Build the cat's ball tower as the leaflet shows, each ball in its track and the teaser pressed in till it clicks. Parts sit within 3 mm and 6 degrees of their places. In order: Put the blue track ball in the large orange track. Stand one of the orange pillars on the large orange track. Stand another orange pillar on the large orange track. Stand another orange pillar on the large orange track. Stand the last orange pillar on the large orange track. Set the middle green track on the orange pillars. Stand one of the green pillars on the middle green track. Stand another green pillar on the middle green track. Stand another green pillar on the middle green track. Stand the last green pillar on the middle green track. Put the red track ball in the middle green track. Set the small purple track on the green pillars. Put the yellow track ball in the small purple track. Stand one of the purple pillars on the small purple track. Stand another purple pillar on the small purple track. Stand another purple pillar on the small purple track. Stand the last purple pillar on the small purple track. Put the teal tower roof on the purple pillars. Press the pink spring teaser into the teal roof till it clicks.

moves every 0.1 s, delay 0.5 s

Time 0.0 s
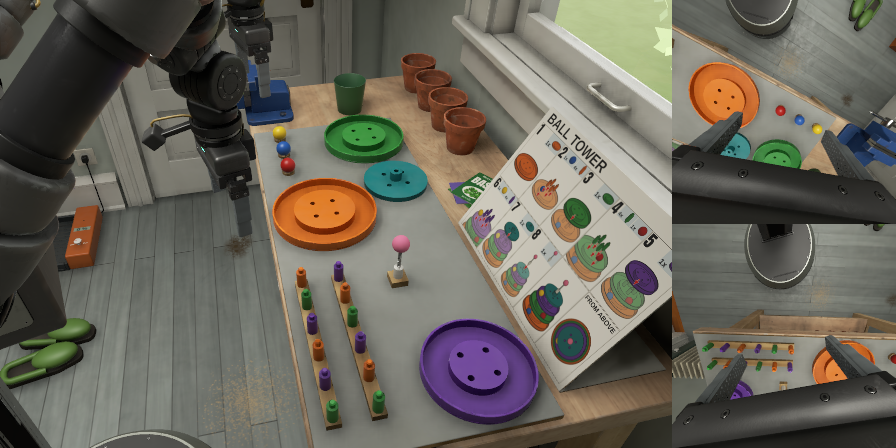C541 R460631410500600500453500588110e474520363 L457627510500600500453500588110e397543517

hold
B500500503
B500500511
B500500522
L498500501 B500500533
B500500543
B500500553
R498500501 L499500501 B500500561
B500500568
L498500500 B500500572
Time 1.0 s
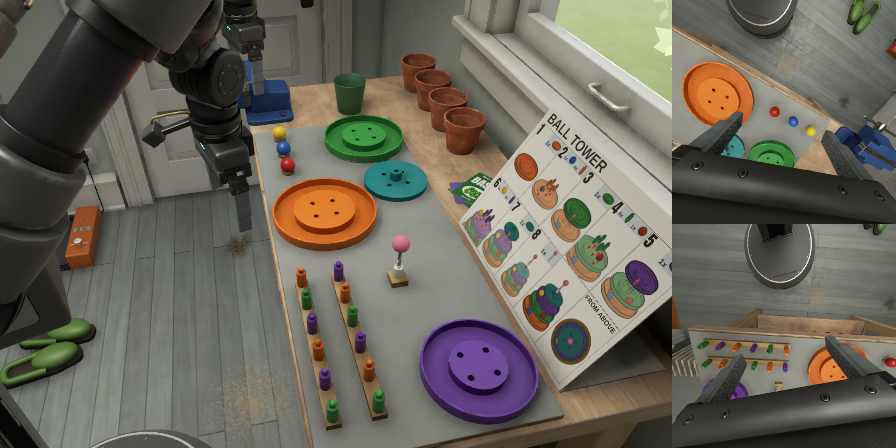C541 R459631413500600500451500587110e475520367 L453627512500600500451500587110e393543517

B500500576
R500499500 L499499500 B500500578
R500499500 B500500579
B500500578
B500500576
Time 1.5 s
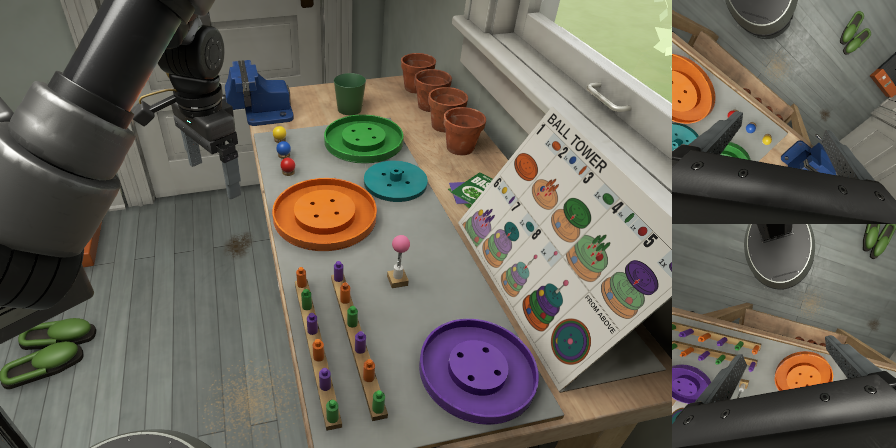C541 R448631433500600500432500573110e475520389 L419627528500600500432500573110e364543520

R500500499 B500500572
B500500566
B500500559
R501500499 B500500551
L502500499 B500500542
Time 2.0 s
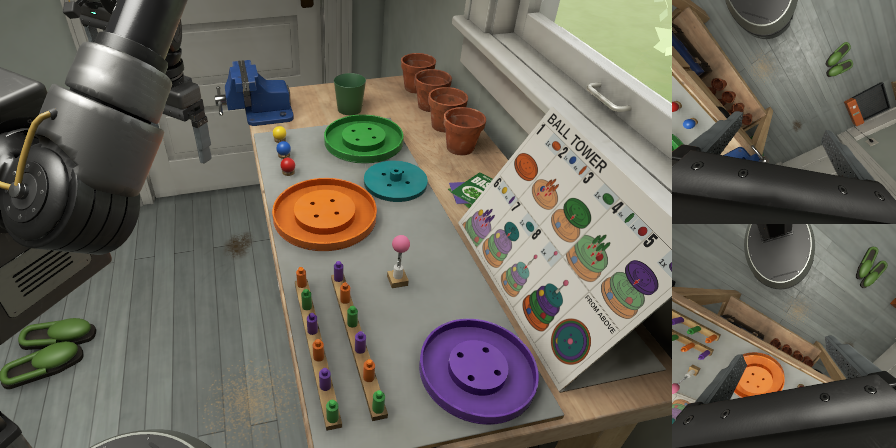C541 R429631454500600500413500550110e467520419 L373627537500600500413500550110e323543512

B500500531
L502499500 B500500520
R502500500 L502499500 B500500510
R503500499 L503499500 B505500502
R502500499 L502500500 B515500499
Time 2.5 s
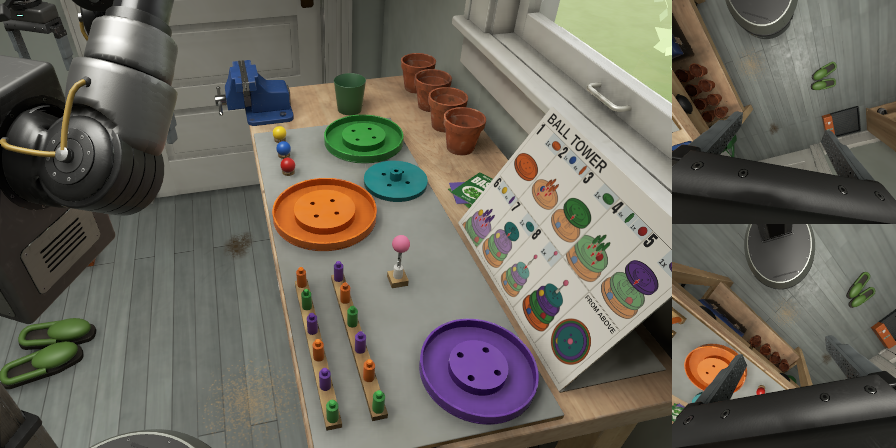C541 R410631466500600500404500529110e455520441 L337627533500600500404500529110e292543497

B527500499
B538500499
B549500499
B556500500
B561500500
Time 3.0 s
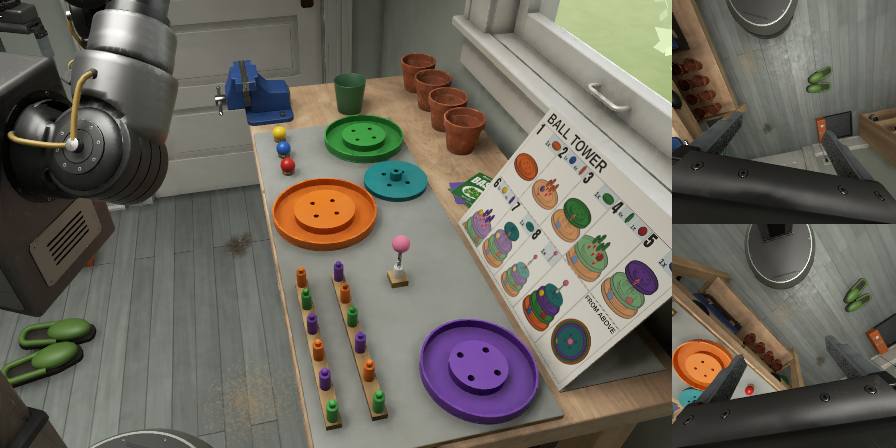C541 R406631468500600500403500524110e451520448 L330627532500600500403500524110e285543492

B562500500
B562500500
B559500500
B553500500
B546500500
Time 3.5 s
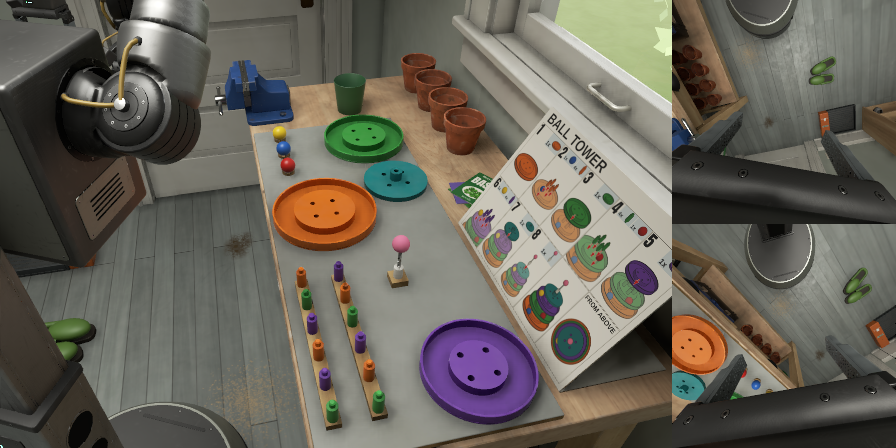C541 R412631493500600500403500525110e456520469 L336627557500600500403500524110e291543514

B534500500
B523500500
B511500499
B503500496
B500500490
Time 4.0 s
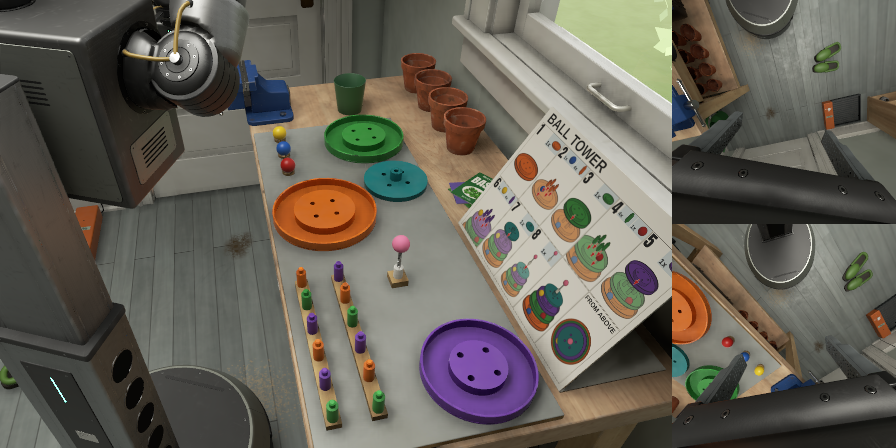C541 R420631524500600500403500525110e464520500 L344628588500600500403500525110e299543545

B499500480
L502500501 B499500471
B500500462
L503500501 B500500454
R502500499 B500500448
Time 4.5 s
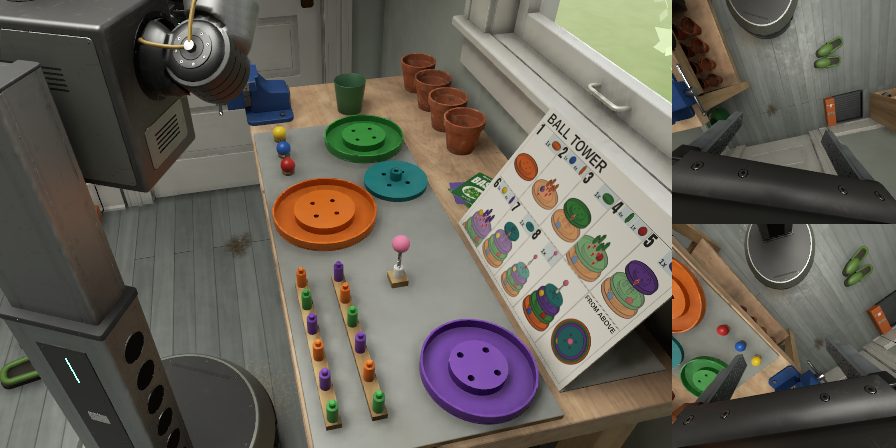C541 R423631531500600500403500525110e467520510 L347627596500600500403500525110e302543556

B500500441
B500500434
L501500499 B500500429
B500500424
B500500421
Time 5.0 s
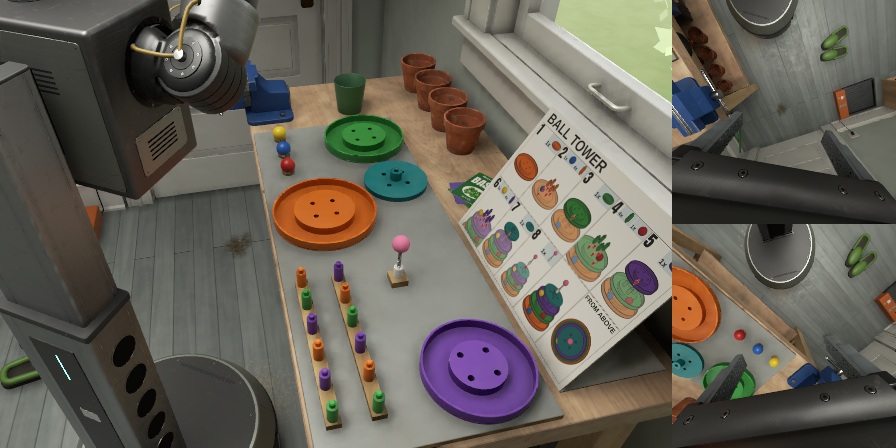C541 R433631526500600500407500536110e474520500 L366627599500600500407500536110e316543565

L501499499 B500500419
B500500419
R500499499 B500500418
B500500419
B500500420
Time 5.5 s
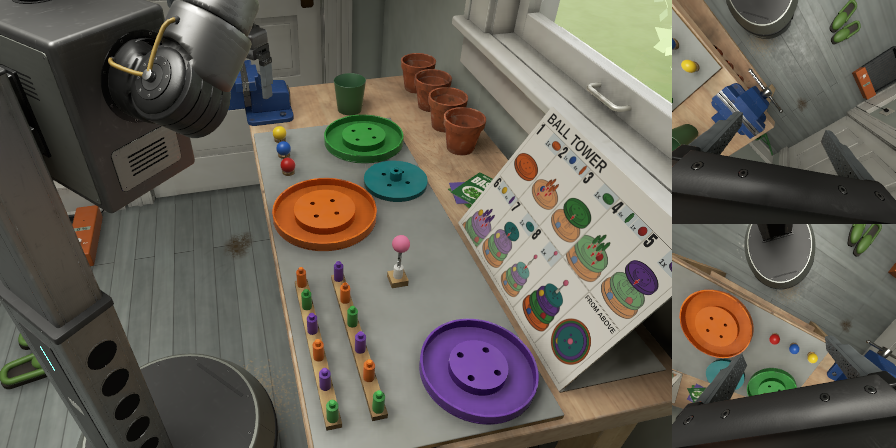C541 R452631511500600500419500558110e486520476 L405627599500600500419500558110e349543578

B500500422
B500500428
B500500431
B500500437
B500500444
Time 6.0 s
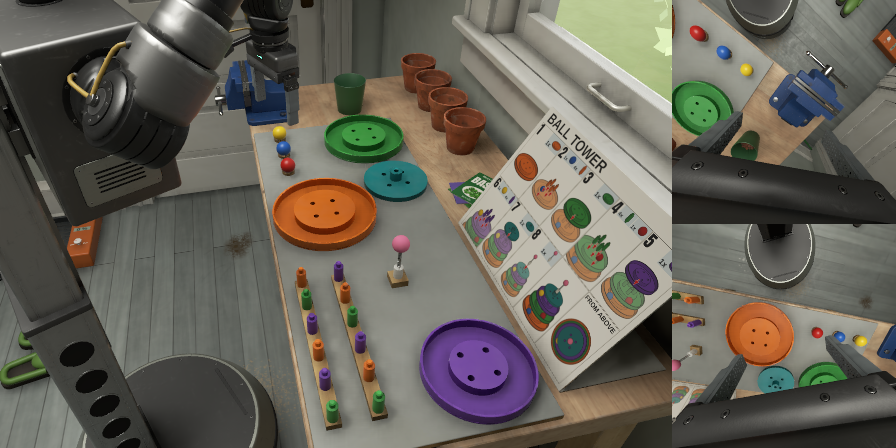C541 R472631485500600500443500582110e492520443 L457627583500600500443500582110e392543583

L499500501 B500500450
R499500501 B500500458
L499500501 B500500467
B500500476
L498500502 B500500484
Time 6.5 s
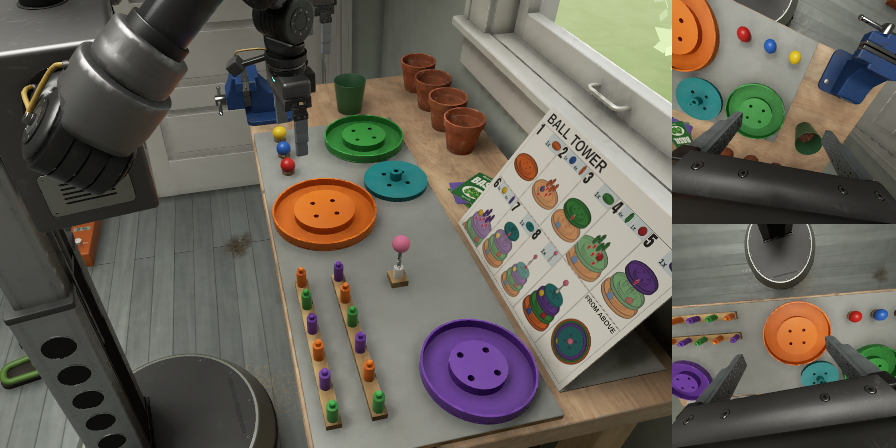C541 R480631461500600500466500594110e488520415 L490627560500600500466500594110e429543576

hold
hold
R500500501
hold
R500500500
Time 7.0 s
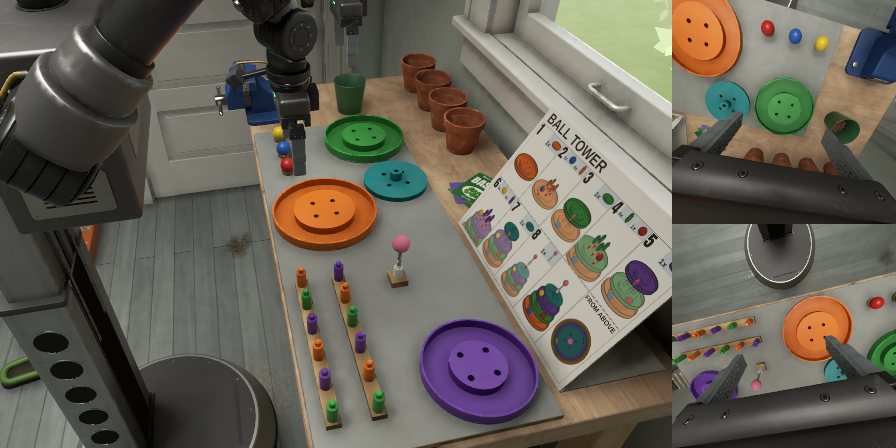C541 R481631449500600500478500597110e483520400 L504627546500600500478500597110e448543568

hold
hold
hold
R502501495500502500497 L497502499500503500500
R505504488500505500500 L494504499500508500493
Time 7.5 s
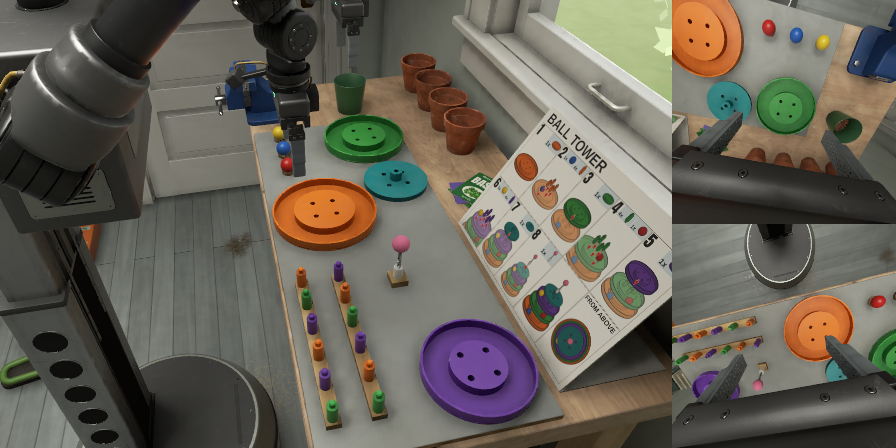C541 R481631448500600500479500598110e483520399 L505627545500600500479500598110e450543567

R509507478500510500493 L489508497500515500500
R513510468500514500482 L484511495500522500486
R516512460500516500500e516513463 L480514494500526500500
R518514455500519500490e520520453 L478516494500529500493
R519514453500520500500e520527448 L478516494500530500500
R519515452500520500490e517531444 L477516495500530500493
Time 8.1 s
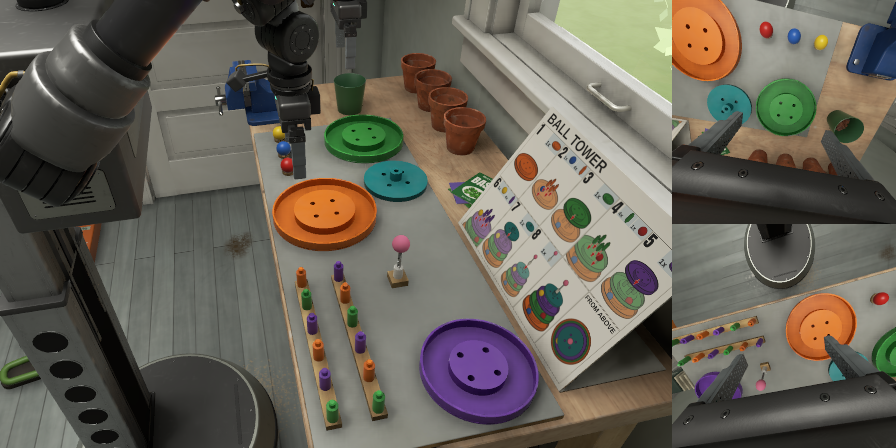C541 R482632446500600500482500598107e484521397 L504628545500600500484500599109e449543568

R519515454500520500500e512534445 L478516494500530500500
R519514454499520500490e507534446 L477516494500530501493e495512511
R519514453499520499500e502534447 L477516495500530501500e496515512
R519514454500519499489e497531450 L477517495500530500493e495512510
R520515454500520499500 L477517495500531500500e496508508
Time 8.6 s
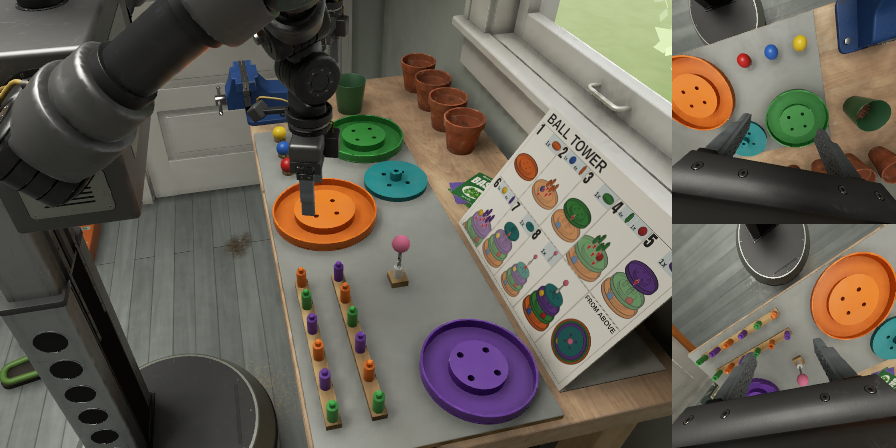C541 R491638425500600500514500599079e492530375 L493636542500600500533500595088e445545574

R519514454499520500491 L477516494500530500493e497507506
R518513457499519500500e487522464 L478516494500529500500e499507505
R516512460500517500494e487526465 L478516495500530500495e499508504
R512510471500515499500 L483513496500527501500e500510505
R508509480499512499500 L488511497500523501500e501518507
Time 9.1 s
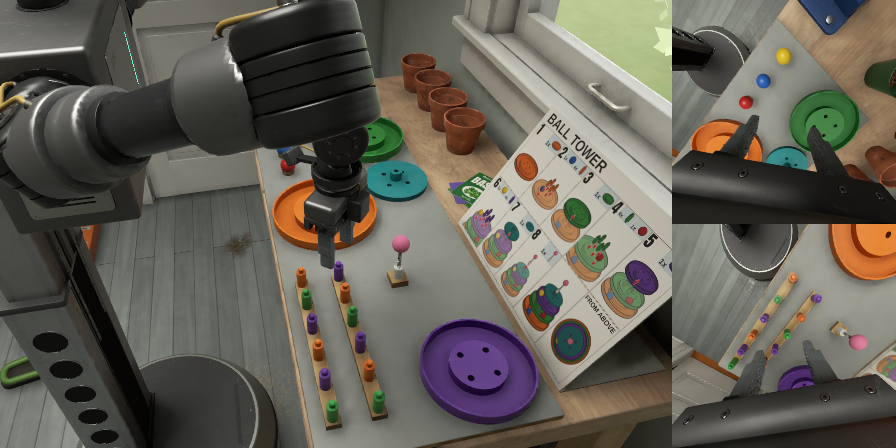C541 R501646400500600500549500587048e495548346 L481645539500600500579500562067e442550579

R506513486499507500500 L490513499500515500500e501518506
R505520489 L491517500499508500500
R504527494 L494526499
R502531497 L497533498500501500500
R501525499e505522499 L499528499
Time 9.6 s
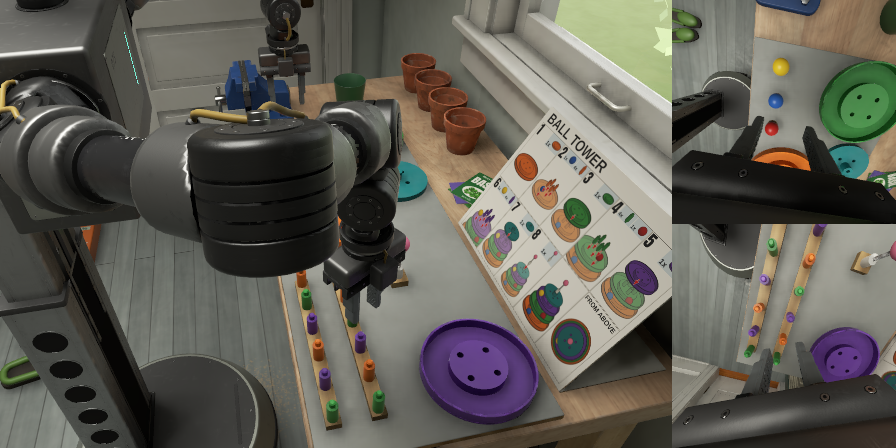C541 R510653379499600501573500568033e488559327 L471653536500600500599500516055e441555581

R500515500e502517497 L499518500
R499506500 L499509500
hold
hold
hold
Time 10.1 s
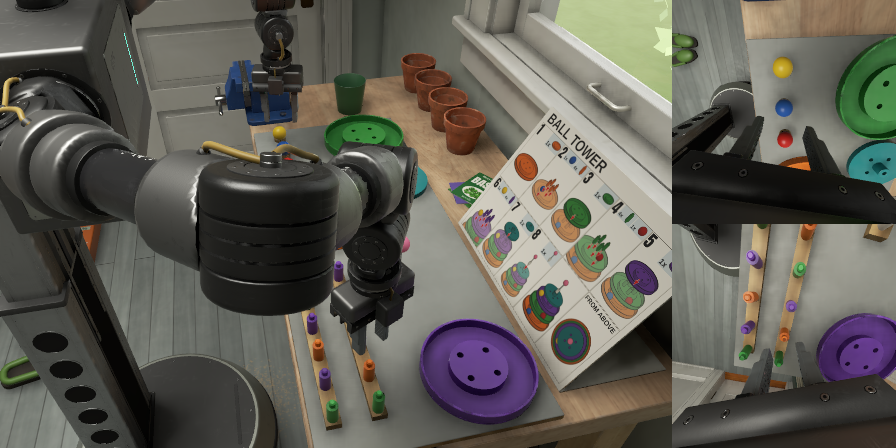C541 R512665373499600500579501561033e489567325 L466665535500600500600500496055e444566583

hold
hold
L501503500
L501508501
L500517501
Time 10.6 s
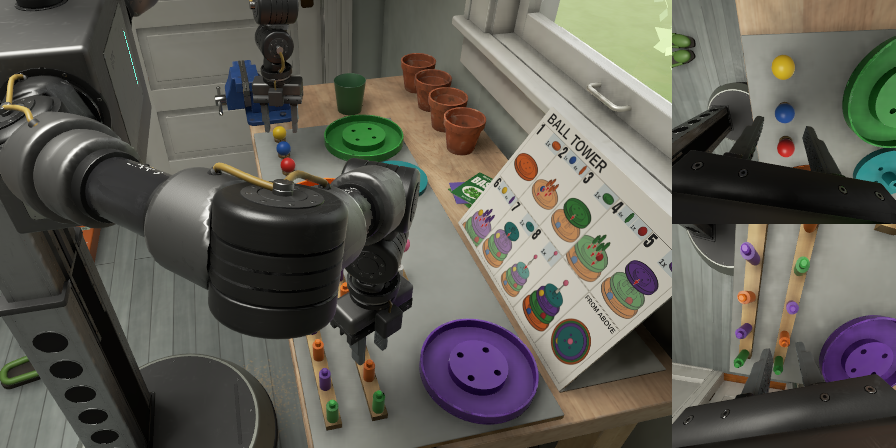C541 R512669373500600500579500561033e490571324 L466670535500600500600500496055e445570583

L500524500e503526501
L501526500e502528502
L500523501
L500516500
L499511500
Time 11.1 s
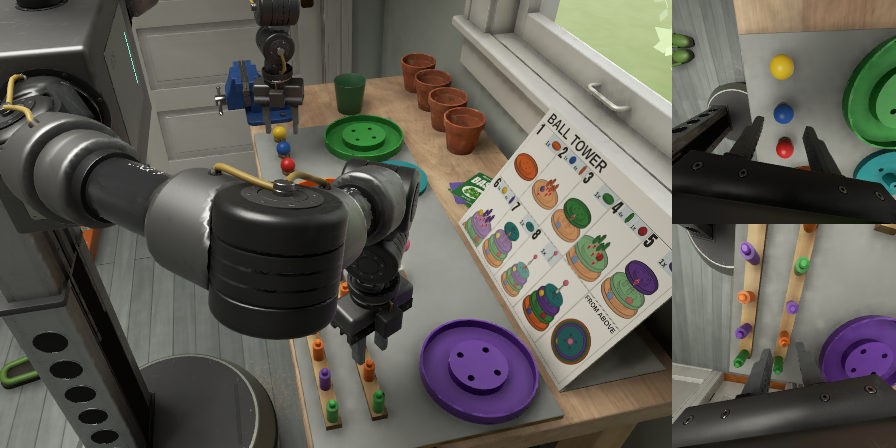C541 R512669373500600500579500561033e490571324 L466671535500600500600500496055e446571583

hold
hold
L500500500
L500500500500500500460
L500500500500500500460
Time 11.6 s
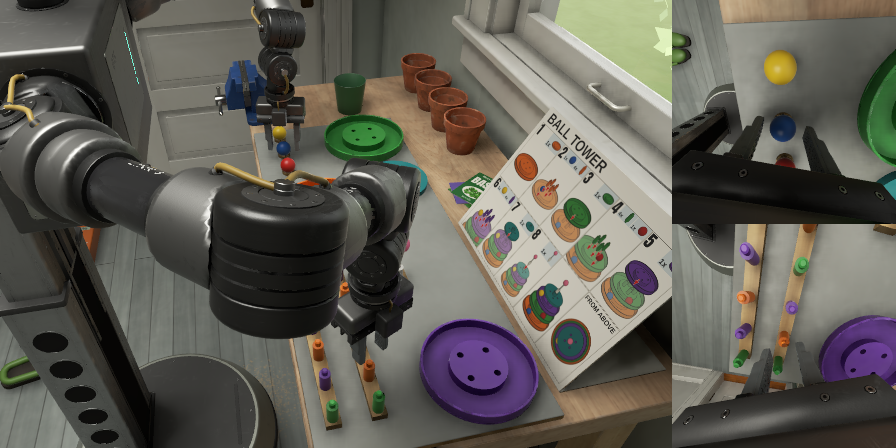C541 R513669373500600500579500561033e490571324 L466684536500600500600500496055e447582583

L500500500500500500460
hold
L500500500500500500460
hold
hold
hold
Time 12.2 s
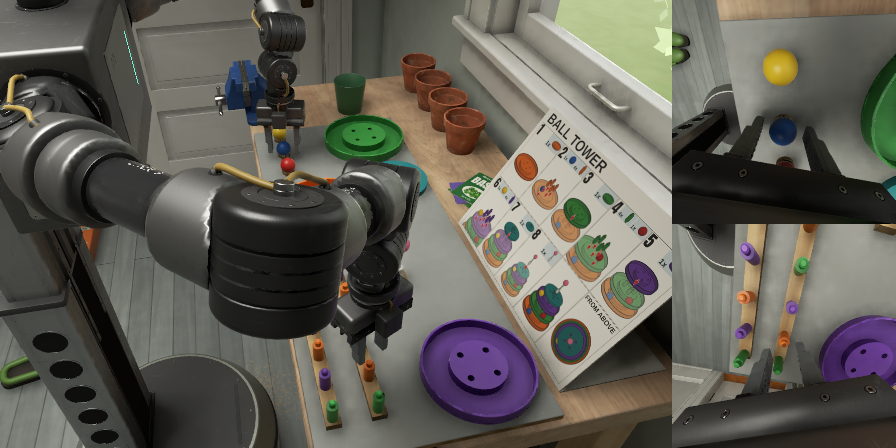C541 R512669373500600500579500561033e490571324 L466685536500600500600500496048e447583583

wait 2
L500494499
L500486499
L500477495
L500472490
L501477487500503500500
L501485487500507500500
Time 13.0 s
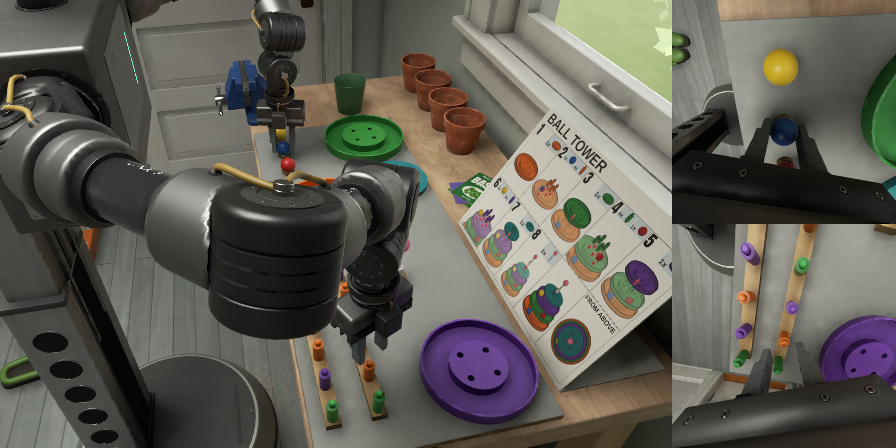C541 R512669373500600500579500561033e490571324 L466685536500600500600500496033e447583583

L501490484500513500500e513489486
L502490477500518500500
L503488466500523501500
L504485456500527501500
L505483450500529500500
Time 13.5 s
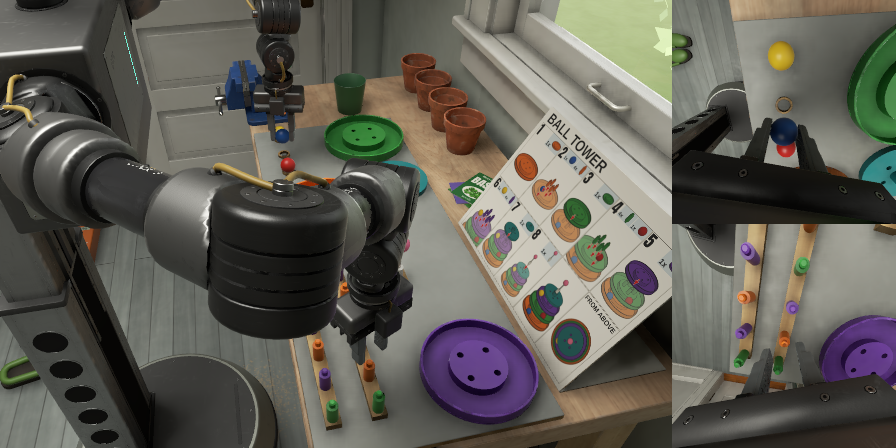C541 R512669373500600500579500561033e490571324 L467673531500600500600500493033e448576582

L505482449500529500500
L504482449500529500500e527483452
L504482449499530500500e522481450
L504483451499530500500
L504484453500528500500
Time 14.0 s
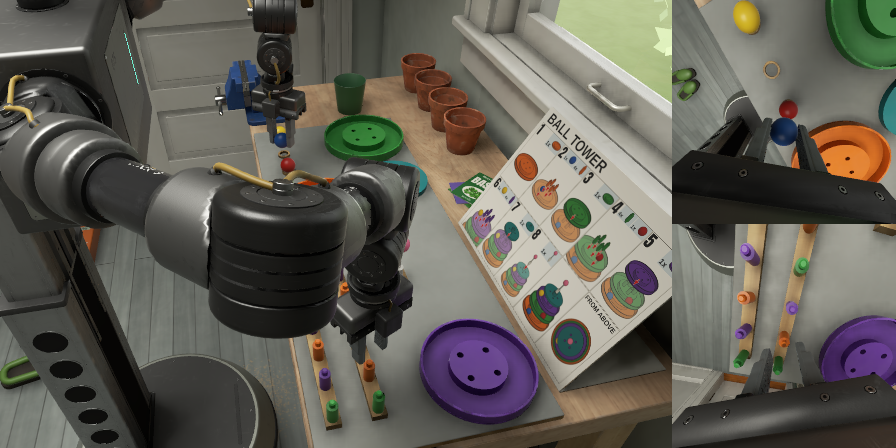C541 R512669373500600500579500561033e490572324 L468668517500600500591500459033e460570569

L503488461500526500500
L503494471499522500500
L502501479499515500500
L501508485500509500500
L501522488500505500500
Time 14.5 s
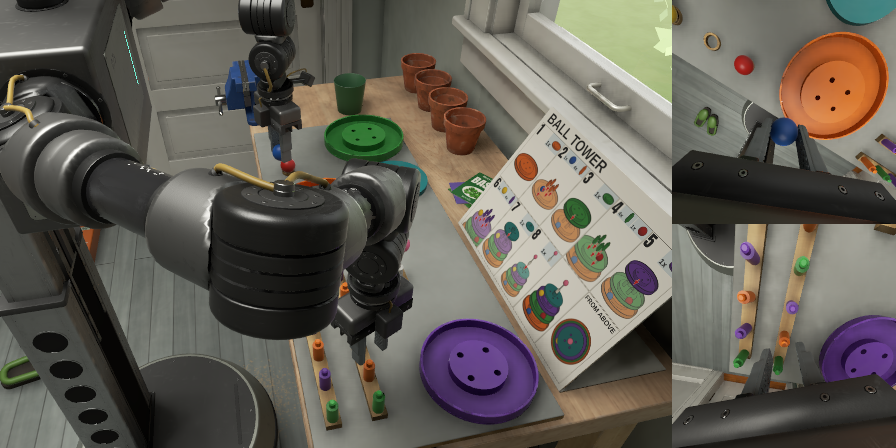C541 R512669373500600500579500561033e490572325 L471657487500600500551500414033e473561543

L501535490
L501540495e508532489
L501537499e506528494
L500527500
L499516501
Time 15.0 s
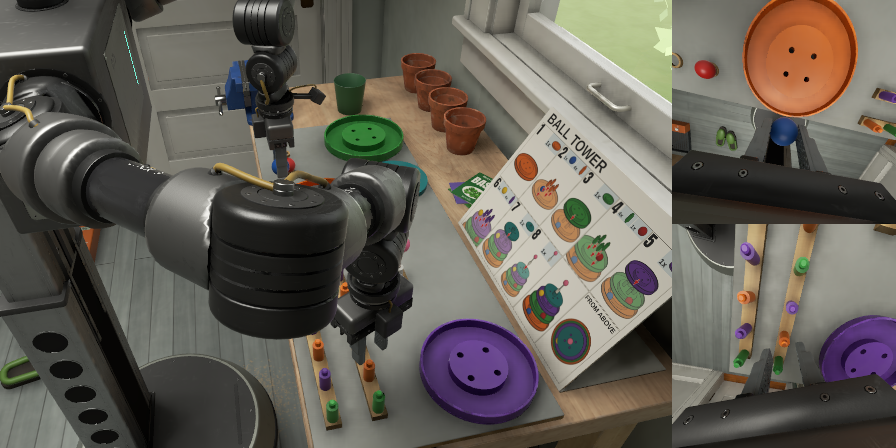C541 R512669373500600500579500561033e490571324 L472657473500600500522500403033e478560528

L499508501
hold
hold
hold
hold
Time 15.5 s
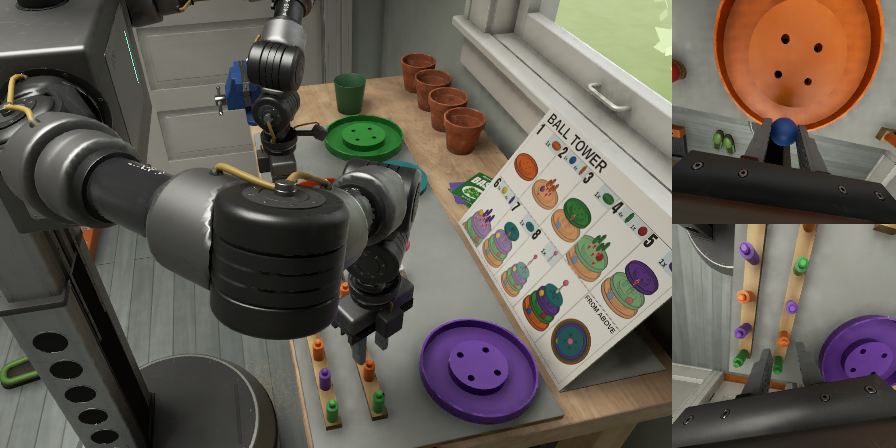C541 R513669373500600500579500561033e490571324 L472674471499600500522500402033e481575523

L499504500
L499510500
L499514500
L500515500
L500514499
L500511500
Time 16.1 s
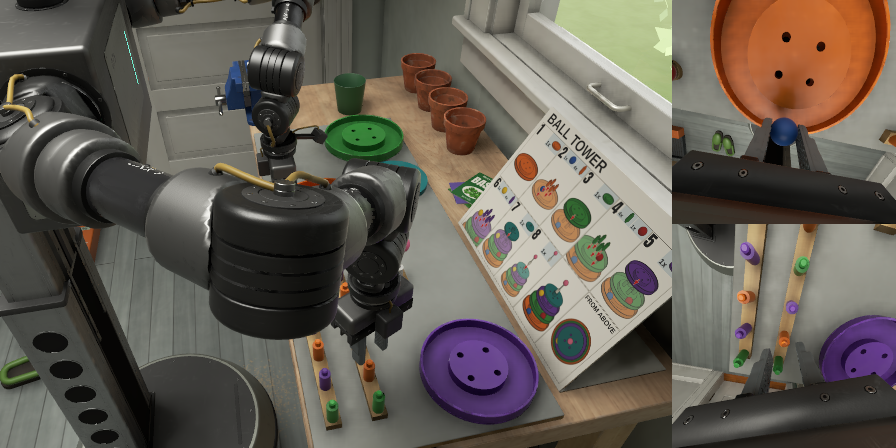C541 R512669373500600500579500561033e490571324 L472677471500600500522500402033e482577523

L500506500
hold
hold
L499500501
L499500501500500500510
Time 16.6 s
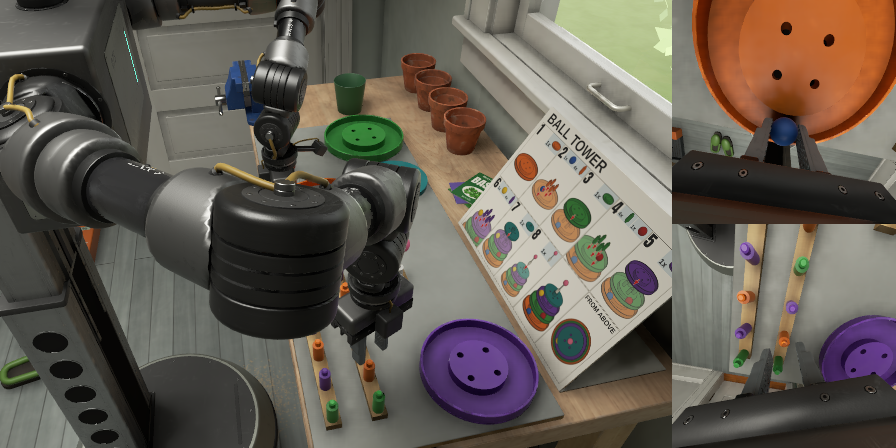C541 R513669373500600500579500561033e490571324 L472684471499600500522500402033e482583522

hold
hold
hold
hold
hold
R500506500 L500494500
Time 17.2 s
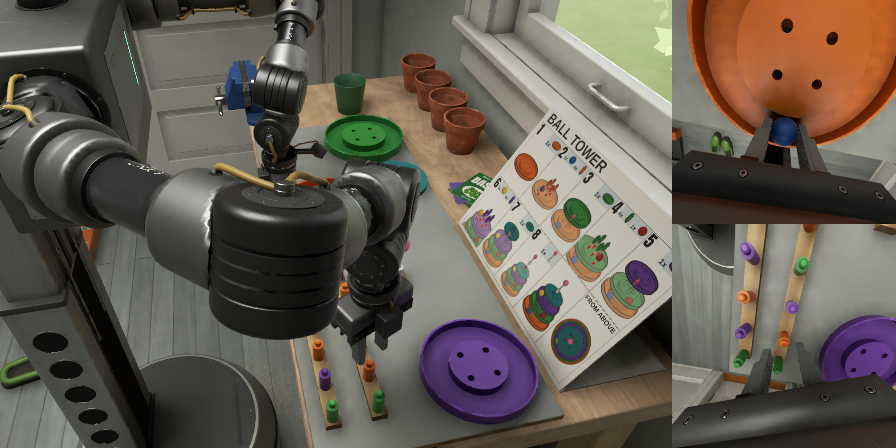C541 R512669373500600500579500561033e490571324 L472685471500600500522500402036e482584522

R500514500 L500487500
R500524500 L501475502
R501530500500500499500 L502465505
R500527500 L506460512e493463516
R500517500500500500467 L509462520500501500497e490464525
R499508500500500500500e500509499 L511471525500506500500e488472528
R499502501 L512482528500511500500
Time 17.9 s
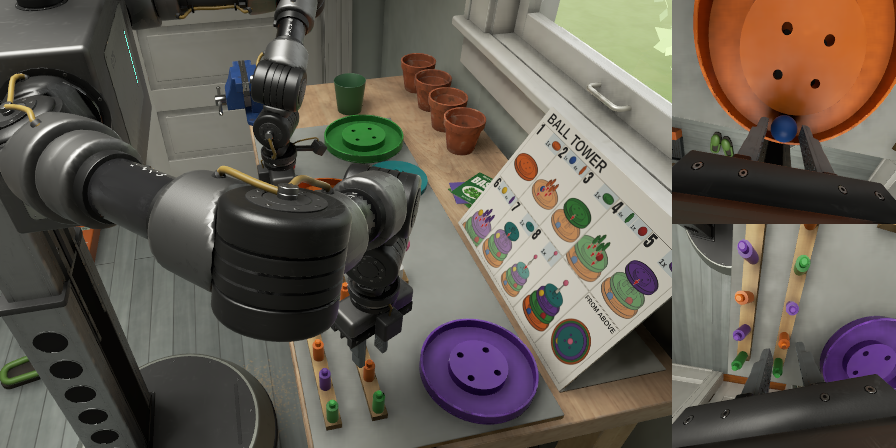C541 R512672373500600500579501561033e491573325 L472682471500600500522500402043e482582523

L516490535500516500500
L520495542500520500500
L523500547500520500493
L523503549500518500491
L522503549500517500500
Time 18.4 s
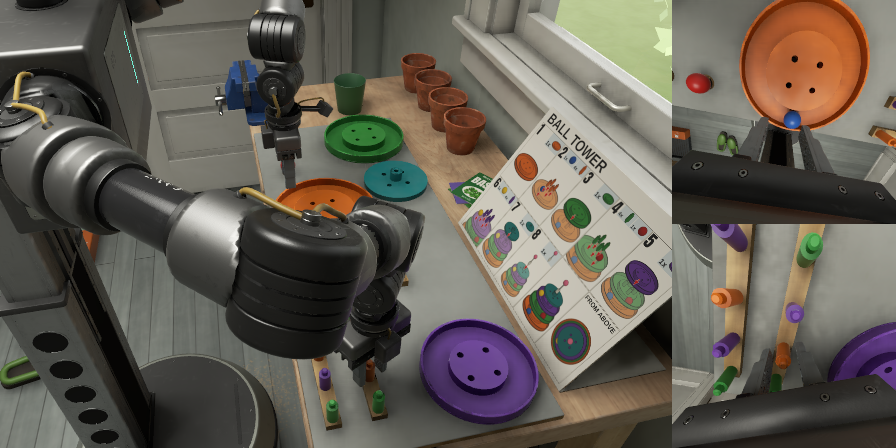C541 R513683373500600500579500561026e493581326 L475664479500600500518500402043e478565533

L522503548500517500500e483499528
L522503547501517500500
L522503546501517499495
L520503543500515499500
L517503537500513499500
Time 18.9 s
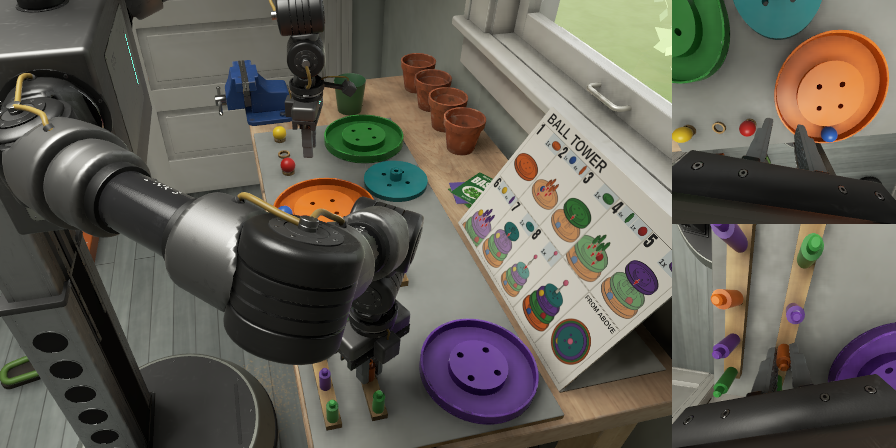C541 R513683373500600500579500561017e492581326 L485661499500600500488500401031e469563553

L512503526500510500500
L508504516500507500500
L504511509
L502518505501501499500
L501518503
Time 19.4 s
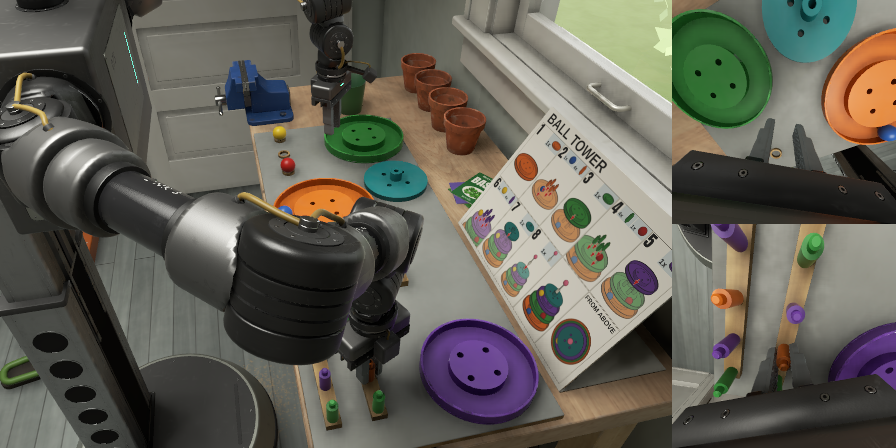C541 R513683373500600500579500561017e492581326 L498663526500600500456500410026e461564566

L501513501500500500500
L500507500
hold
hold
hold
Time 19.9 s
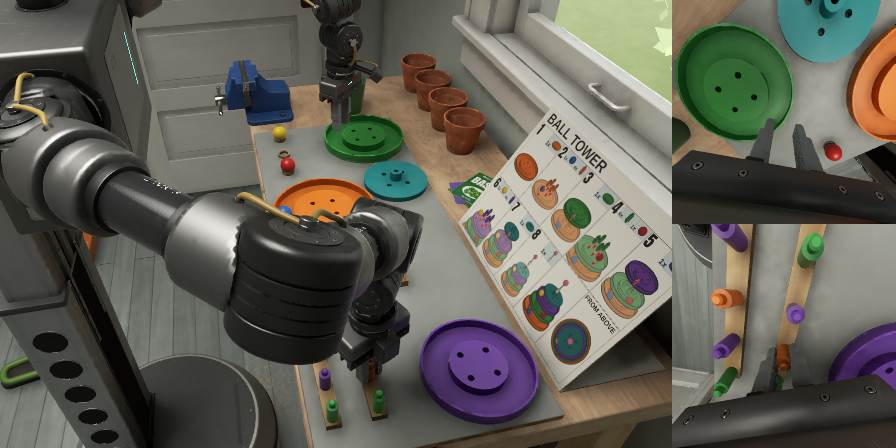C541 R513683373500600500579500561017e492581326 L502668535500600500447500415026e460567568

hold
R500494500
R500487501
R499476503
R498467507
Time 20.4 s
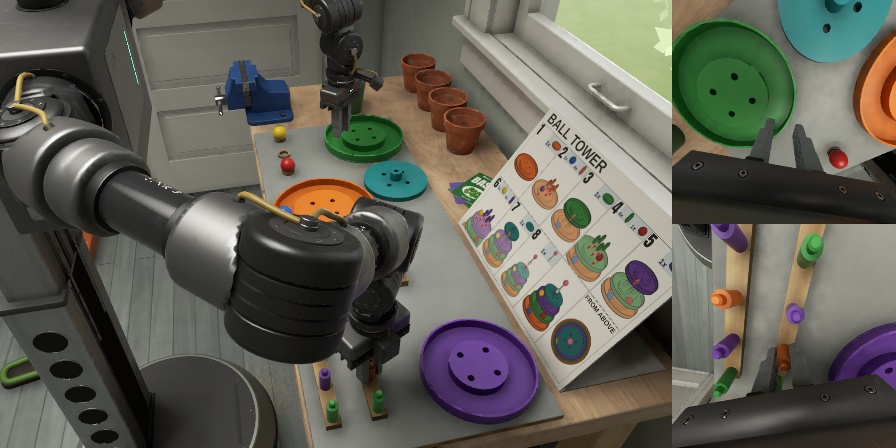C541 R513683373500600500579500561017e492581326 L502672535500600500447500415026e461570568

R497466518
R496471531
R494481542
R493489549e522489540
R493493551e522491545
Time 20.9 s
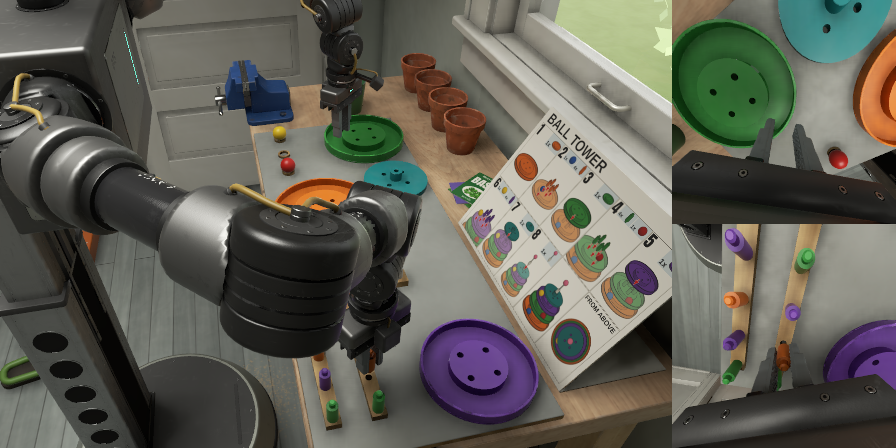C541 R513676374500600500579500561017e492578325 L502672535500600500447500415026e461570568

R493494551e520494546
R492494552e517494547
R492494551e514495547
R492494551e511495548
R492494552e508494551
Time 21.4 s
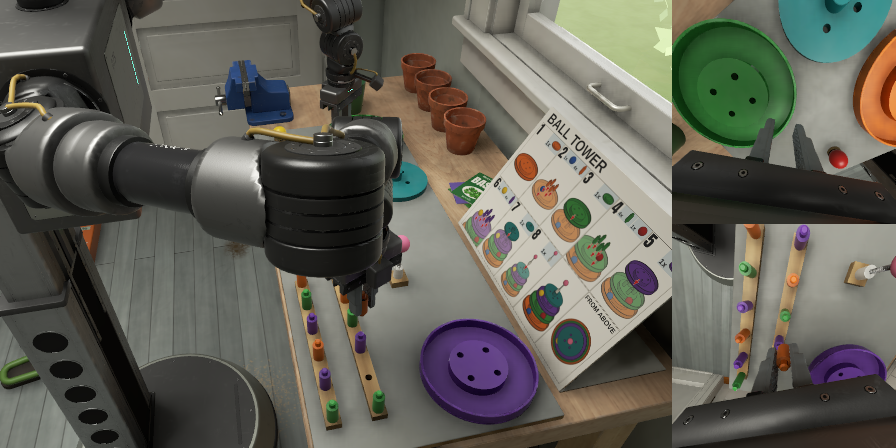C541 R510664394500600499579500561017e498570338 L502672535500600500447500415026e461570568

R492494552
R493493552
R493493551
R493494550
R492494551
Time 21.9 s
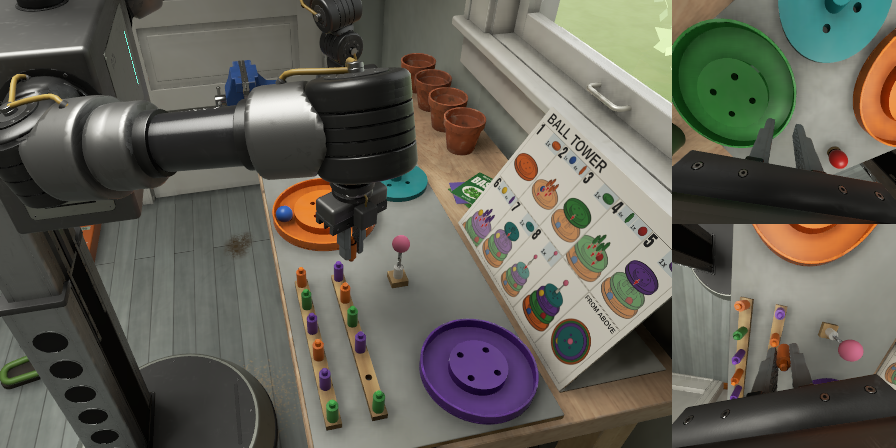C541 R506661419500600500579500561017e507566364 L502672535500600500447500415026e461570568

R492494552
R492494551
R492495550
R493497548
R494502542
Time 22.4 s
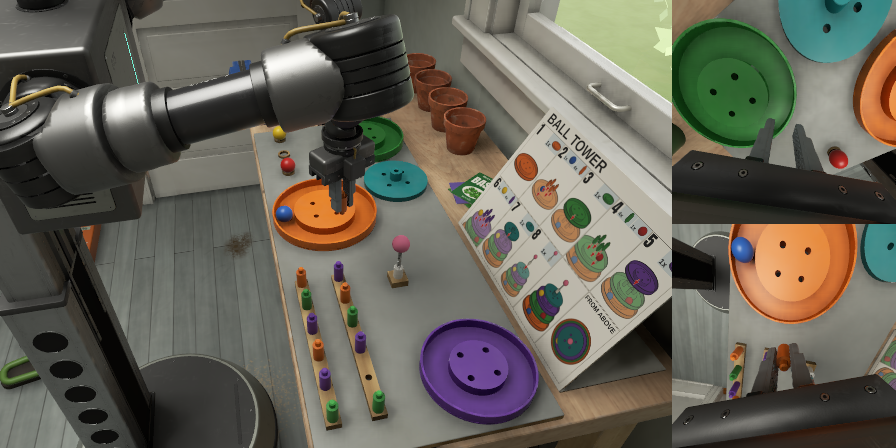C541 R502658446500600499579500561017e508565391 L502672535500600500447500415026e461570568

R496515530
R498527517
R500533507
R500532501 L500500499
R500525499
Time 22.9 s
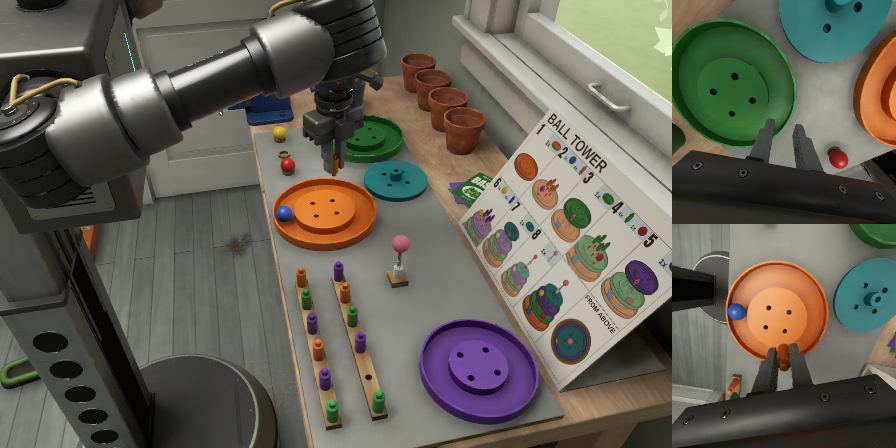C541 R498656476500600499579501561017e502565417 L502672535500600500447500415026e461570568

R500515500
R500506500
hold
hold
R500500499
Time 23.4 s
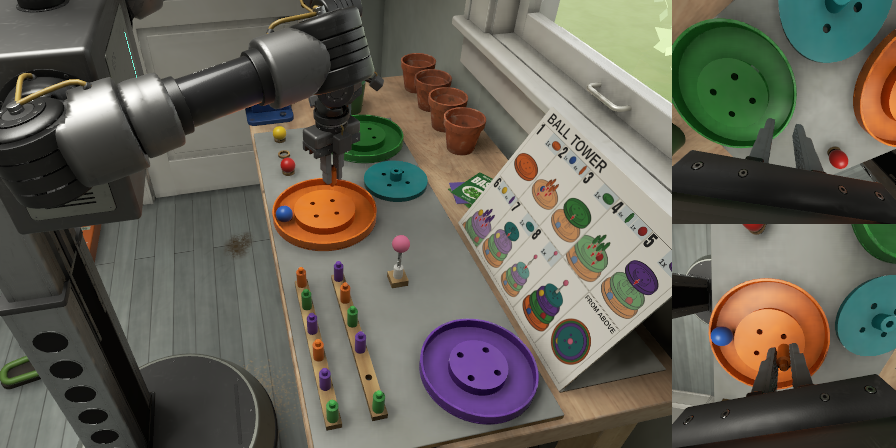C541 R497670483500600500579500561017e499575427 L502672535500600500447500415026e461570568

hold
hold
hold
R500503500
R500507500
R499511500
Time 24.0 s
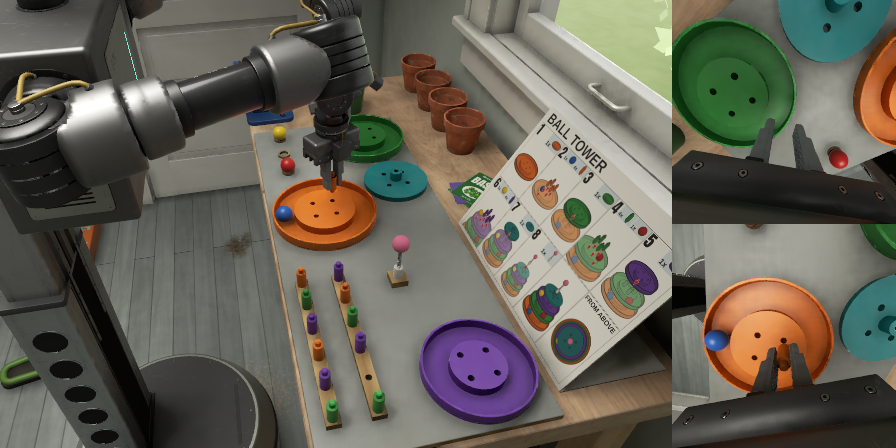C541 R497673483500600500579500561017e499578428 L502672535500600500447500415026e461570568

R499512500
R499511500
R500509500
R500507499
R500506499
R500506500
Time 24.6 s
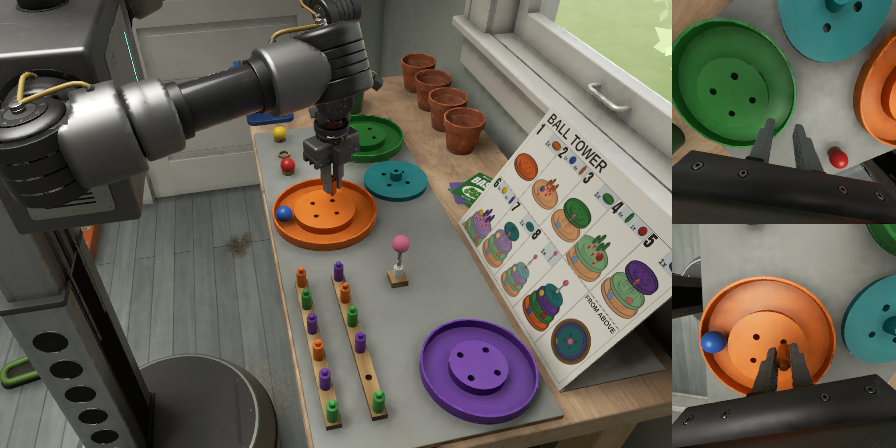C541 R497676483500600500579500561017e499580428 L502672535500600500447500415026e461570568

hold
hold
hold
hold
hold
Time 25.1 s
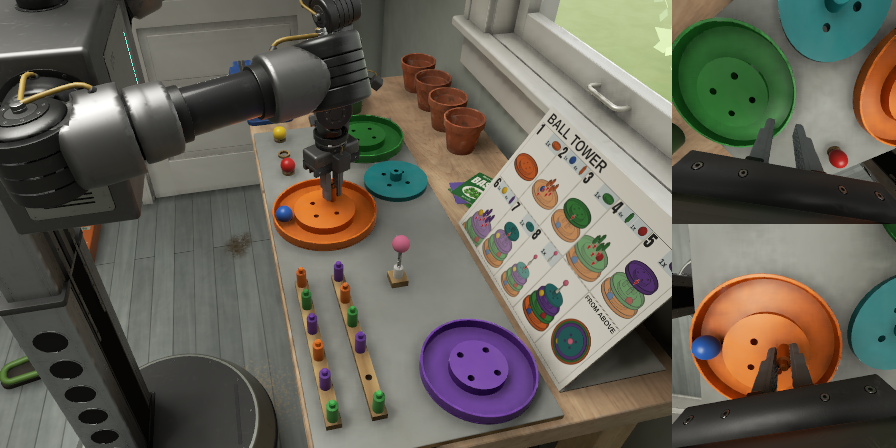C541 R497680483500600500579500561017e499583428 L502672535500600500447500415026e461570568

R500500500500500500510
hold
hold
hold
hold
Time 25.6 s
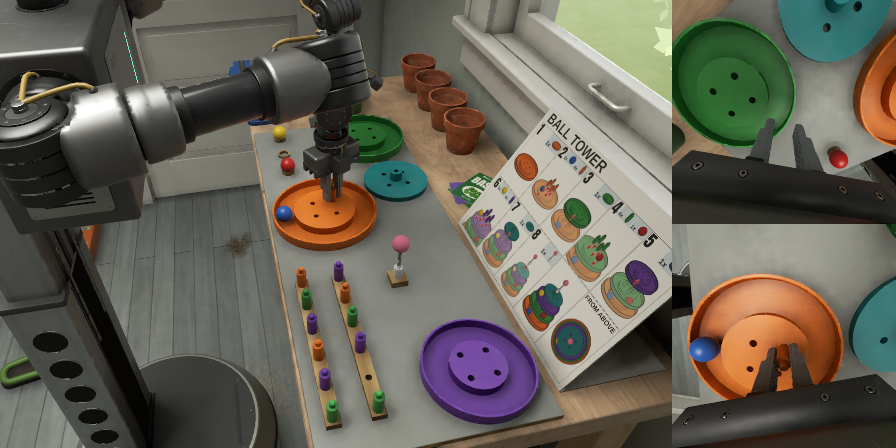C541 R497681483500600500579500561017e499583429 L502672535500600500447500415026e461570568

hold
R500494500
R500486499
R500476498
R500471496
R499476492500502500500
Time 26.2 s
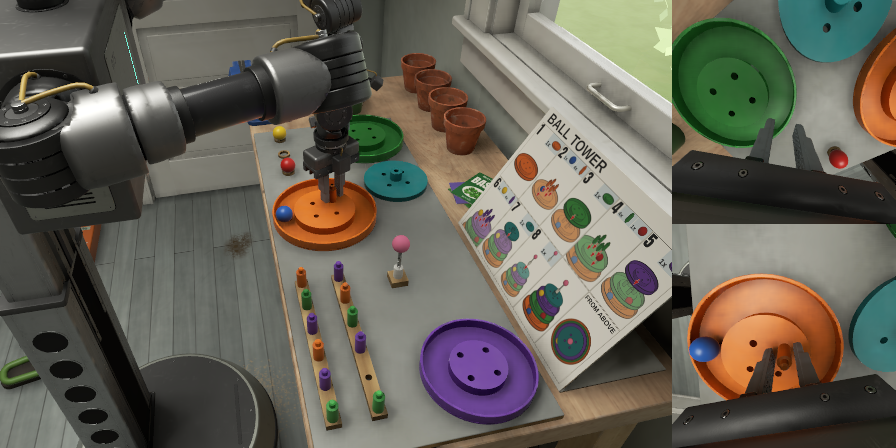C541 R497681483500600500579500561027e499583429 L502672535500600500447500415026e461570568

R499485486500505500500
R499490476500508500500
R499490464500511500500
R498490454500513501500e515490457
R498489449500515501503e513488454
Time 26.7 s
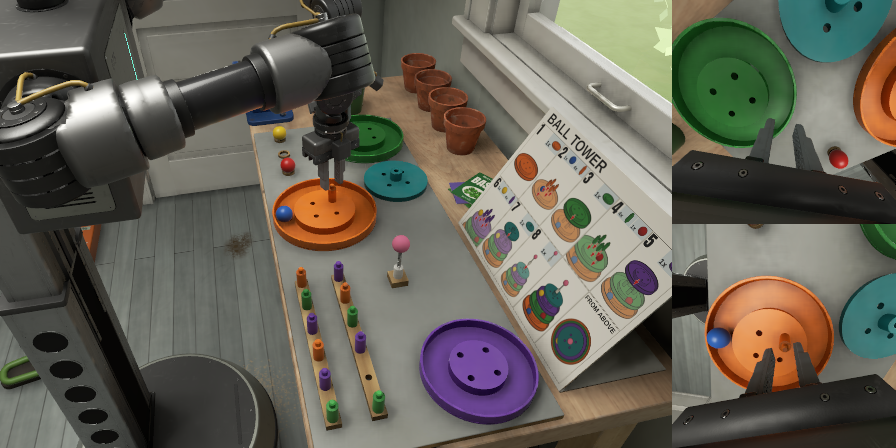C541 R497670482500600500579500561027e499577427 L502672535500600500447500415026e461570568

R498488446500516500500e509479452
R498487446500516500500e505479453
R497487446499516501500
R497487445499517501500
R498488445500517501500
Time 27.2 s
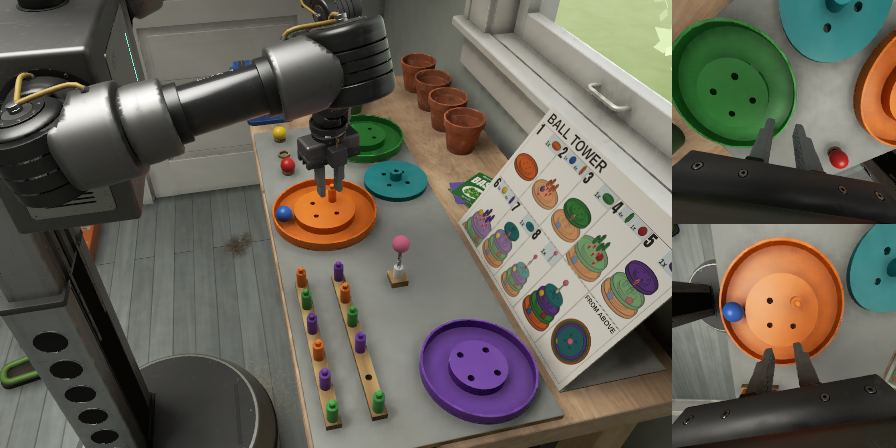C541 R496664464500600500589500545027e505572412 L502672535500600500447500415026e461570568

R498488446500516501500
R498488446499516500500e491489446
R497488446499516500503e487489446
R497487447499516501500e483491444
R498487447499516501500e479493443
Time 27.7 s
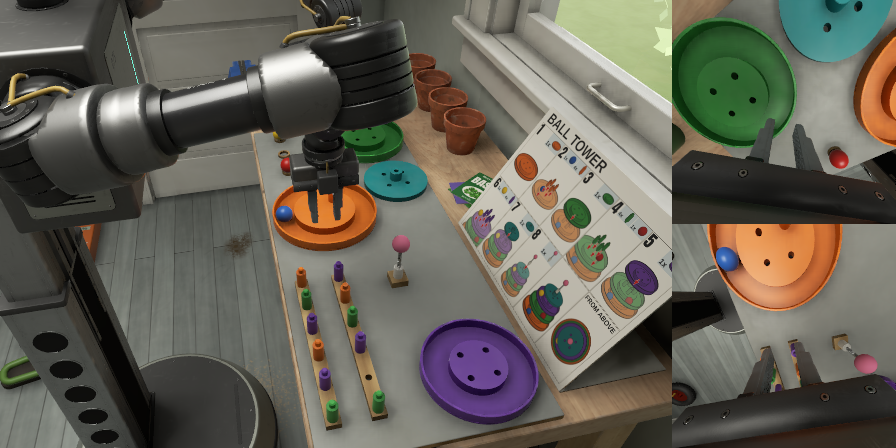C541 R495658435501600501599499516030e508563384 L502672535500600500447500415026e461570568

R498489448499516500500e476495445
R498491451500516500500e471490451
R498497462500513500500e476492464
R498504474499510500500
R499518482499506500500
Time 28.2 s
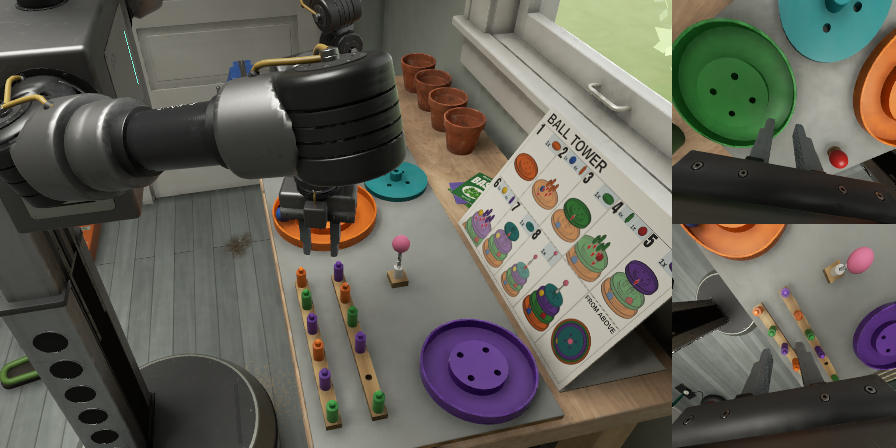C541 R494651409500600501599500489033e502559354 L502672535500600500447500415026e461570568

R500531486
R501540491
R500541496
R500531500500500500500
R500518501
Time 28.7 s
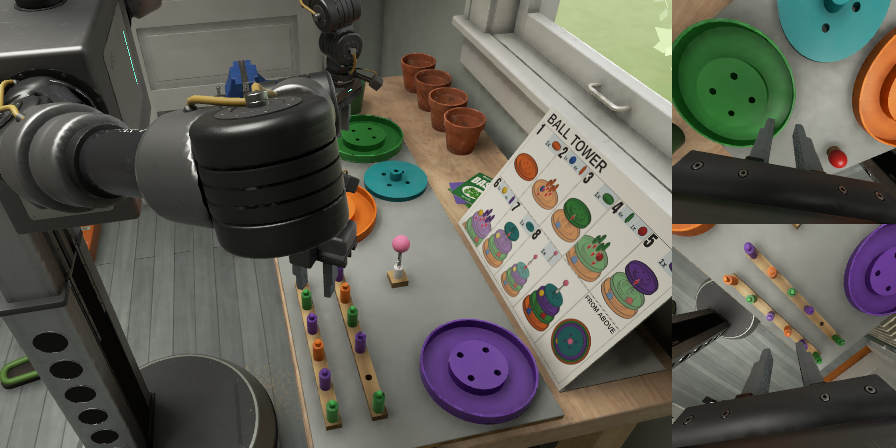C541 R492650386501600500593500463033e490556330 L502672535500600500447500415026e461570568

R500508501
hold
R499500500
hold
hold
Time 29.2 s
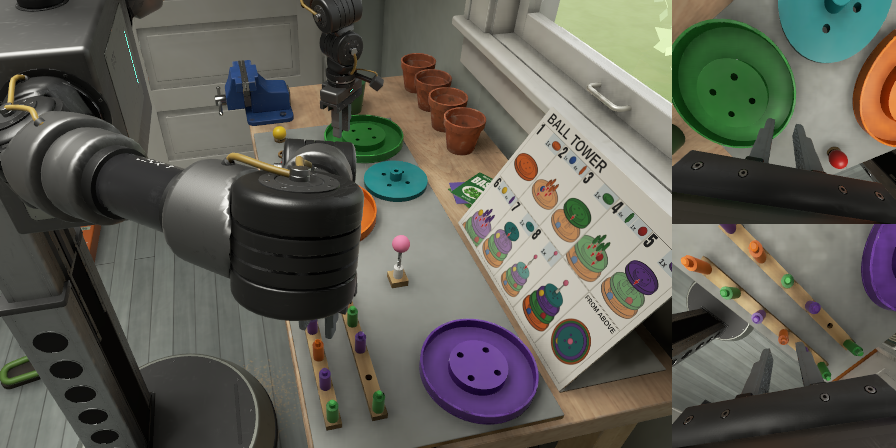C541 R493668382500600500592500462033e493571329 L502672535500600500447500415026e461570568

hold
R500506500
R500514499
R500523499
R500529500
R500525500
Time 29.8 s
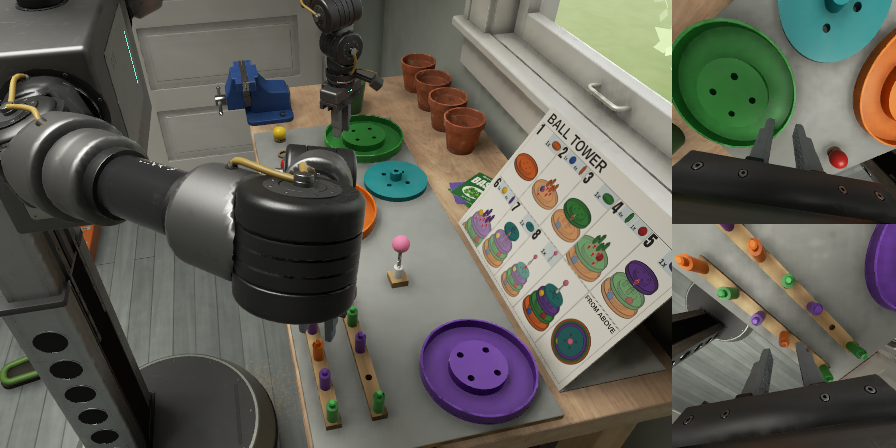C541 R493670383500600500592500462033e493573329 L502672535500600500447500415026e461570568

R500517500
R499508500
hold
hold
R500500500500500500467
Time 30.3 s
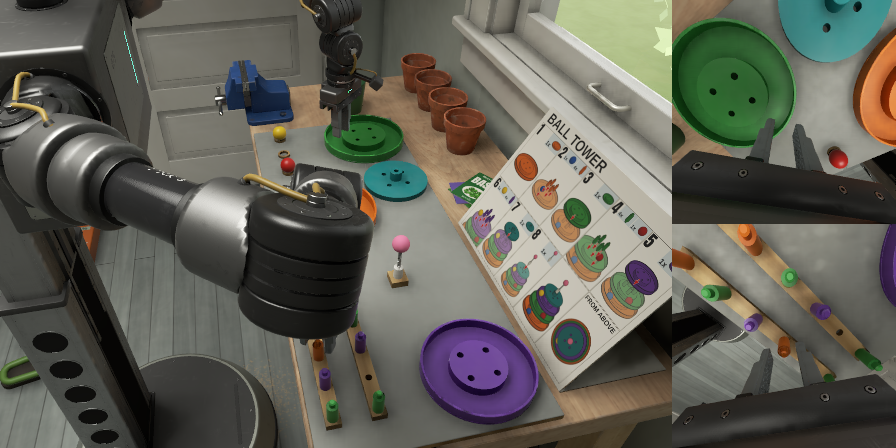C541 R492677382500600500593500462033e495580330 L502672535500600500447500415026e461570568

hold
hold
hold
hold
hold
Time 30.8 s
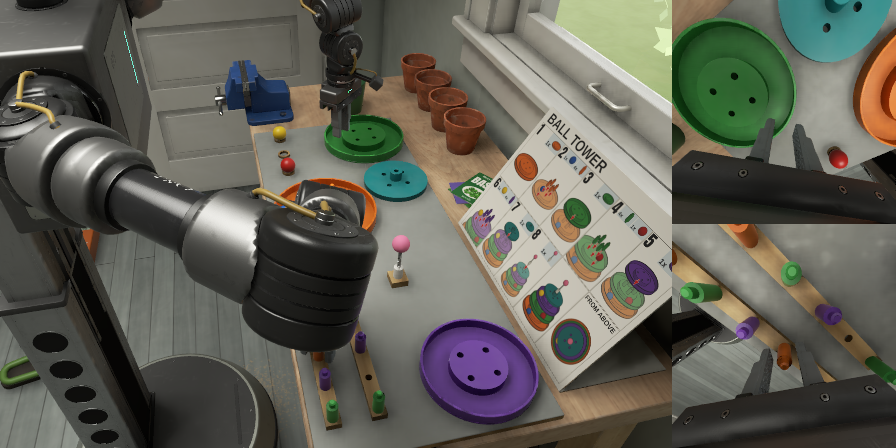C541 R492683382500600500592500462033e495583330 L502672535500600500447500415026e461570568

R500493500
R500485501
R500473504
R499464510
R498465524
R497472537e518474539
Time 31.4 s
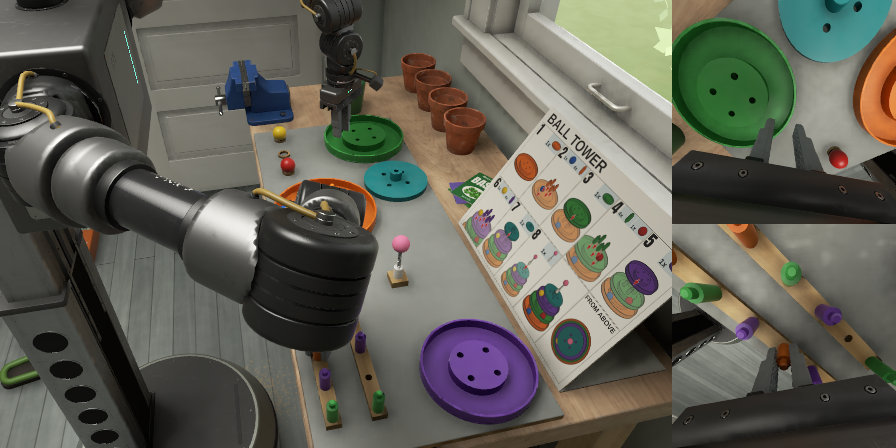C541 R492683382500600500592500462016e495583330 L502672535500600500447500415026e461570568

R497482548e523479551
R497489554e522486558
R497493556e519491559
R496493555e513491560
R496493554
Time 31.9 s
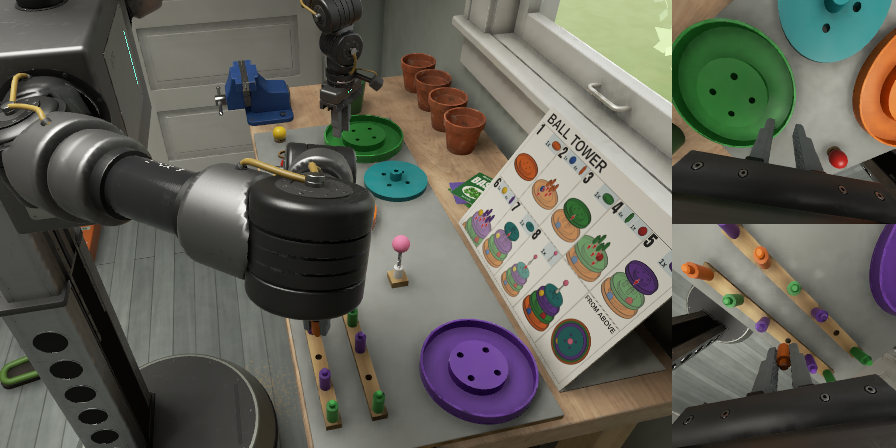C541 R492671385501600500592500462016e496573333 L502672535500600500447500415026e461570568

R496492555
R496492555
R496493555
R496493555
R496493555
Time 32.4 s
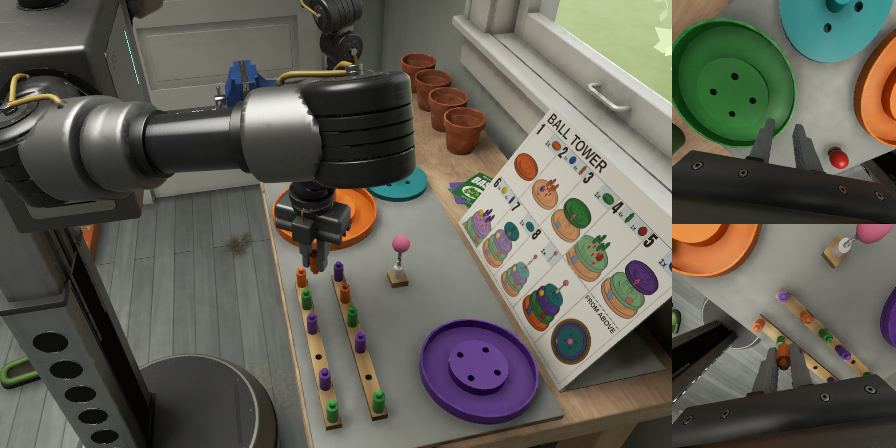C541 R491662415500600500592500462016e507565364 L502672535500600500447500415026e461570568

R496493554e489495548
R497493554e486495548
R497494552e485498545
R497498548e485503541
R497511536e489510531
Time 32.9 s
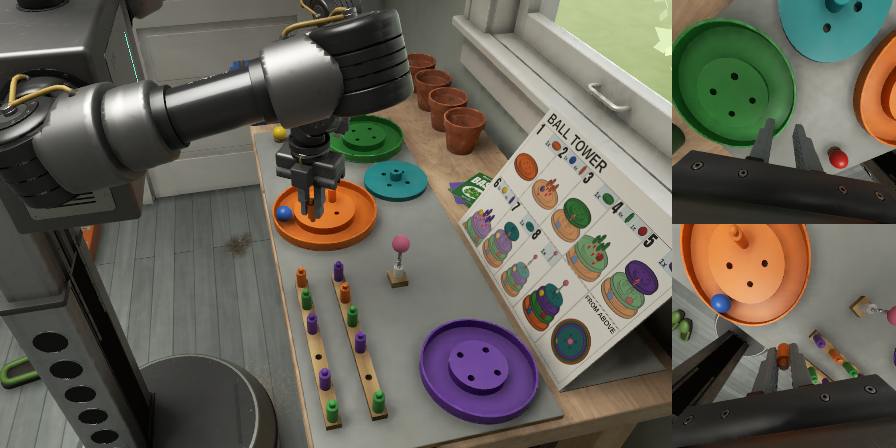C541 R489659442500600499592500462016e507563394 L502672535500600500447500415026e461570568

R498523523
R500533511
R501536503
R500528499
R500517499
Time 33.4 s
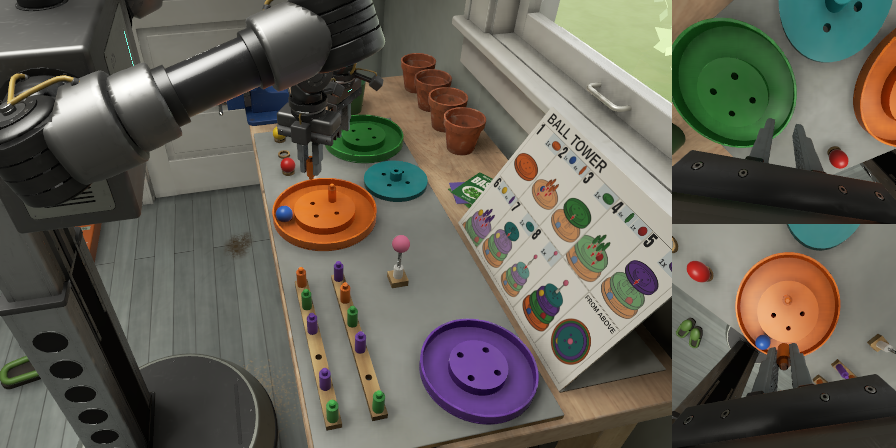C541 R487656474500600499592500462016e500562419 L502672535500600500447500415026e461570568

R500508499
hold
hold
hold
hold
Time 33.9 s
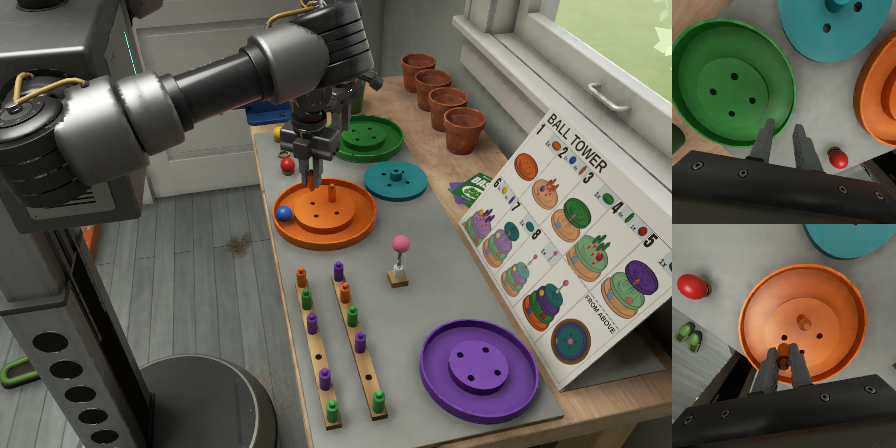C541 R486670480500600500593500462016e498574427 L502672535500600500447500415026e461570568

R500506500
R499512500
R499514500
R500512500
R500511500
R500509499
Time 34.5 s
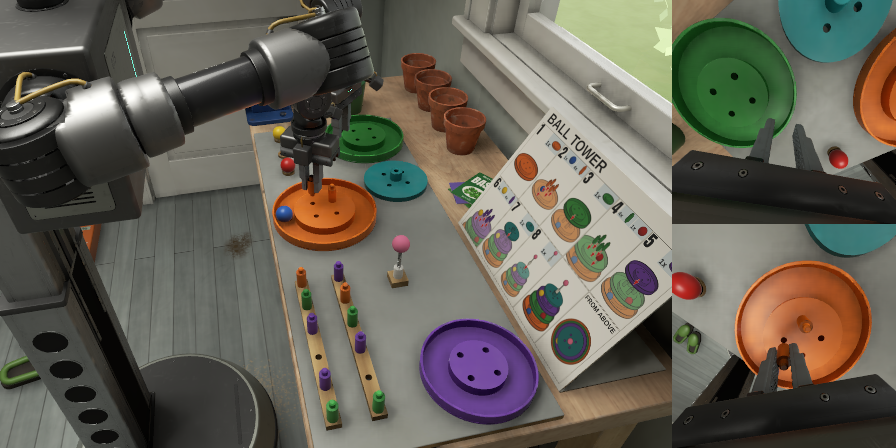C541 R486673480500600500592500462016e499575427 L502672535500600500447500415026e461570568

hold
R500501500
hold
hold
R500500500500500500511
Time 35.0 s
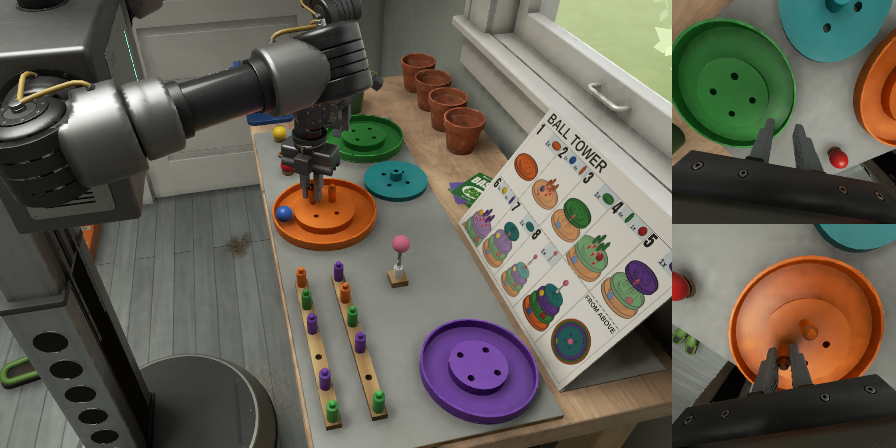C541 R486679480500600500592500462016e498580429 L502672535500600500447500415026e461570568

hold
hold
hold
hold
hold
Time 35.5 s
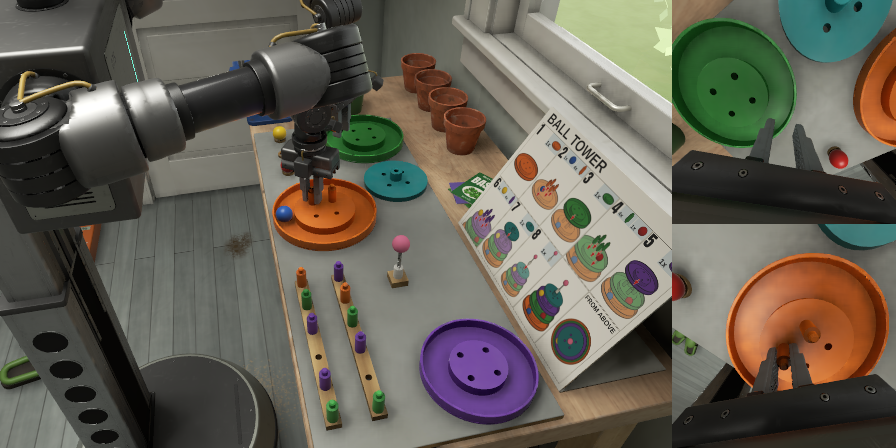C541 R486681480500600500592500462016e498581429 L502672535500600500447500415026e461570568

R500493499
R500485499
R500472497
R501462493
R504458482
R507461470
R511473458e512475458
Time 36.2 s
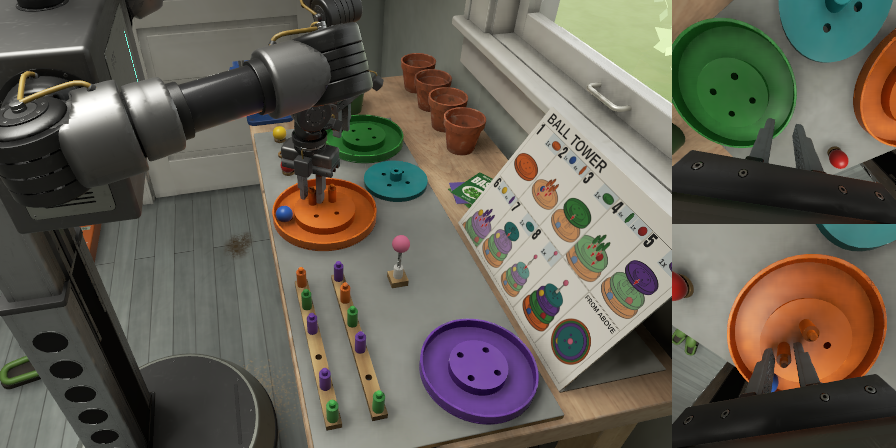C541 R486679480500600500592500462027e498580428 L502672535500600500447500415026e461570568

R513487450500500501503e513484452
R514497446
R514502446
R514505447
R514506447
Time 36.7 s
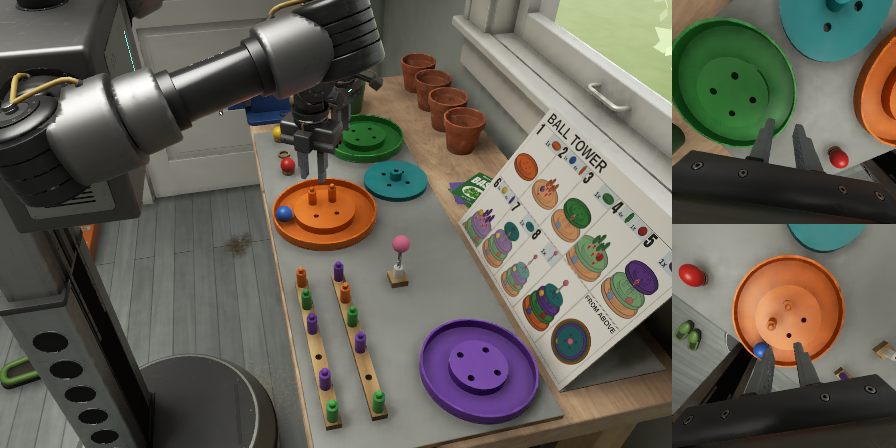C541 R489659471501600500593500462027e501566419 L502672536500600500447500415026e461570568

R513506446
R513505446
R513505451500500500503e495500454
R511506456e494502458
R507511469e496508471
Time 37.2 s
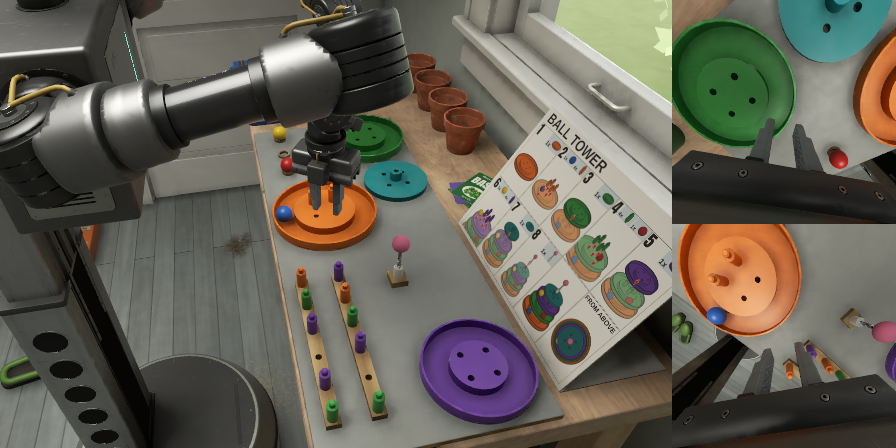C541 R495659445500600501593500462030e507563391 L502672535500600500447500415026e461570568

R504517482
R502518493
R502515499
R500508501
hold
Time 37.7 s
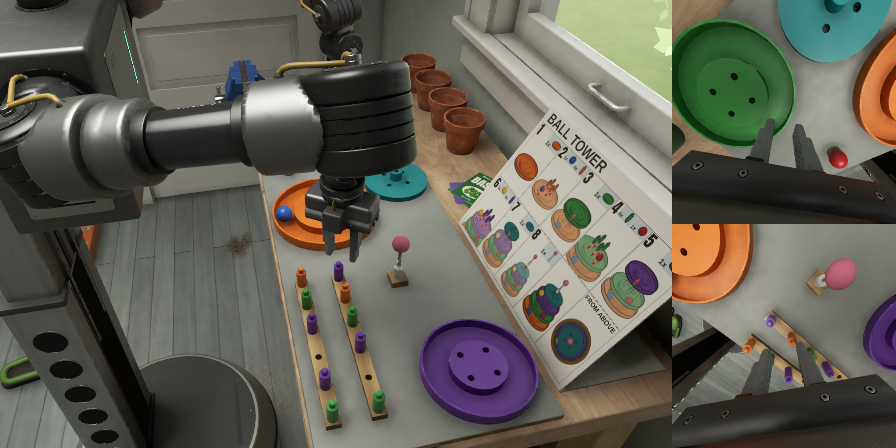C541 R502662418500600501593501462033e507564364 L502672535500600500447500415026e461570568

R499500499
hold
R500500500
hold
hold
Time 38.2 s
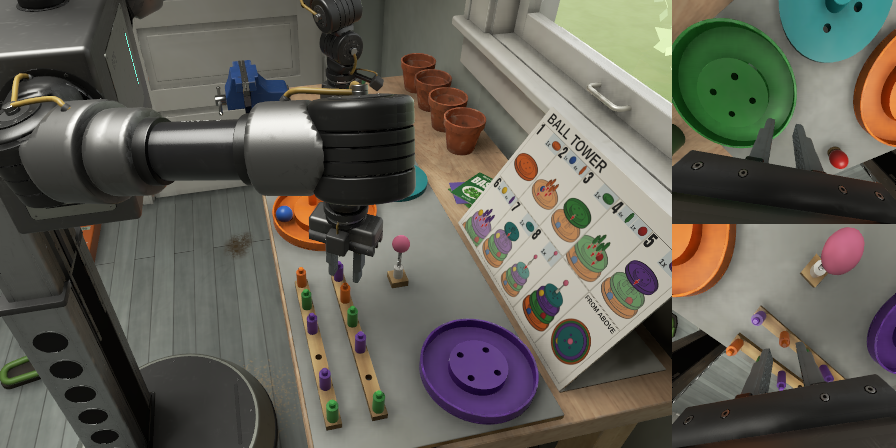C541 R504669413500600500593501462033e507570360 L502672535500600500447500415026e461570568

hold
R500506500
R501514500
R501524500
R501529500
R500525500
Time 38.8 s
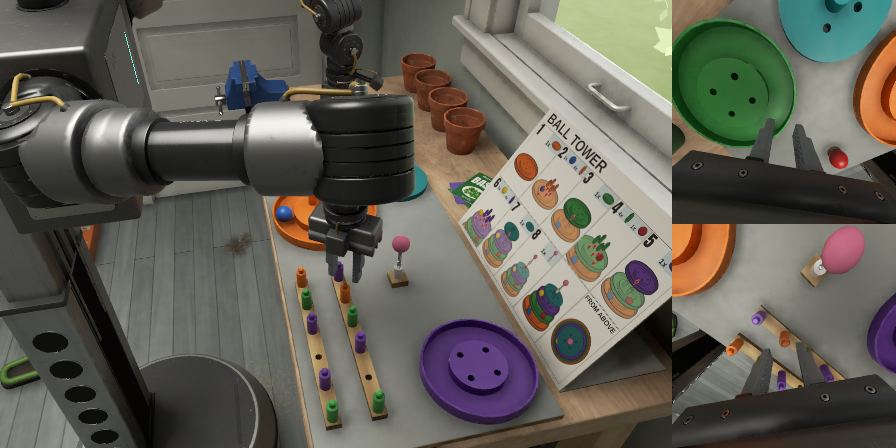C541 R503669413500600500593500462033e507570360 L502672535500600500447500415026e461570568

R500516500500500499500
R499508500
hold
R500500500
R500500500500500500467
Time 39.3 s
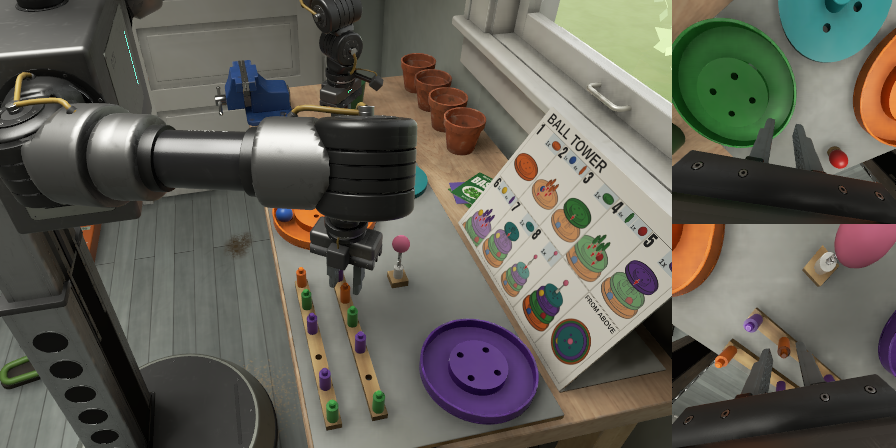C541 R504679413499600500593501462033e508578361 L502672535500600500447500415026e461570568

hold
hold
hold
hold
hold
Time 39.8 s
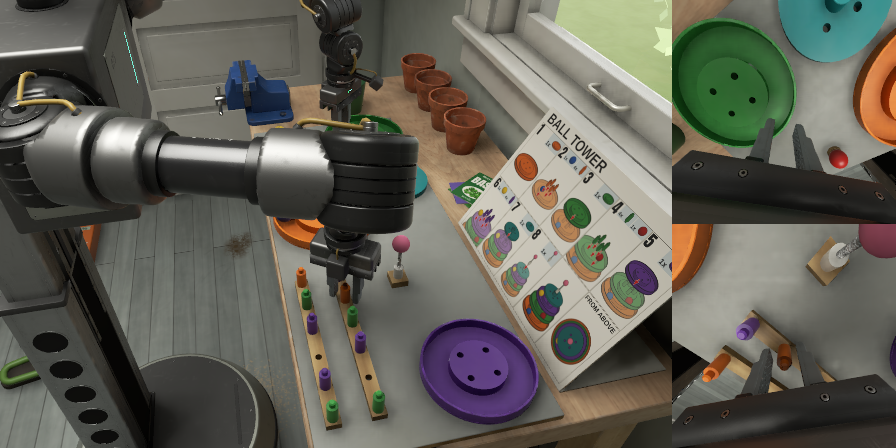C541 R504683413500600500593500462033e509581362 L502672535500600500447500415026e461570568

R500495500
R500487500
R500475501
R499465504e497471501
R499459513e497465511
R498460523e498469519
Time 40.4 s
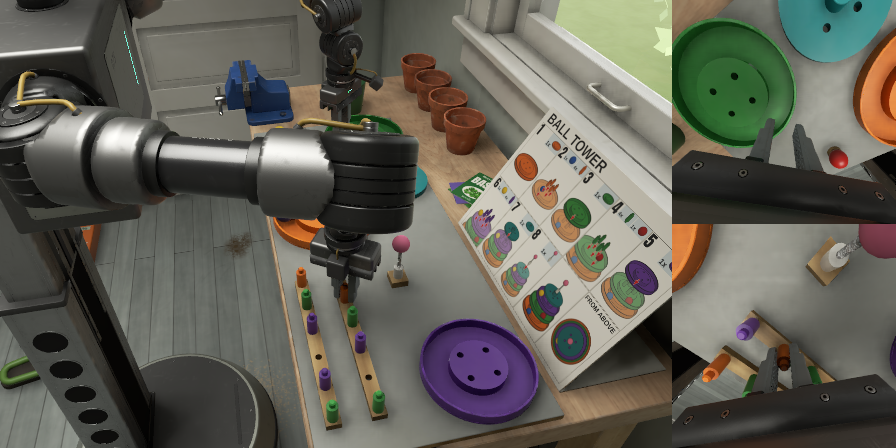C541 R504683413500600500593500462016e509581362 L502672535500600500447500415026e461570568

R497469535e500478532
R497481544
R497493550
R496502552
R496506552
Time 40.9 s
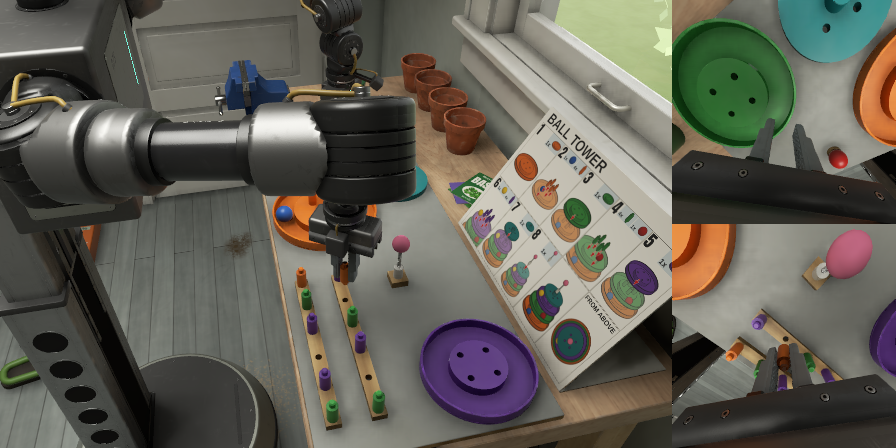C541 R504671414500600500592500462016e507570363 L502672535500600500447500415026e461570568

R496506552
R495507551
R496507550e491507549
R497507544e490505542
R497508535
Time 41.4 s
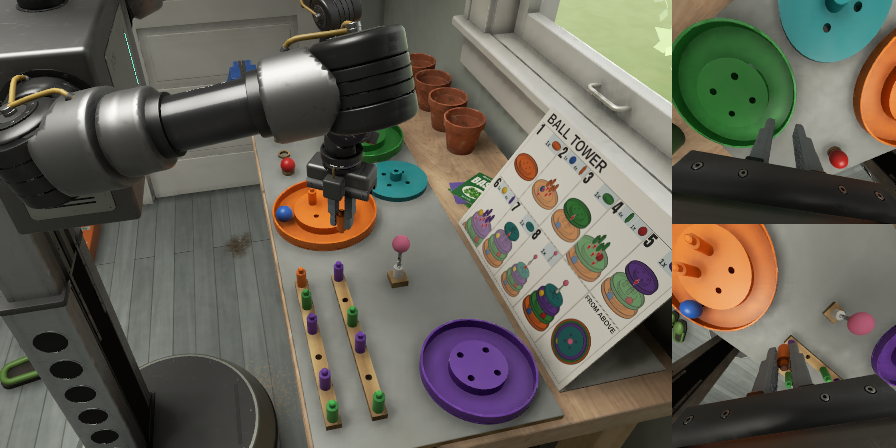C541 R502660439500600500592500462016e508564385 L502672535500600500447500415026e461570568

R498514523
R500519511
R500519503
R500513500
R500507499
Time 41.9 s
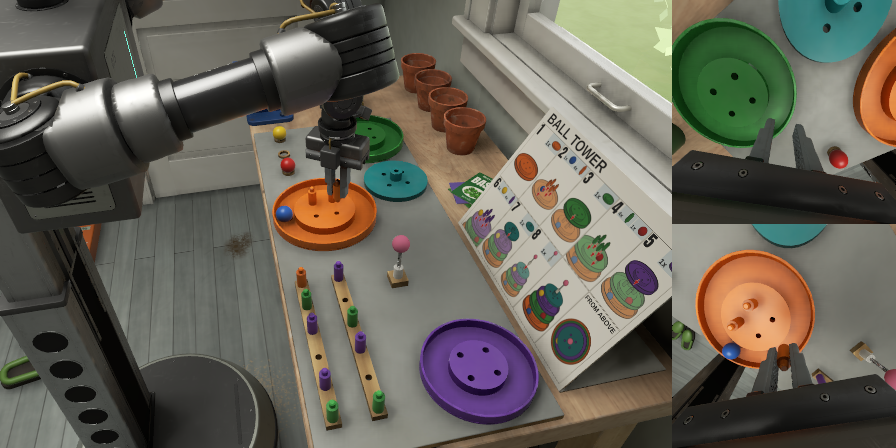C541 R500664465500600500592500462016e505568411 L502672535500600500447500415026e461570568

hold
hold
hold
hold
R500506500
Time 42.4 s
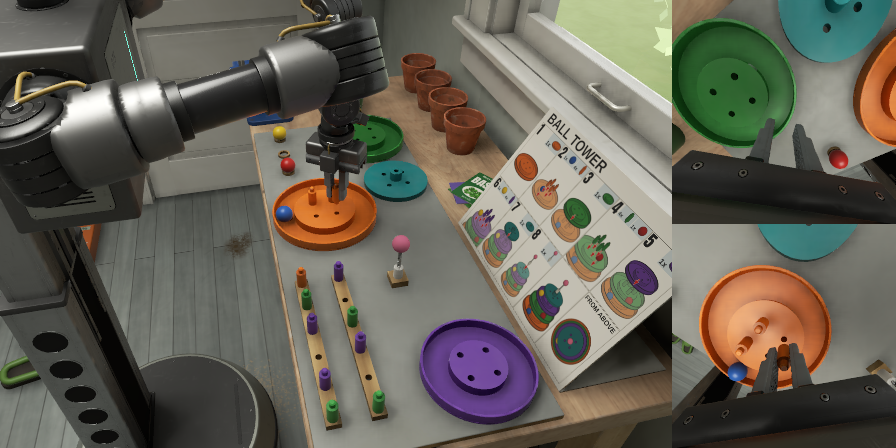C541 R500672472500600500593500462016e503575418 L502672535500600500447500415026e461570568

R500512501
R499514501
R499513500
R500510500
R500508500
R500505500
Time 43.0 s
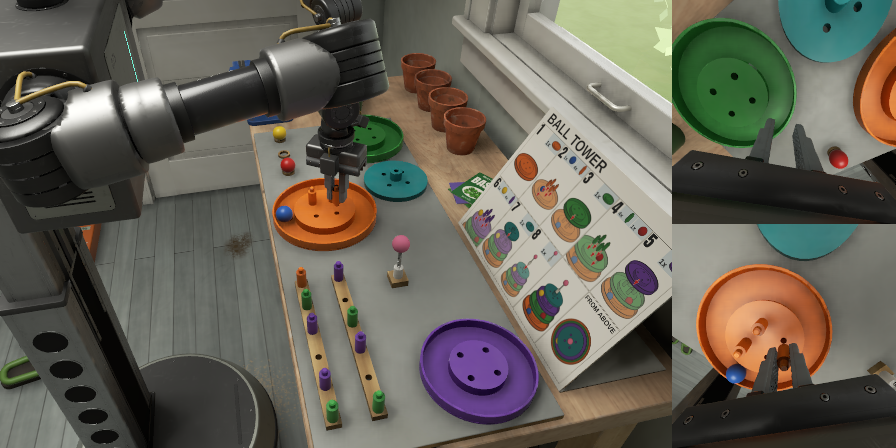C541 R500674472500600500593500462016e503576418 L502672535500600500447500415026e461570568

hold
hold
hold
R500500499500500500511
hold
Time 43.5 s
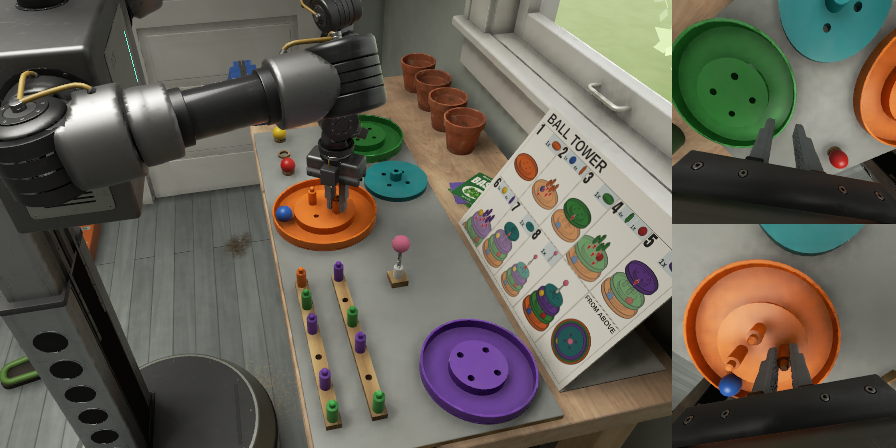C541 R500680472500600500593500462016e503581419 L502672535500600500447500415026e461570568

hold
hold
hold
hold
hold
hold
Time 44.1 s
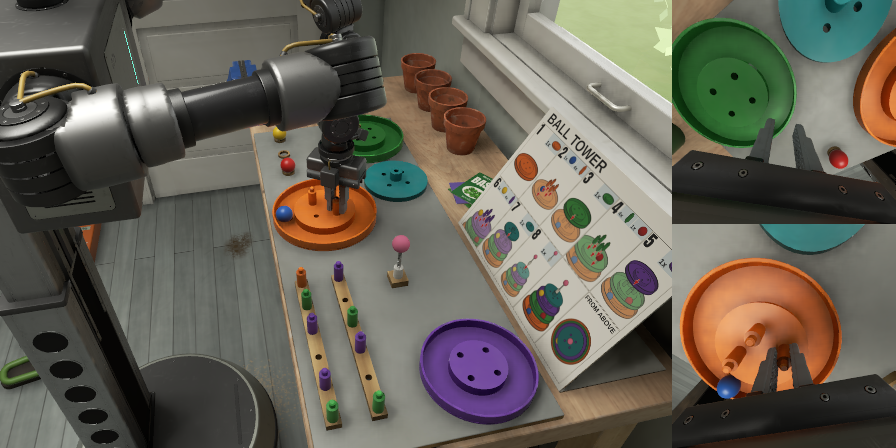C541 R500681472500600500593500462025e503581419 L502672535500600500447500415026e461570568

R500494500
R499486500
R499474498
R498465494
R495460486
R492462475
R489471463
R486484455500500501503e506482461
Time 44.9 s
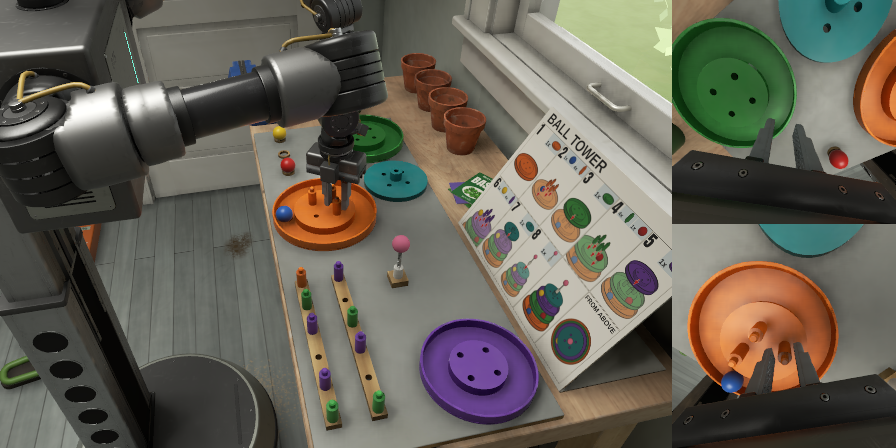C541 R499677472500600500593500462027e503579419 L502672535500600500447500415026e461570568

R484496450e506491460
R484503450499500501504
R483507449
R484508451
R485507454
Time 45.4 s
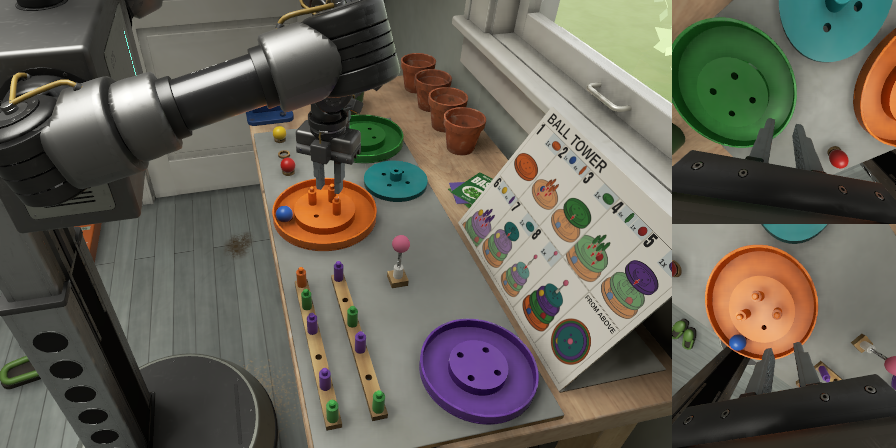C541 R495659459501600500593500462027e505565407 L502672535500600500447500415026e461570568

R487507460
R491512473
R495518486
R498518495
R500515499
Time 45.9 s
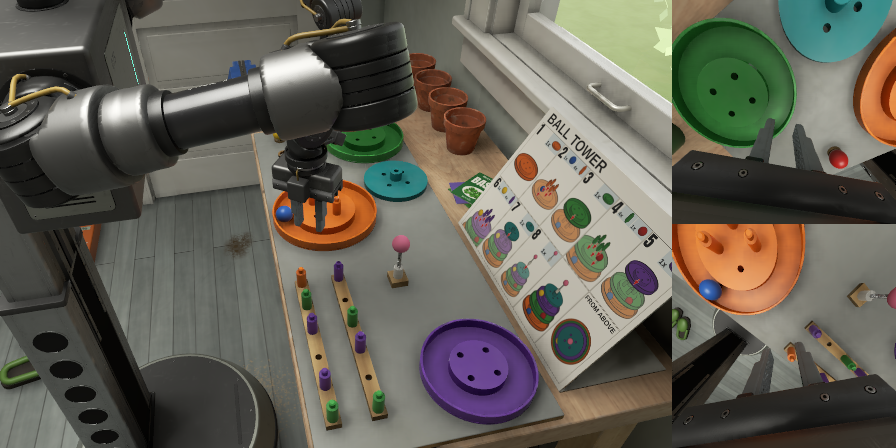C541 R488660435500600500593500462031e508564385 L502672535500600500447500415026e461570568

R500508500
hold
hold
hold
hold
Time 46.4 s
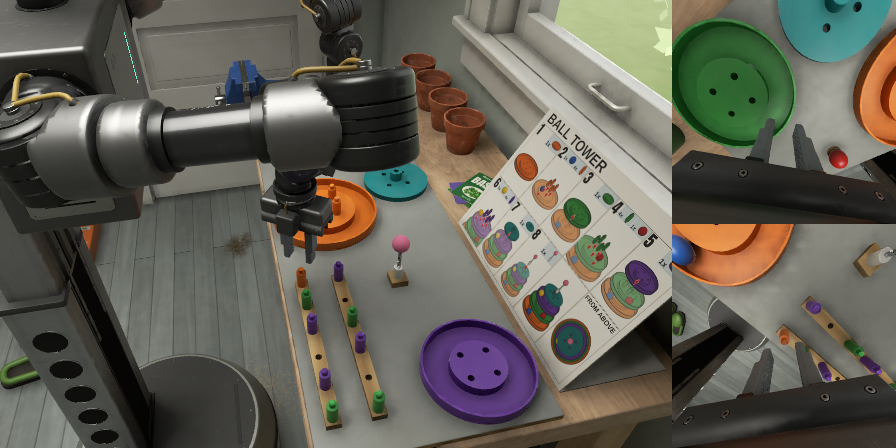C541 R484668423500600500593500462031e509571375 L502672535500600500447500415026e461570568

R500506500
R500514500
R499524499e502519504
R500529499
R500526500
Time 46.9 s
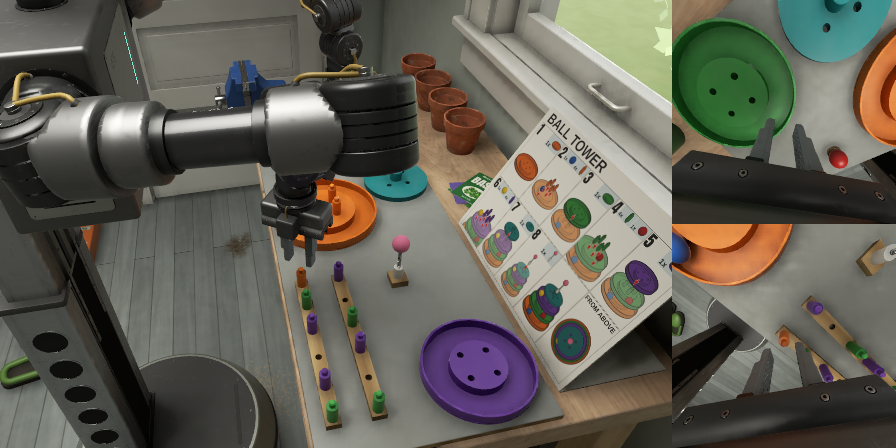C541 R483669423500600500593500462031e510573376 L502672535500600500447500415026e461570568

R500517500
R499508500
R499502500
R500500500500500499500
R500499500500500499469
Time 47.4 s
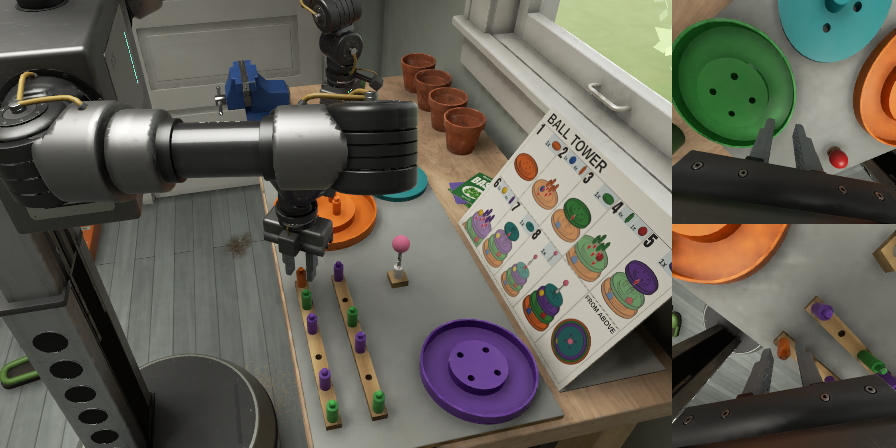C541 R484680422499600500593500462031e510580377 L502672535500600500447500415026e461570568

hold
R500500500
hold
hold
hold
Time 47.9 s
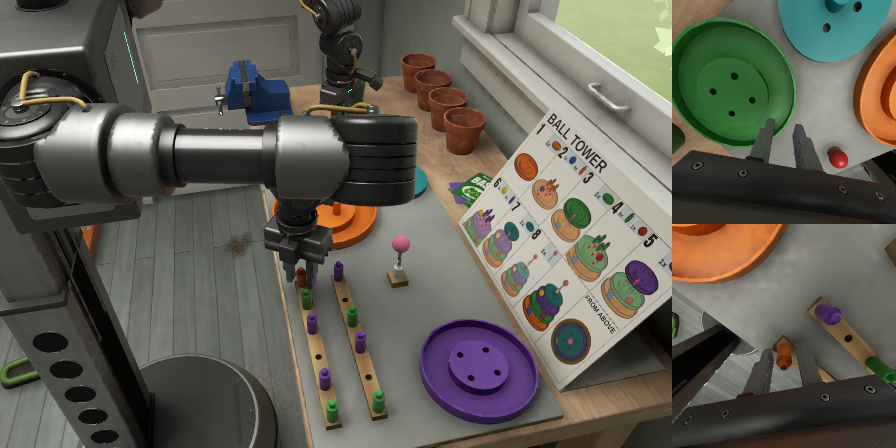C541 R483683423500600500593500462031e511585377 L502672535500600500447500415026e461570568

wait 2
R500495500
R500487500
R500475501
R500466504
R501460513
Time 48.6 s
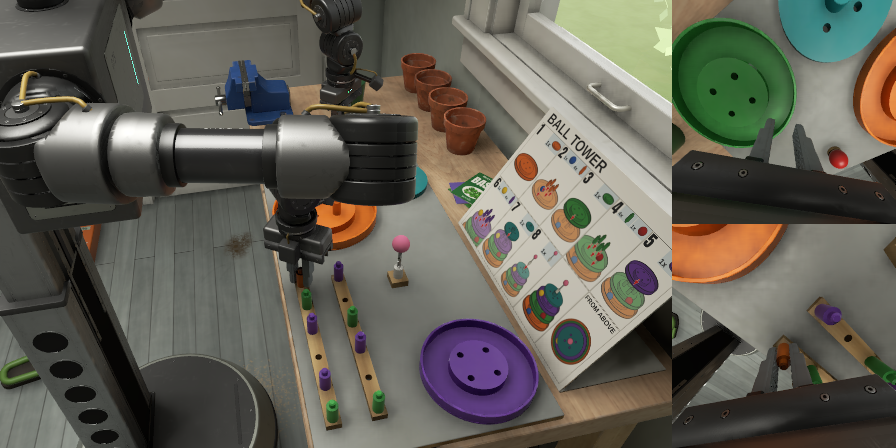C541 R483683423500600500593500462016e511585377 L502672535500600500447500415026e461570568

R502460523e496462515
R503471534e496471526
R505482544e496484536
R506494550e496495543
R506503551
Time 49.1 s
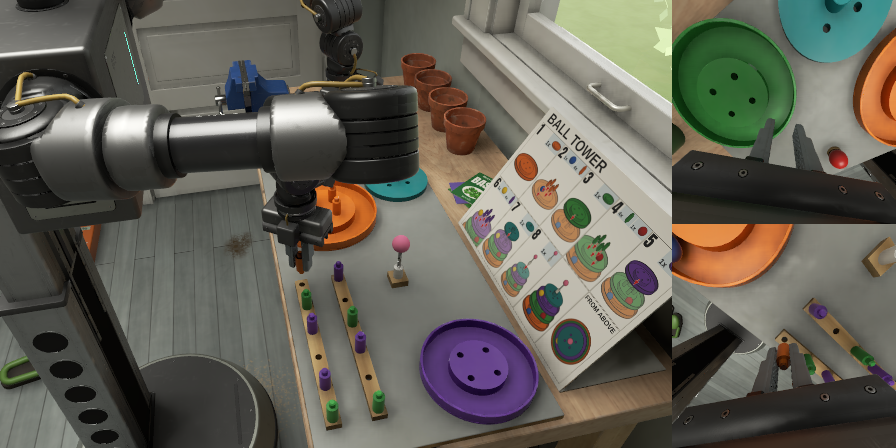C541 R484671424501600500593499462016e510576377 L502672535500600500447500415026e461570568

R506508551
R505509549501500500500
R505508543
R504510536
R503515523
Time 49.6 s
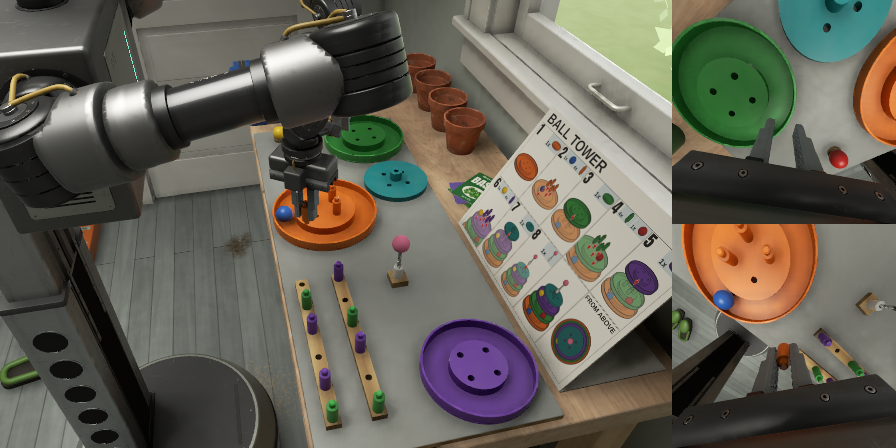C541 R486661445500600499593500462016e508564393 L502672535500600500447500415026e461570568

R501520510
R501519502
R500514499
R500507500
R500502500
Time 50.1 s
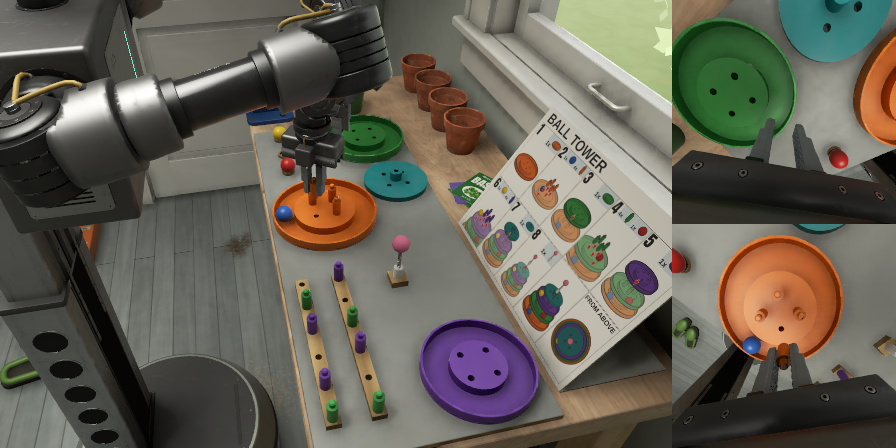C541 R489666468500600500593500462016e504570414 L502672535500600500447500415026e461570568

hold
hold
hold
R500506499
R499512500
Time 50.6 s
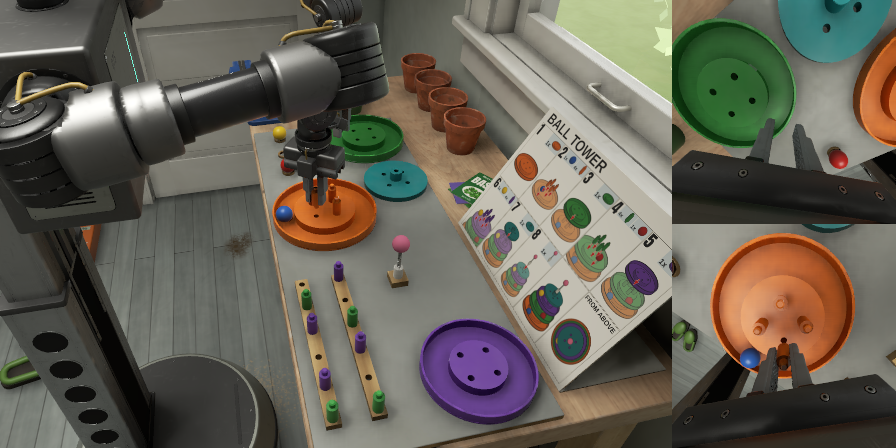C541 R489673470500600500593500462016e503576417 L502672535500600500447500415026e461570568

R499514500
R499512500
R500510500
R500509499
hold
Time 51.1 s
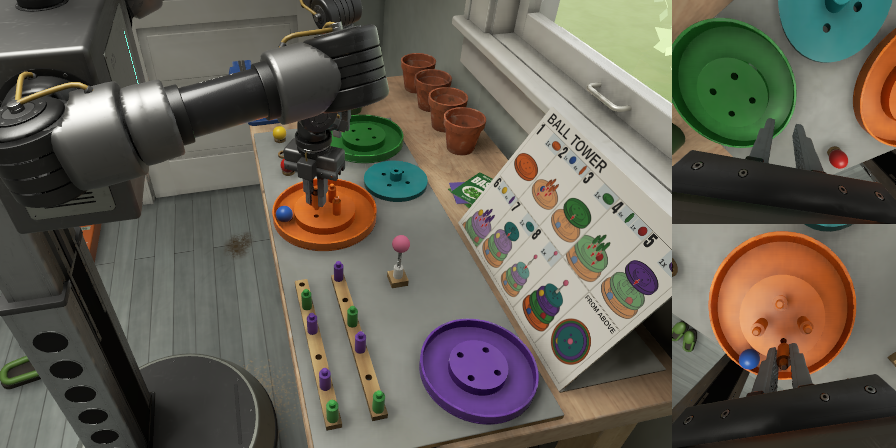C541 R489675469500600500593500462016e504577417 L502672535500600500447500415026e461570568

R500504500
hold
hold
hold
hold
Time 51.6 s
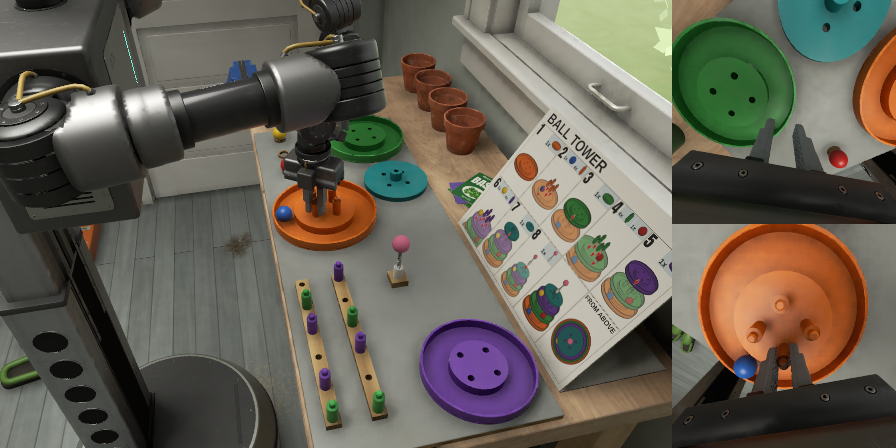C541 R489680469500600500593500462016e504581418 L502672535500600500447500415026e461570568

R500500500500500500511
hold
hold
hold
hold
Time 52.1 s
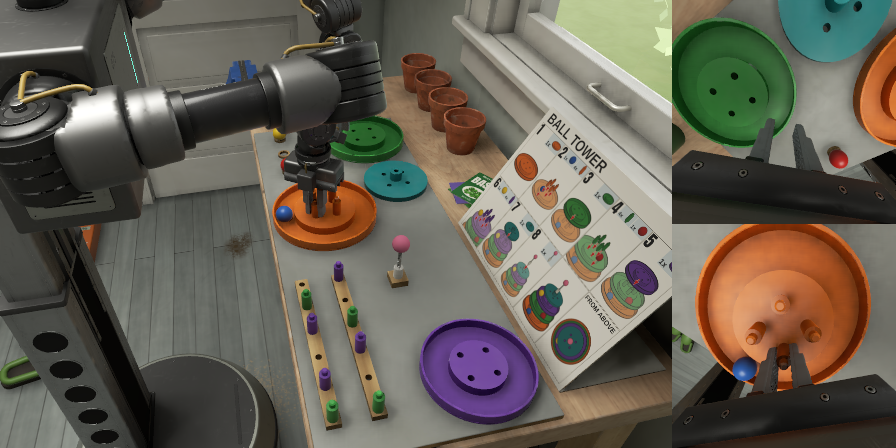C541 R489681469500600500593500462016e504582418 L502672535500600500447500415026e461570568

hold
R500494500 L501497495
R500487500 L502496490
R500475497e500479496 L503498488
R501466492e501471490 L502502489
R502462481e503470480 L501507493
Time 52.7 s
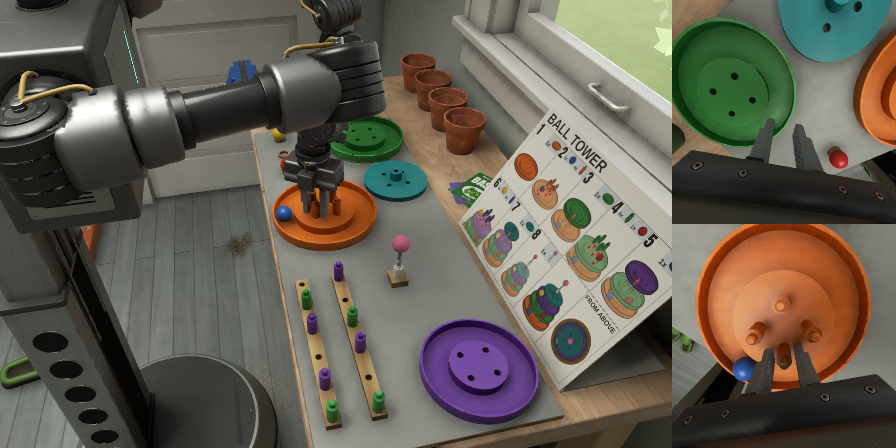C541 R489681469500600500593500462027e503582418 L502672535500600500447500415026e461570568

R502466470e506472468 L500511498
R504475459 L500508499
R505486451
R505493447 L500500499
R504497448500500500503
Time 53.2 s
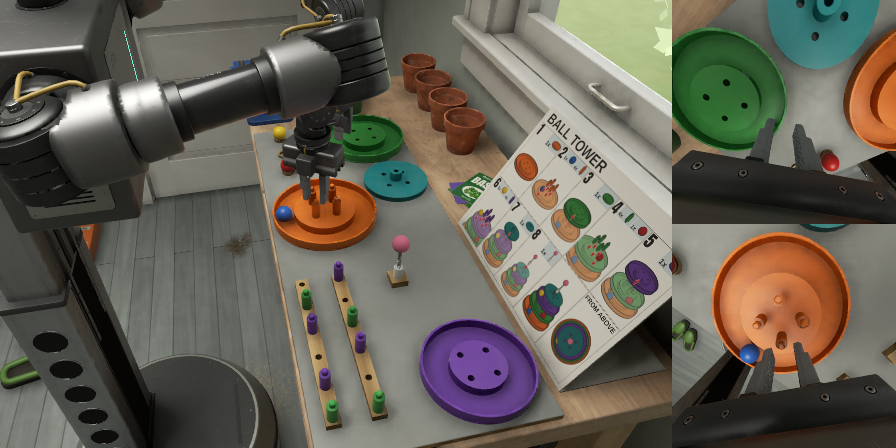C541 R489671468500600500593500462027e504574416 L503671531500600500447500415026e463569565

R504498447
R504498448e498494449
R505498448499500501500
R505497448
R505497448
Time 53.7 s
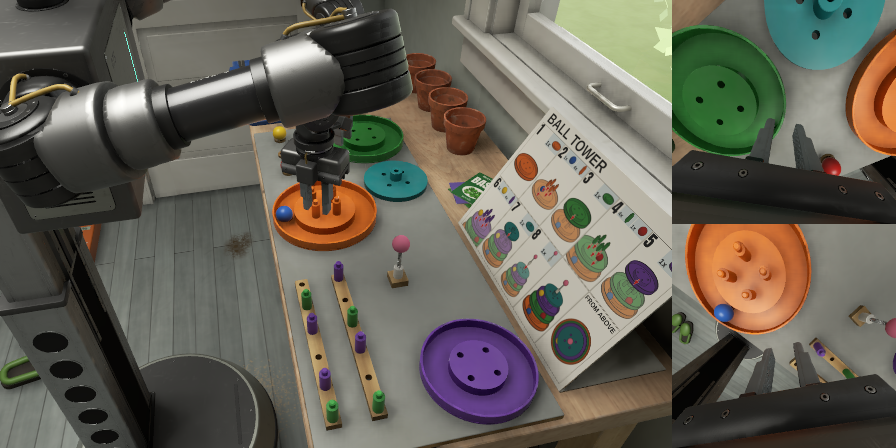C541 R491659443501600501593500462027e508564394 L503675530500600500447500415026e464572564

R505497447
R504498447
R504498448e477502446
R505497448e472501446
R505497449500500500503e469505450
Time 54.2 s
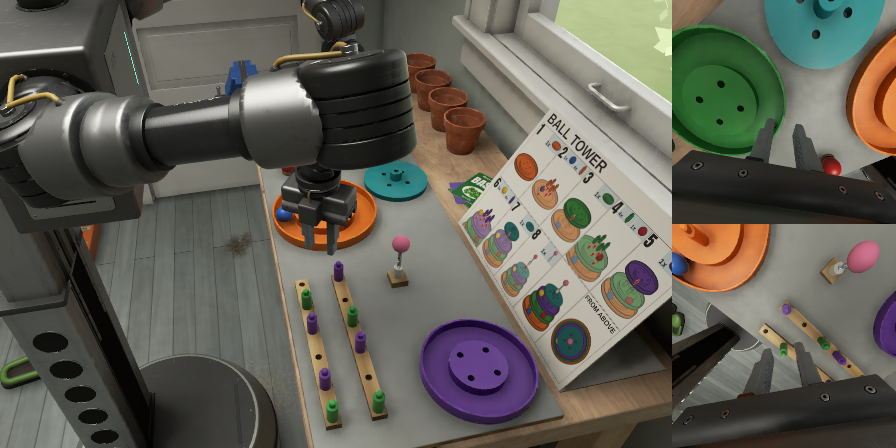C541 R494658415500600500593500462030e506562365 L503675531500600500447500415026e464572565

R504498448e465507449
R505498447
R505498449
R504499454
R503507464
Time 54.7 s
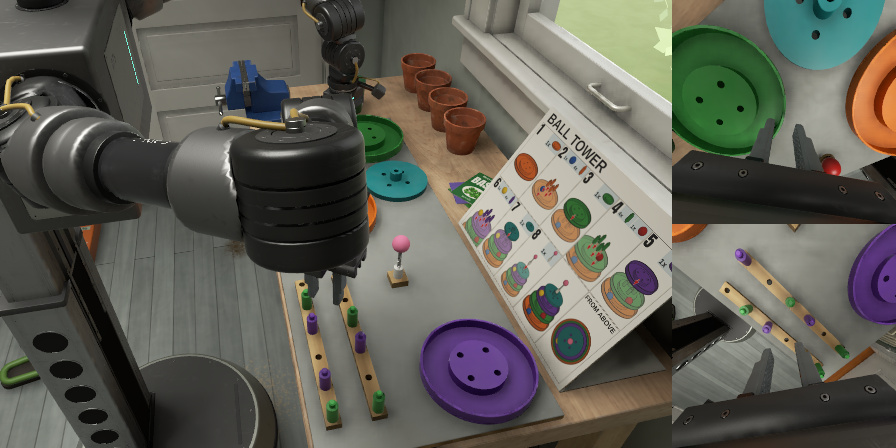C541 R496657387500600501593500462030e495564334 L503675530500600500447500415026e464572565

R503516475
R502525488
R501530496
R500525500499500499500
R500514500e504502503
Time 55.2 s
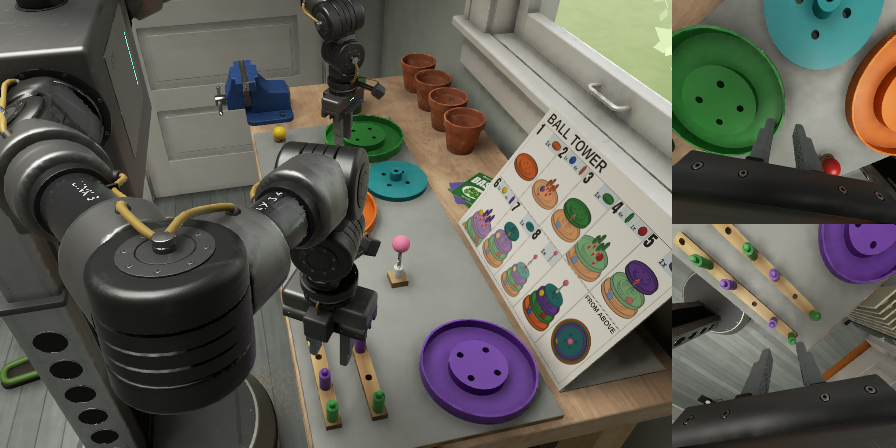C541 R498656360500600501593501462033e475569309 L503674530500600500447500415026e464572565

R500506500
hold
hold
hold
hold
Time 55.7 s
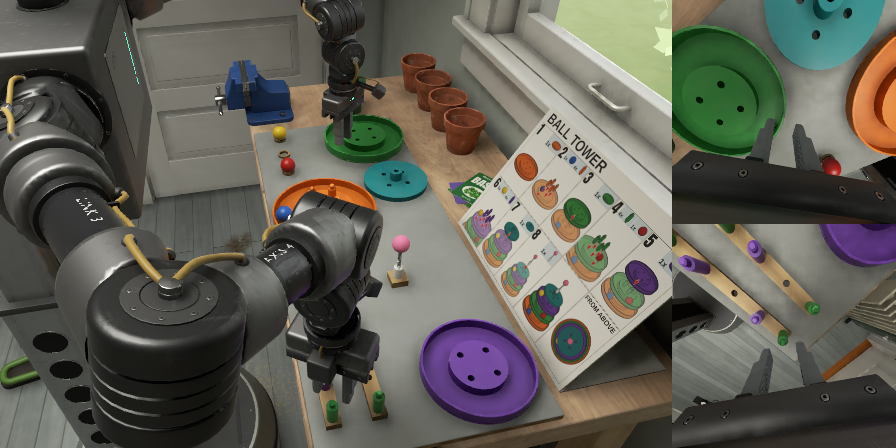C541 R499669355500600500593500462033e472577306 L503675530500600500447500415026e464572565

L500505501
L500512501
L500520501e504512497
L500525501e505515496
L500522500e503516498
L499515500e501515500
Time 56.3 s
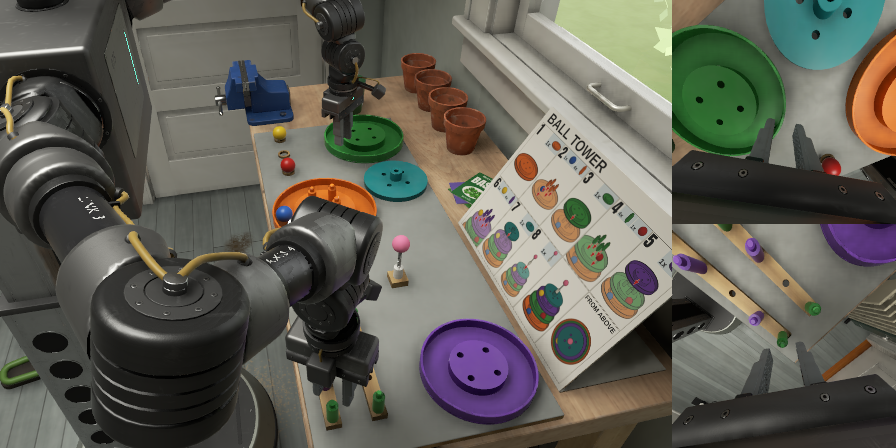C541 R499670355500600500593500462033e473576307 L503675530500600500447500415026e464572565

L499507500
hold
hold
L500500500500500500474
hold
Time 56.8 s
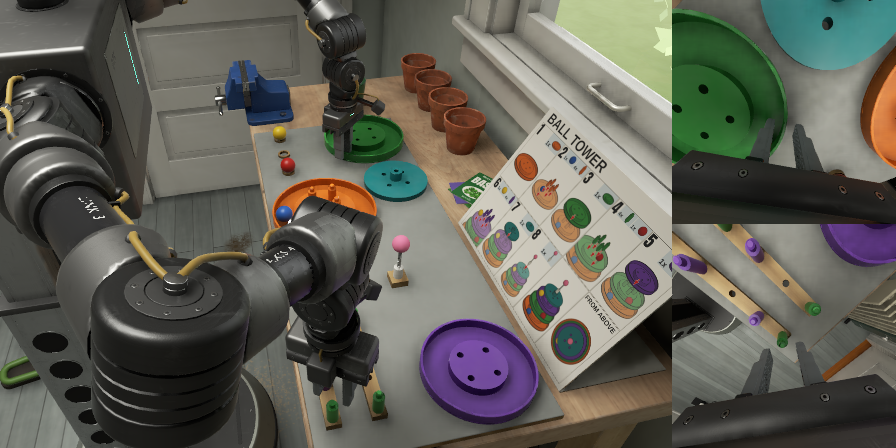C541 R499670355500600500593500462033e473576307 L503685531500600500447500415026e466578563

hold
hold
hold
hold
L500494500
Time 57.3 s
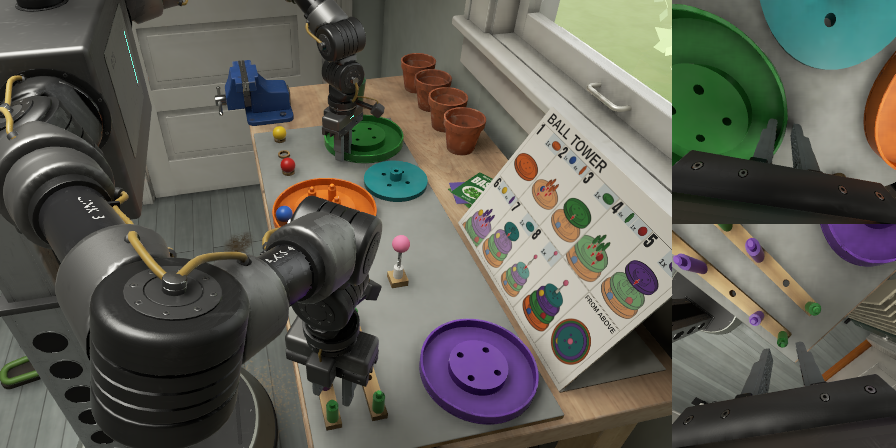C541 R499670355500600500593500462033e473576307 L503686531500600500447500415014e466580564

L499487500
L499475498
R499500500 L498464493
R499500500 L496458485
L492459476
L490466465
L487475457
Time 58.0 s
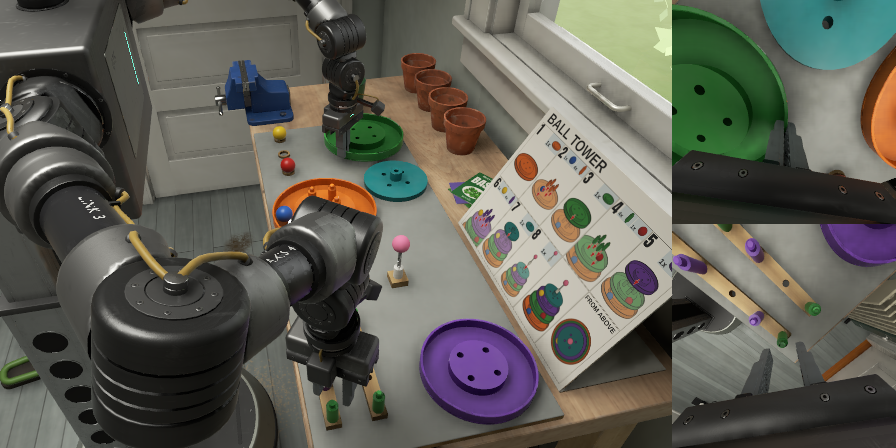C541 R499670355500600500593500462033e473576307 L503684531500600499447499415004e465579564

L486485453e514487472
L486491451
L485494450
L484495451
L484495451
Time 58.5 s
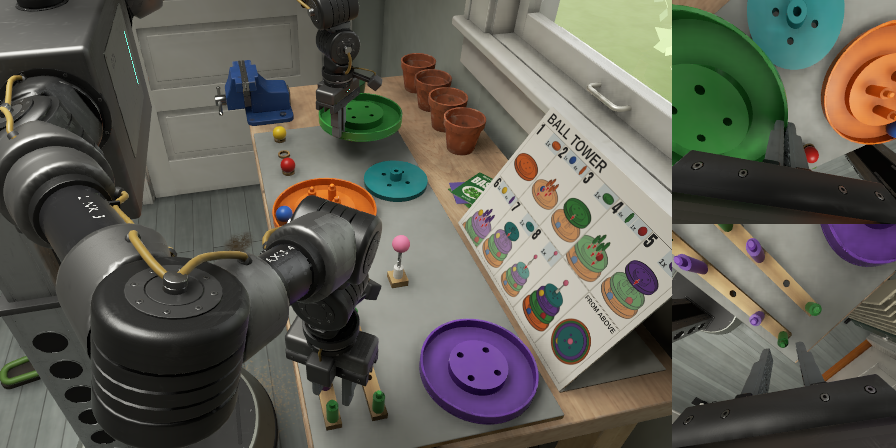C541 R499670356500600500593500462033e473576307 L500664520500600499447500415004e465566562

L484496450
L485496451e512496457
L485495450e510495455
L485494452e508496456
L485496454e506499456
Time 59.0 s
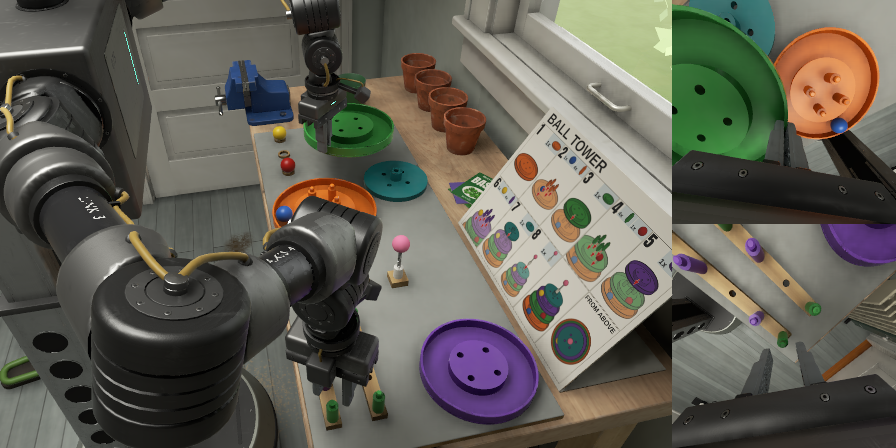C541 R499670355500600500593500462033e473576307 L492659495500600500447500415004e472562546

L488500463e504502464
L491506472e503506471
L496516484e504513482
L499524494e505519491
L500521500e503515494
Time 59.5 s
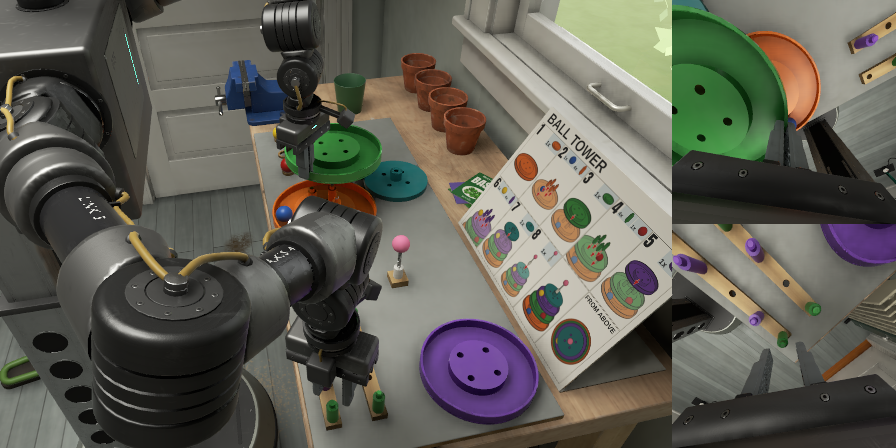C541 R499670355500600500593500462033e473576307 L484657470500600500447500415004e479561523

L499514501
L499506501
hold
hold
hold
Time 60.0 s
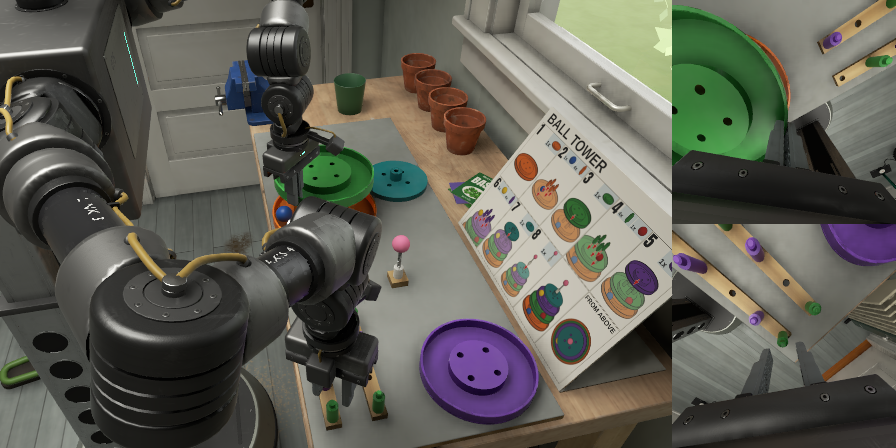C541 R499670355500600500593500462033e473576307 L480663455499600500447499415004e481566510

hold
L500503500501500499500
L500508500
L500510500501500499500
L500509500
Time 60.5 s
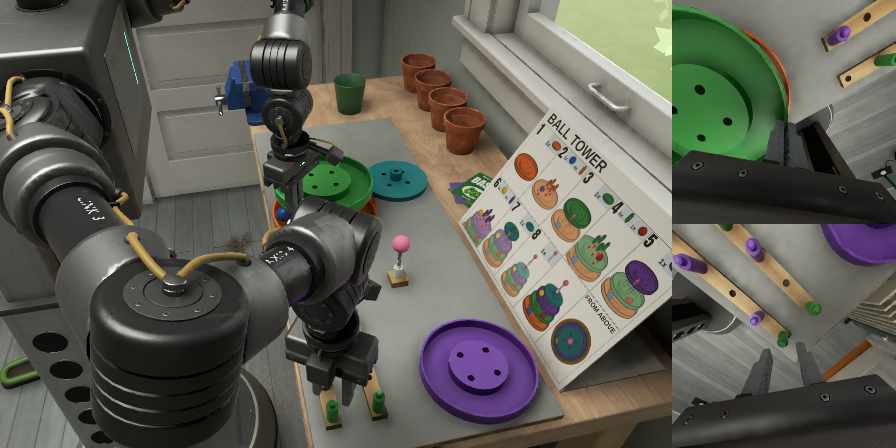C541 R499670355500600500593500462033e473576307 L479667455500600499447499415004e481569509

L500508501
L500507501
hold
hold
hold
L500500500
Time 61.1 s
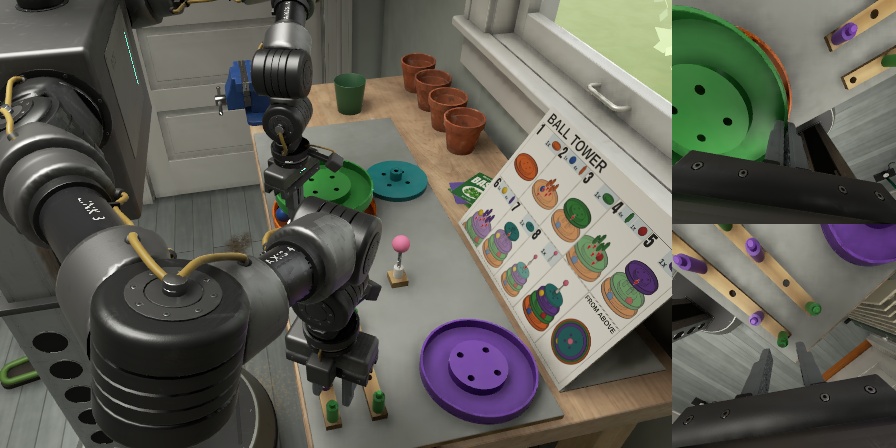C541 R499670355500600500593500462033e473576307 L480671455501600500447501415004e482572508

hold
hold
L500500500500500500516
hold
hold
hold
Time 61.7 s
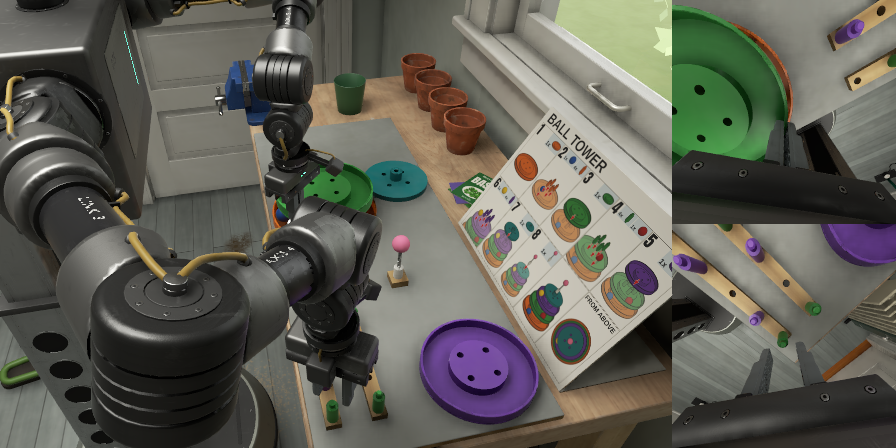C541 R499670355500600500593500462033e473576307 L480673455501600501447501415004e482573508

L499500500
hold
hold
hold
R499506500 L500494500
R499514500 L500485501
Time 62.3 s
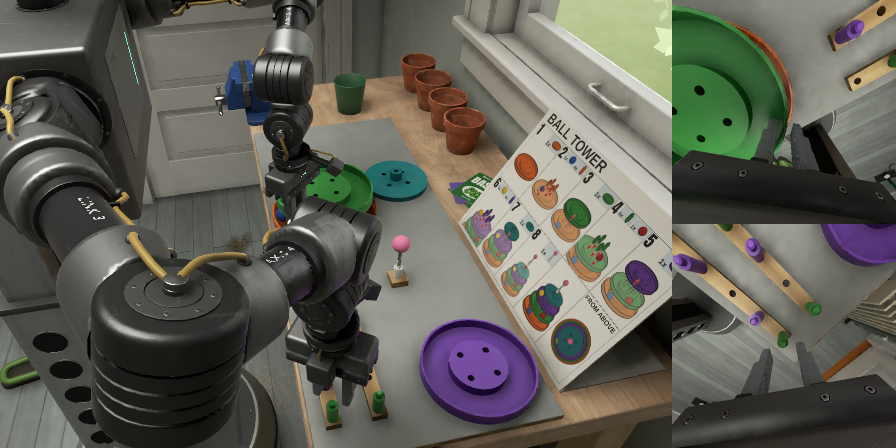C541 R499670355500600500593500462033e473576307 L480673455501600501447501415020e482573508

R499523500 L499472504
R499528501e506518504 L499464509
R499525501e504517502 L497465518500501500500
R500517500500500500467 L495471526500504500508
R500507500 L494482535500511500500
L493490542500517501512
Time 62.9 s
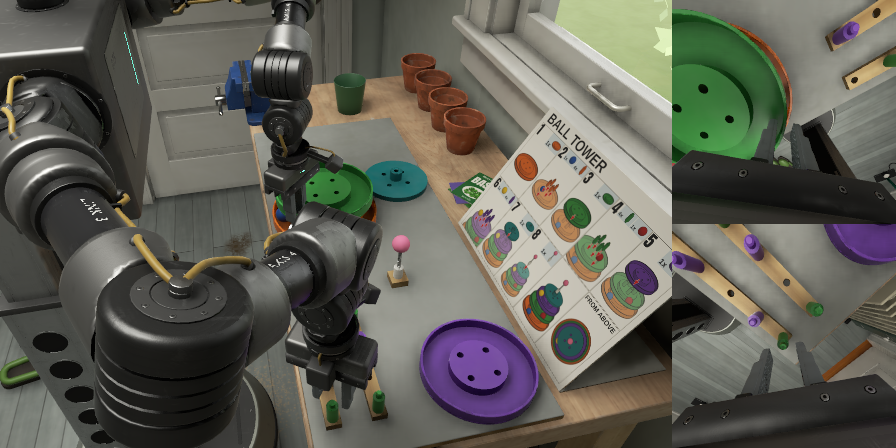C541 R499673355500600500593500462033e473578307 L480670455501600500447501415020e482571508

L492496549500518501500
L491499554500517501506
L491501555500516501500e481496551
L491501556501516500505
L490500554501516500500
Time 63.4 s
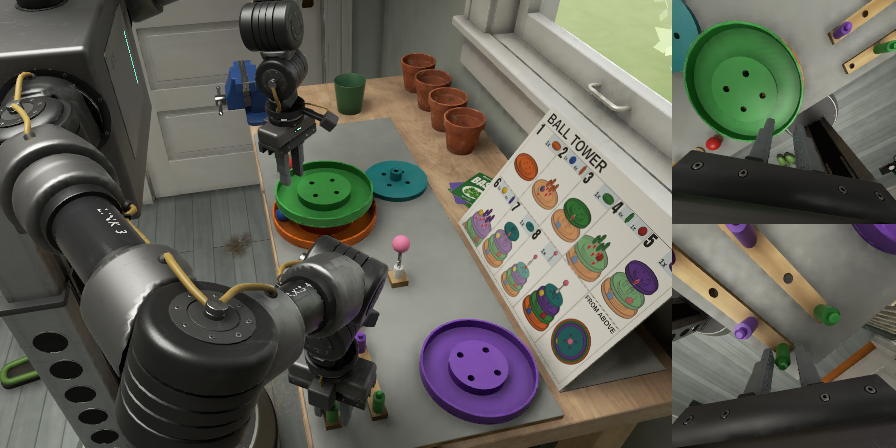C541 R499683355500600500593500462022e476584308 L478654466501600500440501420028e478558521

R500500500 L490500555500516500505
L491500556500516500500
L491501554500516501505
L492501546501515501500e467503537
L494502537501513500500e472504528
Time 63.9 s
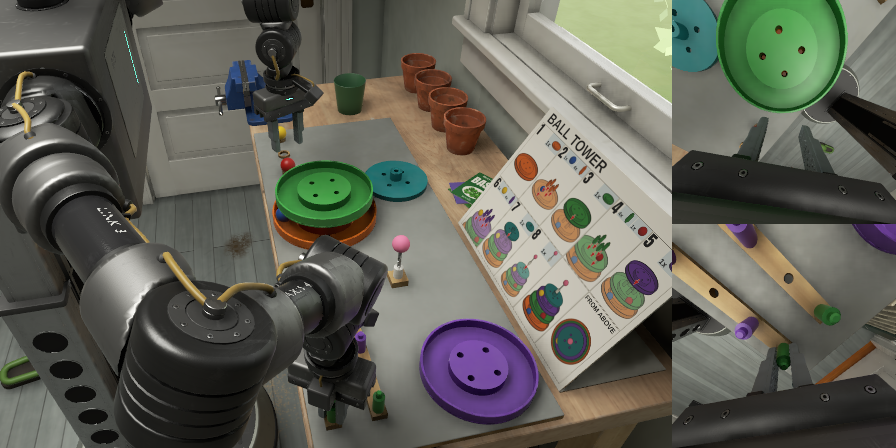C541 R499683355500600500593500462016e475584308 L473653494501600500418500443044e469556548

L496507527501509500500e480507520
L497514519500505500500e488512513
L498524510
L499532505
L500527501
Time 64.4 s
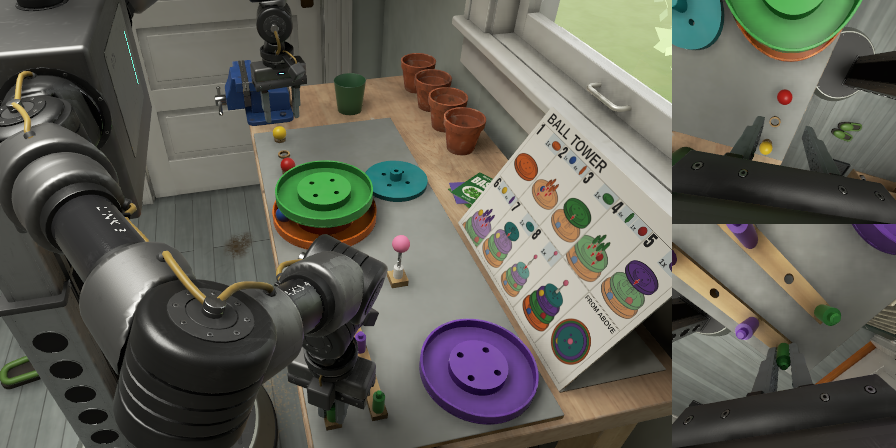C541 R499683356500600500593500462016e476584308 L468653523500600499405500469054e451559575

L501516500
L500507500
hold
L499500500
hold
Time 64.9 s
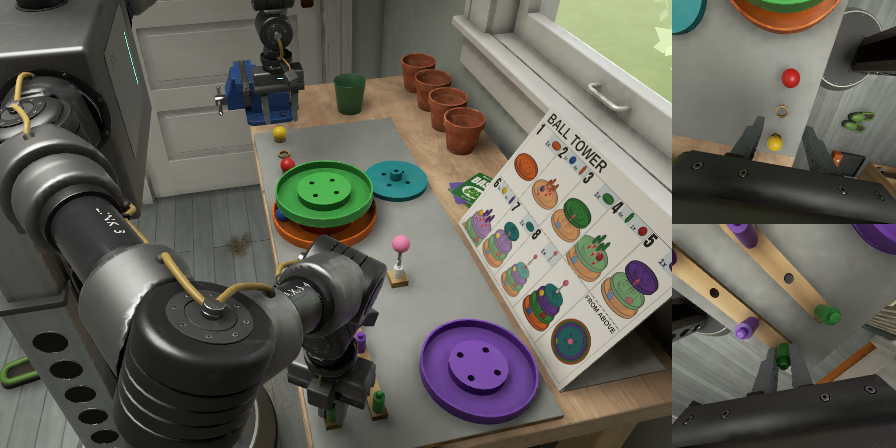C541 R499683356500600500593500462016e475584308 L467661532500600500402500478054e446567582

L500500500
hold
hold
R500494500
R500486501
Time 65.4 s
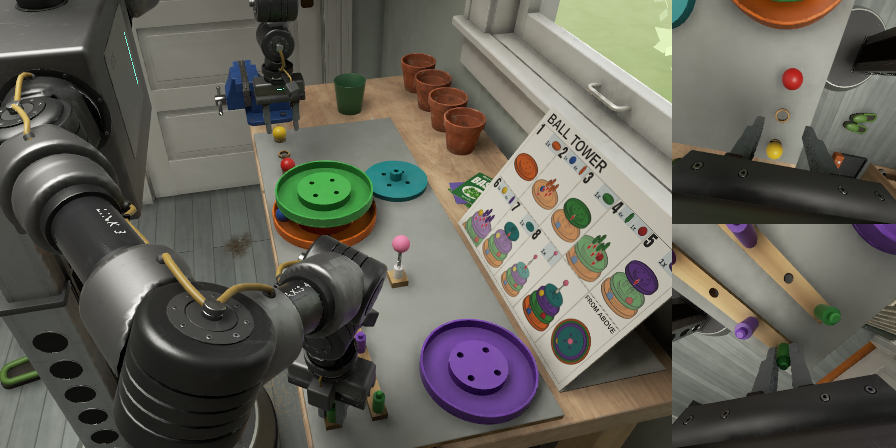C541 R499683355500600500593500462016e475584308 L467668532500600500402500478054e447571582

R500474503
R499464506
R499460517
R499461529
R500471541e529477530
R500481550e536477540
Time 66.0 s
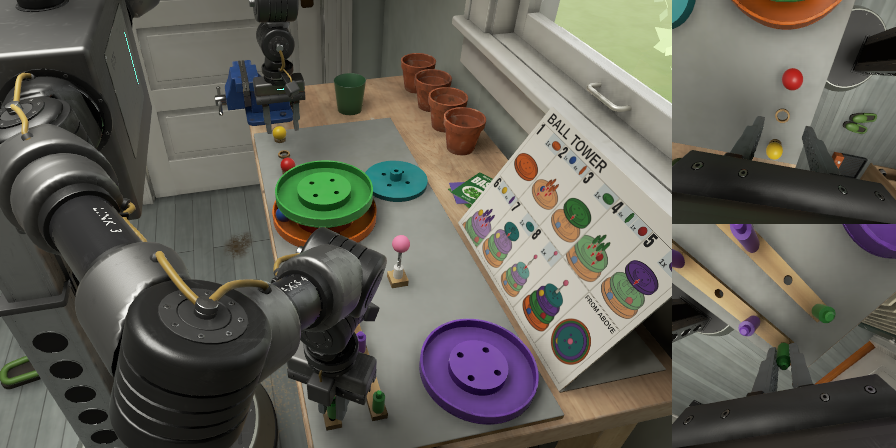C541 R499679356500600500593500462016e475583308 L467668532500600500402500478054e447571582

R500489553e537475548
R499492553e533477549
R498493552e529483549
R499492553
R499492554
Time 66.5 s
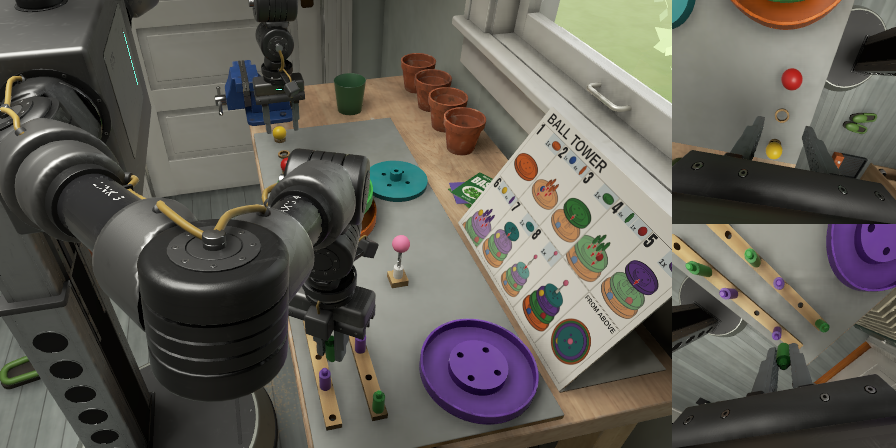C541 R498661370500600500593499462016e481573314 L467668532500600500402500478054e447571582

R499493554
R499493554
R499493553e511490554
R499492553
R499492553
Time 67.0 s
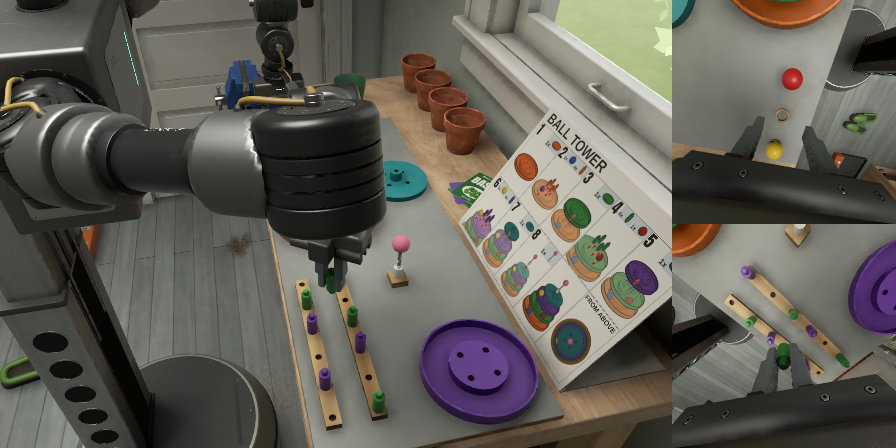C541 R498656399500600499593500462016e498562341 L467668532500600500402500478054e447571582

R499493552
R500493552
R500493552
R499492553
R499492552
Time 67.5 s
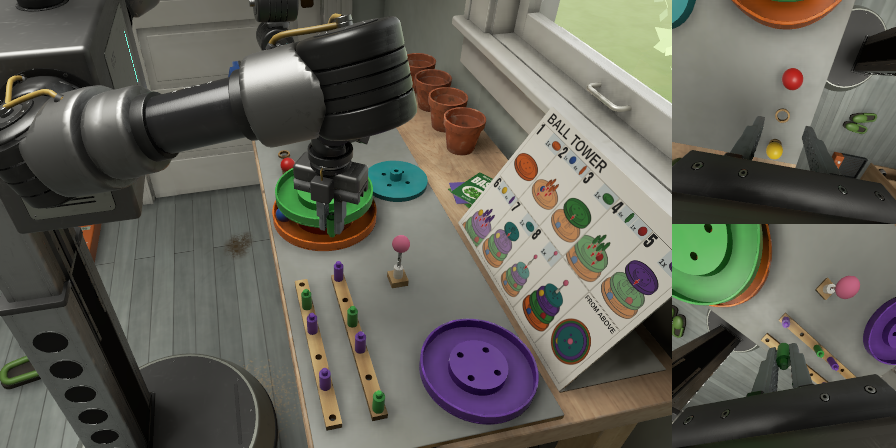C541 R498652428500600499593500462016e506558371 L467668532500600500402500478054e447570582

R499492552e487496547
R499493552e484496547
R499495547
R499503537
R500513526
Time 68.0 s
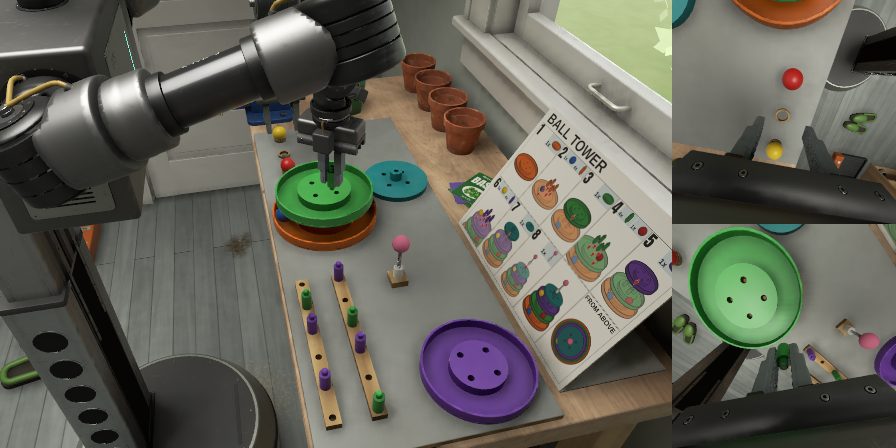C541 R498648456500600499593500462016e505557398 L467668532500600500402500478054e447571582

R500524513
R500530504
R500526500
R500516499
R500507499
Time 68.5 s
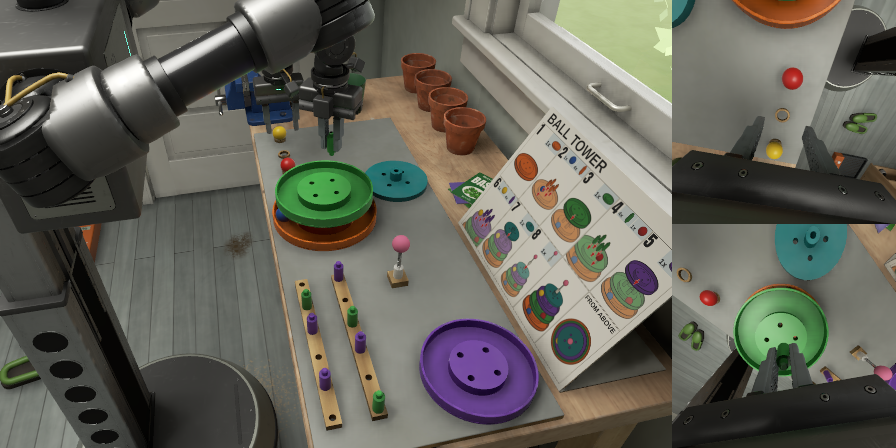C541 R497647479500600499593500462016e497557421 L467668532500600500402500478054e447571582

hold
hold
hold
hold
R500506500
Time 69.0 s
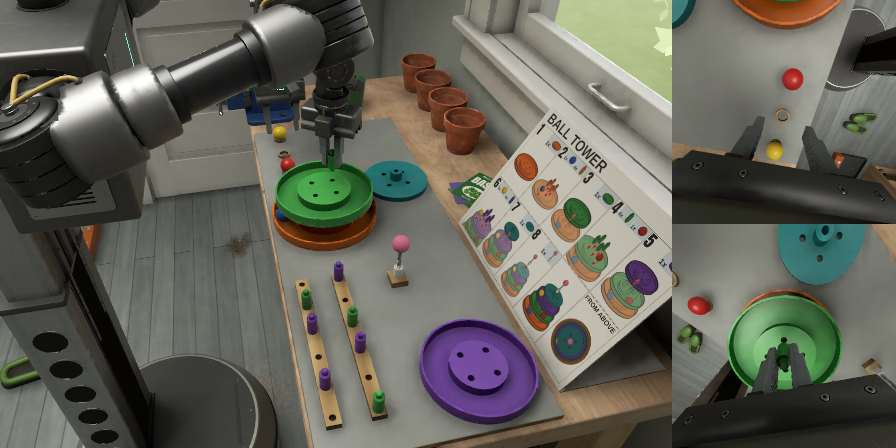C541 R497659483500600500593500462016e497566426 L467668532500600500402500478054e447571582

R500512500
R500514500
R500512500
R499510499
R500508499
R500505500
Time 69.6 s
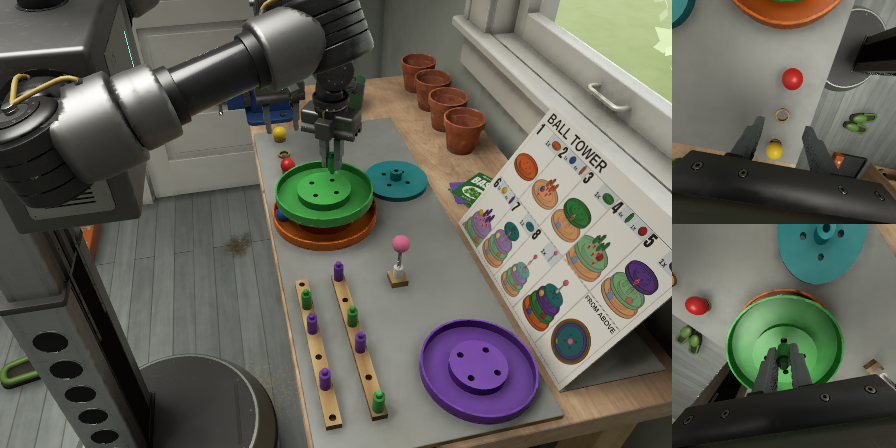C541 R497661482500600500593500462016e498567426 L467668532500600500402500478054e447571582

hold
hold
hold
R500500499500500500511
hold
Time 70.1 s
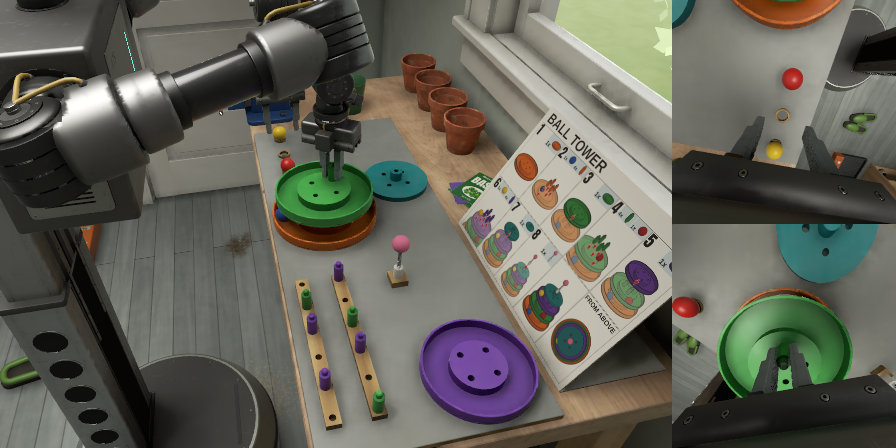C541 R497667482500600500593500462016e498571427 L467668532500600500402500478054e447571582

hold
hold
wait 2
R500494500
R500486500
R500473497
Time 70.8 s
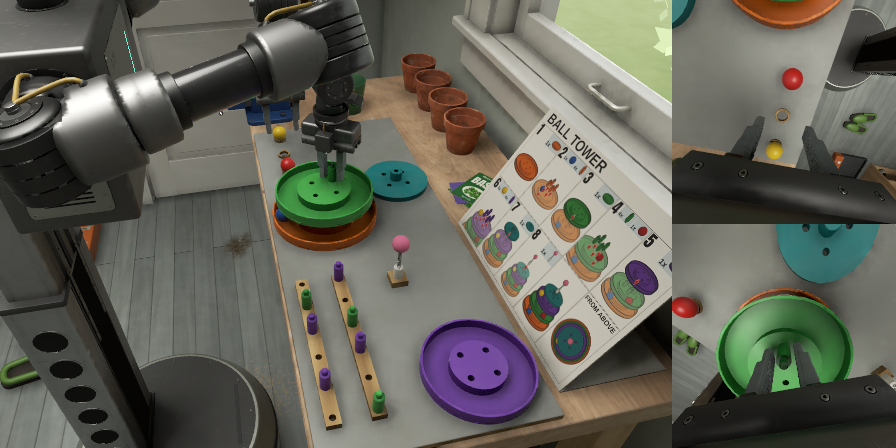C541 R497667482500600500593500462027e498571427 L467668532500600500402500478054e447571582

R500463493
R502459483
R504463472
R506474460500501501500
R508487450e512485452
R509499446500501500500
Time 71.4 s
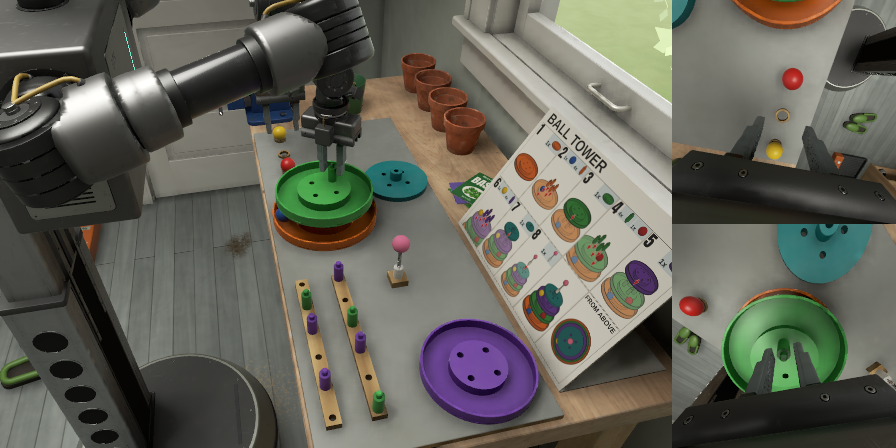C541 R497661482500600500593500462027e498567426 L467668532500600500402500478054e447571582

R508506447500502500500
R508509447
R508509446499501501503
R508509446499501500500
R508509446500501500500
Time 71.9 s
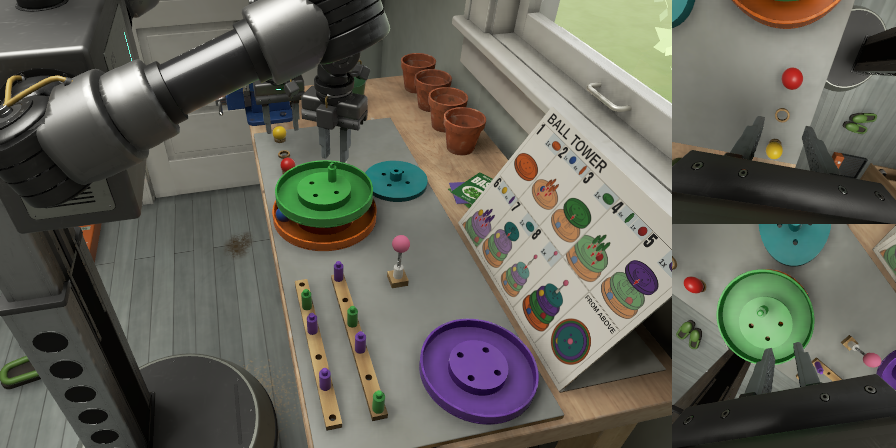C541 R500645465500600500592500461027e502555407 L467668532500600500402500478054e447571582

R508509447500501500500e497505449
R508509447e494505450
R508508448499501500500e491505452
R508509447e488506450
R508509447500502500500e485508450
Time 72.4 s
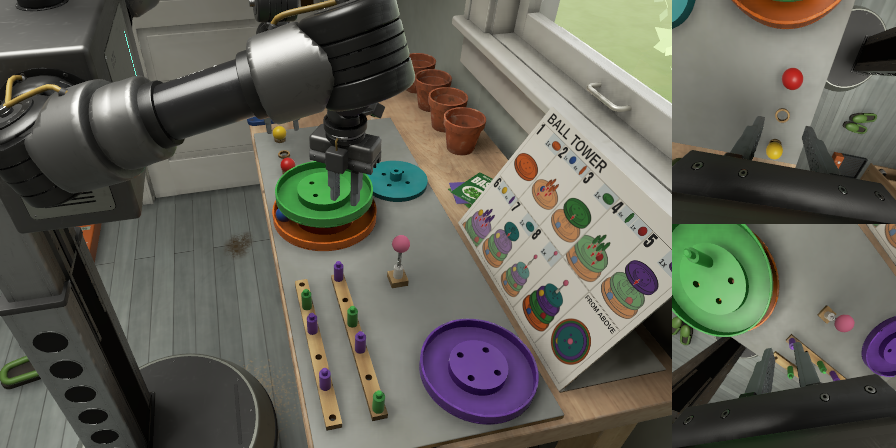C541 R504649437500600500591500459030e506557380 L467668532500600500402500478054e447571582

R508508447e483510453
R508508446e480509454
R508509447500501500503e478509458
R508509448
R508508448499501500500
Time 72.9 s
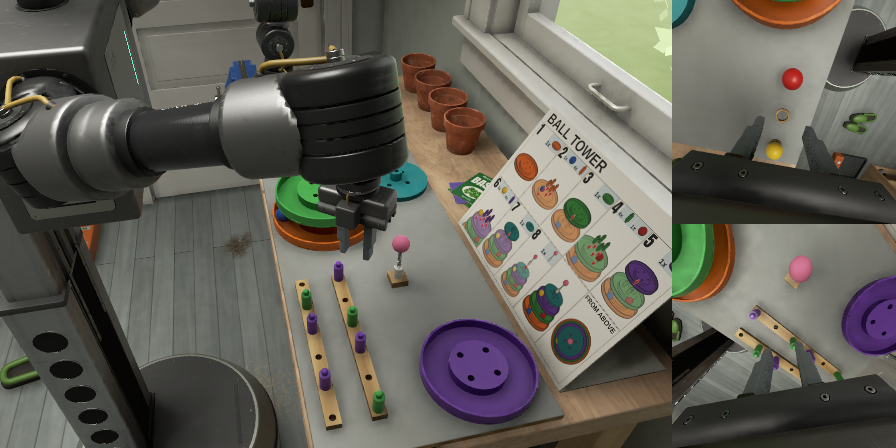C541 R508654411500600500591500458030e502560352 L467668532500600500402500478054e447571582

R508508450499502500500
R507509457
R504513470
R502518483
R501518493
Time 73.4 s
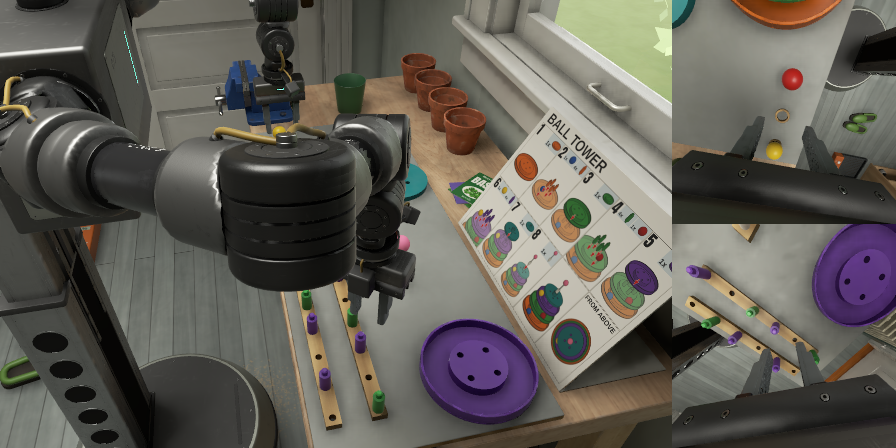C541 R513659379500600501590500456033e491565328 L467668532500600500402500478054e447571582

R501515499
R500508501
hold
hold
hold
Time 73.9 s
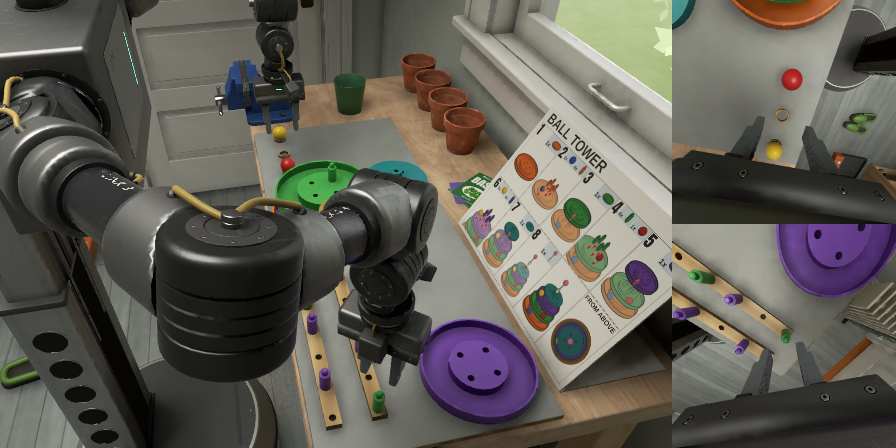C541 R516665360500600500589500454033e482572316 L467668531500600500402500478054e447571582

hold
R500506500
R500514500
R500524499e504517502
R500529499
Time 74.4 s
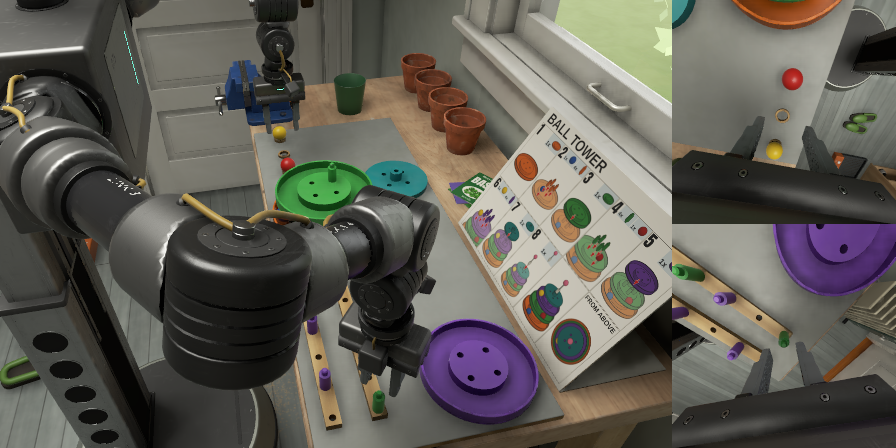C541 R516670359500600500589500454033e483574316 L467668532500600500402500478054e447570582

R500526500
R499517500
R499507500
hold
hold
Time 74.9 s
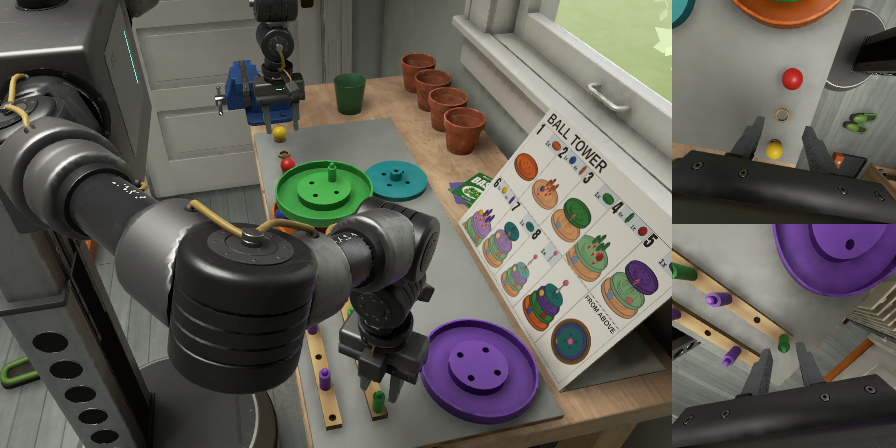C541 R516675360500600500589500454033e484577317 L467668532500600500402500478054e447570582

R500500500500500500467
hold
hold
hold
hold
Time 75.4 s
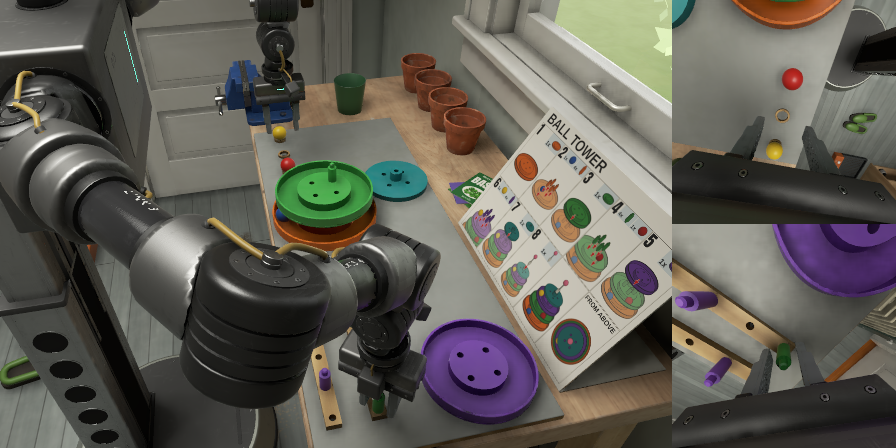C541 R516683359500600500589500454033e485582317 L467668532500600500402500478054e447570582

hold
R500494500
R500486501
R499477506
R497472512
R493474526
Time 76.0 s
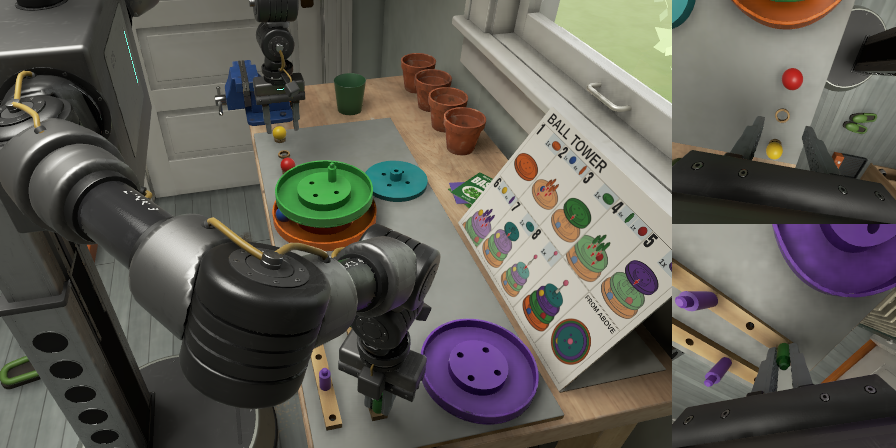C541 R516683359500600500589500454016e485582317 L467668532500600500402500478054e447570582

R490480539
R489483547e522486529
R488483550e523485534
R487483551e523486538
R487484551e522487540
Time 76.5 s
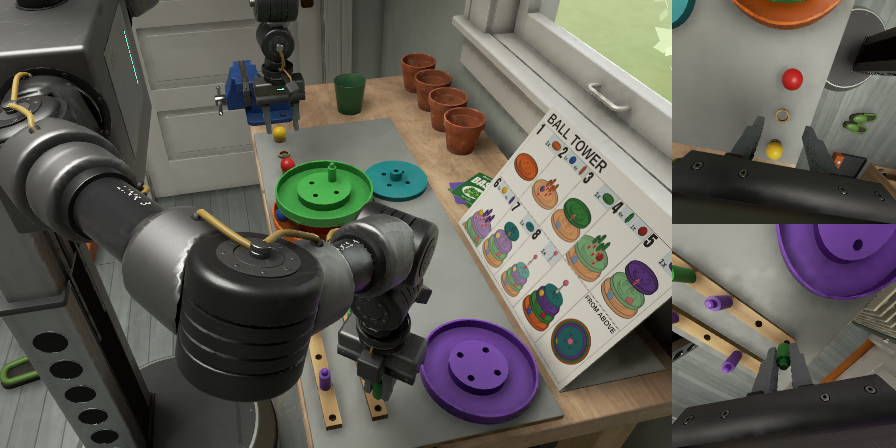C541 R515675362500600500589500454016e485578317 L467668532500600500402500478054e447570582

R488484550e520486543
R488484550e518487544
R487484551e515486546
R487484551e512485549
R487484551
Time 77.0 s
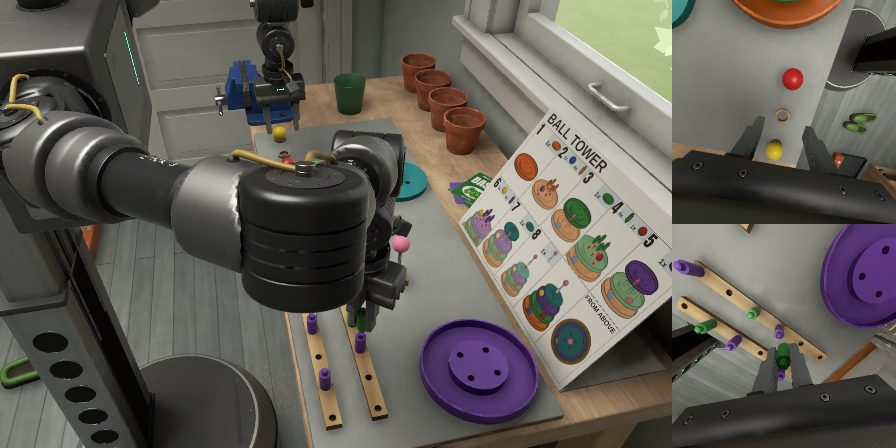C541 R509665386500600499589500454016e496571333 L467668532500600500402500478054e447571582

R488483551
R487484551e500476553
R488484550e496475552
R488483550e495483548
R487484550e494489545
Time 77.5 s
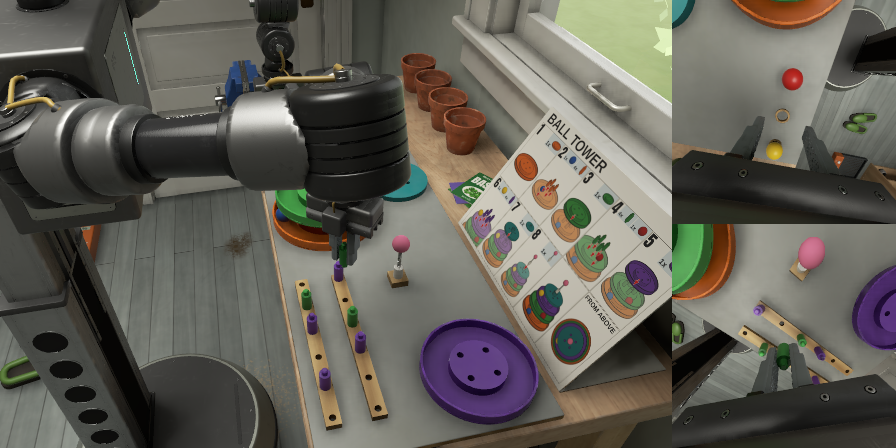C541 R503656413500600500589500454016e505563358 L467668532500600500402500478054e447571582

R487484550e491490546
R488484550e488490546
R488484550
R488485549
R489493544
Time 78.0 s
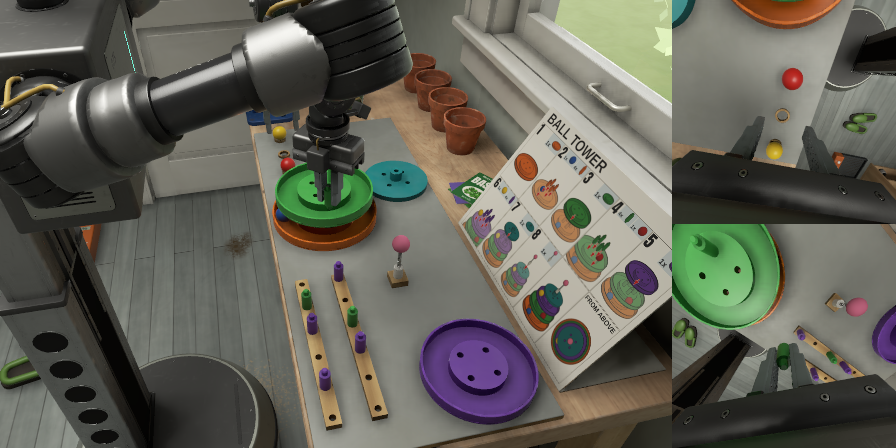C541 R496647441500600500589500454016e505553386 L467668532500600500402500478054e447571582

R491504537
R494521525
R497535513
R499541504
R500538501
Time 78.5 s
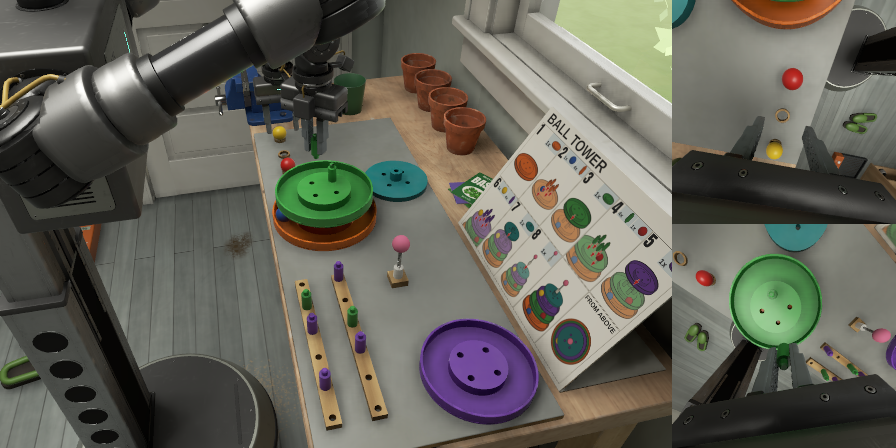C541 R489639468500600499589500454016e498548411 L467668532500600500402500478054e447571582

R501527499
R500517499
R499507500
hold
hold
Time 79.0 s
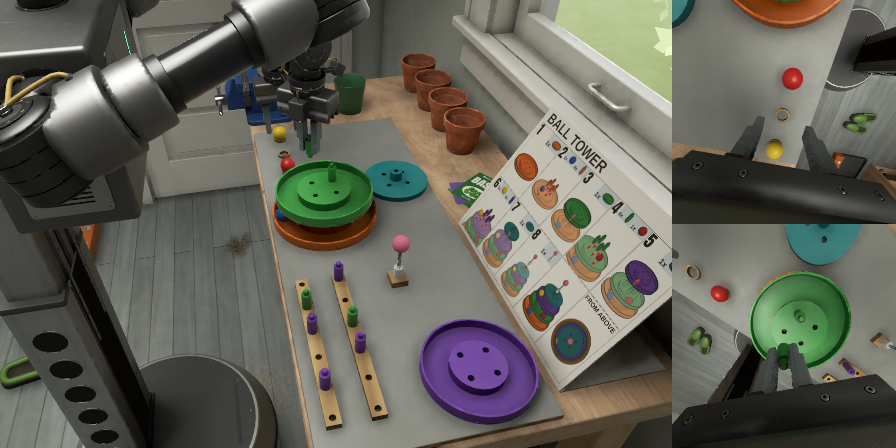C541 R486649480500600499589500454016e496558424 L467668532500600500402500478054e447571582

hold
hold
R500506500
R499512500
R499514499
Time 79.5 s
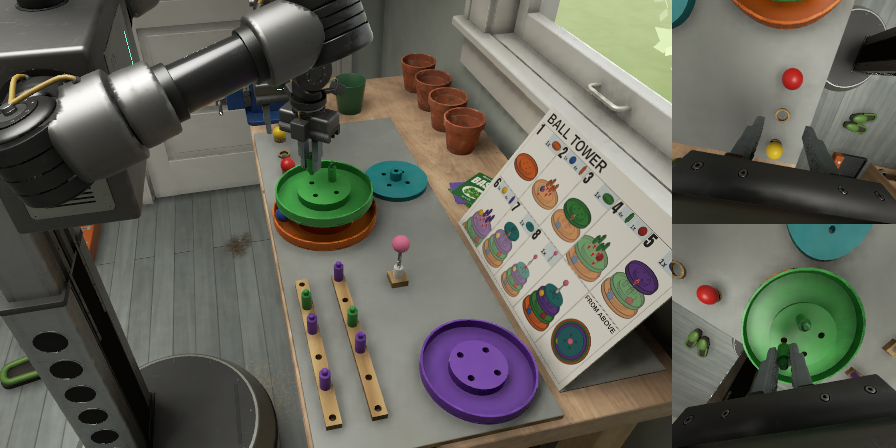C541 R487659480500600500589500454016e497564426 L467668532500600500402500478054e447571582

R500513499
R500511500
R500509500
hold
hold
hold
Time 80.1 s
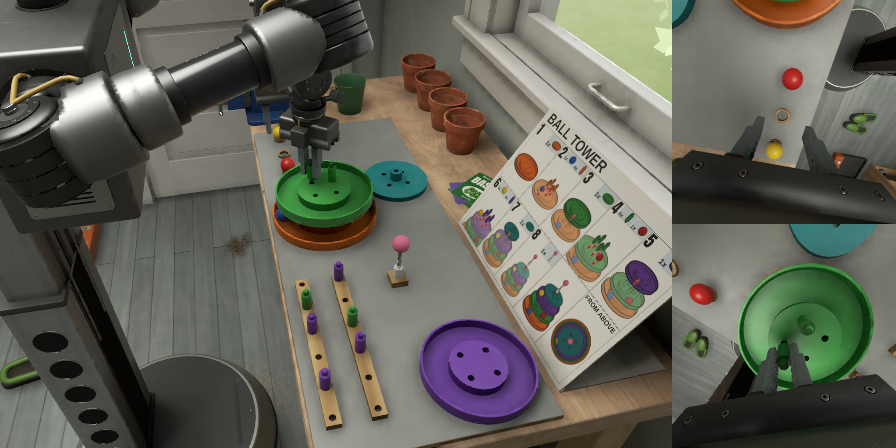C541 R486664480500600500589500454016e498567426 L467668532500600500402500478054e447571582

R500500500500500500511
hold
hold
hold
hold
hold
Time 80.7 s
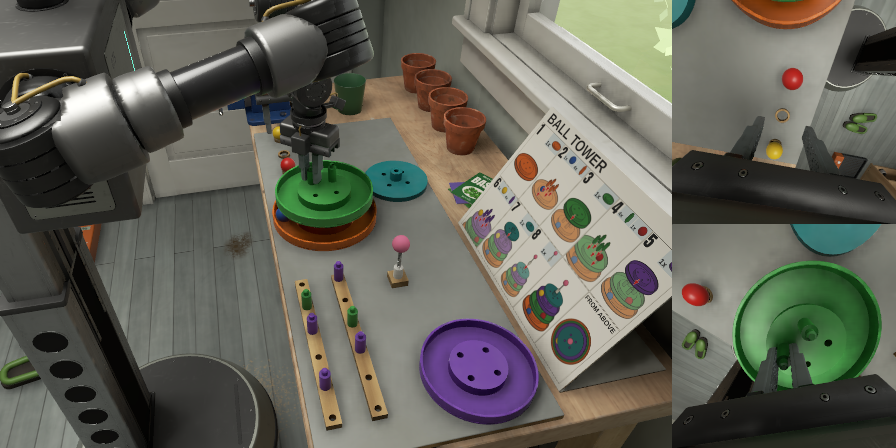C541 R486667480500600500589500454016e498570427 L467668532500600500402500478054e447571582

R500494499
R500487499
R500476498
R500467495
R503462487
R506465477
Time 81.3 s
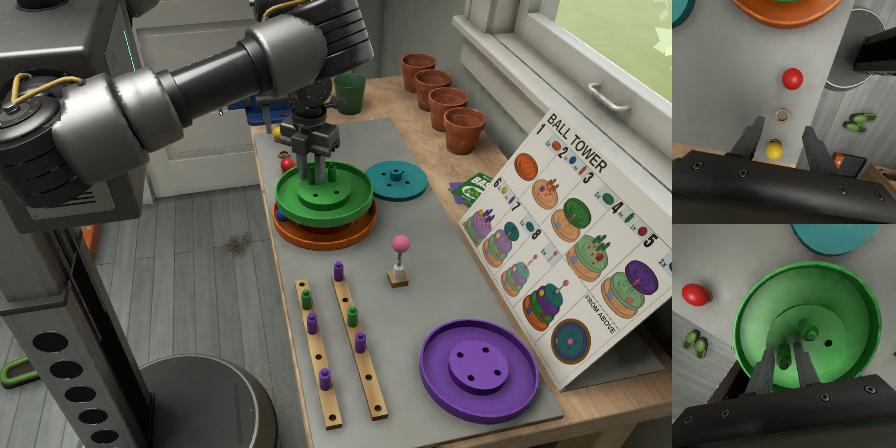C541 R486667480500600500589500454027e498570427 L467668532500600500402500478054e447571582

R509476465500502500500
R511489456500504500500
R512501452500504500500
R513510452500504500503
R513514451500503501500
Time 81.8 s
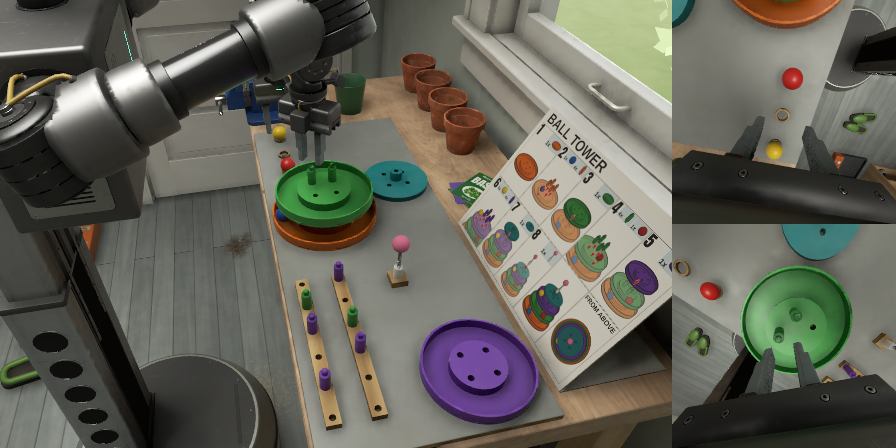C541 R487651476500600500589500454027e498560422 L467668532500600500402500478054e447571582

R512514451499503501500
R512513452499503500500
R512513452500503500500
R512514451500503500500e500508454
R512514452500503500500
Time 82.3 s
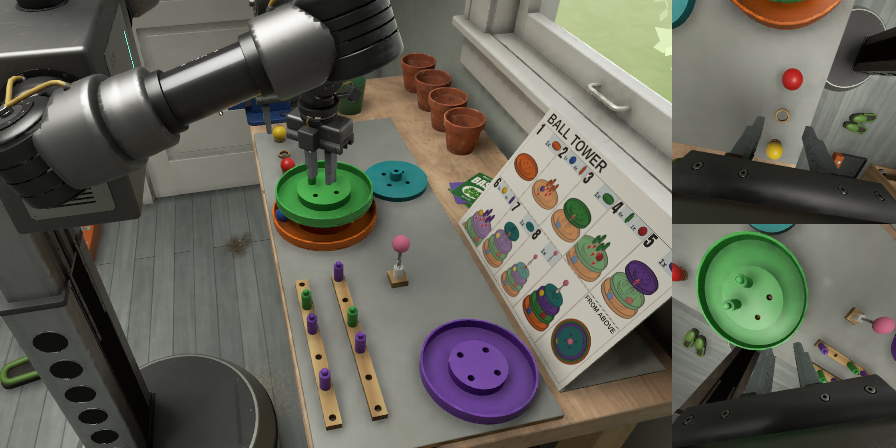C541 R493649453500600501586500449029e504556400 L467668532500600500402500478054e447571582

R512513452500503500500
R512513453499503500503
R511513455499503500500
R510512460
R508513470500502500500
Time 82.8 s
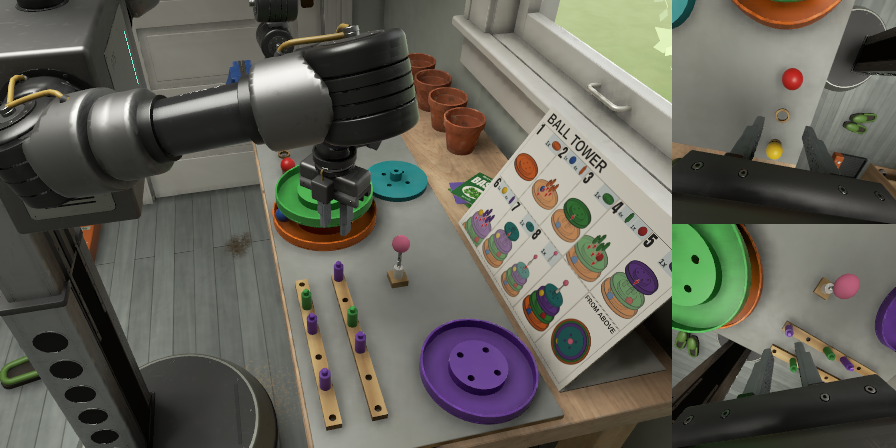C541 R500657426500600500583500444030e507562374 L467668532500600500402500478054e447571582

R505513482
R502514492
R500512498
R500507500e501501502
hold
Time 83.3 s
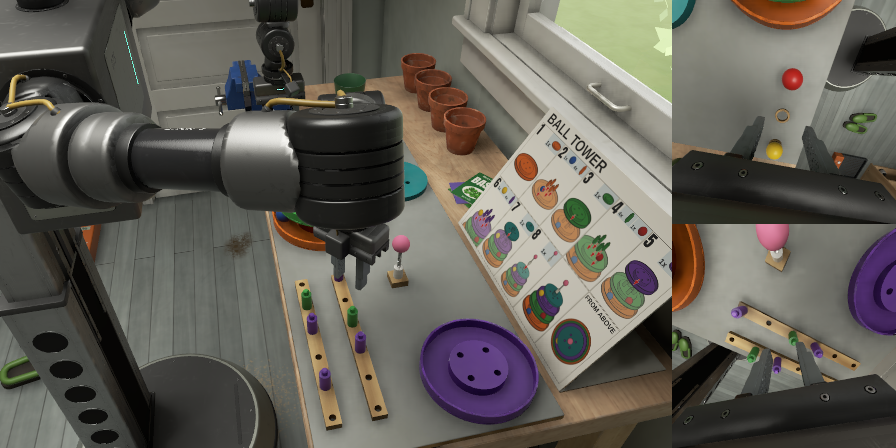C541 R506664403500600500580500440033e503568350 L467668532500600500402500478054e447571582

hold
hold
hold
R500506501
R500514501
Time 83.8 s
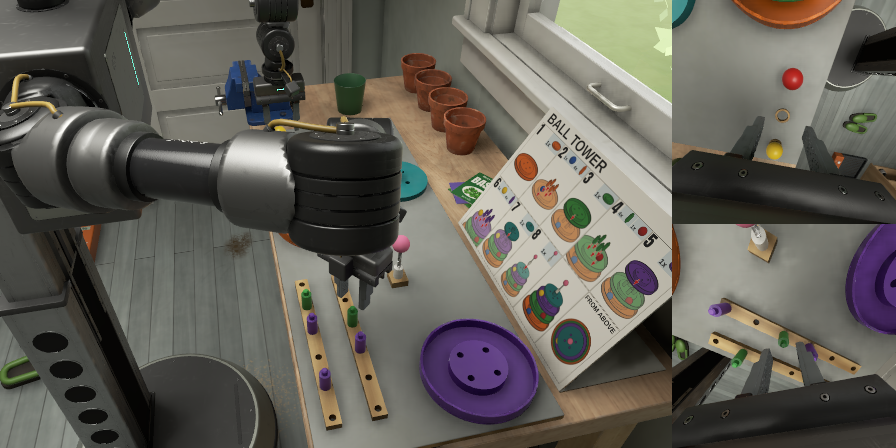C541 R507670400500600500580500440033e503572346 L467668532500600500402500478054e447571582

R499524500
R500529499
R500525500
R499517500
R499509500
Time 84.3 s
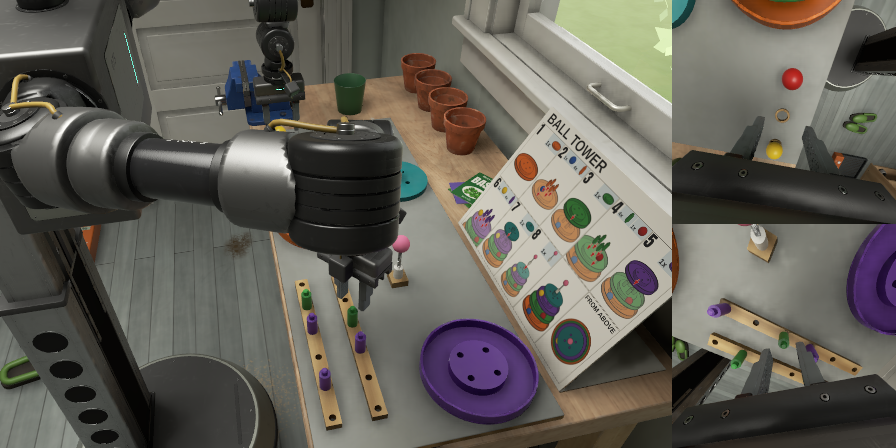C541 R507670400500600500580500440033e503572346 L467668532500600500402500478054e447571582

hold
hold
R500499500500500499467
hold
R500500500500500500500
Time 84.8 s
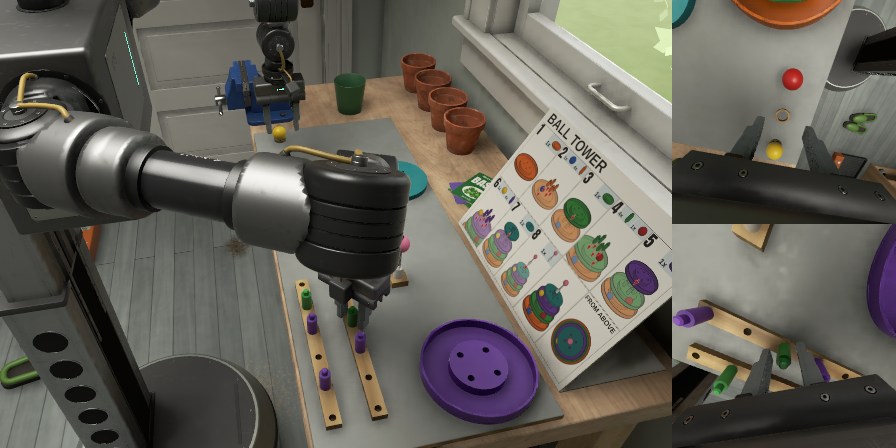C541 R507683400500600500580500439033e504581348 L467668532500600500402500478054e447571582

hold
hold
hold
hold
hold
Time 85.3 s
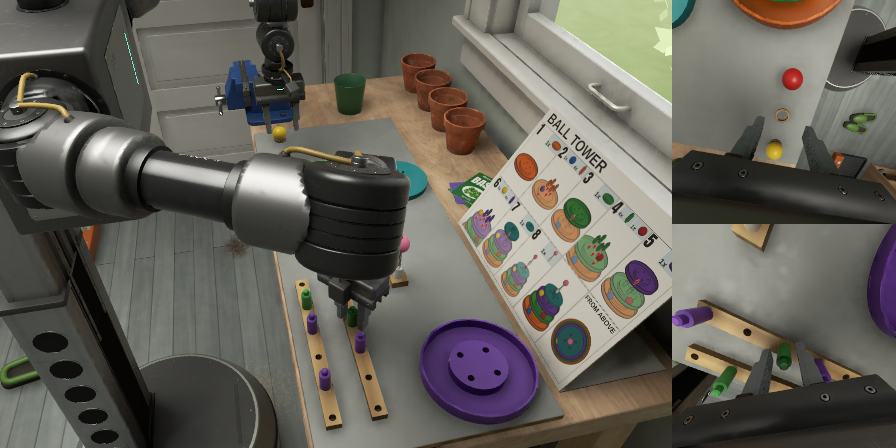C541 R507683400501600500580500440032e504582348 L467668532500600500402500478054e447571582

R500494500
R500485500
R499472502
R499461505
R498455514e499466510
R497455524e501464520
R497463537e505471532
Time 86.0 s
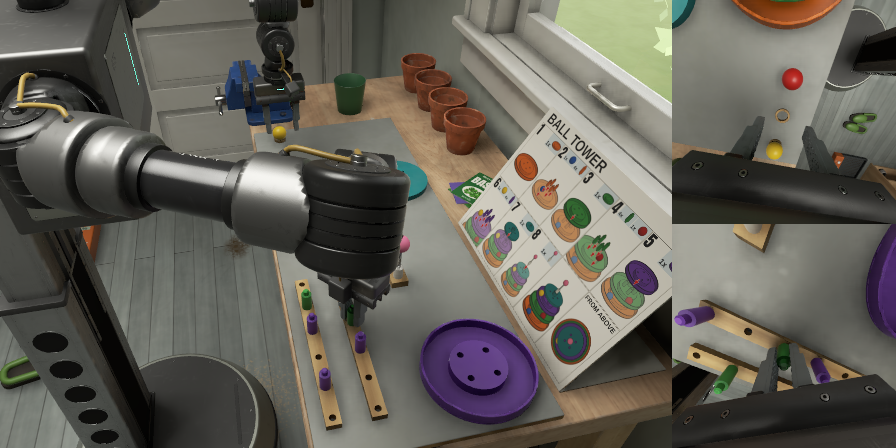C541 R507682400500600500580500440016e504581348 L467668532500600500402500478054e447571582

R496472546e507479542
R495482552e508486549
R495489553e506491552
R495493554
R494493555
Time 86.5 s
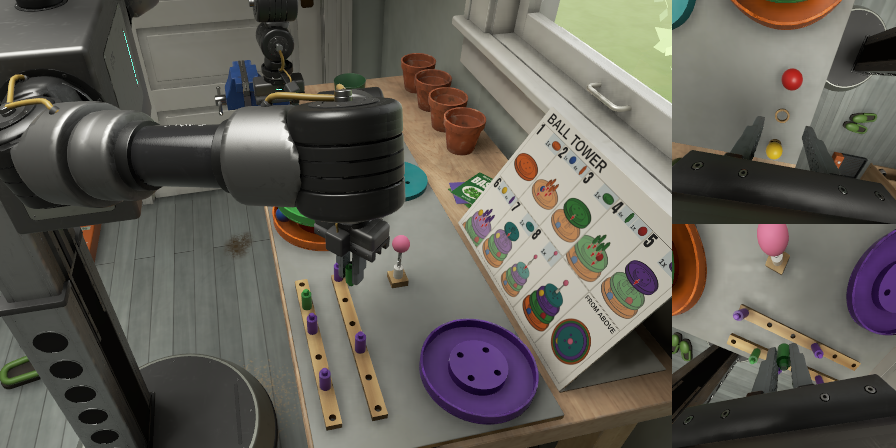C541 R506660407501600500580500439016e504567351 L467668532500600500402500478054e447570582

R494494554
R495494555
R495494555
R494494553
R495497544
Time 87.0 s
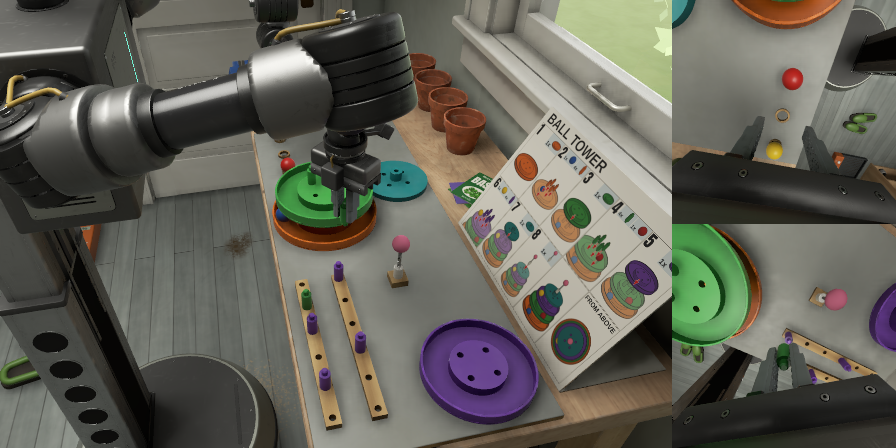C541 R503653435500600500580500439016e507559377 L467668532500600500402500478054e447571582

R496502534
R499514520e495508521
R500524508
R500523502
R500516500
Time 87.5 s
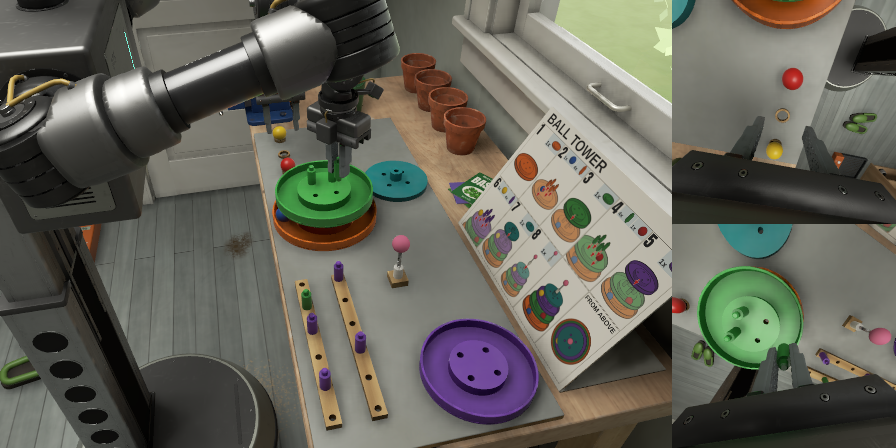C541 R500649464500600500580500439016e504559405 L467668532500600500402500478054e447571582

R500507499
hold
hold
hold
hold
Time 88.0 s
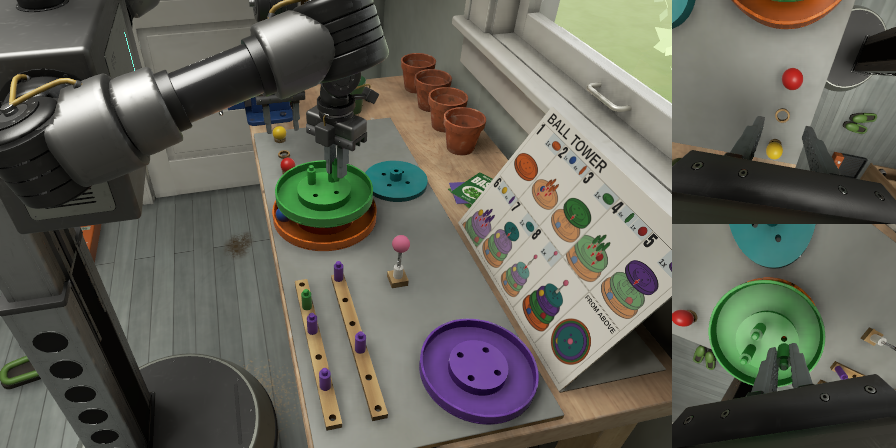C541 R500658472500600500580500440016e502564416 L467668532500600500402500478054e447571582

hold
R500506500
R500512500
R500514500
R500513500
R500511500
R499509500
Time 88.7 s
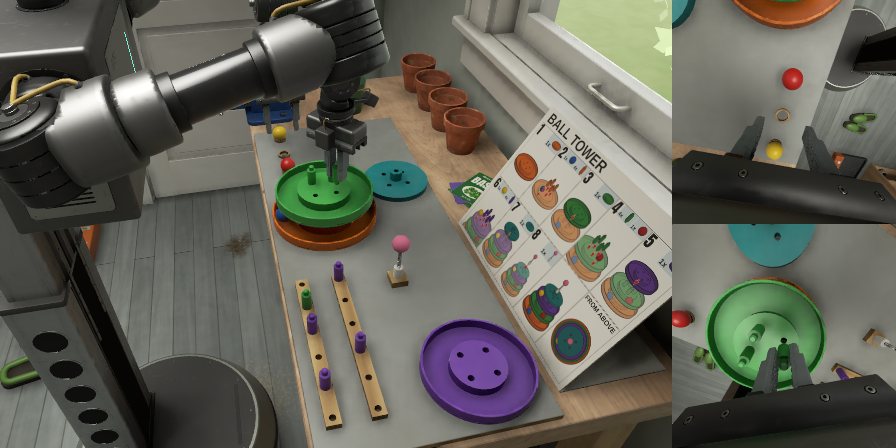C541 R500659472500600500580500439016e502566416 L467668532500600500402500478054e447571582

hold
hold
hold
R500500499500500500510
hold
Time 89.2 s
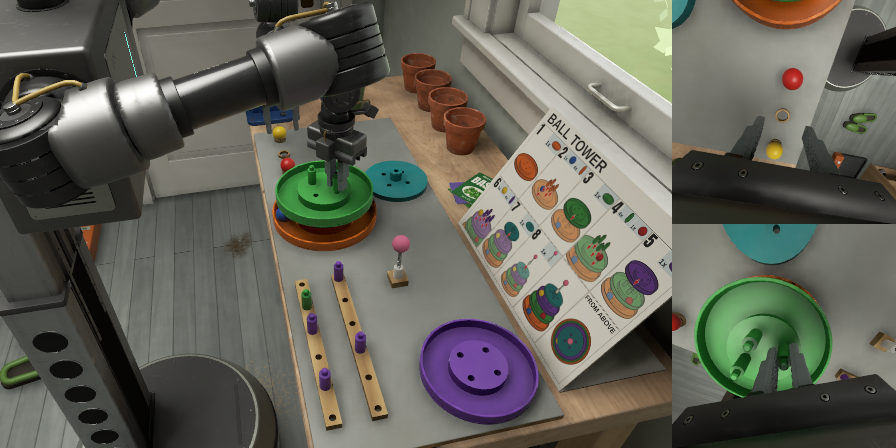C541 R500666472500600500580500439016e503570417 L467668532500600500402500478054e447571582

hold
R500500500
hold
hold
R500494500
R500486500
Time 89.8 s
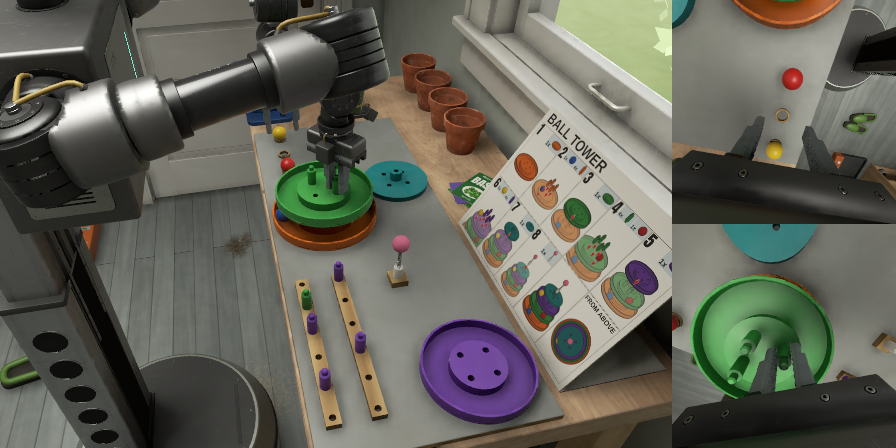C541 R500667472500600500580500439026e503571417 L467668532500600500402500478054e447571582

R499474498
R498465494
R497462484
R495467474500500500503
R493482463500502501500
R491496455500503501500e508493459
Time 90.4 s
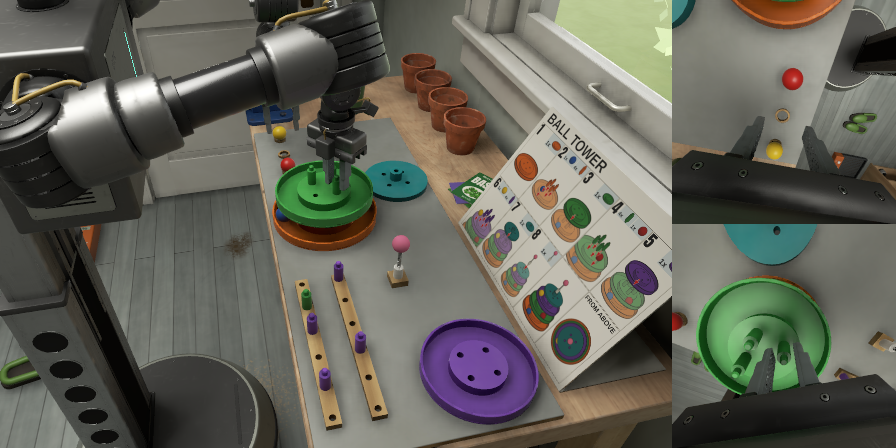C541 R500663472500600500580500440026e503569416 L467668532500600500402500478054e447571582

R491508450e508500458
R491514450499502500500
R490518451499502500500
R490518451500502501500
R490518450500502501500
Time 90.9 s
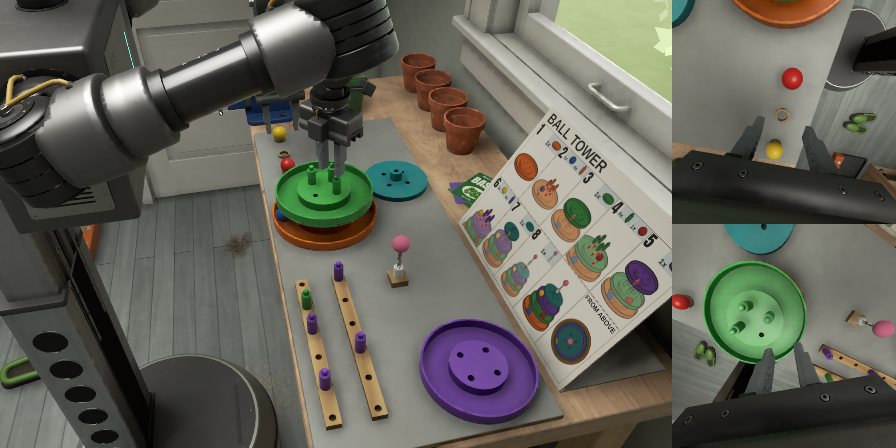C541 R497648459500600501579500438029e504558404 L467668532500600500402500478054e447571582

R490518451500502500503
R490517454499502500500
R491516458499502500500e497512464
R493516468e497511472
R495515479
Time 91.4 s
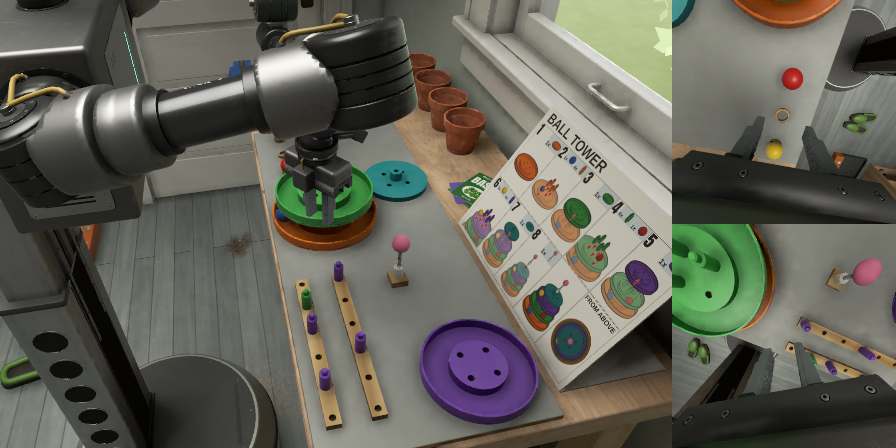C541 R492656432500600501576500435029e508562381 L467668532500600500402500478054e447571582

R498514490
R500513497
R501508500
hold
hold
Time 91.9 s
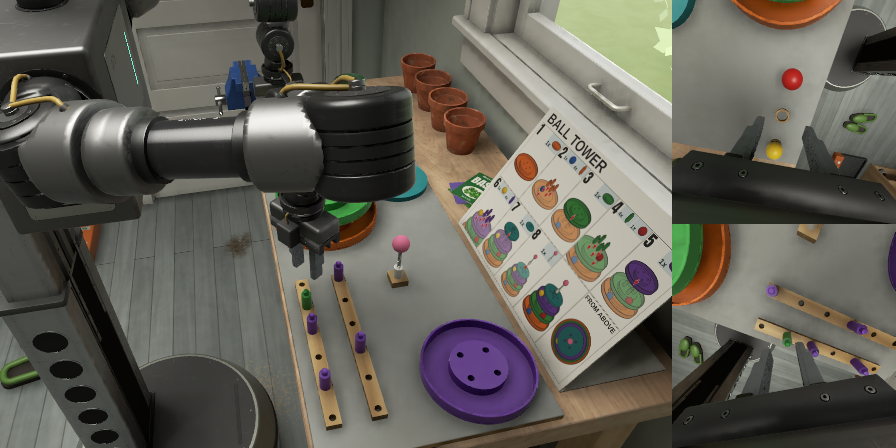C541 R487665411500600500574500433032e507569361 L467668532500600500402500478054e447571582

hold
hold
hold
R499506500
R498514500
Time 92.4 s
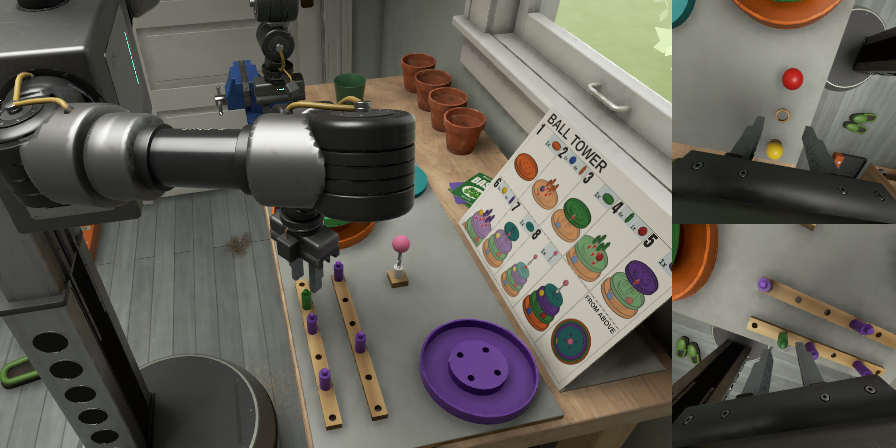C541 R487670409500600500574500433032e507574359 L467668532500600500402500478054e447571582

R498524500
R499529500
R500525500
R500517500
R499509500
hold
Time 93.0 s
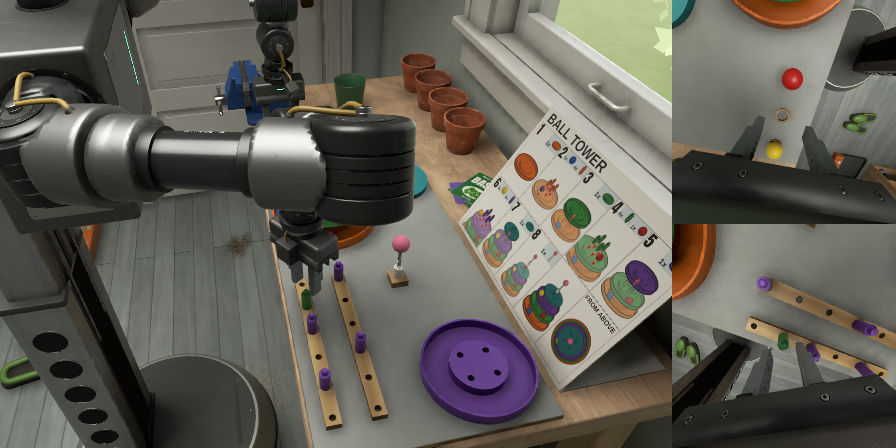C541 R487672409500600500574500433032e508576359 L467668532500600500402500478054e447571582

hold
R500499500500501500468
hold
hold
hold
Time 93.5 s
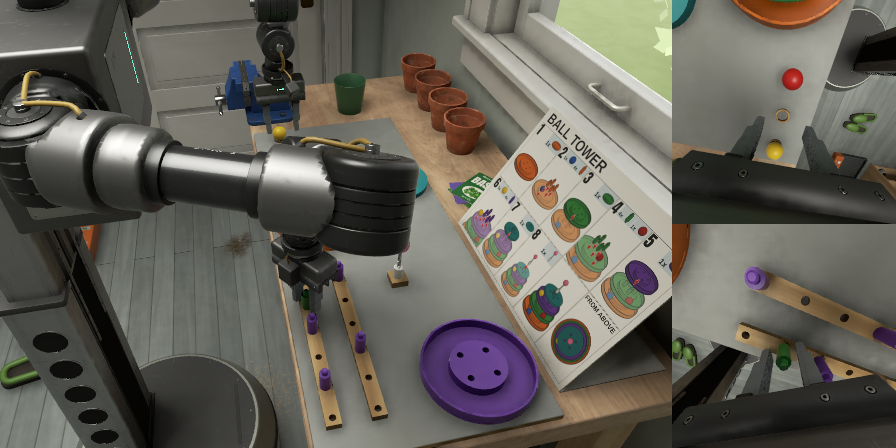C541 R487684409500600500574500433032e508586360 L467668532500600500402500478054e447571582

hold
hold
R500494500
R500486500
R500472502e499474501
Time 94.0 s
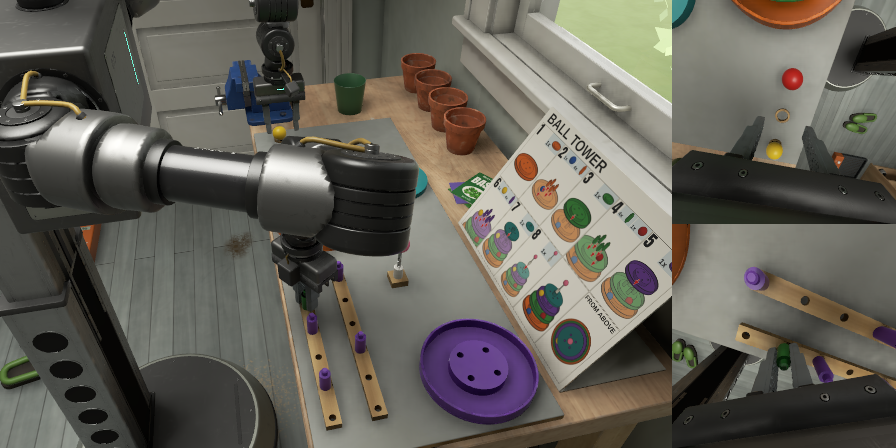C541 R487683409500600500574500432017e508586360 L467668532500600500402500478054e447571582

R500461505e498464504
R500455514e499458509
R500454524e498458520
R501461536e499464532
R502471546e500474541
R502481552e500484547
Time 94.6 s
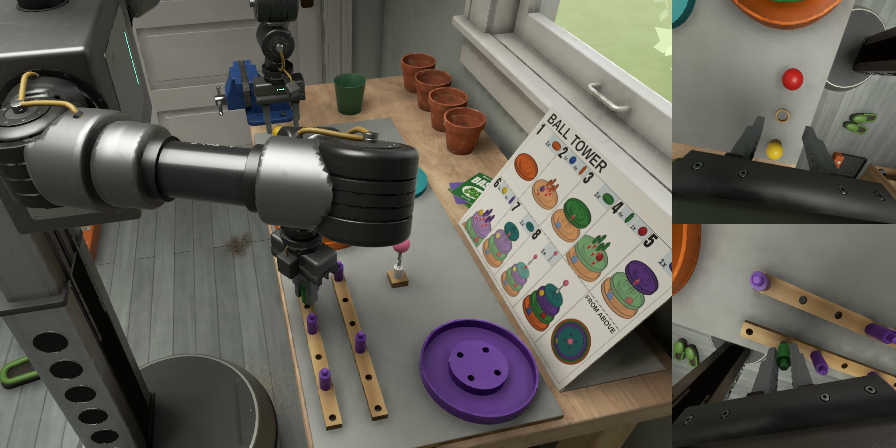C541 R487677410500600500574500432016e508581360 L467668532500600500402500478054e447571582

R502488553e499490548
R502491555e497494549
R502492554e495496547
R502493554e492497547
R502493553e490497545
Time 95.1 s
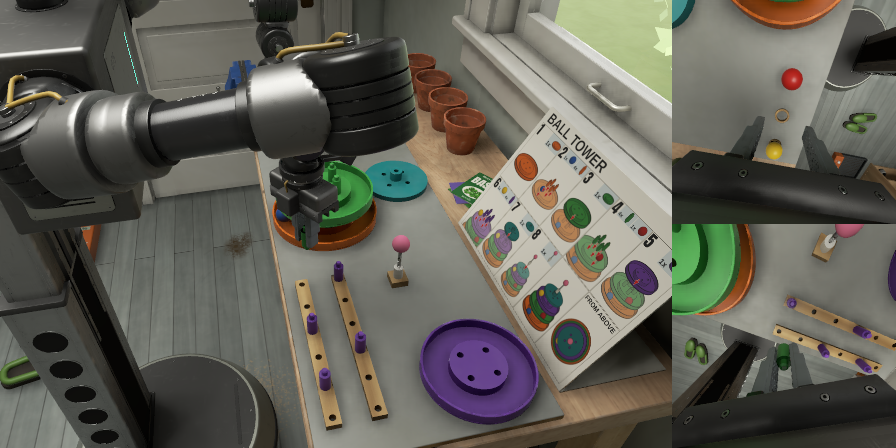C541 R487656425500600500574500432016e507561374 L467668532500600500402500478054e447571582

R501496545e490500538
R501502534e492503529
R501515519
R501524508
R501522502
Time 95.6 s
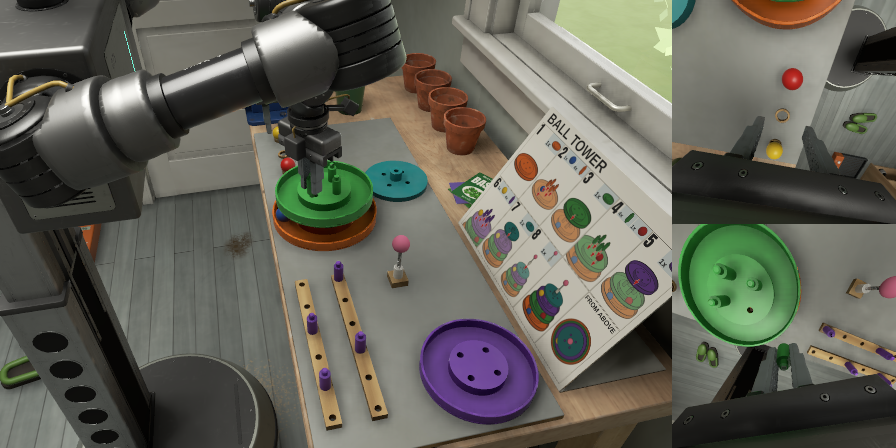C541 R488651451500600499574500432016e505558400 L467668532500600500402500478054e447570582

R500516500
R500508499
hold
hold
hold
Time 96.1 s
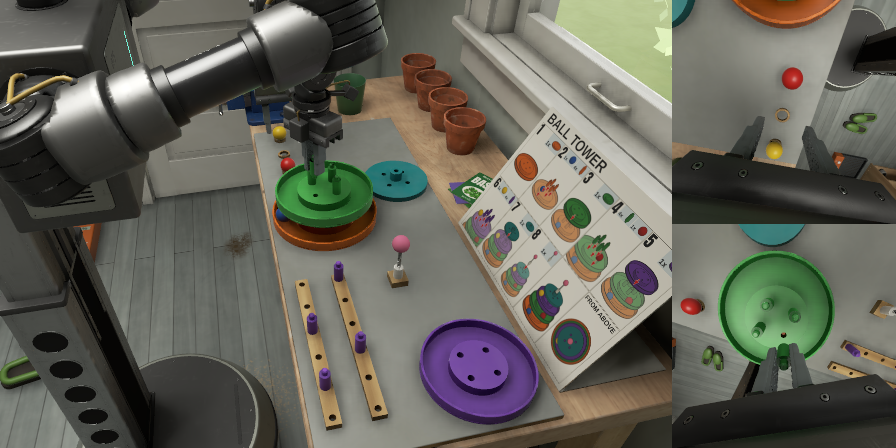C541 R489655470500600499574500432016e502562415 L467668532500600500402500478054e447570582

R500499500
hold
hold
hold
R499506500
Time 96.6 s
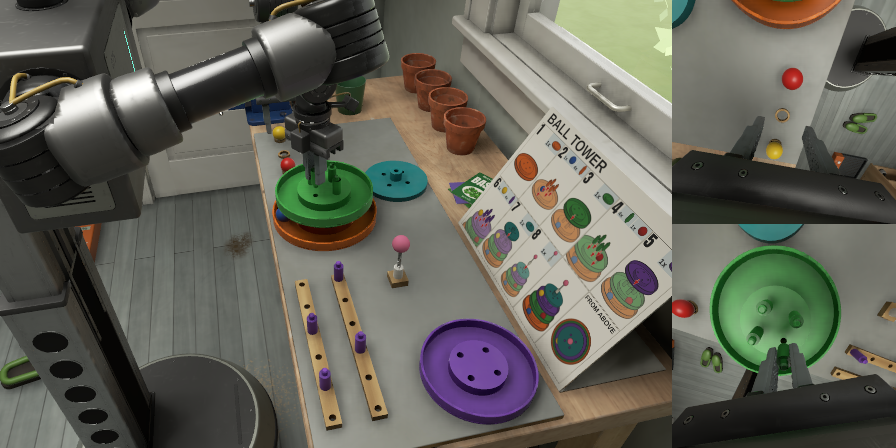C541 R489659469500600500574500432016e502565416 L467668532500600500402500478054e447570582

R499512500
R500514500
R500513500
R500511500
R500508499
R500505499
hold
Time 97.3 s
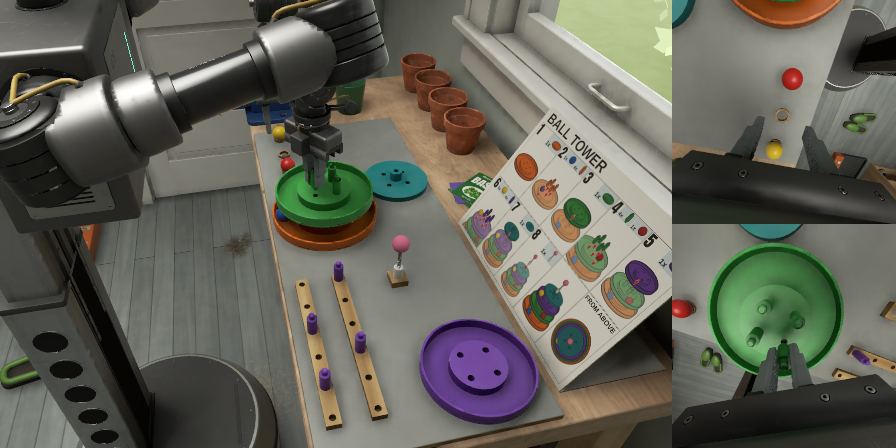C541 R489661470500600500574500432016e502567416 L467668532500600500402500478054e447571582

R500500500
hold
R499500500500499500511
hold
hold
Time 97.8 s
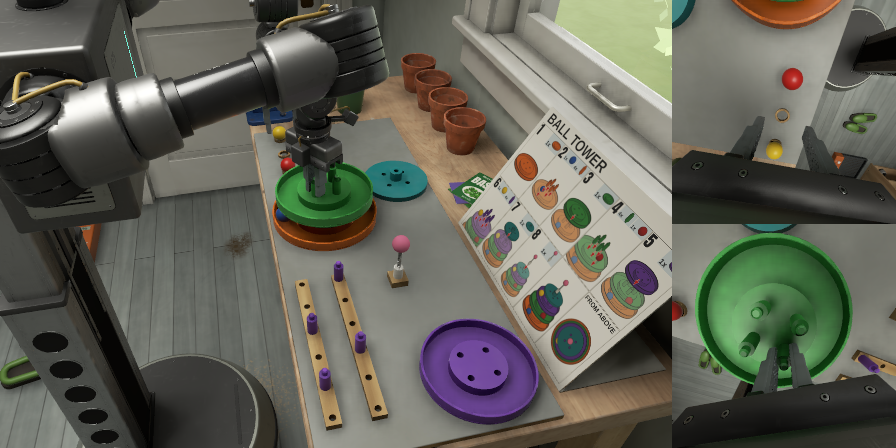C541 R489667469500600500574500432016e503571417 L467668532500600500402500478054e447570582

hold
hold
hold
R500494500 L501498495
R500486500 L502496490
R501475499 L504493481
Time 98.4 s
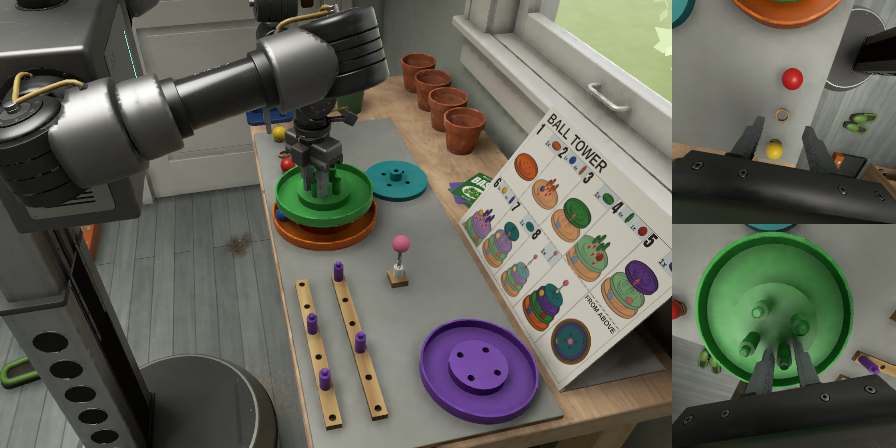C541 R489667470500600500574500433027e503571417 L467668532500600500402500478054e447570582

R501467497 L506491473
R505470492501502500500 L506492472
R510478486500503500509 L505496476e519493477
R516489479500506501500 L504505484
R521495473500508501517e507495470 L502514492500500500500
R526499465500510500500e508497462 L501516497
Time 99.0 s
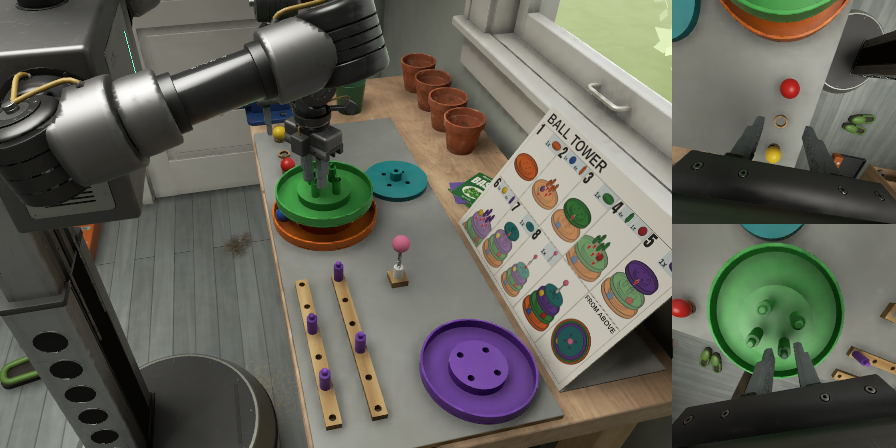C541 R489661470500600500574499433027e503567416 L468666528500600500402500478054e451569579

R530498459500512500509e507498458 L501512500
R531498456500512500500e506500456 L499506500
R532498456500512500508e504501456
R532499456500512500500e501499459
R532499457499512500509e499499461
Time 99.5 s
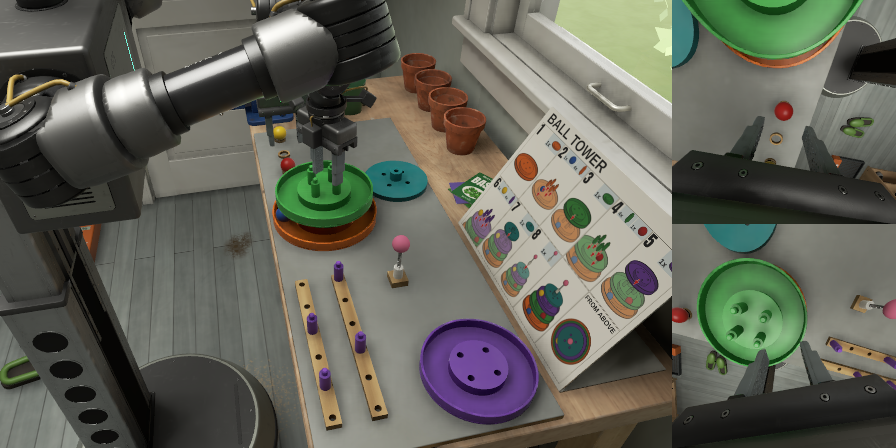C541 R497651459500600500567500426044e504560404 L470668517500600500402500478054e460569569

R532498456499512500500
R532498456500512500508
R532498456500511499500
R532499456500512499509
R532499457500512500500
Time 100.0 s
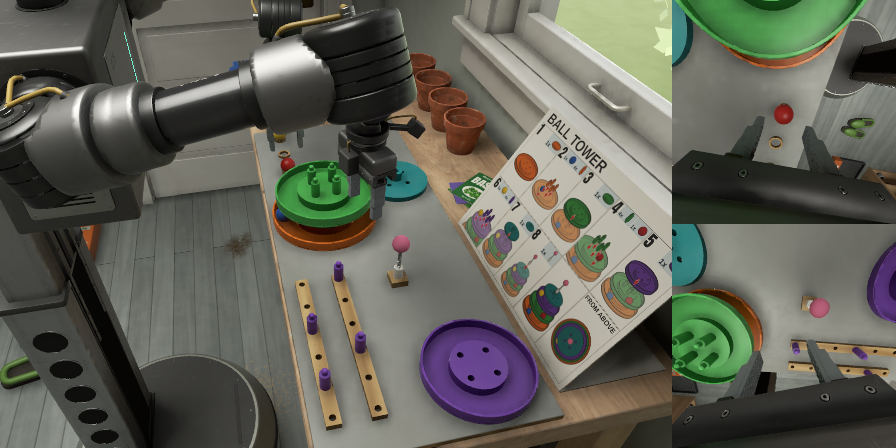C541 R514650435500600501549501413068e507559381 L470670517500600500402500478054e460572569

R532498457499512500508
R533498457499512500500
R532498457500512500509e496500486
R531499458500512499500
R530500459499512499506
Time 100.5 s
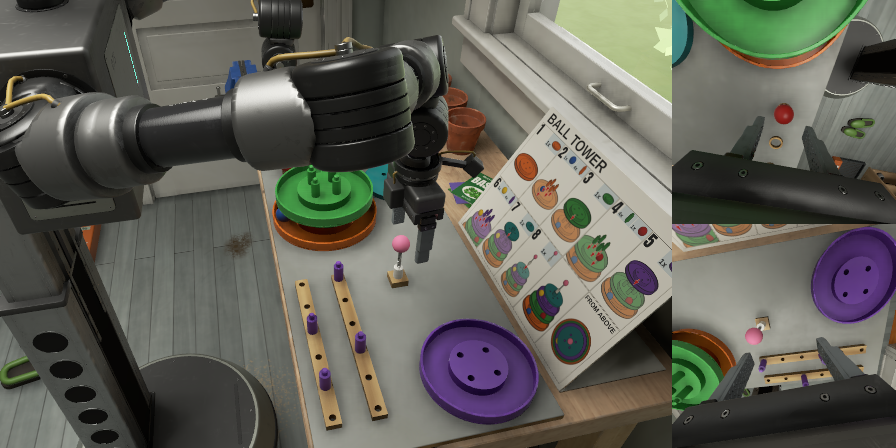C541 R531650412500600501528501404087e505561361 L470670517500600500402500478054e460572569

R525506465499510500500 L500500500
R519514474500508500500
R513528483500505499500
R508540490
R504543495
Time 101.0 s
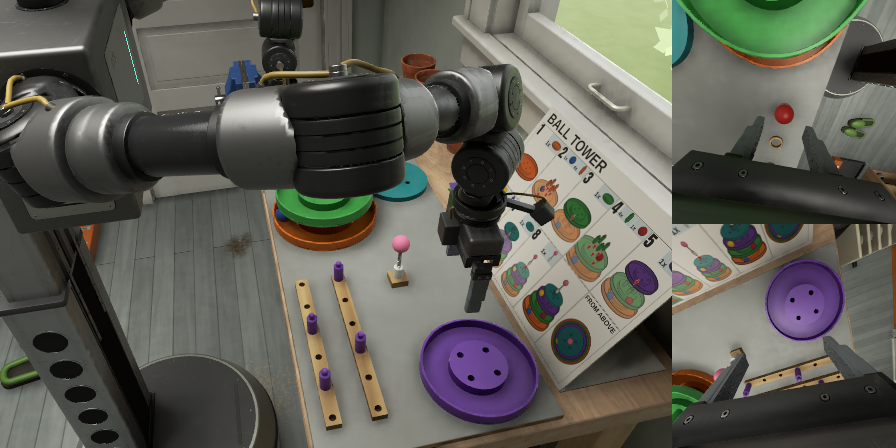C541 R547649391500600501508501400104e503562352 L470670517500600500402500478054e460571569

R501538499
R500526501
R500516501
hold
R499501500
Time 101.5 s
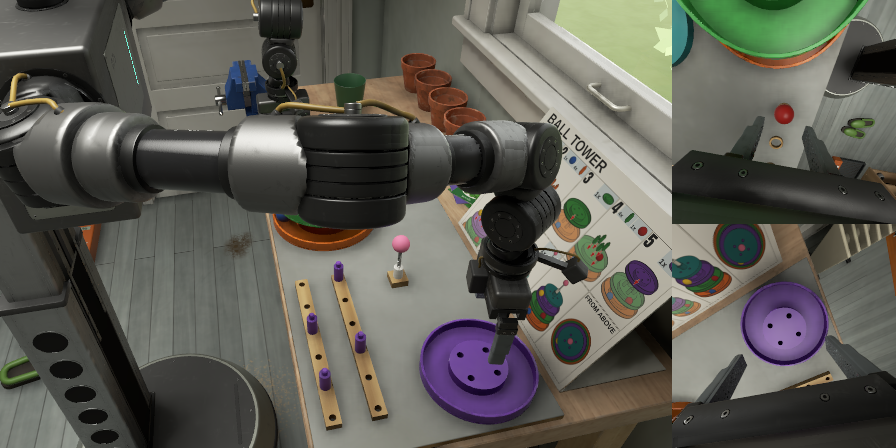C541 R557663377500600500496500400110e504570352 L470670517500600500402500478054e460572569

hold
R500500500
hold
hold
hold
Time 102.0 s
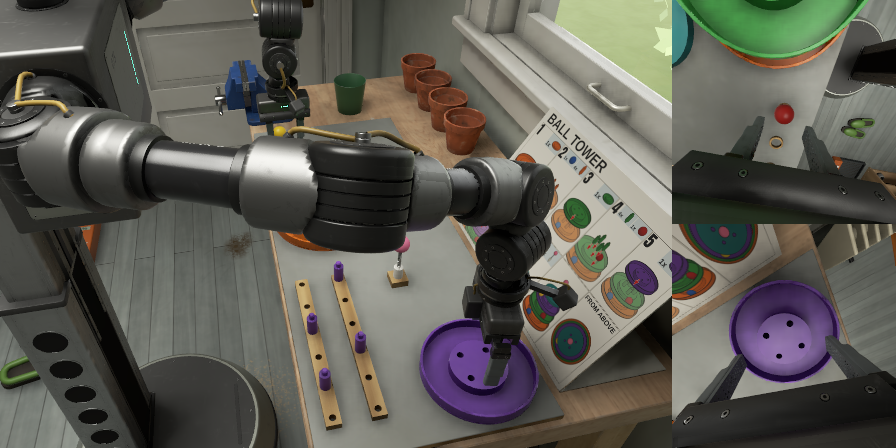C541 R557673378500600500496500400110e506579353 L470670517500600500402500478054e460572569

L500504500
L500509501
L499517501
L499523501
L500525500
L500523500
L500518500
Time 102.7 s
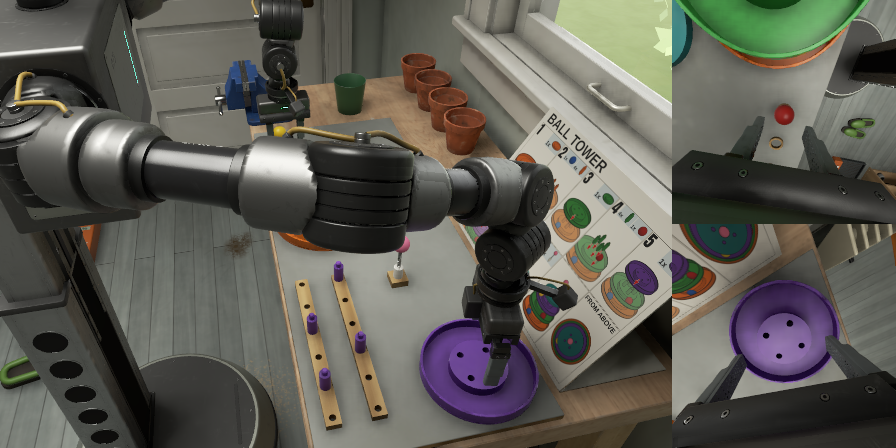C541 R557673377500600500496500400110e506579353 L470672517500600500402500478054e460572569

L500511500
L499505500
hold
hold
L500499500500500500460
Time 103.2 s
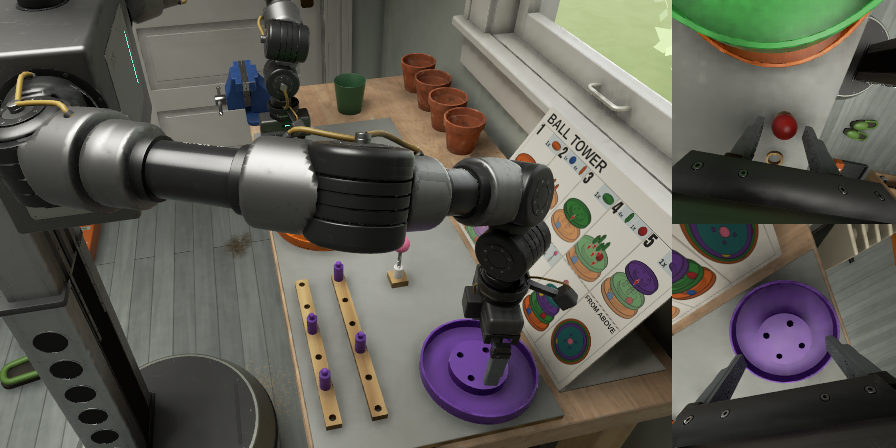C541 R557673378500600500496500400110e506579353 L470683517500600500402500478054e462582569

L500499500500500500460
L500500500500500500460
L500500500500500500460
L500500500500500500490
L500500500500500500490
L500500500500500500490
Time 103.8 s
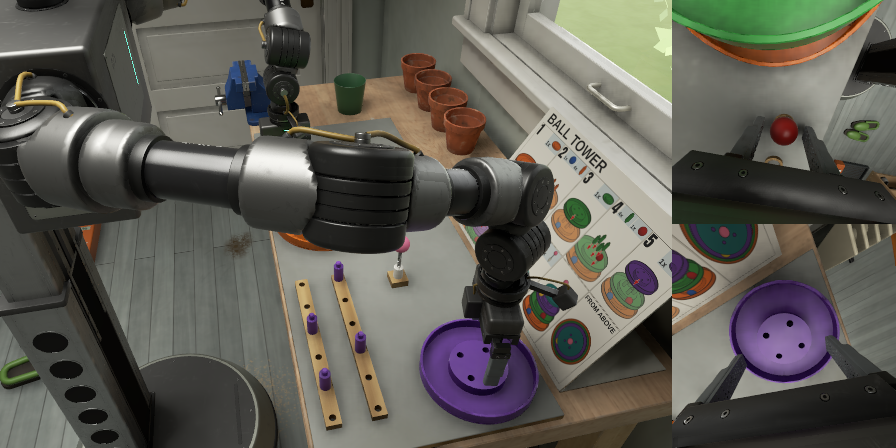C541 R557673377500600500496500400110e506579353 L470685517500600500402500478054e462584569

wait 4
L500494500
L500485499
L501472496
L502462491e502465494
L505456481500503500500
L508457471500507501500
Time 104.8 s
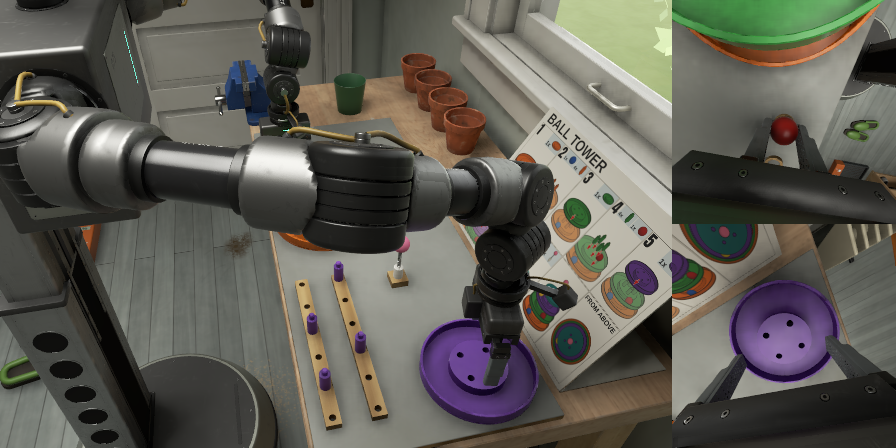C541 R557673378500600500496500400110e506579353 L470685517500600500402500478033e462584569

L511463461501511501500
L513470455500513500500
L514475452500513500500
L514477451500513500500
L514477452500513500500e512480454
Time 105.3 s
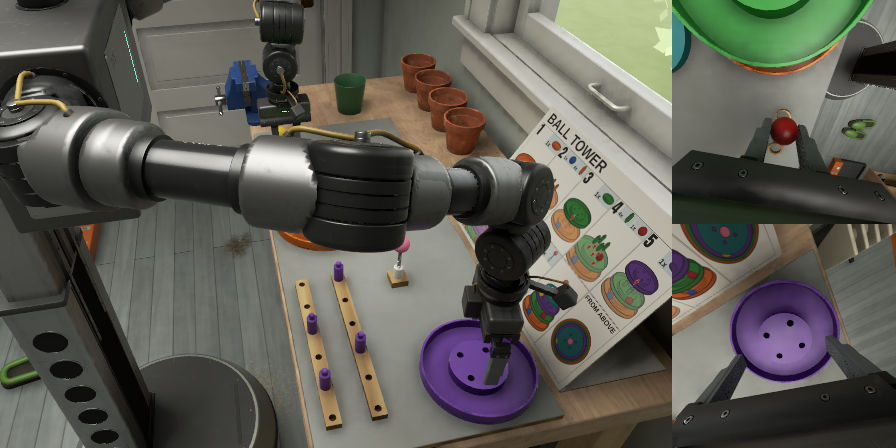C541 R557673378500600500496500400110e506578353 L471670513501600500402501480033e463571566

L514477451499513500500e508479455
L514477452499512500500e506483456
L514479453500512500500
L512487459500511500500
L510499467500510500500
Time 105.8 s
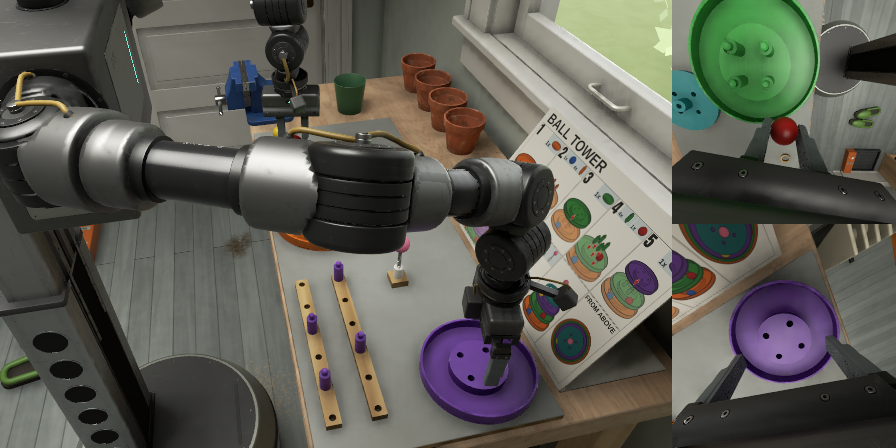C541 R557673377500600500496500400110e506579353 L478653490500600501400500502033e472558544

L506517478
L504532488499502499500
L502539495
L500538499
L499529500
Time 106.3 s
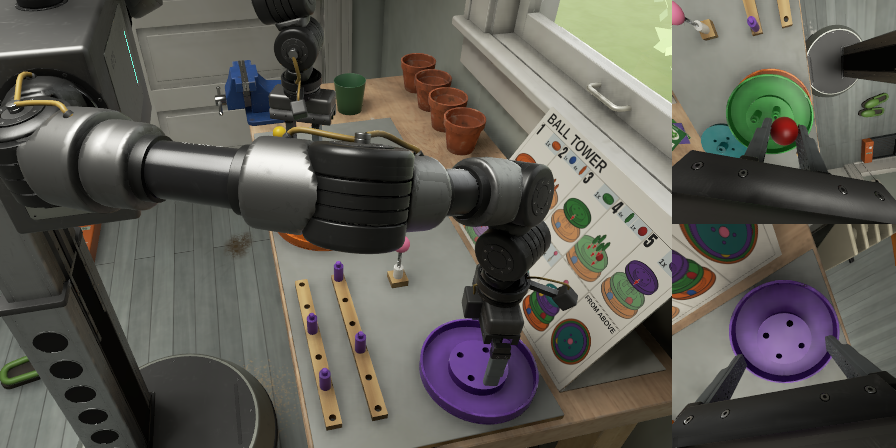C541 R557673377500600500496500400110e506578353 L485643465500600501403499524033e475550520

L500517500
L500508500
hold
hold
hold
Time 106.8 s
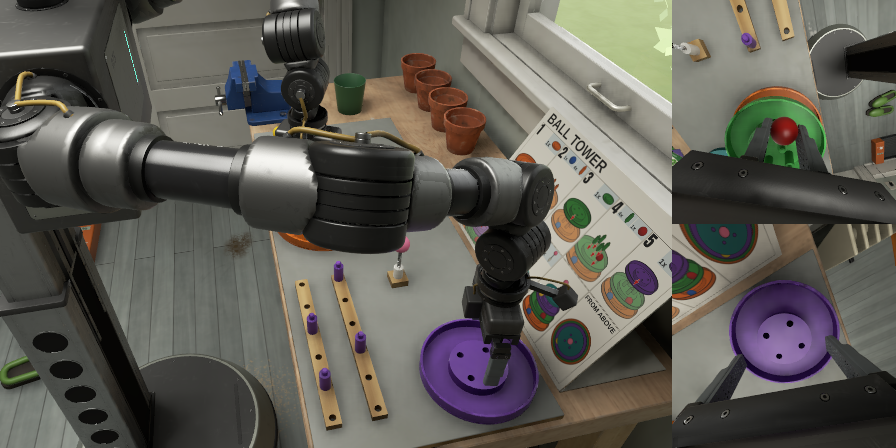C541 R557673378500600500496500400110e506578353 L487658458500600500405500530033e480561512

hold
L499504501
L499510501
L500514501
L500515500
L500514500
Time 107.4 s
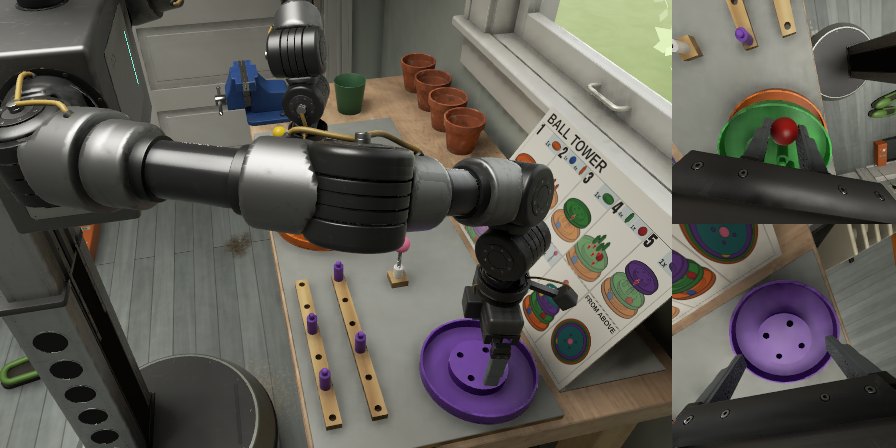C541 R557673377500600500496500400110e506578353 L487663458500600500405500530033e481565512

L500511500
L500506500
hold
hold
L499500500500500500510
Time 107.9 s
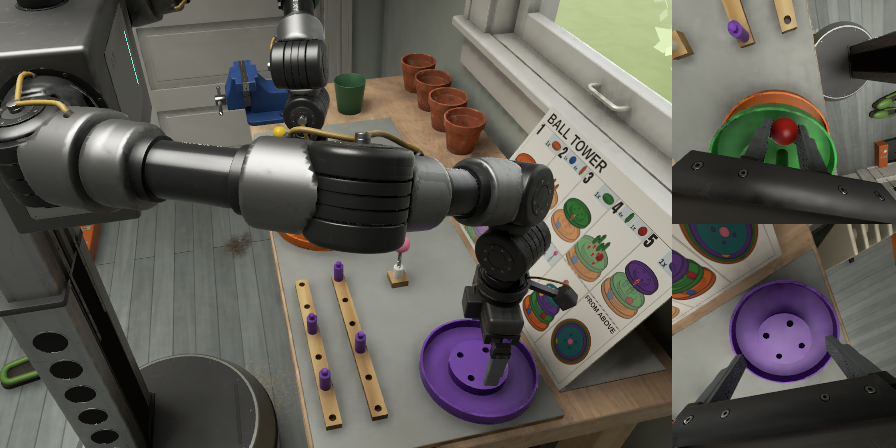C541 R557673378500600500496500400110e506578353 L487669458500600500405500530033e482569511

hold
hold
hold
hold
hold
R499506500 L500494501
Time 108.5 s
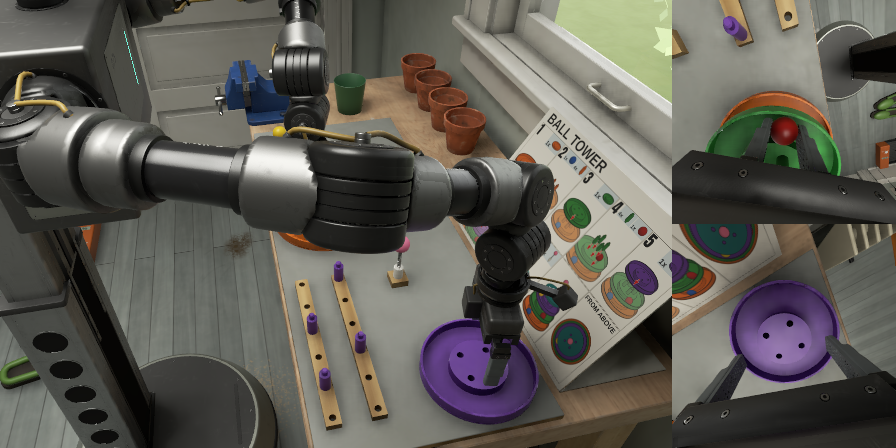C541 R557673377500600500496500400110e506578353 L487671458500600500404500530033e482572511

R499514500 L500487501
R499523500 L500475502
R500528500 L498466505
R500525500 L496461514
R499517501500500500460 L493462524500499500500e488466526
R500507501500500500460 L490472537500493501500e487474536
R499502501500500500460 L487484546500488501503e488488545
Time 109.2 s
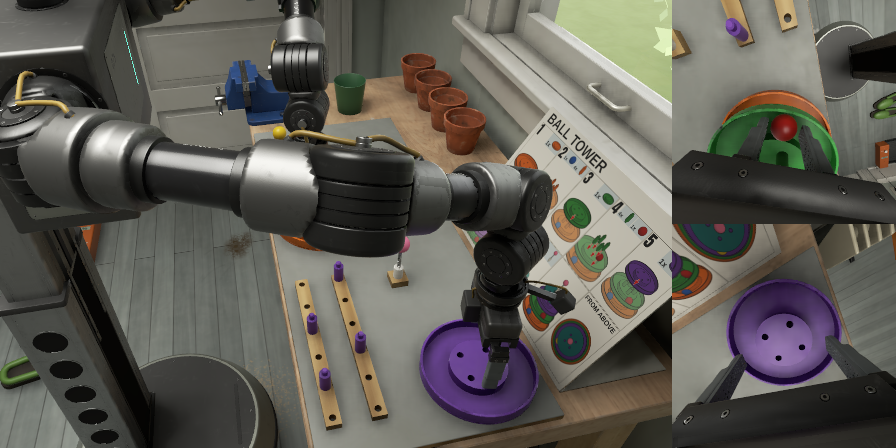C541 R556676377500600500496500400110e506580353 L487669458500600500405500530043e482570511

R500499501500500499460 L487497550500487500500e488498548
R500500500500500500490 L487505550500488500504
R500500500500500500490 L486508550500488501500
R500500500500500500490 L487508549501489501500
L487509551501489500500
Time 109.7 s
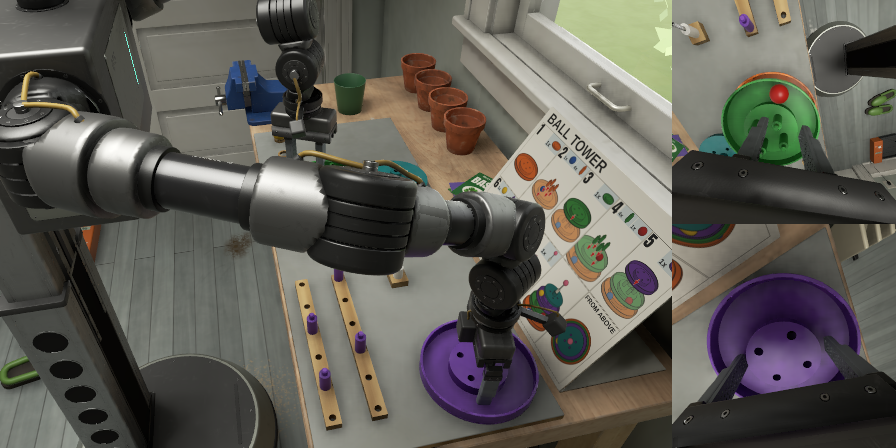C541 R556687377500600500496500400099e507588355 L485650468500600500403500526043e477555523

L486509550500490500500
L486509550500490500500e472507544
L486509550500490500504e468506544
L487508549500490500500
L487508549501489501500
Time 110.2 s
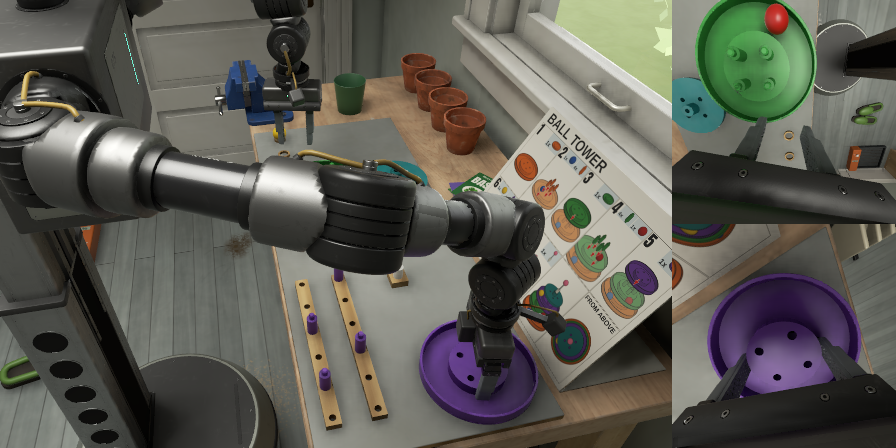C541 R556687377500600500496500400091e507588355 L478651492500600499400500505047e469556549

L486509550501489501500
L487509548500490500500
L487508546500491500500e459510529
L489507540501492500503e465506522
L492506531501493500500
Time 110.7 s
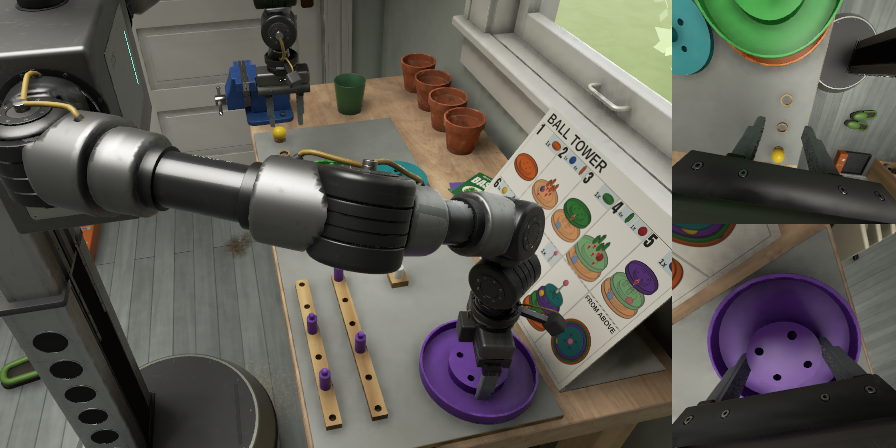C541 R556687378500600500496500400091e507588355 L470657522501600499401501484051e453561574

L495506520500495500500
L497512512500497500500
L498519507
L499519503
L500513501
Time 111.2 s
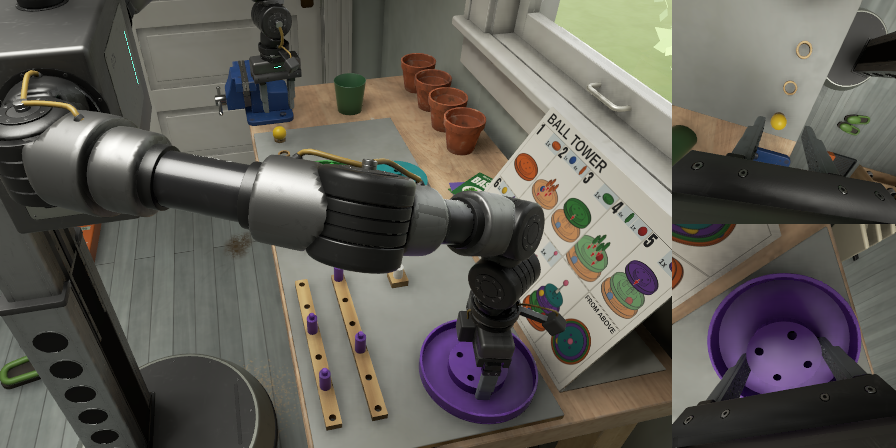C541 R556687378500600500496500400091e507588355 L464661545500600499405500468051e431567592

L500506500
L500502499
hold
hold
hold
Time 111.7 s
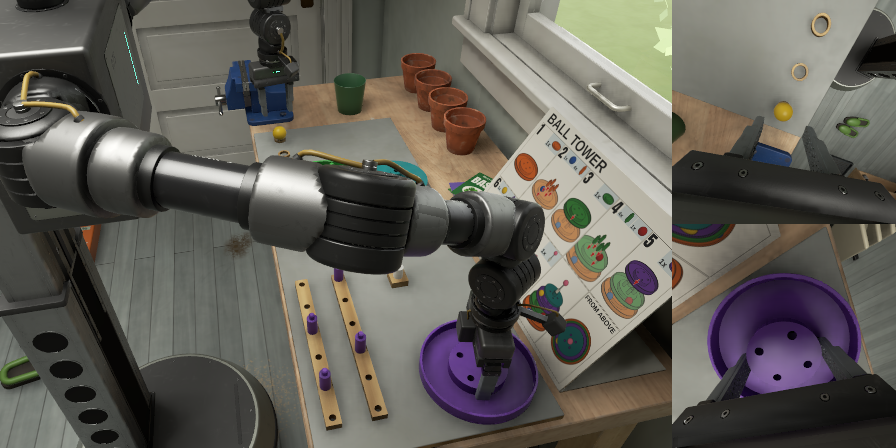C541 R556687378500600500496500400091e507588355 L462669554500600500408500462054e426573595

R500494500
R500486501e499488499
R498473503e499478495
R496462506
R491455512
R486455520
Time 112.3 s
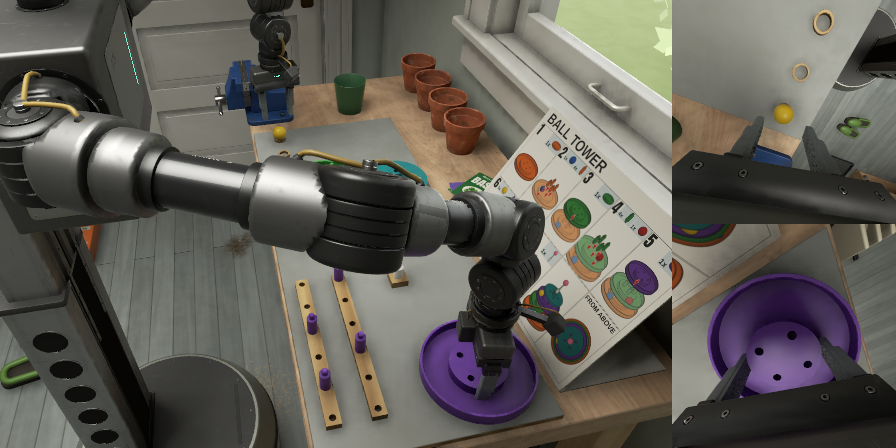C541 R556687378500600500496500400091e507588355 L462670554500600500408500462054e427574595

R481460530
R476467536
R474475541
R472481544
R471484545e502482521
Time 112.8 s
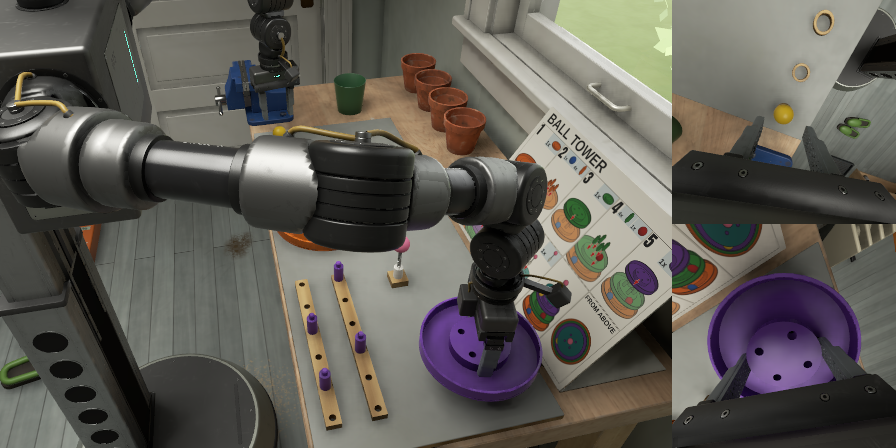C541 R555671380500600500496500400091e506577352 L462670553500600500408500462054e427574595

R471484544e501478525
R471484544e501481526
R471485544
R472485544
R471485544e498481534
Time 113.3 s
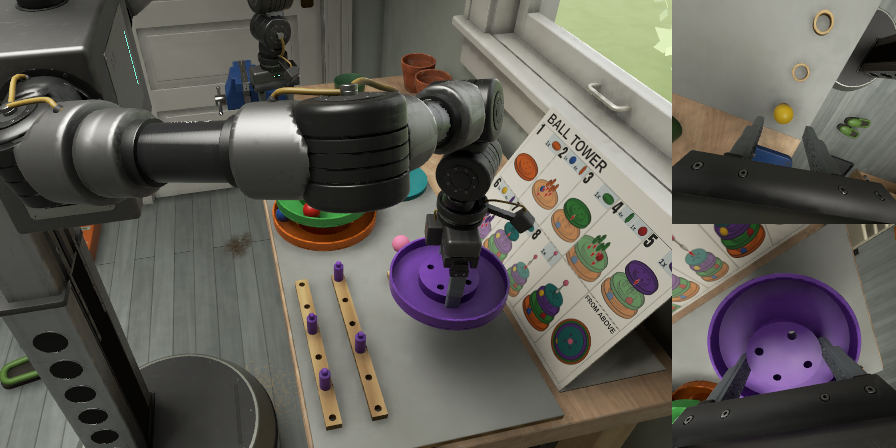C541 R544656397500600500496500400091e505567355 L462670553500600500408500462054e427574595

R471484544e496479536
R471484544e496484536
R471484544
R472485543
R472485543
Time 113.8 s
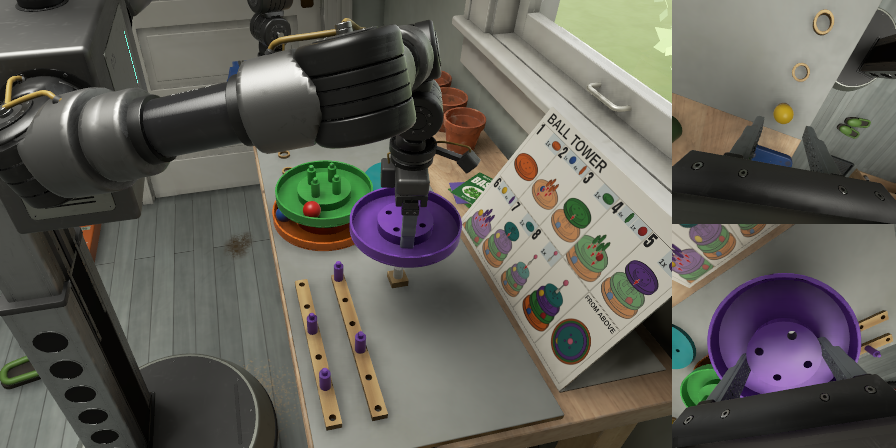C541 R527647423500600500496500400091e506558369 L462670554500600500408500462054e427574595

R472484544
R472484544e485484540
R472486542e481481540
R474494538e484490537
R479505532e490502531
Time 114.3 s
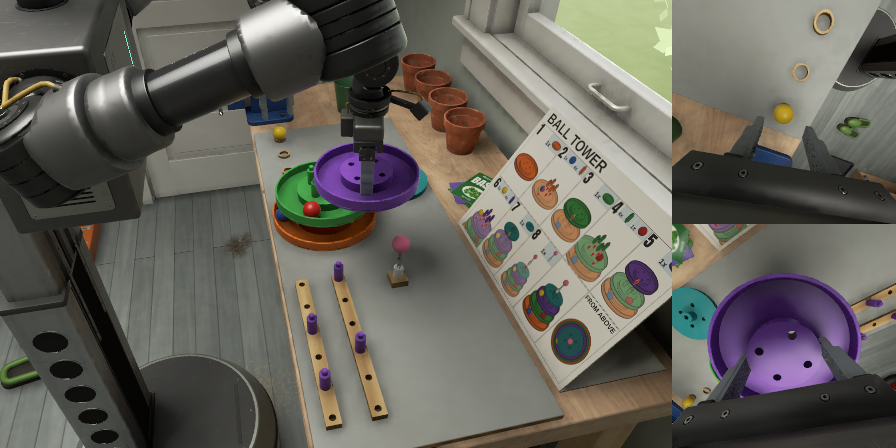C541 R513640445500600500496500400091e503550389 L462670554500600500408500462054e427574595

R487521521
R493535511
R498541504
R500537500
R500526499e508523501
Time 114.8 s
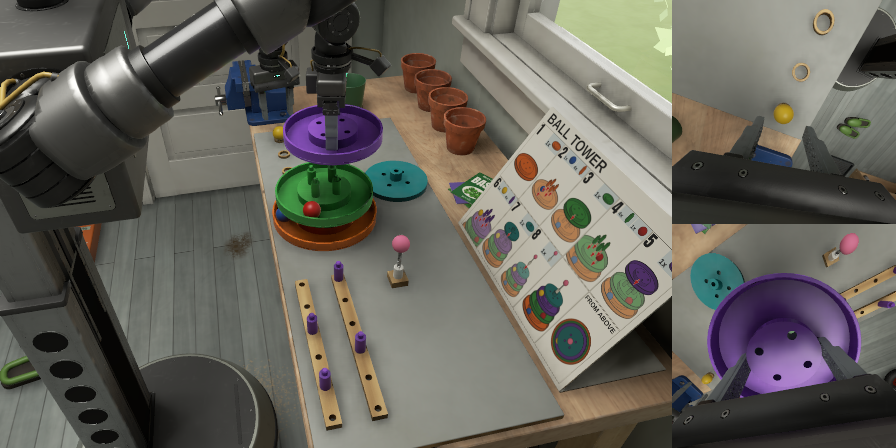C541 R497632470500600500496500400091e496543411 L462670554500600500408500462054e427573595

R499515500e505516501
R499506500e502506500
R499502499e500501501
hold
hold
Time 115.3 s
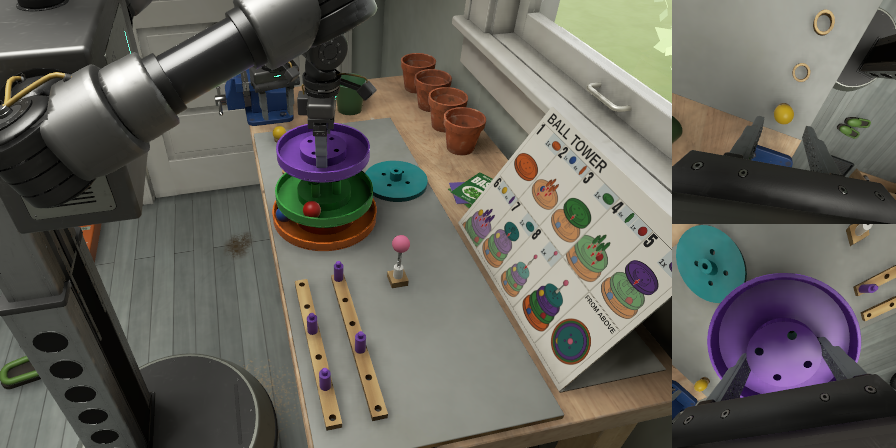C541 R493649476499600500496500400091e498555419 L462670554500600500408500462054e427574595

hold
R500503500
R500508500
R500510500
R501509500
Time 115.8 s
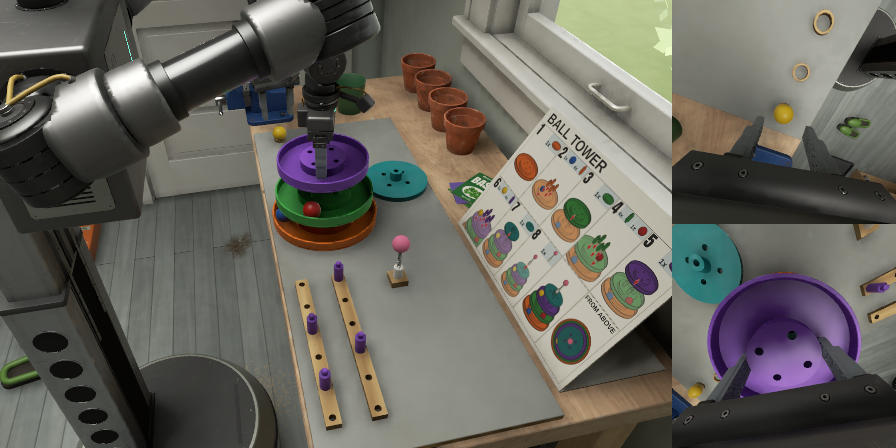C541 R493653476500600500496500400091e499559420 L462670554500600500408500462054e427574595

R500508500
R499507499
hold
hold
hold
hold
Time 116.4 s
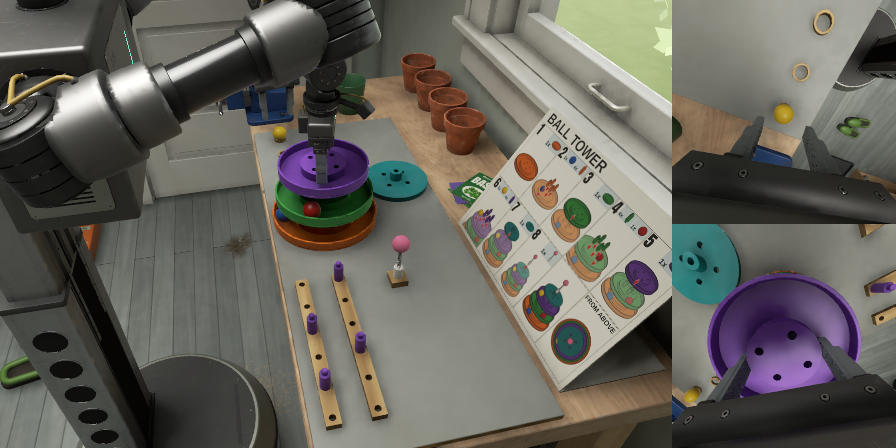C541 R493657476500600500496500400091e499562420 L462670554500600500408500462054e427574595

hold
R500501500501500500512
hold
hold
hold
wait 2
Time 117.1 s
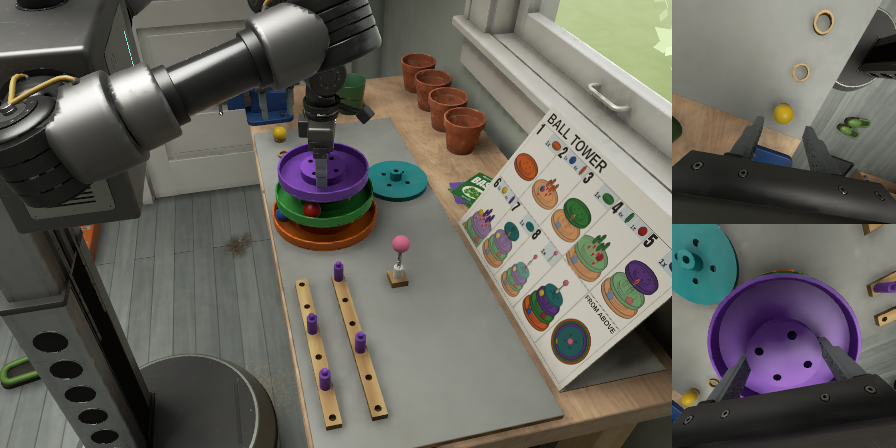C541 R493659476500600500496500400091e500563420 L462670554500600500408500462054e427574595

R500494500 L500503500
R500486499 L500508501
R500475495 L500517501
R500469489499501500493 L500524501
R501472477 L500525500
R501480464500502500485 L500523500
R502491453500503500500e509489457 L500517499
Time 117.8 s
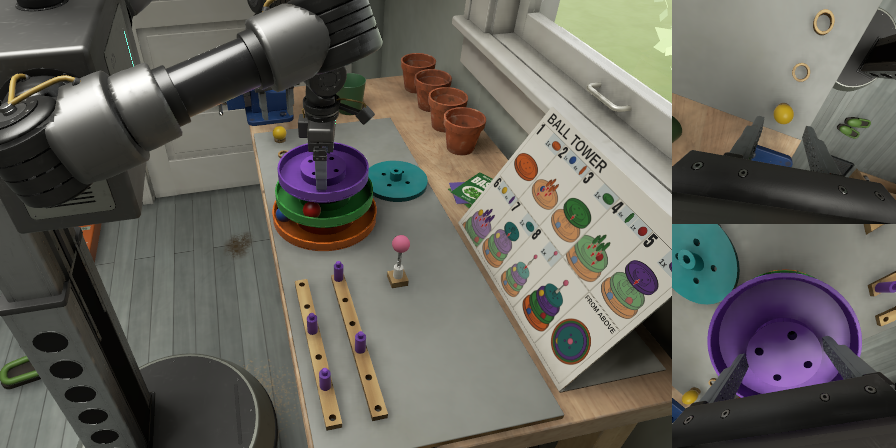C541 R493658476500600501496501400103e500563420 L462671554500600500408500462054e427574595

R502500446500503501493e509494453 L500511499501500500460
R501504445500502501500 L500504499500500500460
R501503446500502500492 L500501500500500500460
R501503446499503500500 L500500500500500499460
R501504446499503500492 L500500500500500499463
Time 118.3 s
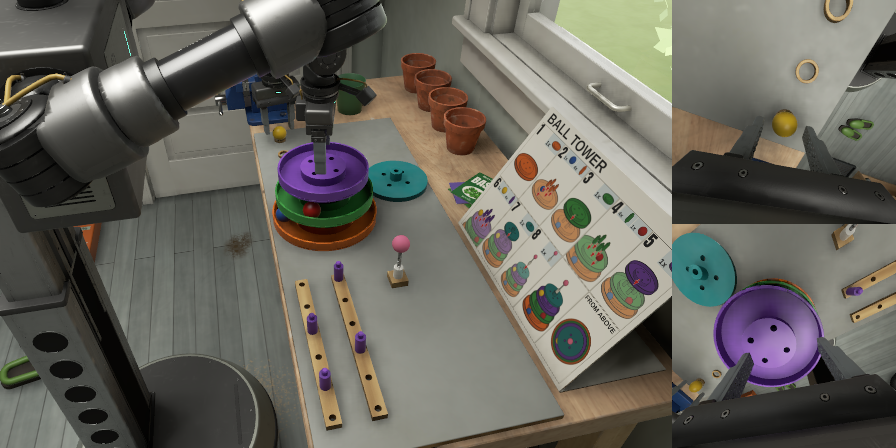C541 R493645467500600501494501400088e501554409 L462682554500600500408500462054e430581594

R502504446499502500500e497501448
R502503446499502501493e493500449
R501503446499502501500
R501504445499503500492
R501504446500503500500
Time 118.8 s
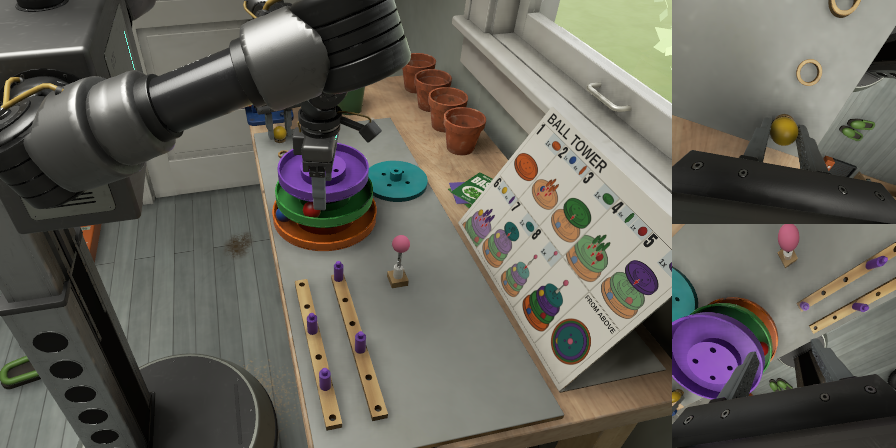C541 R494646441500600501490502401073e505552382 L462685554499600500408500462035e430583594

R502503446500502500493
R501503446499502500500e475508447
R501504447499503500490e472509451
R501505449499503500500e470512452
R501508453500503500500e470517459
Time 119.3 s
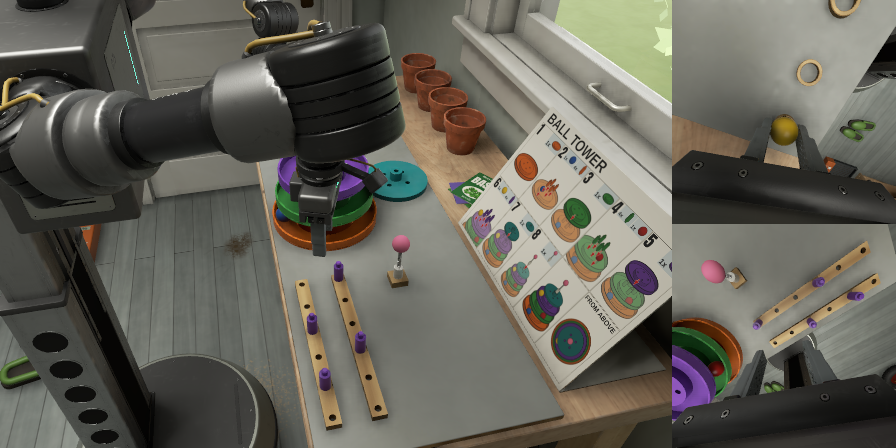C541 R494648412500600501486500401051e501555353 L462685554500600500408500462033e430583594

R501519464e479520470
R501530477
R501536489
R501535497
R500526501
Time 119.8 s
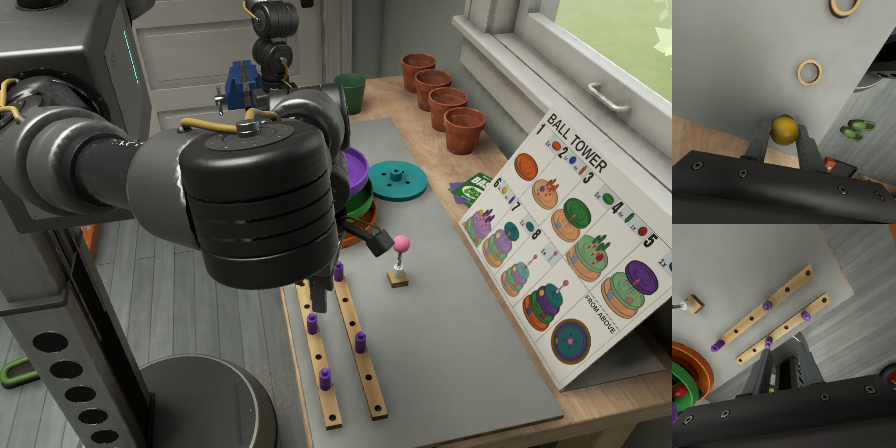C541 R495650383500600501481501402033e486560324 L462685554500600500408500462033e430583594

R500516501
R500507500
hold
hold
hold
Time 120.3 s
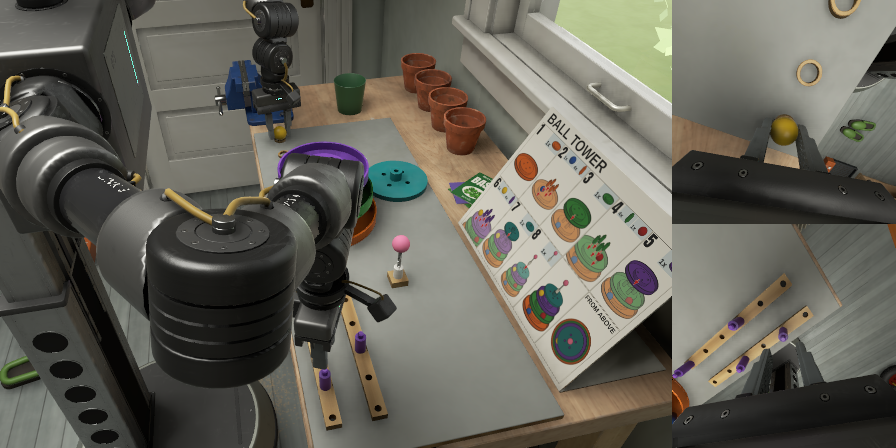C541 R496665369499600501479500402033e482572315 L462685554500600500408500462033e430583594

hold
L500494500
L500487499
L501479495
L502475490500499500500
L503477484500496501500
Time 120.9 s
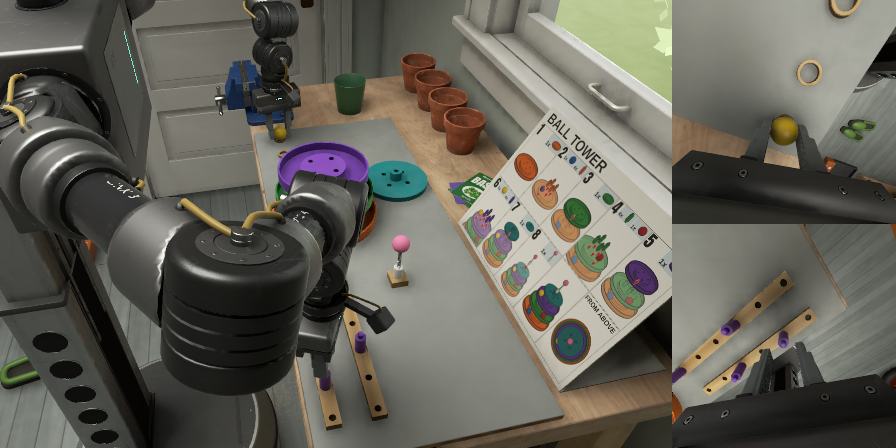C541 R496670369500600500479500402033e483575315 L462685554500600500408500462033e430583594

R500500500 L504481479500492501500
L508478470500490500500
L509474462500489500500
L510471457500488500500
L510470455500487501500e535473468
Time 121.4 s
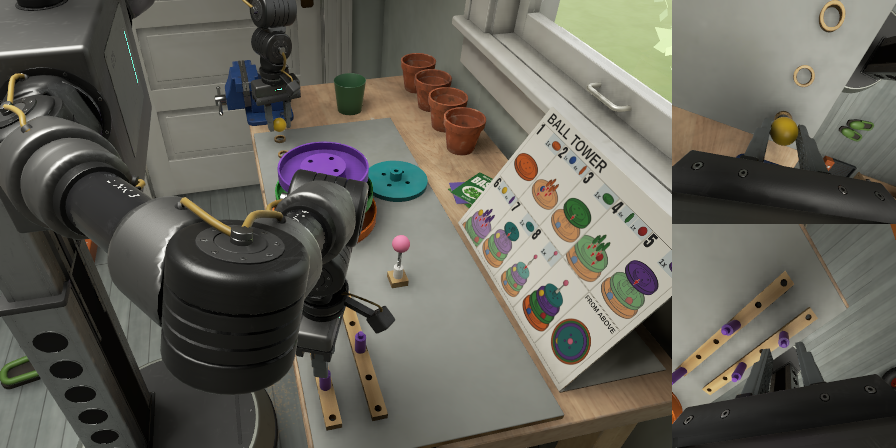C541 R496670369500600500479500402033e483575315 L462679553501600500408501461034e430578594

L510470455500487501500e533471464
L510470455500487500500e529473464
L509471456500487500500e525474464
L509471457499487500500e521475462
L510470456499488500500e518474462
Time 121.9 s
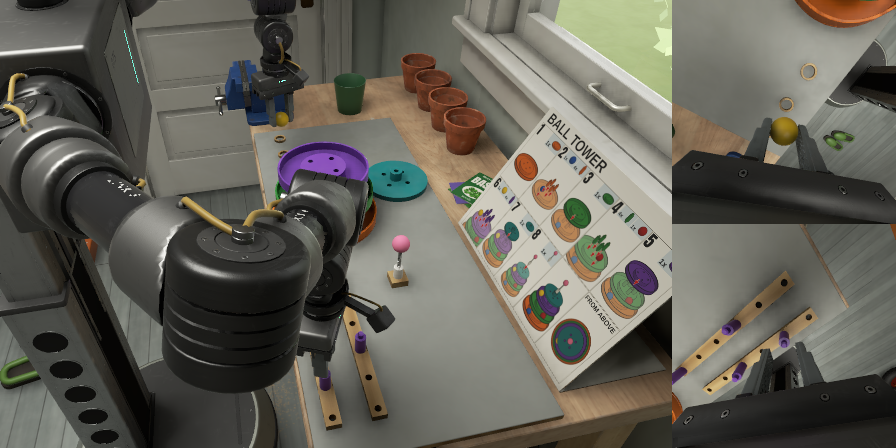C541 R496670369500600500479500402033e483575316 L466664535501600500417501445034e443570585

L510470456500488500500e516476462
L510471457500488500500e513476462
L509474461500488500500e509479465
L507482469499489500500e506486473
L505492477499491500500
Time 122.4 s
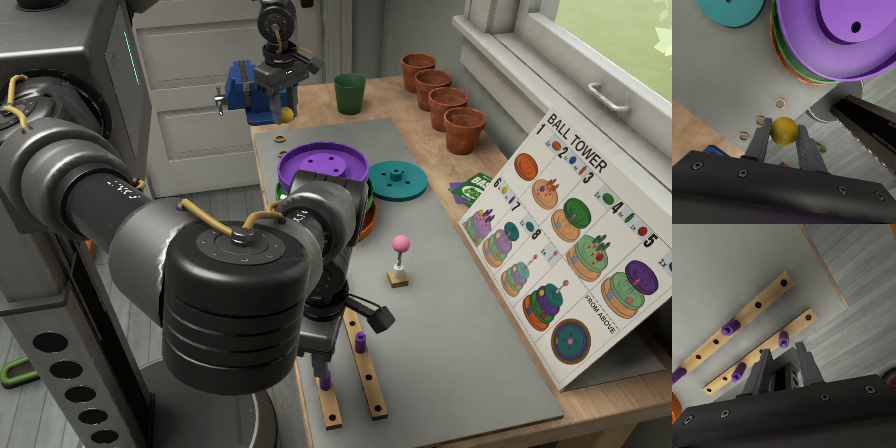C541 R496670369500600500479500402033e483575316 L472648511500600500433500426033e458554565

L504506484
L503519489500499500500
L502529494
L501533498
L500526500
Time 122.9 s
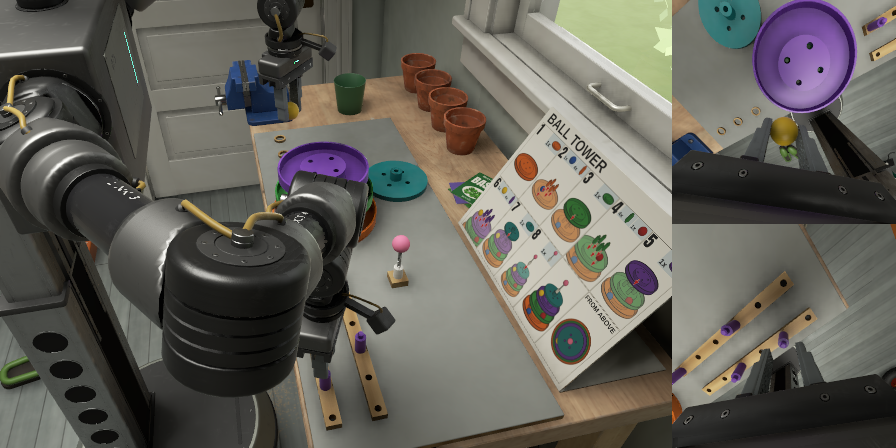C541 R496670369500600500479500402033e483575316 L476635491500600501449501414033e465543546

L499517501
hold
L499502500
hold
hold
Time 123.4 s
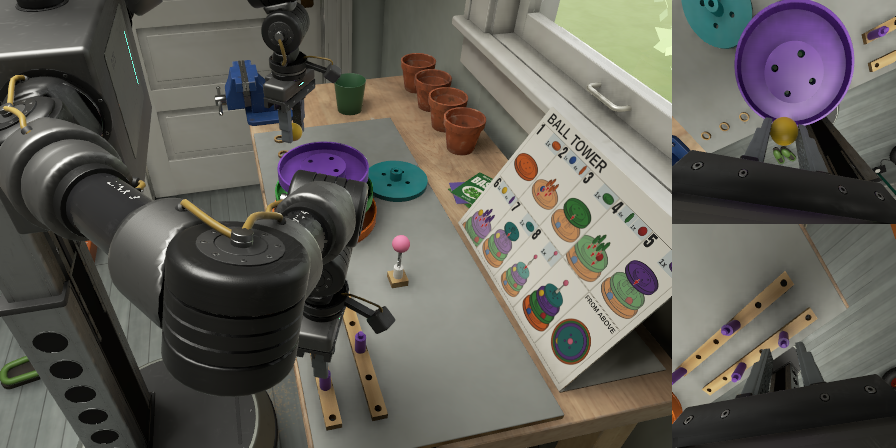C541 R496670369500600500479500402033e483575316 L478644484500600500454500411033e471551539

hold
L500504500
L500510500
L500514500
L500515500
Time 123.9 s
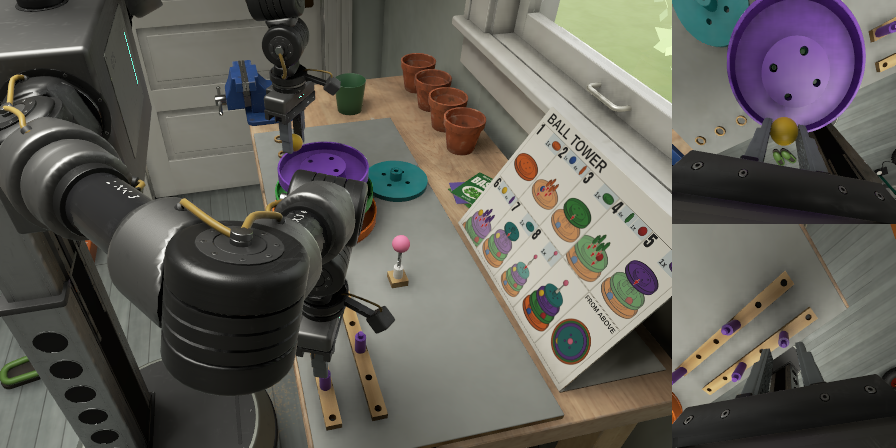C541 R496670369500600500479500402033e483575316 L478649484500600500454500411033e472554539

L500514500
L500511500
L500506500
hold
hold
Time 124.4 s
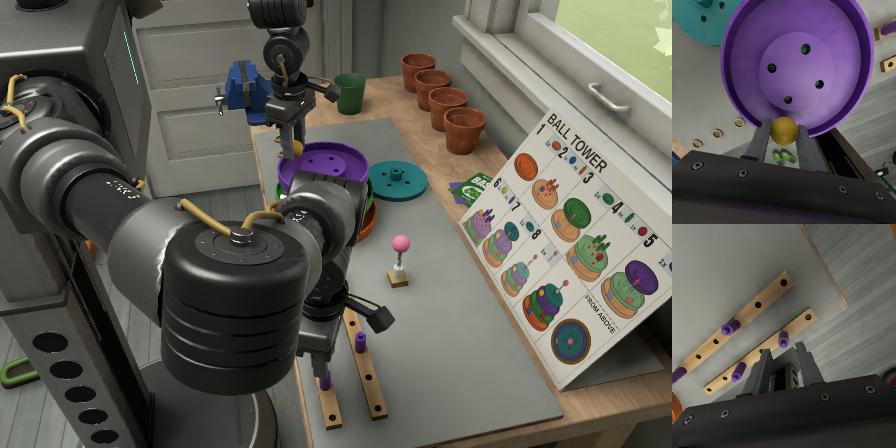C541 R496670369500600500479500402033e483575316 L478653484500600500454500411033e474557539

hold
L500500501500500500510
hold
hold
hold
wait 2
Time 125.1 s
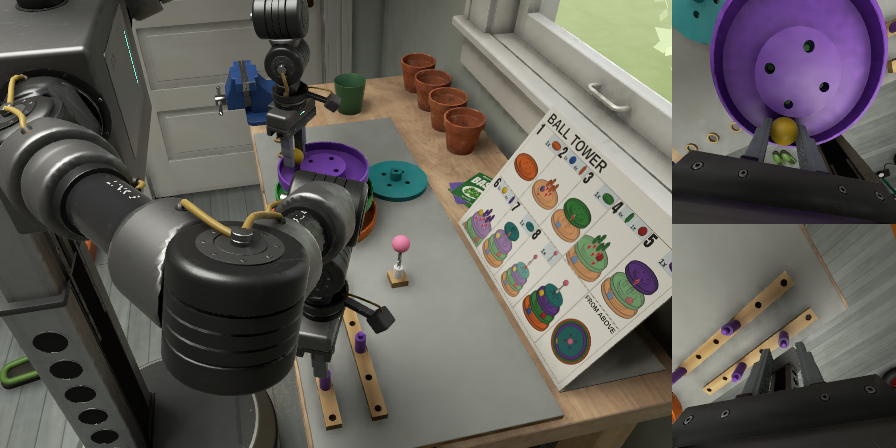C541 R496670369500600500479500402033e483575316 L478657484500600500454500411033e475561538

R500506500 L500493500
R500514501 L500486500e496486500
R499523501 L501477500e493479502
R499529500 L503472501e491477504
R499525499e503518502 L506478503500502500500
R500517500500500499467e501517500 L510488505500504500500
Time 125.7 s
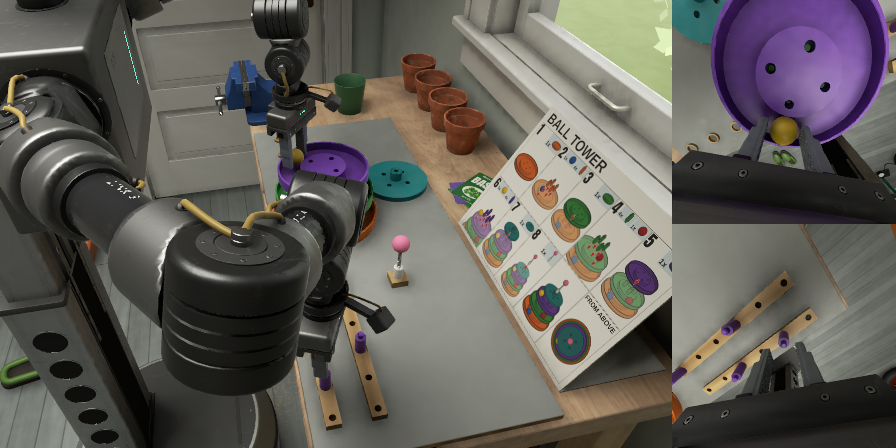C541 R496670369500600501479500402033e483575316 L478657484500600500454500411043e475561539

R500508501 L519496508500509501500
R500502500500500500500 L528499512500514500500
L538501516500518500500
R500500500 L546502519500521500500
L550502521500522500500
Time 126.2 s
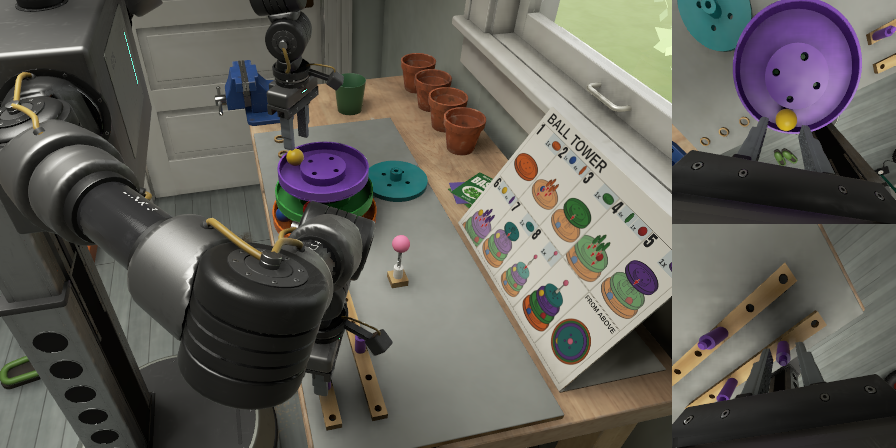C541 R495682369500600500479500402033e485582317 L480646485501600500452500412043e471552540

L550501520500522499503e503500492
L550501520500523499500e505499486
R500500500 L550501520500523499500e507502482
L546503519500523499500e508505480
L539505516500521499500
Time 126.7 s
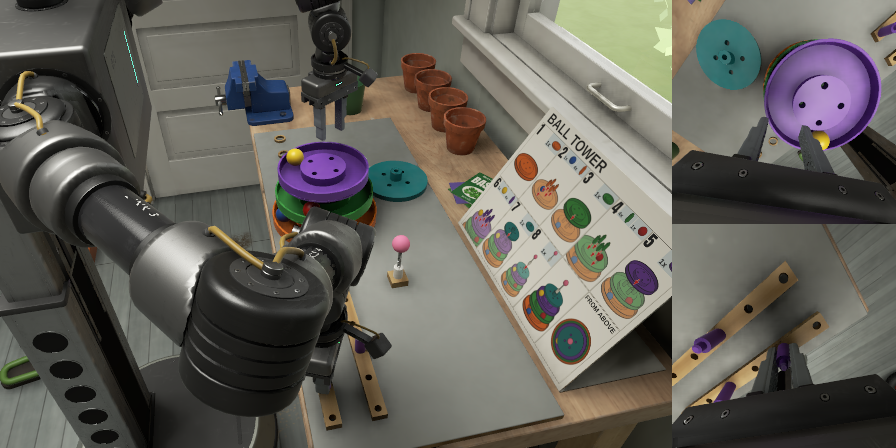C541 R495683369500600500479500402017e485584317 L499646493499600500428500431043e471553542

L529509512501516499500
L519514507500509499500
L513527505500504499500e509527496
L509539504
L505542503
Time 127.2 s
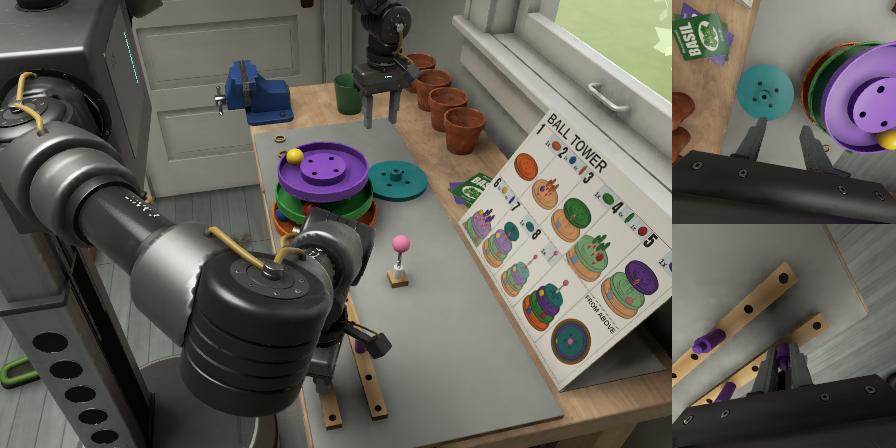C541 R495683369500600500479500402017e485584317 L522647502499600500407499462046e474554535

L502538501
L500528500
L499516499
L500507500
hold
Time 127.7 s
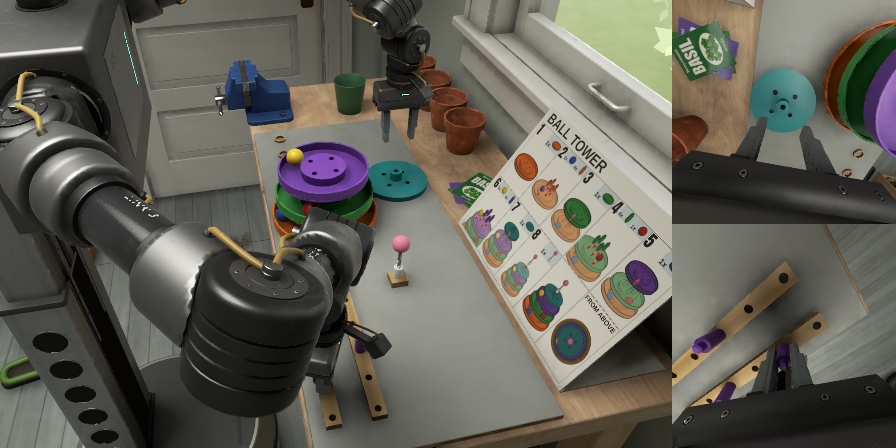C541 R495683369500600500479500402017e485584317 L533661507500600500402500478046e479566529

hold
hold
hold
R500494500
R500486501
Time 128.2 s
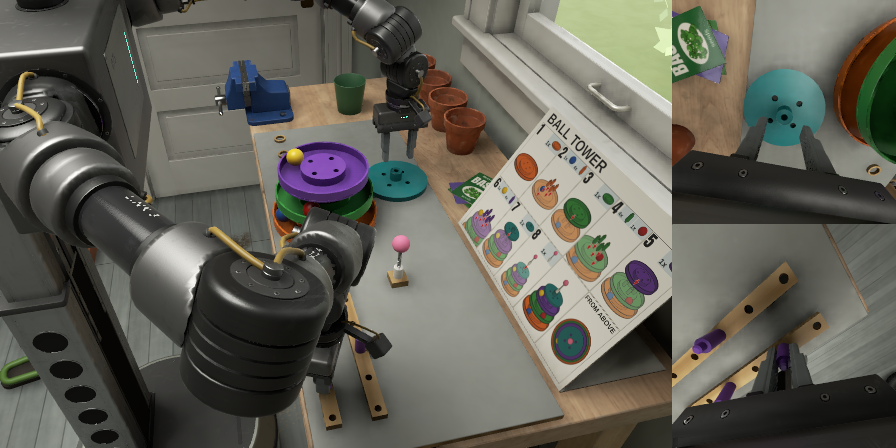C541 R495683369500600500479500402017e485584317 L534671507500600500402500478046e480575528

R500473503
R499462507
R500457517
R500459528e515470522
R501466540e524470535
R501475547e527476543
R500481552e528480550
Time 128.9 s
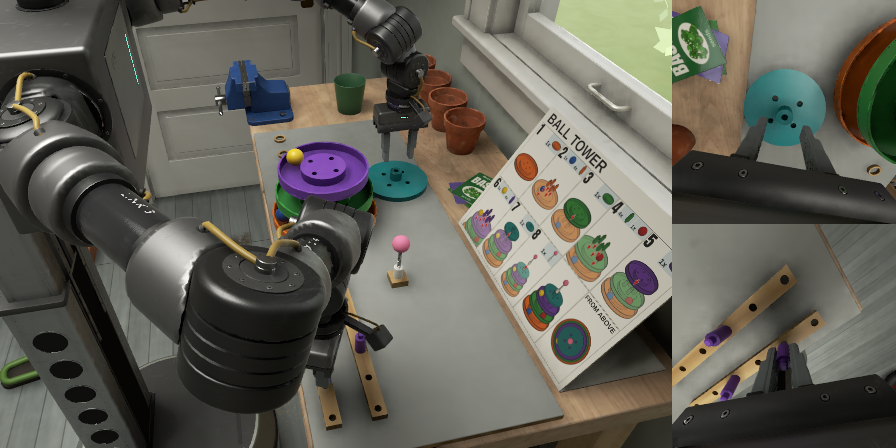C541 R496677369500600500479500402017e484581316 L534671507500600500402500478046e480575528

R500484553e525483553
R500486552e521485553
R500486553e517486553
R500485553e512485552
R500485553
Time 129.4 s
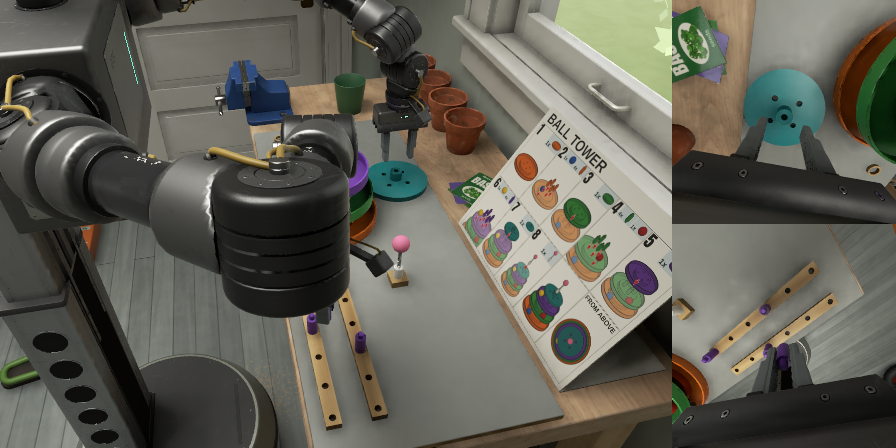C541 R496658386500600500479500402017e493567330 L534671507500600500402500478046e480575528

R500486553e504482552
R501486553e499477553
R501485552e496482551
R500485552e495489548
R500486552e494493547
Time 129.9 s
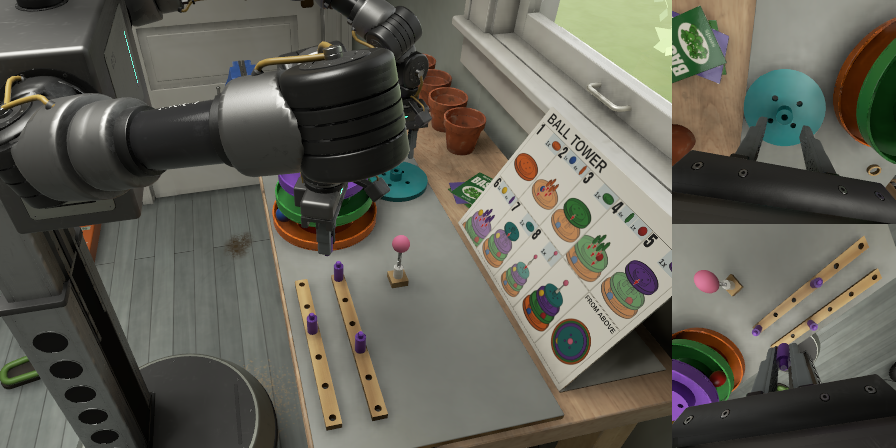C541 R496651411500600500479500402017e504558359 L534671507500600500402500478046e480575528

R501485552e491493547
R501485552e488493546
R500485553e486494546
R500486551e484495545
R500489546
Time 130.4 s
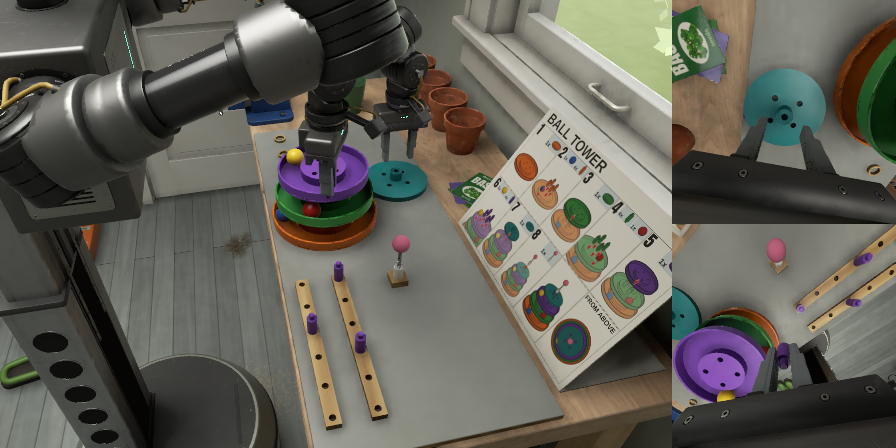C541 R496642443500600500479500402016e503549387 L534671507500600500402500478046e480575528

R501499536
R501510525
R501522513
R500529504
R500525500
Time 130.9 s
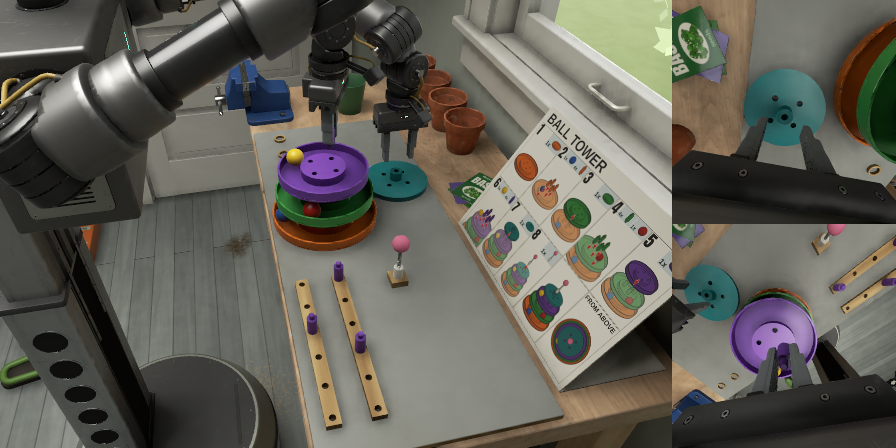C541 R497634471500600500479500402016e497546412 L534671507500600500402500478046e480575528

R500516499
R499507500
R499502500
hold
hold
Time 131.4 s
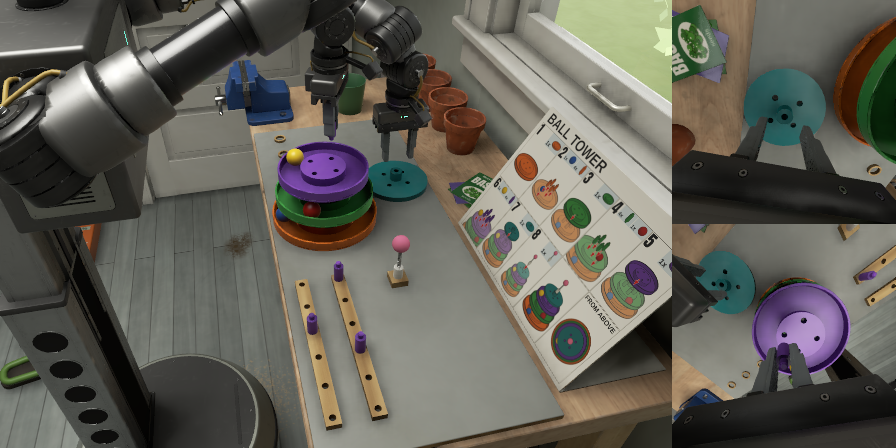C541 R497641483500600500479500402016e494552424 L534671507500600500402500478046e480575528

hold
R500506500
R499512500
R499514500
R499513500
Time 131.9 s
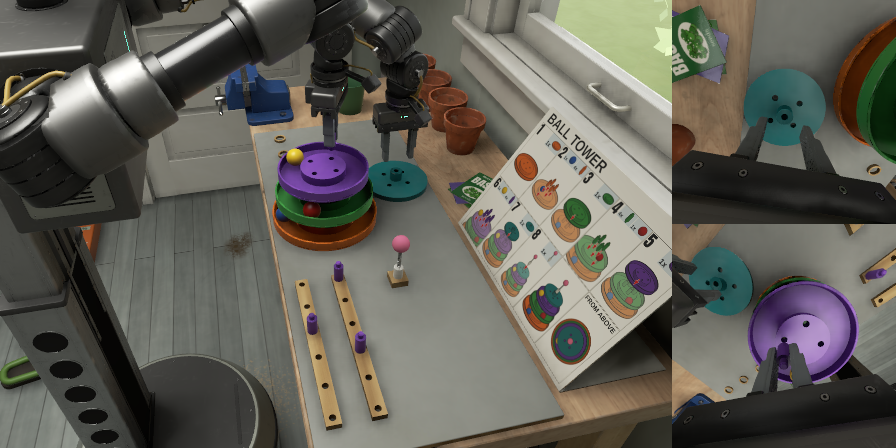C541 R497646483500600500479500402016e495555424 L534671507500600500402500478046e480575528

R500511500
R500508500
R499505500
hold
hold
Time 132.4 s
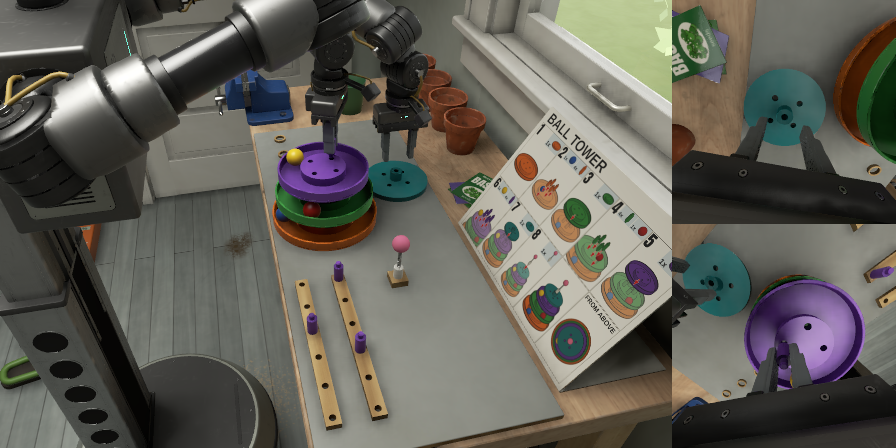C541 R497650483500600500479500402016e496558425 L534671507500600500402500478046e480575528

R500501500
R500501500500500500510
hold
hold
hold
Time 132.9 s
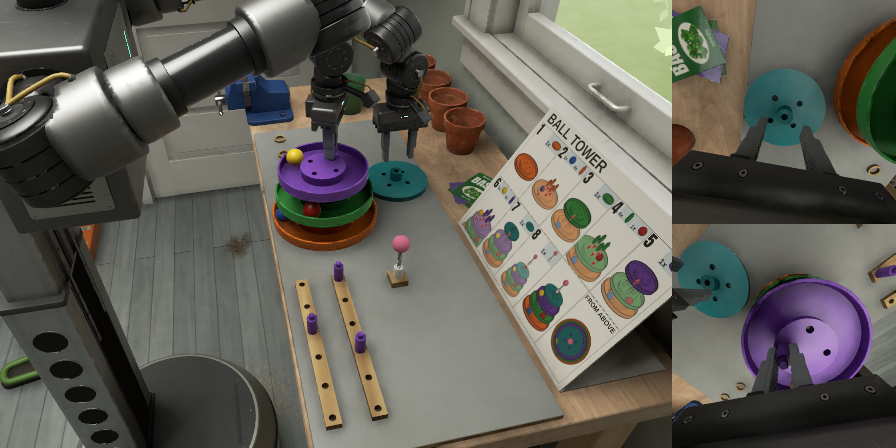C541 R497653483500600500479500402016e496560426 L534671507500600500402500478046e480575528

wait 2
R500494500
R500486500
R500475499
R500468497e494476494
R501471490
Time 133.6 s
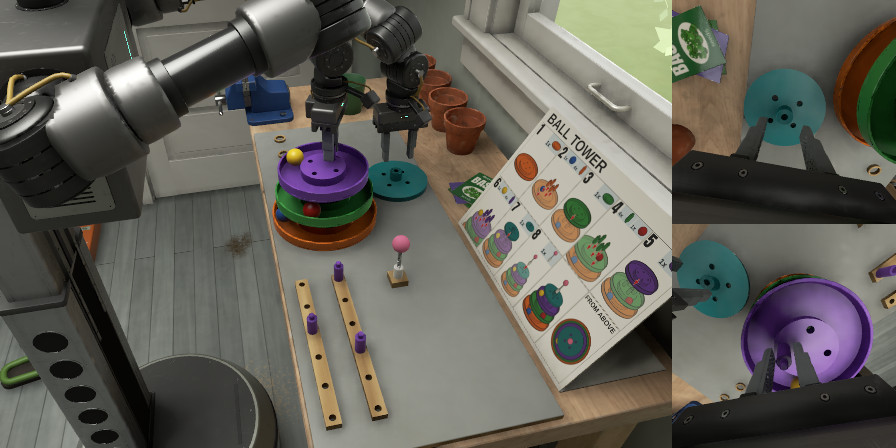C541 R497653483500600500479500402026e496560426 L534671507500600500402500478046e480575528

R502480480500501500500
R504491466500502501500
R507499455500502501503 L500500499
R508504450500503500500
R507504447499503500500e512498453
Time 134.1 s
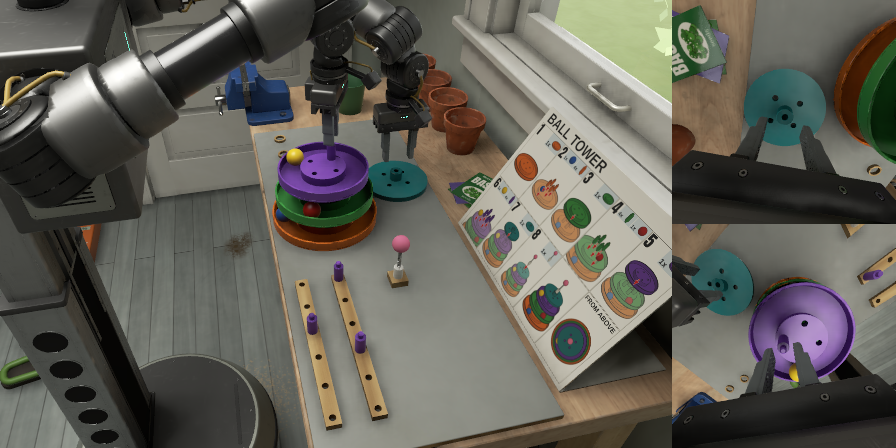C541 R497642482501600500479500402026e495553424 L534671507500600500402500478046e480575528

R506504447499503500500e509498452
R506504449500502500500e506499451
R506504448500502501500
R507504447499503501500
R508504446499503500500
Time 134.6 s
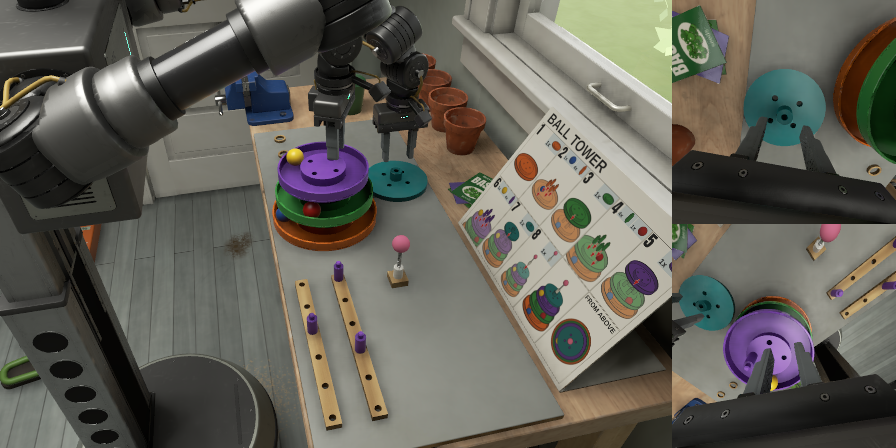C541 R500639464500600501475501403029e500549405 L534671507500600500402500478046e480575528

R507504448500503500503
R506504448500503500500e492503449
R506504447499503500500e489502451
R507503447499503500500
R507504448500502500500
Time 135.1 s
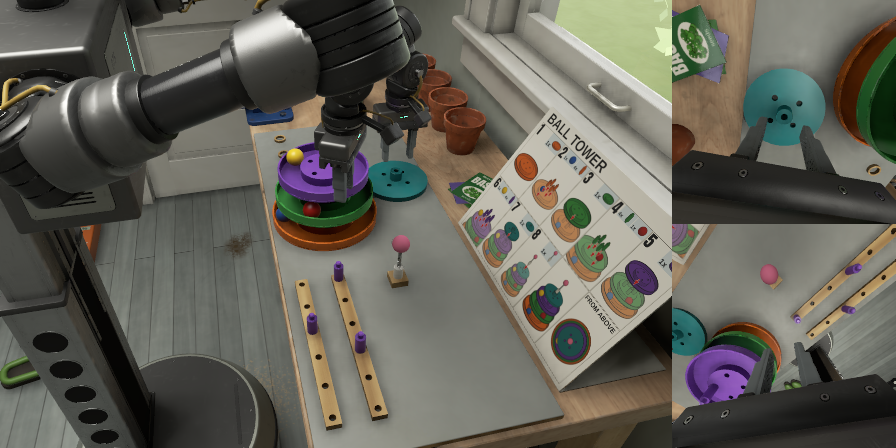C541 R503642432500600500470500405029e503550378 L534671507500600500402500478046e480575528

R507509451500503500500
R506516457
R504528469499502500500
R502538482e502523491
R501542492e506522498
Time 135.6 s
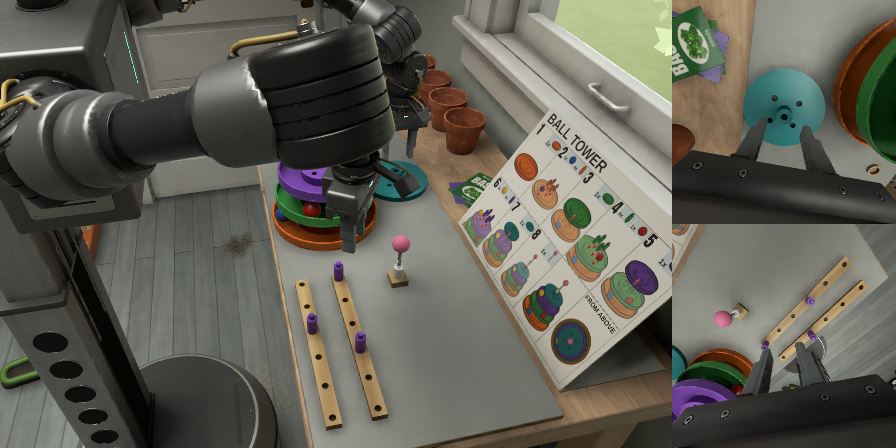C541 R507644407500600500465500406032e499552350 L534671507500600500402500478046e480575528

R501540498
R500530500
R500517500
R499507500
R499502501
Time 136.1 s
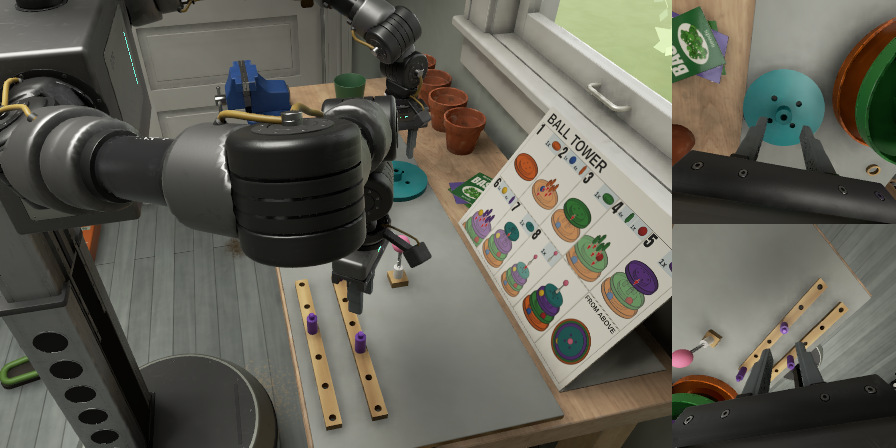C541 R509658386500600500462500408032e494562334 L534671507500600500402500478046e480575528

hold
hold
hold
hold
hold
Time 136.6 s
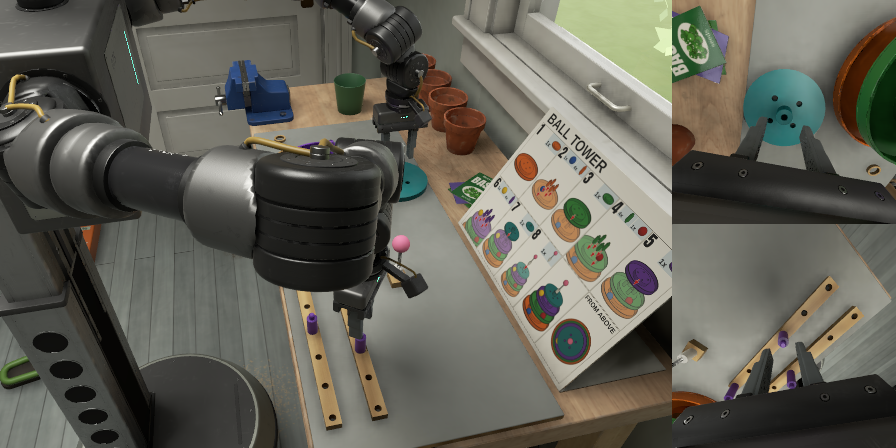C541 R509670386500600500462500408032e497571335 L534671507500600500402500478046e480575528

R500506500
R501514500
R501523500
R500529500
R500525500
R500518500
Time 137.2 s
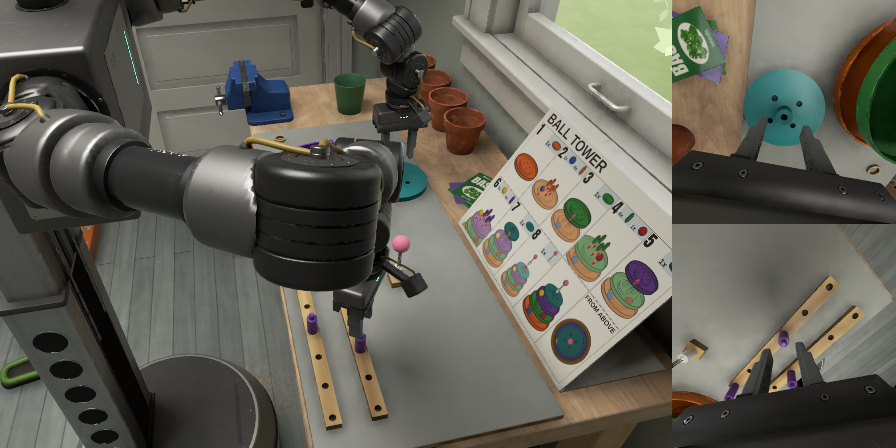C541 R509670386500600500462500408032e497571335 L534671507500600500402500478046e480575528

R499508500
R499502500
hold
R500500500500500500468
hold
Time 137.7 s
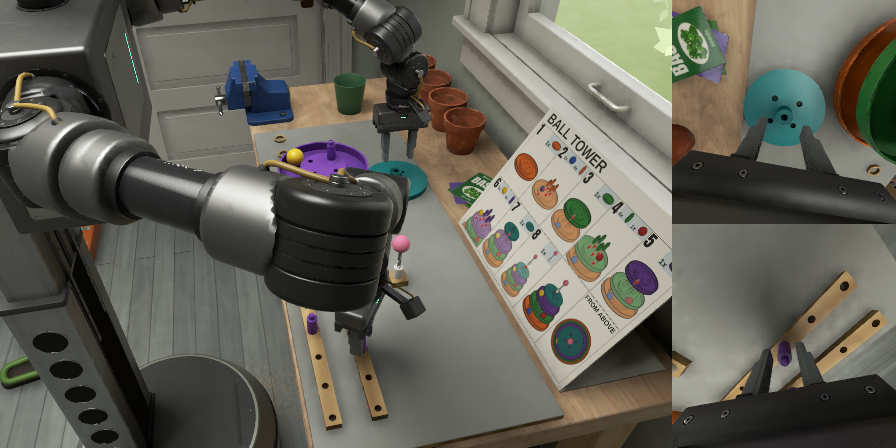C541 R510682386500600500462500408032e499579337 L534671507500600500402500478046e480575528

hold
hold
hold
hold
hold
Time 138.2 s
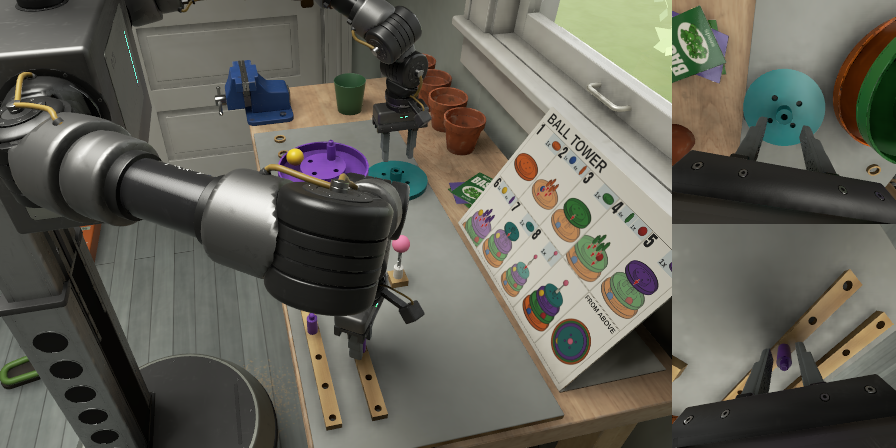C541 R510683386500600500462500408032e499580337 L534671507500600500402500478046e480575528

hold
R500494500
R499486501
R499474504e498480499
R497465510e499474504
R494464523e504474514
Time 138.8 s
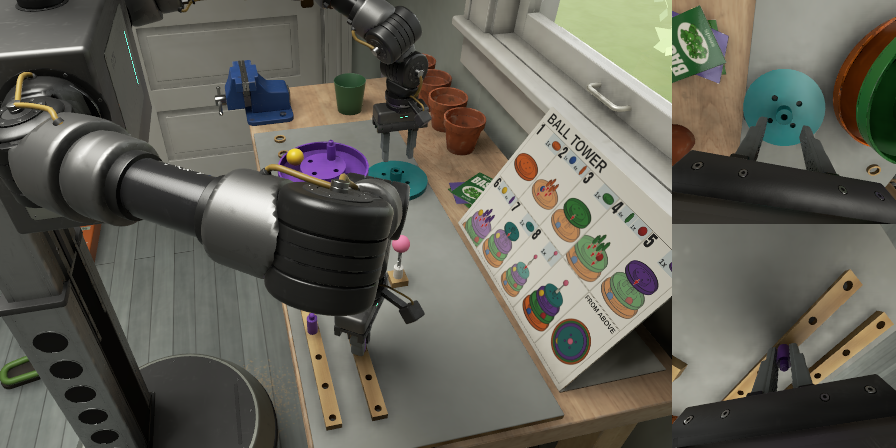C541 R510683386500600500462500408016e499580337 L534671507500600500402500478046e480575528

R491469535e510478528
R489474544e513480537
R488477547e513483542
R488478548e511483544
R488477548e507480546
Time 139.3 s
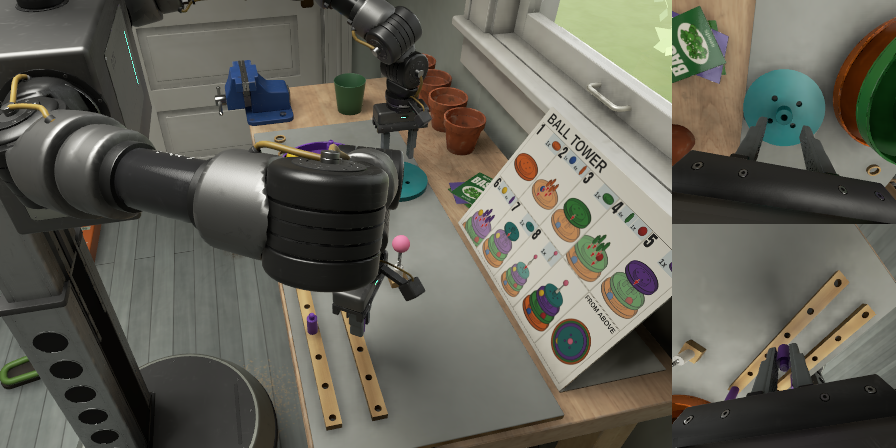C541 R509671389500600500462500408016e498573337 L534671507500600500402500478046e480575528

R487478547
R487477548
R488478549
R489478548
R488478548
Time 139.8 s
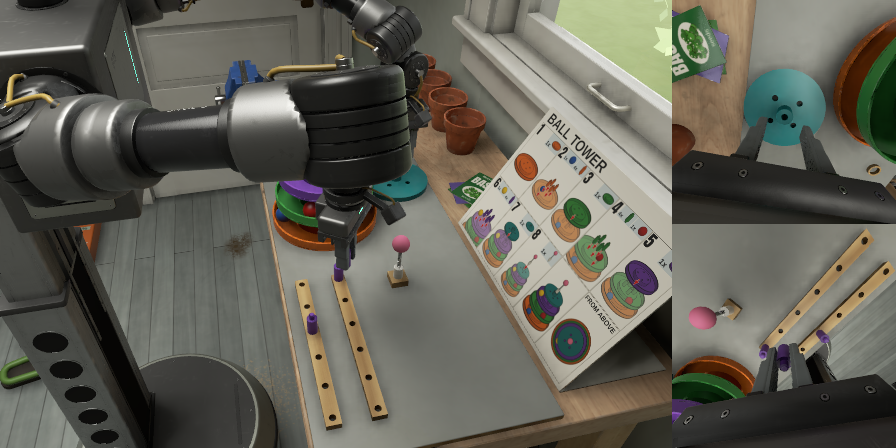C541 R503658413500600500462500408016e504562357 L534671507500600500402500478046e480574528

R487478547e491483543
R488477547e488483543
R488477549e486484543
R488478548
R488479547
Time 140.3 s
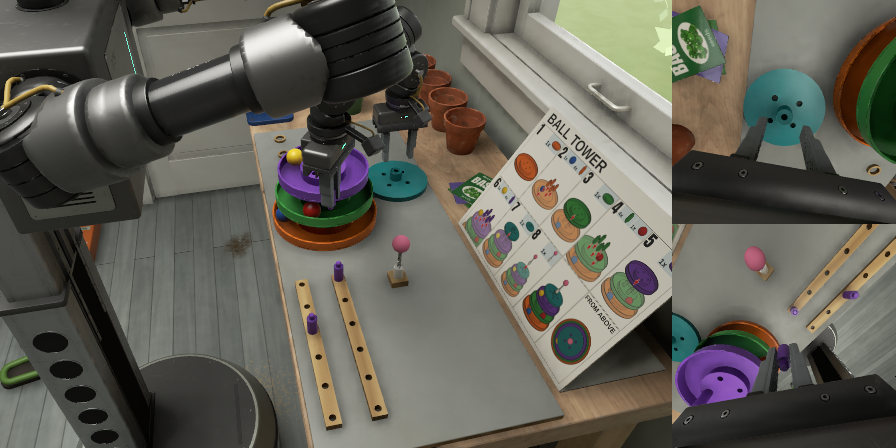C541 R497646439500600499462500408016e505553381 L534671507500600500402500478046e480575528

R489483543
R490490537
R493505526
R496519516
R499530507
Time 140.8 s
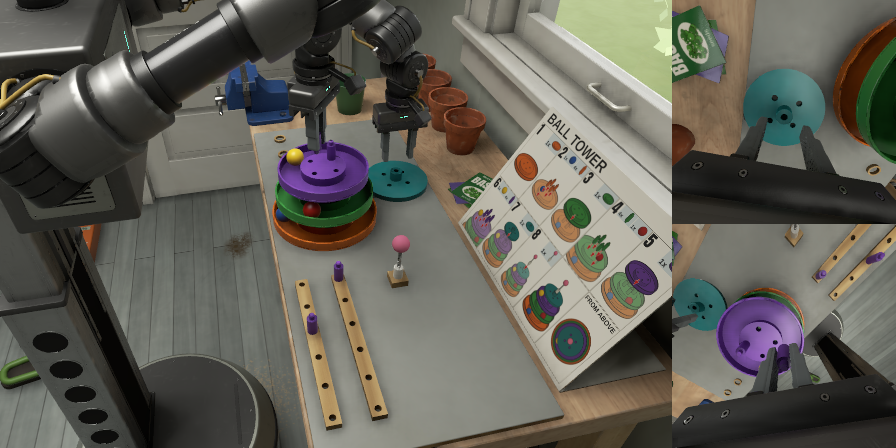C541 R490634465500600499462500408016e498545405 L534671507500600500402500478046e480575528

R501533501
R500526499
R499517499
R499507500
R499502500
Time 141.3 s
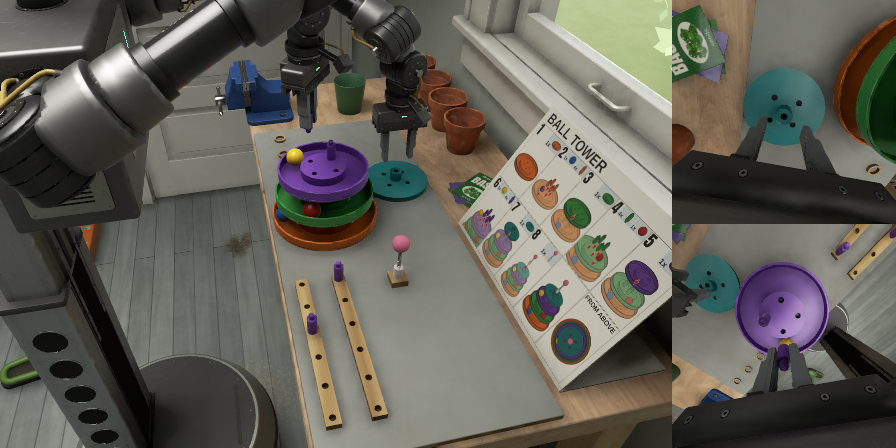C541 R486635480500600500462500408016e493546421 L533671507500600500402500478046e480575528

hold
hold
hold
R500506500
R500512500
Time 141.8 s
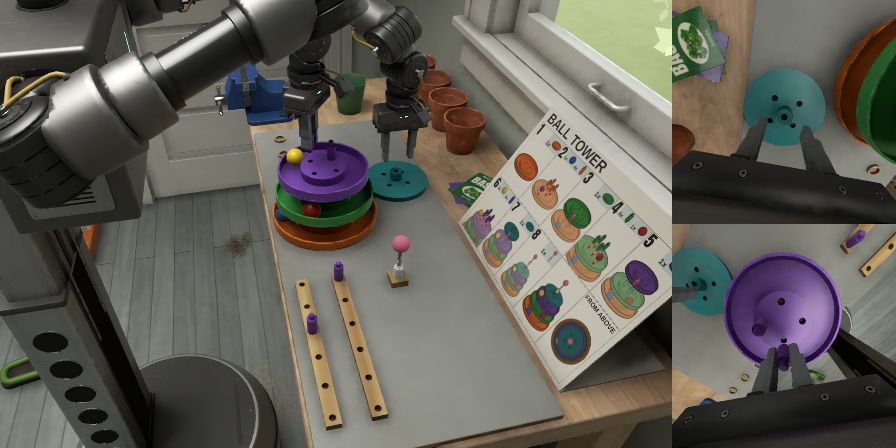C541 R486645480500600500462500408016e495554423 L534671507500600500402500478046e480575528

R500514500
R501513499e501505502
R501511499
R500508500
hold
R499501500
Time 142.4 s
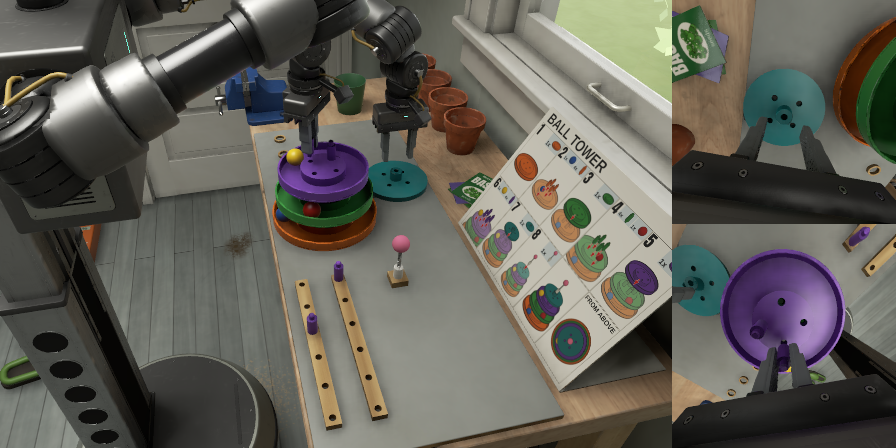C541 R486649480500600500462500408016e496556424 L534671507500600500402500478046e480575528

hold
hold
R500500500500500500510
hold
hold
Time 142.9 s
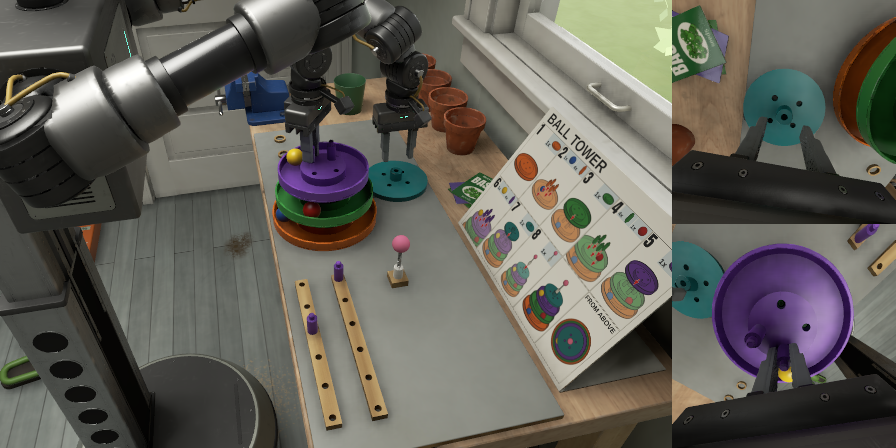C541 R487653480500600500462500408016e496558425 L534671507500600500402500478046e480575528

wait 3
R500494500
R500486500
R500475499
R500469498
R499471491
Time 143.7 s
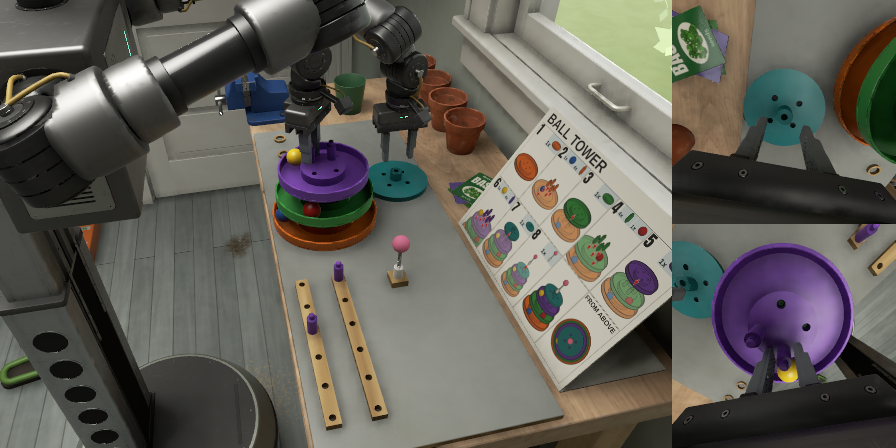C541 R487653480500600500462500408026e496559425 L534671507500600500402500478046e480574528

R500479480
R501491467500501500500
R503500457500501500503
R503504450500501501500e513498456
R502505447500502501500
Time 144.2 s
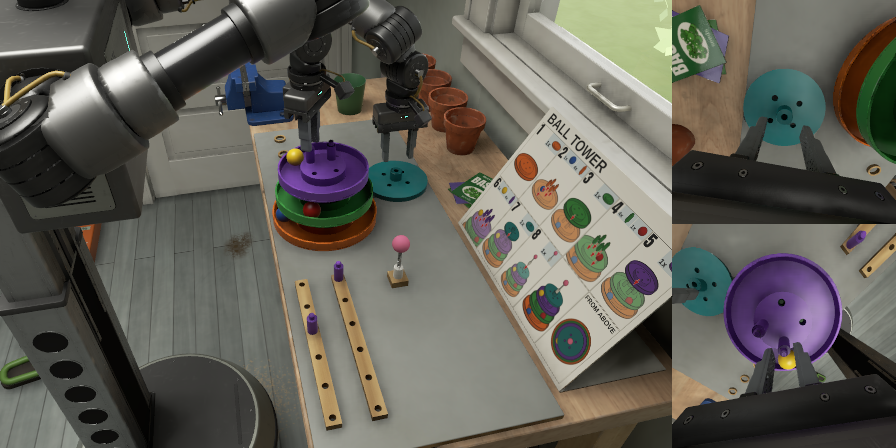C541 R487644480500600500462500408026e495552423 L534671507500600500402500478046e480574528

R501504448
R502505447499502500500
R502505447499502500500
R502505448e501501452
R502505447500501500503
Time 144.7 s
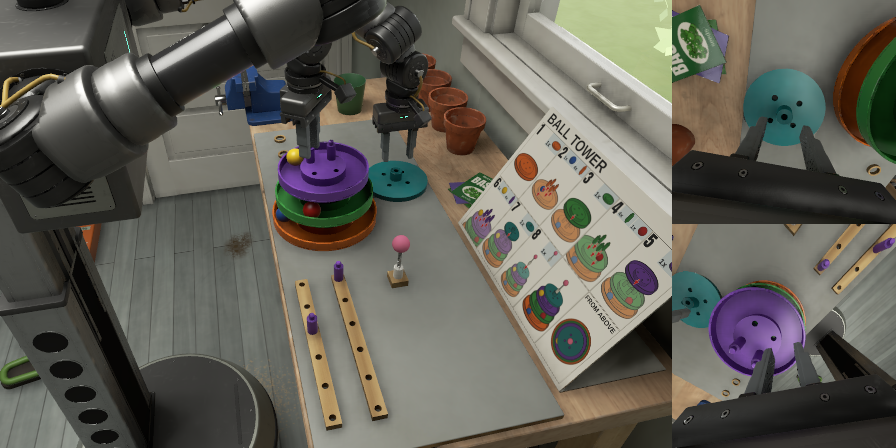C541 R487639464500600500461500408028e500548405 L534671507500600500402500478046e480575528

R501504448500502500500
R501504448
R502506448499502500500
R502510451e489512451
R502516457e489515457
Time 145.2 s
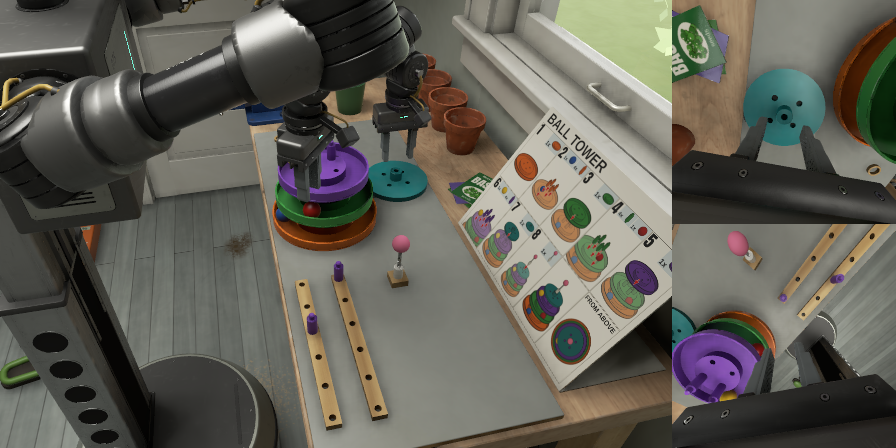C541 R488642433500600500458500409029e503549378 L534671507500600500402500478046e480575528

R501528469499501500500e497525472
R501539482e505532487
R501543492e509534498
R500540498500500500500e508531503
R499529501
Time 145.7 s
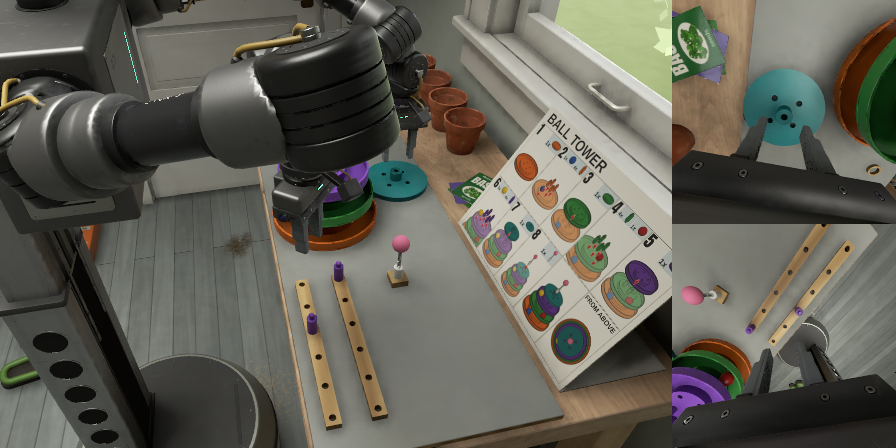C541 R489646405500600500455501411032e499554349 L534671507500600500402500478046e480575528

R499517501
R500507500
hold
hold
hold
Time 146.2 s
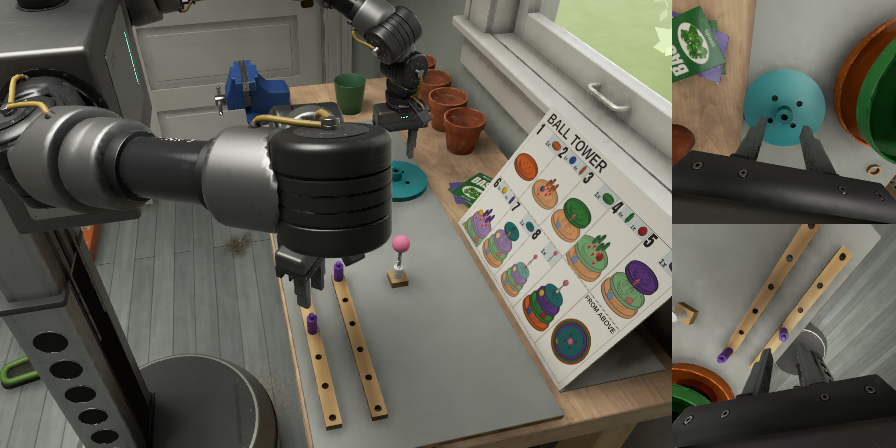C541 R490665396500600500454500411032e501570342 L534671507500600500402500478046e480575528

hold
R500506500
R500514500
R500524500
R500529501
R499526500
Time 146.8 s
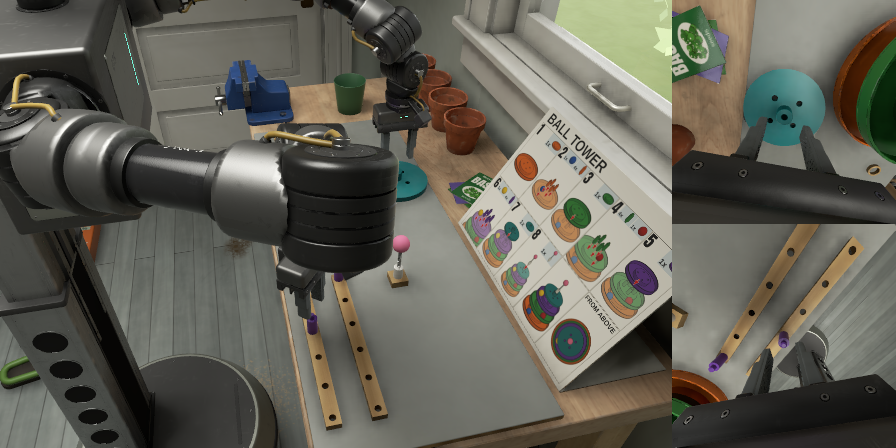C541 R490670396500600500454500411032e501574343 L534671507500600500402500478046e480575528

R499517500
R499508500
hold
hold
R500499500500500500468
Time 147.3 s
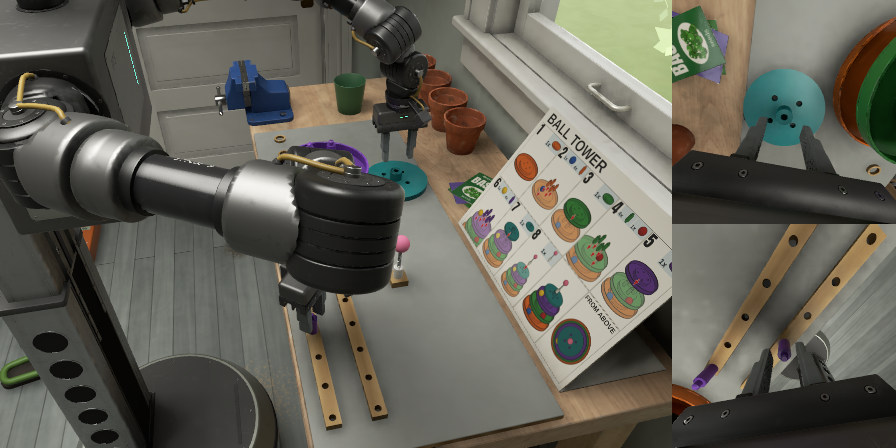C541 R490680396500600500454500411032e503582344 L534671507500600500402500478046e480575528

hold
hold
hold
hold
hold
hold
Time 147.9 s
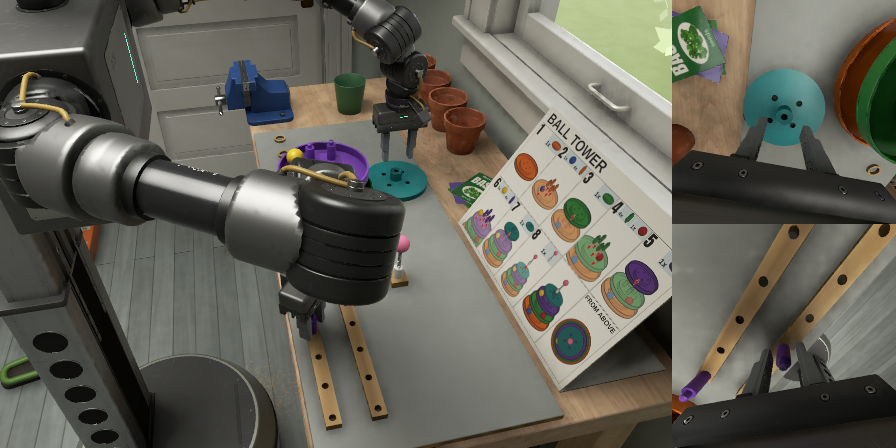C541 R490683396500600500454500411032e503585344 L534671507500600500402500478046e480575528

hold
R500494500
R500486501
R500473503
R501461506e499467504
R502455515e501459513
R503456526e503460524
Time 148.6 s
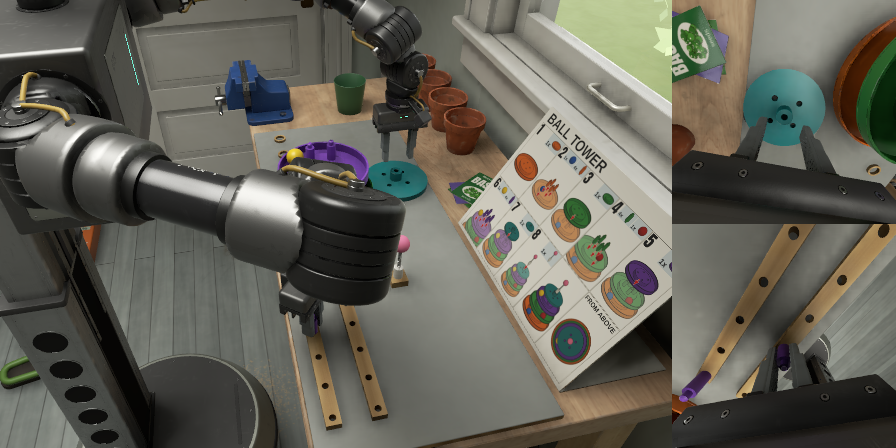C541 R490683396500600500454500411016e503585344 L534671507500600500402500478046e480575528

R504463537e506467535
R505470545e507473542
R506475550
R506478551
R506479550
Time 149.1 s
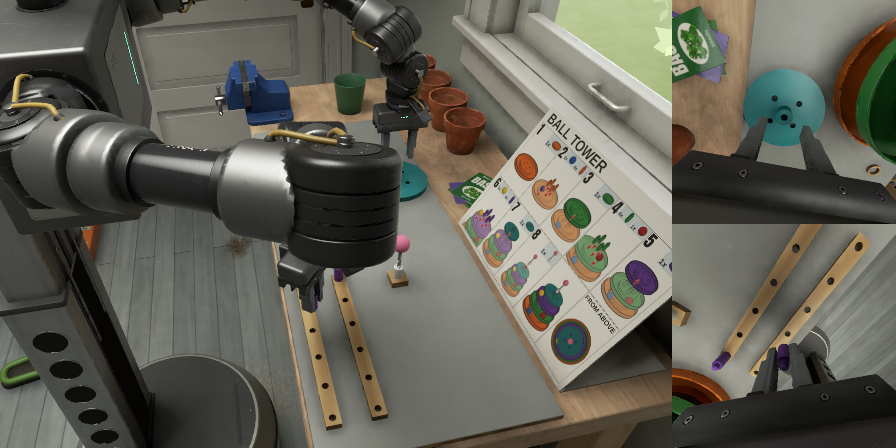C541 R490668399500600500454501411016e503572346 L534671507500600500402500478046e480575528

R507479551
R506480551
R506479552e493484544
R506479550e490483543
R506479550e486481544
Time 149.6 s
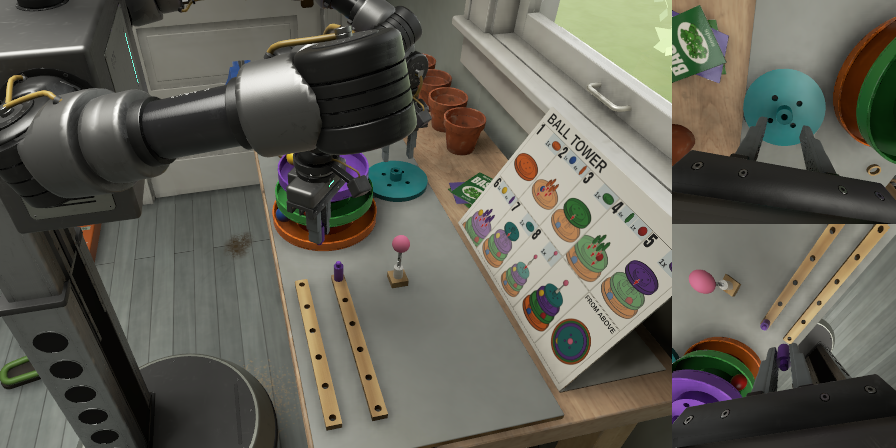C541 R493651422500600499454499411016e506558368 L534671507500600500402500478046e480575528

R506481548e483480542
R506483544e483485540
R504493535
R503506524
R502521512
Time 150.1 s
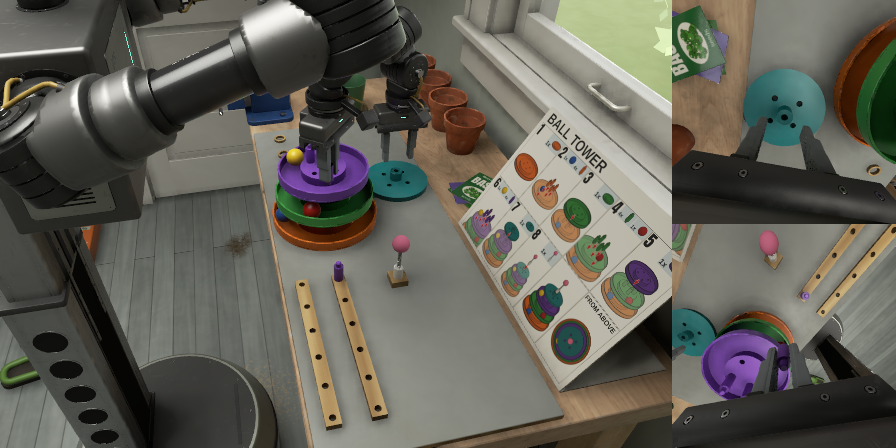C541 R497640450500600499454499411016e503550393 L534671507500600500402500478046e480575528

R501529503
R501525500
R500516500
R499508500
hold
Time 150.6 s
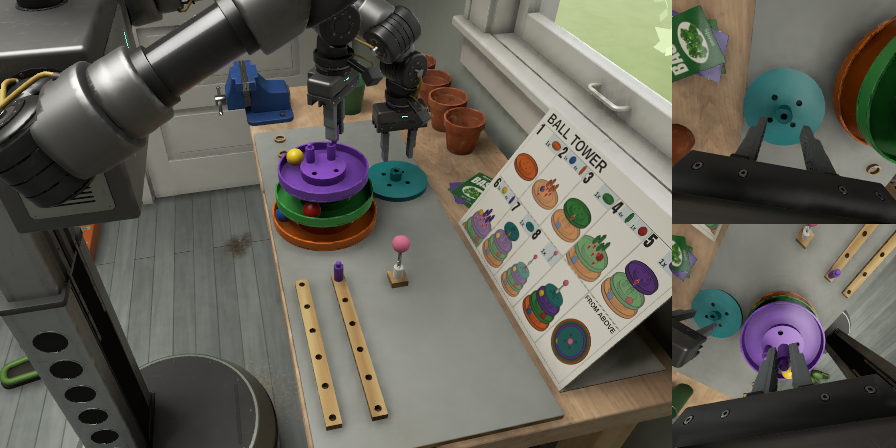C541 R499635471500600500454500411016e496545412 L533671507500600500402500478046e480575528

hold
hold
hold
hold
R500506500
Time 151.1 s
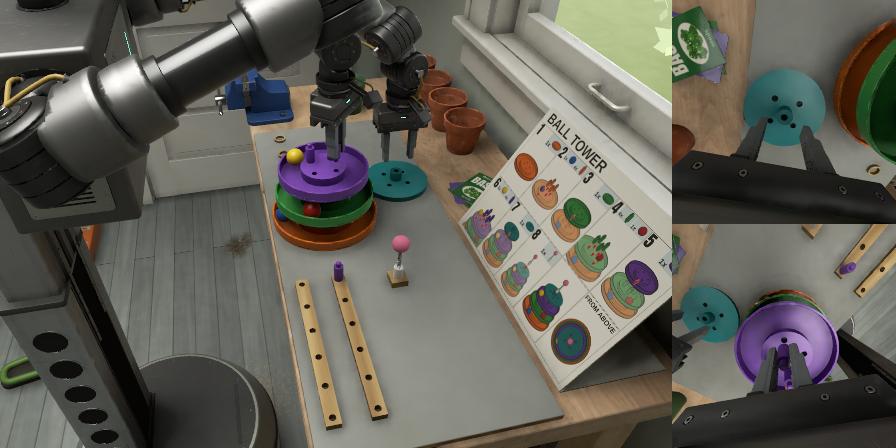C541 R499646472500600500454500411016e499553415 L534671507500600500402500478046e480575528

R500512499
R500514499
R501512500
R500510500
R500508500
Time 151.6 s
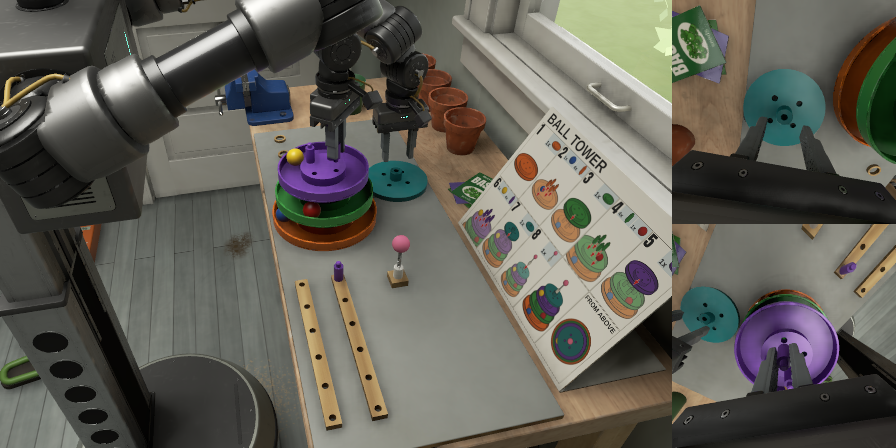C541 R499646472500600500454500411016e499553415 L534671507500600500402500478046e480575528

R500505500
hold
hold
hold
R500500500500500500510
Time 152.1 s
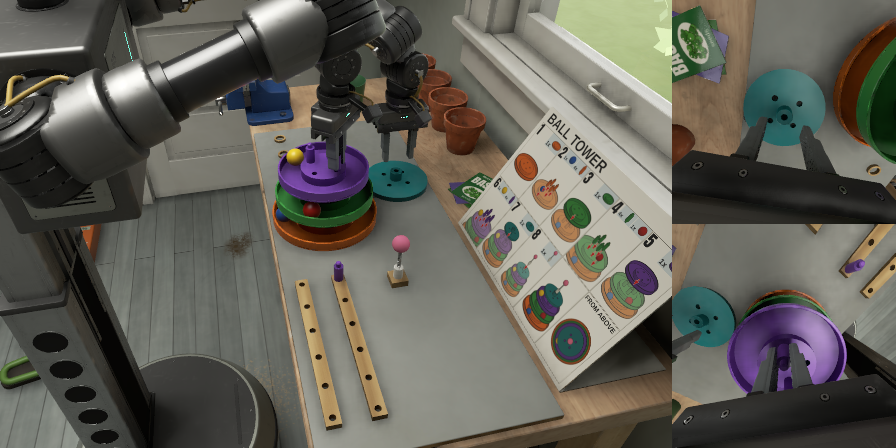C541 R500652472500600500454500411016e500557415 L534671507500600500402500478046e480575528

hold
hold
hold
hold
hold
R499494500
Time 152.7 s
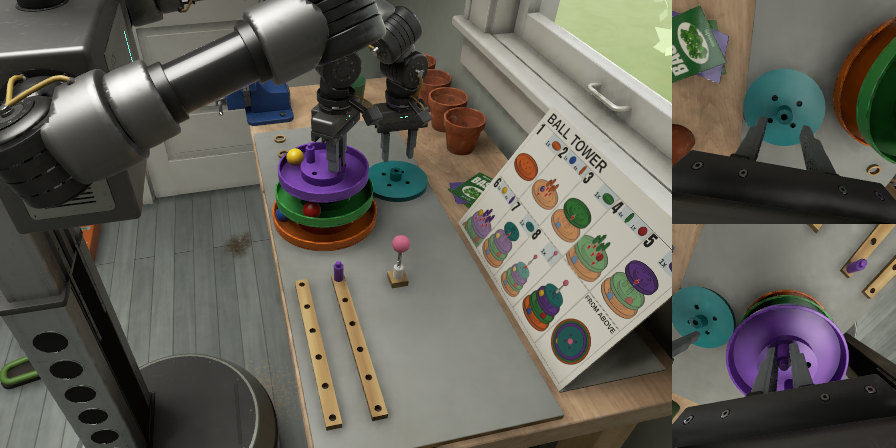C541 R500653472500600500454500411025e500558416 L534671507500600500402500478046e480575528

R499487500
R500477499e495482496
R500470498e494478494
R500471493e496479489
R500479485500500500503e499484483
R500492472e505491473
R501501461e509497464
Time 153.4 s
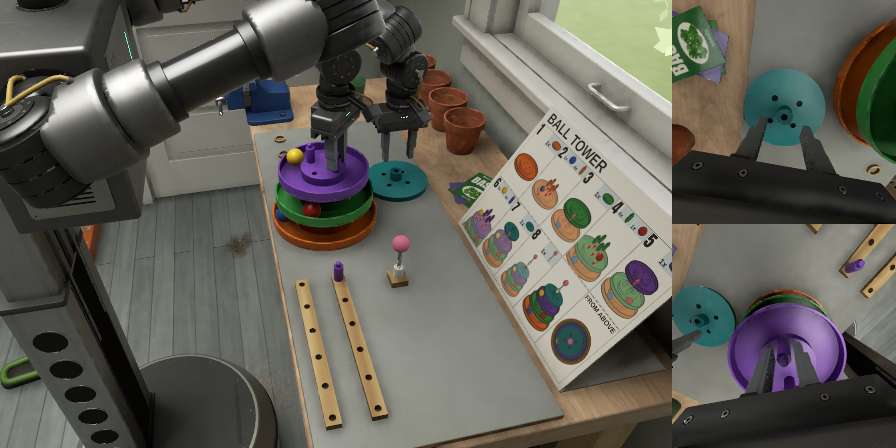C541 R500651472500600500454500411026e500557415 L534671507500600500402500478046e480575528

R502506454e510500458
R502508451
R501509450
R500510451499500500504
R501514454
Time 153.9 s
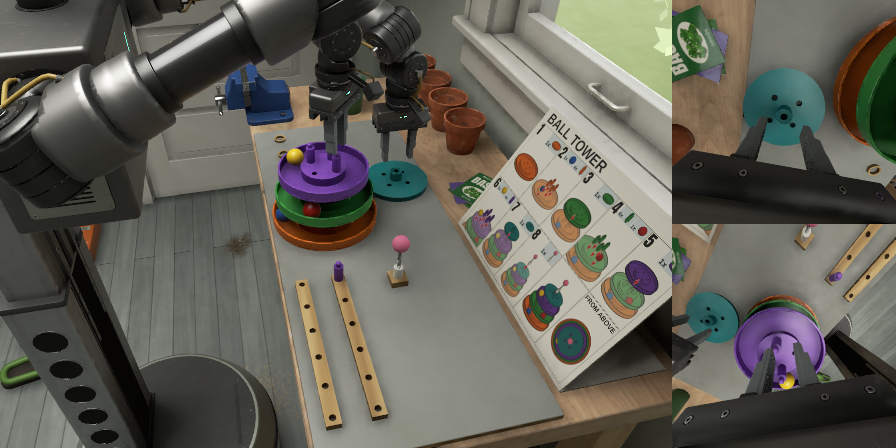C541 R500639465501600500454500411026e499548407 L533671507500600500402500478046e480575528

R501521461
R501533473500500501500e506520481
R500541485e509529492
R500542494e509530502
R500538499e508528505
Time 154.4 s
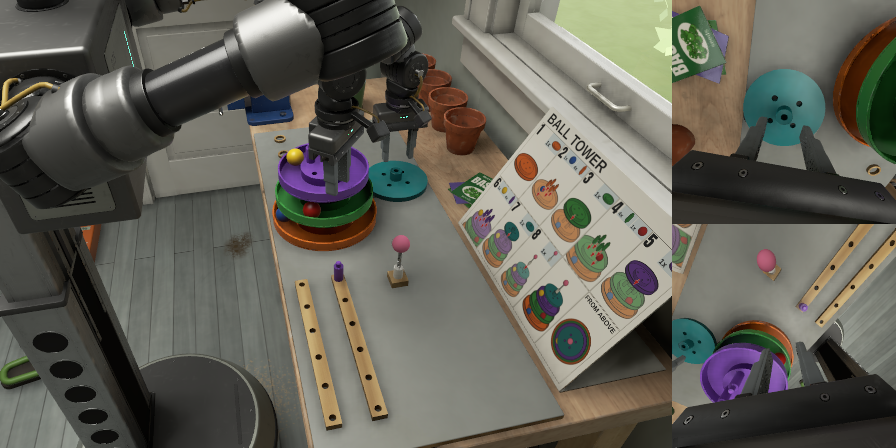C541 R500644439500600500454500411033e504549383 L534671507500600500402500478046e480575528

R500527500
R500516500
R499507500
hold
hold
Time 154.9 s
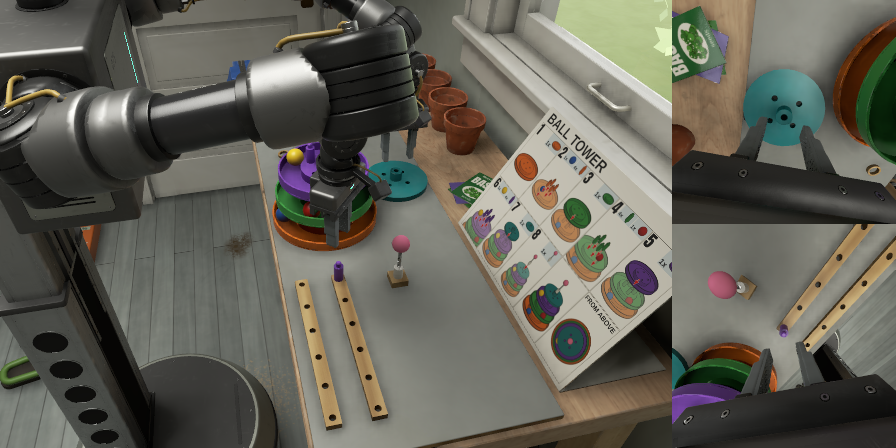C541 R501661426499600500454500411033e507562374 L534671507500600500402500478046e480575528

hold
hold
hold
R500506500
R500514500
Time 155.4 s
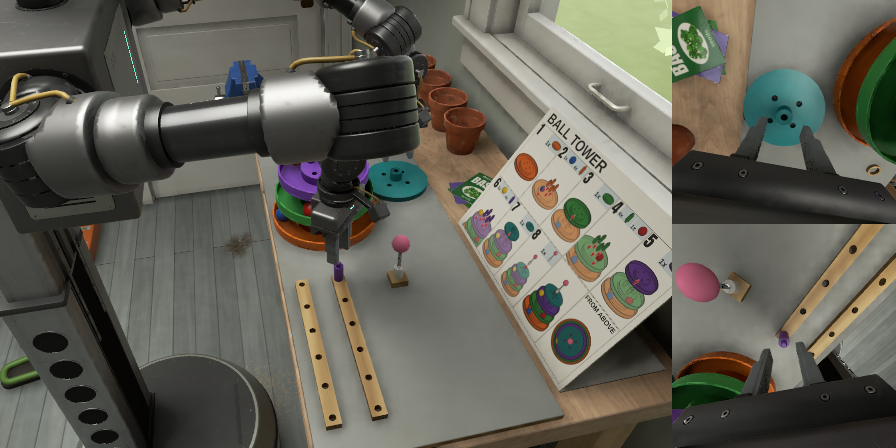C541 R501670426500600500454500411033e509568375 L534671507500600500402500478046e480574528

R500524500
R500529500
R499525500
R499517500
R500508500
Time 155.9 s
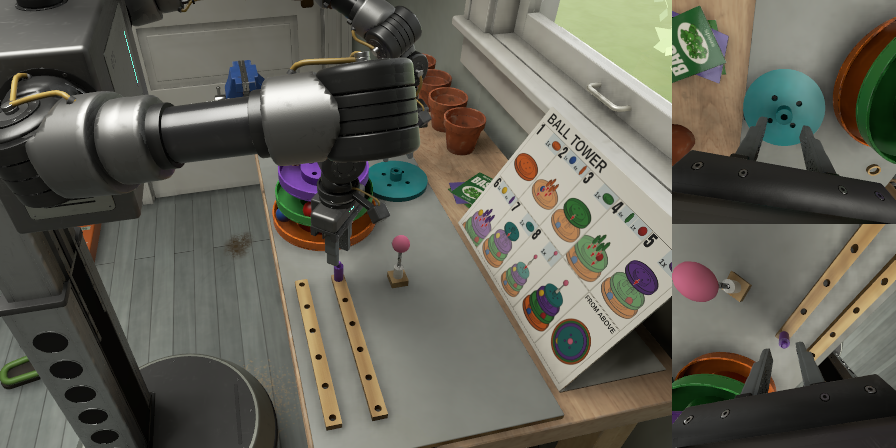C541 R501671427500600500454500411033e509569376 L534671507500600500402500478046e480574528

hold
hold
R500500500500500500467
hold
hold
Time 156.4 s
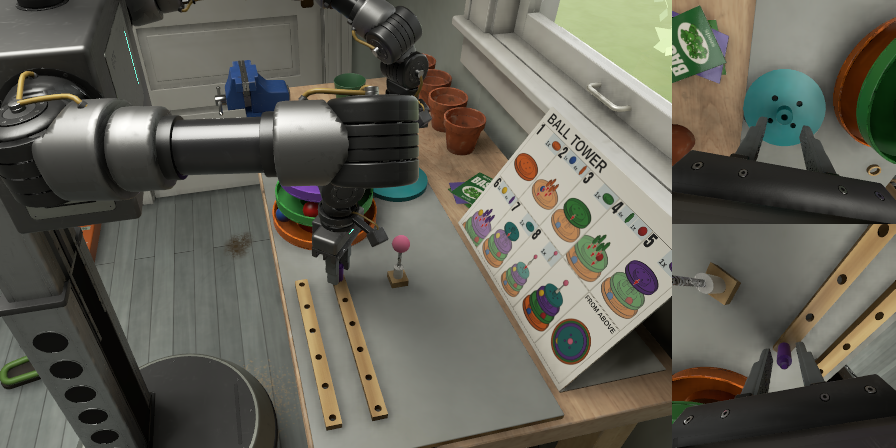C541 R501683427499600500454500411033e510579377 L534671507500600500402500478046e480574528

R499499500
hold
hold
hold
hold
R500495500
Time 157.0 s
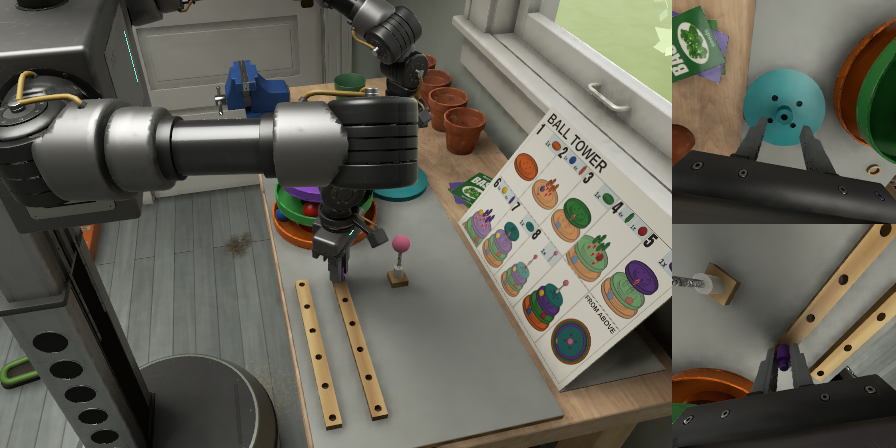C541 R501683427500600500454500411017e510580377 L534671507500600500402500478046e480574528

R500487500
R499476502
R498466504e496471502
R497459511
R494456519
R492459527
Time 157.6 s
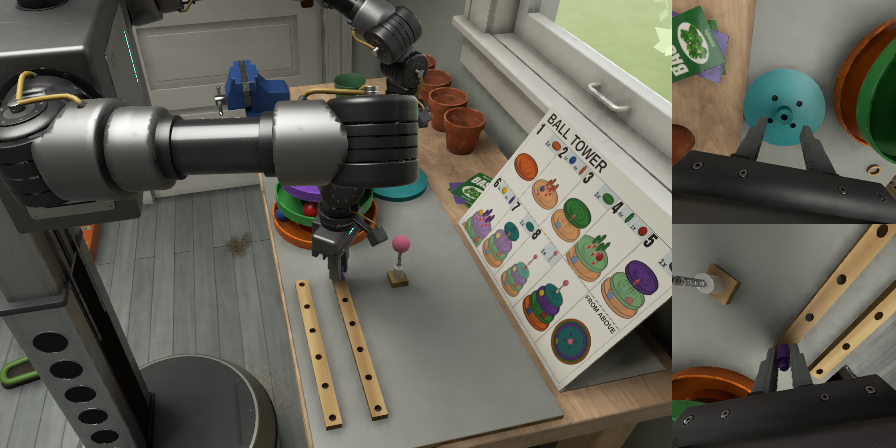C541 R501683427500600500454500411017e510579377 L534671507500600500402500478046e480575528

R491463533
R490464536
R489465537e489473531
R490466536e487473530
R490466536
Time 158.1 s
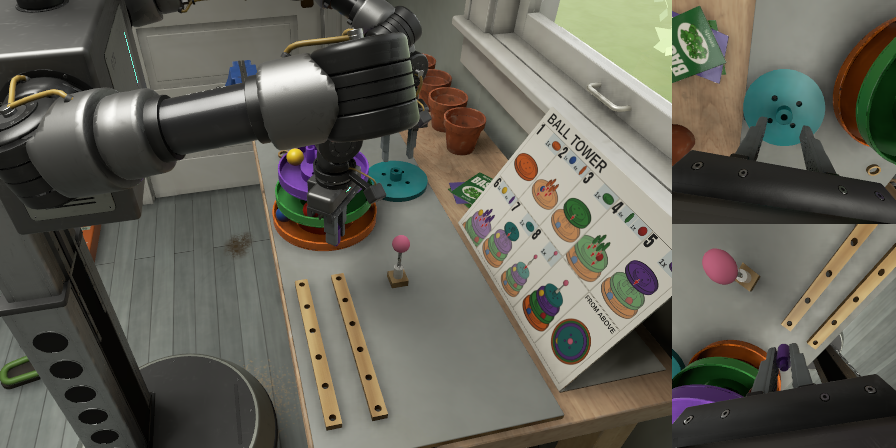C541 R499664431500600500454500411017e508564379 L534671507500600500402500478046e480575528

R489466536
R490469534
R492477529
R493488523
R496505516
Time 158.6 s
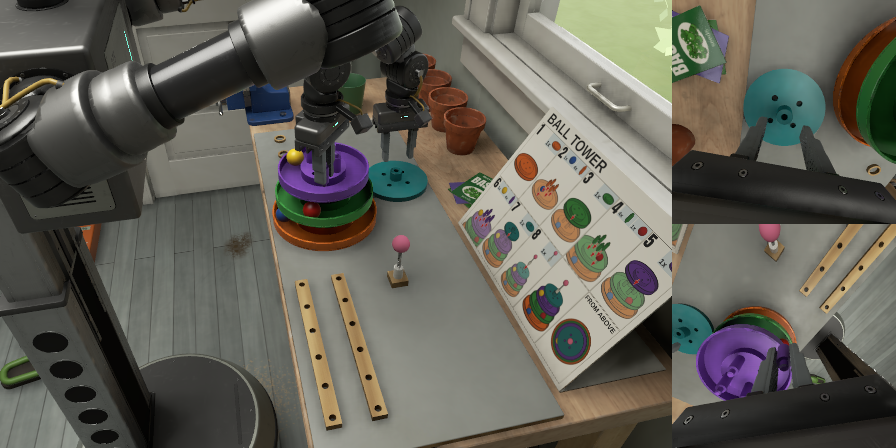C541 R494643452500600500454500411017e503550395 L534671507500600500402500478046e480574528

R498520509
R499529504
R500530501
R500524499
R499515499
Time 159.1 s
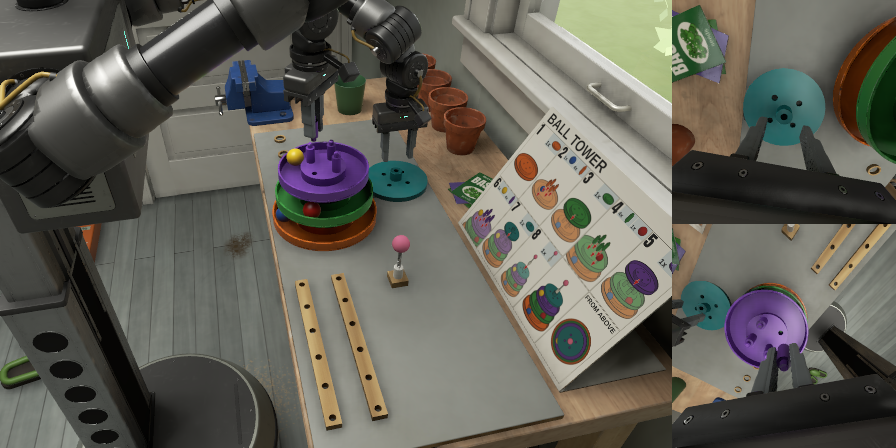C541 R489631468500600500454500411017e496542408 L533671507500600500402500478046e480575528

R499506500
hold
R500500500
hold
hold
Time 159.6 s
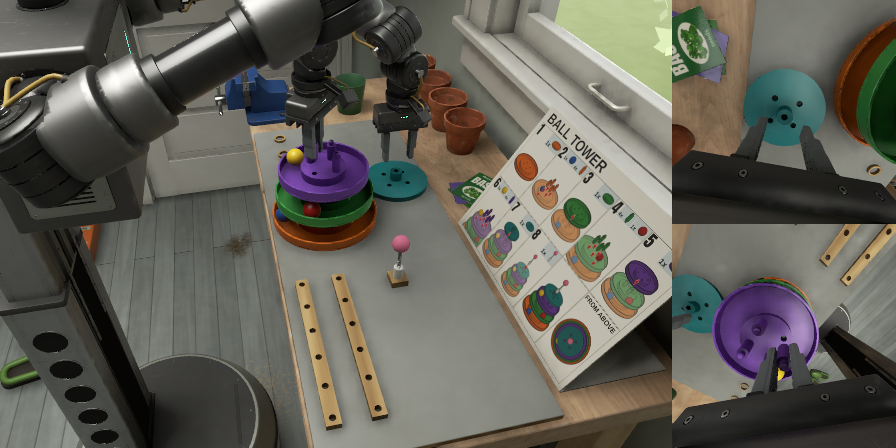C541 R489645469499600500454500411017e499551413 L534671507500600500402500478046e480575528

R500506500e500501501
R500512499
R500514499
R501513500
R501510500
R500509500
hold
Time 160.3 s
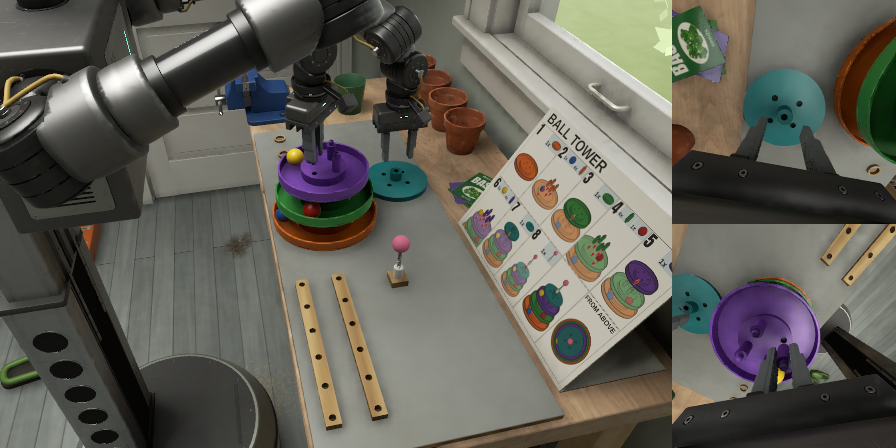C541 R489646469500600500454500411017e499552414 L534671507500600500402500478046e480575528

hold
hold
hold
R500500500500500500510
hold
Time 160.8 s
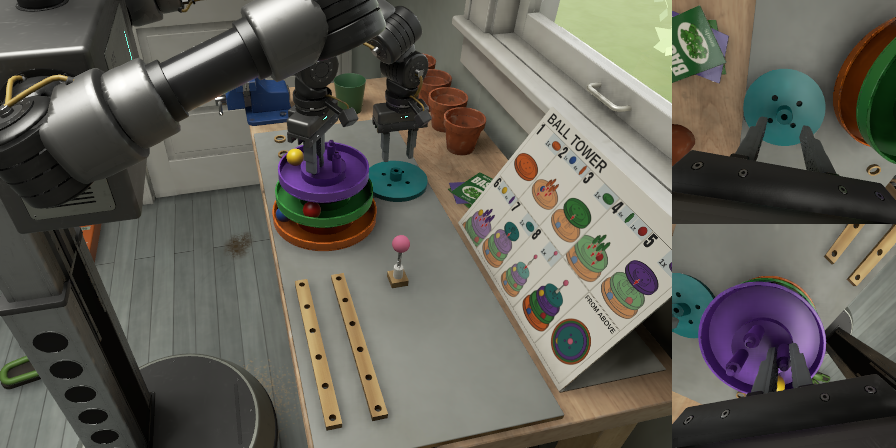C541 R489653469500600500454500411017e500557415 L534671507500600500402500478046e480575528

hold
hold
hold
hold
R499495500 L500506500
R500488500 L500513500e501514500
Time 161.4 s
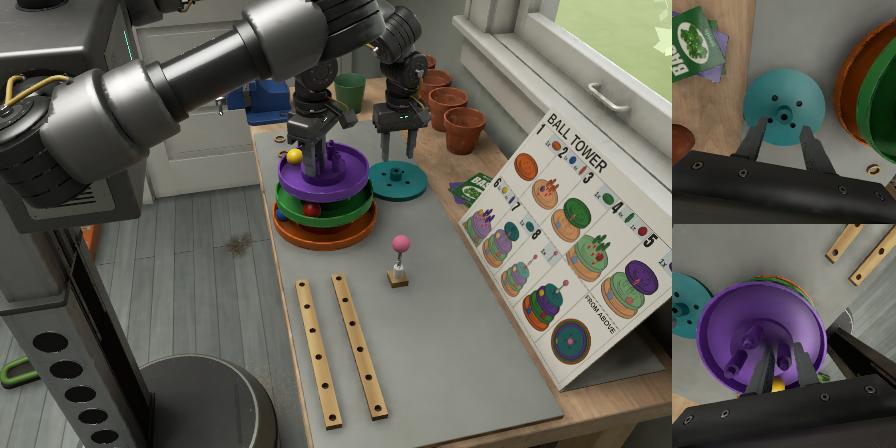C541 R489653469500600500454500411027e500557415 L534671507500600500402500478046e480575528

R501477499 L500521500e502523498
R503467496 L500526500
R509463490 L500523500500500500500
R514467483500500500507 L499517500500500500460
R523476476 L501507499500500500460
R530491469500500500512 L500503498500500500460
R533503466e505501467 L500500499500500500460
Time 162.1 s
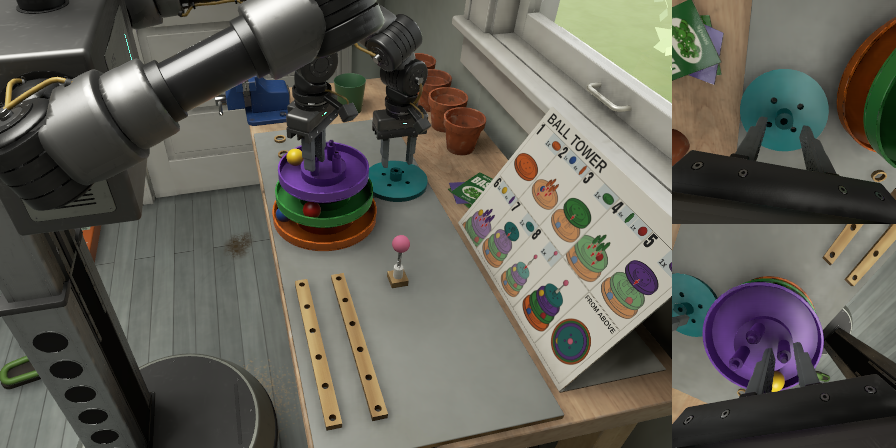C541 R489648469500600500454500411027e499553414 L534677507500600500402500478046e481580528

R533511465500500500504 L500500500500500500472
R533515466
R534516465499500500505
R534517465
R532516466500500499503
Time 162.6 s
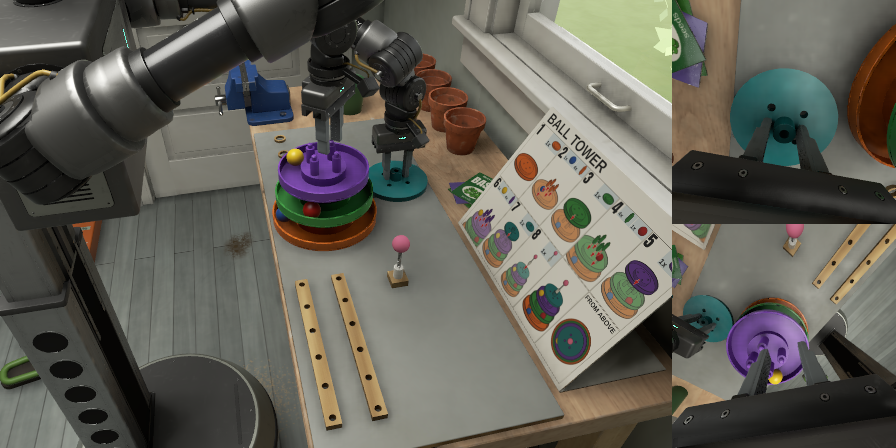C541 R499634459500600500454500411039e500544400 L534684507500600500402500478028e481586526

R529514469
R526513473e502507483
R518515481
R510516490
R504514497
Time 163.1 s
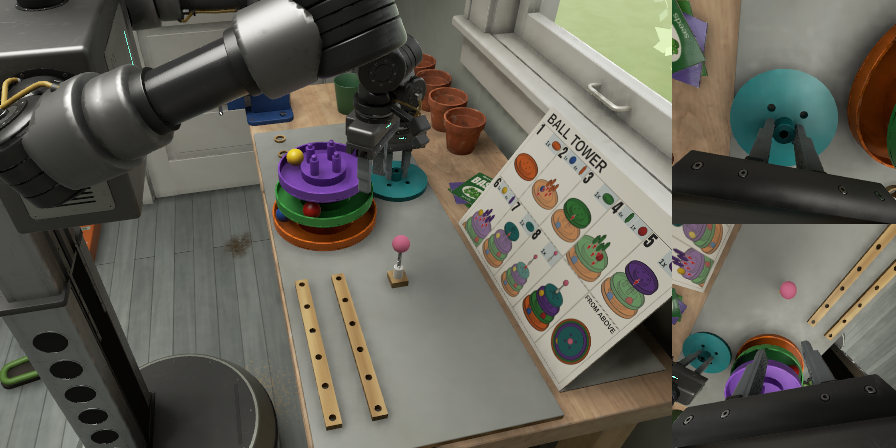C541 R515641442499600500454500411048e504549384 L534684507500600500402500478027e481586527

R501511499
R499506500
hold
hold
hold
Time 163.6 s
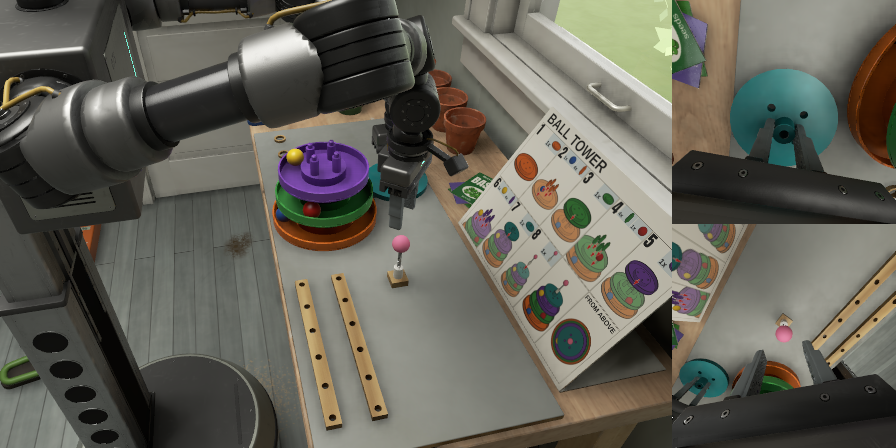C541 R528650428500600500454500411051e505555376 L534684507500600500402500478027e481586527

hold
L500493500
L500485500
L500471500
L499459500
L500449500
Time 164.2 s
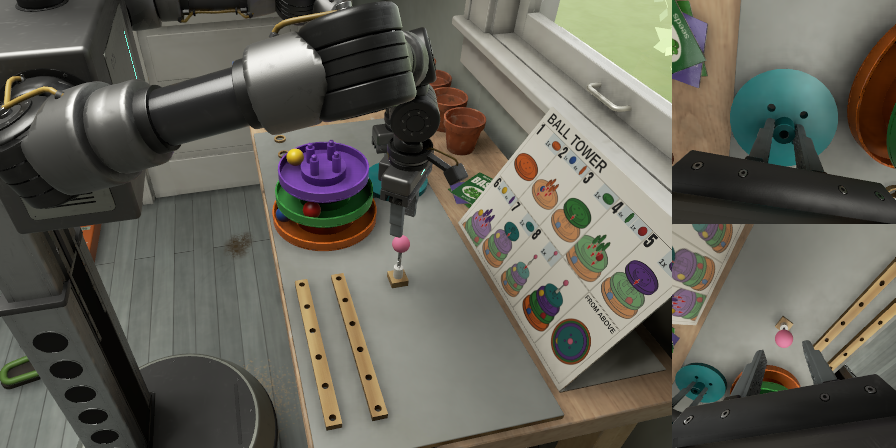C541 R529653428500600500454500411051e506557376 L534684507500600500402500478027e481586527

L499446500
L496444497
R500500500 L491446494
L483450488
L475456481
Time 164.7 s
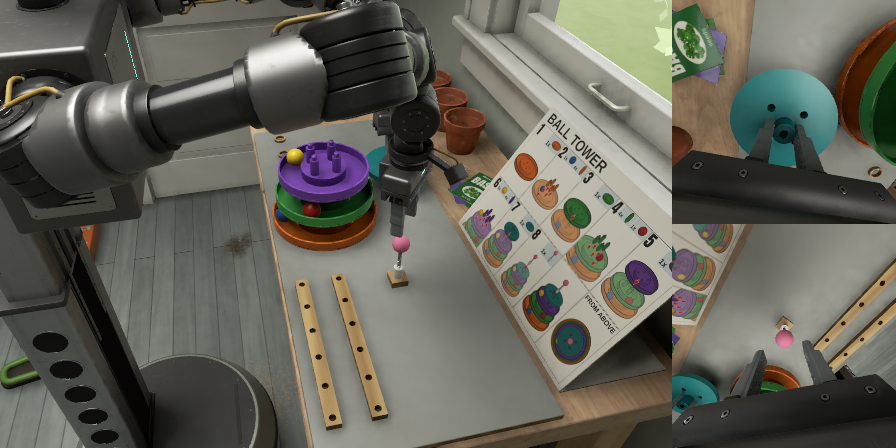C541 R529653428500600500454500411051e506557376 L534670507500600500402500478027e481578529

L468464475e486466504
L462474472e487469502
L457481469e489476502
L456485467
L457488468
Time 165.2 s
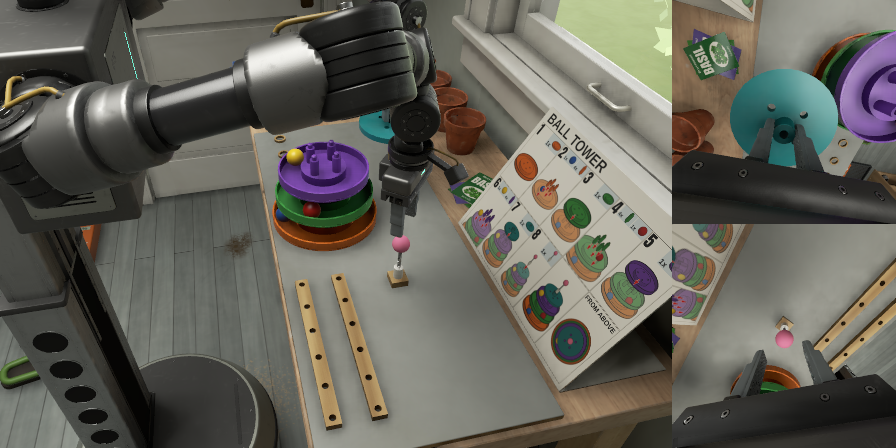C541 R529653428500600500454500411051e506557377 L528642503500600500402500478027e476558532

L459489469
L465493473
L473500479
L484513487
L493523494
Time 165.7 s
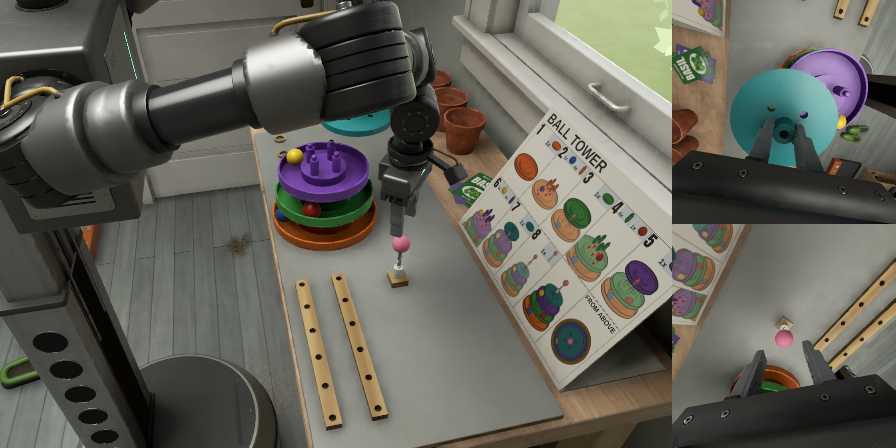C541 R529653428500600500454500411051e506557377 L507630487501600500402501478027e470544534

L498523499
L499516500
L499507499
L499502499
hold
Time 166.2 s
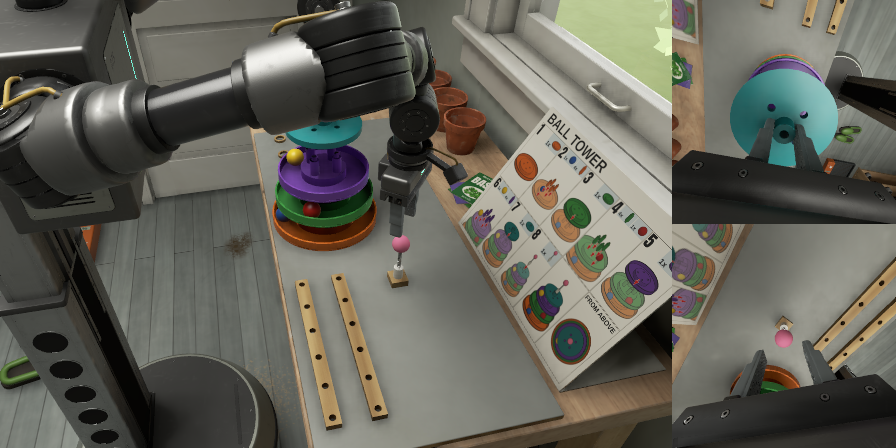C541 R528653428500600500454500411051e506557377 L493631476500600500402500478027e470542531

hold
hold
L500504501
L499508501
L499510500
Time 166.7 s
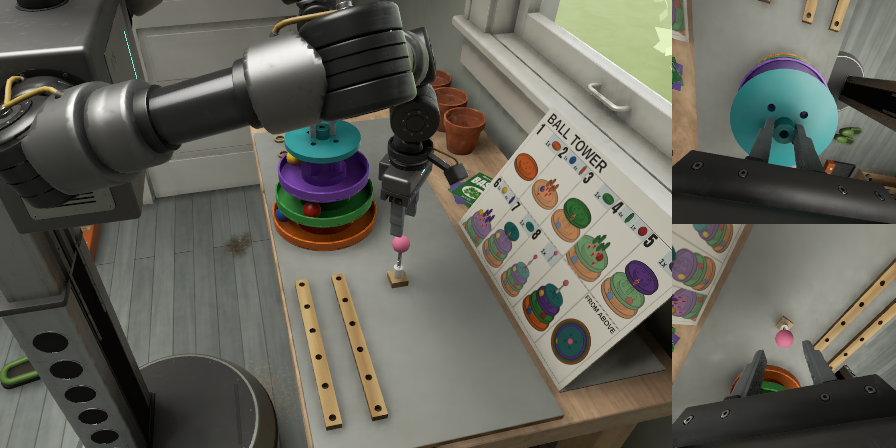C541 R529653428500600500454500411051e506557377 L493637476500600500402500478027e472547531

L500509500
L500508500
L500507500
hold
hold
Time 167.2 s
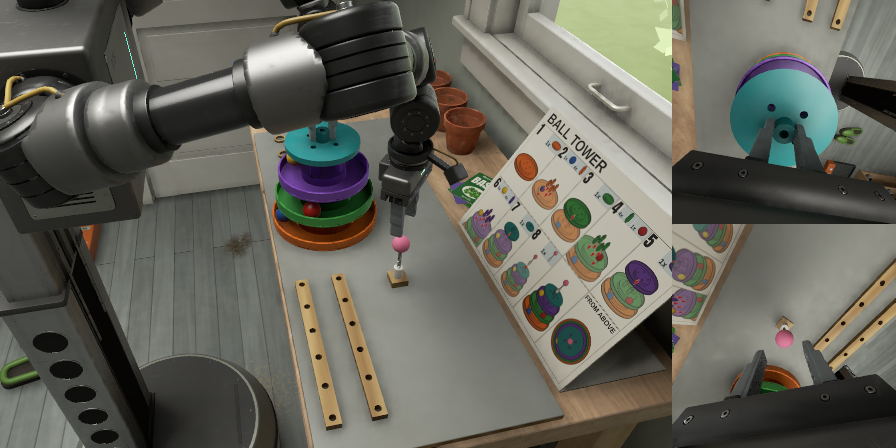C541 R529653428500600500454500411051e506557377 L493639476500600500402500478027e473549531

hold
hold
hold
L500501500500500500513
hold
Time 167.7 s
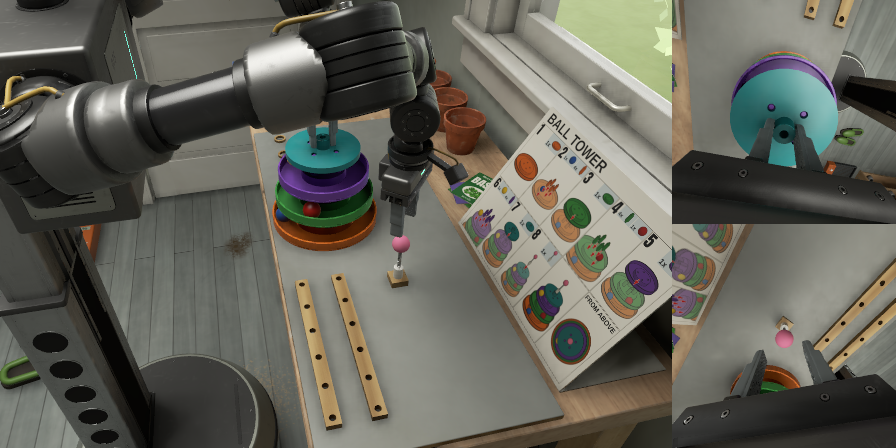C541 R529653428500600500454500411051e506557377 L493643476500600500402500478027e474551530

hold
hold
hold
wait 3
R500504500 L499494500
R500509500 L499487500
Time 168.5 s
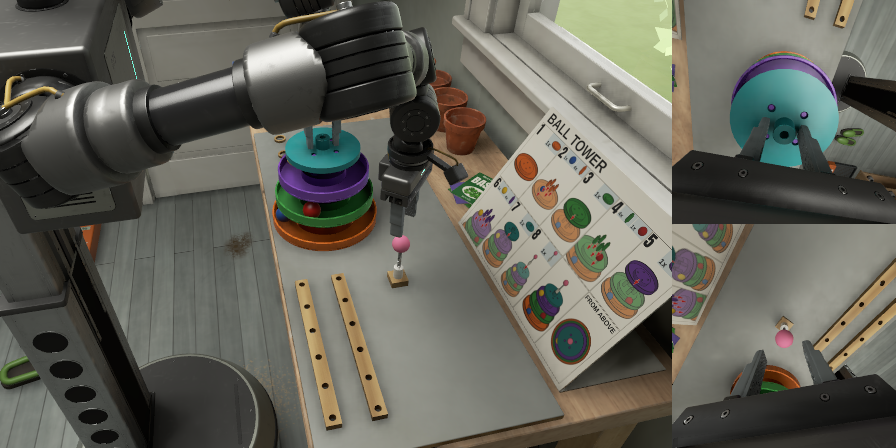C541 R529653428500600500454500411051e506557377 L493643476500600500402500478040e474551530

R499516500 L499475502e491481503
R499523500 L498466507e486474507
R499525500 L495463518
R499522500 L491467529e476472525
R500516501 L487477539e472474532
R500510501500500500460 L485488546e472484538
R500505500500500500460 L484495550
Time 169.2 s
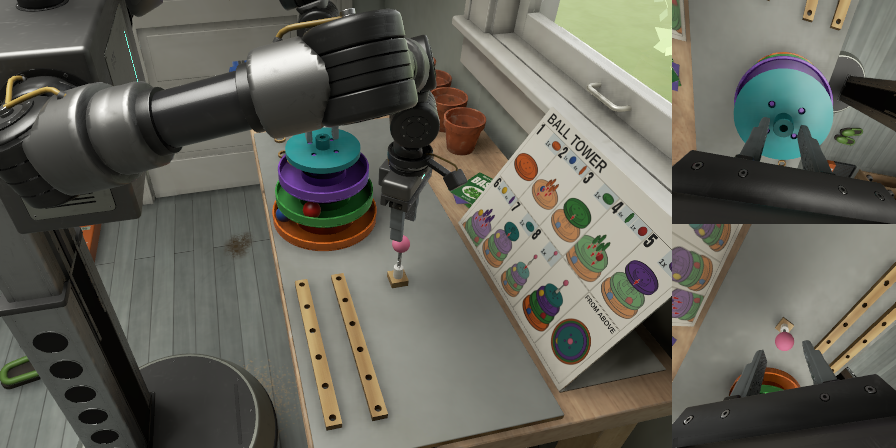C541 R529657428500600500454500411051e507559377 L493638477500600500402500478040e472547531

R500502500500500500460 L484498551
L484499550
R499500500500500500463 L484499549
L485499548
L486501544e471505531
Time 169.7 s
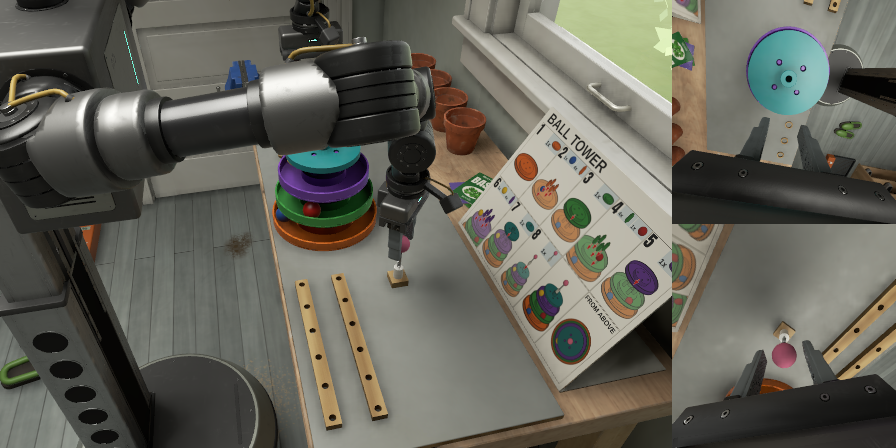C541 R529667428500600500454500411051e509566378 L488623493500600500402500478040e459534546

L488509535e479508524
L492518523e490513517
L496526512e501517510
L499529503e508517505
L500524500
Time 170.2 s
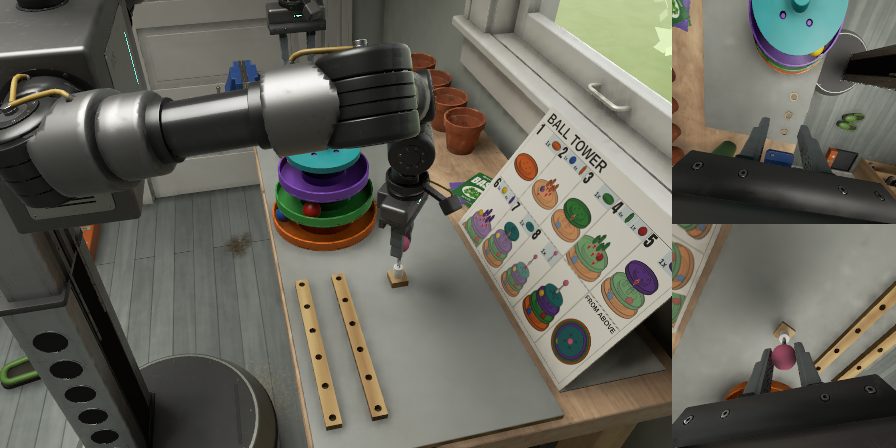C541 R529667428500600500454500411029e509567378 L480622517500600499402500478040e444537568

L500515500
L500506499
L500502499
hold
hold
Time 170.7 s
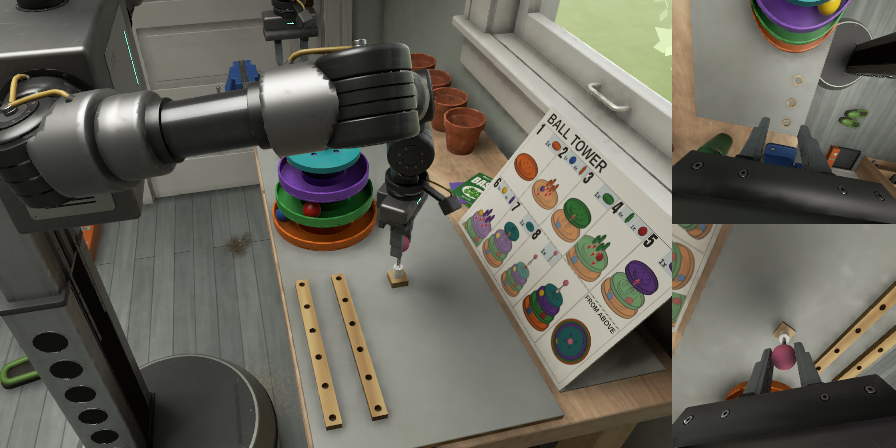C541 R529667428500600500454500411029e509567378 L475633531500600500402500478040e439544577

hold
R500494500
R500486500
R497476504
R493467509
R487462517e493473509
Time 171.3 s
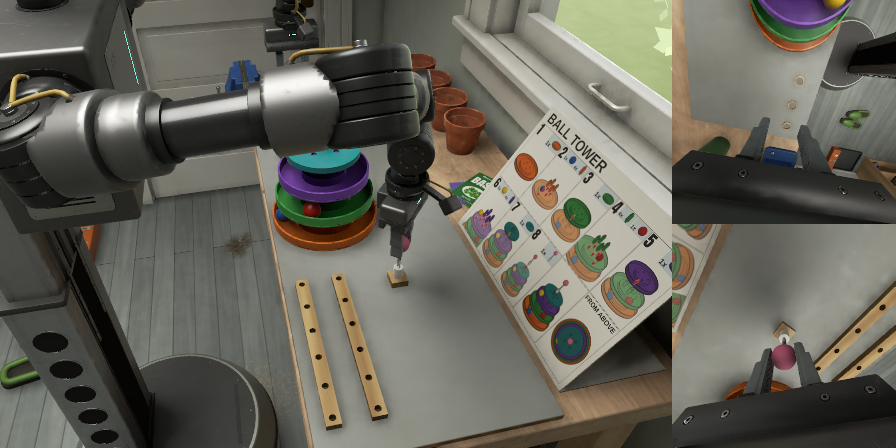C541 R529667428500600500454500411029e509567378 L476637531500600500402500478040e441547577

R481460525e491470516
R479460528 L499500501
R479459529
R479459528
R479460528
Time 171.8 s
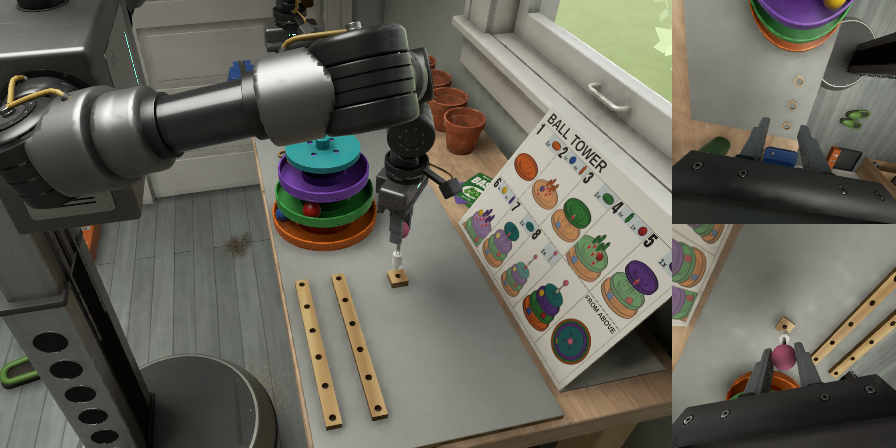C541 R527658429500600500454500411029e507561378 L476637531500600500402500478040e441547577

R479459528
R479460528
R479459529e477468523
R479460528e472465524
R479459528e472470523
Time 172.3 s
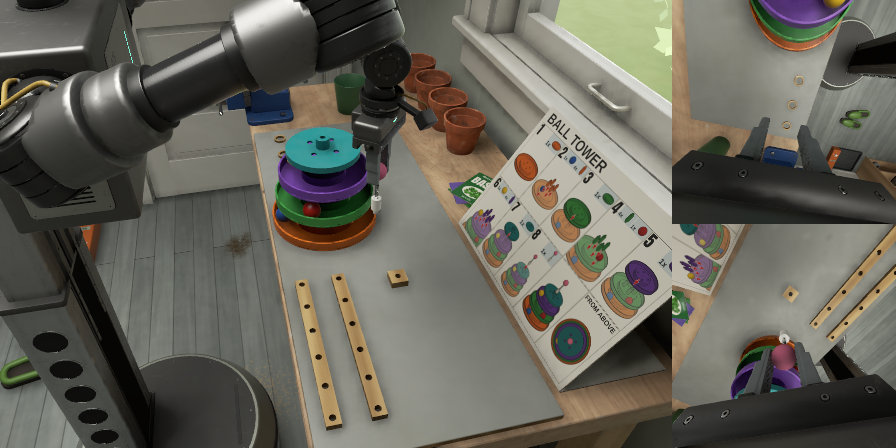C541 R517636444500600500454500411029e502546387 L475637531500600500402500478040e441547577

R479459528
R480462527e471476523
R481467525e469477522
R484480521e478487518
R488494517
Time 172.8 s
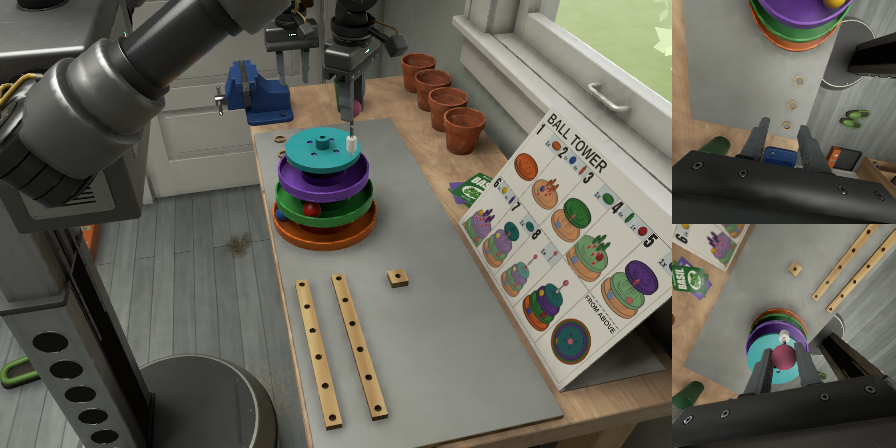C541 R507616458500600500454500411029e491530399 L476637531500600500402500478040e441546577

R493514510
R497529504
R500537501
R501535500
R499527500
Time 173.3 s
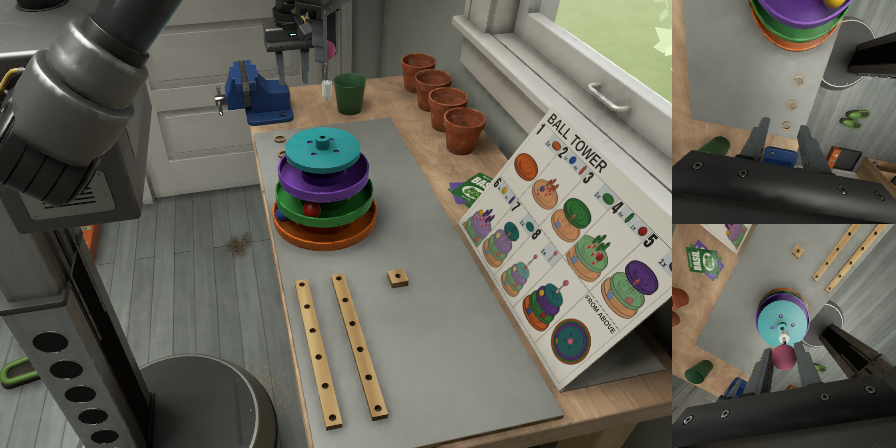C541 R495596473500600500454500411029e476519411 L475637531500600500402500478040e441547577

R499515500
R499507500
hold
hold
hold
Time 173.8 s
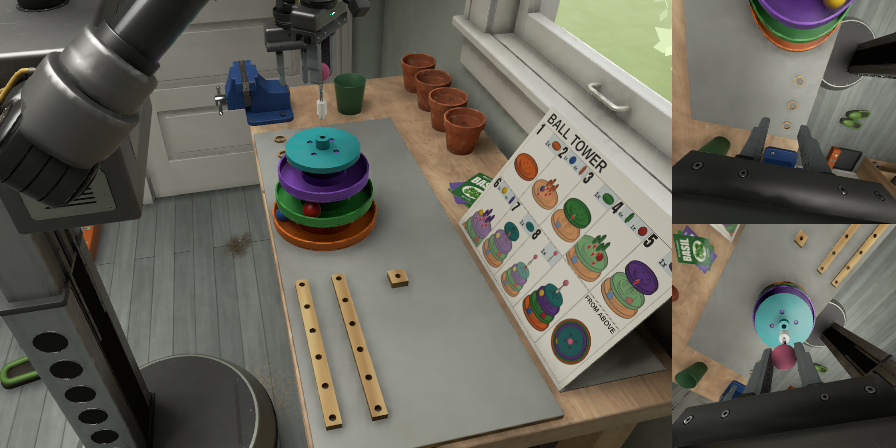C541 R493608476500600500454500411029e482526414 L476637531500600500402500478040e441547577

hold
R500503500
R500507500
R500510500
R500510500
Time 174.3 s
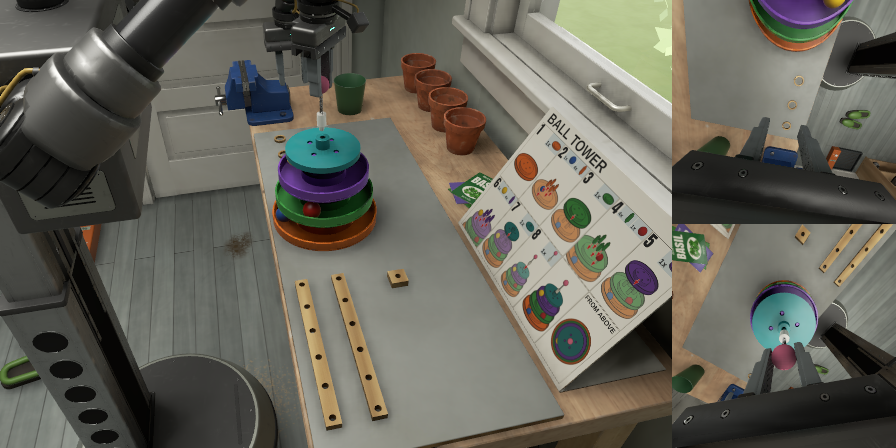C541 R493614476500600500454500411029e484529415 L475637531500600500402500478040e441547577

R500509499
R500507499
hold
hold
hold
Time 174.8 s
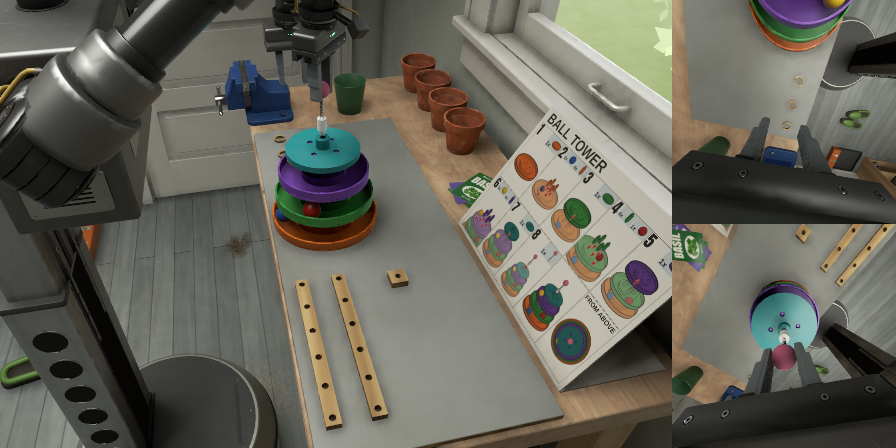C541 R493617476500600500454500411029e485530415 L475637531500600500402500478040e441547577

R500502500
R500504500
R500506500
R500506500
R500508499
R500509499
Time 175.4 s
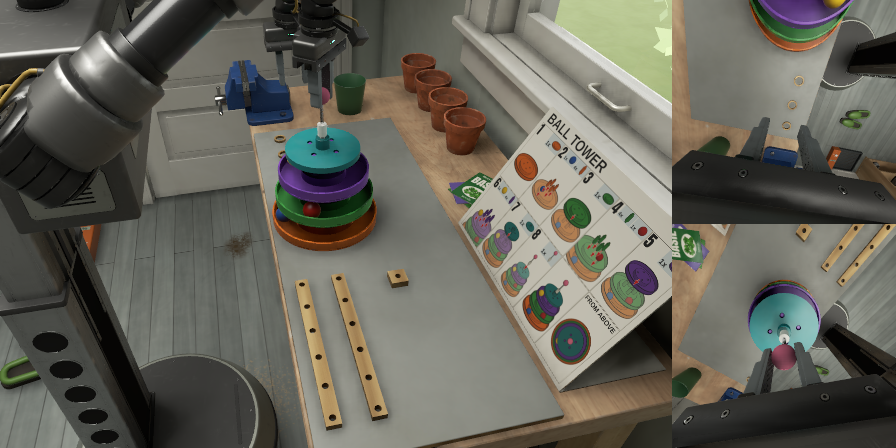C541 R493620476500600500454500411029e487532415 L475637531500600500402500478040e441547577

R501509500
hold
R501505500
R500502500
R500499499
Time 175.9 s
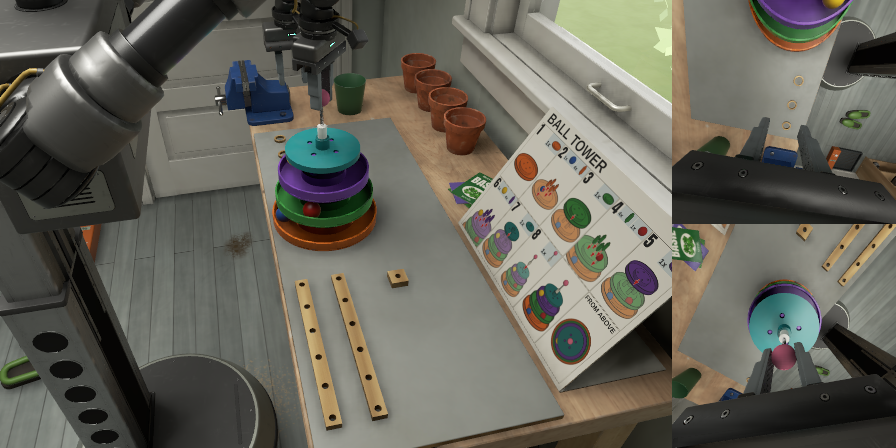C541 R493621476501600500454501411029e487533416 L475637531500600500402500478040e441547577

R500496499e497495500
R500495500e496494500
hold
hold
hold
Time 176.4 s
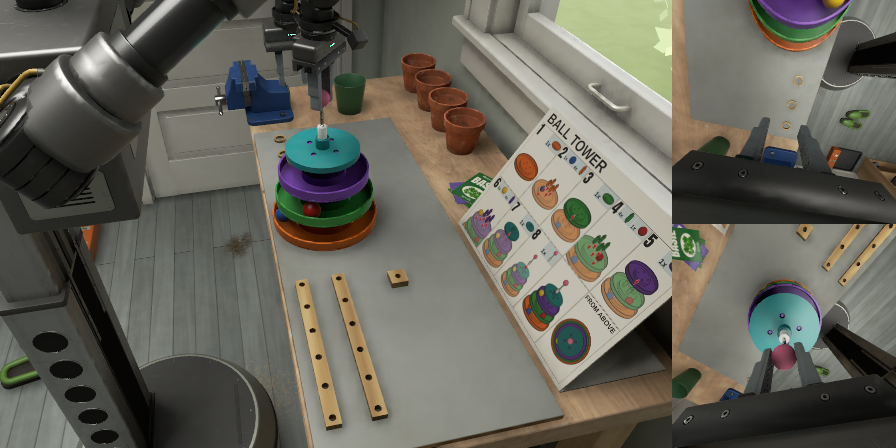C541 R493621476500600500454500411029e487533416 L475637531500600500402500478040e441547577

hold
hold
hold
R499502499
R499504499
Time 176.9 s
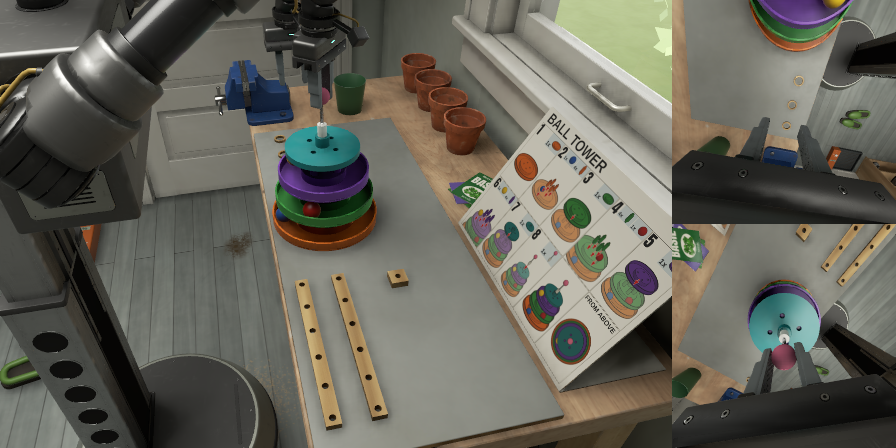C541 R493620476500600500454500411029e486532416 L475637531500600500402500478040e441547577

R500503500
hold
hold
hold
R500500499500500500517
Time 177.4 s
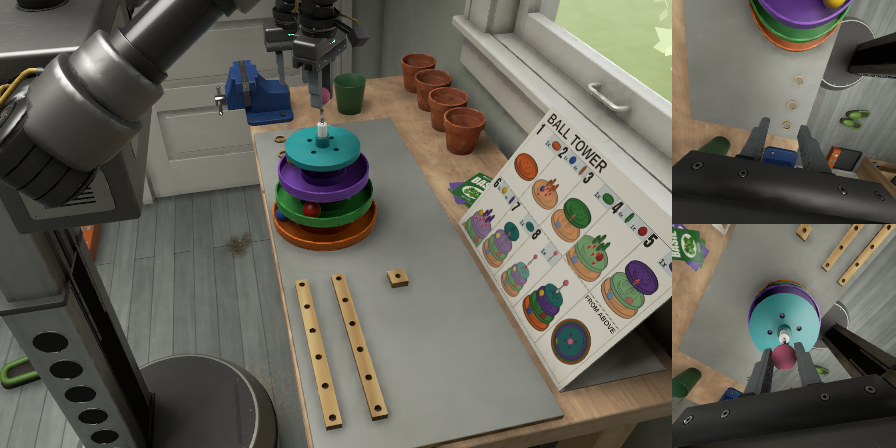C541 R493620476500600500454500411029e486532415 L475637531500600500402500478040e441546577

hold
hold
hold
hold
hold
R499493500
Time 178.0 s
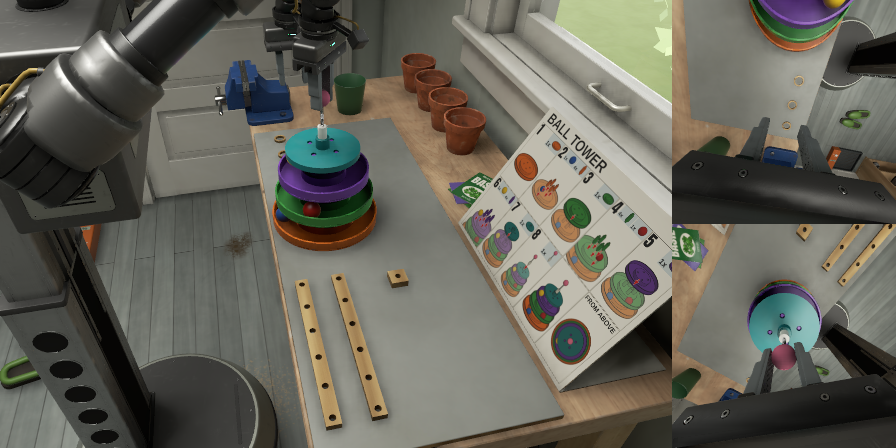C541 R493621476500600500454500411030e487532416 L475637531500600500402500478040e441547577

R499485500
R500473497
R501463492
R503460482
R504464470
R505479457
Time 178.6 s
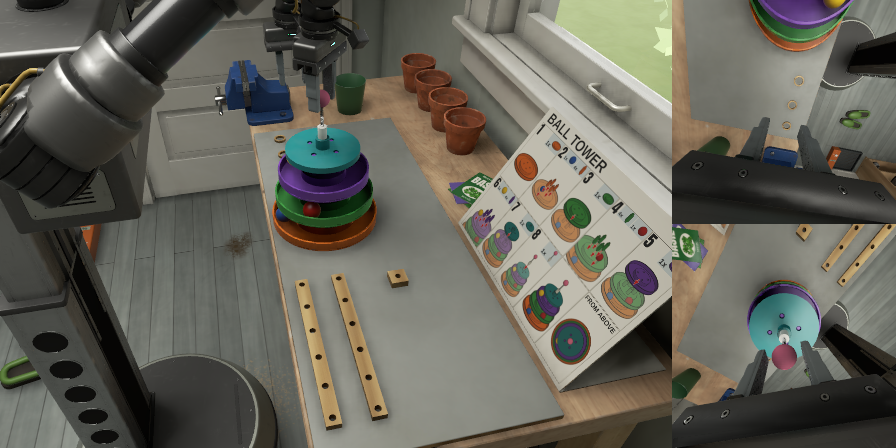C541 R493620476500600500454500411046e486532415 L475637531500600500402500478040e441547577

R507493448e504491451
R508505446e507497450
R508511445e508502450
R507513446
R507512447
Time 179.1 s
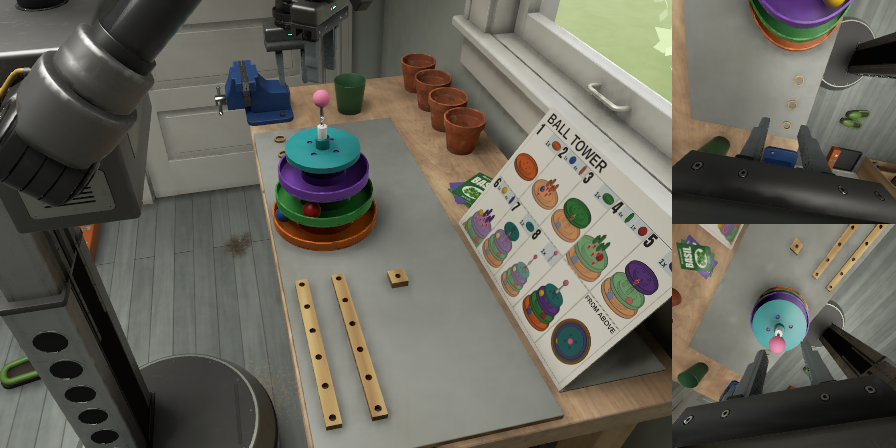C541 R494602469500600500454500411046e482522406 L475637531500600500402500478040e441547577

R507512449
R506512453
R505513465
R503513479
R501514491e503505493
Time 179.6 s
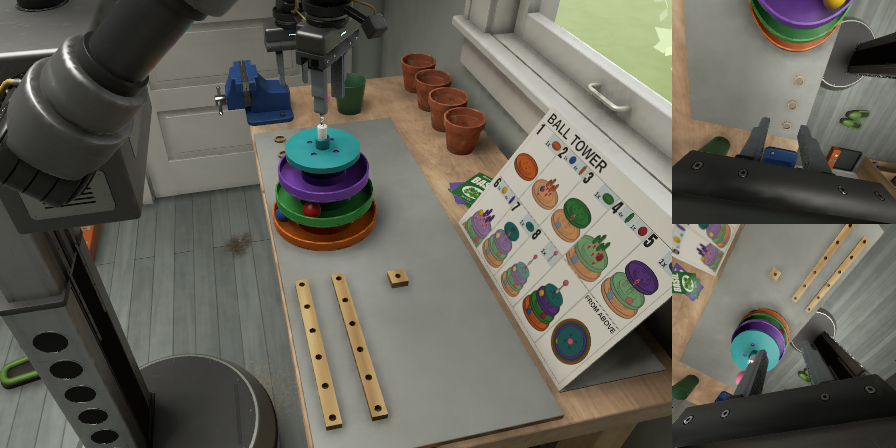C541 R498604440500600500454500411046e485521379 L475637531500600500402500478040e441547577

R500513498
R500508501
R500503500
hold
hold
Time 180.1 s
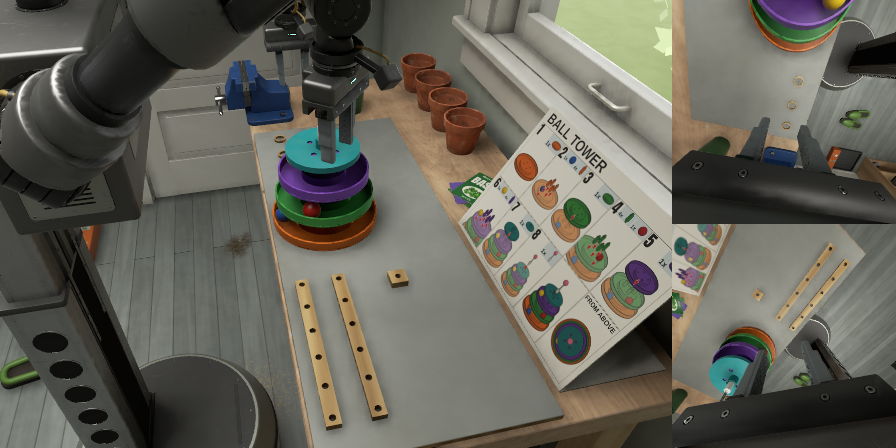C541 R501611419500600501454500411046e487526360 L475637531500600500402500478040e441547577

hold
hold
hold
hold
hold
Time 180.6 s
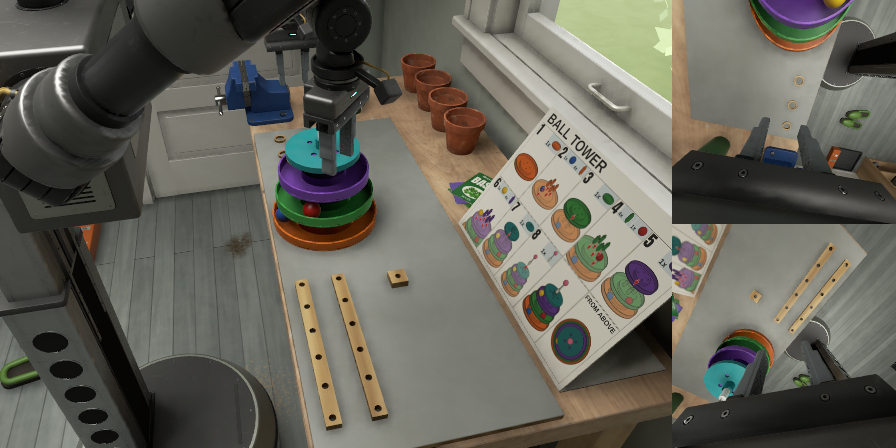C541 R501615419500600500454500411046e488528360 L475637531500600500402500478040e441546577

hold
hold
hold
hold
hold
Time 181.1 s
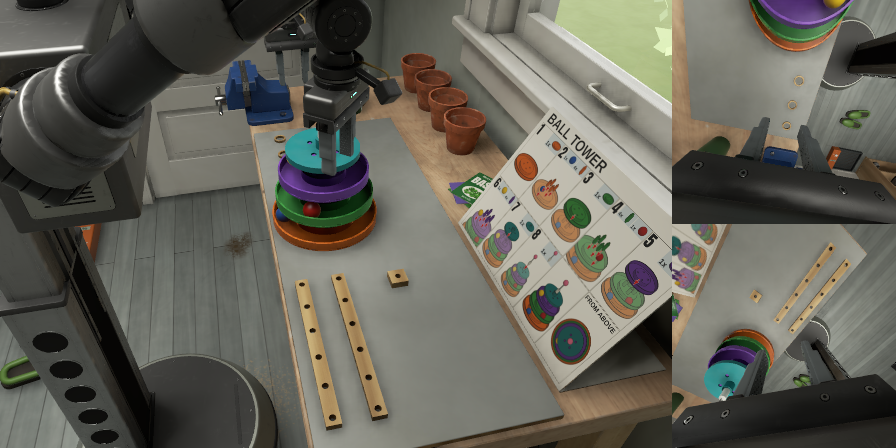C541 R501615419500600500454500411046e488528360 L475637531500600500402500478040e441546577

hold
hold
hold
hold
hold
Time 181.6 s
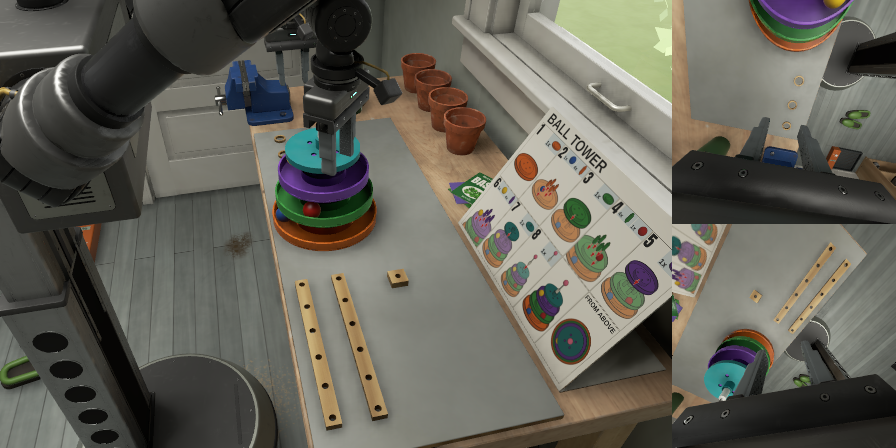C541 R501615419500600500454500411046e488528360 L475637531500600500402500478040e441546577

done
